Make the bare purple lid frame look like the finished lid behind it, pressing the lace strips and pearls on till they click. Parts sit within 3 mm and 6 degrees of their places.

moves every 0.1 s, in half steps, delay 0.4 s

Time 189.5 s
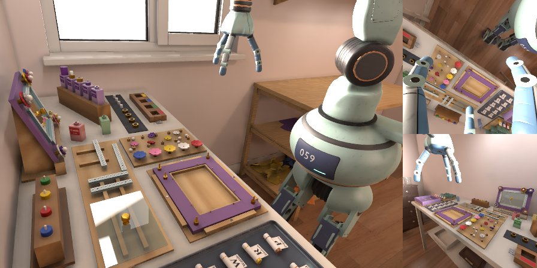C526 R526539447499600500557501418142t500418647i571541647m429541647e600434432

hold
B500498499
B501494498
B503487496
B504481494
B505475492
B505471490
B506467489
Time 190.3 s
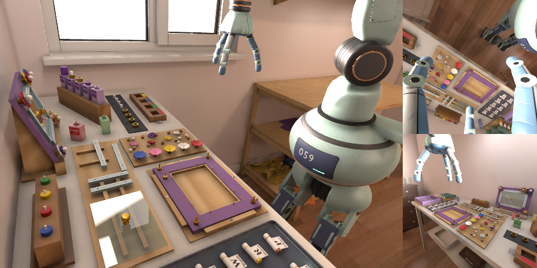C526 R525539449499600500557501418142t500418647i571541647m429541647e599434434

B506465489
B506465489
B506466488
B506468489
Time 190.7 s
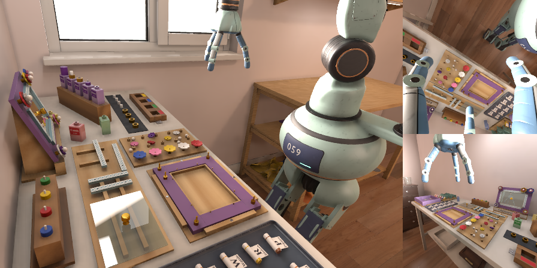C526 R516539461499600500554501416142t500418647i571541647m429541647e590434443

B506470490
B505475492
B504480493
B502486495
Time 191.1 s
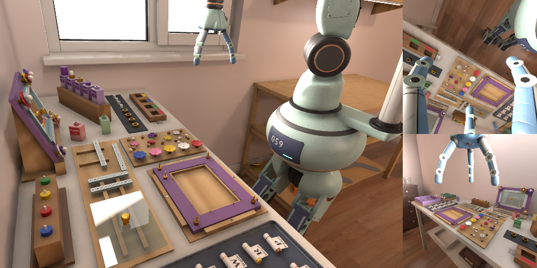C526 R505539476499600500551501414142t500418647i571541647m429541647e579434455

B501492497
hold
hold
hold
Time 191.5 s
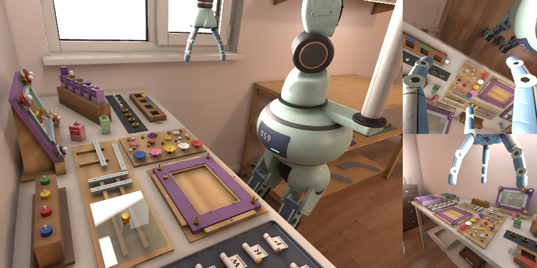C526 R501540484499600500549500413142t500418647i571541647m429541647e573434462

hold
hold
R496502488t500504500i496498500m504498500
R493506470t500512500i490494500m510494500
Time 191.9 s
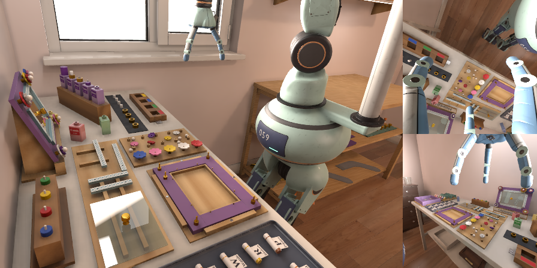C526 R501539484499600500549501413142t500418647i571541647m429541647e573434462

R486512444i490494500m510494500
R481518422t500510499i491495499m509495499
R475522406t500507500i491495500m509495500
R473522400t500506500i490495500m510495500
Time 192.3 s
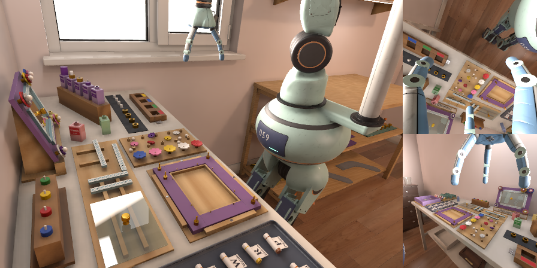C526 R500540481499600500549501413138t500423647i566538647m434538647e573434462

R474524396t500505500i490494500m510494500
R473524397t500506500i490494500m510494500
R473524397t500507500i490494500m510494500
R474526396t500508500i490494500m510494500
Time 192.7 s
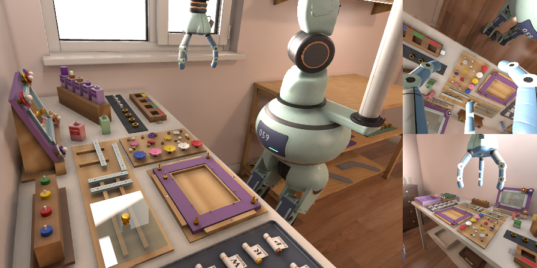C526 R495544462499600501549501413112t500434647i554532647m446532647e568435460

R474528396t500508500i490494500m510494500
R473528397t500509500i490494500m510494500
R473528397t500509500i489494500m511494500
R473530397t500509500i489494500m511494500
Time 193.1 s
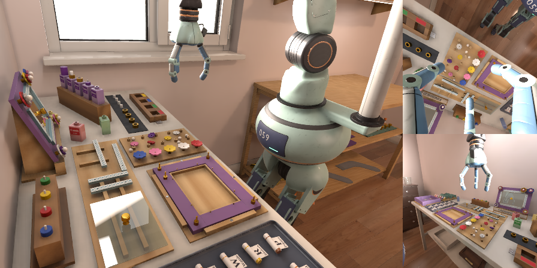C526 R489550440499600501549501413088t500443647i543525647m457525647e559438456

R472530399t500512500i489494500m511494500
R473532400498500499500t500512500i490494500m510494500
R473534400t500512500i495497500m505497500
R473534400t500512500i496498500m504498500
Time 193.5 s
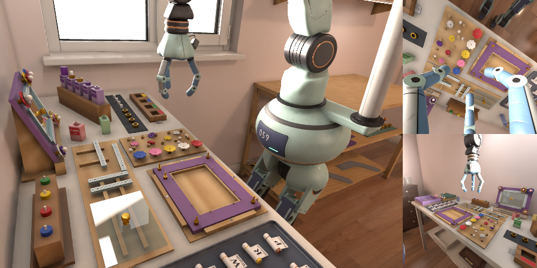C526 R483556415500600501549501413059t500455647i529517647m471517647e549444447

R475536401t500507500i498499499m502499499
R475540401t500509497i486492494m514492494
R474544403t500505500i499499500m501499500
R473546405t500509497i490494496m510494496
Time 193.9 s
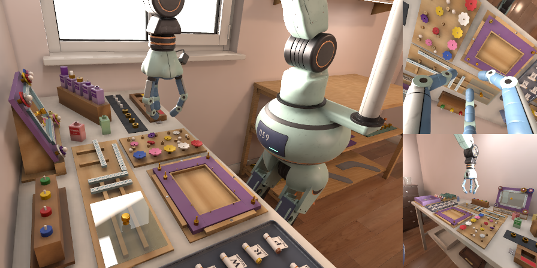C526 R478563396500600501549500413040t500468647i522513647m478513647e539454435

R476550407t500518493i482490489m518490489
R477554409t500499501i505503502m495503502
R477560417t500494503
R480566428
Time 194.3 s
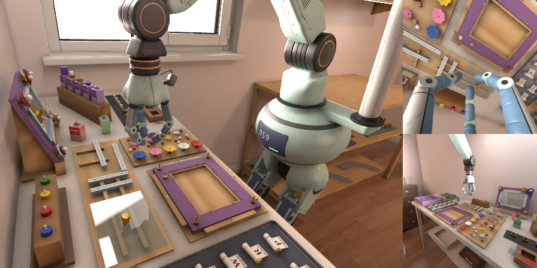C526 R473571375501600501549500413024t500477646i516509645m484509645e531467422

R484564447
R491558466
R495542482
R497526493
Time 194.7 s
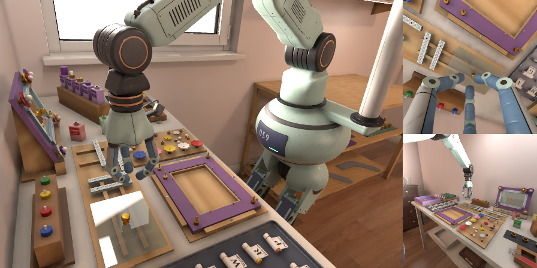C526 R468586355501600501549500413030t500476646i519511646m481511646e526486410

R498512499
hold
hold
hold
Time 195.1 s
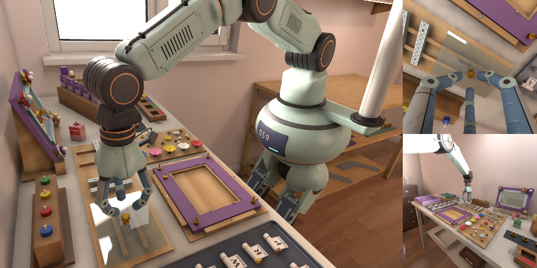C526 R467594351500600500549500413032t500476647i521512647m479512647e524495406

hold
R502506497
R505514496
R504524498
R501528498
R498522499
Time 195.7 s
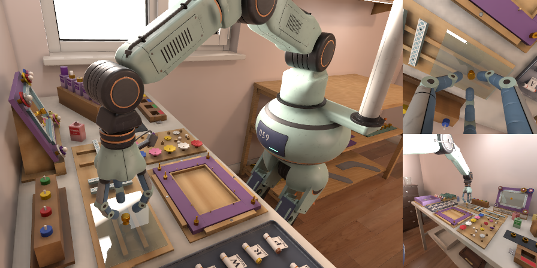C526 R467594351500600500549500413032t500476647i521512647m479512647e524496406

R500512500
R502506501
hold
hold
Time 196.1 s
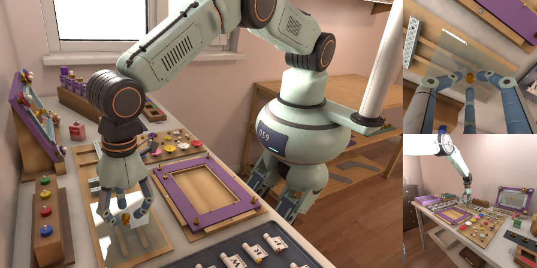C526 R468600351500600500549500413032t500476646i521512647m479512647e523499405

Rt500505500i495497500m505497500
hold
Rt500505500
Rt500505500i495497500m505497500
Rt500505500i495497500m505497500
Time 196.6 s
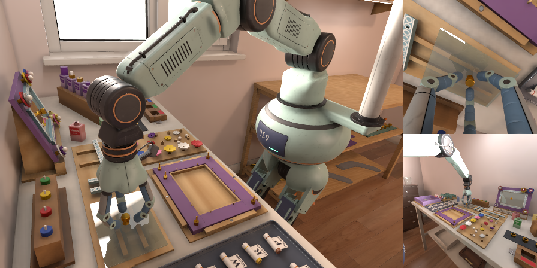C526 R468600351500600500549500413032t500476646i521512647m479512647e523499405

Rt500505500i495497500m505497500
Rt500505500i495497499m505497499
Rt500502499i496498498m504498498
Rt500506496i490494494m510494494
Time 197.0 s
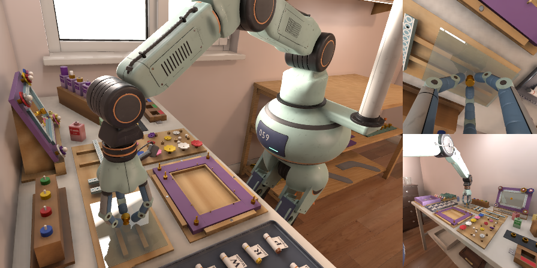C526 R468600351500600500549500413017t500484647i514508647m486508647e523499405

Rt500511493i484491490m516491490
Rt500513493i483491489m517490489
Rm517491490
Ri484491490
hold
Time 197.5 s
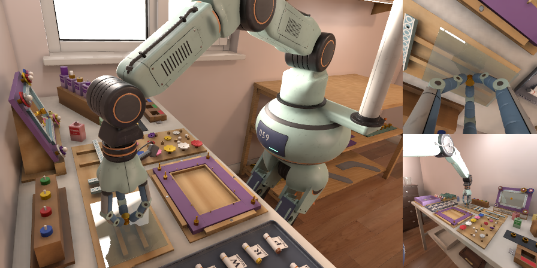C526 R468600351500600500549500413012t500486646i512506647m488507647e523499405

hold
R500490500
R502478501
R514462511
R531454527
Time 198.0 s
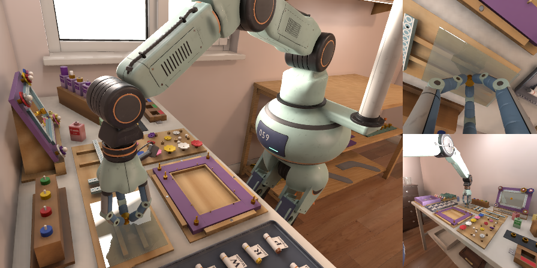C526 R468600351500600500549500413011t500486646i512506646m488507646e523499405

R551462547
R568480560
R576492567
R576496567
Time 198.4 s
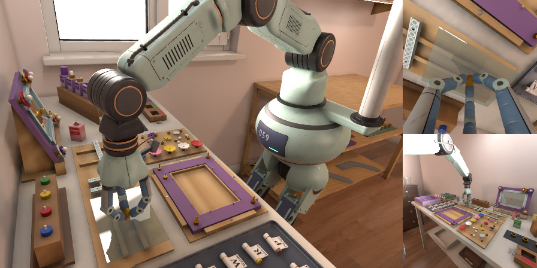C526 R471593354500600500549500413011t500486646i512506646m488507646e526490407

R576498567
R576498567
R573498563
R568500560
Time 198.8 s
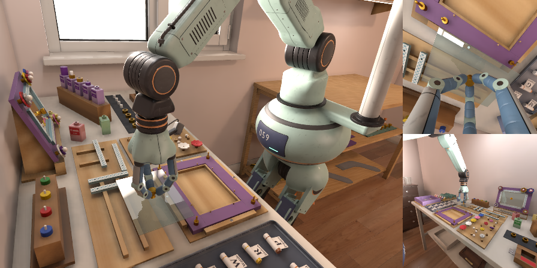C526 R486591367500600499549499413011t500486646i512506646m488507646e533472414

R558502551
R544504540
R527508524
R515510514
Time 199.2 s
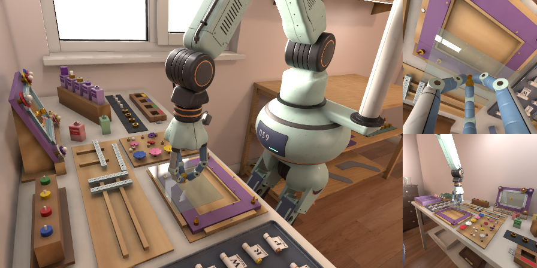C526 R502591381500600499549499413011t500486646i512506646m488507646e540461421

hold
R502502501
hold
hold
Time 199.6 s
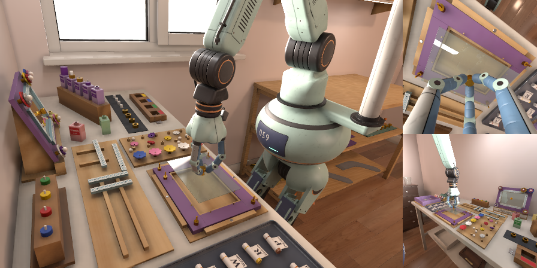C526 R509593387500600499549500413011t500486646i512506646m488507646e542458423

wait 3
R501510498500502500500i484492491
R499522497
R499532497
R501534498
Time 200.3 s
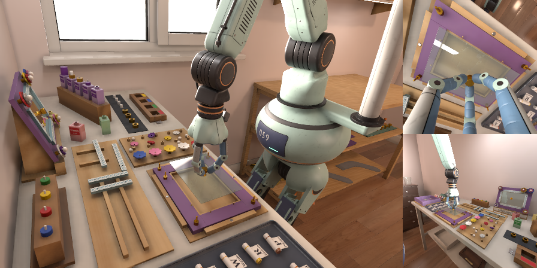C526 R509593388500600500549500413011t500486646i512506646m488507646e542458423

R501528498
R500518500
R500508500
hold
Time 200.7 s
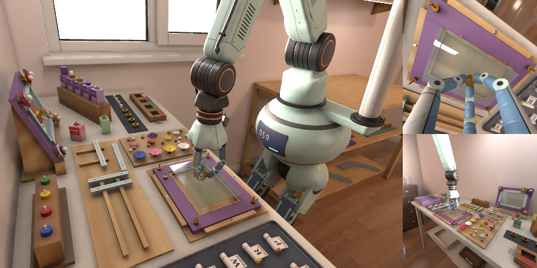C526 R509599387500600500549500413011t500486646i512507646m488507646e539462420

hold
hold
hold
Rt500506498i491496496m509495496
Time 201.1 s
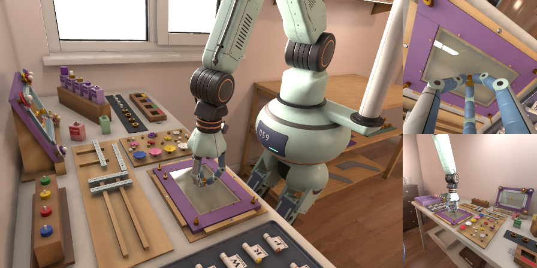C526 R509601387500600500549500413011t500486646i512507646m488507646e538464419

Rt500499500i499500500m501500500
Rt500498500i502501500m498501500
Rt500496500i504502500m497502500
Rt500492500i508505500m492505500
Rt500491500i508505499m492505499
Rt500495500i505503500m494503500
Rm498501500
hold
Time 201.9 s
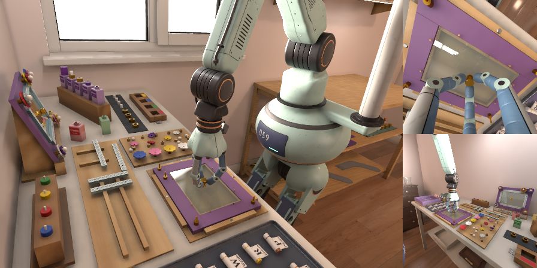C526 R509602387500600500549500413024t500479646i517510647m483510647e538464419

hold
R500488500t500502500i497498499m503499499
R496476500t500506498i492495497m508496497
R472466496t500502500i496498499m504498499
R443464492t500506498i492496497m508495497
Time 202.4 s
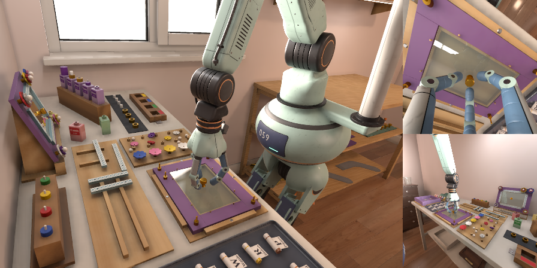C526 R509601387500600500549500413032t500476646i521512647m479512647e538464419

R420476487t500497502i504503502m496502502
R407492486t500497501
R401500484
R398502485
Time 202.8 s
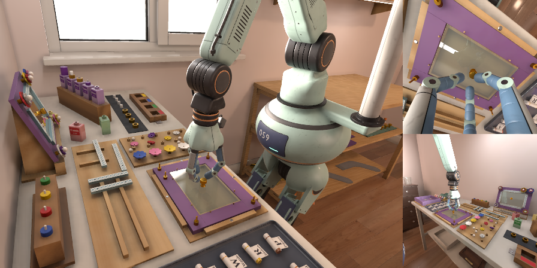C526 R501594386500600500549500413018t500481645i514508644m486508644e538462421

R398502485i501500500
R399500483
R404500484
R411502486
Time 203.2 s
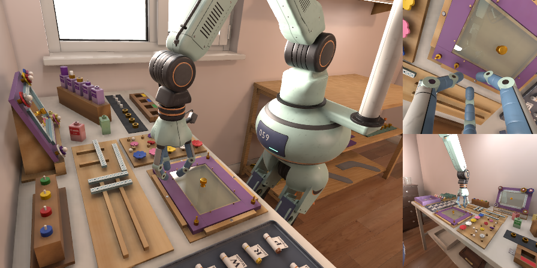C526 R482594383501600500548500413029t500477646i519511647m481511647e529470421

R427504489499498502500
R442506491
R461510494
R481512497
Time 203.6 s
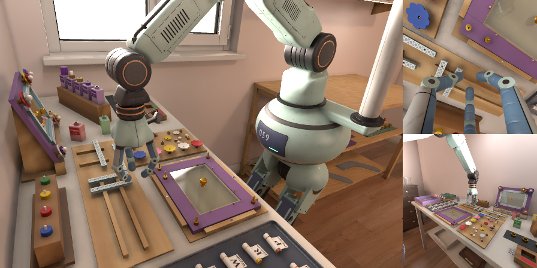C526 R462594379501600500549500413029t500477646i520511647m481511647e520483420

hold
R498502499
hold
hold
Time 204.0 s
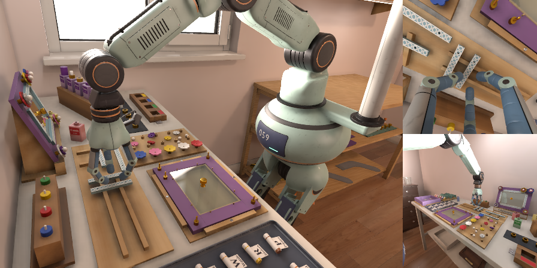C526 R452596378500600500549500413029t500477646i520511647m481511647e516491419

hold
R501506498
R501516498
R501524498
R499526497
R500520500
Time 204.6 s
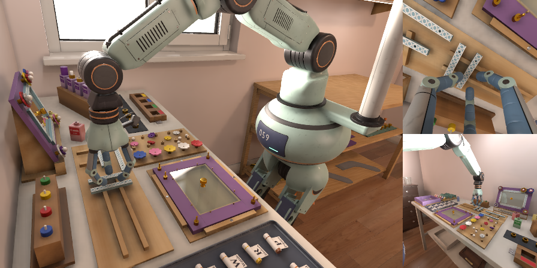C526 R452596378500600500549500413029t500477646i520511647m481511647e516492419

R500514500
R500506500
hold
hold
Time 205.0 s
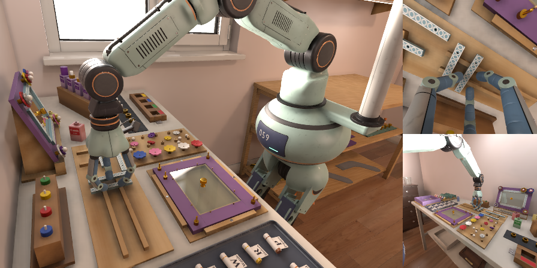C526 R452601377500600500549500413029t500477646i520511647m481511647e515495418

Rt500505500i496498500m505497500
hold
Ri496498500
Rt500505500i495498500m505497500
Rt500505500i496498500m505497500
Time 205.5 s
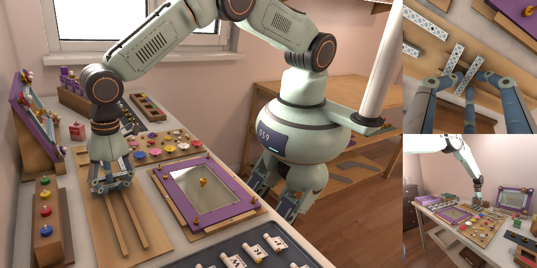C526 R452602377500600500549500413029t500477646i520511647m481511647e514495418

Rt500500501i496497500m505497500
Rt500499500i495497500m506497500
Ri495497499m506496499
Ri495496499m506496499
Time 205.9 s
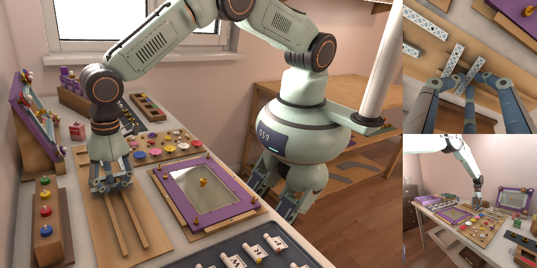C526 R452602378500600500549500413016t500483647i514509647m487508647e514495418

Ri495496499m506496499
Ri496497500
Ri496497500
Rt500504498i497498498m504496497
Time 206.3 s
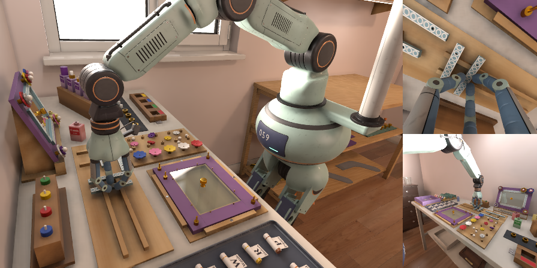C526 R452602377500600500549500413011t500481647i509506647m492506648e514495418

Rt500508497i493496495m509494494
hold
Rt500507498i493496496m509494495
Rt500505498i492496495m509494494
Rt500506498i491495495m510494494
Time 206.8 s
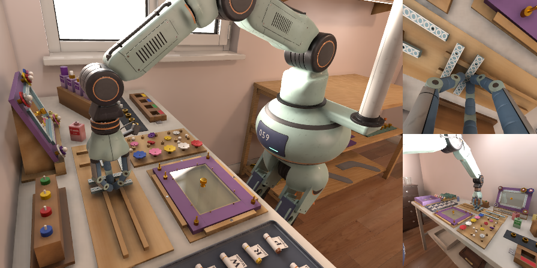C526 R452602377500600500549500413007t500482647i507504647m494504648e515495418

Rt500507497i489494494m511493493
R500502500i488494493m513492492
R500494500t500508496i487493492m514492491
R503482502t500509495i487493491m515491490
R515464510t500510495i486492491
R531454518t500511494i485492489m516490488
R555462533t500512494i484492489m517490488
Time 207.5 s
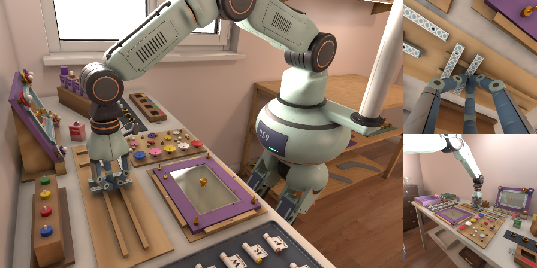C526 R452601378500600500549500413002t500485646i507503646m495503647e515495418

R575476546
R584488551
R586496550
R586500550
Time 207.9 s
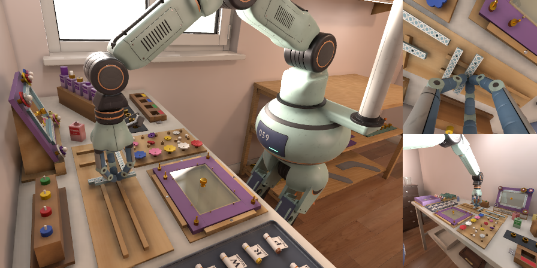C526 R457594380500600499549500413002t500485646i507503646m496503647e519483421

R585498549
R582498550
R577500547501498498500
R563502538
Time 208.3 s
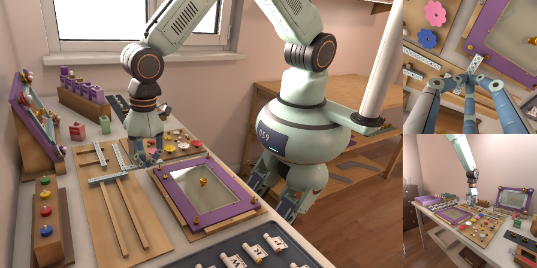C526 R475592391499600499549500413002t500485646i506503646m496503647e528468426

R548506528
R531510518
R517510511
hold
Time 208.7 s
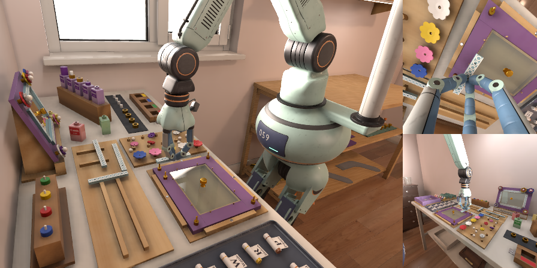C526 R492592402500600499550500413002t500485646i506503646m496503647e535459431

hold
hold
hold
R500502500
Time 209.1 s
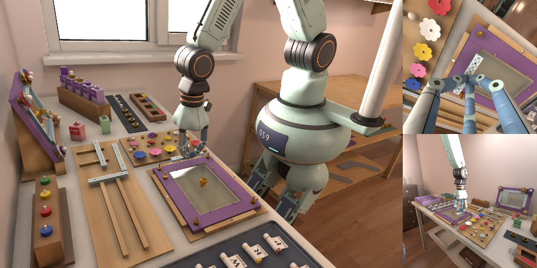C526 R498594405500600500550500413002t500485646i506503646m496503647e536458431

hold
R500500500
hold
hold
hold
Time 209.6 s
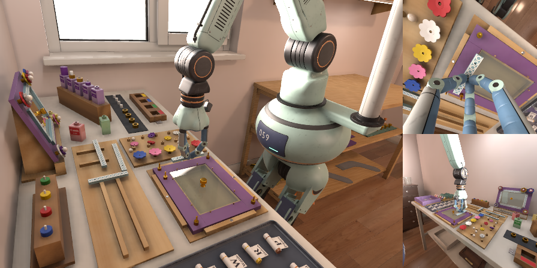C526 R498594405500600500550500413002t500485646i506503646m496503647e535458431

R500510500
R500522500
R500528500
R500530500500502500500
R500524500
R500516500
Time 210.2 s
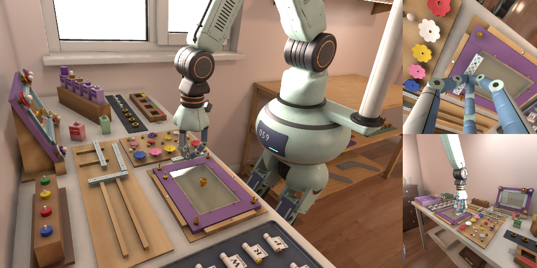C526 R498596405500600500550500413002t500485646i506503646m496503647e534459430

R500512500
R500512500
R500516500
R500520500
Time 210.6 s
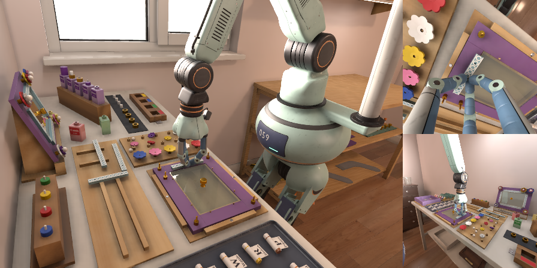C526 R498601405500600500549500413002t500485646i506503646m496503647e532463429

hold
hold
R500510500
R500502500
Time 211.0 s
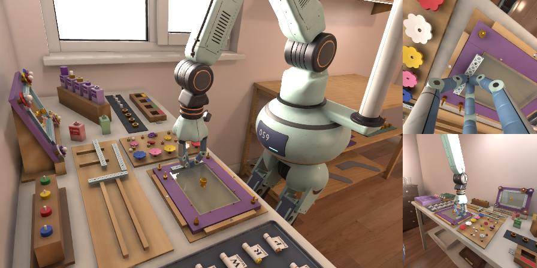C526 R498602405500600500549500413002t500486645i506504646m496504647e531463428

R500500500
hold
hold
hold
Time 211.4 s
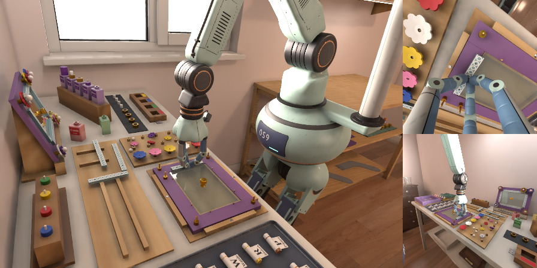C526 R498602405500600500549500413002t500486645i506504646m496504647e531463428

hold
Rt500509496i487492491m514491490
Rt500503498i497498496m502498495
Rt500495501i509505500m489505499
Rt500492501i513508501m485508500
Rt500491502
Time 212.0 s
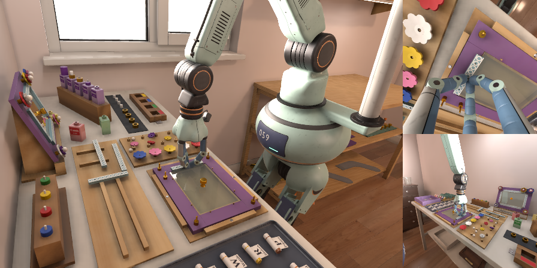C526 R498602405500600500549500413002t500486645i506504646m496503647e531463428

Rt500491502
Rt500496501
Rt500500499
Rt500502500
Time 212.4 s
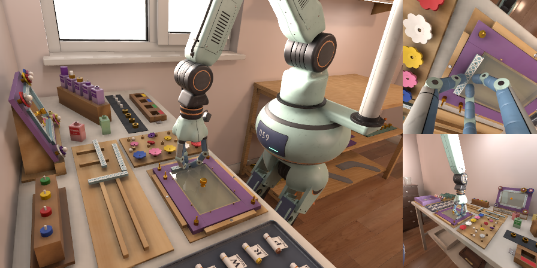C526 R498602405500600500549500413023t500480646i516509646m484509646e531463428

hold
Rt500501500
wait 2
R500486500
R493472496
R466462486
R437464476
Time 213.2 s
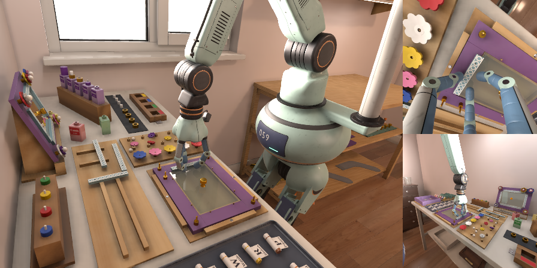C526 R498602405500600500549500413029t500478647i520511647m481511646e531463428

R411476469
R399494464
R396502462
R394502461
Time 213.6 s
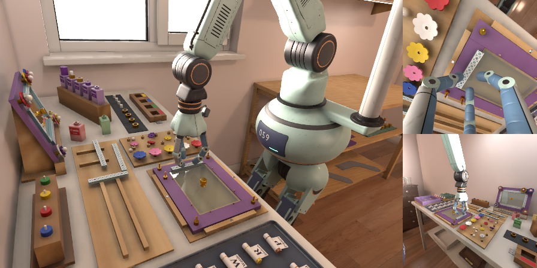C526 R491595402500600500549500413029t500478646i520511647m481511646e532461430

R397500461
R402502464
R415504470
R432506476
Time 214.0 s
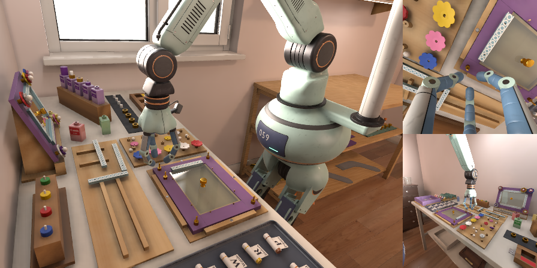C526 R469594394501600500549500413029t500478646i520511647m481511646e523473427

R456510484
R476512489
hold
R498502499
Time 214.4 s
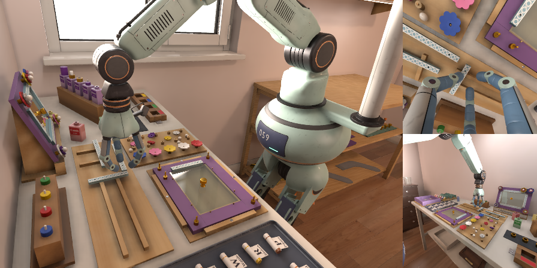C526 R452594388501600500549500413029t500478646i520511647m481511646e515487424

hold
hold
hold
R500508500
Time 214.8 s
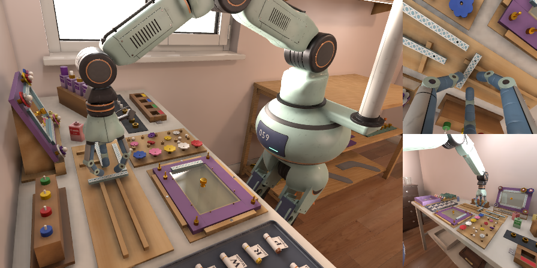C526 R447596386500600500549500413029t500478646i520511647m481511646e513491423

R500516500
R500524500
R500526500
R500522500
R500514500
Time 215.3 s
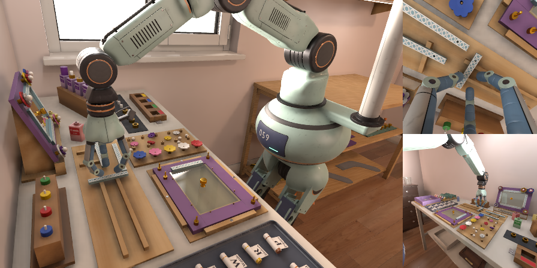C526 R447597386500600500549500413029t500478646i520511647m481511646e513492423

R500506500
hold
hold
Rt500505500i495497500m504498500
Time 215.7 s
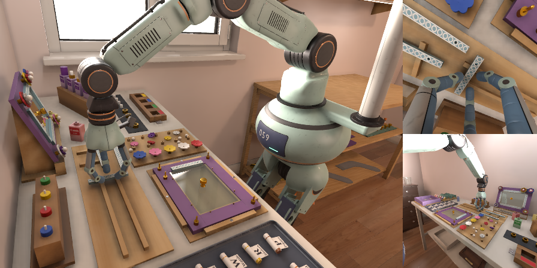C526 R447602386500600500549500413029t500478646i520511647m481511646e512495423

hold
Rt500505500m504498500
Rt500505500i495497500m504497500
Rt500505500i495497500m504497500
Rt500499500i495497500m504497500
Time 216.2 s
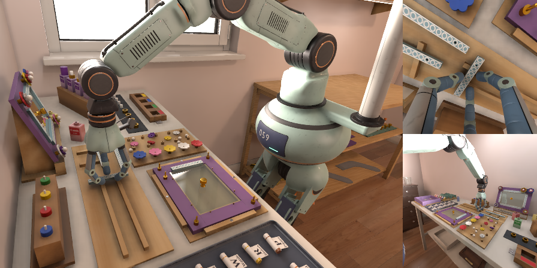C526 R447602386500600500549500413021t500482647i516509647m483510647e512495423

Rt500499499i494496499m505497499
Ri494496499m505497499
R500502500i494496499m505497499
Ri495496499m504497500
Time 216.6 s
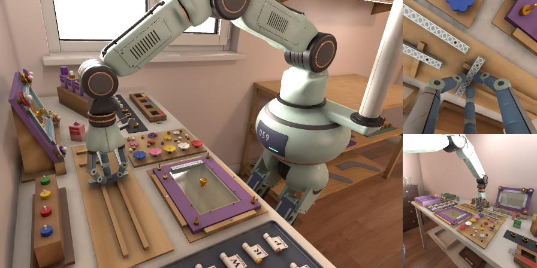C526 R447602386500600500549500413016t500484647i513508648m486508647e512495423

Rt500501500i495496499m504497500
Rm504497500
Rm505497500
Rt500506497i493495495m506496496
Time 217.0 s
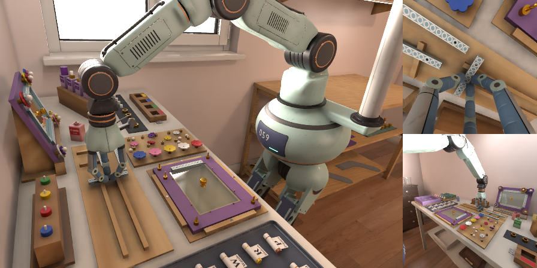C526 R447602386500600500549500413009t500481647i507505647m491506647e512495423

Rt500508497i492494495m507496495
Rt500509497i490494495m508495495
Ri491495495
Rt500505498i490495494m509496495
Rt500506497i489494493m510495494
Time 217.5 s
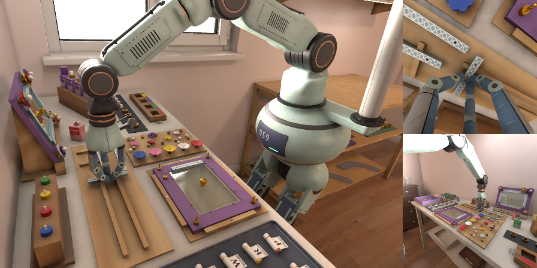C526 R447602386500600500549500413005t500483646i506503647m493503647e512495423

Rt500507497i488493492m511494493
Rt500508496i487493491m512494492
R500498500t500509496i486492490m513493491
R501486498i485491490m514493491
R515468495t500511495i484491489m515492490
R538452489i483491488m516492489
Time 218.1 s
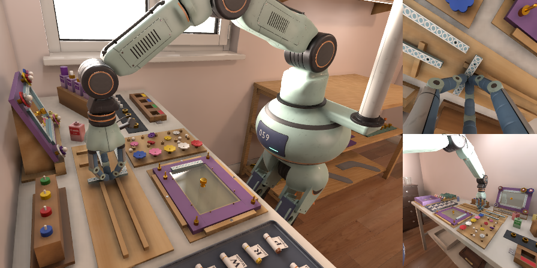C526 R447602386500600500549500413003t500485646i505503647m494503647e512495423

R567454481t500512494
R591472473i483490488
R605490470
R609496467
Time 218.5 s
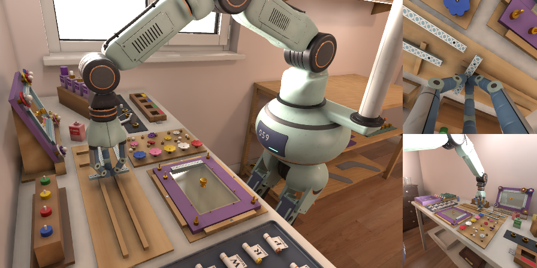C526 R453594385500600500549500413002t500485646i505502647m494503646e515488423

R609498467
R609500470501500498500
R609500470
R608500469
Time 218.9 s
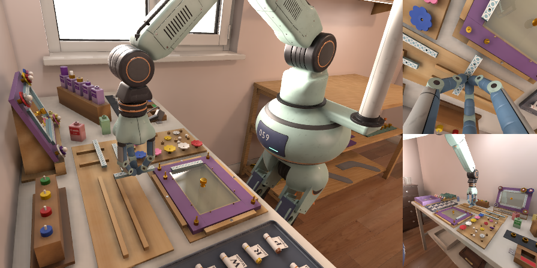C526 R473592379500600499549500413002t500485646i505502647m494503646e526475420

R606498468
R605500470
R594502472
R577502476
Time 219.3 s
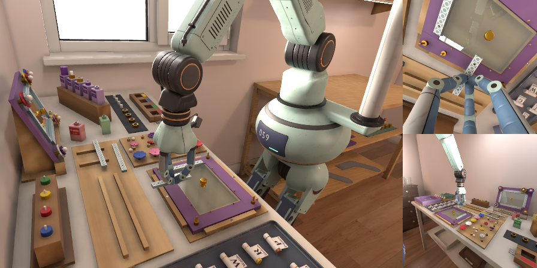C526 R499592372500600500549500413002t500485646i505502647m494503646e537467416

R558506483
R534510491500502500500
R515510495
R506506499
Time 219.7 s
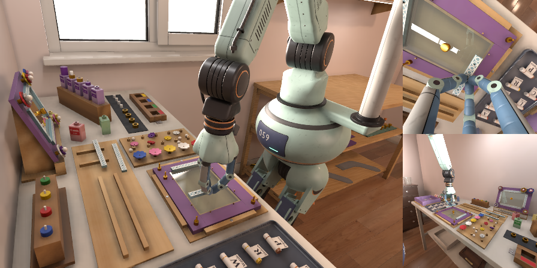C526 R517592366500600500549500413002t500485646i505502647m494503646e546463412

hold
hold
hold
hold
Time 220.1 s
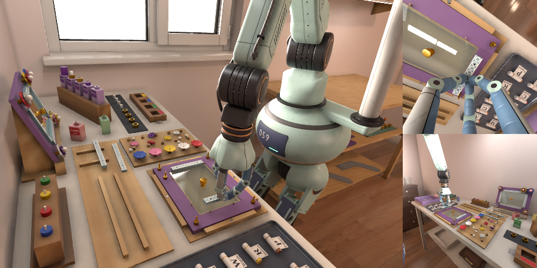C526 R522594365500600500548500412002t500485646i505502647m494503646e548463411

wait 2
R500510500500498500500
R501522498
R501528498
R500528500
R500524500
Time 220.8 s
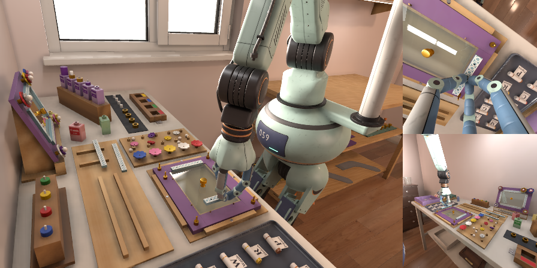C526 R522595365500600500549500413002t500485646i505502647m494503646e548463410

R498516499
R500512500
R500512500
R500518500
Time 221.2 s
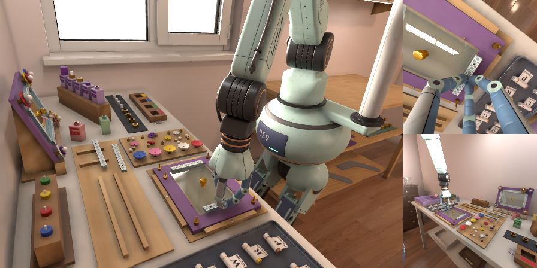C526 R522601365500600500549500413002t500485646i505502647m494503646e546467408

R500522500
hold
R500518500
R500510500
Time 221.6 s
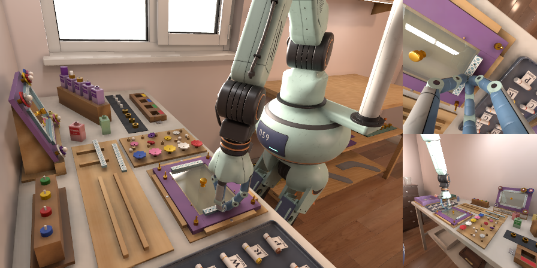C526 R522602365499600500549500413002t500485645i504503647m494503646e546468407

R500502500
R500500500
hold
hold
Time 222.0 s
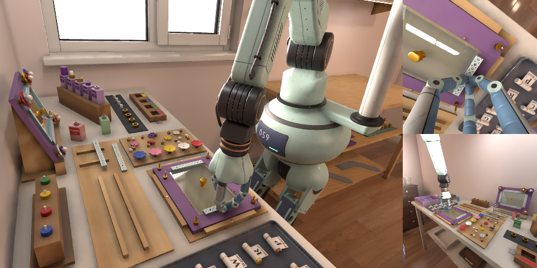C526 R522602365499600500549500413002t500485645i504503647m494503646e546468407

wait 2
Rt500510496i486491490m514493491
Rt500503498i497498495m503499496
Rt500495500i510506499m491506499
Rt500492501i515508500m487508501
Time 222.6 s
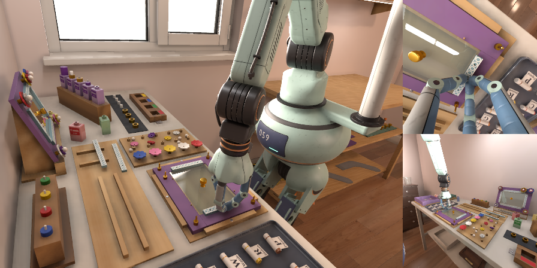C526 R522602365500600500549500413002t500485645i504503647m494503646e546468407

Rt500491502
Rt500492502
Rt500497501
Rt500501500
hold
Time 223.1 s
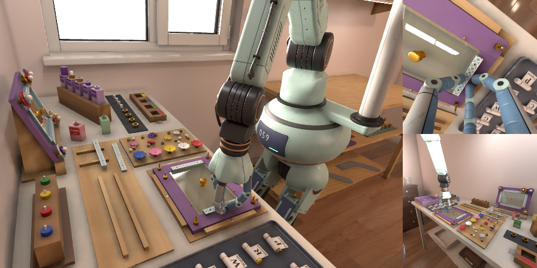C526 R522602365500600500549500413023t500479646i516509646m484509646e546468407

hold
R500488500
R496474502
R481464511500504500500
R464464522500510500500
R452476531501520498500
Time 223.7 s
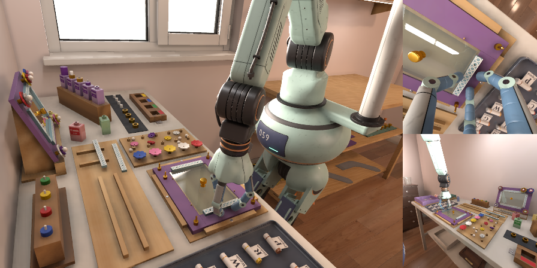C526 R522602365500600500549500413029t500478647i520511646m481511647e546467408

R446488537501528498500
R443498537500534500500
R443500537500536500500
R446500537502536501500
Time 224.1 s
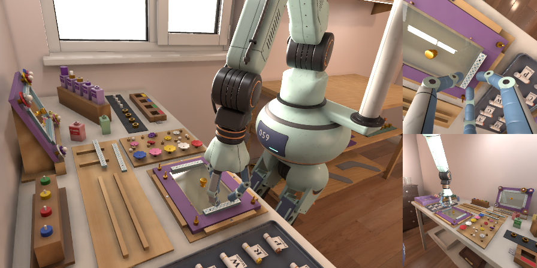C526 R516594368500600500544500410029t500478647i520511646m481511647e544463413

R445500538502536501500
R443500537500536500500
R443502537500536500500
R445500538501536503500
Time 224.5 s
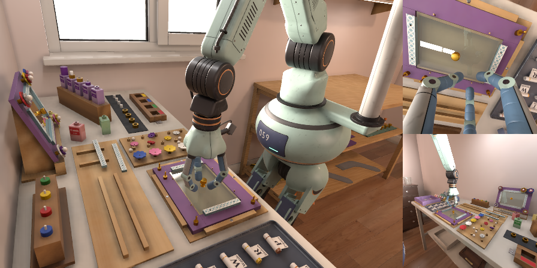C526 R503594377501600500517500401029t500478647i520511646m481511647e539464418

R446500537501536503500
R443500537500536500500
R443502537500536500500
R443500537502536501500
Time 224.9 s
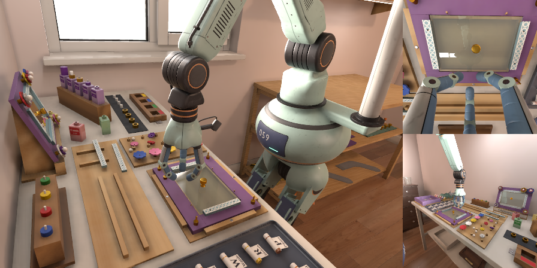C526 R490594385500600500490500401029t500478647i520511646m481511647e533466422

R444500536502536501500
R446500537500534500500
R445500538500534500500
R443500537500536500500
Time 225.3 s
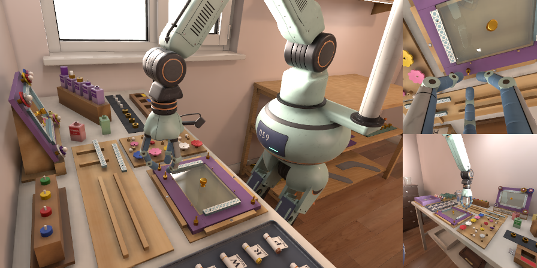C526 R479594393500600500466500406029t500478647i520511646m481511647e527468426

R443502537502536501500
R443500537501536503500
R443502537499536502500
R443502537500536500500
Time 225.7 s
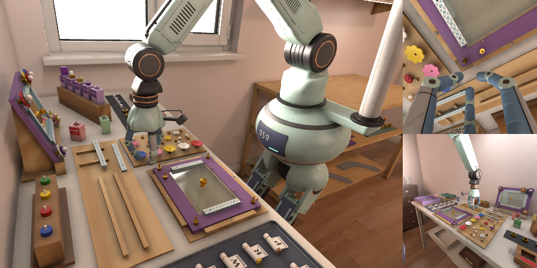C526 R467594401501600500443500418029t500478647i520511646m481511647e521472431

R446506537502534501500
R450512534502530501500
R455518530500524500500
R471520519500514500500
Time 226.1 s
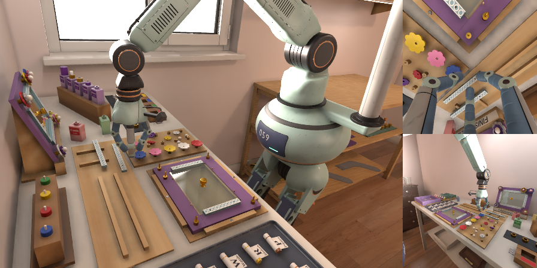C526 R455594409500600499423500437029t500478647i520511646m481511647e515477435

R485516509499506502500
R496510502
hold
hold
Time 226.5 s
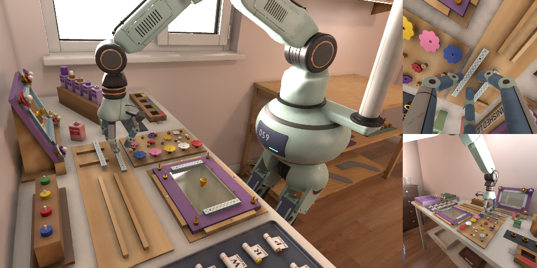C526 R444597416501600500411501454029t500478647i520511646m481511647e510484438

hold
hold
R499508502
R499516502
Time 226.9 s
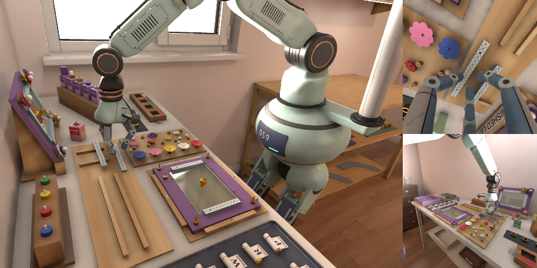C526 R443598416500600499411500455029t500478647i520511646m481511647e510485438

R499524502
R500526500
R500520500
R500514500
hold
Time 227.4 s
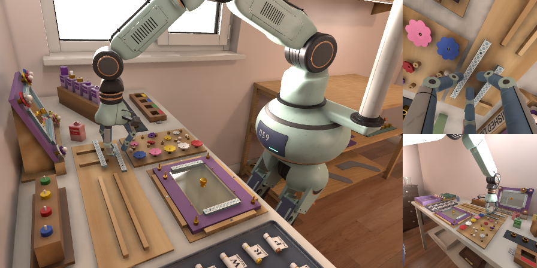C526 R443602416500600499411500455029t500478647i520511646m481511647e509487438

hold
hold
Rt500505500i496498500m505497500
hold
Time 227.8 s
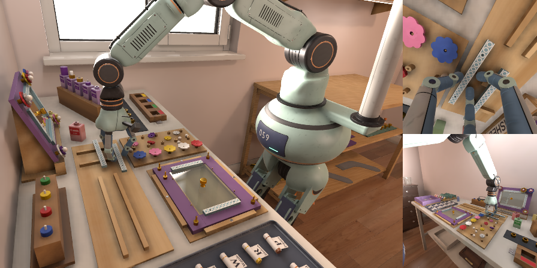C526 R443605416500600499411500455029t500478647i520511646m481511647e508489438

Rt500505500i496498500m505497500
Rt500505500i496498500m505497500
Rt500503500i496498500m505497500
Rt500500499i496497500m506497499
Ri496497500m506496499
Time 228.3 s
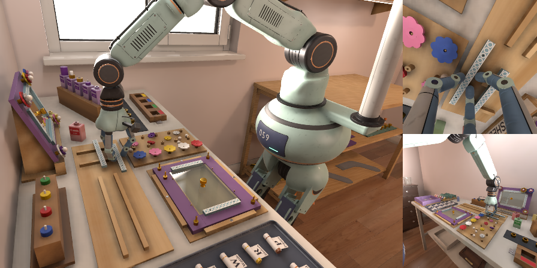C526 R443605416500600499411500455020t500482647i516509647m485509647e508489438

Rt500500499i495497500m506496499
Ri495497499m505496499
Rt500500501i495497499m505496499
Ri495496499
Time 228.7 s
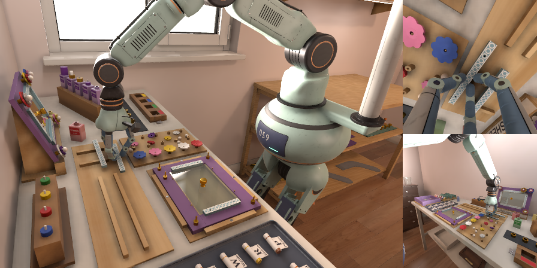C526 R443605416500600499411500455013t500482646i512507647m490507647e508489438

Rt500501500
Rt500501499i496497500m503497499
Rt500506498i496497497m505496497
Rt500508497i493495495m509494495
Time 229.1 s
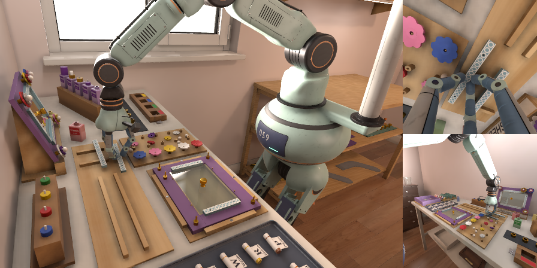C526 R443604416500600499411500455008t500481647i508505647m494505648e508489438

hold
Rt500506497i492495495m509494494
Rt500505498i491495495m509494494
Rt500506497i490494494m511493493
Rt500507497i489494493m512492492
Rt500508497i488493493
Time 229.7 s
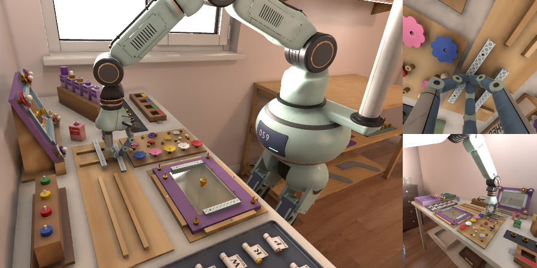C526 R443604416500600499411500455003t500486646i507504646m495504647e508489438

R503498499t500509496i487492491m514491490
R501486498i486492491m515491490
R510466492500498500500t500511495i485492490m516490489
R527444479t500512494i484491489m516490488
R550444463
R570462445501498498500
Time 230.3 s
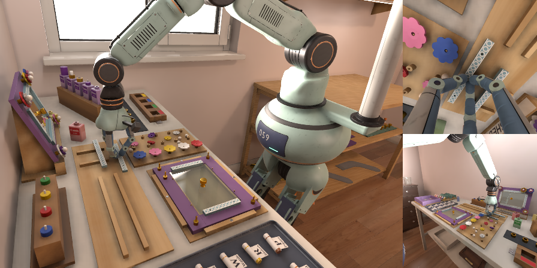C526 R443603416500600500411500455002t500486646i507504646m495503647e508488438

R585480433m516490488
R591492432500498500500
R590498434500496500500
R591500432
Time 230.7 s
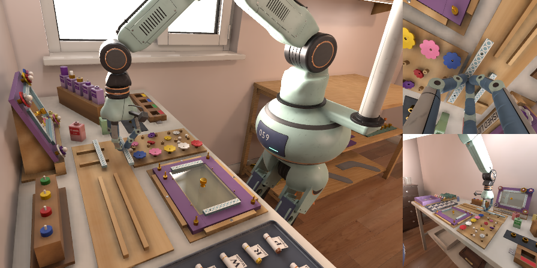C526 R456593407500600500412500453002t500486646i506503646m495503646e516477435

R588500433
R588500433501498498500
R578502441500496500500
R566504452
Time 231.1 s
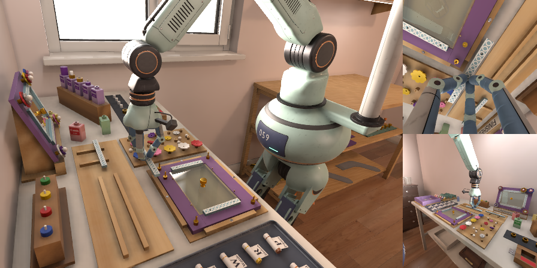C526 R473592394499600500412500452002t500486646i506503646m495503646e526469427

R549506465498498499500
R528510478
R514510490
hold
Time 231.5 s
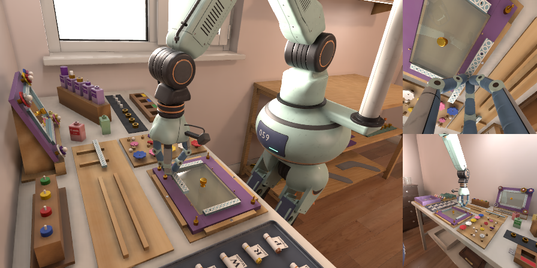C526 R491593380499600500413499450002t500485646i506503646m495503646e534466420

hold
hold
hold
hold
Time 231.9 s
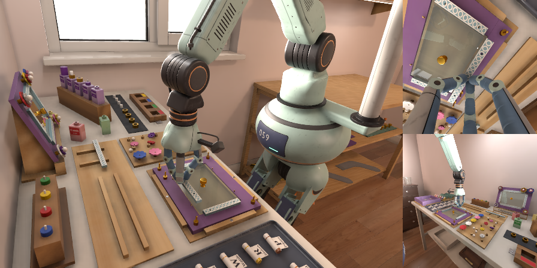C526 R494594378500600500414500450002t500485646i506503646m495503646e535467418

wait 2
R497512501
R494522501
R494528501500502500500
R497528501
R498524499
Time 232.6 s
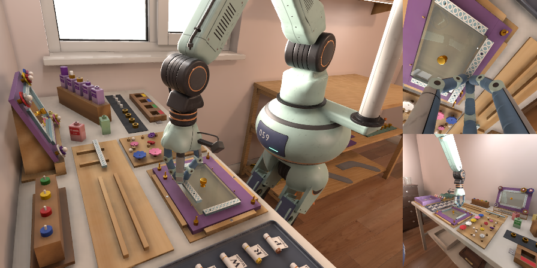C526 R494596378500600500414500450002t500485646i506503646m495503646e534467418

R500518500
R500512500
R500516500
R500518500
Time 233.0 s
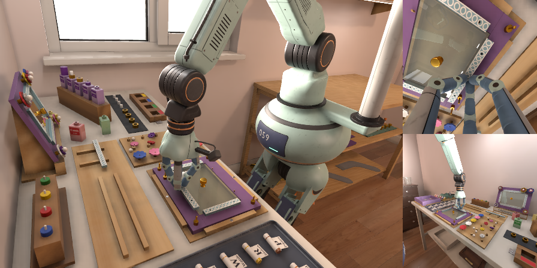C526 R493601378500600500413500451002t500485646i506503646m495503646e532471416

R500520500
R498522499
R498520499
R498512499
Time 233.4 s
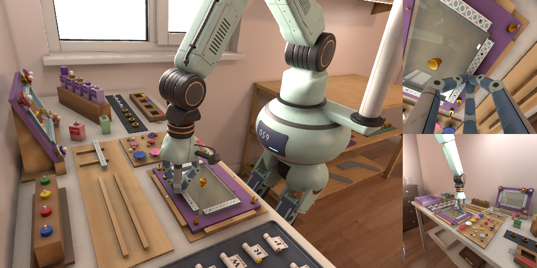C526 R493602379500600500413500451002t500486646i506504646m496503646e532472416

R498504499
R500502500
hold
hold
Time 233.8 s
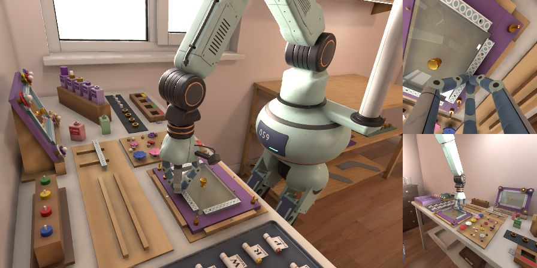C526 R493602379500600500413500451002t500486645i506504646m496503646e532472416

hold
hold
Rt500510495i487492491m514491490
Rt500503498i497498496m502498496
Rt500495501i509505500m490505500
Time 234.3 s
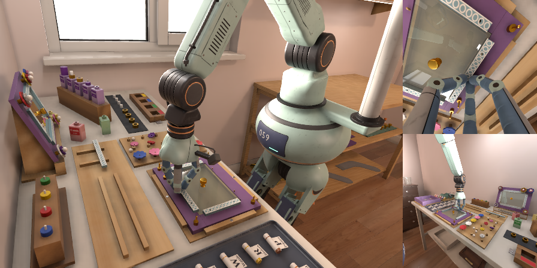C526 R493602379500600500413500451002t500486645i506504646m495503646e532472416

Rt500492501i513508501m485508500
Rt500491502i512507502
R500502500t500490502
Rt500491502
Rt500496501
Rt500501500
Rt500503500
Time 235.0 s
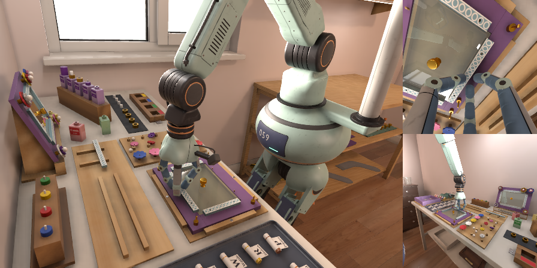C526 R493602378500600500413500451024t500480646i517510647m483510646e532472416

hold
hold
hold
R499488502
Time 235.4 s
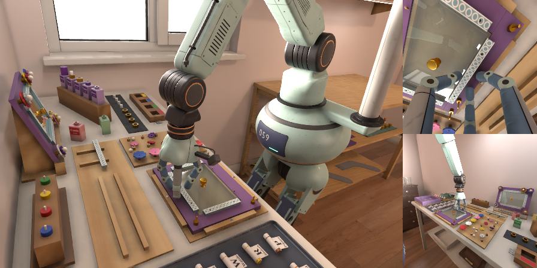C526 R493602378500600500413500451030t500476647i519511647m480511646e532472416

R493474503
R473462516
R446462532
R424474544
R413492551
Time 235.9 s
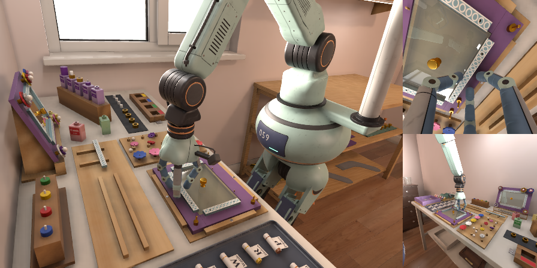C526 R493600379500600500413500451029t500477647i519511647m480511646e532470417

R408500555
R405500556
R408500555
R408502555
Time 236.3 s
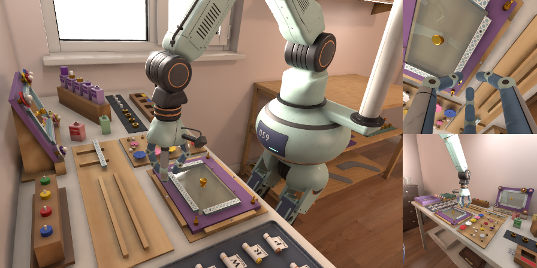C526 R478594387500600500413500451029t500477647i519511647m480511646e527470423

R408502555
R408502555
R409500554
R416502551
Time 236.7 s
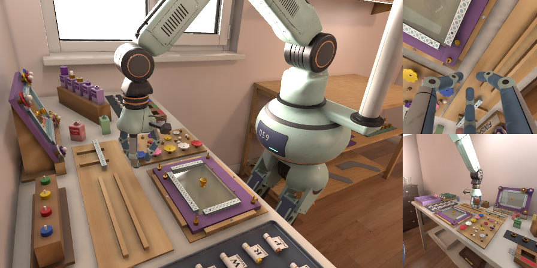C526 R458594399500600500413500451029t500477647i519511647m480511646e518477430

R427504544
R444506533
R463510521
R481512511
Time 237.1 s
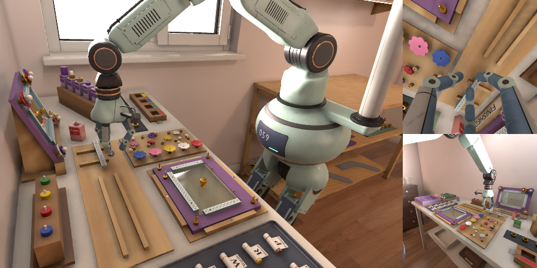C526 R440594410500600500413500450029t500477647i519511647m480511646e509488436

hold
hold
hold
R500502500
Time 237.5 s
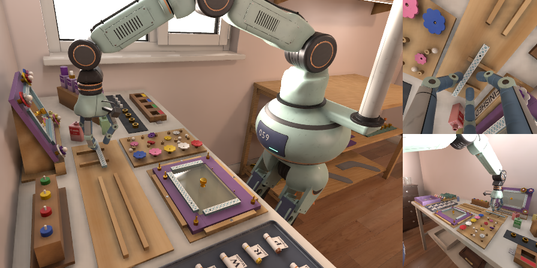C526 R429595416500600500413500450029t500477647i519511647m480511646e504496439

hold
hold
hold
R498508499
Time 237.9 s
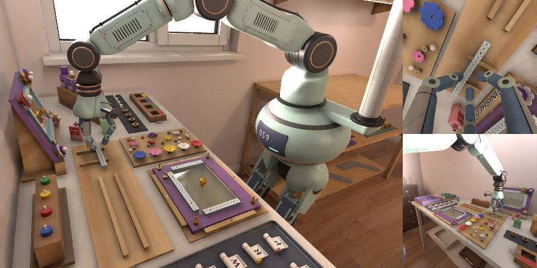C526 R429596416500600500413500451029t500477647i519511647m480511646e504496439

R497516501
R497524501
R500524500
R500522500
R500514500
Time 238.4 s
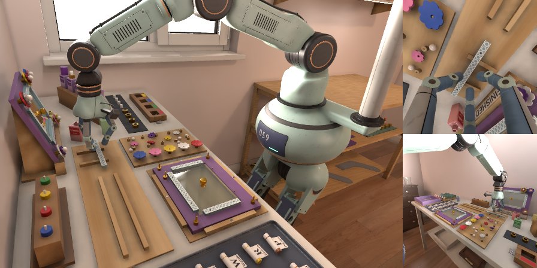C526 R429598416500600500413500451029t500477647i519511647m480511646e504498439

R500506500
hold
hold
hold
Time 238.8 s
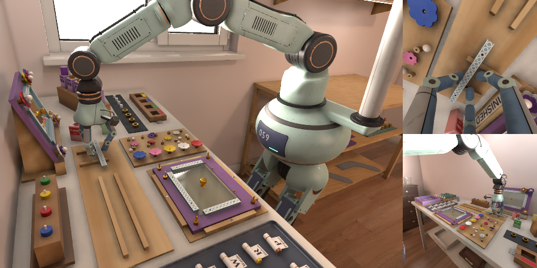C526 R429602416500600500413500451029t500477647i519511647m480511646e503501439

Rt500506500i495497500m504498501
hold
Rt500506500i495497500m504498500
Rt500506500i495497500m505497500
Rt500501499i495497499m505497499
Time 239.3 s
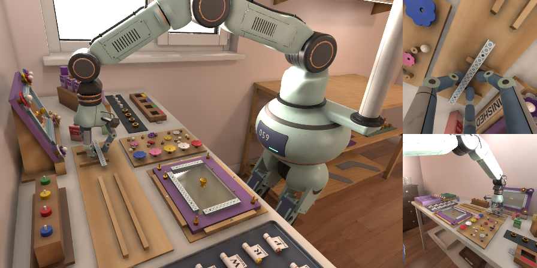C526 R429602416500600500413500451025t500480647i518510647m482511647e503501438

Rt500500499i494496499m505497499
Ri494496499m505496499
Rm505496499
Ri495496500m504497500
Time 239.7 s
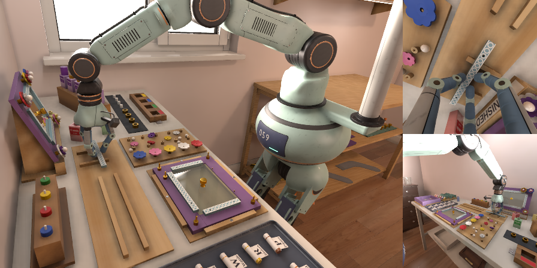C526 R429602416500600500413500451017t500483647i513508647m486509647e503501438

Ri495496499m504497500
Ri494496499m504497500
Rm505496500
Rt500504499i496496498m503497498
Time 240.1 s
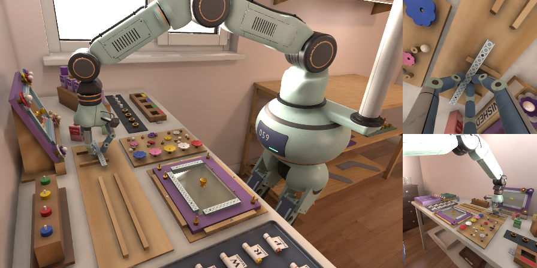C526 R429602416500600500413500451011t500481647i509506648m490506647e503501438

Rt500508497i492494494m508495495
Ri492494494
Rt500508497i492494495m508495495
hold
Rt500506498i492494495m508495495
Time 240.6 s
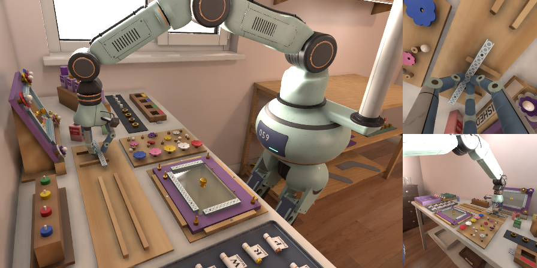C526 R429602416500600500413500451006t500482647i505505647m493505647e503501438

Ri490494494m509495495
R500498500t500506498i489493494m510494494
R500488500t500506497i488492492m511493493
R512470496t500508497i487492492m512493493
R534454491t500509496i487492491m513493492
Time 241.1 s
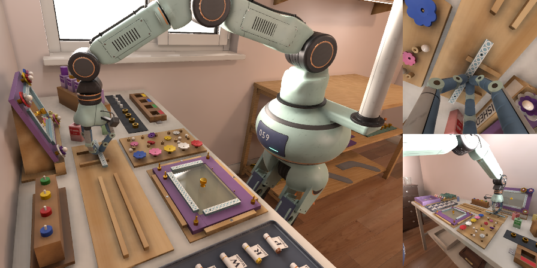C526 R429602416500600500413500451003t500486646i505504647m493504647e503501438

R562454485t500510495i486492490m514493491
R584470480t500511494i484491489m515492490
R599486475t500512494m516492489
R604496474i483490488
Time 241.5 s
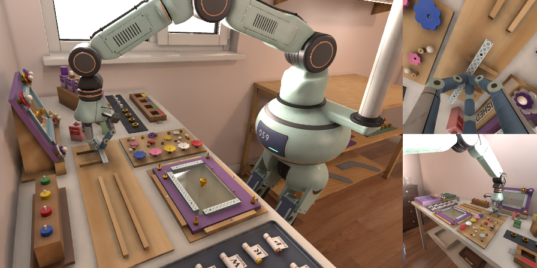C526 R433595415499600500413499451002t500485646i505503647m493503646e506493438

R607498473
R606500475
R603500476
R604500474
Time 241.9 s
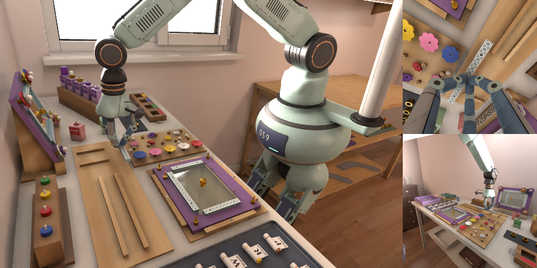C526 R452592411499600500413499451002t500485646i505503647m494503646e516476436

R604500474
R604500474
R604498474
R604498474501502498500
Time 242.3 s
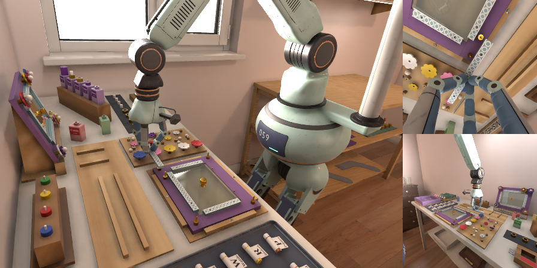C526 R478592404499600500413499450002t500485646i505503647m494503646e526465432

R602500475
R602500475
R592500478
R573502482
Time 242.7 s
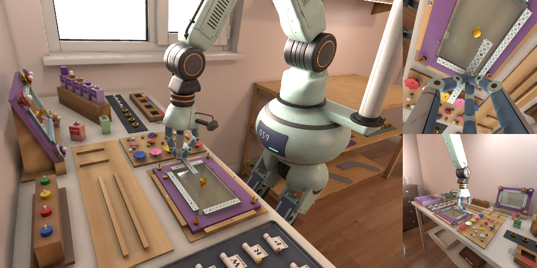C526 R500592399499600500413499451002t500485646i505503647m494503646e537458429

R551508487
R530510493
R514510497
R506504499
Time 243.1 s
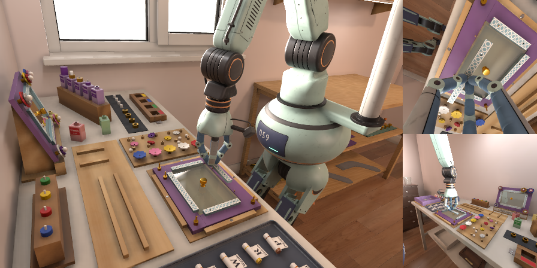C526 R518593395499600500413499451002t500485646i505503647m494503646e545454426

hold
R500500500
hold
hold
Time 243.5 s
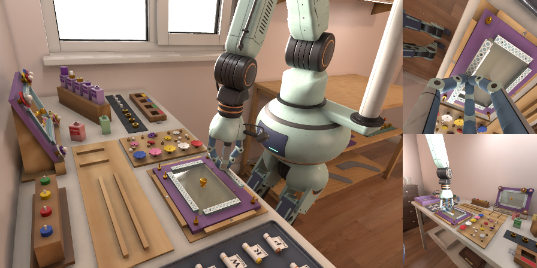C526 R521594394500600500413500451002t500485646i505503647m494503646e546454424

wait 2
R498510499
R497522498500498500500
R497528498
R497528498
R500524500
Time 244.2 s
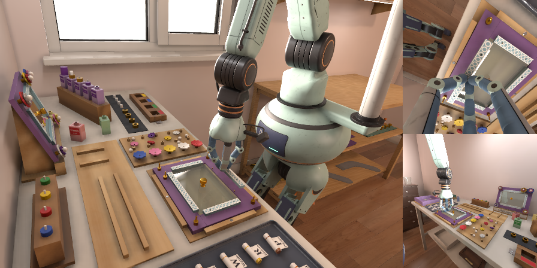C526 R521595394500600500413500451002t500485646i505503647m494503646e546455424

R500516500
R500512500
R500512500
R500516500
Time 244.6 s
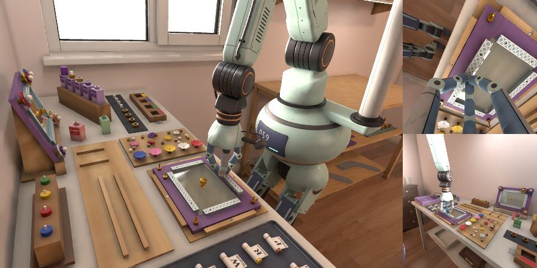C526 R521601393500600500413500451002t500485646i505503647m494503646e543459421

R500520500m516491489
R500520500
R498516499
R498510499
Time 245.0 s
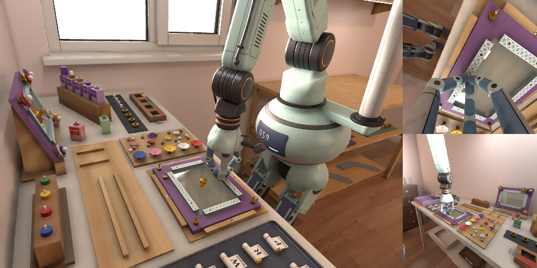C526 R521602394500600500413500451002t500486646i504503647m494503646e542460420

R498502499
R500500500
hold
hold
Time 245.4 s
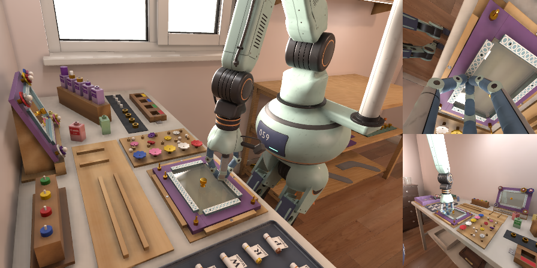C526 R521602394500600500413501451002t500486646i504503647m494503646e542460420

hold
hold
Rt500510495i486492490m513493491
Rt500503498i497498496m503499496
Rt500495500i510505499m491505499
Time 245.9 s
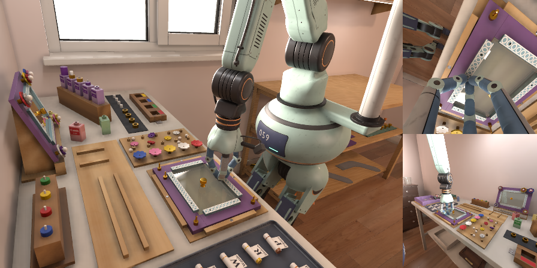C526 R521602394500600500413500451002t500485646i504503647m494503646e542460420

Rt500492501i515508500m487508501
Rt500491501
Rt500492502
Rt500497501
Rt500500501
Rt500501500
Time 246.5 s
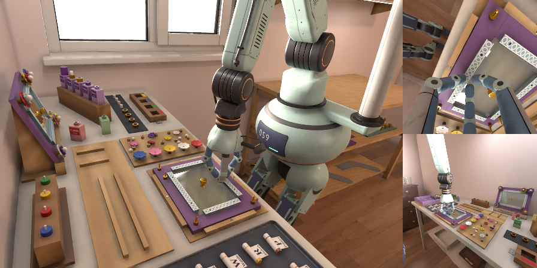C526 R521602394500600500413500451025t500478646i517510646m482510646e542460420

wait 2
R498488499t500494500i506503500m494504500
R497474505
R491464530
R481462556
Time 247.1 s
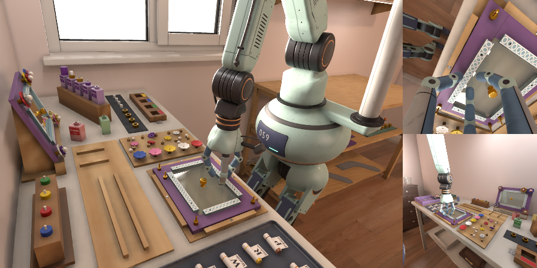C526 R521602394500600500413500451029t500477647i519511646m481511647e542460420

R472474577i501501500
R468490591
R465498599
R464500598500500500500
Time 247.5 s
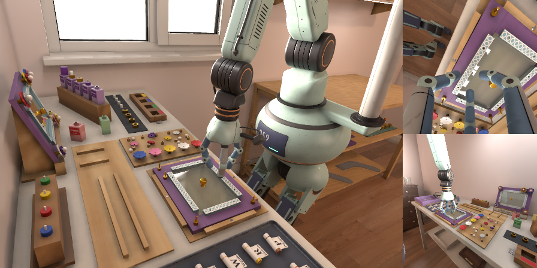C526 R519595400500600500413500451042t500471647i525514646m475515647e544454427

R466500594
R469500589
R472502577
R479504560
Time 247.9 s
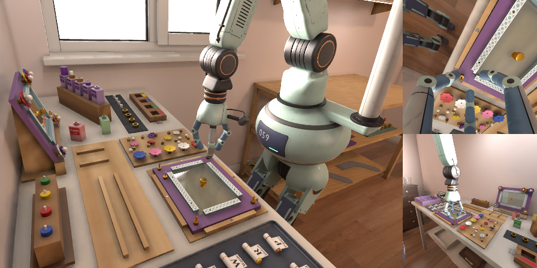C526 R511594420500600499413500451042t500471647i525515647m475515647e540452438

R487506539
R492508523
hold
hold
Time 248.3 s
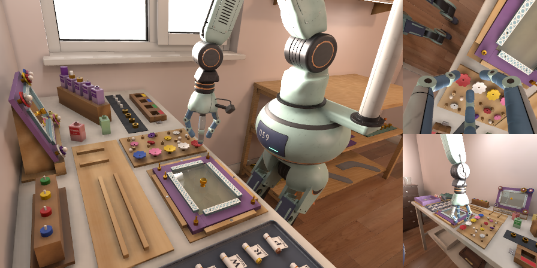C526 R505594437500600499413500451042t500471647i525515647m475515647e537451446

R500500500
hold
hold
hold
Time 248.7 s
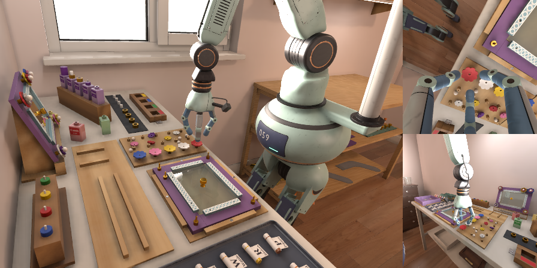C526 R504595440500600500413500451042t500471647i525515647m475515647e535452447

R500508500500490500500
R499516502500480500500
R498520503500482500500
R499522502500488500500
R500522500
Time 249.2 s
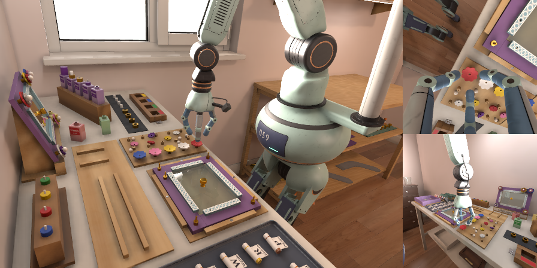C526 R504596440500600500414500448042t500471647i525515647m475515647e535453447

R500518500500498500500
R500510500
hold
hold
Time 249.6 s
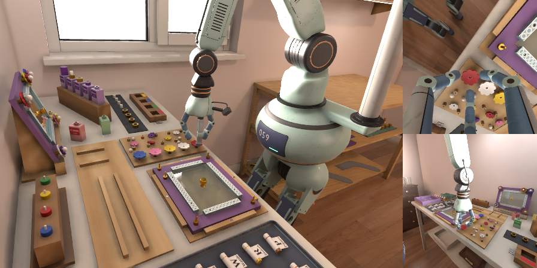C526 R504601440500600500420500440042t500471647i525515647m475515647e531456446

Rt500506500i495497500m506496500
Ri491495500m509494500
Rt500506500i491495500m505497500
Rt500502499i499500499m502499499
R500502500t500507497i495497497m507496496
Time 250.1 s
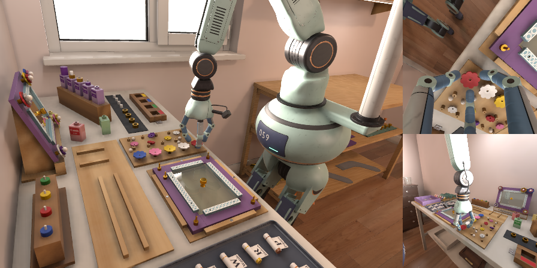C526 R504602440500600500420500440041t500472647i525514647m476515647e530457446

hold
Rt500507498i494496497m508495497
Ri494497498
Rt500504499i493496498m507496498
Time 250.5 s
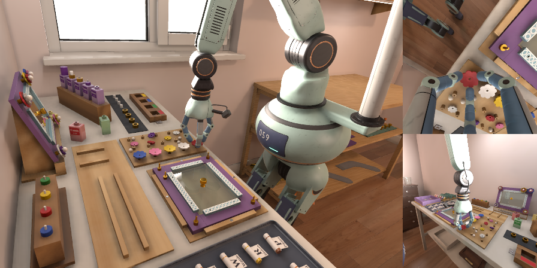C526 R504601440500600500420500440028t500478646i520512646m481511646e530457446

Rt500505498i492495497m508495497
Rt500506498i491495496m509495496
R500502500t500507497i490494495m510494495
R501492498t500508497i489493495m511493495
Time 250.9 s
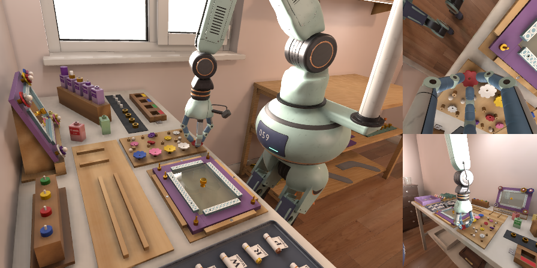C526 R504601440500600500420500440025t500480646i519511646m482510646e530457446

R500478496t500509496i488493494m512493494
R502460475t500510496i487492494m514492493
R502450449500502500500t500511495i486492493m515492492
R498462421
R498480399500502500500
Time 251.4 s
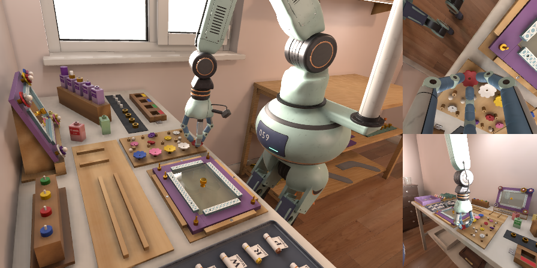C526 R504599440500600500420500440025t500480646i518511646m482510646e532455446

R499494390500502500500
R502500390
R503502388498502499500
R502500390498504499500
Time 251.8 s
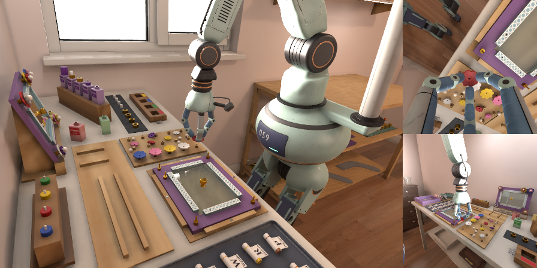C526 R504591427500600500419500441025t500480646i518511646m482510646e539451441

R500500388
R499502390499502502500
R502502390497502501500
R502500390498504499500
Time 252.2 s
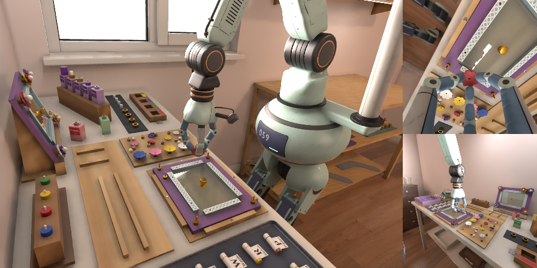C526 R504591403500600501418500442025t500480646i518511646m482510646e540456429

R500500391
R501502398
R501504413497502501500
R499506431497504501500
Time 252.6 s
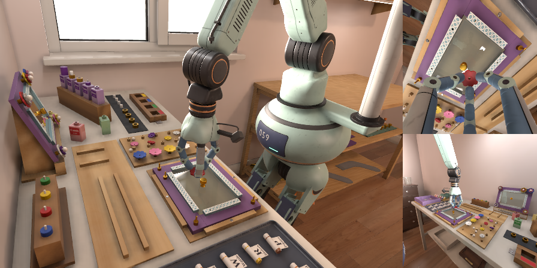C526 R504591376500600500417500444025t500480646i518511646m482510646e541462418

R500508455
R501510477
R499508490
R499504497
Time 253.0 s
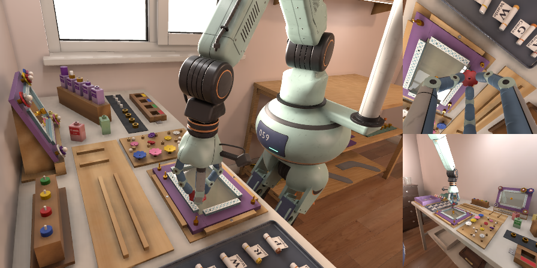C526 R505592356500600500416500446025t500480646i518511646m482510646e541470408

hold
hold
hold
hold
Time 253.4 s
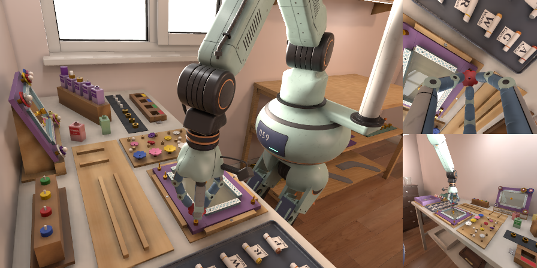C526 R505593353500600500416500446025t500480646i518511646m482510646e541473406

hold
R500510500
R500518500
R500522500
R500520500
R500518500
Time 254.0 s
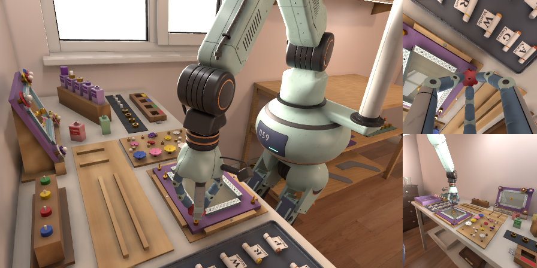C526 R505594353500600499416500446025t500480646i518511646m482510646e541473406

R500516500
hold
hold
R500502500
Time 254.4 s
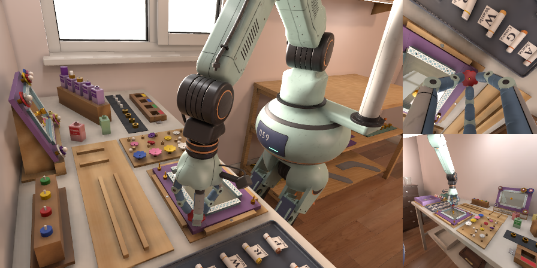C526 R505598353500600500416500446025t500480646i518511646m482510646e540476405

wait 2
Rt500509495i488493493m513493493
Rt500503498i494497497m505497497
Rt500495500i502502500m497502500
Rt500493501i505503501m494504501
Rt500492501i506504501m493505501
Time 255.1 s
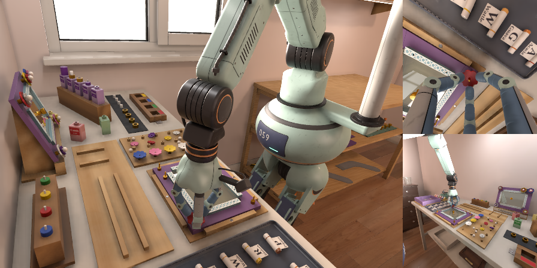C526 R505599353500600499416500446025t500480646i518511646m482510646e539476404

Rt500494501i506503501
Rt500498501i502501501
Rm499500500
Rt500501500
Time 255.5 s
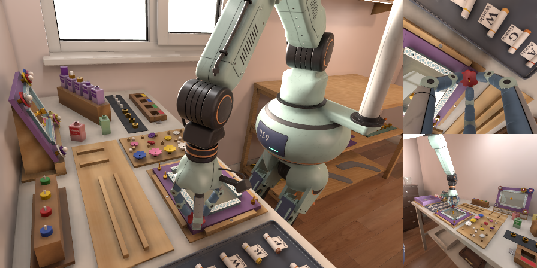C526 R505599353500600499416500446035t500474646i522513646m478512646e539476404

Rm501500500
Rm501500500
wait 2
R499486502t500498500i502501500m498501500
R495474508
R480472532500496500500
R460480560500490500500
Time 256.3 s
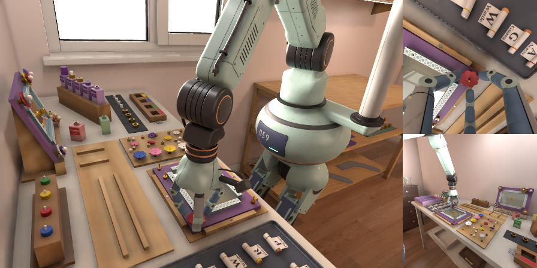C526 R505599353500600499416500446039t500472647i524514647m476514646e539476404

R445488579500480500500
R440496587501472498500
R439500589502468501500
R439500589502466501500
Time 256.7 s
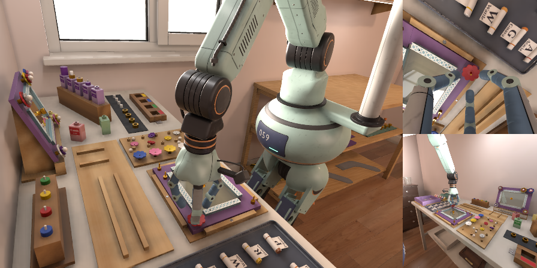C526 R500594360500600499418499443043t500471647i526515647m474515646e538472409

R440500590500466500500
R440500590500466500500
R439500589500464500500
R440500587500464500500
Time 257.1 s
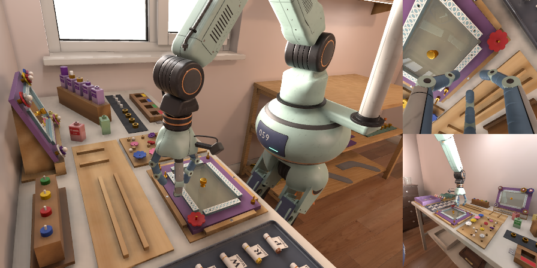C526 R487594379500600500433500426043t500471647i526515647m474515646e532469419

R440500587502464501500
R442500584502466501500
R453502570500472500500
R462502556500476500500
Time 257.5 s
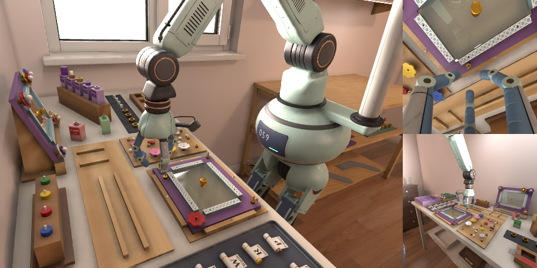C526 R475594396500600499451499413043t500471647i526515647m474515646e525469429

R475506536502484501500
R487508520
R495506508
hold
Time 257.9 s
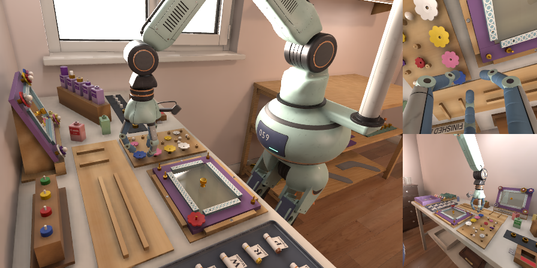C526 R464594413501600499473499404043t500471647i526515647m474515646e520471437

hold
hold
hold
hold
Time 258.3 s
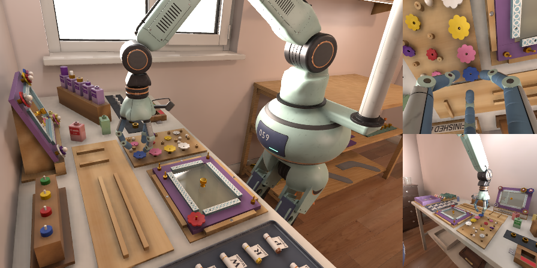C526 R461595417500600500478500403043t500471647i526515647m474515646e518472438

R499508497500492500500
R499516494500484500500
R500522496500488500500
R501526498
R500522500
R500514500
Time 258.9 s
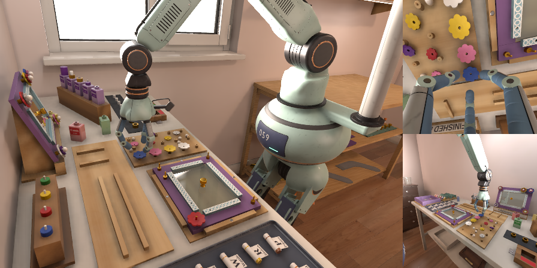C526 R461597416500600500483500401043t500471647i526515647m474515646e518473437

hold
hold
R500500500
hold
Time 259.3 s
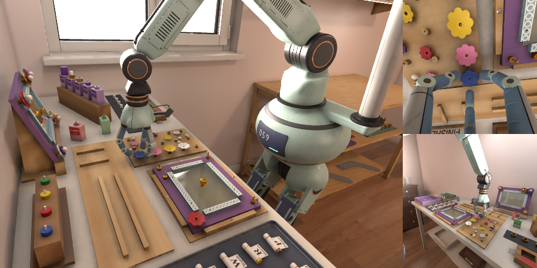C526 R461601416500600500485500401043t500471647i526515647m474515646e516475436

Rt500506500i495497499m505497500
Rt500511500m510494500
Rt500508500i495497500
Rt500500499i499499500m500499500
Rt500504497i493496497m505497497
Rt500506497i492496496m506497496
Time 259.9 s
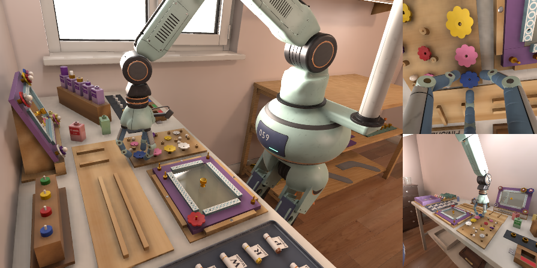C526 R461601416500600500485500401035t500475647i523513647m478513647e516476436

R500502500m507496497
hold
Rt500504499i495497498m505497498
Ri494496498m506497498
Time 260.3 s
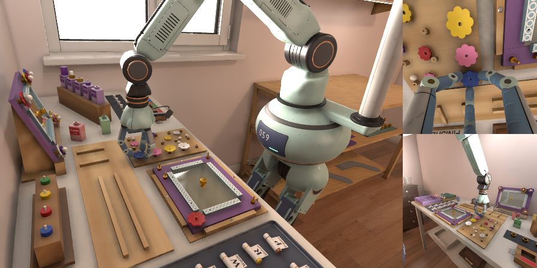C526 R461601416500600500485500401027t500479645i519511645m481511646e516475436

Rt500505498i493496497m507496497
R500502500t500506498i492495497m508495497
R500494500t500507497i490494496m509495496
R502482497t500508497i489494495m510494495
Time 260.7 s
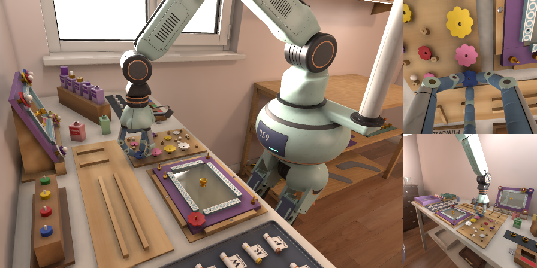C526 R461601416500600500485500401025t500480645i519511645m482510645e516475436

R513462487t500509496i488493494m511494494
R528450475t500510496i487493494m512493494
R547460459i486492493m513493493
R561478449
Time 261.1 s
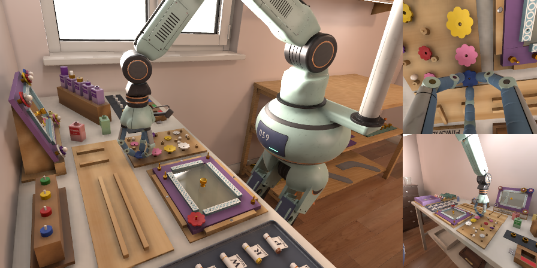C526 R461600416500600500485500401025t500480645i519511645m482510645e517474437

R558492449
R546500458
R529508473498502499500
R515512488
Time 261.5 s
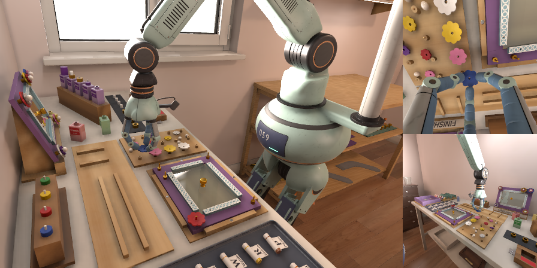C526 R469592409500600500485500401025t500480646i519510645m482510645e525467434

R508508495
hold
hold
hold
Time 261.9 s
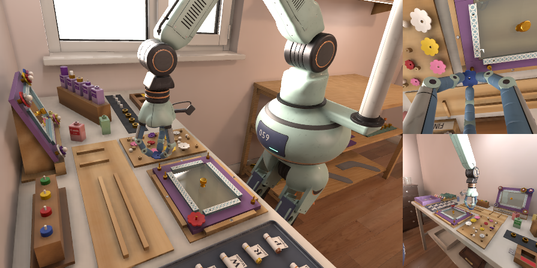C526 R477592401500600500484500401025t500480646i519510645m482510645e527465430

hold
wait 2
R498512499500504500500
R497522498500506500500
R497524498
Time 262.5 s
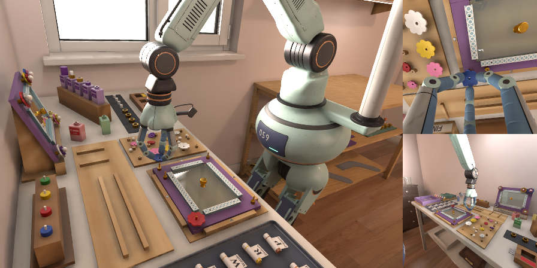C526 R478593401500600499484500401025t500480646i519510645m482510645e527466430

R498520499500502500500
R500520500
R500518500
R500510500
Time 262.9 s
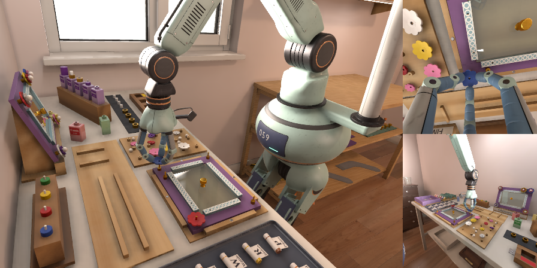C526 R477596401500600500482500402025t500480646i519510645m483510645e526468429

hold
hold
hold
hold
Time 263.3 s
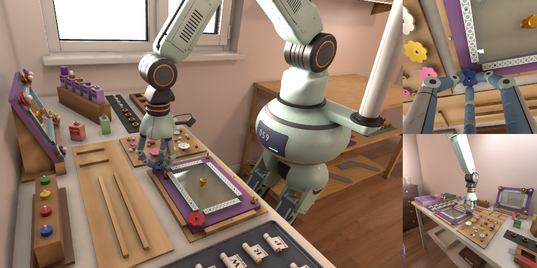C526 R477599401500600500481500402025t500480646i519510645m483510645e524470429

Rt500509496i488494494m511494494
Rt500503499i495497498m504498498
Rt500495500i502502500m497502500
Rt500493501i505503501m494504501
Rt500492501i506504501m493505502
Rt500493502i506504502m495503502
Rt500498501i502502501m498501501
hold
Ri499499500
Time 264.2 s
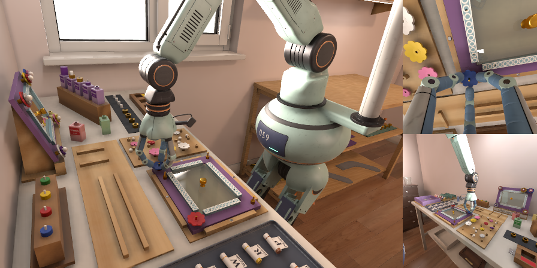C526 R477600401500600500481500402035t500474646i522512646m478513646e524470428

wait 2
R499490502t500499500i502501500m498501500
R498480506i502501500
R494472525
R489474547500498500500
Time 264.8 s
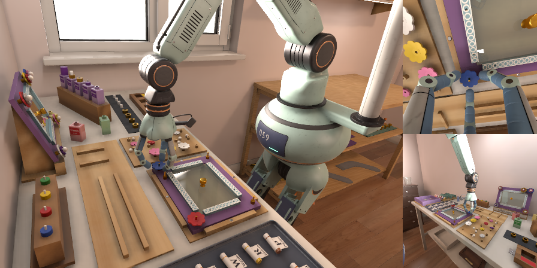C526 R477600401500600500481500402039t500472647i524514647m476514647e524470428

R482484565500496500500
R480494573500494500500
R484500563
R488502549502496501500
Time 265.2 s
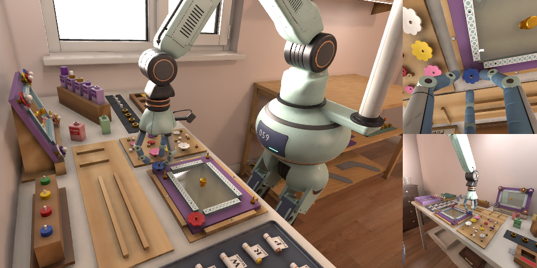C526 R476595404500600499481499402043t500471647i526515647m474515647e526466432

R491506532502496501500
R496508517
R498504506
R499502502
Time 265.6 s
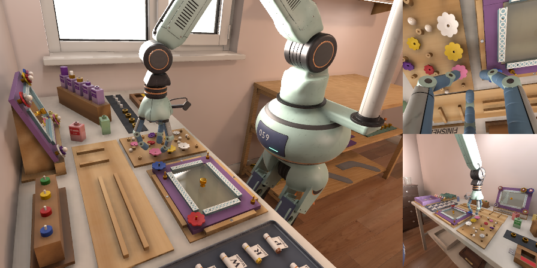C526 R473594418500600499484499401043t500471647i526515647m474515647e524465439

hold
hold
hold
R500508500
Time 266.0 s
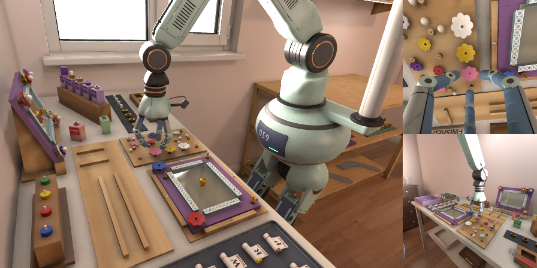C526 R472595422500600500486500401043t500471647i526515647m474515647e523465440

R500516500
R500524500
R500526500
R500520500500498500500
R500514500
R500506500500500500500
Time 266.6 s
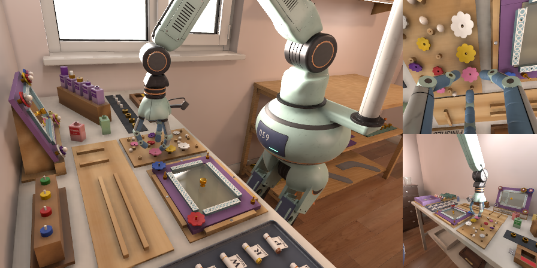C526 R472597422500600500486500401043t500471647i526515647m474515647e521467439

R500502500
hold
hold
Rt500507500i490495500m510494500
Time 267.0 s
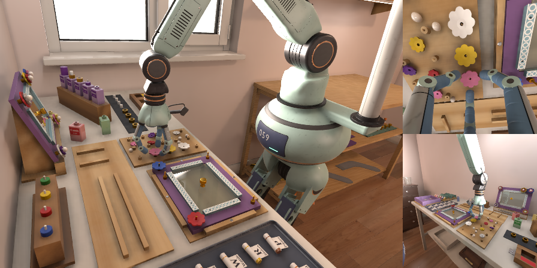C526 R472601422500600500487500401043t500471647i526515647m474515647e520469439

hold
Rt500507500i495497500m505497500
Rt500504498i496497498m504498498
Rt500507496i492495495m507496495
hold
Rt500505498m506497497
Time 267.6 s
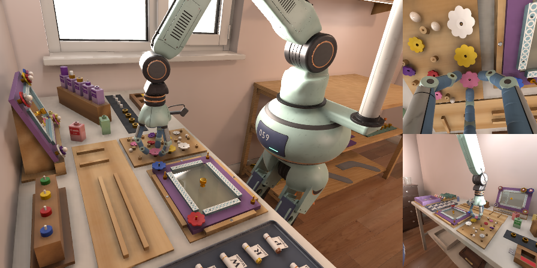C526 R472601422500600500487500401033t500475648i521513648m479512648e520469439

Rt500504499i494497498m506497498
Rt500505499i493496498m507496498
Rt500506498i492496497m508496497
Ri491495496m509495496
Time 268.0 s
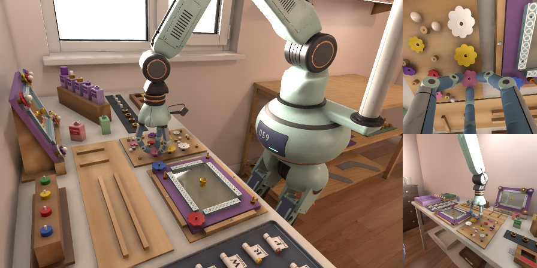C526 R472601422500600500487500401025t500479645i518510645m482510645e520469439

R500500500t500507497i490494495m510494495
R502490501t500508497i488494495m511494495
R510474499t500509496i487493494m512493494
R523456498t500510496i486493493m513493494
R546454498500502500500t500511495i485492492m514492493
R573466497500504500500
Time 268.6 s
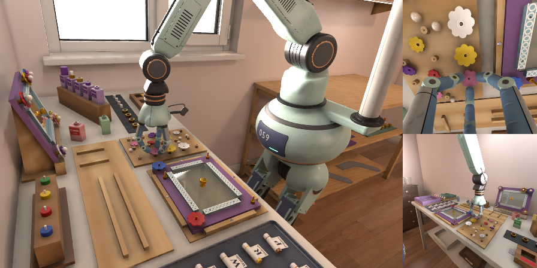C526 R472600422500600500487500401025t500479646i518510646m482510645e521468439

R590480496
R598492496501502498500
R595498496501504498500
R589500498
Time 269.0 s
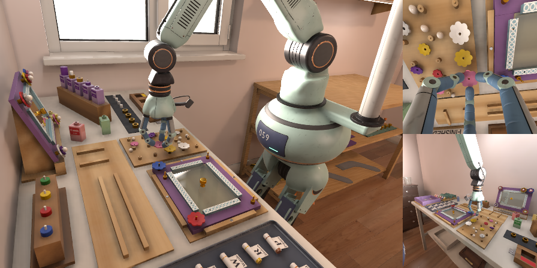C526 R481592422499600500485500401025t500480646i518510646m482510646e529459440

R578502497498504499500
R563504498
R544506497501502498500
R527510498501502498500
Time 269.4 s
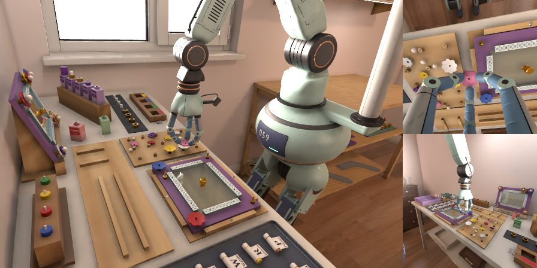C526 R499591421499600500483500401025t500480646i518510646m482510646e539452439

R512510500
hold
R500500500
hold
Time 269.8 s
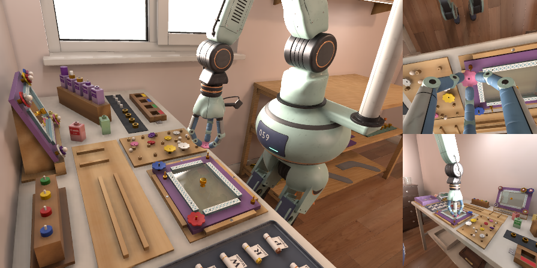C526 R512592420500600500481500402025t500480646i518510646m482510646e542450438

hold
hold
hold
hold
R500510500
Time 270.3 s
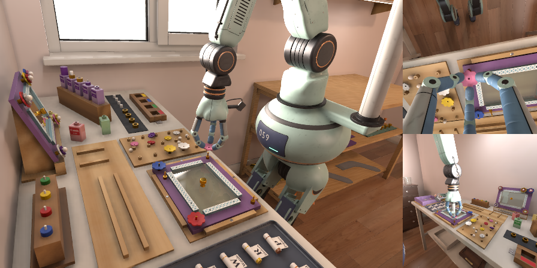C526 R513593420500600500481500402025t500480646i518510646m482510646e542451438

R498520499500502500500
R498524499
R500522500
R500518500
R500516500
R500510500
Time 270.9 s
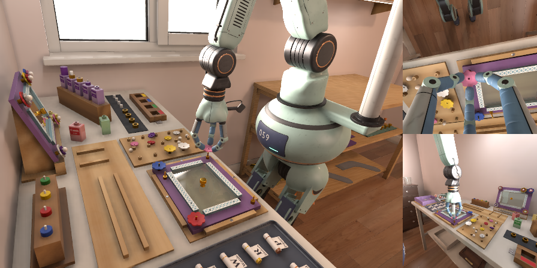C526 R513596420500600500480500402025t500480646i518510646m482510646e539453437

hold
hold
hold
hold
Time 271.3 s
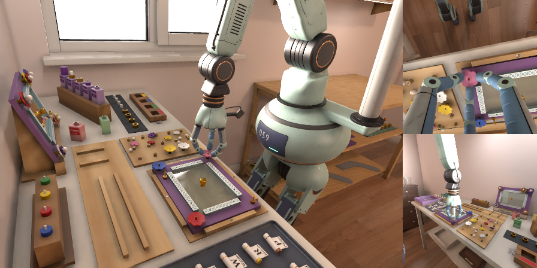C526 R513599420500600500480500402025t500480646i518510646m482510646e537455435

Rt500509496i487493493m513493494
Rt500503498i495497497m506497497
Rt500496500i503502500m497502500
Rt500493501i506504501m494504501
Rt500492501i507505501m493505501
Rt500495501i505503501m495503501
Rt500499500
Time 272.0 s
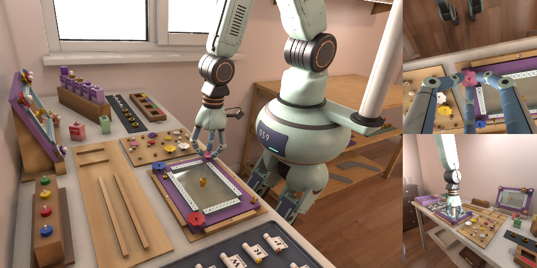C526 R513600420500600500480500402026t500478645i518510645m482510645e537455435

hold
hold
hold
R499488502t500498500i502501500m498501500
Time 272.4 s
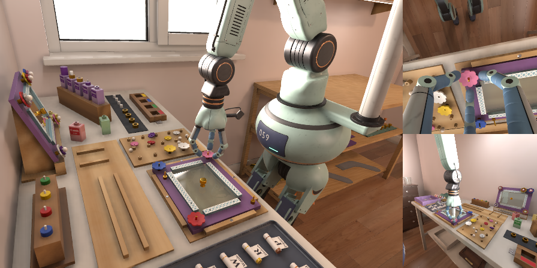C526 R513600420500600500480500402039t500472646i524514647m476514646e537455435

R496476502
R487474509500504500500m499501500
R478478517500510500500
R469486523500520500500
R466494523500528500500
R468500525500534500500
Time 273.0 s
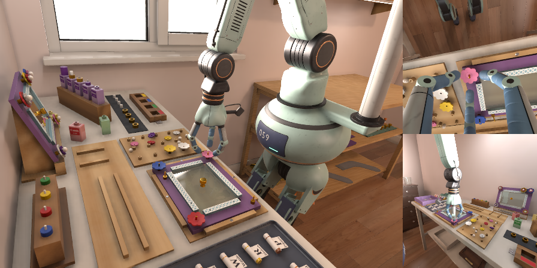C526 R511595422500600500478500403043t500471646i526515647m474515646e539453437

R466500523502536501500
R465500525502538501500
R465500525500536500500
R468502525500532500500
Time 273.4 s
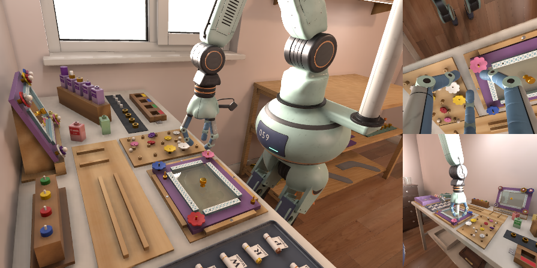C526 R504594427500600499457500410043t500471646i526515647m475515646e537453441

R469504523500526500500
R475506517500516500500
R483506513
R491504506
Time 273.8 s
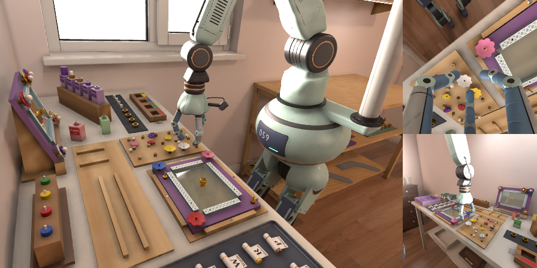C526 R497594431500600500438500422043t500471646i526515647m475515646e534454444

R499502502
hold
hold
hold
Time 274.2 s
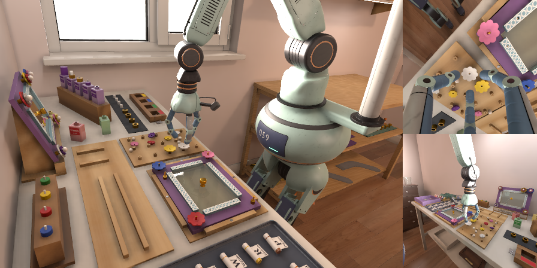C526 R493595434500600500432500426043t500471646i526515647m475515646e531456445

R500508500
R500518500
R500524500
R500526500
R501522498
R500514500
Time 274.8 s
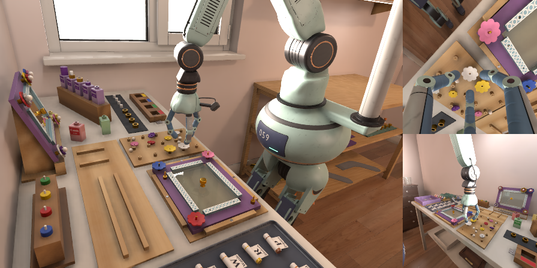C526 R493597434500600500432500426043t500471646i526515647m475515646e530457445

R500506500
hold
hold
Rt500511500i490494500m509494500
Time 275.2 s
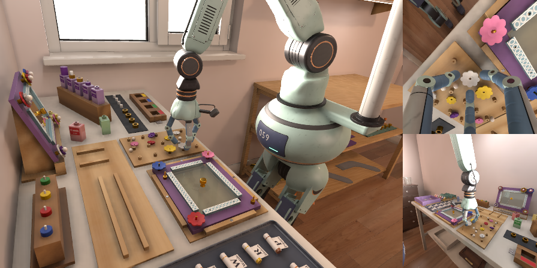C526 R493601434500600500432500426043t500471646i526515647m475515646e527460444

Rt500503500i496497499m504497499
Rt500503500i497498500m503498500
Rt500502499i496498499m503498499
Rt500507498i493496498m507496498
Ri492496497m508496497
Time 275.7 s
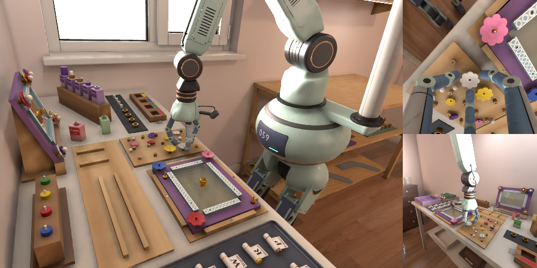C526 R493602434500600500432500426035t500475647i523513647m478513647e527460444

hold
Rt500503499i494497498m506497498
Rt500504499i493496497m507496497
Rt500505499i492495497m508495497
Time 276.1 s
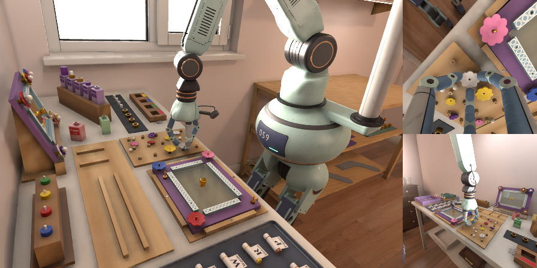C526 R493601434500600500432500426028t500478646i519511646m481511646e527460444

Rt500506498i491495496m509495496
R500498500t500507497i490494495m510494495
R500488500i489494495m511493495
R507472493t500508496i488493494m512493494
R517456477t500509496i487492493m513492493
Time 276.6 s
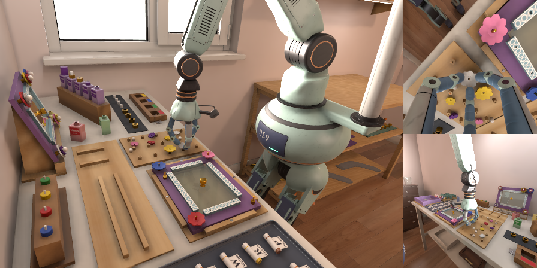C526 R493601434500600500432500426025t500480646i518510646m482511646e527460444

R531454458t500510496i486492493m514492493
R547468437500498500500
R556484424500496500500
R559496419500494500500
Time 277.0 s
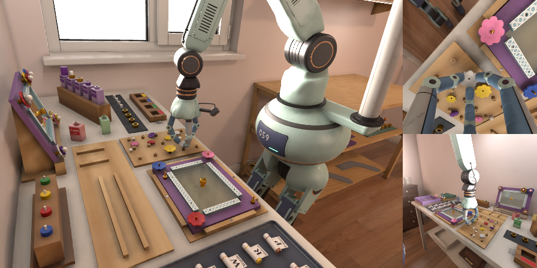C526 R494597433500600500432500426025t500480646i518510646m482510646e532456444

R562500418501494498500
R562500418
R562500418498496499500
R562500418498496499500
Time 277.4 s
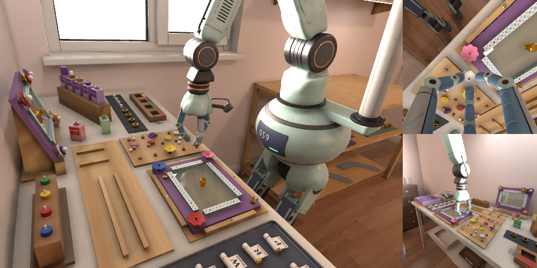C526 R506591417499600500434500425025t500480646i518510646m482510646e540452437

R560500420498496499500
R560502420498496499500
R558502421498494499500
R556500424
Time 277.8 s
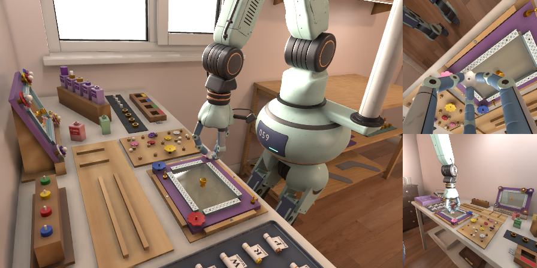C526 R520591399500600500437500423025t500480646i518510646m482510646e547452428

R549500434500496500500
R542504446500496500500
R529508462498496499500
R517510477
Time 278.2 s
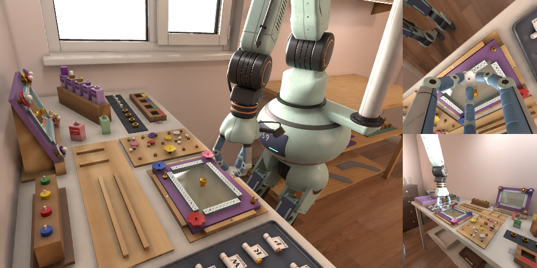C526 R532591382500600500439500421025t500480646i518510646m482510646e553454420

R508508488
hold
hold
hold
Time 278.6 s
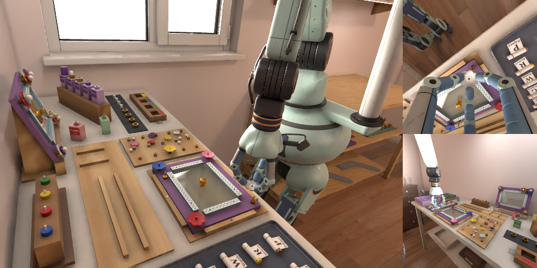C526 R539592374500600500441500419025t500480646i518510646m482510646e556456414

hold
hold
hold
hold
R502510501500498500500
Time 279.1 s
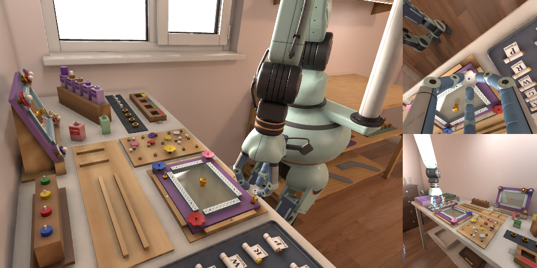C526 R540593373500600500441500419025t500480646i518510646m482510646e556456414

R502520501
R500524500500498500500
R500522500
R500520500
R500516500
R500508500
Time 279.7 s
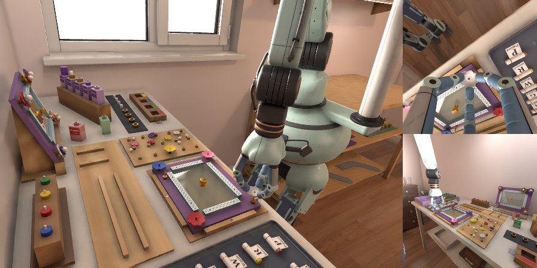C526 R540596373500600500442500418025t500480646i518510646m482510646e555458412

hold
hold
hold
hold
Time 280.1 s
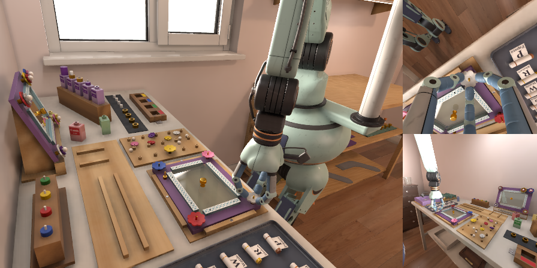C526 R540600373500600500442500418025t500480646i518510646m482510646e554460410

Rt500509496i488493494m513493494
Rt500502498i495497497m506497497
Rt500495500i503502500m497502500
Rt500493501i506504501m494504501
Rt500492501i507504501m493504501
Rt500495501i505503501m495503501
Rt500498500m498501500
hold
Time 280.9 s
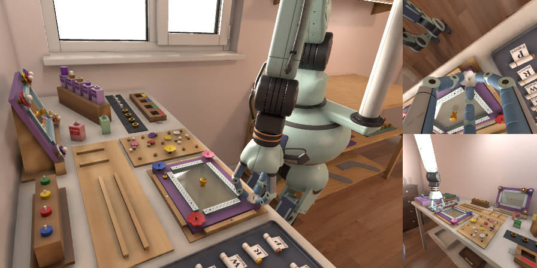C526 R540600373500600500442500418027t500478645i518510645m482510645e554460410

Rt500501500
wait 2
R499486502t500498500i502501500m499501500
R494472506
R470472528
R445478553
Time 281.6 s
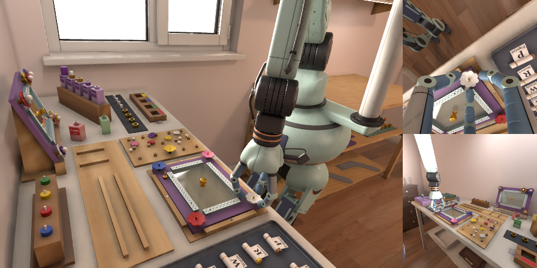C526 R540600373500600500442500418039t500473646i524514647m476514646e554460410

R427488570500502500500
R423496577
R420500577500502500500
R419500579502502501500
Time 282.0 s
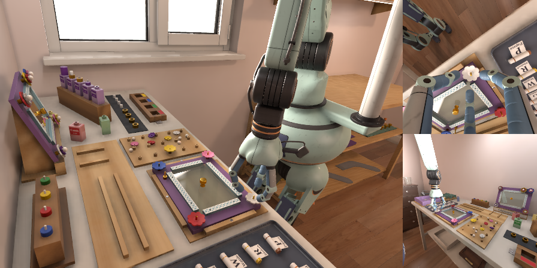C526 R536595377500600500442500418043t500471646i526515647m475514646e552456416

R420500577502502501500
R419500579
R420500577502502501500
R422500578502504501500
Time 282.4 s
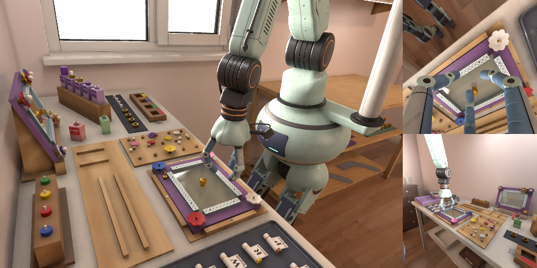C526 R517594395500600499441500419043t500470646i526515647m475515646e544455426

R423502577
R426500571
R434500562500502500500
R449502550
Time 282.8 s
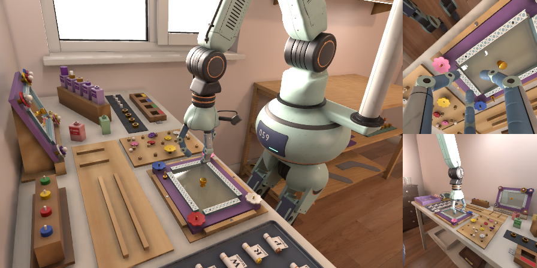C526 R501594410501600500440500420043t500470646i526515647m475515646e536456435

R467506533502502501500
R481508519
R491506506
hold
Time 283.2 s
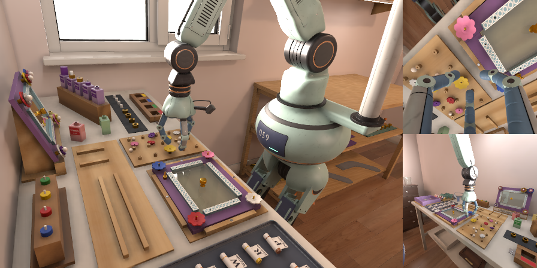C526 R485594426501600499439500421043t500470646i526515647m475515646e529459442

R500500500
hold
hold
R500508500
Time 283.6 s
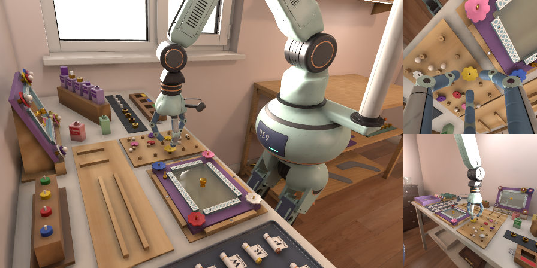C526 R482595428501600500438500421043t500470646i526515647m475515646e527460443

R500516500
R500524500
R500526500
R500522500
R502514501
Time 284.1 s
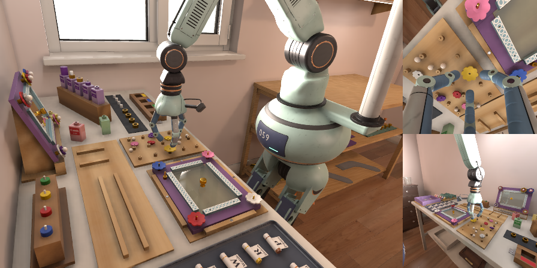C526 R482597428500600500438500421043t500470646i526515647m475515646e526461442

hold
R500502500
hold
hold
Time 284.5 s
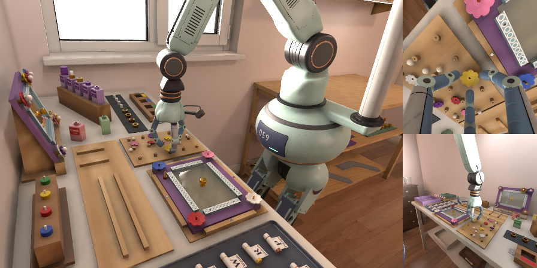C526 R482601428500600500438500421043t500470646i526515647m475515646e524464441

Rt500505500i495497500m504497500
Rt500502500i498499500m501499500
Rt500505499i493496498m507496498
Rt500504500i496497500m504498500
hold
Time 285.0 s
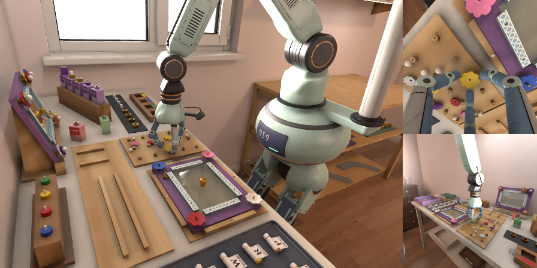C526 R482602428500600500438500421039t500473646i524514647m476514646e523464441

Rt500501500i499499500m501500500
Rt500503498i494497497m505497498
hold
Rt500505499i493496498m506496498
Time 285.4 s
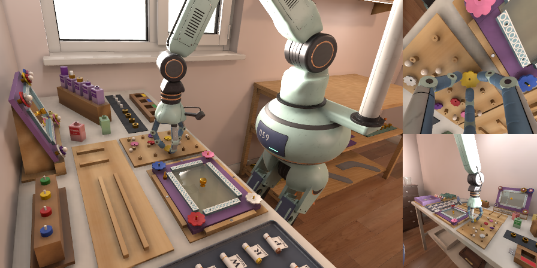C526 R482601428500600500438500421032t500476647i521512647m479512646e524464441

Rt500504499i494496498m505497498
Rt500504500i493496498m506497498
R502502501t500504499i492495497m507496498
R502492501t500505498i491494496m508495497
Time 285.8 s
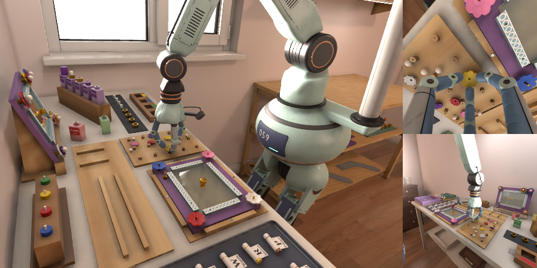C526 R482601428500600500438500421026t500479645i518511645m482510645e524464441

R502480497t500506497i490494495m509495495
R501460477500498500500t500507497i489493495m510494495
R501450453t500508496i488493494m511494494
R501462425t500510496m512493494
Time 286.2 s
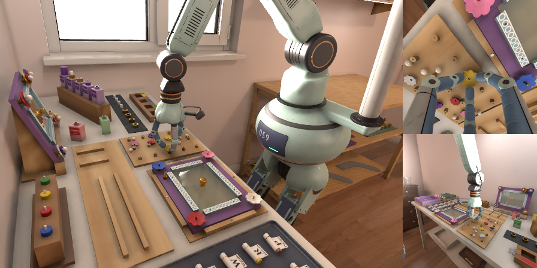C526 R482600428500600500438500421025t500479645i518511646m482510646e524463442

R502480404i486492493m513493493
R501492394500498500500
R502498400
R503504414
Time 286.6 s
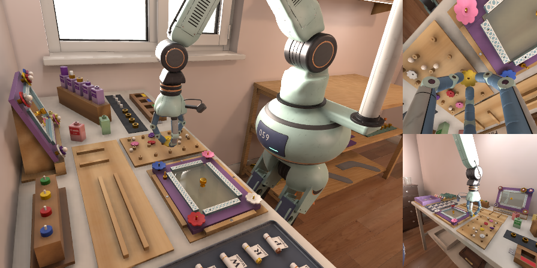C526 R483591416500600500439500421025t500479645i517510646m483510645e529460439

R501506435498498499500
R501508458
R501512479
R501508491499498502500
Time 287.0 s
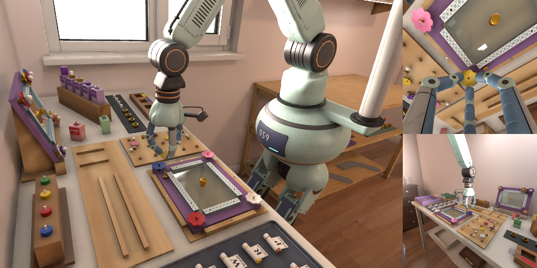C526 R483591398500600501440501420025t500479646i517510646m483510645e531463429

hold
hold
R499500502
hold
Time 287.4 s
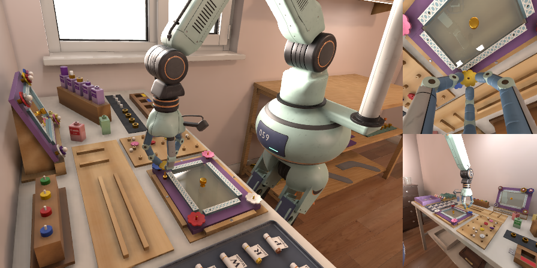C526 R484593391500600500441500419025t500479646i517510646m483510645e530466425

hold
hold
R497510498
R495518497500498500500
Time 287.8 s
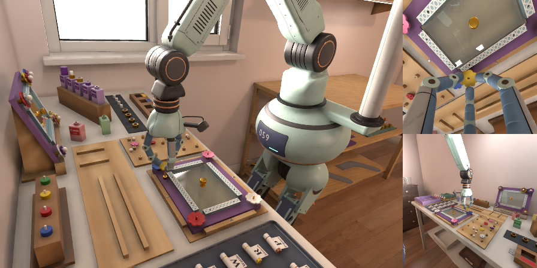C526 R483593392500600500441500419025t500479646i517510646m483510645e530466425

R494522498
R497522498500498500500
R500520500
R500516500
R500510500
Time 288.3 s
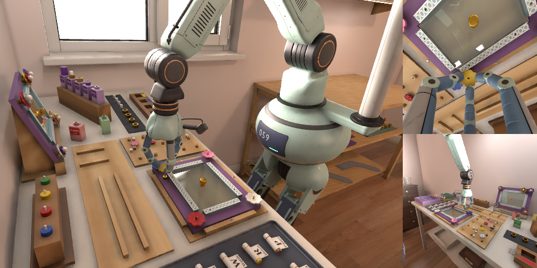C526 R483595391500600500442500419025t500479646i517510646m483510645e529468424

R500504500
hold
hold
hold
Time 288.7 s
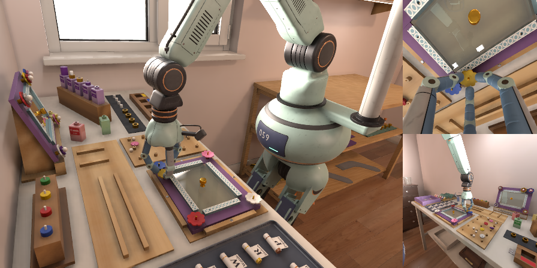C526 R483599391500600500442500418025t500478646i517510646m483510645e527470423

Rt500509496i488493493m511493494
Rt500503498i495497497m504497498
Rt500497500i504502500m496502500
Rt500494501i507503501m493504501
Rt500494502i508504502m492505502
Rt500494501
Rt500498501i502501501m498501501
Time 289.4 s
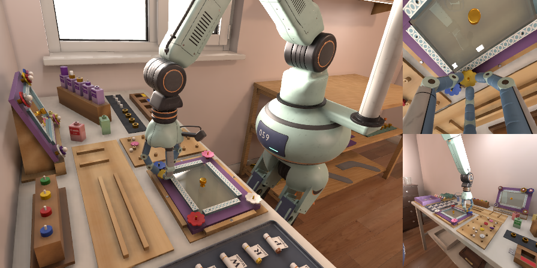C526 R483599391500600500442500418027t500477645i518511645m482510645e527470423

Rt500500499
Rt500501500
hold
hold
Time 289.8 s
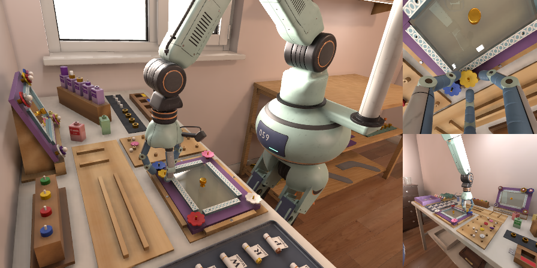C526 R483600391500600500442500418041t500471647i524514647m475514647e527470423

R499486502t500505500i495497500m505497500
R497474508t500503499i496498499m504498499
R489472536500498500500t500507497i490494496m509495496
R477478566500496500500t500503499i496498498m504498498
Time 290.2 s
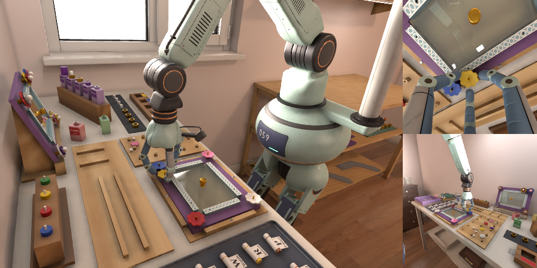C526 R483600391500600500442500418040t500472647i524514647m476514647e527470423

R469486589500494500500t500506498i492495496m508495497
R465494599500492500500t500498501i501500501m499501501
R465500603500492500500t500503499i494497498m505497498
R463500602500492500500t500499501i502501501m498501501
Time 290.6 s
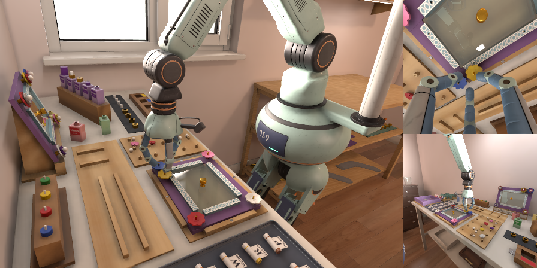C526 R479594401500600500444500417024t500478645i517510645m483510644e528466429

R465500599500494500500t500505499i495498498m505497498
R468502596503494499500t500497502i506504503m495503503
R473508580503492499500
R479512563500492500500
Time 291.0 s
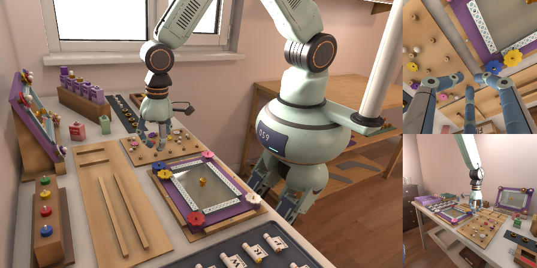C526 R472594420500600499448499414019t500480645i513508644m486508644e524464440

R488514537
R494514520502498501500
R497510505
hold
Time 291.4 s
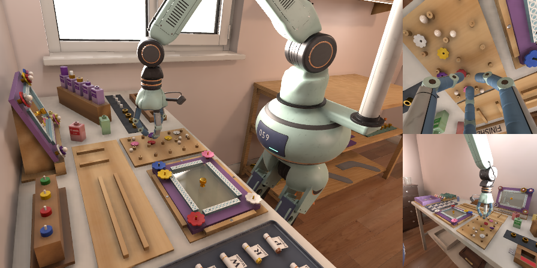C526 R466595438500600499453500412027t500478646i518511646m482511646e520466448

R500500500
hold
hold
hold
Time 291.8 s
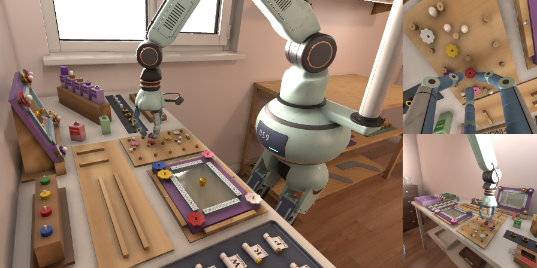C526 R465597441500600500454500411029t500477647i519511647m481511647e518467449

R501508498500498500500
R501518498
R500524500
R500526500
R500522500
R502516501
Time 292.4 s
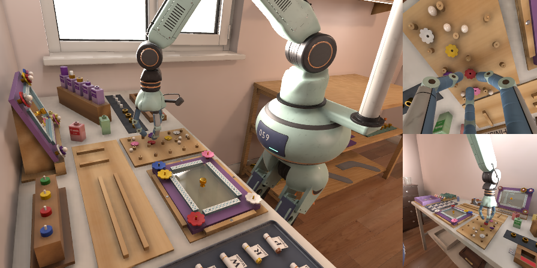C526 R465599440500600500455500411029t500477647i519511647m481511647e518468449

R504508505
R505502510
R506498513
R505500510
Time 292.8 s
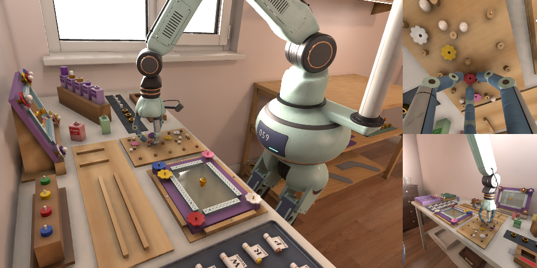C526 R465603440500600500455500411029t500477647i519511647m481511647e515471448

R504500505
R502500501
R497500493
R493500488
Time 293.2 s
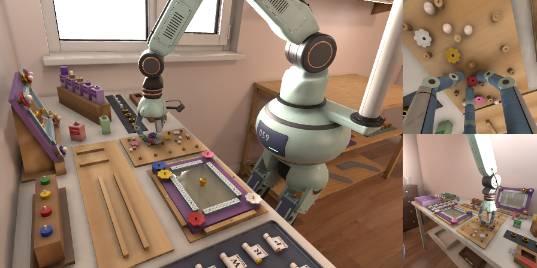C526 R467604443500600500455500411029t500477647i519511647m481511647e516470450

R495500490
hold
hold
hold
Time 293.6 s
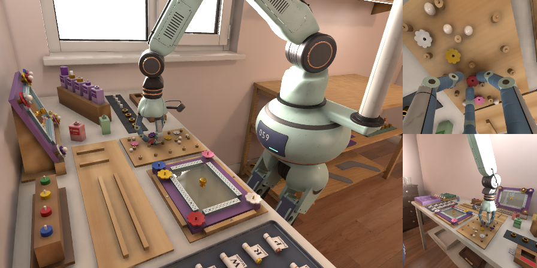C526 R466604442500600500455500411029t500477647i519511647m481511647e516471449

hold
R498504499
R497506498
hold
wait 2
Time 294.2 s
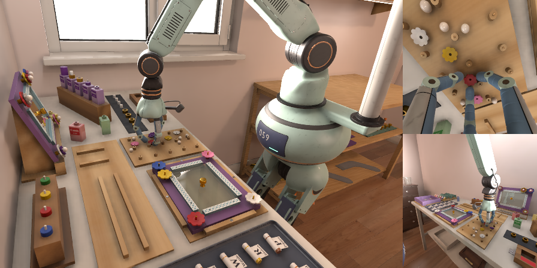C526 R466604441500600500455500411029t500477647i519511647m481511647e515471449

Rt500505500i496497500m504498500
hold
Rt500505500i495497500m504497500
Rt500501499i498499499m502499499
Rt500506497i492495496m507496496
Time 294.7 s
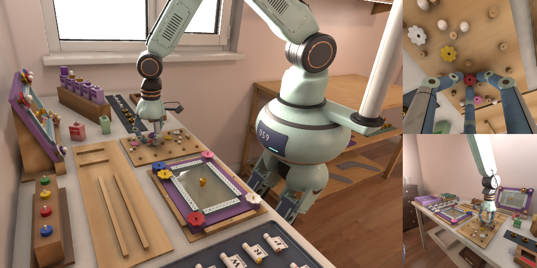C526 R465604441500600500455500411028t500478647i519511647m481511647e515472449

Rt500511495i486492492m514492493
Rt500514494i483490490m516491491
Rt500512494i484491491
Rt500506498i491495496m509495496
Rt500506497i490494495m509495495
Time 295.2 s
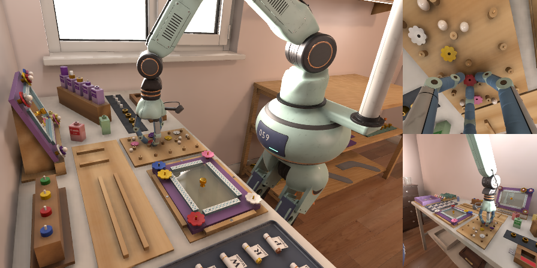C526 R465604441500600500455500411022t500481646i516509647m484509646e515472449

Rt500507497m510494495
Rt500508497i489493494m511494494
Rt500509496i488492493m512493493
hold
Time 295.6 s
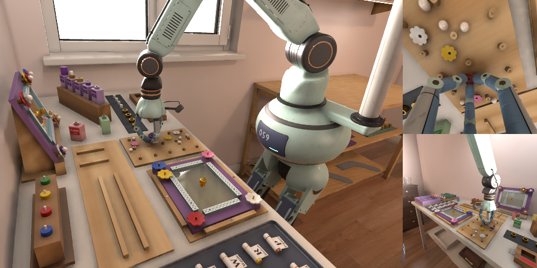C526 R465604441500600500455500411013t500485645i513508645m488507645e515471449

hold
hold
R500496500
R502484497
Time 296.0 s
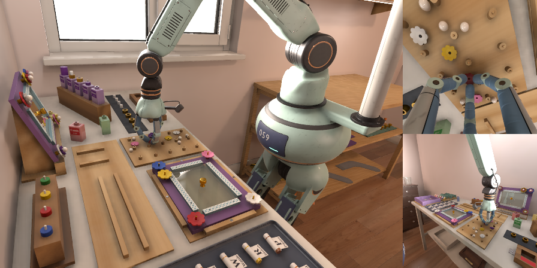C526 R465604441500600500455500411013t500485645i512508645m488507645e515471449

R504462486
R510446473
R517448447500504500500
R526462422500506500500
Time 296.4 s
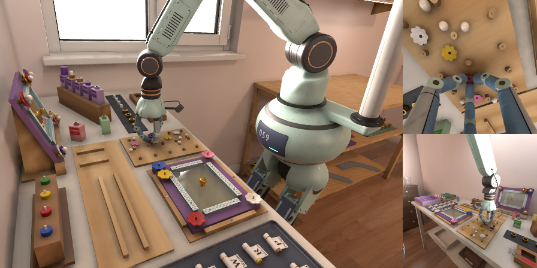C526 R465602441500600500455500411013t500485645i512507645m488507645e516470449

R532480409500506500500
R533492407500506500500
R531498406498508499500
R531498406498508499500
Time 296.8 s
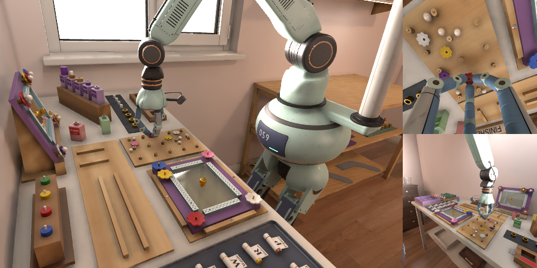C526 R468593432500600500453500412013t500485645i512507645m488507645e523463444

R530500408500506500500
R528500416500506500500
R525504428498508499500
R520506446498506499500
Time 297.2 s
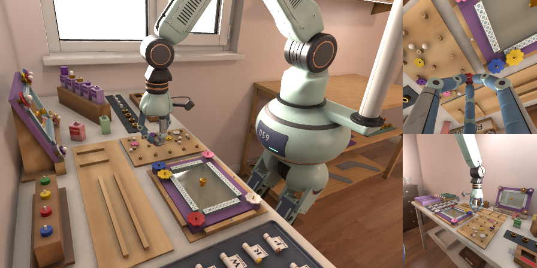C526 R476591412500600500448500414013t500485645i512507645m488507645e528463435

R512508467500504500500
R506510483
R503508492
hold
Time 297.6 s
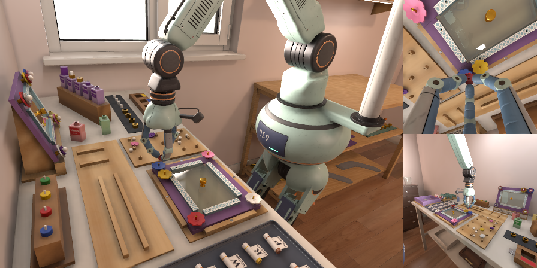C526 R482591394500600500444500417013t500485645i512507645m488507645e530465427

hold
hold
hold
hold
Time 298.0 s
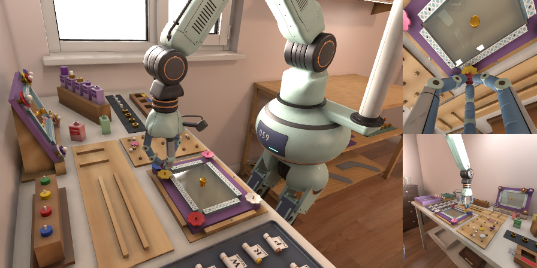C526 R483593391500600500443500418013t500485645i512507645m488507645e530466425

hold
R498508499
R498516499
R498520499
R498520499
R500518500
R500514500
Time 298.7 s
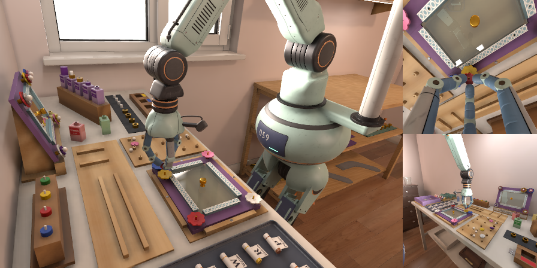C526 R483595391500600500443500418013t500485645i512507645m488507645e529467425

R500506500
R500502500
hold
hold
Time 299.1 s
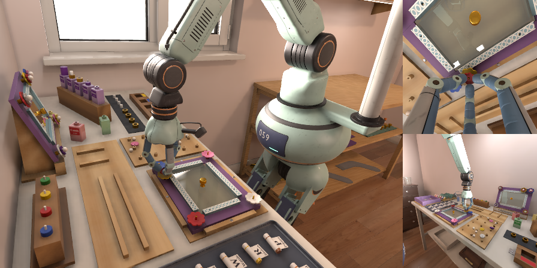C526 R482598391500600500443500418013t500485646i513507645m488507644e528470424

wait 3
Ri487493493
Rt500508496i489494494m509495495
Rt500502498i497498498m502499498
Rt500495500i505502501m494503501
Rt500493501i507504502m492505502
Rt500492502i509504502m491505503
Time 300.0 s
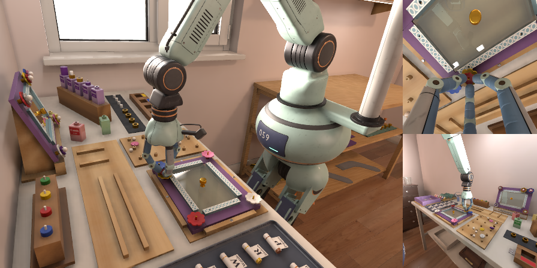C526 R482598391500600500443500418013t500484646i512507645m488507644e528470424

Ri506503502m495503502
Rt500499501i502501501
hold
Rt500501500i499500500
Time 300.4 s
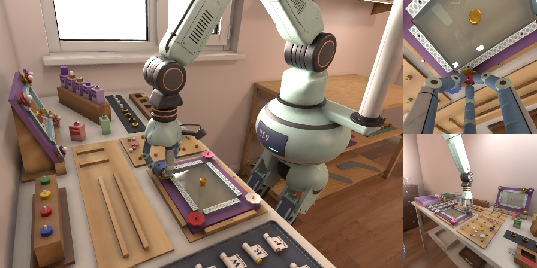C526 R482598391500600500443500418026t500478646i518510646m482510646e528470424

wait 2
R499492502
R498480503
R485476524498496499500
R464482553498492499500
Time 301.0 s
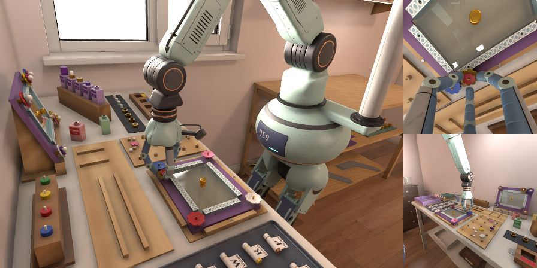C526 R482598391500600500443500418029t500477647i520512647m480511647e528470424

R448490578500486500500
R441496588500478500500
R440498590500472500500
R442500591500470500500
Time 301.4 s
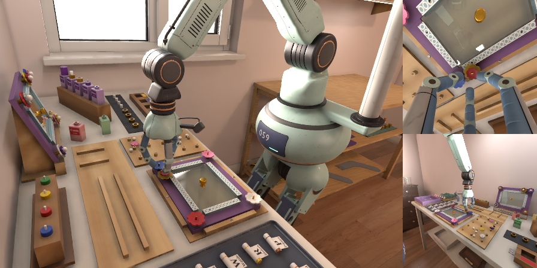C526 R477594399500600500447500415029t500478647i520512647m480511647e527467428

R439502592502468501500
R440504590502468501500
R447506580500472500500
R459512564500476500500
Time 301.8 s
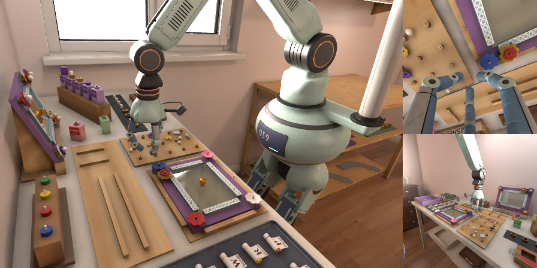C526 R464594419500600499465499406029t500478647i520512647m480511647e521468438

R472516544502482501500
R485518524
R495514508
R499506502499500502500
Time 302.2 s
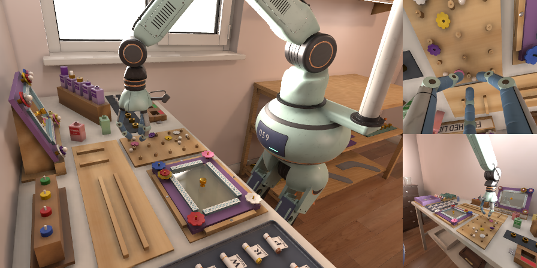C526 R455595433501600499483500401029t500478647i520512647m480511647e515473446

hold
hold
hold
R499508497500498500500
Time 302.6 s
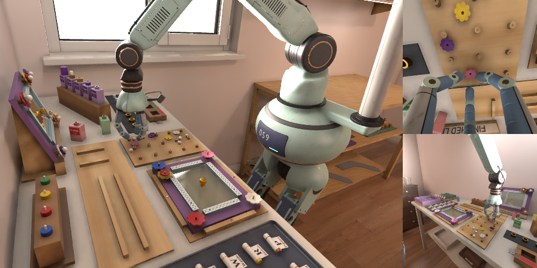C526 R452598436500600500487500401029t500478647i520512647m480511647e513475448

R499516497
R499524497
R500526500
R500522500
R500514500
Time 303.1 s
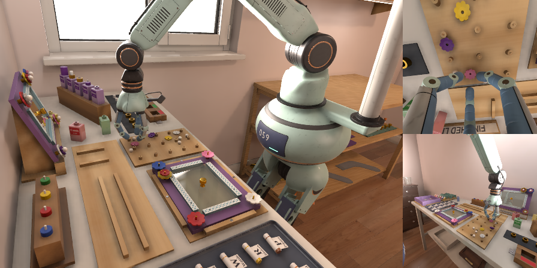C526 R452599436500600500488500401029t500478647i520512647m480511647e512476447

R500506500
R500502500
hold
hold
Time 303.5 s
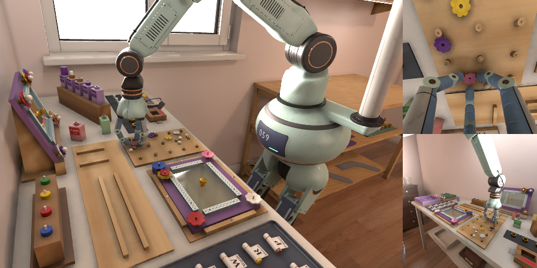C526 R452604436500600500488500401029t500478647i520512647m480511647e511479447

Rt500506500i495497500m505497500
hold
Ri495497500
Rt500503499i496497498m504498498
Rt500507496i489494494m510494495
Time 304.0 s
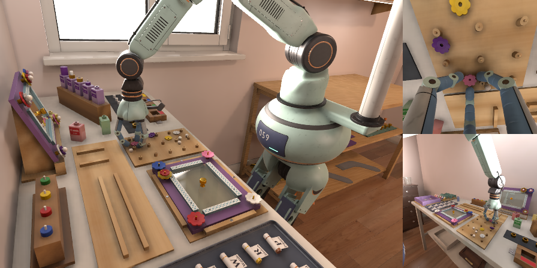C526 R452604436500600500488500401028t500478647i519511647m481511647e510479447

Rt500512494i484490490m516491491
Rt500513493i483490490m517490490
Rt500511495i485491492m515492492
Rt500506497i490495495m510495495
Rt500507497i489494494m511494494
Rt500508496i488493493m511492493
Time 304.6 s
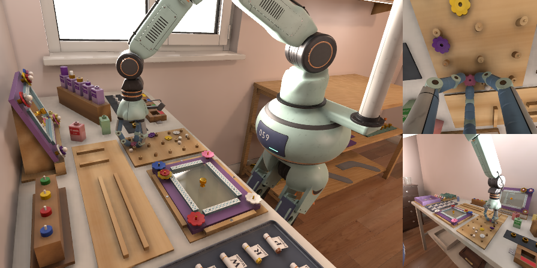C526 R452604436500600499488499401017t500484646i514508645m485508646e511478447

Rt500509496i487492493m512492493
hold
hold
R502496501
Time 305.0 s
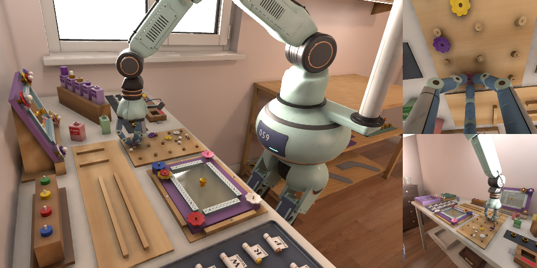C526 R452603436500600500488500401013t500486645i512508645m488508645e511478447

R504484498
R509462487
R519446474500498500500
R534448450
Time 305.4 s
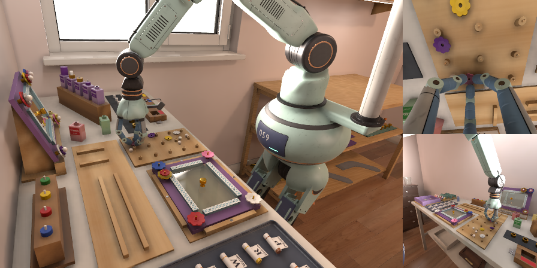C526 R452603436500600500488500401013t500485645i511507645m487508645e511478447

R550462430501496498500
R556478419501496498500
R558490416500496500500
R558498421
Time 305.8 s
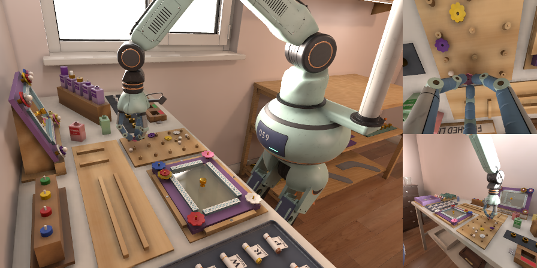C526 R457594430499600499489499401013t500485645i511506645m487508645e517471445

R554500426500496500500
R547504437
R535506449498496499500
R523508467
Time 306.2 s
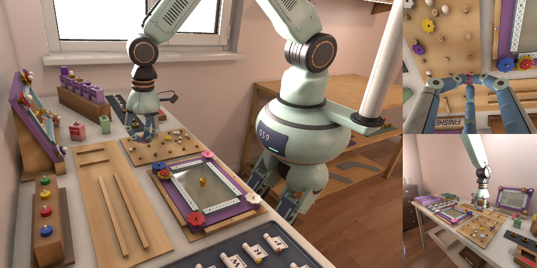C526 R468591415499600500491500400013t500485645i511506645m487508645e524466436

R512510484
R503508495
hold
R500500500
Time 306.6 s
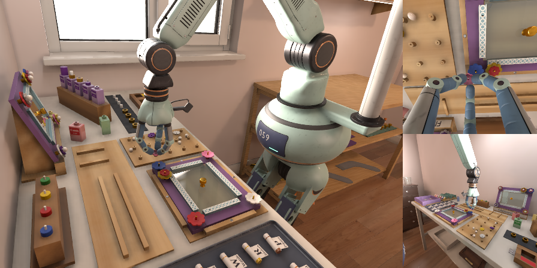C526 R477592402500600500494500400013t500485645i511506645m487508645e528465431

hold
hold
hold
hold
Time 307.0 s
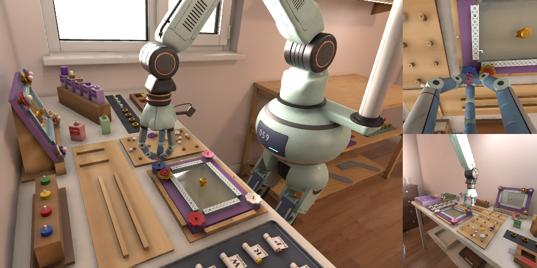C526 R478593401500600500494500400013t500485645i511506645m487508645e527466430

R500508500500498500500
R501516498500496500500
R501520498500496500500
R501520498
R500518500500498500500
R500512500
R500508500
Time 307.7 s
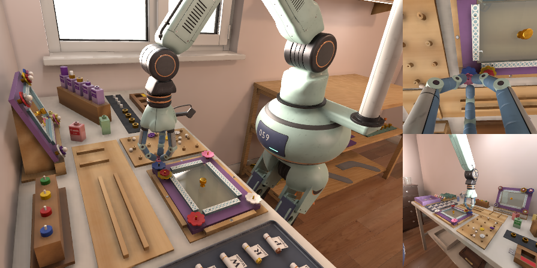C526 R478595401500600500496500400013t500485645i511506645m487508645e526467429

R500502500
hold
hold
hold
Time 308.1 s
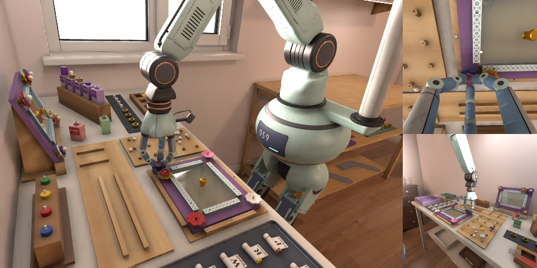C526 R478598401500600500497500400013t500485645i511506645m487508645e525469429

Rt500509496i490495494m511493494
Rt500502498i497499497m504497497
Rt500495501i505504501m496501501
Rt500493501i508505502m494503501
Rt500492502i510506503m492504502
Rt500493502i506503502
Rt500498501m498501501
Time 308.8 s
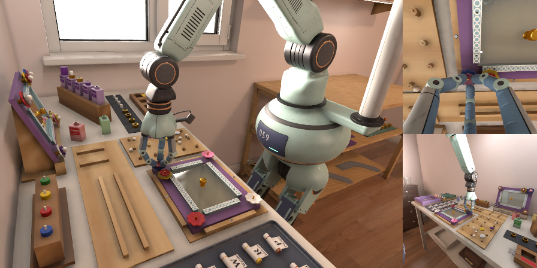C526 R478598401500600500497500400013t500485645i511506644m487508645e525469429

hold
Rt500501499
hold
hold
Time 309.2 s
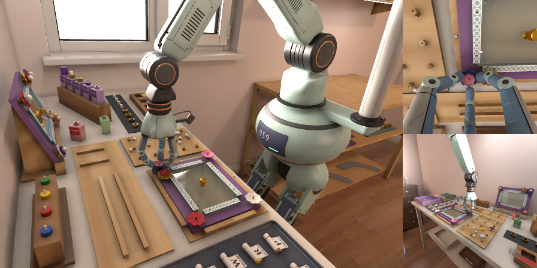C526 R478598401500600500497500400030t500476647i520511647m480512647e525469429

R499488502
R499478509
R502478537500504500500
R501482569500508500500
R500490590500514500500
R501496603501520498500
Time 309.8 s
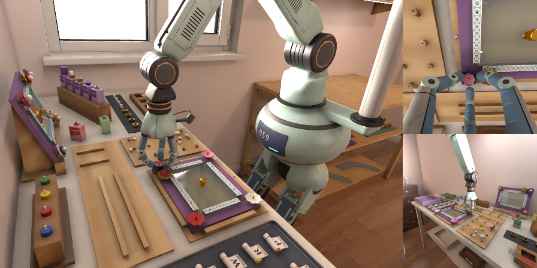C526 R478597401500600500497500400030t500477646i520511647m480511647e526467430

R503500604501524498500
R500500604502528501500
R501502603502528501500
R501504595501526498500
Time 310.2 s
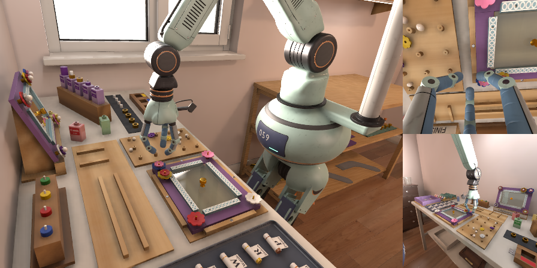C526 R478594416500600499489499401030t500477646i520511647m480511647e526462439

R502508579501522498500
R501514562502518501500
R500516538502512501500
R501516517
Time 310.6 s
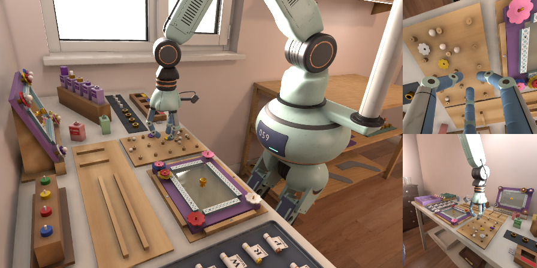C526 R478594439500600499469499405030t500477646i520511647m480511647e525460450

R501510506
hold
hold
hold
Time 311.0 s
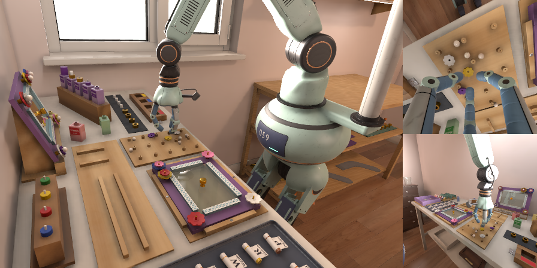C526 R478597450500600500458500409030t500477646i520511647m480511647e523461454

hold
R499508497500496500500
R499518497500492500500
R501526498
R501528498
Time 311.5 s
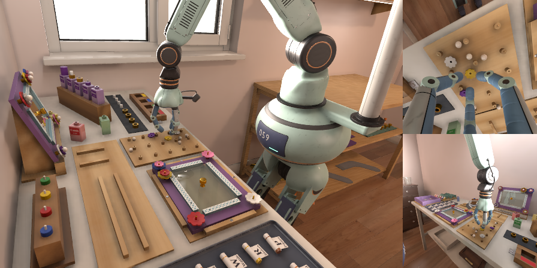C526 R478598451500600500459500409030t500477646i520511647m480511647e523461454

R500522500500498500500
R500514500
hold
R500502500
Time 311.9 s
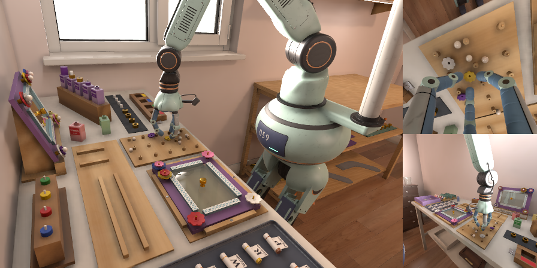C526 R478603450500600500462500407030t500477646i520511647m480511647e520464453

hold
hold
Rt500510501i495497500m505497500
hold
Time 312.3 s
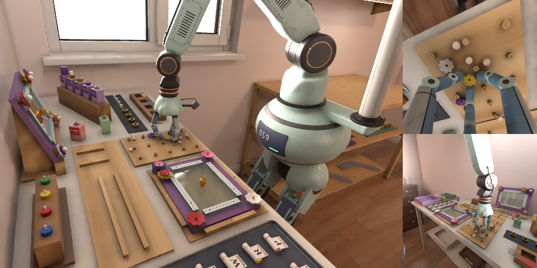C526 R478604450500600500463500407030t500477646i520511647m480511647e519466453

Rt500505500i495497500m505497500
Rt500502498i495498498m505497498
Rt500506495i489495494m512493493
Rt500512494i483491491m517491490
Rt500509496i487494493m513494493
Ri491495496m509496496
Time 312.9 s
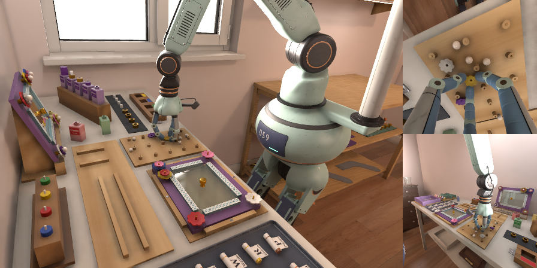C526 R478604450500600500463500407022t500483647i518510648m483510648e519465453

Ri491494495m509494495
Rt500507496i490493494m510493494
Rt500508496i489493494m511492494
Rt500509496i488492493m512492493
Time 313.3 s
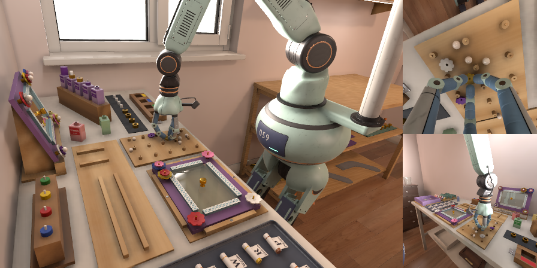C526 R478604450500600500463500407013t500487645i513508645m488509645e519465453

hold
R500504500
R502494501
R504480498
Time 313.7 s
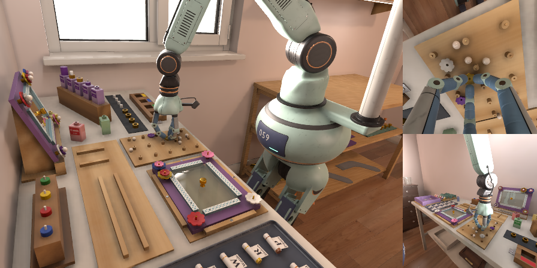C526 R478604450500600500463500407013t500487645i513508645m487507645e519465453

R513458487
R528444475500496500500
R550450456500490500500
R568466441500484500500
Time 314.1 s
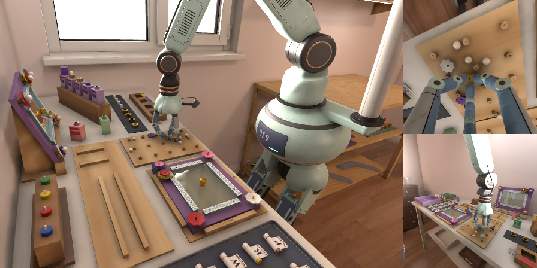C526 R479601450500600500463500407013t500486645i513507645m487507645e521464453

R575482434500480500500
R579492432500478500500
R578498433499478497500
R573500437499478497500
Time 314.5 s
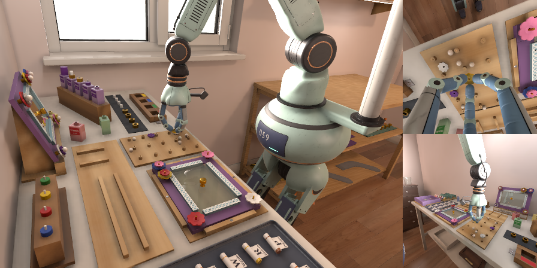C526 R491591439499600500471500404013t500486645i513507645m488507645e531454449

R559502448498480499500
R545506460498484499500
R528510475
R515510488
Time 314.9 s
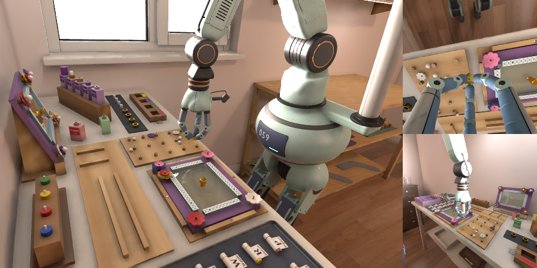C526 R505591427500600500485500401013t500486645i513507645m488507645e540450442

R508506495500498500500
R501502498
hold
hold
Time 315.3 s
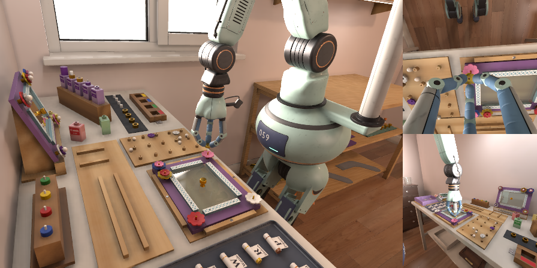C526 R513593421500600500492500400013t500486645i513507645m488507645e542451438

hold
hold
hold
R500508500
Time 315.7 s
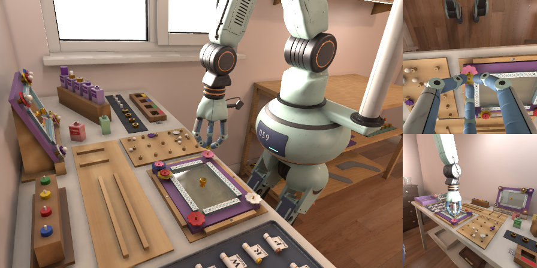C526 R512593421500600500493500400013t500486645i513507645m488507645e542451438

R500518500
R500520500
R502520501
R500516500
R500512500
R500508500
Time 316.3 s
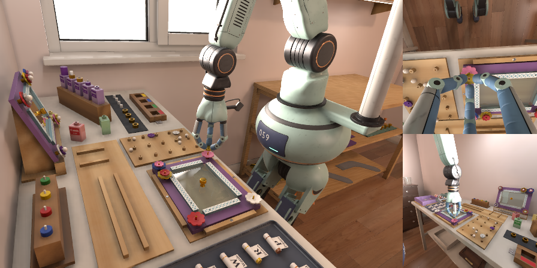C526 R512595421500600500493500400013t500486645i513507645m488507645e540453437

hold
hold
hold
hold
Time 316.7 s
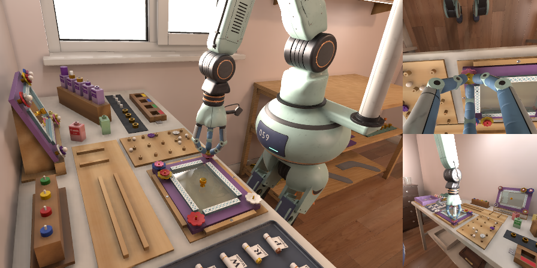C526 R513598421500600500493500400013t500486645i513507645m488507645e537454436

hold
hold
Rt500510495
Rt500508496i490494494m510494494
Rt500500498i498499498m502499498
Rt500493501i505503501m495503501
R500500500t500492501i507504502m493504502
Rt500492502i507504502m492505502
Rm496503501
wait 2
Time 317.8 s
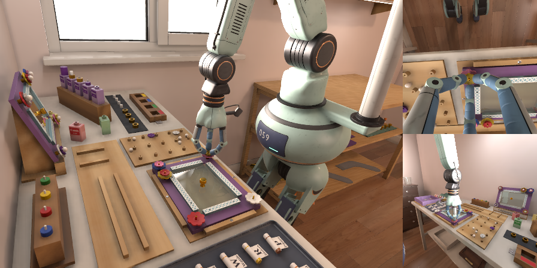C526 R513598421500600500493500400023t500480646i517510646m483510646e537454436

R499488502
R495476508
R480476532500496500500t500501500
R462484556500492500500
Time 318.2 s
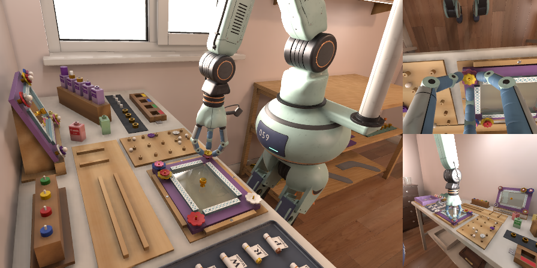C526 R513598421500600500493500400030t500477647i520511646m480512646e538454436

R450492575501484498500
R443498582501476498500
R440500587500472500500
R442502587500470500500
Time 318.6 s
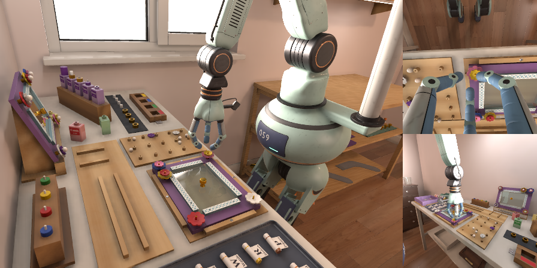C526 R508594427500600500496500400029t500478647i520511646m481512646e539452441

R444502585500468500500
R448504578502468501500
R455508566501472503500
R466514550501480503500
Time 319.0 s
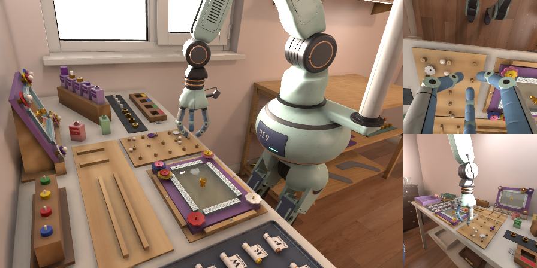C526 R496594446501600500516499401029t500478647i520511646m481512646e532453451

R479518529502488501500
R491516513
R497510505
hold
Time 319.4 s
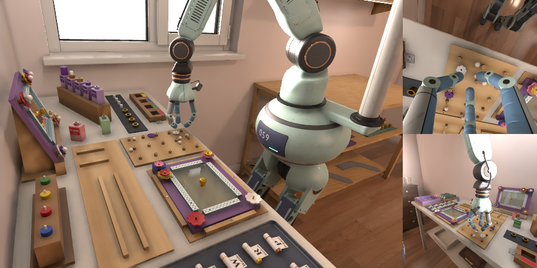C526 R485596461500600499536500407029t500478647i520511646m481512646e527457459

R500500500500500500500
hold
hold
R499508497
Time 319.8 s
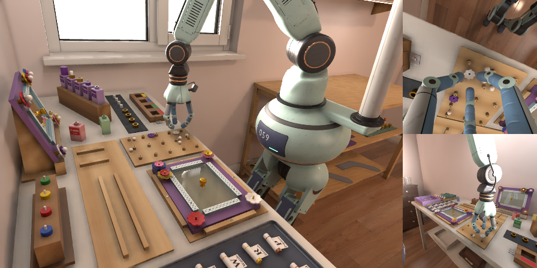C526 R484598462500600500537500407029t500478647i520511646m481512646e525459459

R499518497
R498524499
R498526499
R500522500
R500516500
hold
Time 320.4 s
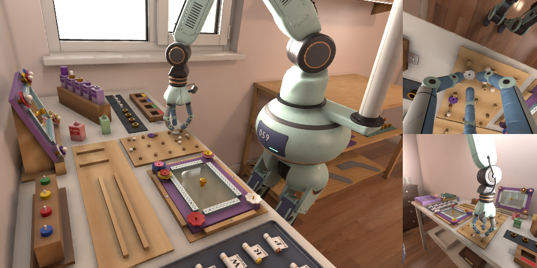C526 R484601462500600500537500407029t500478647i520511646m481512646e522461459

hold
hold
Rt500505500i496498500m508495500
hold
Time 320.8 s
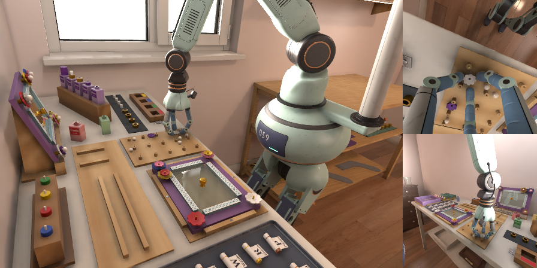C526 R484604462500600500537500407029t500478647i520511646m481512646e520463459

Rt500505500i496498500m504497500
Rt500501499i498499499
Rt500506497i492496496m507496496
hold
Rt500506498i493496497m508495496
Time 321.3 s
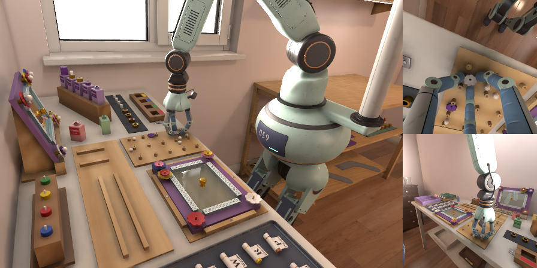C526 R484604461500600500537500407022t500481647i518510647m485509647e520463459

Rm506496497
hold
Rt500503499i495497498m505497498
Rt500504498i494496497m506496497
Rt500505498i493495496m507496496
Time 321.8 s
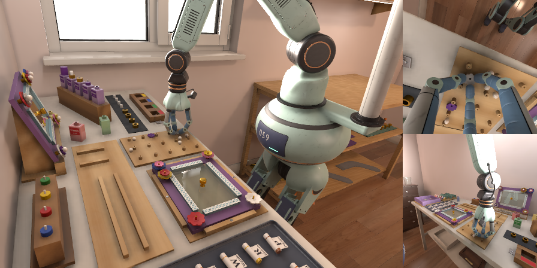C526 R484604461500600500537500407013t500486645i514508645m489507645e520463459

Ri491495496m508495496
Rt500506497i490494495m509495495
R500496500t500507496i489494494m510494494
R501484498t500508496i488493493m511493493
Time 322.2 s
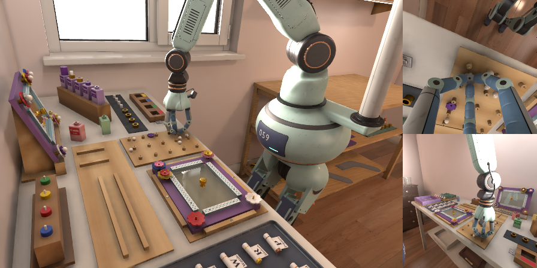C526 R484604462500600500537500407013t500486645i514508645m488507645e520463459

R502462485t500507497i490494495m510494495
R506442464t500506498i492495496m508495496
R512446436500502500500
R516464411500504500500t500506497
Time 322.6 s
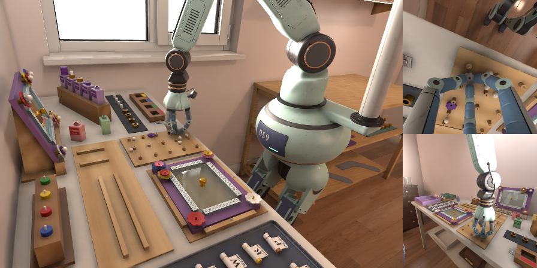C526 R484603462500600500537500407013t500486645i513508645m489507645e522462459

R517480395500506500500
R518492390500506500500t500507497i491495495m509495495
R520498390498506499500t500508496i489494494m511494494
R520500390498506499500t500510495i488493493m513493492
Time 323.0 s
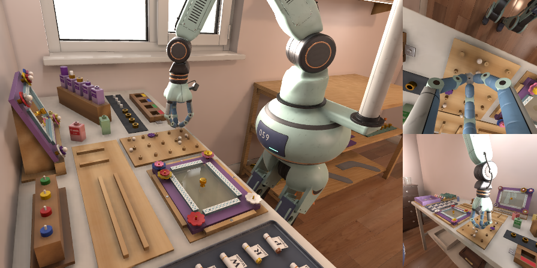C526 R487592449500600500536500407013t500485646i513508645m489506645e530455453

R520500390498506499500i487492493
R519502391498506499500
R519502391500504500500
R519500389500506500500
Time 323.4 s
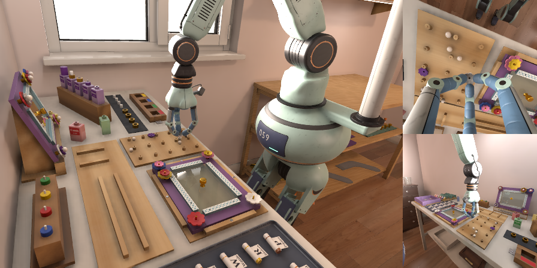C526 R491591425500600500531501405013t500485645i513508645m489506645e534455442

R519500391498506499500i488493493m512493493
R519502391497506501500t500509495m512494493
R519500391497506501500t500510495i487493492m513493492
R520500390498504499500t500508496i489494494m511494494
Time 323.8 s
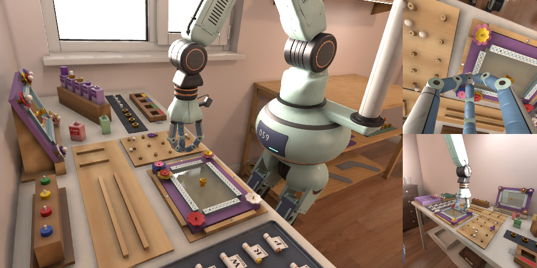C526 R495591404500600501528501404013t500485645i513508645m489506645e536458430

R518502393498504499500i489493493m511494493
R517502395500506500500
R517502406499506502500
R513504423497506501500t500506497i492495495m508496495
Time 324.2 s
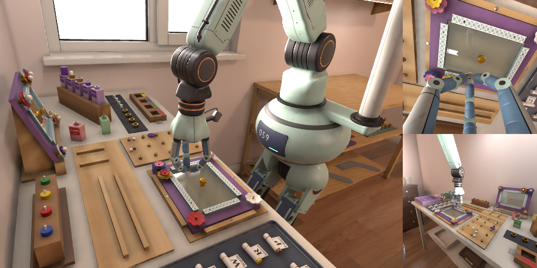C526 R499591380500600500523500403013t500485645i513508645m489506645e539463419

R509508449
R504512472
R501508487m508496496
hold
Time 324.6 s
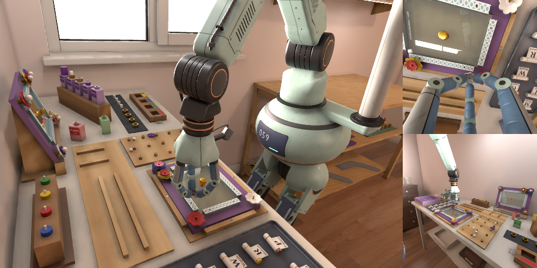C526 R504591357500600500519500402013t500485645i514508645m489506645e541470409

hold
R500500500
hold
hold
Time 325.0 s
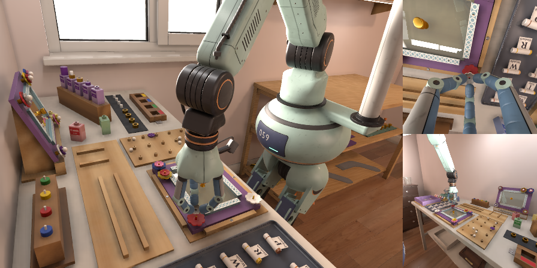C526 R504593353500600500518500402013t500485645i514508645m489506645e541473406

hold
R503508499
R503514499
R501518498
R500518500
R500516500
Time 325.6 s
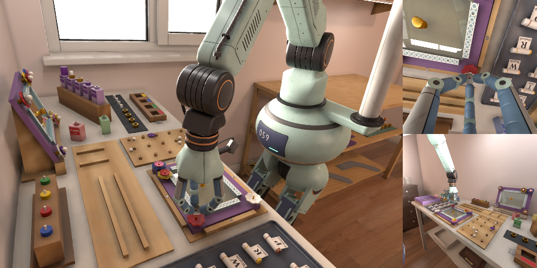C526 R505594353500600500518500402013t500485645i514508645m489506645e541473406

R500514500
hold
hold
hold
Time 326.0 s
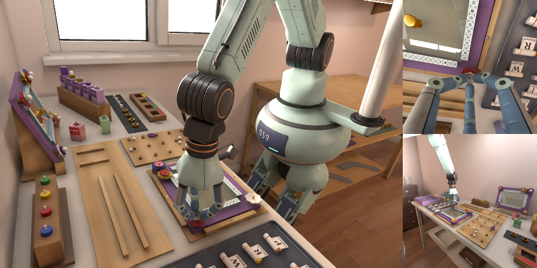C526 R505598353500600500518500402013t500485645i514508645m489506645e540475405

Rt500507497i490495495m509495495
Rt500509496i489494494m511494494
Rt500510495i487493492m512493492
hold
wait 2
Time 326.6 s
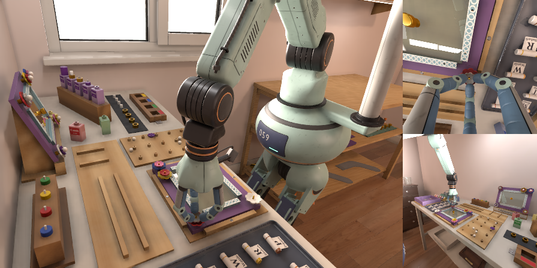C526 R505598353500600500518500402013t500485645i514508645m489506645e540476404

hold
Rt500508496i490494494m510494494
Rt500505497i493496496m507496496
Rt500498500i500500499m499501500
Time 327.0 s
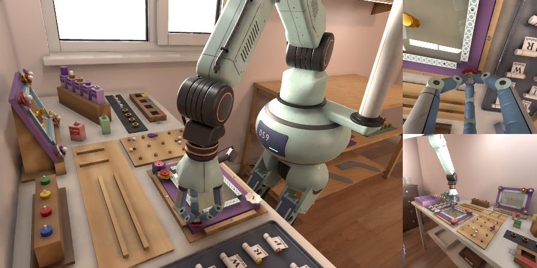C526 R505598353500600500518500402013t500485645i513508645m489506645e540476404

Rt500493501i505503501m493504501
Rt500492502i506504502m491505502
Rt500492502m491505502
Rt500496501i503502501m496503501
Rt500499500m499501500
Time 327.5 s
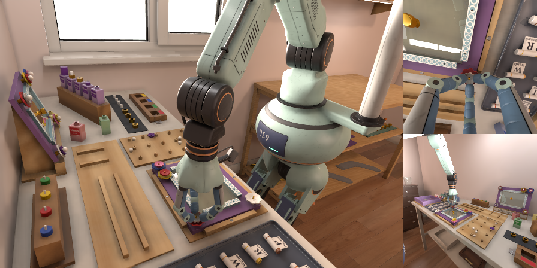C526 R505598353500600500518500402018t500482646i515509645m486508645e540476404

Rt500501500
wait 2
R499488502
R497476508
R486476536
R474484567500498500500
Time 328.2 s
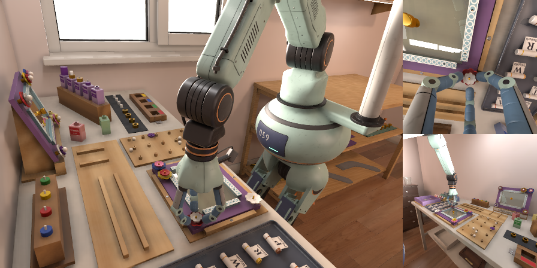C526 R505598353500600500518500402029t500477647i519511647m480511646e540476404

R464492586500496500500
R461498594501494498500
R461500598501492498500
R460500600502490501500
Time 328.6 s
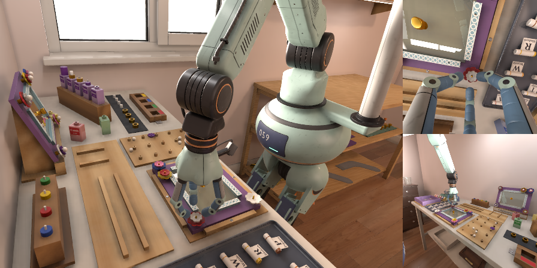C526 R503594358500600499519499402029t500478647i519512647m480511646e539471410

R461500598502490501500
R462500597500490500500
R462500597500492500500
R461500598502492501500
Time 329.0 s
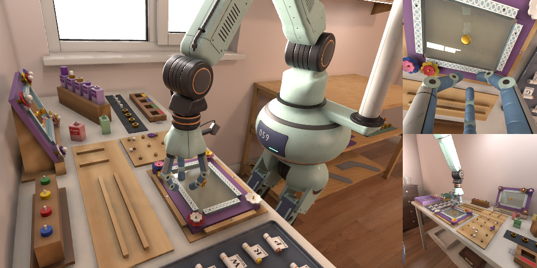C526 R493594381500600499525499403029t500478647i519512647m480511646e534466420

R461500598503490499500
R459498597502490501500
R459500597500492500500
R460500600500492500500
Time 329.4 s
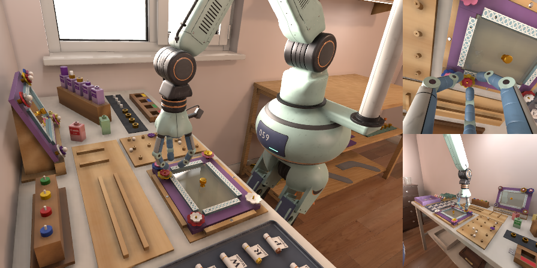C526 R485594400500600499530499405029t500478647i519512647m480511646e530463431

R461500598502490501500
R462500597502490501500
R461502594500492500500
R463502588500492500500
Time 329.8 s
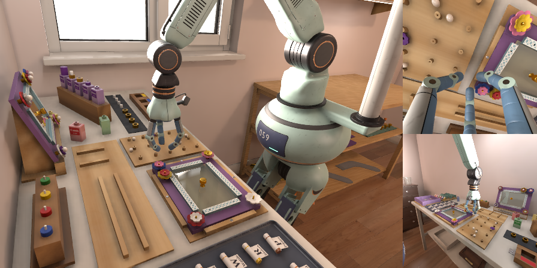C526 R477594421500600499537499407029t500478647i519512647m480511646e525463441

R471506576502492501500
R477512559502494501500
R485514535
R494514517
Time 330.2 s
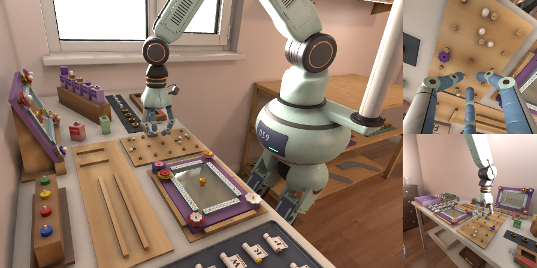C526 R467594444500600499544499410029t500478647i519512647m480511646e521464452

R497510505
hold
hold
hold
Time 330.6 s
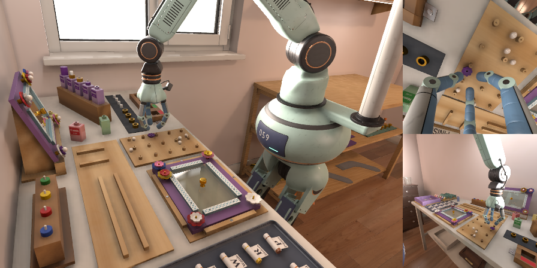C526 R464596453500600499547499412029t500478647i519512647m480511646e518467456

hold
R500500500500504500500
R500500500500512500500
R500500500500522500500
R500500500500530500500
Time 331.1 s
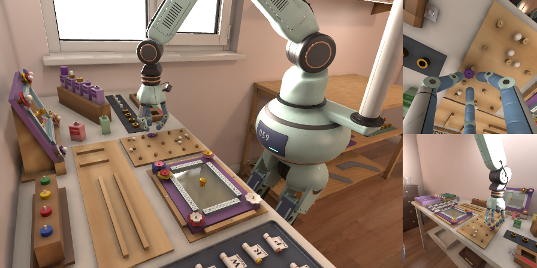C526 R463597453500600500546500411029t500478647i519512647m480511646e517467456

R499500502500534500500
R497502501500536500500
R497502501500536500500
R500500500501538498500
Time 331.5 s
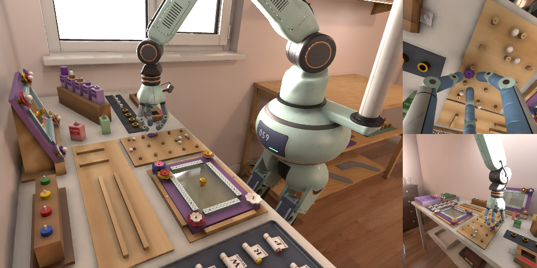C526 R463597453500600500533500406029t500478647i519512647m480511646e517467456

R500500500501538498500
R500502500500536500500
R499502502500536500500
R499500502500536500500
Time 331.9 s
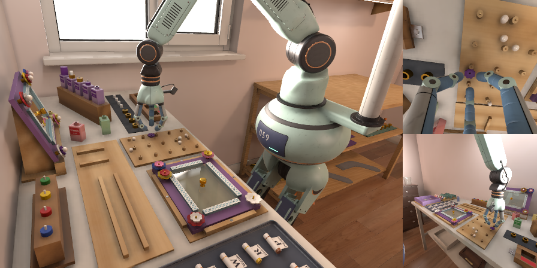C526 R463597454500600500502500400029t500478647i519512647m480511646e517467456

R498500499502536501500
R498500499502532501500
R500502500500524500500
R499502502500516500500
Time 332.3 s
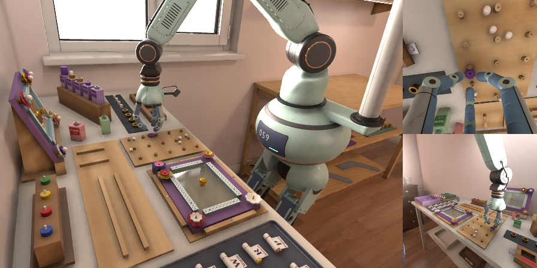C526 R463597454500600500478500402029t500478647i519512647m480511646e517468456

hold
hold
hold
hold
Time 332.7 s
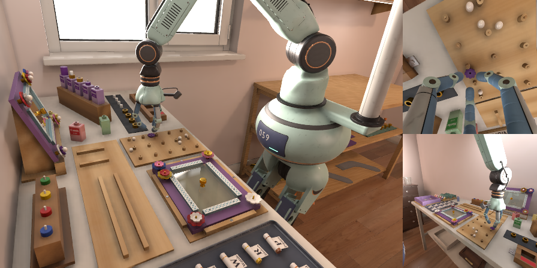C526 R463598454500600500460500408029t500478647i519512647m480511646e517468456

hold
R501508498
R501516498
R501524498
R500528500
R500524500
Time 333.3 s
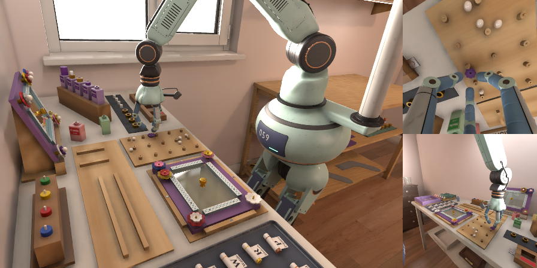C526 R463598454500600500460500408029t500478647i519512647m480511646e516468456

R500514500
R500506500
hold
hold
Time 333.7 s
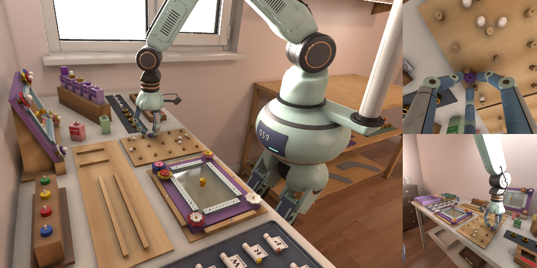C526 R463604454500600500460500408029t500478647i519512647m480511646e514471455

hold
Rt500506500i496497500m504498500
hold
Rt500506500i496497500m504498500
Rt500502499i498499499m501499499
Rt500506497i492496496m507495496
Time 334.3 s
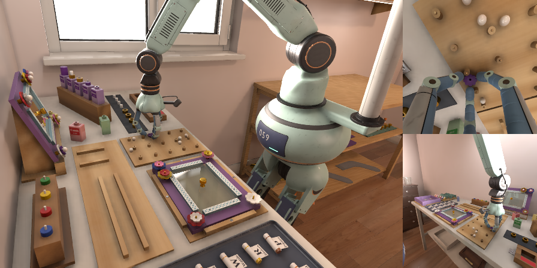C526 R463604454500600500460500408028t500479647i519511647m481511646e513472455

Rt500511494i486492492m513492493
Rt500514493i483490490m516490491
Rt500509496i489494495m511494495
Rt500503498i494497497m506497497
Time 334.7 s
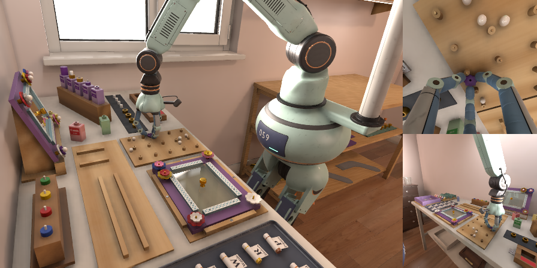C526 R463604454500600500460500408021t500483647i516510646m483510646e513472455

Rt500504498i493495497m507496497
Rt500505498i492495496m508495496
Rt500506497i491494495m509494495
hold
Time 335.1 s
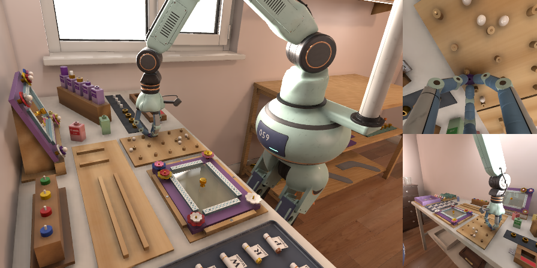C526 R463604454500600500460500408013t500487645i513508645m487508644e514471455

Rt500508496i489493494m511493494
hold
hold
hold
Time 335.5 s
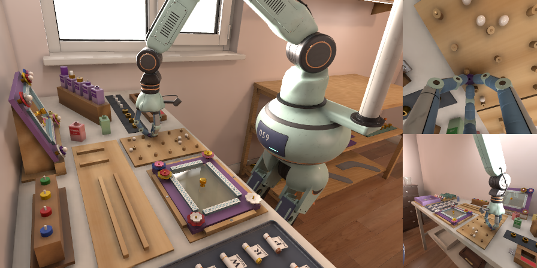C526 R463604454500600500460500408013t500486644i512508645m487508645e514471455

R500494500
R502478497
R515454484
R533440467500498500500
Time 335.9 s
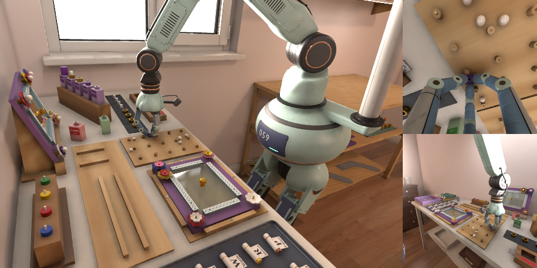C526 R463604454500600500460500408013t500486644i512508645m487508645e514471455

R552448445500494500500
R567468429498492499500
R574484421498490499500
R578494419501490498500
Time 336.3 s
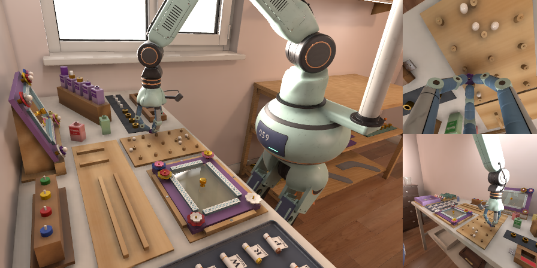C526 R466595450500600500460500408013t500486645i513507645m487507645e520465454

R578500419501490498500
R578500419498488499500
R576500418498488499500
R578500419498490499500
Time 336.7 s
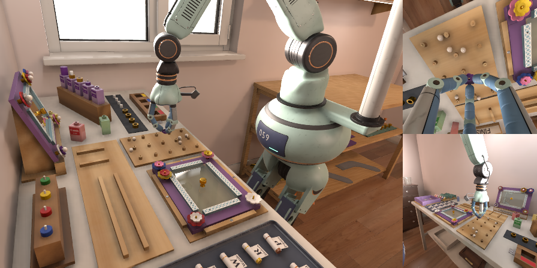C526 R482591433499600500467500406013t500486645i513507645m487507645e530457446

R578500419500490500500
R577500421500488500500
R576500418499488497500
R576500418499490497500
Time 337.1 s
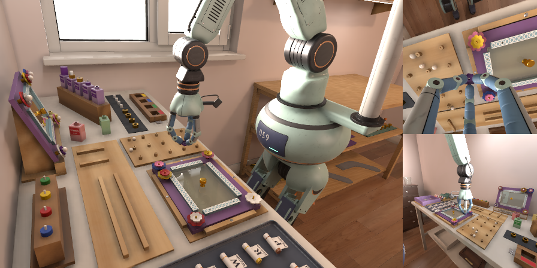C526 R501591414499600500475500403013t500486645i512507645m487507645e537454437

R575500420498490499500
R578500419498488499500
R577500421498488499500
R573502423498488499500
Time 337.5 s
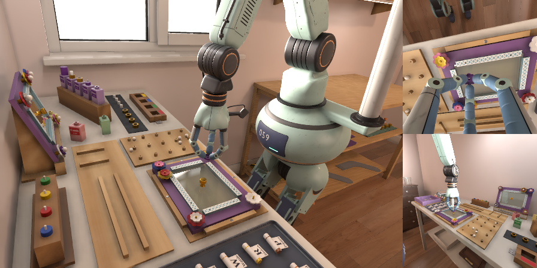C526 R518591396500600501484501401013t500486645i512507645m487507645e545453428

R562504433498490499500
R549504446498492499500
R533508467
R518512483
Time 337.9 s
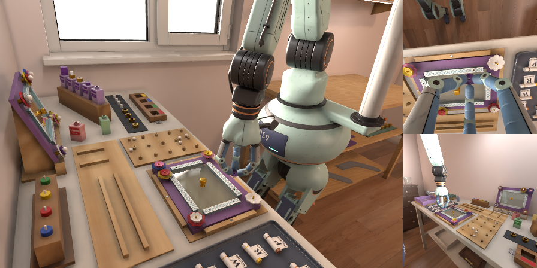C526 R534591379499600500492500400013t500486645i513507645m487507645e553454419

R507508493
hold
hold
hold
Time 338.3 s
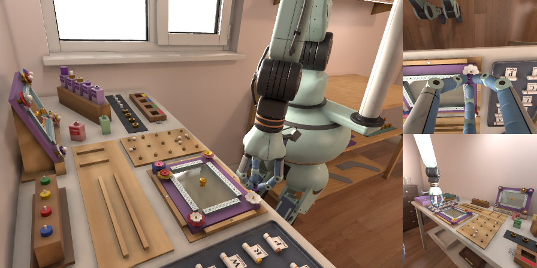C526 R540593373500600500495500400013t500486645i512507645m487507645e556456414

hold
hold
hold
R497510501
R496518502500502500500
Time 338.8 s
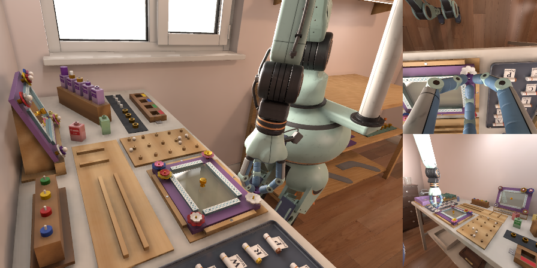C526 R540593373500600500495500400013t500486645i512507645m487507645e556456414

R497520501
R500520500500502500500
R502518501
R500514500t500509496i488493493m512494493
R500508500
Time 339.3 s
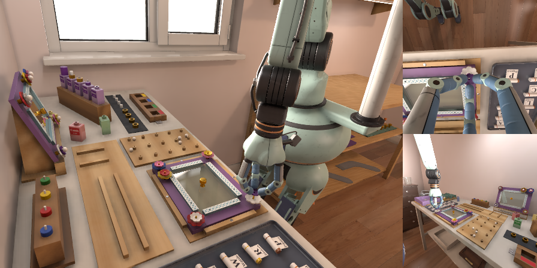C526 R540596373500600500494500400013t500486645i512507645m487507645e555458412

R500502500
hold
hold
hold
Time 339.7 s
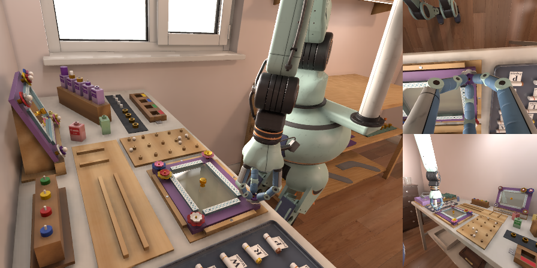C526 R540598373500600500493500400013t500486645i512508645m487508644e554459411

hold
hold
hold
Rt500508496i489494494m510494495
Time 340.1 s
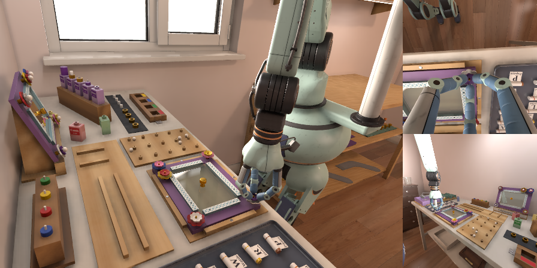C526 R540598373500600499493499400013t500486645i513507645m487508644e554459411

Rt500501499i496498498m503498498
Rt500494501i504503501m496502501
Rt500491502i507504502m493504502
Rt500491502i508505502m492504502
Rt500493502m495503502
Rt500498500i502501500
hold
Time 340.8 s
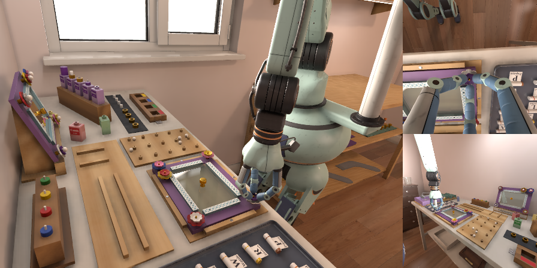C526 R540598373500600500493500400019t500482645i515508645m485509645e554459411

Rt500501500m501500500
Rt500501500
hold
R499492502t500505500i496498500m505497500
R498480503t500505500
R487476520500502500500t500505500
R468480546500504500500t500501499i499500499m502499499
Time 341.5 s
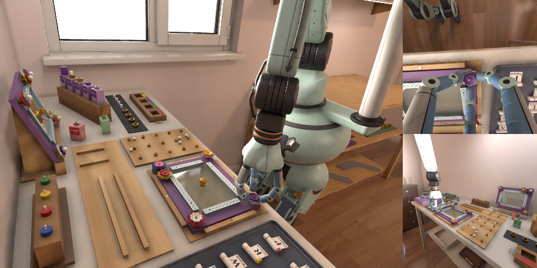C526 R540599373500600500493500400029t500477647i520511646m481512647e554460411

R449486569500508500500t500505498i494497498m506496497
R440494583501510498500t500501500i498499500m501499500
R440500587503512499500t500504499i496497499m505497498
R439500589502514501500t500507497i491495495m509494495
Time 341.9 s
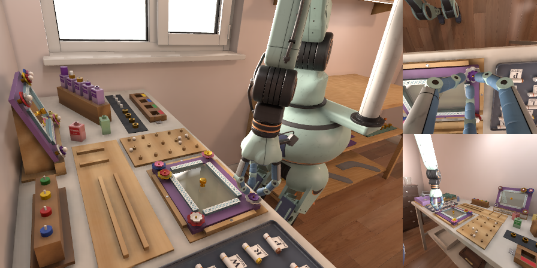C526 R535594380500600499491499400020t500482646i516509646m485509646e554456416

R437500588502516501500t500499501i501500501m498501501
R436500590500516500500
R437500588500516500500
R439500589502516501500
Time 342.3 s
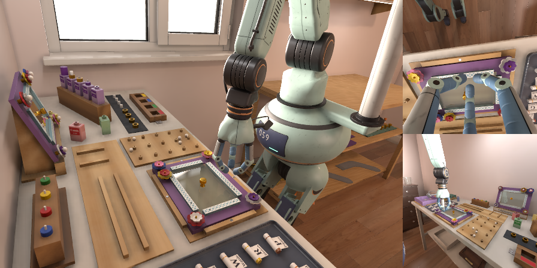C526 R521594398500600500482500402005t500488644i509505643m492504643e547453425

R440500587502516501500
R438500586502514501500
R437500588502514501500
R440502587502516501500
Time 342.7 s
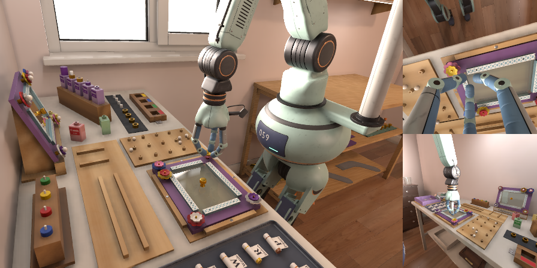C526 R509594415501600499471500404016t500484647i514508646m486508646e540453436

R447508575502516501500
R457514560502512501500
R469518542502508501500
R485520524
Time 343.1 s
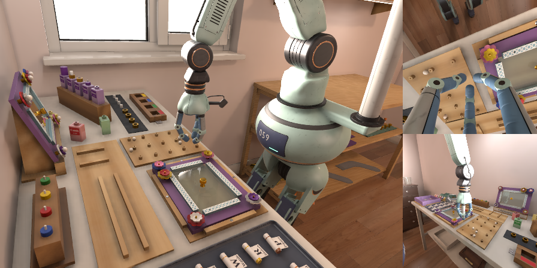C526 R496594434501600499461500408016t500484647i514508646m486508647e533454446

R495514508
hold
R500502500
hold
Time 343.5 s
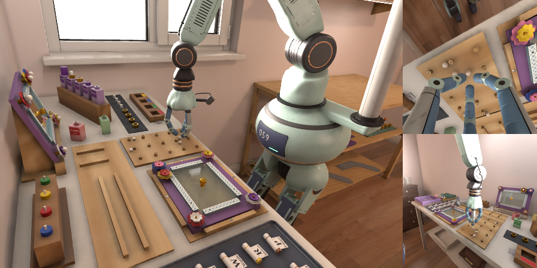C526 R489597444500600500455500411016t500484647i514508646m486508647e528458450

hold
hold
R501506498
R504516498
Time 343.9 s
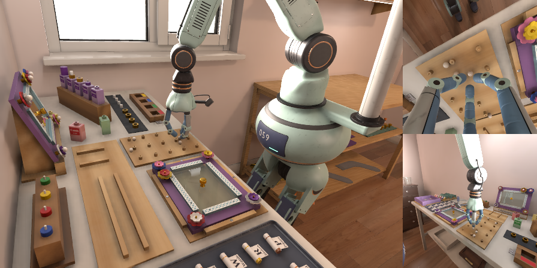C526 R489598444500600500455500411016t500484647i514508646m486508647e527458450

R503524499
R502528501
R500524500
R500516500
hold
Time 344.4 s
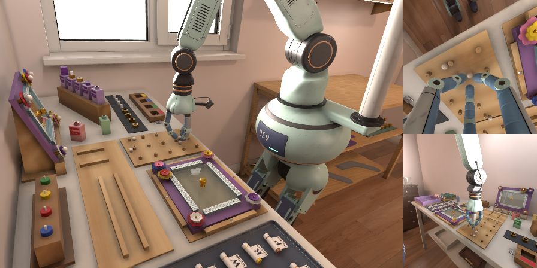C526 R489601444500600500455500411016t500484647i514508646m486508647e525460449

hold
hold
Rt500505500i496498500m504498500
hold
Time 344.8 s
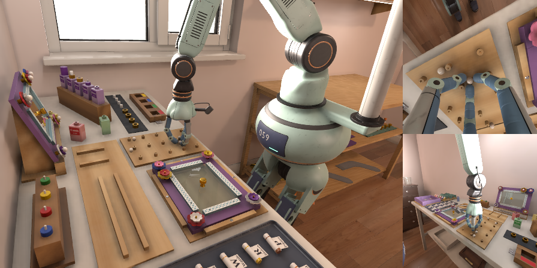C526 R489605444500600500455500411016t500484647i514508646m486508647e523463449

Rt500505500i496498500m505497500
Rt500502499i498499499m502499499
Rt500505497i493496496m507496496
Rt500509495i488493493m512493493
Rt500510495i487493492m513492492
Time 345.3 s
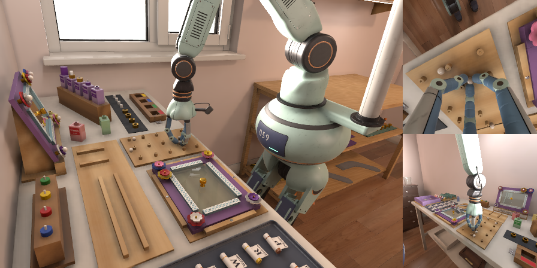C526 R489605444500600500455500411010t500488647i511507647m489507647e523463449

hold
hold
Ri489493493m512494492
hold
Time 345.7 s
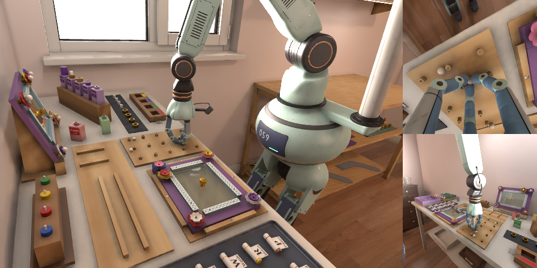C526 R489605444500600500455500411006t500489646i510506646m490505646e523463449

hold
R500490500
R500476496
R503456481
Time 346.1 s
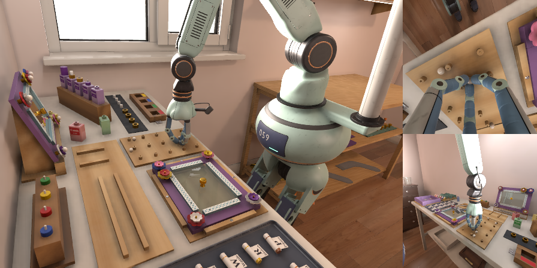C526 R489605444500600500455500411006t500489646i510505646m490505646e523463449

R508446462
R511452434
R514468411500498500500
R515484398
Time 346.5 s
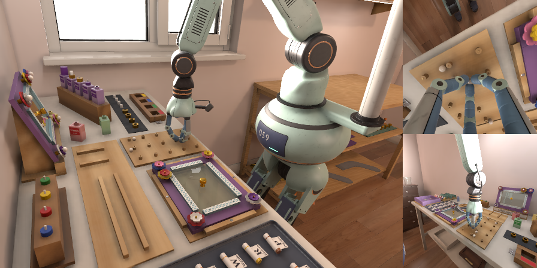C526 R490600443500600500455500411006t500489646i510505646m490506645e526459449

R518496398500498500500
R517500395498498499500
R517502395498498499500
R516500396498498499500
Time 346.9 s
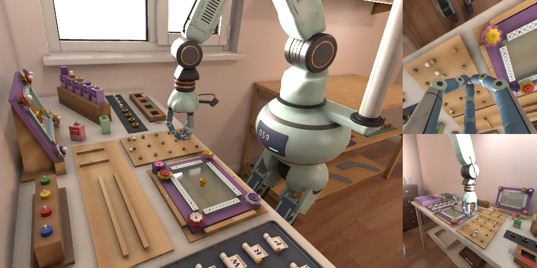C526 R493592422500600501456500410006t500489646i510505646m490506645e534455441

R518500398498496499500
R519502396
R517502395499498502500t500510495m511494494
R517500395500498500500
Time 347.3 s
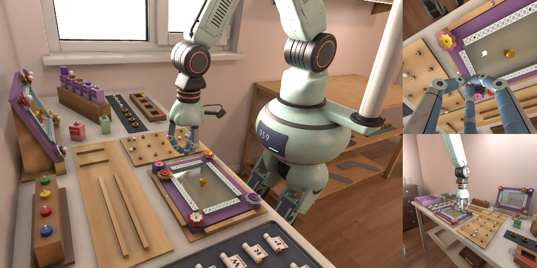C526 R497592399500600500457500410006t500489646i510505646m490506645e536458430

R516500396
R517500399498498499500
R515502405497496501500
R514504419
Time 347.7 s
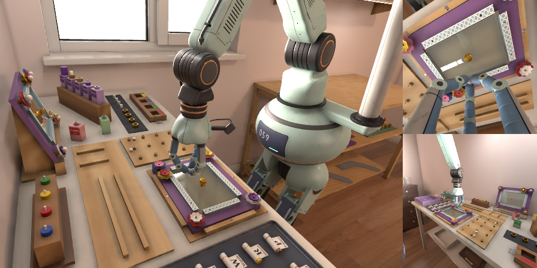C526 R501592377500600501459501409006t500489646i510505646m490506646e538463419

R512506436
R507508459
R502510478500498500500
hold
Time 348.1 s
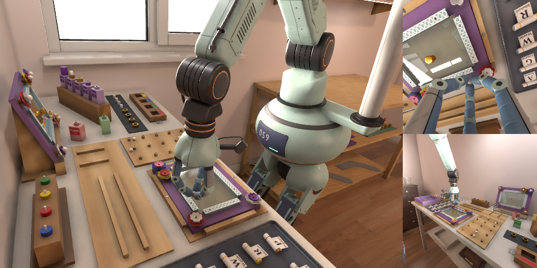C526 R504592359500600500460500408006t500490646i510505646m490506646e541470409

hold
R500500500
hold
hold
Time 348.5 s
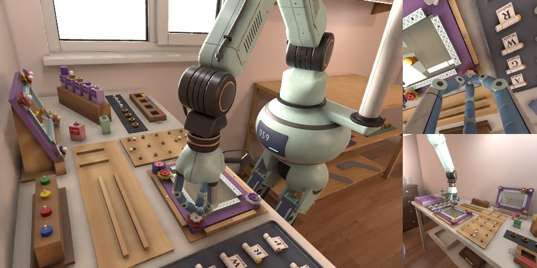C526 R505594353500600501461501408006t500490646i510505646m490506646e541473406

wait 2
R499508502
R499516502
R499516502
R500512500
R500508500
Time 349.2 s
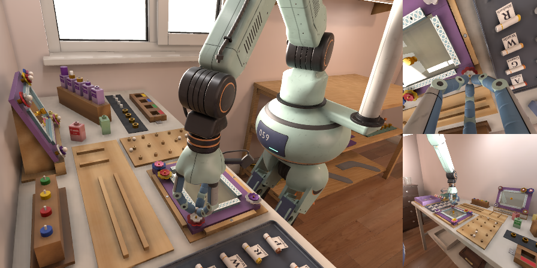C526 R505595353500600500461500408006t500490646i510505646m490506646e541474406

R500504500
hold
hold
hold
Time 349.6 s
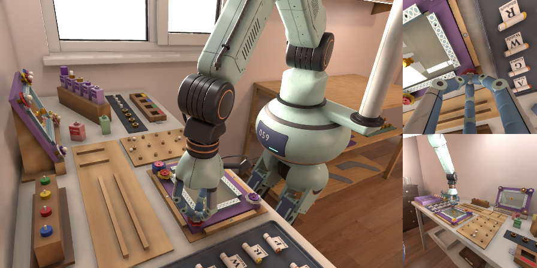C526 R505597353500600500461500408006t500489646i510505646m490506646e540475405

Rt500505498i494496497m506497497
Rt500499500i499500500m501500500
Rt500498500i502501500m498501500
Rt500497500i503502500m497502500
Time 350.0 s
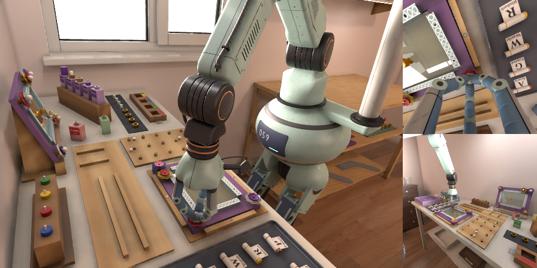C526 R505597353500600500461500408006t500489646i510505646m490506646e540475405

hold
hold
Rt500499500
Rt500499500
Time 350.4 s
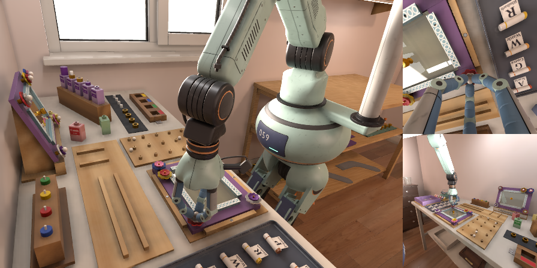C526 R505597353500600500461500408011t500487646i512507646m488507646e540475405

hold
hold
R499486502
R495474508
R476474534500494500500t500499500
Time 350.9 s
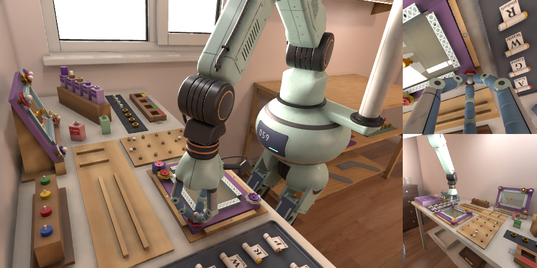C526 R505597353500600500461500408014t500485646i513508646m487508646e540475405

R455482564500488500500
R441492581498480499500i501500500
R435496587498472499500t500499500m499500500
R434500588500466500500
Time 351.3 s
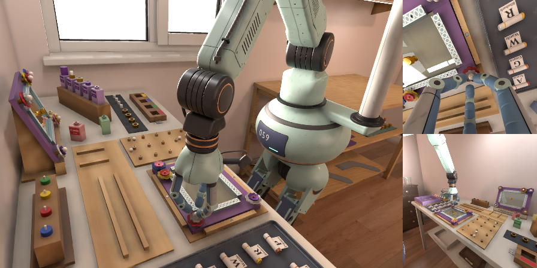C526 R503593357500600500463500407015t500485646i513508646m487508646e540472408

R433500590502464501500
R435500591502464501500
R436500590500464500500
R436500590500464500500
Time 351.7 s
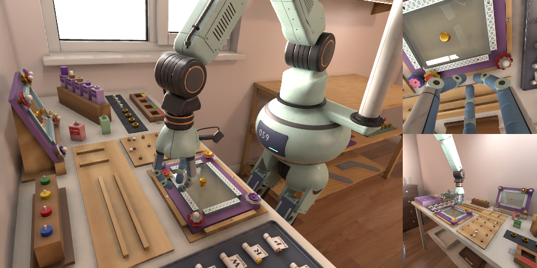C526 R489592375500600499482499402016t500484646i514508646m486508646e533469418

R434500588502464501500
R434500588502464501500
R436502590500462500500
R437504588500462500500
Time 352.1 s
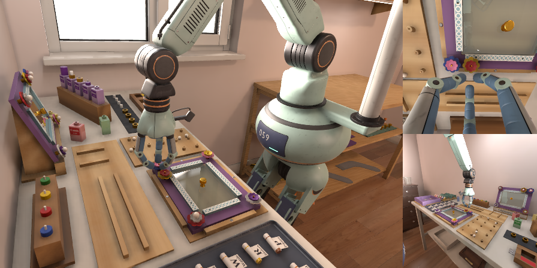C526 R473592397500600499512499401016t500483646i514508646m486508646e526469427

R439508585500464500500
R449514569502468501500
R461522554501474503500
R478524531501484503500
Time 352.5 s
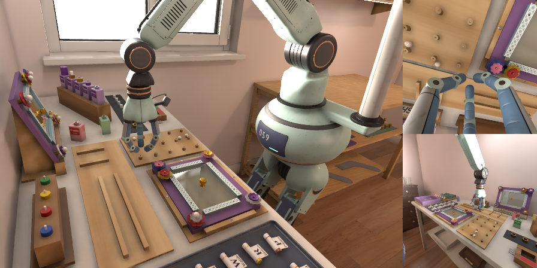C526 R461593414501600499536499407016t500483646i514508646m486508646e519471437

R490520515500494500500
R497512505500498500500
hold
hold
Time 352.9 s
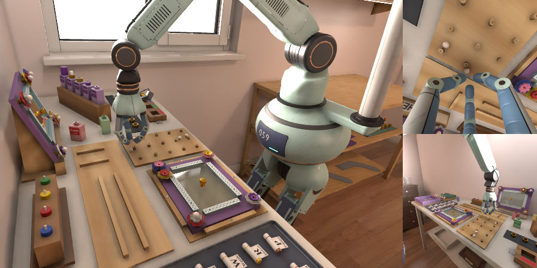C526 R452597426500600500553500415016t500483646i514508646m486508646e514476442

hold
hold
R501508498
R502516497
R502524497
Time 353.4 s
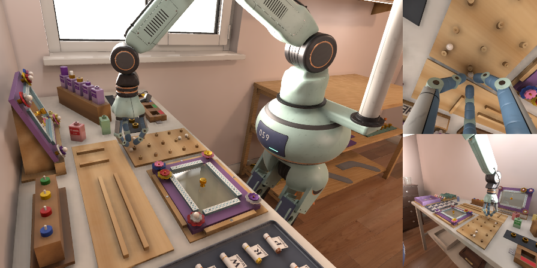C526 R452598426500600500553500415016t500483646i514508646m486508646e513477443

R501528498500498500500
R500524500
R500514500
R500506500
R500502500
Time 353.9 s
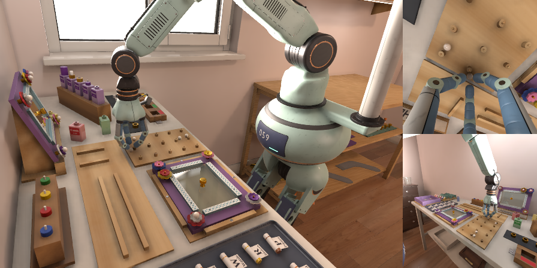C526 R452602426500600500554500416016t500483646i514508646m486508646e511480442

hold
hold
Rt500504500i496498500m503498500
hold
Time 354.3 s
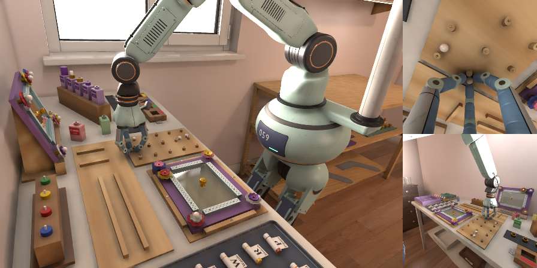C526 R452605426500600500554500416016t500484646i514508646m486508646e511481442

Rt500505500m503498500
Rt500504500i497498500m504498500
Rt500503499i497499499m503499499
Rt500506496i492496495m508496495
Rt500510494i487493492m512493492
hold
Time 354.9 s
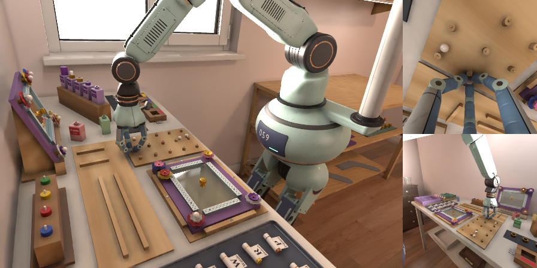C526 R452605426500600500554500416010t500487647i511506647m489506647e511481442

hold
hold
R500490500
R501476498i489493493
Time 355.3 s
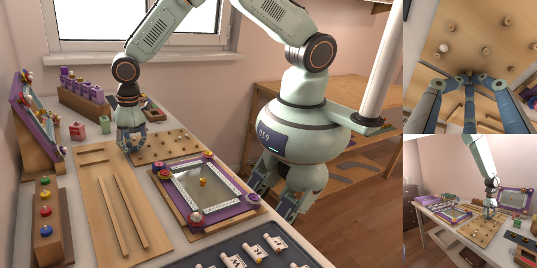C526 R452605426500600500554500416007t500488646i509505645m490505645e511481442

R515458491
R532446480
R556450464
R577466454501498498500
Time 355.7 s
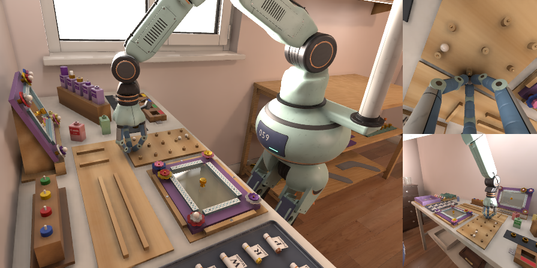C526 R452601426500600500554500416007t500488646i509505645m490505645e512479442

R587484449501496498500
R589494445
R590498444500498500500
R589498445
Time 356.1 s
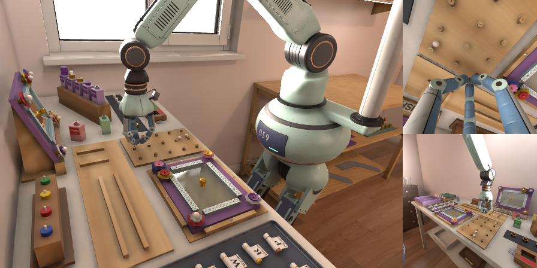C526 R463593419500600500555500416007t500488646i509505645m490505645e520469439

R589500445
R589500445499498497500
R588500447499496497500
R589500445
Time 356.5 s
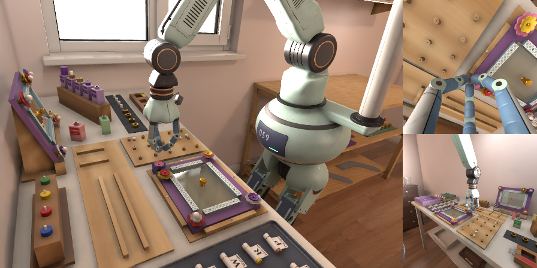C526 R485592406499600500556500417007t500488646i509505645m490505645e530462433

R589500445500498500500
R589500445
R589500445500498500500
R587500446
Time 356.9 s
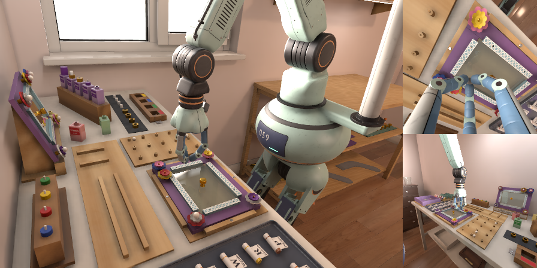C526 R502592395500600500557500418007t500488646i509505645m490505645e539458427

R585500448498498499500
R582500450499496497500
R569502459
R554506468
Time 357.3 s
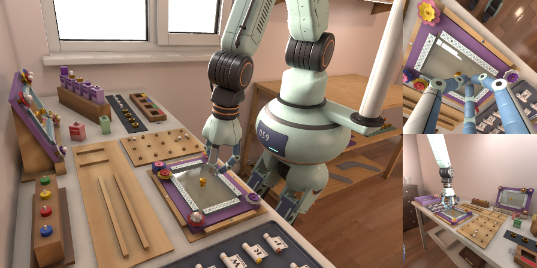C526 R524592382499600500559501419007t500488646i509505645m490505645e548456420

R535508479498498499500
R518510490
R507508497
hold
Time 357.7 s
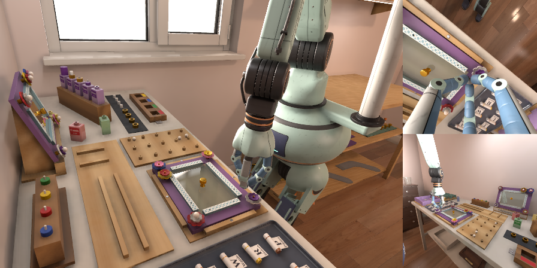C526 R537593374500600501560501420007t500488646i509505645m490505645e555456415

hold
hold
hold
hold
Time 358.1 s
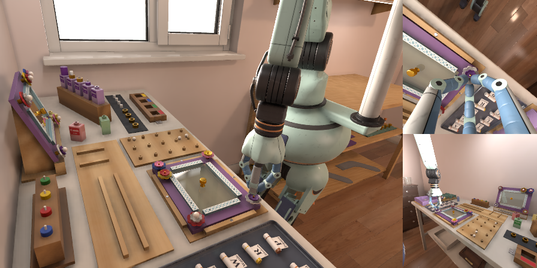C526 R539594373500600500560500420007t500488646i509505645m490505645e556457413

hold
R503508499
R504516500
R502518501
R500514500
R500508500
hold
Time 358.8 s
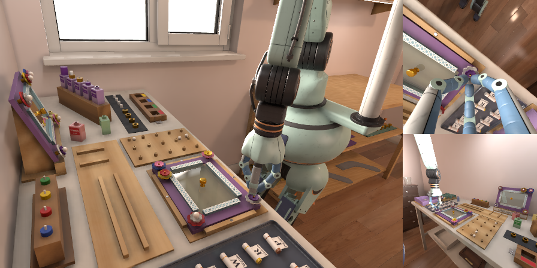C526 R540596373500600500560500420007t500488646i509505645m490505645e555458412

hold
hold
hold
Rt500504498i494496497m506497497
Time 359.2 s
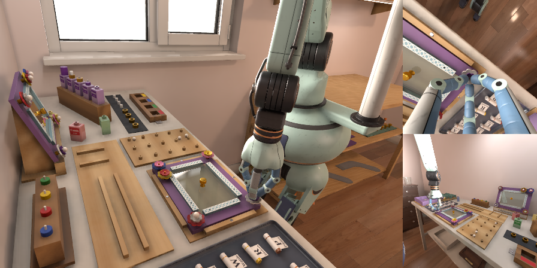C526 R540598373500600500560500420007t500488646i509505645m490505645e555459411

Rt500501500i499500500m501500500
Rt500498500i502501500m498501500
Rt500498500
hold
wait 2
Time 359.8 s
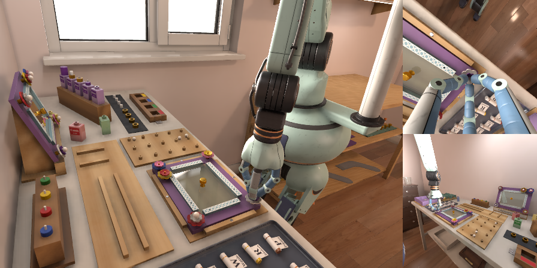C526 R540598373500600500560500420010t500487646i511506646m488506646e555459411

hold
R499486502
R491474506
R467474526
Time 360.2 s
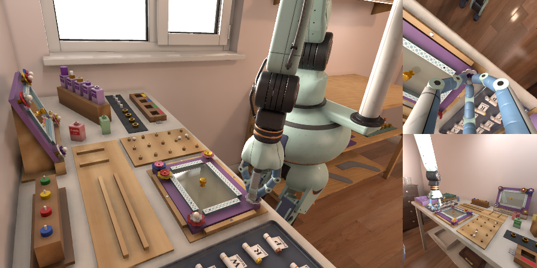C526 R540598373500600500560500420011t500486646i511506646m488506645e555459411

R440480550500498500500
R421490564
R414496568500498500500
R413500570
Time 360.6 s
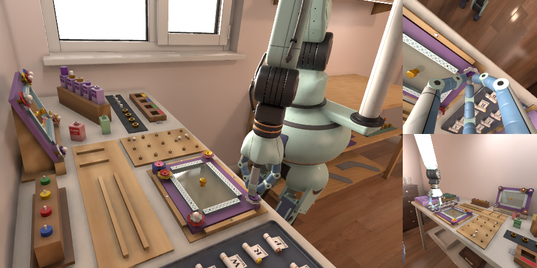C526 R537594375500600500561500420011t500486646i511506646m488506645e554456415

R414500568502498501500
R413502570502496501500
R413502570
R413500570
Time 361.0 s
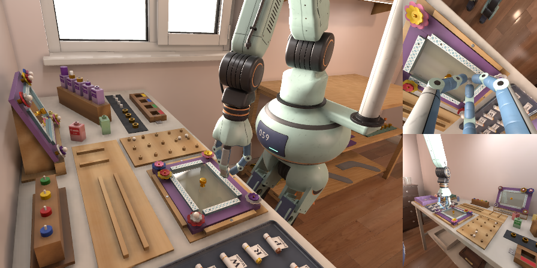C526 R519592390501600499562499421011t500486646i511506646m488506645e546455424

R414500568501498503500
R414500568i501501500
R413500570500498500500t500499501i502501501m499501501
R413500570500496500500t500498500i502502501m498502501
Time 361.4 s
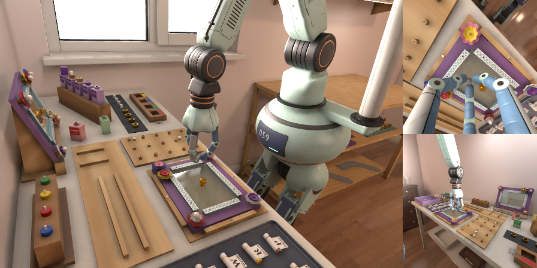C526 R500592405501600500563499422011t500486646i511506646m488506645e537457432

R413500570i502501501
R415502569502498501500t500499500
R414502568502498501500
R415504567
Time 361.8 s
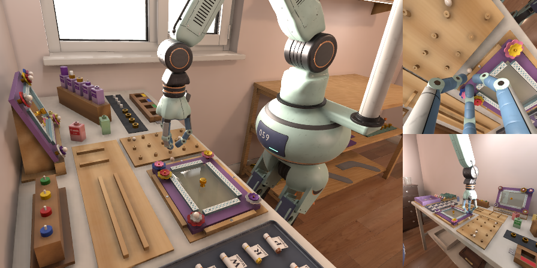C526 R479592422501600499565499424014t500484646i513507646m487507646e528460439

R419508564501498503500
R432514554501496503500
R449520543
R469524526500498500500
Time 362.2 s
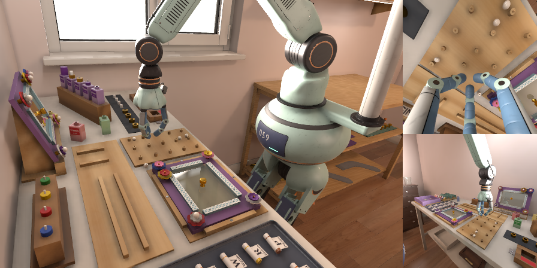C526 R462593435501600500566499425016t500484646i514508646m486508646e519467447

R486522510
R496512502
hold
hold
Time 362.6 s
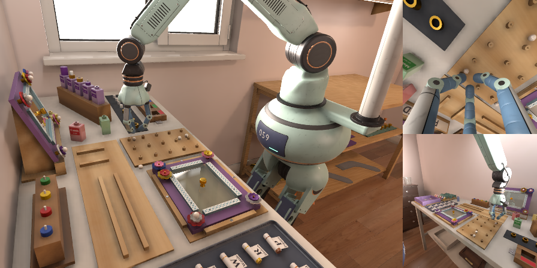C526 R450597445501600500568499426016t500484646i514508646m486508646e512474452

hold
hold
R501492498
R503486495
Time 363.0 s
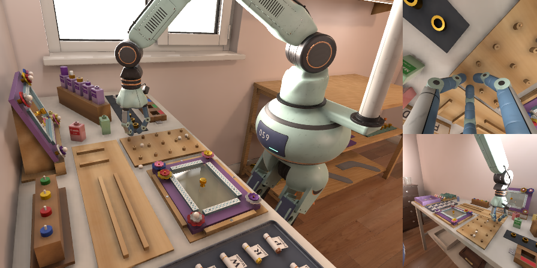C526 R450598445500600500568500426016t500484646i514508646m486508646e511476452

R507488493500502500500
R508496491500506500500
R508500491500514500500
R508500491500520500500
R508500491500528500500
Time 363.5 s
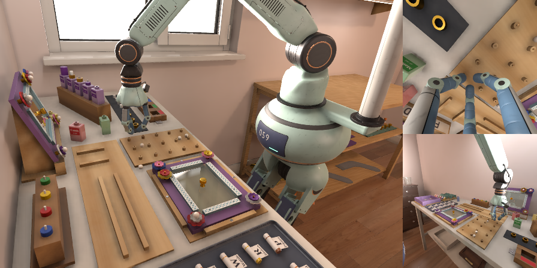C526 R451596444500600500567500426016t500484646i514508646m486508646e513474451

R507500493500534500500
R507500493500536500500
R507500493500536500500
R507500493501536498500
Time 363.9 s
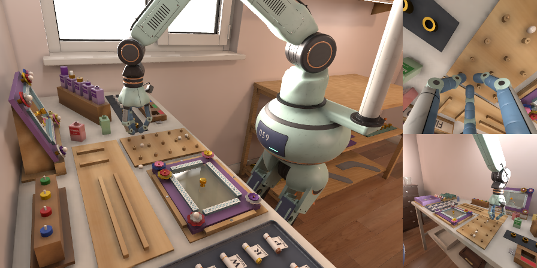C526 R452596442500600500556500417016t500484646i514508646m486508646e514473450

R507500493501534498500
R505502492500534500500
R506502490500536500500
R508500491500536500500
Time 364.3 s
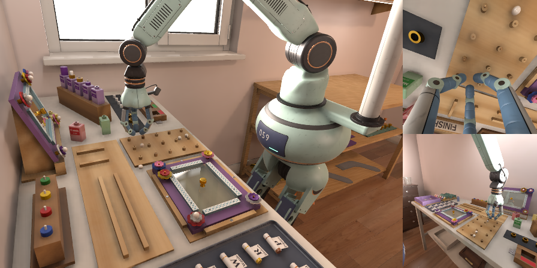C526 R454596440500600500531500405016t500484646i514508646m486508646e514472450

R507500493500534500500
R507500493500534500500
R507502493500534500500
R507502493500536500500
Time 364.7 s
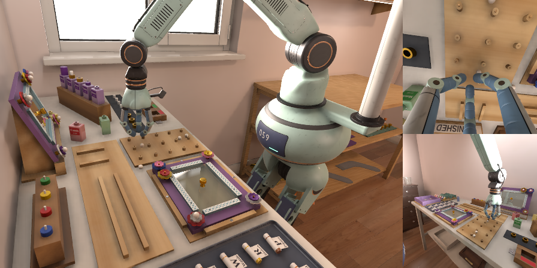C526 R456596438500600500505500400016t500484646i514508646m486508646e515472449

R507502493500534500500
R507502493500528500500
R507504493500524500500
R504506493500514500500
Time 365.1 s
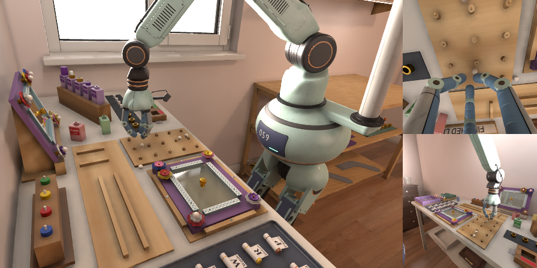C526 R457597437500600500476500403016t500484646i514508646m486508646e515471448

R502508497500506500500
R501506498
hold
hold
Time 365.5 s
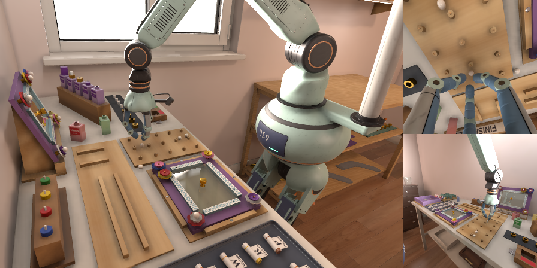C526 R458597435500600500462500407016t500484646i514508646m486508646e516471447

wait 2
R500508500
R499516497
R499524497
R500528500
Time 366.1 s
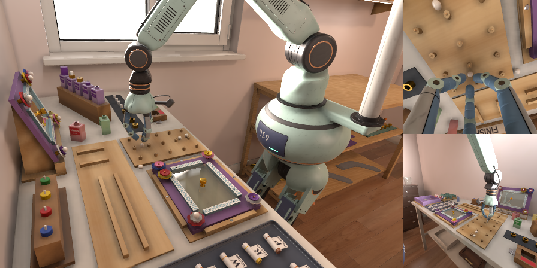C526 R459598435500600500462500408016t500484646i514508646m486508646e515472447

R500524500
R500514500
hold
R500502500
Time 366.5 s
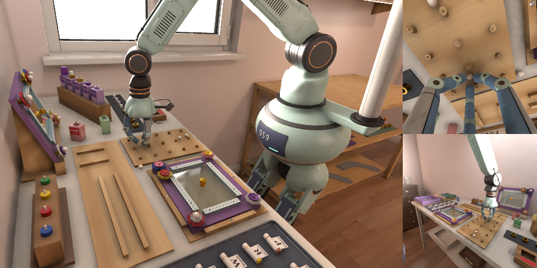C526 R458603435500600500462500408016t500484646i514508646m486508646e513475446

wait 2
Rt500505500i496498500m504498500
hold
Rt500505500i496498500
Rt500502499i498499499m502499499
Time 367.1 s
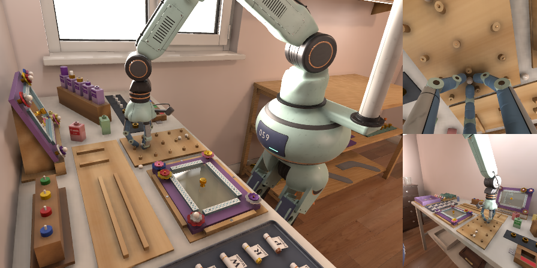C526 R458605435500600500462500408016t500484646i514508646m486508646e513476446

Rt500505497i493496496m507496496
Rt500509495i488493493m512493493
Rt500510495i487492492m513493492
Rm512493493
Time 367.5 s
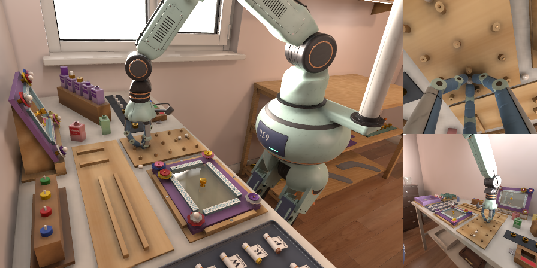C526 R458605435500600500462500408010t500487647i511506647m489507647e513476446

hold
hold
R502490501
R504476498
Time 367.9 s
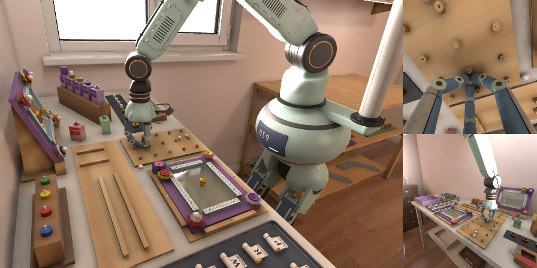C526 R458605435500600500462500408007t500489646i510505646m490506646e513476446

R514456490
R528446478
R552452460
R570468445
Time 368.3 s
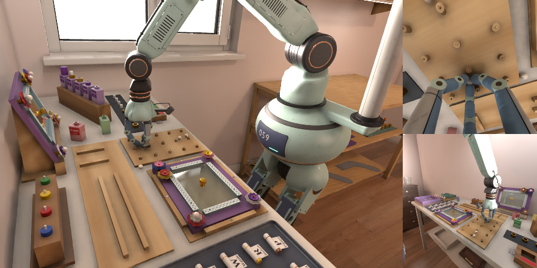C526 R459601434500600500462500408007t500489646i510505646m490506646e514474446

R579484439
R583494437501500498500
R583498437
R583500437
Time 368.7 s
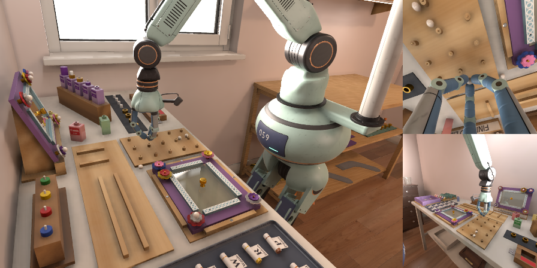C526 R469593427499600500462499408007t500489646i510505646m490506646e523464443

R583498437
R583500437
R584500435
R583500437
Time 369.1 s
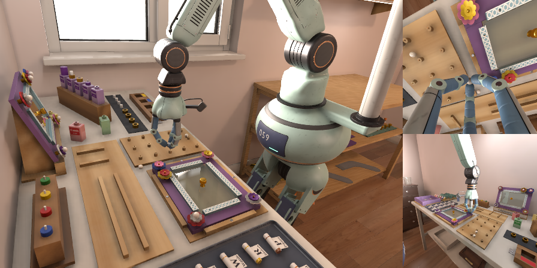C526 R487592413500600500462500408007t500489646i510505646m490506646e532459436

R583498437
R582500438500500500500
R583500437
R583500437
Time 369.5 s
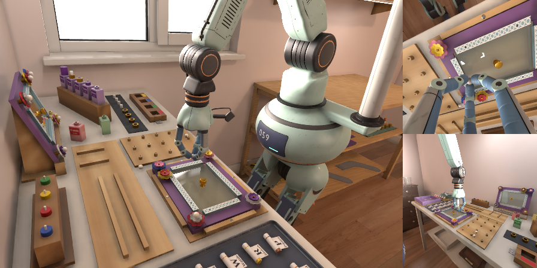C526 R506592399500600500462500408007t500489646i510505646m490506646e540456429

R581500440
R577502442
R564504451
R550506463
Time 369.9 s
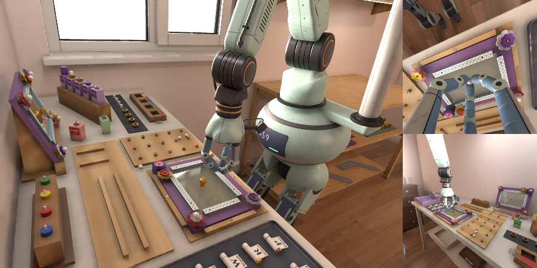C526 R524592385499600500462500408007t500489646i510505646m490506646e549455421

R532508475
R516510486
hold
hold
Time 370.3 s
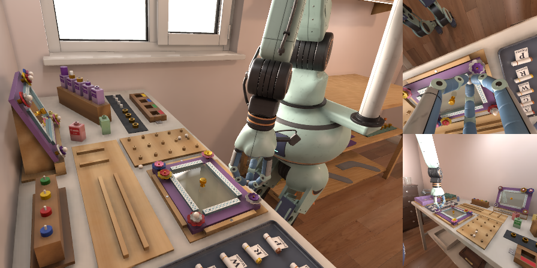C526 R538593375500600500462500408007t500489646i510505646m490506646e555456415

R500500500
hold
hold
hold
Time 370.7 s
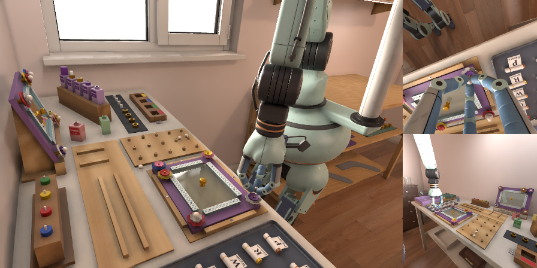C526 R540594373500600500462500408007t500489646i510505646m490506646e556457413

hold
R499508502
R497516501
R498518499
R500514500
R502508501
hold
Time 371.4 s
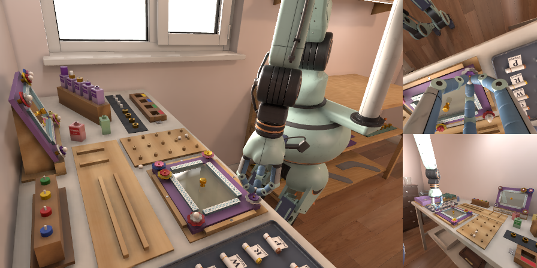C526 R540596373500600500462500408007t500489646i510505646m490506646e555458412

hold
hold
hold
Rt500505498i494496497m506497497
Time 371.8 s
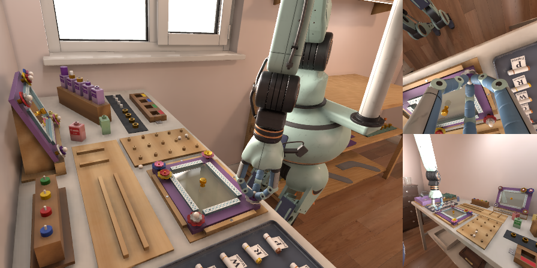C526 R540598373500600500462500408007t500489646i510505646m490506646e555459411

Rt500499500i499500500m501500500
Rt500498500i502501500m498501500
Rt500496500i503502500m497502500
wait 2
Ri502501500
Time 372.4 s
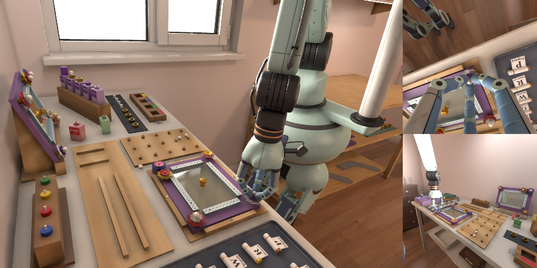C526 R540598373500600500462500408010t500487646i511506647m489506646e555459411

Rt500499500i502501500m499501500
hold
Rt500499500m499501500
hold
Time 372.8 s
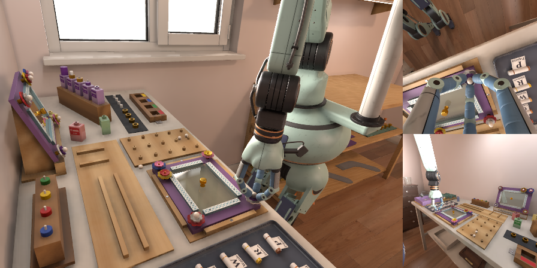C526 R540598373500600500462500408015t500484646i513507646m487508646e555459411

hold
R500490500t500502499i498499499m502499499
R499480502t500505498i493496497m506496497
R495472508t500501499i498499499m501499499
R487470520t500504499i494497498m505497498
R468480546t500497502i504502502m497502503
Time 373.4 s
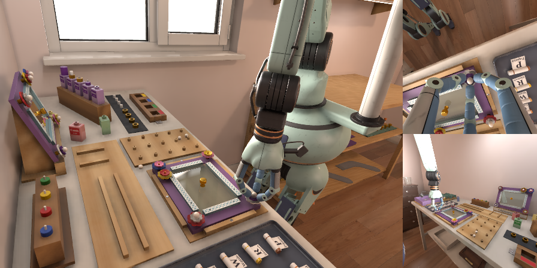C526 R540597373500600500462500408017t500483646i514508646m486509646e555458412

R451492573m497502502
R442498591
R440500594
R440500594
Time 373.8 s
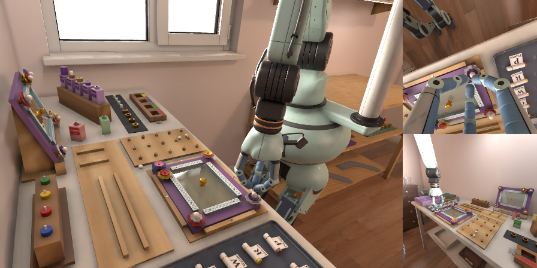C526 R537591378500600500462500408008t500487645i510506644m490506644e555454418

R440500594
R437500595
R438500593
R440500594
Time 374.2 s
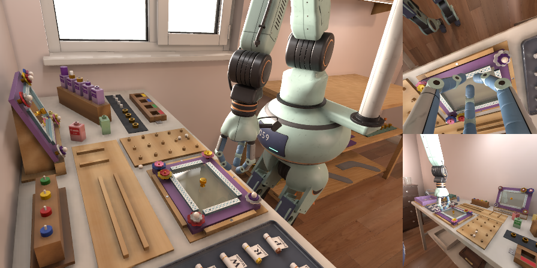C526 R525591396500600499462500408017t500484647i514508646m486508646e548451428

R439500596
R439500596
R438502593500500500500
R440506590
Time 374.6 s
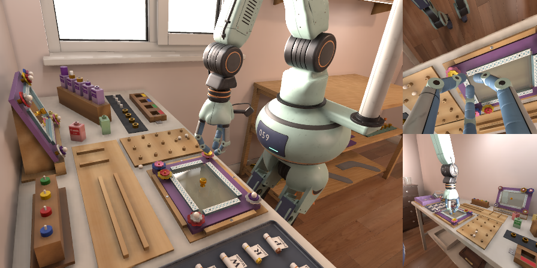C526 R510591419500600499462500408017t500483647i514508646m486508646e542451438

R441510588
R453518574
R465526556
R480528532
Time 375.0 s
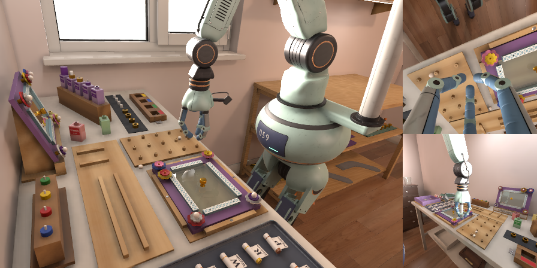C526 R497592439500600499462499408017t500483647i514508646m486508646e535452448

R490522512
R498512503
hold
R500500500
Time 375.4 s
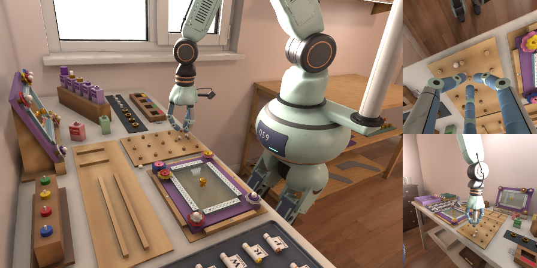C526 R489596451500600499462499408017t500483647i514508646m486508646e528457454

hold
hold
R497508501
R496516502
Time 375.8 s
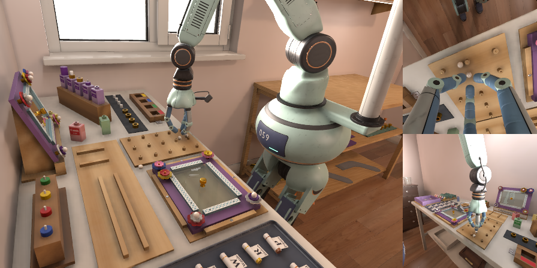C526 R489598452500600500462500408017t500483647i514508646m486508646e526458454

R496524502
R499528502
R500524500
R500516500
R500508500
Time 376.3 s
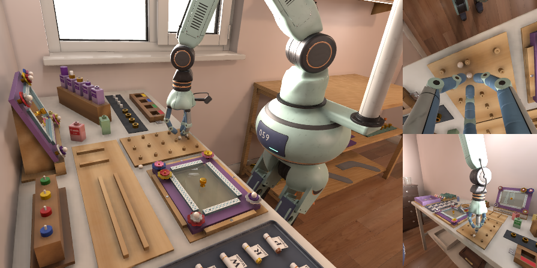C526 R488601452500600500462500408017t500483647i514508646m486508646e524460454

hold
hold
Rt500505500i496498500m504498500
hold
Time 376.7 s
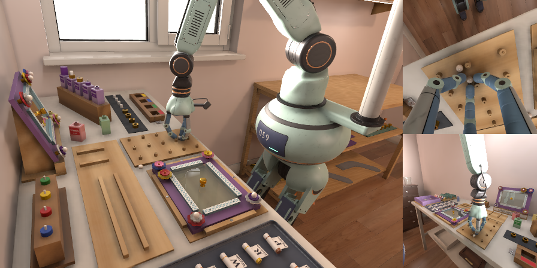C526 R488605452500600500462500408017t500483647i514508646m486508646e521463454

Rt500506500i496498500m504498500
Rt500501500i499499500m500499500
Rt500505497i494497497m505497497
Rt500509495i489494494m510494494
Rt500511494i487492492m513492492
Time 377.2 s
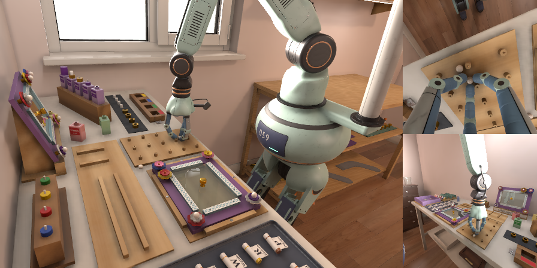C526 R488605452500600500462500408010t500487647i512507647m489507647e521463454

hold
Rt500509495m512494493
hold
hold
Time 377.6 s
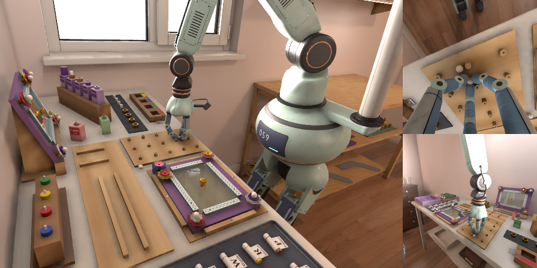C526 R488605452500600500462500408007t500489646i510506646m490506646e521463454

R500490500
R499478497
R497460486
R495448471
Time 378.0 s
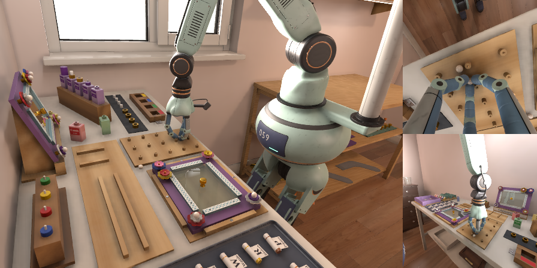C526 R488605452500600500462500408007t500489646i510506646m490506646e521463454

R488452445
R482466420
R481482407
R481492403
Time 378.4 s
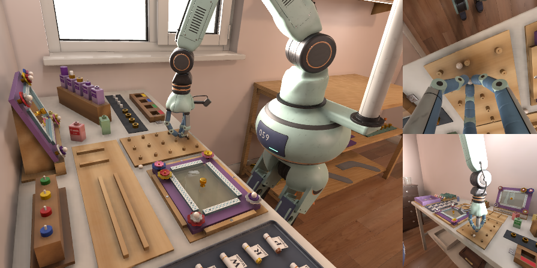C526 R488599450500600500462500408007t500489646i510506646m490506646e527458453

R480498402
R480502402500500500500
R482502406
R484502414
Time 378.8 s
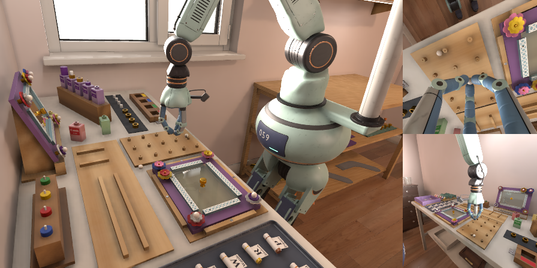C526 R484592430500600500462500408007t500489646i510506646m490506646e529457444

R484502428
R488506445
R494510465
R496510481i489491493m513495493
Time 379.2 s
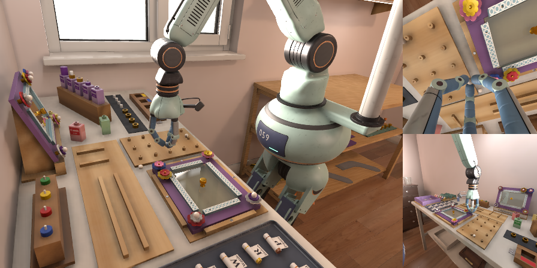C526 R480592412500600501462501408007t500489646i510506646m490506646e528463434

hold
hold
hold
hold
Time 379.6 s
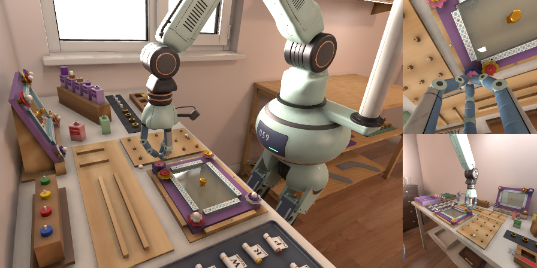C526 R478594402500600500462501408007t500489646i510506646m490506646e527466430

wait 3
R498510499
R498518499
R498518499
R500514500
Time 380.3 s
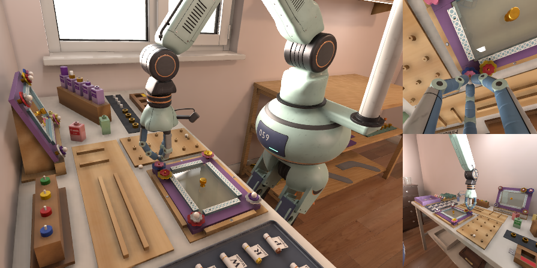C526 R478594401500600500462500408006t500489646i510506646m490506645e527466430

hold
R502504501
hold
Rt500508496i488492492m511493493
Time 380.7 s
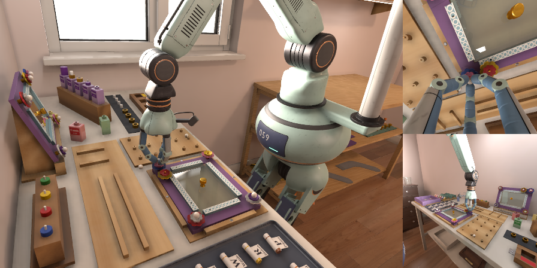C526 R478597401500600500462500408006t500489646i510506646m490506645e525468429

hold
hold
hold
Rt500505498i494496497m506497497
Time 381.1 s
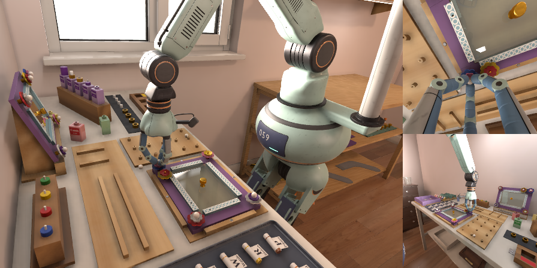C526 R478598401500600500462500408006t500489646i510505646m491506645e525469429

Rt500501500i500500501m501500500
Rt500498500i502501500m498501500
Rt500496500i504502500m497502500
hold
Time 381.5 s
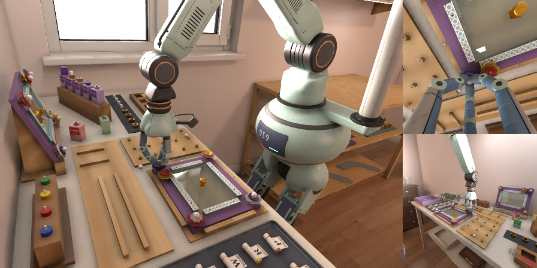C526 R478598401500600500462500408007t500489646i510505646m490506645e525469429

hold
Rm498502500
Ri502501500m497502500
Ri502501500
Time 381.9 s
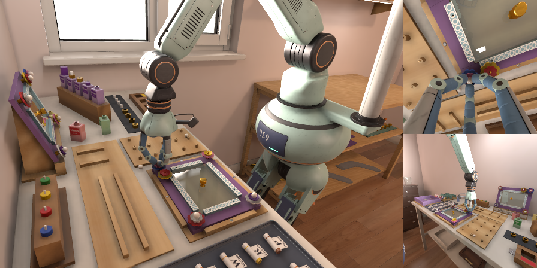C526 R478598401500600500462500408012t500485646i512507646m488507645e525469429

Rt500499500m499500501
Rt500498500i501501501m499500501
hold
hold
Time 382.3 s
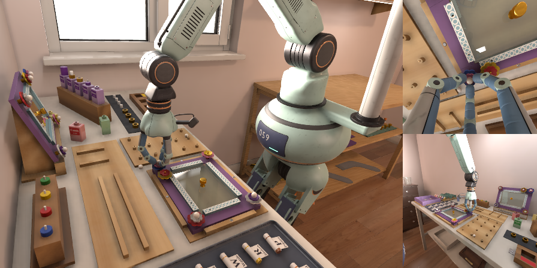C526 R478598401500600500462500408016t500484646i514508646m486509645e525469429

R500490500t500502499i498499499m502499499
R499480502t500506498i493496497m507496497
R504472509500498500500t500501500i497499499m502499499
R508470521500492500500t500504498i493497497m506497497
R513478544500482500500t500497502i503502502m497502502
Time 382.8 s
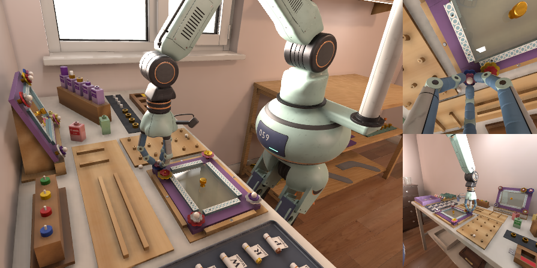C526 R478597401500600500462500408019t500483646i515508646m485509646e526468429

R517490563500474500500
R520498572500468500500t500497502
R520498572500464500500
R521498571500462500500
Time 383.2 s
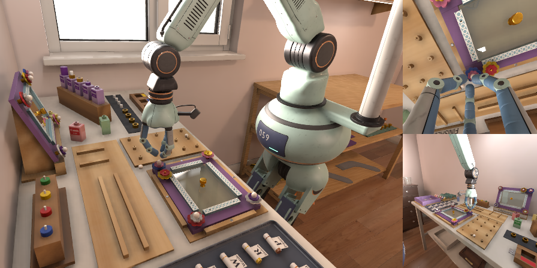C526 R479592406500600500468500405008t500487645i510506644m490506644e528463433

R522500573501462498500
R522500573501462498500
R522500573500462500500
R522500573500462500500
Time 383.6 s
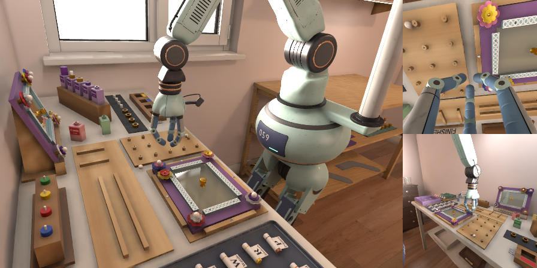C526 R484591424500600499497499400016t500484647i514508647m486508646e530458440

R522502573500462500500
R520506572500462500500
R521510571502464501500
R520518565503468499500
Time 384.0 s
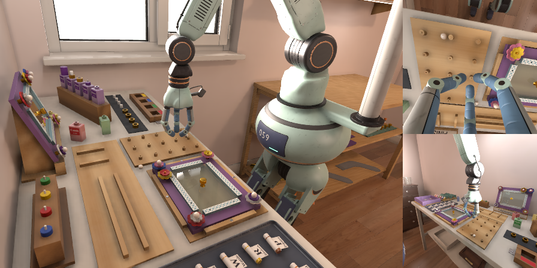C526 R489591440500600499525499403016t500484647i514508647m486508646e532455448

R517524556501472498500
R511526535500482500500
R505522515502492501500
R502514504
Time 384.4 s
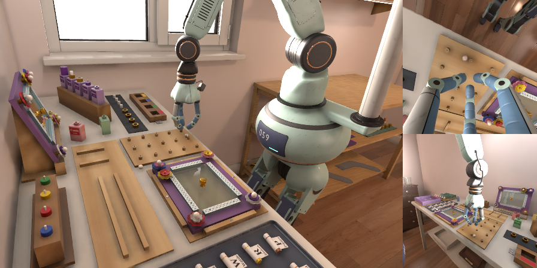C526 R493594454500600500549500413016t500484647i514508647m486508646e531454455

hold
R500500500500500500500
hold
hold
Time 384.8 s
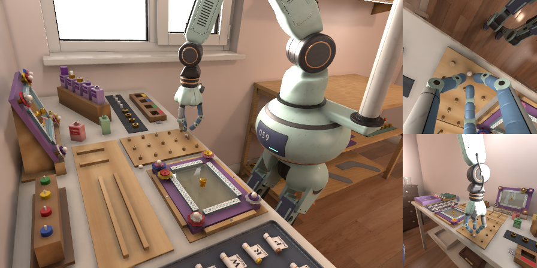C526 R494598458500600500554500416016t500484647i514508647m486508646e528456457

R497508501
R496516502
R499524502
R500528500
R500522500
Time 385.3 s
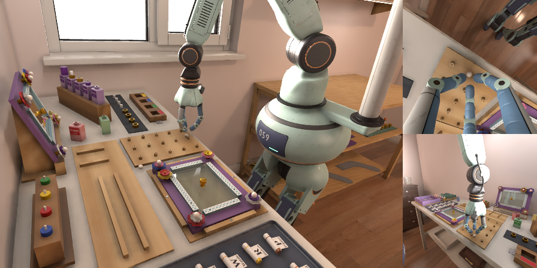C526 R494599458500600500554500416016t500484647i514508647m486508646e527456457

R500514500
R500508500
hold
hold
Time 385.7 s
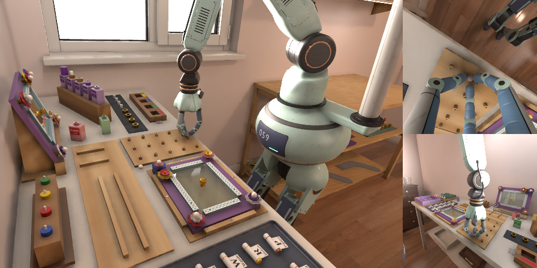C526 R494604458500600500554500416016t500484647i514508647m486508646e523460457

hold
Rt500505500i496497500m504498500
hold
Rt500505500i495497500m504498500
Rt500502499i497499499m502499499
Rt500505497i493496496m507496496
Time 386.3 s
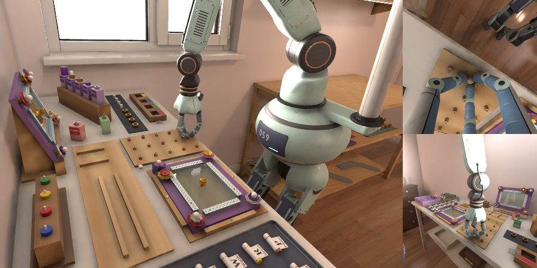C526 R494605458500600500554500416015t500484647i514508647m486508646e523461457

Rt500509495i488493492m512493493
Rt500510494i487492491m513492492
Rt500510495
Ri488493493m512493493
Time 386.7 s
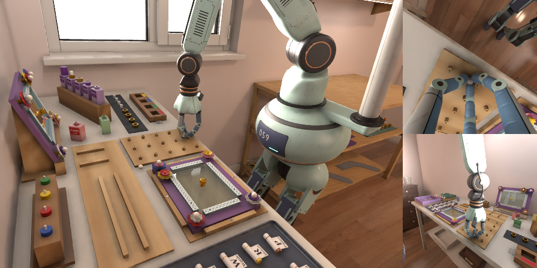C526 R494605458500600500554500416008t500488647i510506647m489507646e523461457

hold
hold
R500490500
R501478498
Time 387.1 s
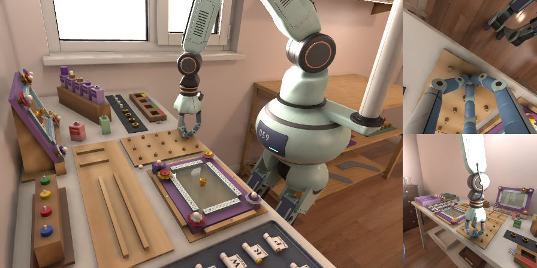C526 R494605458500600500554500416006t500489646i509505646m490506646e523461457

R508460488
R513448473500498500500
R524452447500496500500
R536466425500496500500
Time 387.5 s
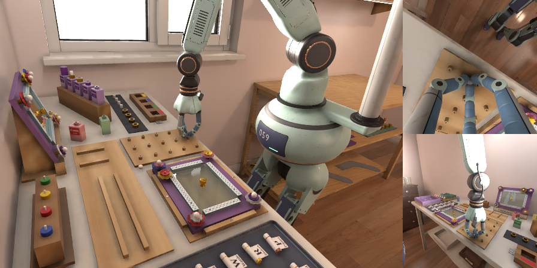C526 R494603458500600500554500416006t500489646i510505646m490506646e524459457

R542480415501496498500
R543490411499494497500
R540498414498494499500
R538500422
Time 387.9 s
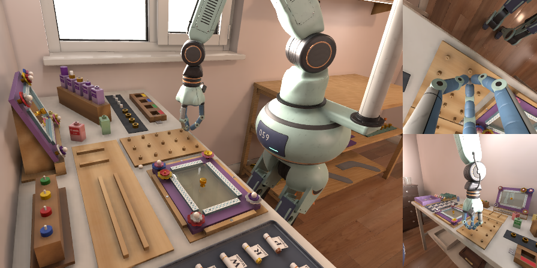C526 R498594450499600500555501417006t500489646i510505646m490506646e534452452

R533504433498496499500
R526506448498494499500
R516510467
R509510482
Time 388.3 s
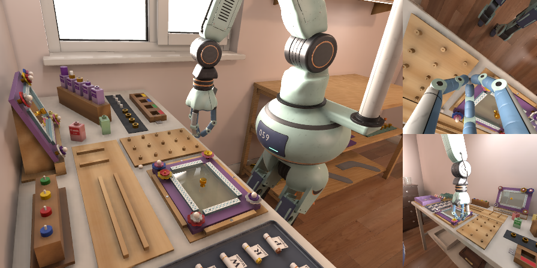C526 R507592431500600501558501419006t500489646i510505646m490506646e540450443

R503506492
hold
hold
hold
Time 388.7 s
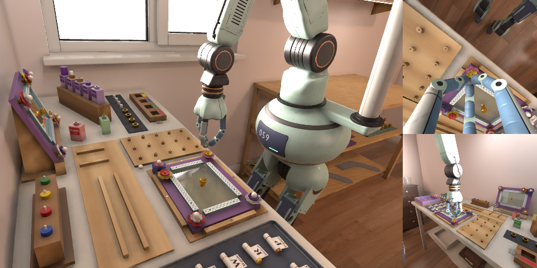C526 R512594421500600500560500420006t500489646i510505646m490506646e541451438

hold
hold
hold
R502510501i489492493m513494492
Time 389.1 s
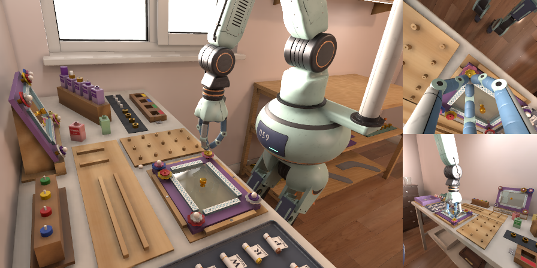C526 R512594421500600500560500420006t500489646i510505646m490506646e541451438

R503518502
R503520502
R502514501
R500508500
hold
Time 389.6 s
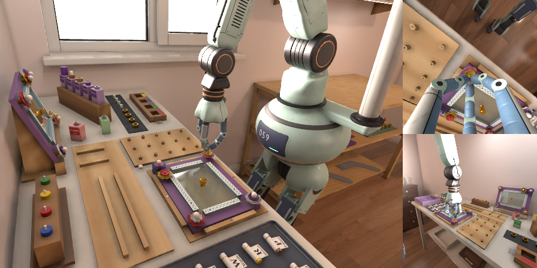C526 R512596421500600500560500420006t500489646i510505646m490506645e539453437

hold
hold
Ri488493493m511493493
hold
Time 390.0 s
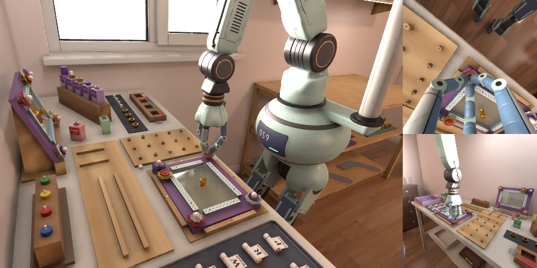C526 R512598421500600500560500420006t500489646i510505646m491506645e538454436

hold
Rt500505498i494497497m506497497
Rt500501500i500499500m501500500
Rt500498500i502501500m498501500
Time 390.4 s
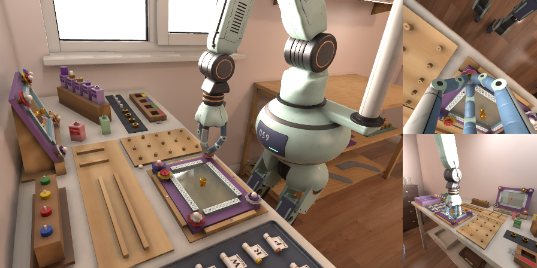C526 R512598421500600500560500420006t500489646i510505646m490506645e538454436

Rt500496500i504502500m497502500
Rt500496499m497502499
hold
Rt500498500i502502500m498501500
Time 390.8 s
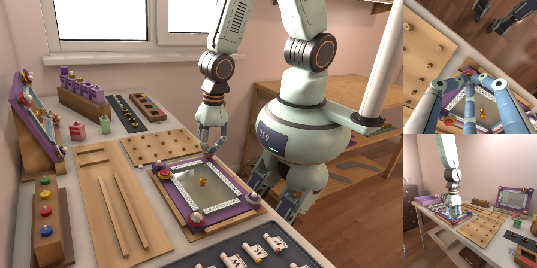C526 R512598421500600500560500420010t500487647i512506647m489507646e538454436

Rt500498500m498501501
Rt500498501
hold
Rm499500501
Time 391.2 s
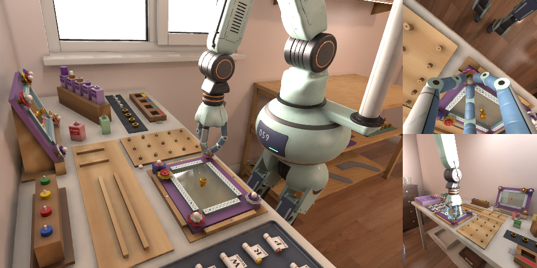C526 R512598421500600500560500420017t500483646i515508646m486509645e538454436

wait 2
R500492500t500503499i497499499m503498499
R500482500t500506498i493496497m507496497
R497474501t500503499i498499499m503498499
R492474502500502500500t500499501i501501501m499501501
R485480505500510500500
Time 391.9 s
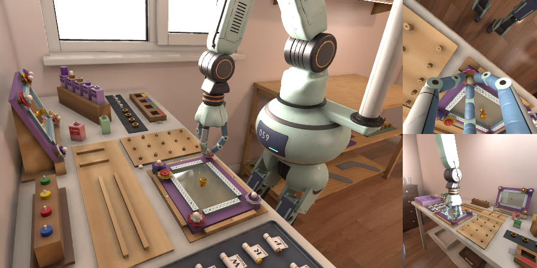C526 R512597421500600500560500420019t500482647i515508646m485509647e538454437

R474488507500516500500t500498501
R470494507500524500500
R470498507500532500500
R471500508502534501500
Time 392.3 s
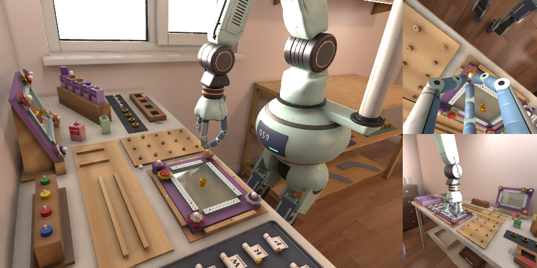C526 R510592422500600500557500417016t500484647i513508646m487508646e541451439

R470500510502534501500
R469500508500534500500
R469502508500536500500
R470502507500536500500
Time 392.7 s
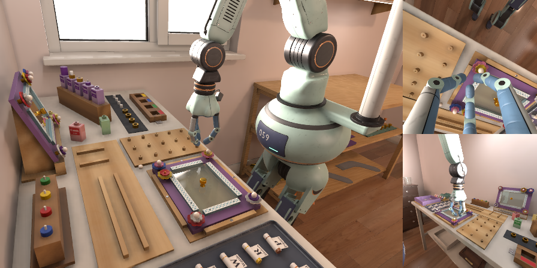C526 R504591424500600500536500407016t500483647i514508646m486508647e539451440

R471502508500534500500
R471502508500534500500
R470504510500534500500
R469504508502534501500
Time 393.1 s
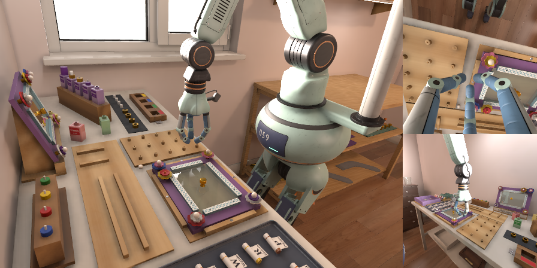C526 R498591425500600500514500401017t500483647i514508646m486508647e536453442

R470506507502534501500
R471508508500534500500
R471510508500534500500
R474514507500530500500
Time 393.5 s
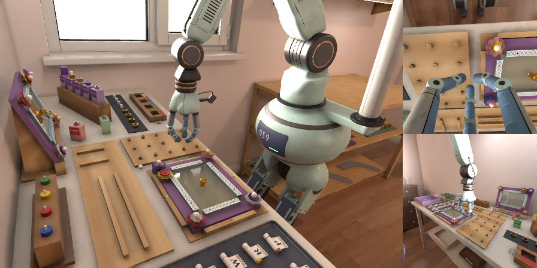C526 R491592427500600500488500401017t500483647i514508646m486508647e533455442

R478518505500522500500
R483518504499514502500
R492516502
R497510501
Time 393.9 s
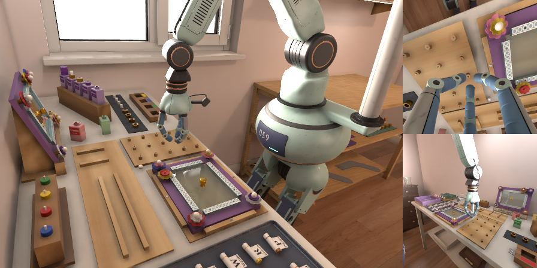C526 R484595429501600500462500407017t500483647i514508646m486508647e529459443

hold
hold
hold
hold
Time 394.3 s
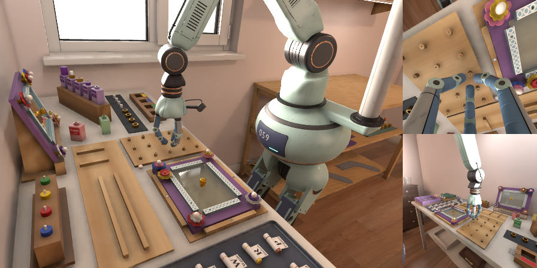C526 R483598429500600499458499409017t500483647i514508646m486508647e526461443

R500508500
R499518497
R499526497
R500528500
R500524500
R500514500
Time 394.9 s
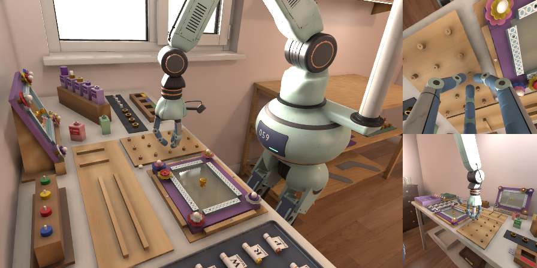C526 R483600429500600499458500409017t500483647i514508646m486508647e525463442

R500506500
hold
hold
hold
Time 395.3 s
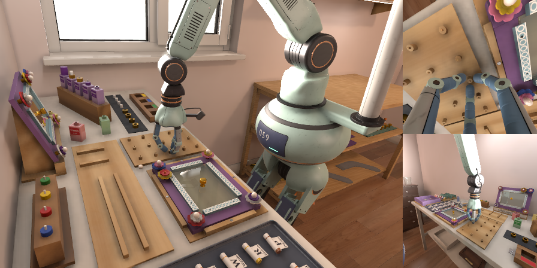C526 R483604429500600499458499409017t500483647i514508646m486508647e522466441

Rt500505500i496498500m504497500
hold
Rt500505500i496497500m505497500
Rt500505500i496497500m505497500
Rt500501499i499499499m502499499
Rt500504497i495497497m506497496
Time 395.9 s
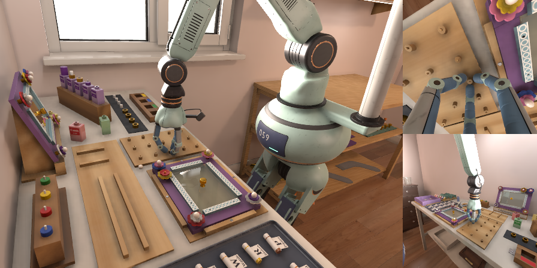C526 R483605429500600499458499409011t500487647i512507647m488507647e522466441

Rt500507495i491495494m510494493
Rt500509495i489494493m512493492
Rm511494494
Ri490494494
hold
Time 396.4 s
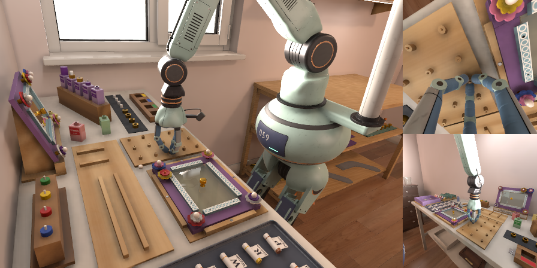C526 R483605429500600499458499409006t500489646i510506646m490505646e522466441

hold
R497500505
R494500510
R492500512
R494498513
R494498513
R494500510
hold
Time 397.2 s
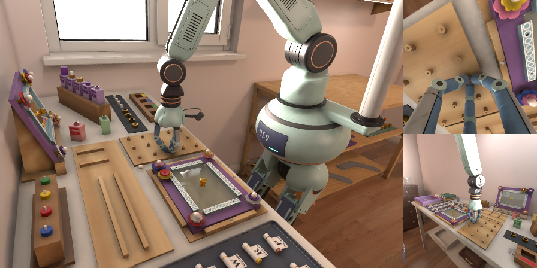C526 R482605430500600499458499409006t500489646i510506646m491505646e521466442

R499500502
hold
hold
Rt500504498i495497497m505497497
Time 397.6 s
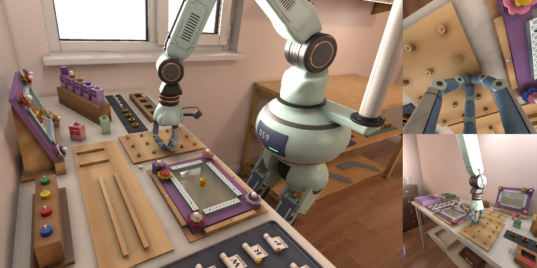C526 R480605432500600499458499409006t500489646i510505646m491505646e521466443

Rt500501500i499500500m501500500
Rt500498500i502501500m498501500
Rt500496500i504502500m496502500
Rt500496500
Ri502501500
Rt500498500i501501500m498501500
Ri501501500
Rt500499500m499501500
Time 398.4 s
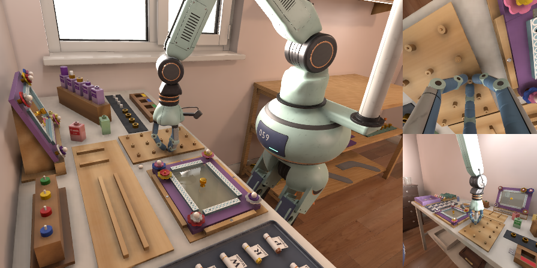C526 R480605432500600499458499409013t500485646i513507646m487507647e521466443

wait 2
R500490500t500498500i502501500m498501500
R500480500
R498474499
R496470495501502498500
R487472480500508500500
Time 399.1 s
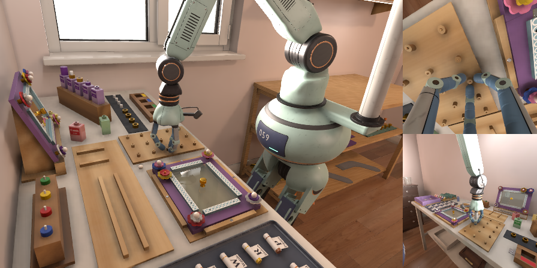C526 R480604432500600499458499409018t500483646i514508646m485509647e521466443

R478478464500516500500
R470486455500524500500
R468494454500530500500
R468500454500532500500
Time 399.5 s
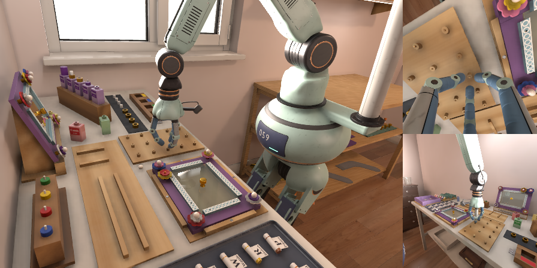C526 R479598430500600500456500410021t500481646i516509646m484509647e524463443

R468502454500532500500
R468502454500532500500
R468504454500532500500
R471510456500528500500
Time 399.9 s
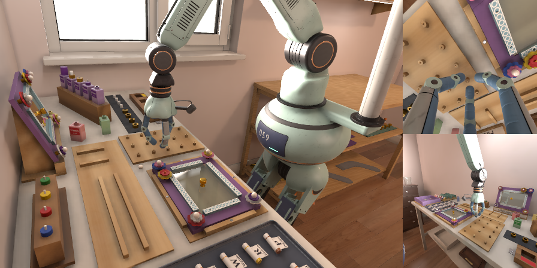C526 R474596422500600500441500419022t500481646i516509646m484509647e523466439

R474514462499522502500
R483518475499512502500
R491516487500506500500
hold
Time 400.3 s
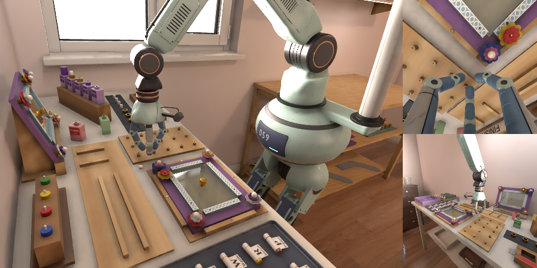C526 R466597411501600500422501438022t500481646i516509646m484509647e520472434

R500502500
hold
hold
hold
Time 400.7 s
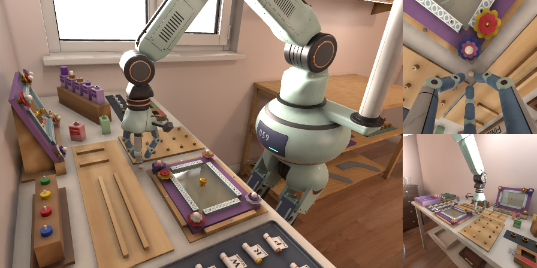C526 R464600407501600500418500443022t500481646i516509646m484509647e518475432

R500510500500496500500
R498518499
R498526499500496500500
R498528499
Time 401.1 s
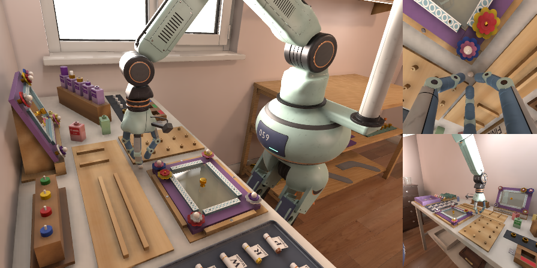C526 R464600407500600500418500442022t500481646i516509646m484509647e518475432

R500524500
R500514500
R500506500
hold
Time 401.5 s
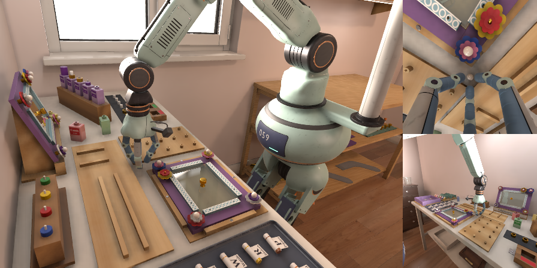C526 R463606407500600500420500440022t500481646i516509646m484509647e516479431

hold
Rt500504500i497498500m504498500
hold
Rt500504500
Rt500504500i497498500m504498500
Rt500504500i497498500m504498500
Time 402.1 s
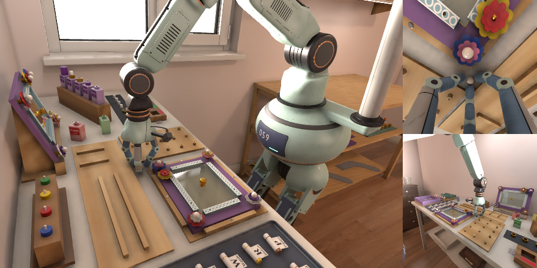C526 R463607407500600500420500440021t500482646i516509646m484509646e516480431

Rt500504500i497498500m504498500
Rt500501499i499499499m501499499
Rt500504497i494497496m506496496
Rt500508496i489494494m510494494
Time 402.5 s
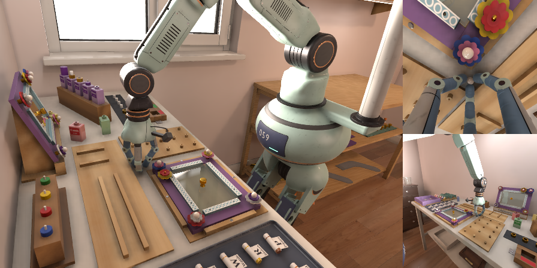C526 R463607407500600500420500440012t500487647i513507646m488507647e516480431

Rt500509495i488494493m511493493
Ri489494494m511495494
Rt500507496
Rt500507497i489493494m509497496
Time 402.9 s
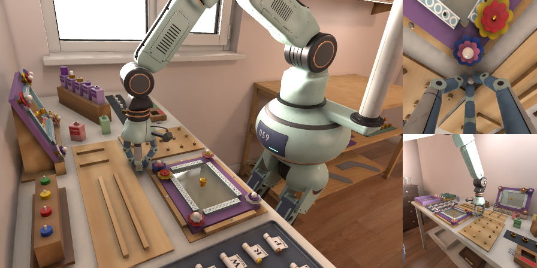C526 R463607407500600500420500440010t500488646i512507646m489506646e516480431

hold
hold
R500490500
R500476500m510498496
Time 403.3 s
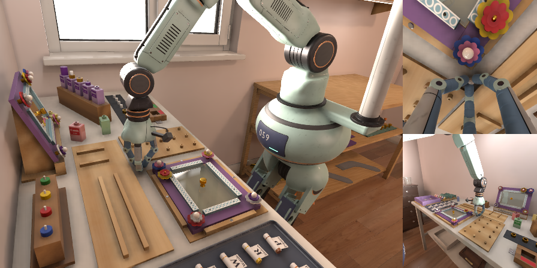C526 R463607407500600500420500440007t500489645i511507646m491504645e516480431

R500458500
R500446500
R501450498502498501500t500503498i492495495m505499497
R504462498504496500500m505498497
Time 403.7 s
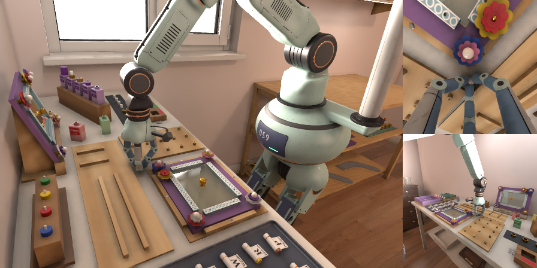C526 R463605407500600500420500440007t500489645i512506646m491505645e516478431

R512472496509490496500
R519480493515482495500
R523486491519476496500
R525490490522474495500
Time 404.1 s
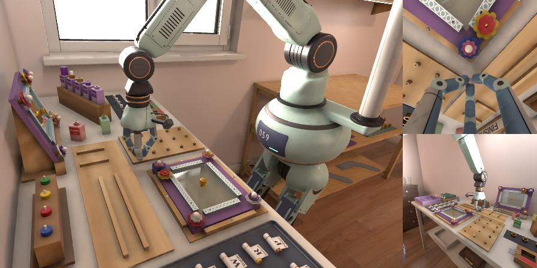C526 R464595407499600501420500439007t500489645i512506646m491506645e520472433

R528494489525472494500
R530496490525472494500i491497496
R530498490525474494500
R530500490522474495500
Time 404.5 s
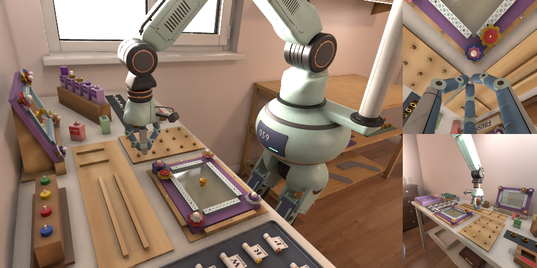C526 R469591405502599515432512428007t500489645i512506646m491505645e523471428

R528502489522472495500
R530502490525472494500
R530502490525472494500i491495495
R530502490523472493500
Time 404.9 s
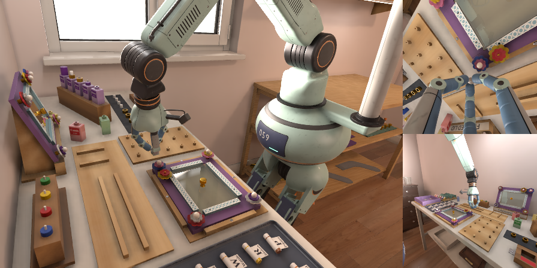C526 R474590404501595530446526420007t500489645i512506646m491505645e526473422

R531502492523472493500
R531502492525474494500
R530502490524474496500t501504499m505499498
R530502490524472496500t501504499
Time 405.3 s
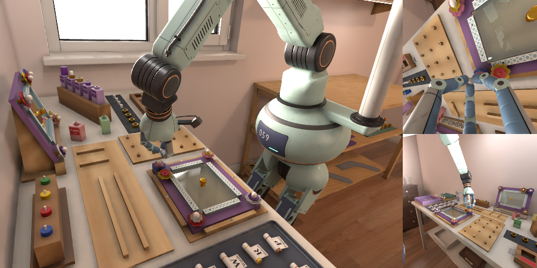C526 R481590402495588548467544416007t500489645i512506646m491505645e529475415

R531504492525472494500
R531504492523474493500
R530506490522472495500
R529506492524472496500
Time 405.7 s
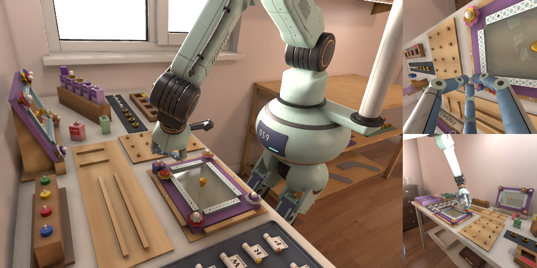C526 R488590401487578561486560421007t500489646i512506646m491506645e534478408

R531506492525472494500
R531508492523474493500
R529510492522474495500
R528514494522474495500t501503498i490496495
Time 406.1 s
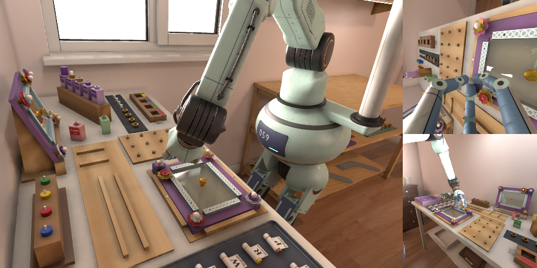C526 R493591399477569569502571430007t500489646i512506646m491506646e538482401

R527518496519476496500
R522520495517480496500
R515520495510488499500t501503498
R508518498t501503498
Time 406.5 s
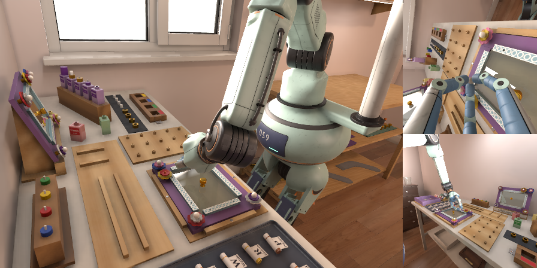C526 R500593398464556575519583447007t500489646i512506646m491506646e544487394

R503510499t501503499
R500502500501500498500t501503499
R500500500t501503499
R500500500500500500500t501503498
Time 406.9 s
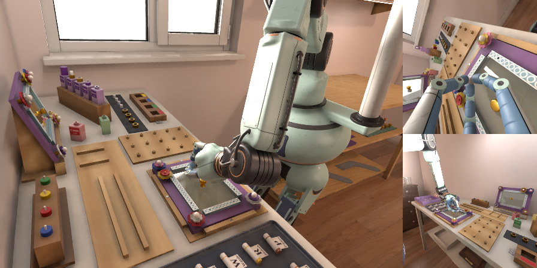C526 R503597397457550575525587456007t500489645i512507646m491506646e546491390

Rt501503498
Rt501503498
Rt501503499
Rt501503499
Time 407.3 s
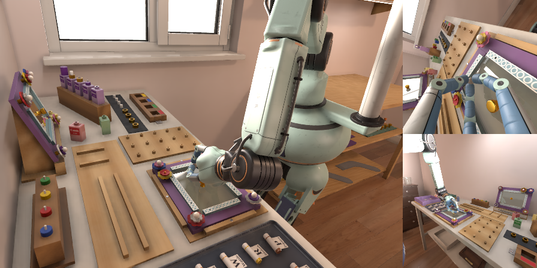C526 R503597397457550575525587457007t500489645i512506646m491506646e546492390

R500502500t501503499i490495494
R500508500
R501514498
R501516498t501503499i490496495
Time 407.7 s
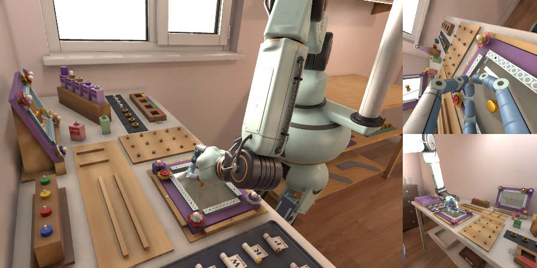C526 R503597397457550575525587457007t500489645i511506646m491506646e546492390

R501516498t501503498
R501512498t501503498
R500510500t501503498
Rt501503499
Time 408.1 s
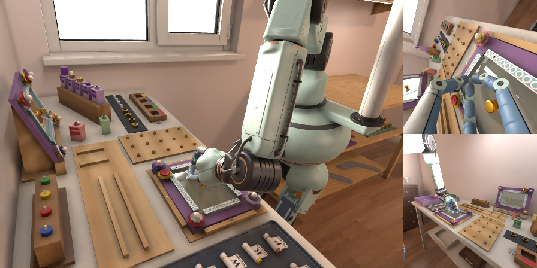C526 R503599397457550575525587457007t500489645i511506645m490506646e546494389

Rt501503499m506498497
Rt501503499
Rt501503499
Rt501503499
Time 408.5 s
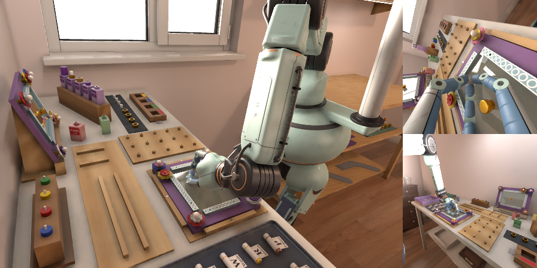C526 R504602397457550575525587457007t500489645i511506645m490506646e546496389

Rt501503499m507499497
Rt501503499i491495496
hold
Ri493497497m505499498
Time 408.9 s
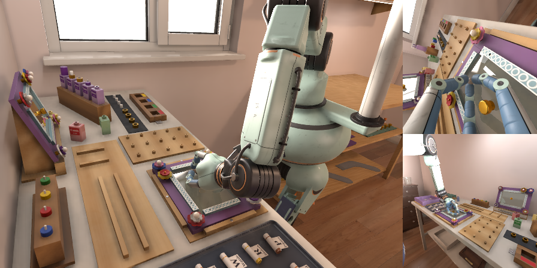C526 R504602397457550575525587457007t500489646i511506645m490505646e546495389

Rt500501499i498499498m502500499
Rt500499500i501501499m499500500
Rt500496500i502502499m497501500
Rt500495500i504503500m495502500
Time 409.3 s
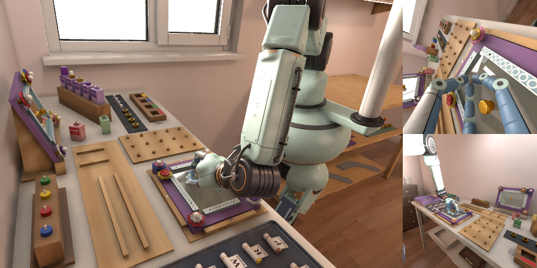C526 R504602397457550575525587457007t500489646i511506646m490506646e546495389

Rt500493500i506504501m493504500
Ri505503501m495504500
Rt500496501i502501501
Ri501500501m499502501
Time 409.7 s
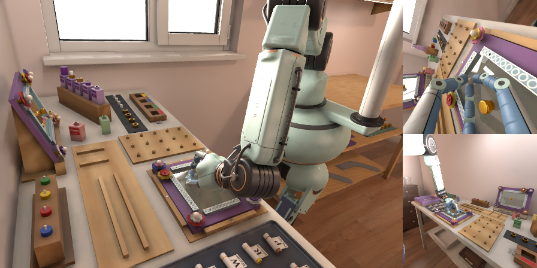C526 R504602397457550575525587457012t500487646i513507645m488506646e546495389

Rm499502501
hold
Rm499502501
hold
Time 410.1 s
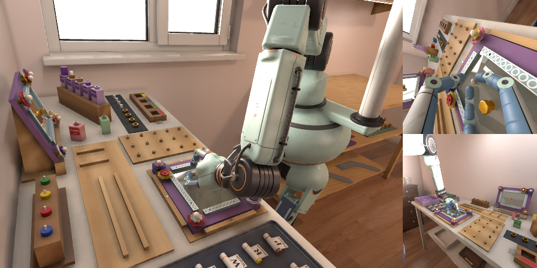C526 R504602397457550575525587457024t500480647i518510647m483509647e546495389

hold
R506498494m499502501
R509494489
R509492489498500499500m499502500
R506490494497500498500m500500499
R502490497490500494500
R501492498482500491500
R499490502475500487500m500499500
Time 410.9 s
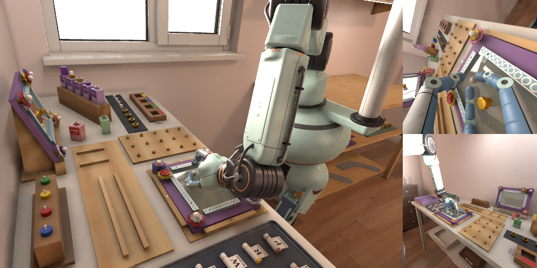C526 R505601395457551575525586456025t500480647i518510647m482511647e547495388

R499490502472500484500
R498490503469502482500
R500490504470502481500
R498490506470500481500
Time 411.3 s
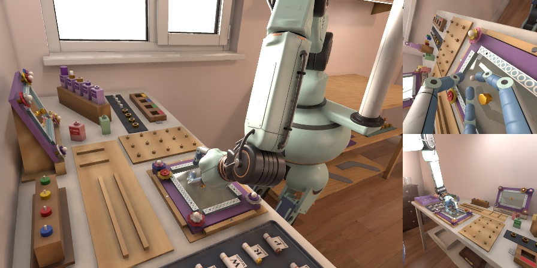C526 R505599394462564566532577444025t500480647i518510647m482511646e547486393

R497492505469500482500
R496492507469500482500
R497494508470500483500
R497494508470500483500
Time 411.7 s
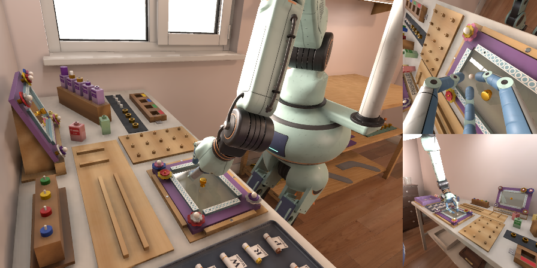C526 R505598395470580552540560431025t500480647i518510647m482510646e545474402

R497496508470502481500
R495496508470502481500
R495496508469500482500
R496498510470500483500
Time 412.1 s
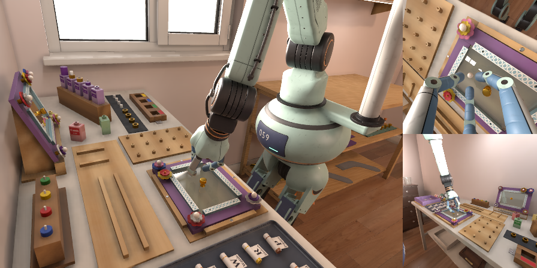C526 R505597396483594529547534419025t500480647i518510647m482510646e543465413

R496498510474500486500
R496498507480500490500
R497500505488500492500
R498500503
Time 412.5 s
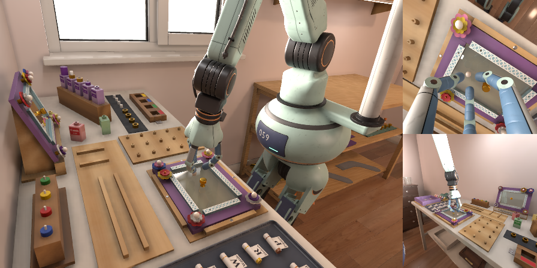C526 R505596397494599510549512414025t500480647i518510647m482510646e539460422

R499500502498500499500
hold
hold
hold
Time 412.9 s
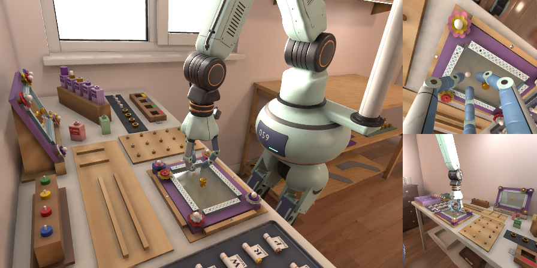C526 R504596398500600500550500413025t500480647i518510647m482510646e537459426

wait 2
R497508501t500502499i497499499m502499499
R493516503t500505498i493496497m506497497
R494526501t500502499i498499499m502499499
R497528501t500504499i495497498m505497498
R500524500t500506498i493496497m507496497
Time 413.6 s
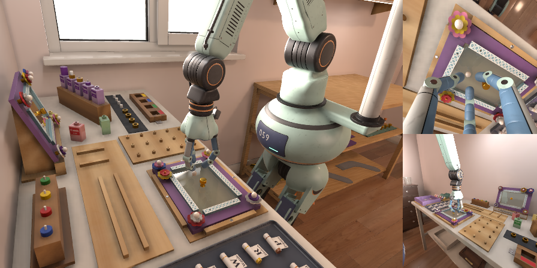C526 R504596398500600500550500413025t500480647i518510647m482510646e537460426

R500516500t500508497i491495495m509495496
Rt500498501i502502502m497502502
Rt500499501i500500501m499501501
Rt500500501m500500501
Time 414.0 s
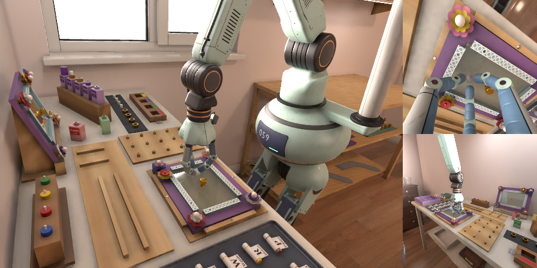C526 R503602398500600500550500413012t500485645i512507644m488507644e534463424

Rt500503499i497498499m503498499
Rt500504498i496498498m504497498
Rt500503499i497498499m503498499
hold
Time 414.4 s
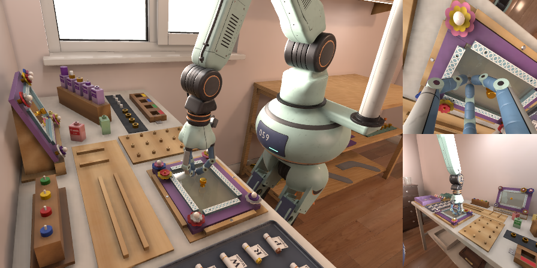C526 R503603398500600500550500413009t500486645i510506644m489506644e534464424

Rt500501500
Rt500502499
hold
hold
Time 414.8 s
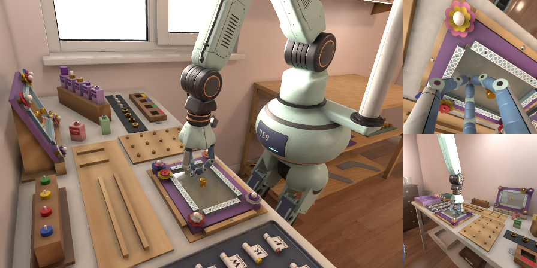C526 R503603398500600500550500413007t500488645i509505644m490506644e534464424

Rt500501500i499499500m501499500
Rt500500501i499500500m500499500
Rt500499500i501500500m499500500
R500502500
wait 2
Rm501500500
R500494500i499500500
R500482500t500501500
R500474500
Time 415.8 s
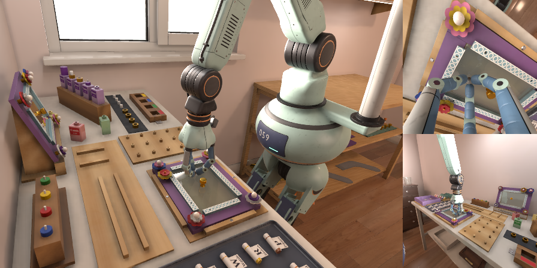C526 R503603398500600500550500413009t500486645i510505644m489506644e534464424

R500476500t500499501i502502501m499501501
R500484500t500498501i504502501m497501501
R500492500t500497501i504502502m497502502
hold
Ri502501501m498501501
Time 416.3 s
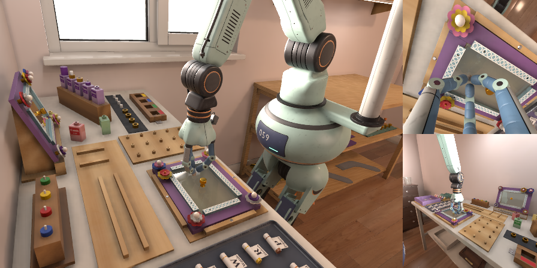C526 R503599398500600500550500413007t500487645i509505644m490506644e536461426

hold
hold
R498502499t500497500i503502500m497501500
R497506501
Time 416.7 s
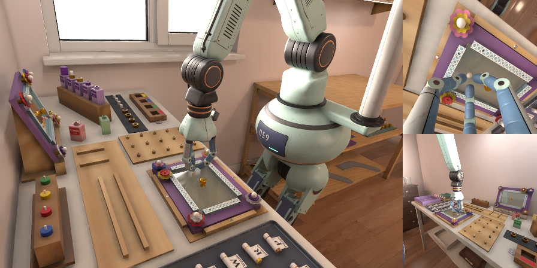C526 R503597398500600500550500413016t500484646i514508646m486508646e536460426

R497508501i502501500m498501500
R500510500
R500514500
R502516501
R500516500
R500514500
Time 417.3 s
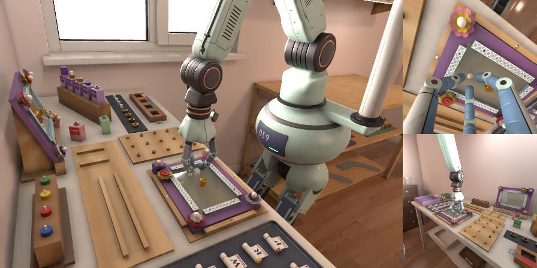C526 R503599398500600500550500413021t500481646i516509646m484509646e535461426

R500508500
R500504500
hold
hold
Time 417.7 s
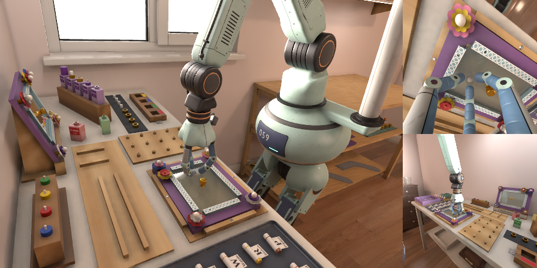C526 R503602398500600500550500413021t500481646i516509646m484509646e534463424

hold
Rt500504500i496498500m504498500
hold
Ri496498500m504498500
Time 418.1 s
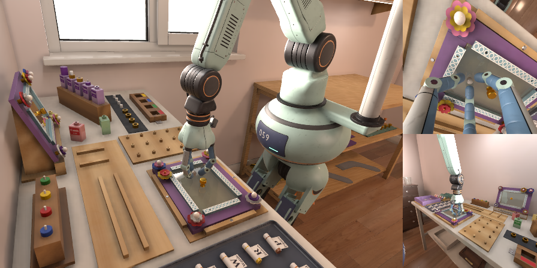C526 R503603398500600500550500413021t500481646i516509646m484509646e533464424

Rt500504500i496497500m504498500
Rt500504500i496498500m504498500
Ri496498500m504498500
Rt500500499i499499499m501499499
Rt500504498i494496496m506497496
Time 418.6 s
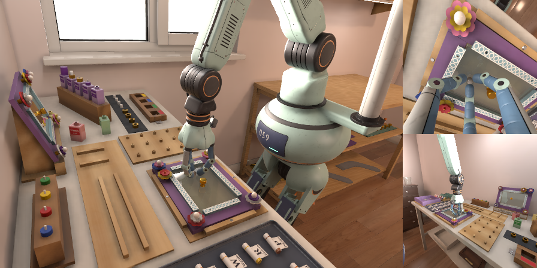C526 R503603398500600500550500413011t500486646i511507647m488506647e533464424

Rt500508496i489493493m511494493
Rt500510495i487493492m513493492
hold
hold
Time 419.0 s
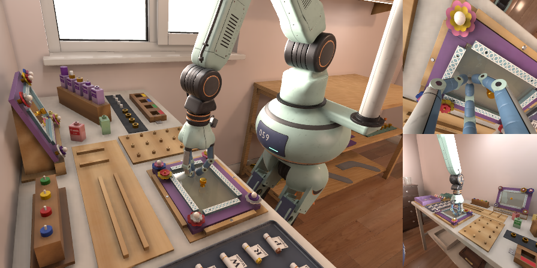C526 R503603398500600500550500413008t500487646i510505646m490505646e534464424

R500490500
R498478499
R486462496500498500500
R469452490500496500500
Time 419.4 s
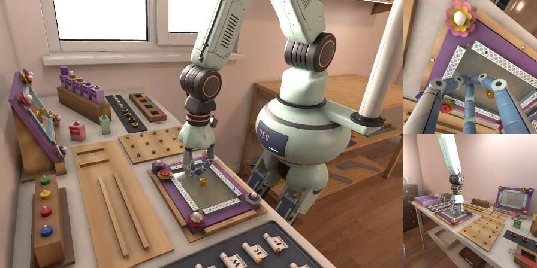C526 R503603398500600500550500413006t500488645i509505646m490505646e533464424

R445460482500492500500
R428476475500488500500
R430492477500486500500
R444502481500486500500
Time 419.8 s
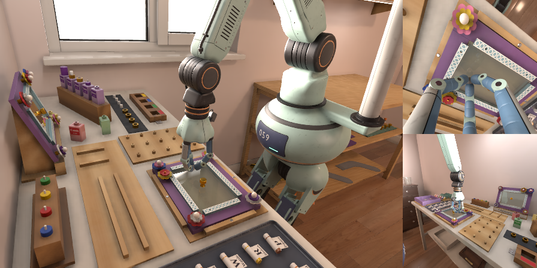C526 R498594397500600500552500414006t500489645i509505646m490505646e536460427

R464508489500490500500
R482512495
R494508498
hold
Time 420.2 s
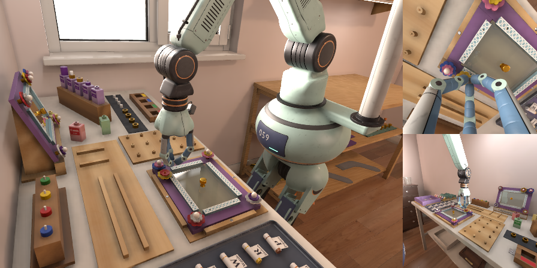C526 R485593392500600500560500420006t500488645i509505646m490505646e531465426

hold
hold
hold
hold
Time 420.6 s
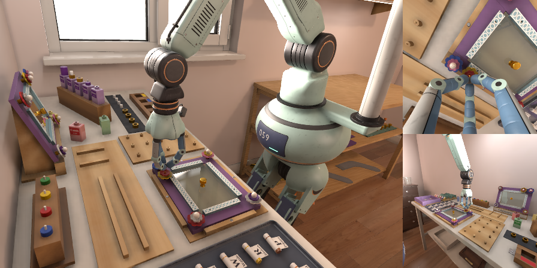C526 R483594392500600500560500420006t500489645i509505646m490505646e529467425

hold
R499508497
R499516497
R499518497
R498514499
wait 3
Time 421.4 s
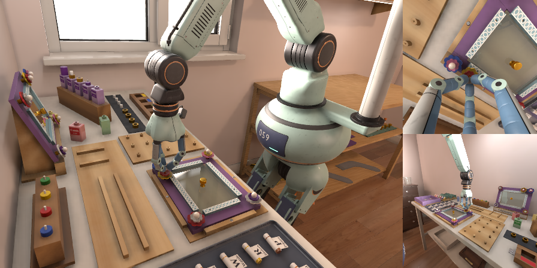C526 R483596391500600500560500420006t500488645i509505646m490505646e529468424

R500504500
hold
hold
R500500500
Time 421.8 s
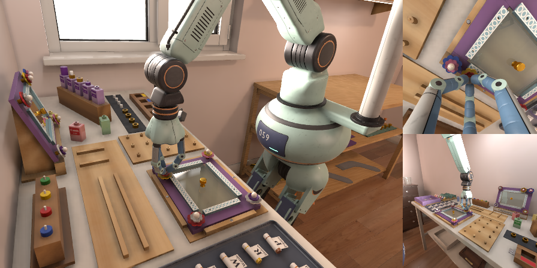C526 R483597391500600500560500420006t500489645i509505646m490505646e528469424

R500496500
hold
R501498503
hold
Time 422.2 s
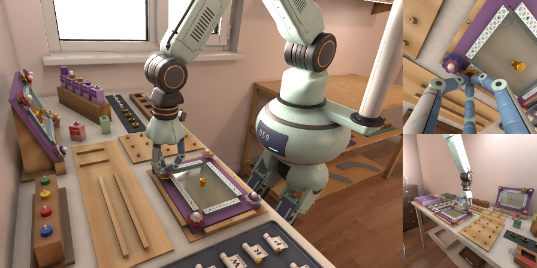C526 R483597391500600500560500420006t500489645i509505646m490505646e528469424

hold
hold
hold
hold
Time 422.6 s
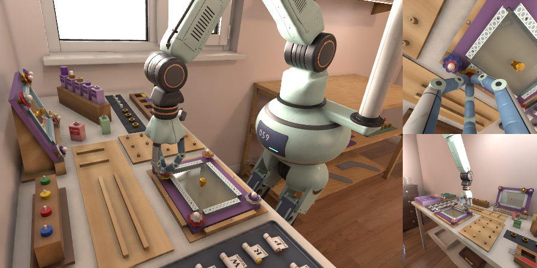C526 R483596391500600500560500420006t500489645i509505646m490505646e529468424

R500504500
R500508500
hold
hold
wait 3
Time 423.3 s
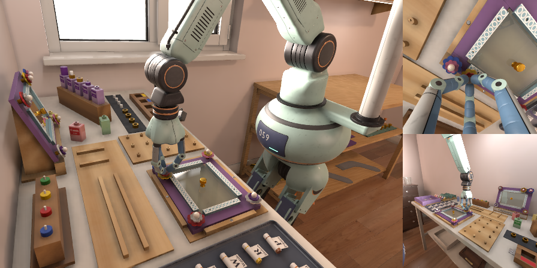C526 R483598392500600500560500420006t500489645i509505646m490505646e528469424

Rt500504498i494496497m506496497
Rt500499500i499500500m501500500
Rt500498500i502501500m498501500
Rt500496500i503502500m497502500
hold
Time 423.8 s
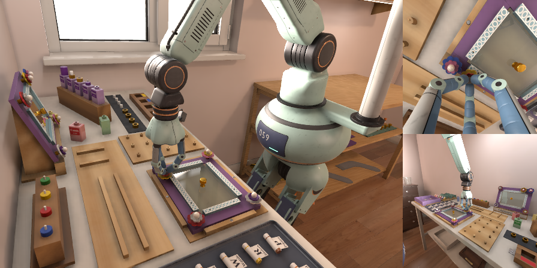C526 R483597392500600500560500420006t500489645i509505646m490505646e528469424

Rt500498500
Ri503502500m498502500
Rt500499500m498502500
Rt500498501
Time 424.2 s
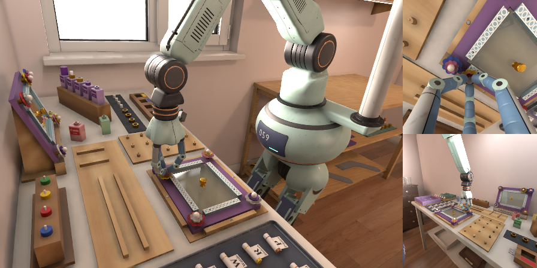C526 R483597391500600500560500420012t500485646i512506646m488506646e528469424

Rm498501501
hold
hold
R500490500i501501500
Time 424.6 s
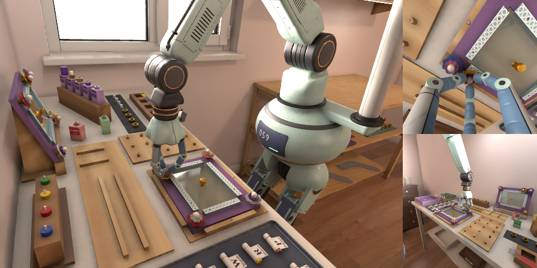C526 R483597392500600500560500420019t500482646i515508646m485509646e528469424

R500482500
R500478500
R500482500
R500488500
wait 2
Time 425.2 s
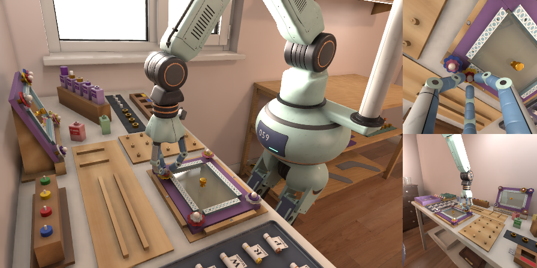C526 R483595392500600500560500420020t500482647i516509646m484509647e529467425

hold
Rt500505500i497498501m505497500
hold
Rt500505500i496498500
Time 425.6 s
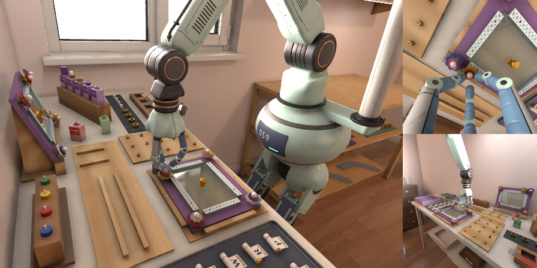C526 R483593392500600500560500420020t500482647i516509646m484509647e530466425

Rt500505500i495497500m505497500
Rt500505500i495497500m505497500
Rt500505500i495497500m505497500
Rt500505500i495497499m506497499
Rt500505500i495497499
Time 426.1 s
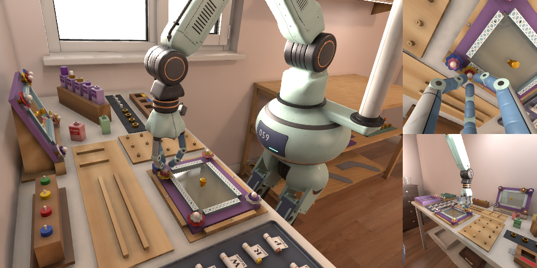C526 R483593392500600500560500420008t500489647i511507647m490506647e530466425

Rt500504498i494496497m507496496
Rt500505497i494496497
Ri494496497m507495496
Rt500505498
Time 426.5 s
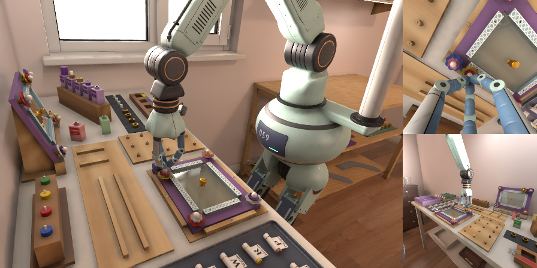C526 R483593392500600500560500420000t500493647i508505647m494504648e530466425

hold
R500504500
R500512500
R498516499
R498518499t500504498m506496497
R500518500
R502520501t500506496i492495495m508495495
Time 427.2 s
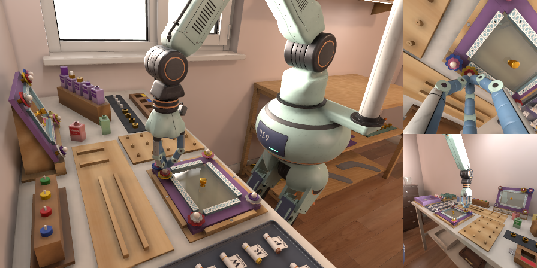C526 R483594392500600500560500420000t500493647i507504647m494504648e529467425

R500524500t500507497m509495495
R500530500
R502530501i491495495m509494495
R502530501
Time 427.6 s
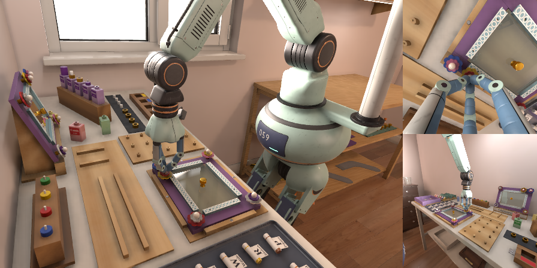C526 R483596391500600500560500420000t500494647i507504647m495503647e528468424

hold
hold
R502518501
R501504503
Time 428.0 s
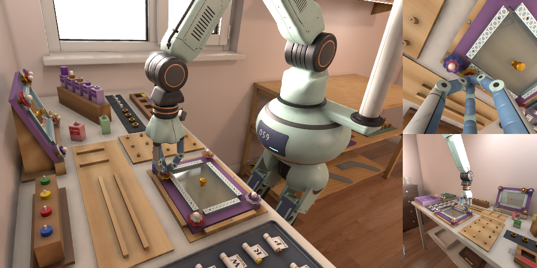C526 R483596391499600500560500420000t500494646i508504647m495504647e528469424

R496482510
R487460520
R476468537t500506497
R472496548t500507496i491494495m510493494
R477518535t500508496i489494494m511492493
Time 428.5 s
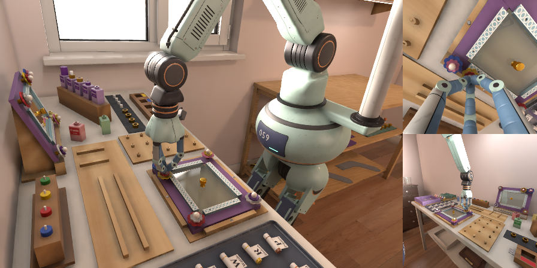C526 R483595392500600500560500420000t500495647i506504646m495504647e529467425

R489526517t500509495i488493493m513491492
R498526506t500510495i487493492m514491491
R501522503t500511494i486492491m515490490
R500518500t500505497i493496496m508495495
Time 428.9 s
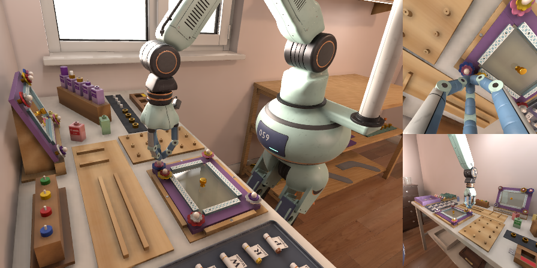C526 R477593400500600500560500420000t500494647i507504647m495504648e527466430

R498524499t500506497i492495496m508493495
R498528499i492494495
R500530500
hold
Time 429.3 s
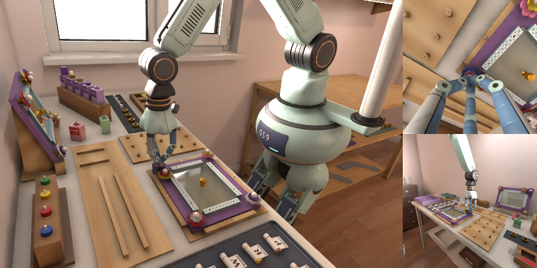C526 R477596401500600500560500420000t500494646i507505647m496505648e526468429

R500530500
hold
hold
R498518499
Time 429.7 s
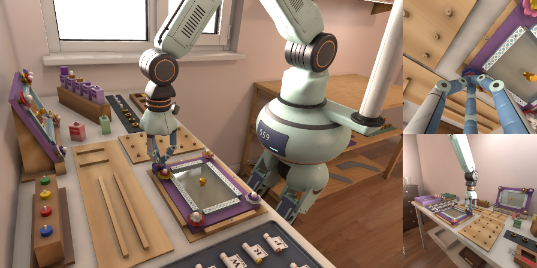C526 R477597401500600500560500420000t500495646i507505647m496506647e525468429

R502502501
R515480510
R537460521
R565464536
R584486547t500507496i491495495m509492493
R591498551t500508496i489494494m511491492
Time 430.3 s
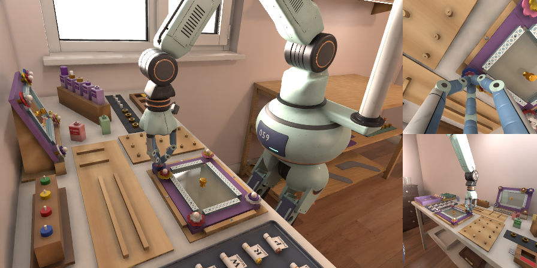C526 R478596401500600500560500420000t500495646i506504647m496505648e527467430

R591500551t500509495i488494493m512491491
R586502548t500510495i487493492m513490491
R576508544t500510494i486492491m514490490
R552516531t500504498i493497497m506494496
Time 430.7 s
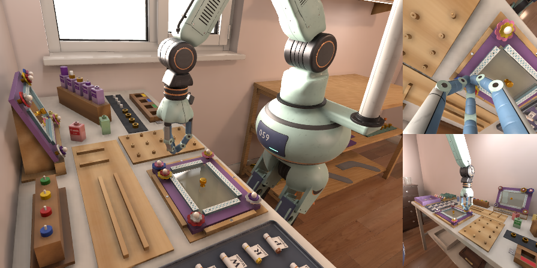C526 R492590410500600500560500420000t500494647i507503647m495505648e536456435

R531524518t500503498i495498497m505495496
R515526507
R503522502
R502520501m505495496
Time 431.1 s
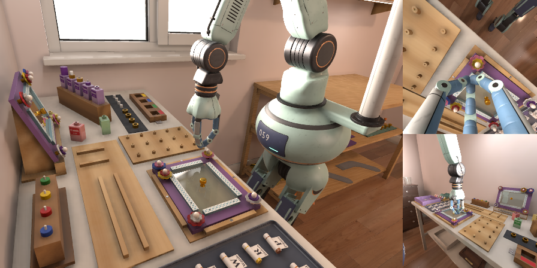C526 R511592420500600500560500420000t500494647i507503647m495505648e541451438

R500520500t500506497i492495496m508493495
R502524501
R501528503
Rt500507497i490494494m510493494
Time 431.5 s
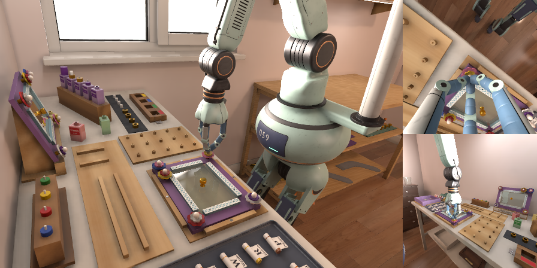C526 R512596421500600500560500420000t500494646i507504647m495504647e539453437

Rt500505498i491494495m509493495
hold
hold
R502514501
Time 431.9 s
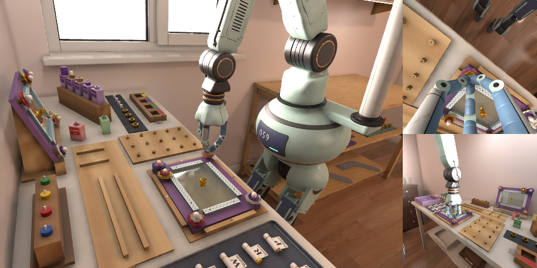C526 R512597421499600500560500420000t500495645i507505647m495505647e538453436

R502498497
R512476481
R523458460t500506498i492495496
R537466434i492495496
R548488414t500508497i490495495m510494494
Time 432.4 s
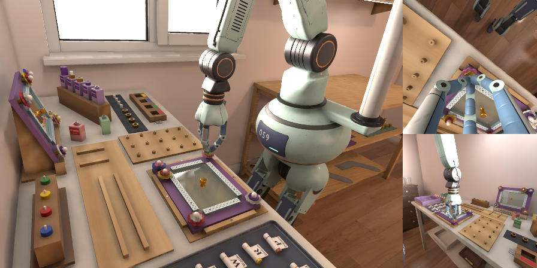C526 R512597421500600500560500420000t500494646i507504647m495504647e539453437

R551500405t500509496i489494494m511493493
R552500403t500510495i488493493m513492492
R554500404t500510494i486492491m514491490
R553502406t500511494i485491491m515490490
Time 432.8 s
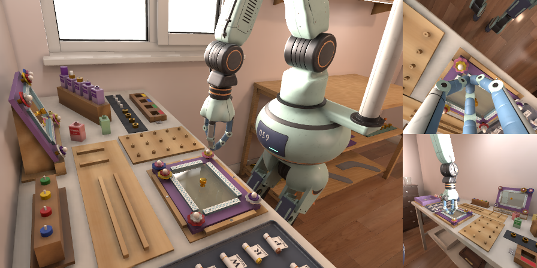C526 R519590410500600500560500420000t500493647i507504647m495504648e547450433

R549504408t500505497i493496496m508494495
R544508419t500503498i495497497m506496496
R533516440
R522524462m506496496
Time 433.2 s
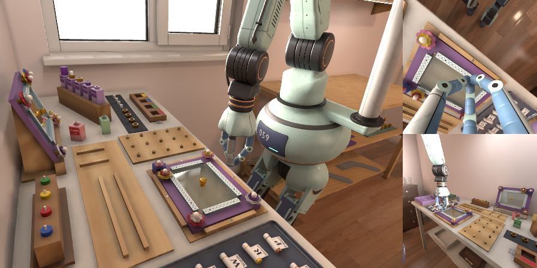C526 R532590387500600501560501420000t500494647i507504647m495504648e553452422

R509526482
R503524495
R500522500
R500520500t500506497i491496495m508495495
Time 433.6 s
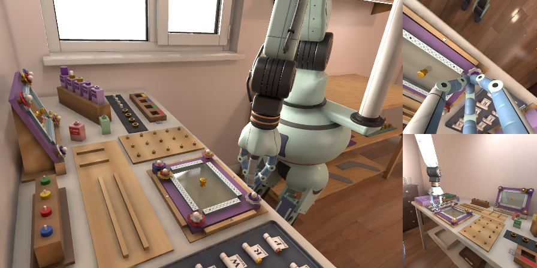C526 R539593374500600500560500420000t500493647i507504647m494504648e556456414

R499524502
R499528502t500506497i490495495m509495495
R499528502m509494495
hold
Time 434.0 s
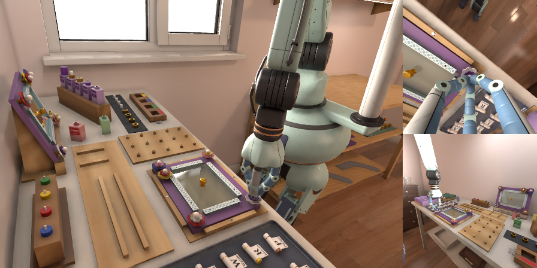C526 R540596373500600500560500420000t500494646i507504647m495504647e555458411

hold
R499516502
R496500500
R482478491
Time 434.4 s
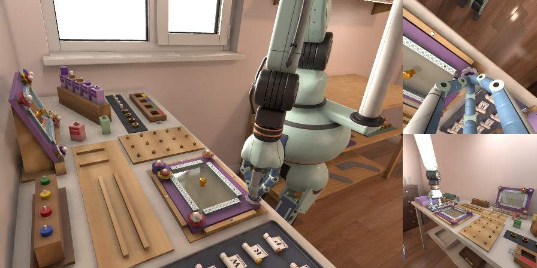C526 R540597373500600499560499420000t500494646i508504647m495504647e555459411

R463458479t500506498
R435464464
R416486456t500507497i490495495m509492494
R407500448t500508496i489494494m511492493
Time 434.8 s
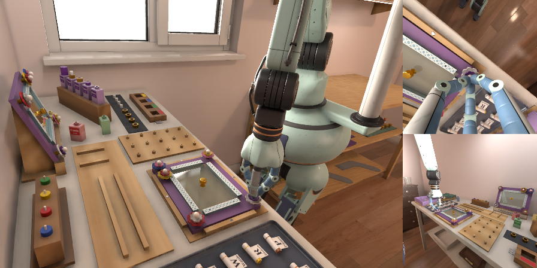C526 R537593371501600500560500420000t500494646i506503647m496505647e555458413

R407502448t500509495i487494492m512491492
R414506452t500510495i486493491m513490491
R424510459t500511494i485492490m514490490
R447518471t500505498i493497496m507494496
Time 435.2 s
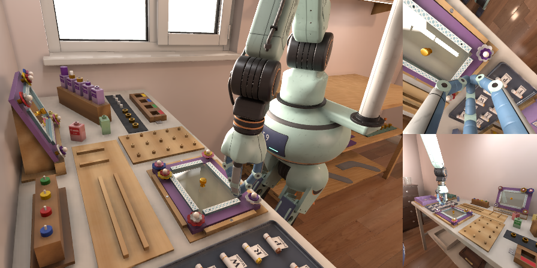C526 R520590362501600500560500420000t500494647i507503648m495505648e549462412

R469524482t500503498i494498497m505495497
R487526491
R497522498m506495496
R500520500
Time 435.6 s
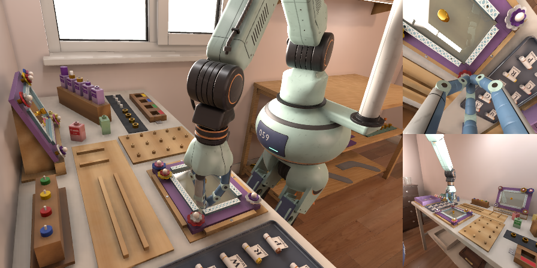C526 R506592354501600500560500420000t500494647i507503647m495505647e542471407

R500522500t500506497i491496495m508495495
R500528500
R499530502t500506498i490495495m508494495
R499530502t500506498
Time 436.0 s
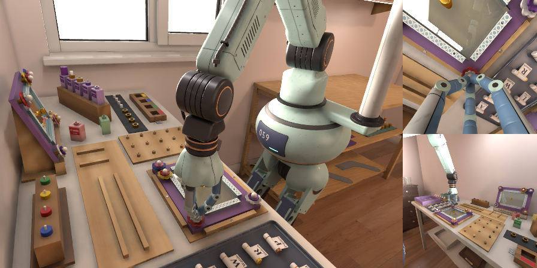C526 R505596353500600500560500420000t500494646i508503647m496504647e540475405

hold
hold
R500516500t500503499i495497498m504496498
R502500501t500499500i500499500m500499500
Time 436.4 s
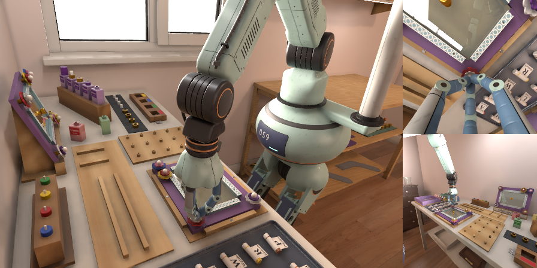C526 R505596353500600499560499420000t500495646i508504647m496505647e540475405

R501468506t500497500i502501500m498501500
R503434514t500496500i504502500m496502500
R510414537t500490500i510506500m489505499
R516420560t500478500i518511499m480510499
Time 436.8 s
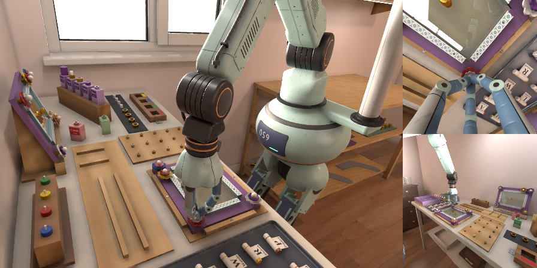C526 R505596353500600500560500420000t500494646i508504647m496505647e540475405

R522434578t500469500i526516499m471515499
R524448589t500463500i532519500m466518500
R524458596t500461500i534520500m465520500
R525464599t500461500i535521500m464520500
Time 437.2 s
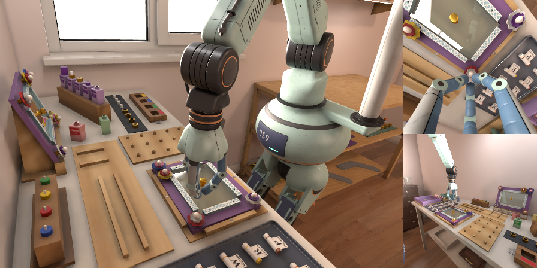C526 R507579363500600499560500420027t500478647i520511647m483511646e545462414

R525470599t500472500i527516499m472516499
R525476599
R525480599t500492499
R524482596
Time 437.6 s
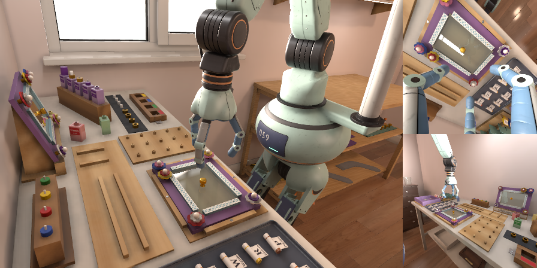C526 R511571381500600499560499420110t500436648i555531648m447531648e552449429

R521486582
R516490565m499500500
R511494542
R507498526
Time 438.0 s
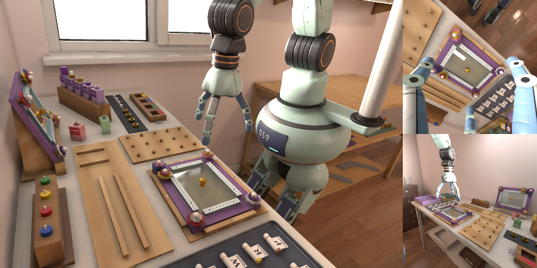C526 R517566402500600499560500420142t500418647i571541647m430541646e560441443

hold
R501500503
hold
hold
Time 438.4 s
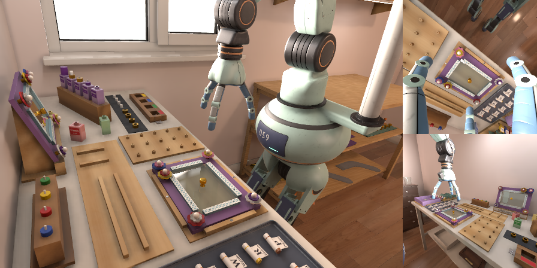C526 R519565412500600500560500420142t500417646i571541647m429541646e564438449

hold
hold
hold
hold
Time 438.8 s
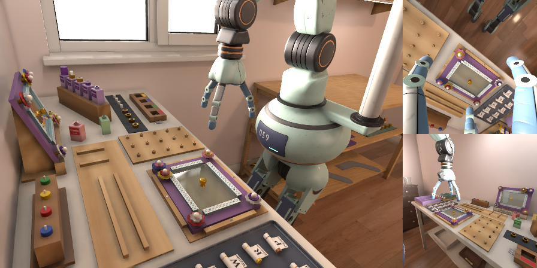C526 R519565413500600500560500420142t500417646i571541647m429541646e564438449

hold
hold
hold
hold
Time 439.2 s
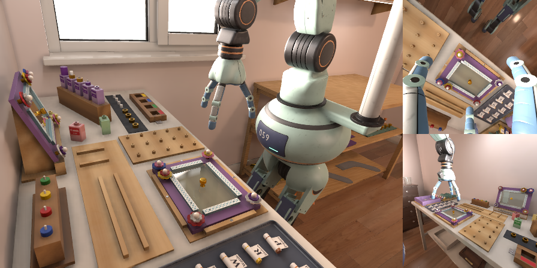C526 R519565412500600500560500420142t500417646i571541647m429541646e564438449

done
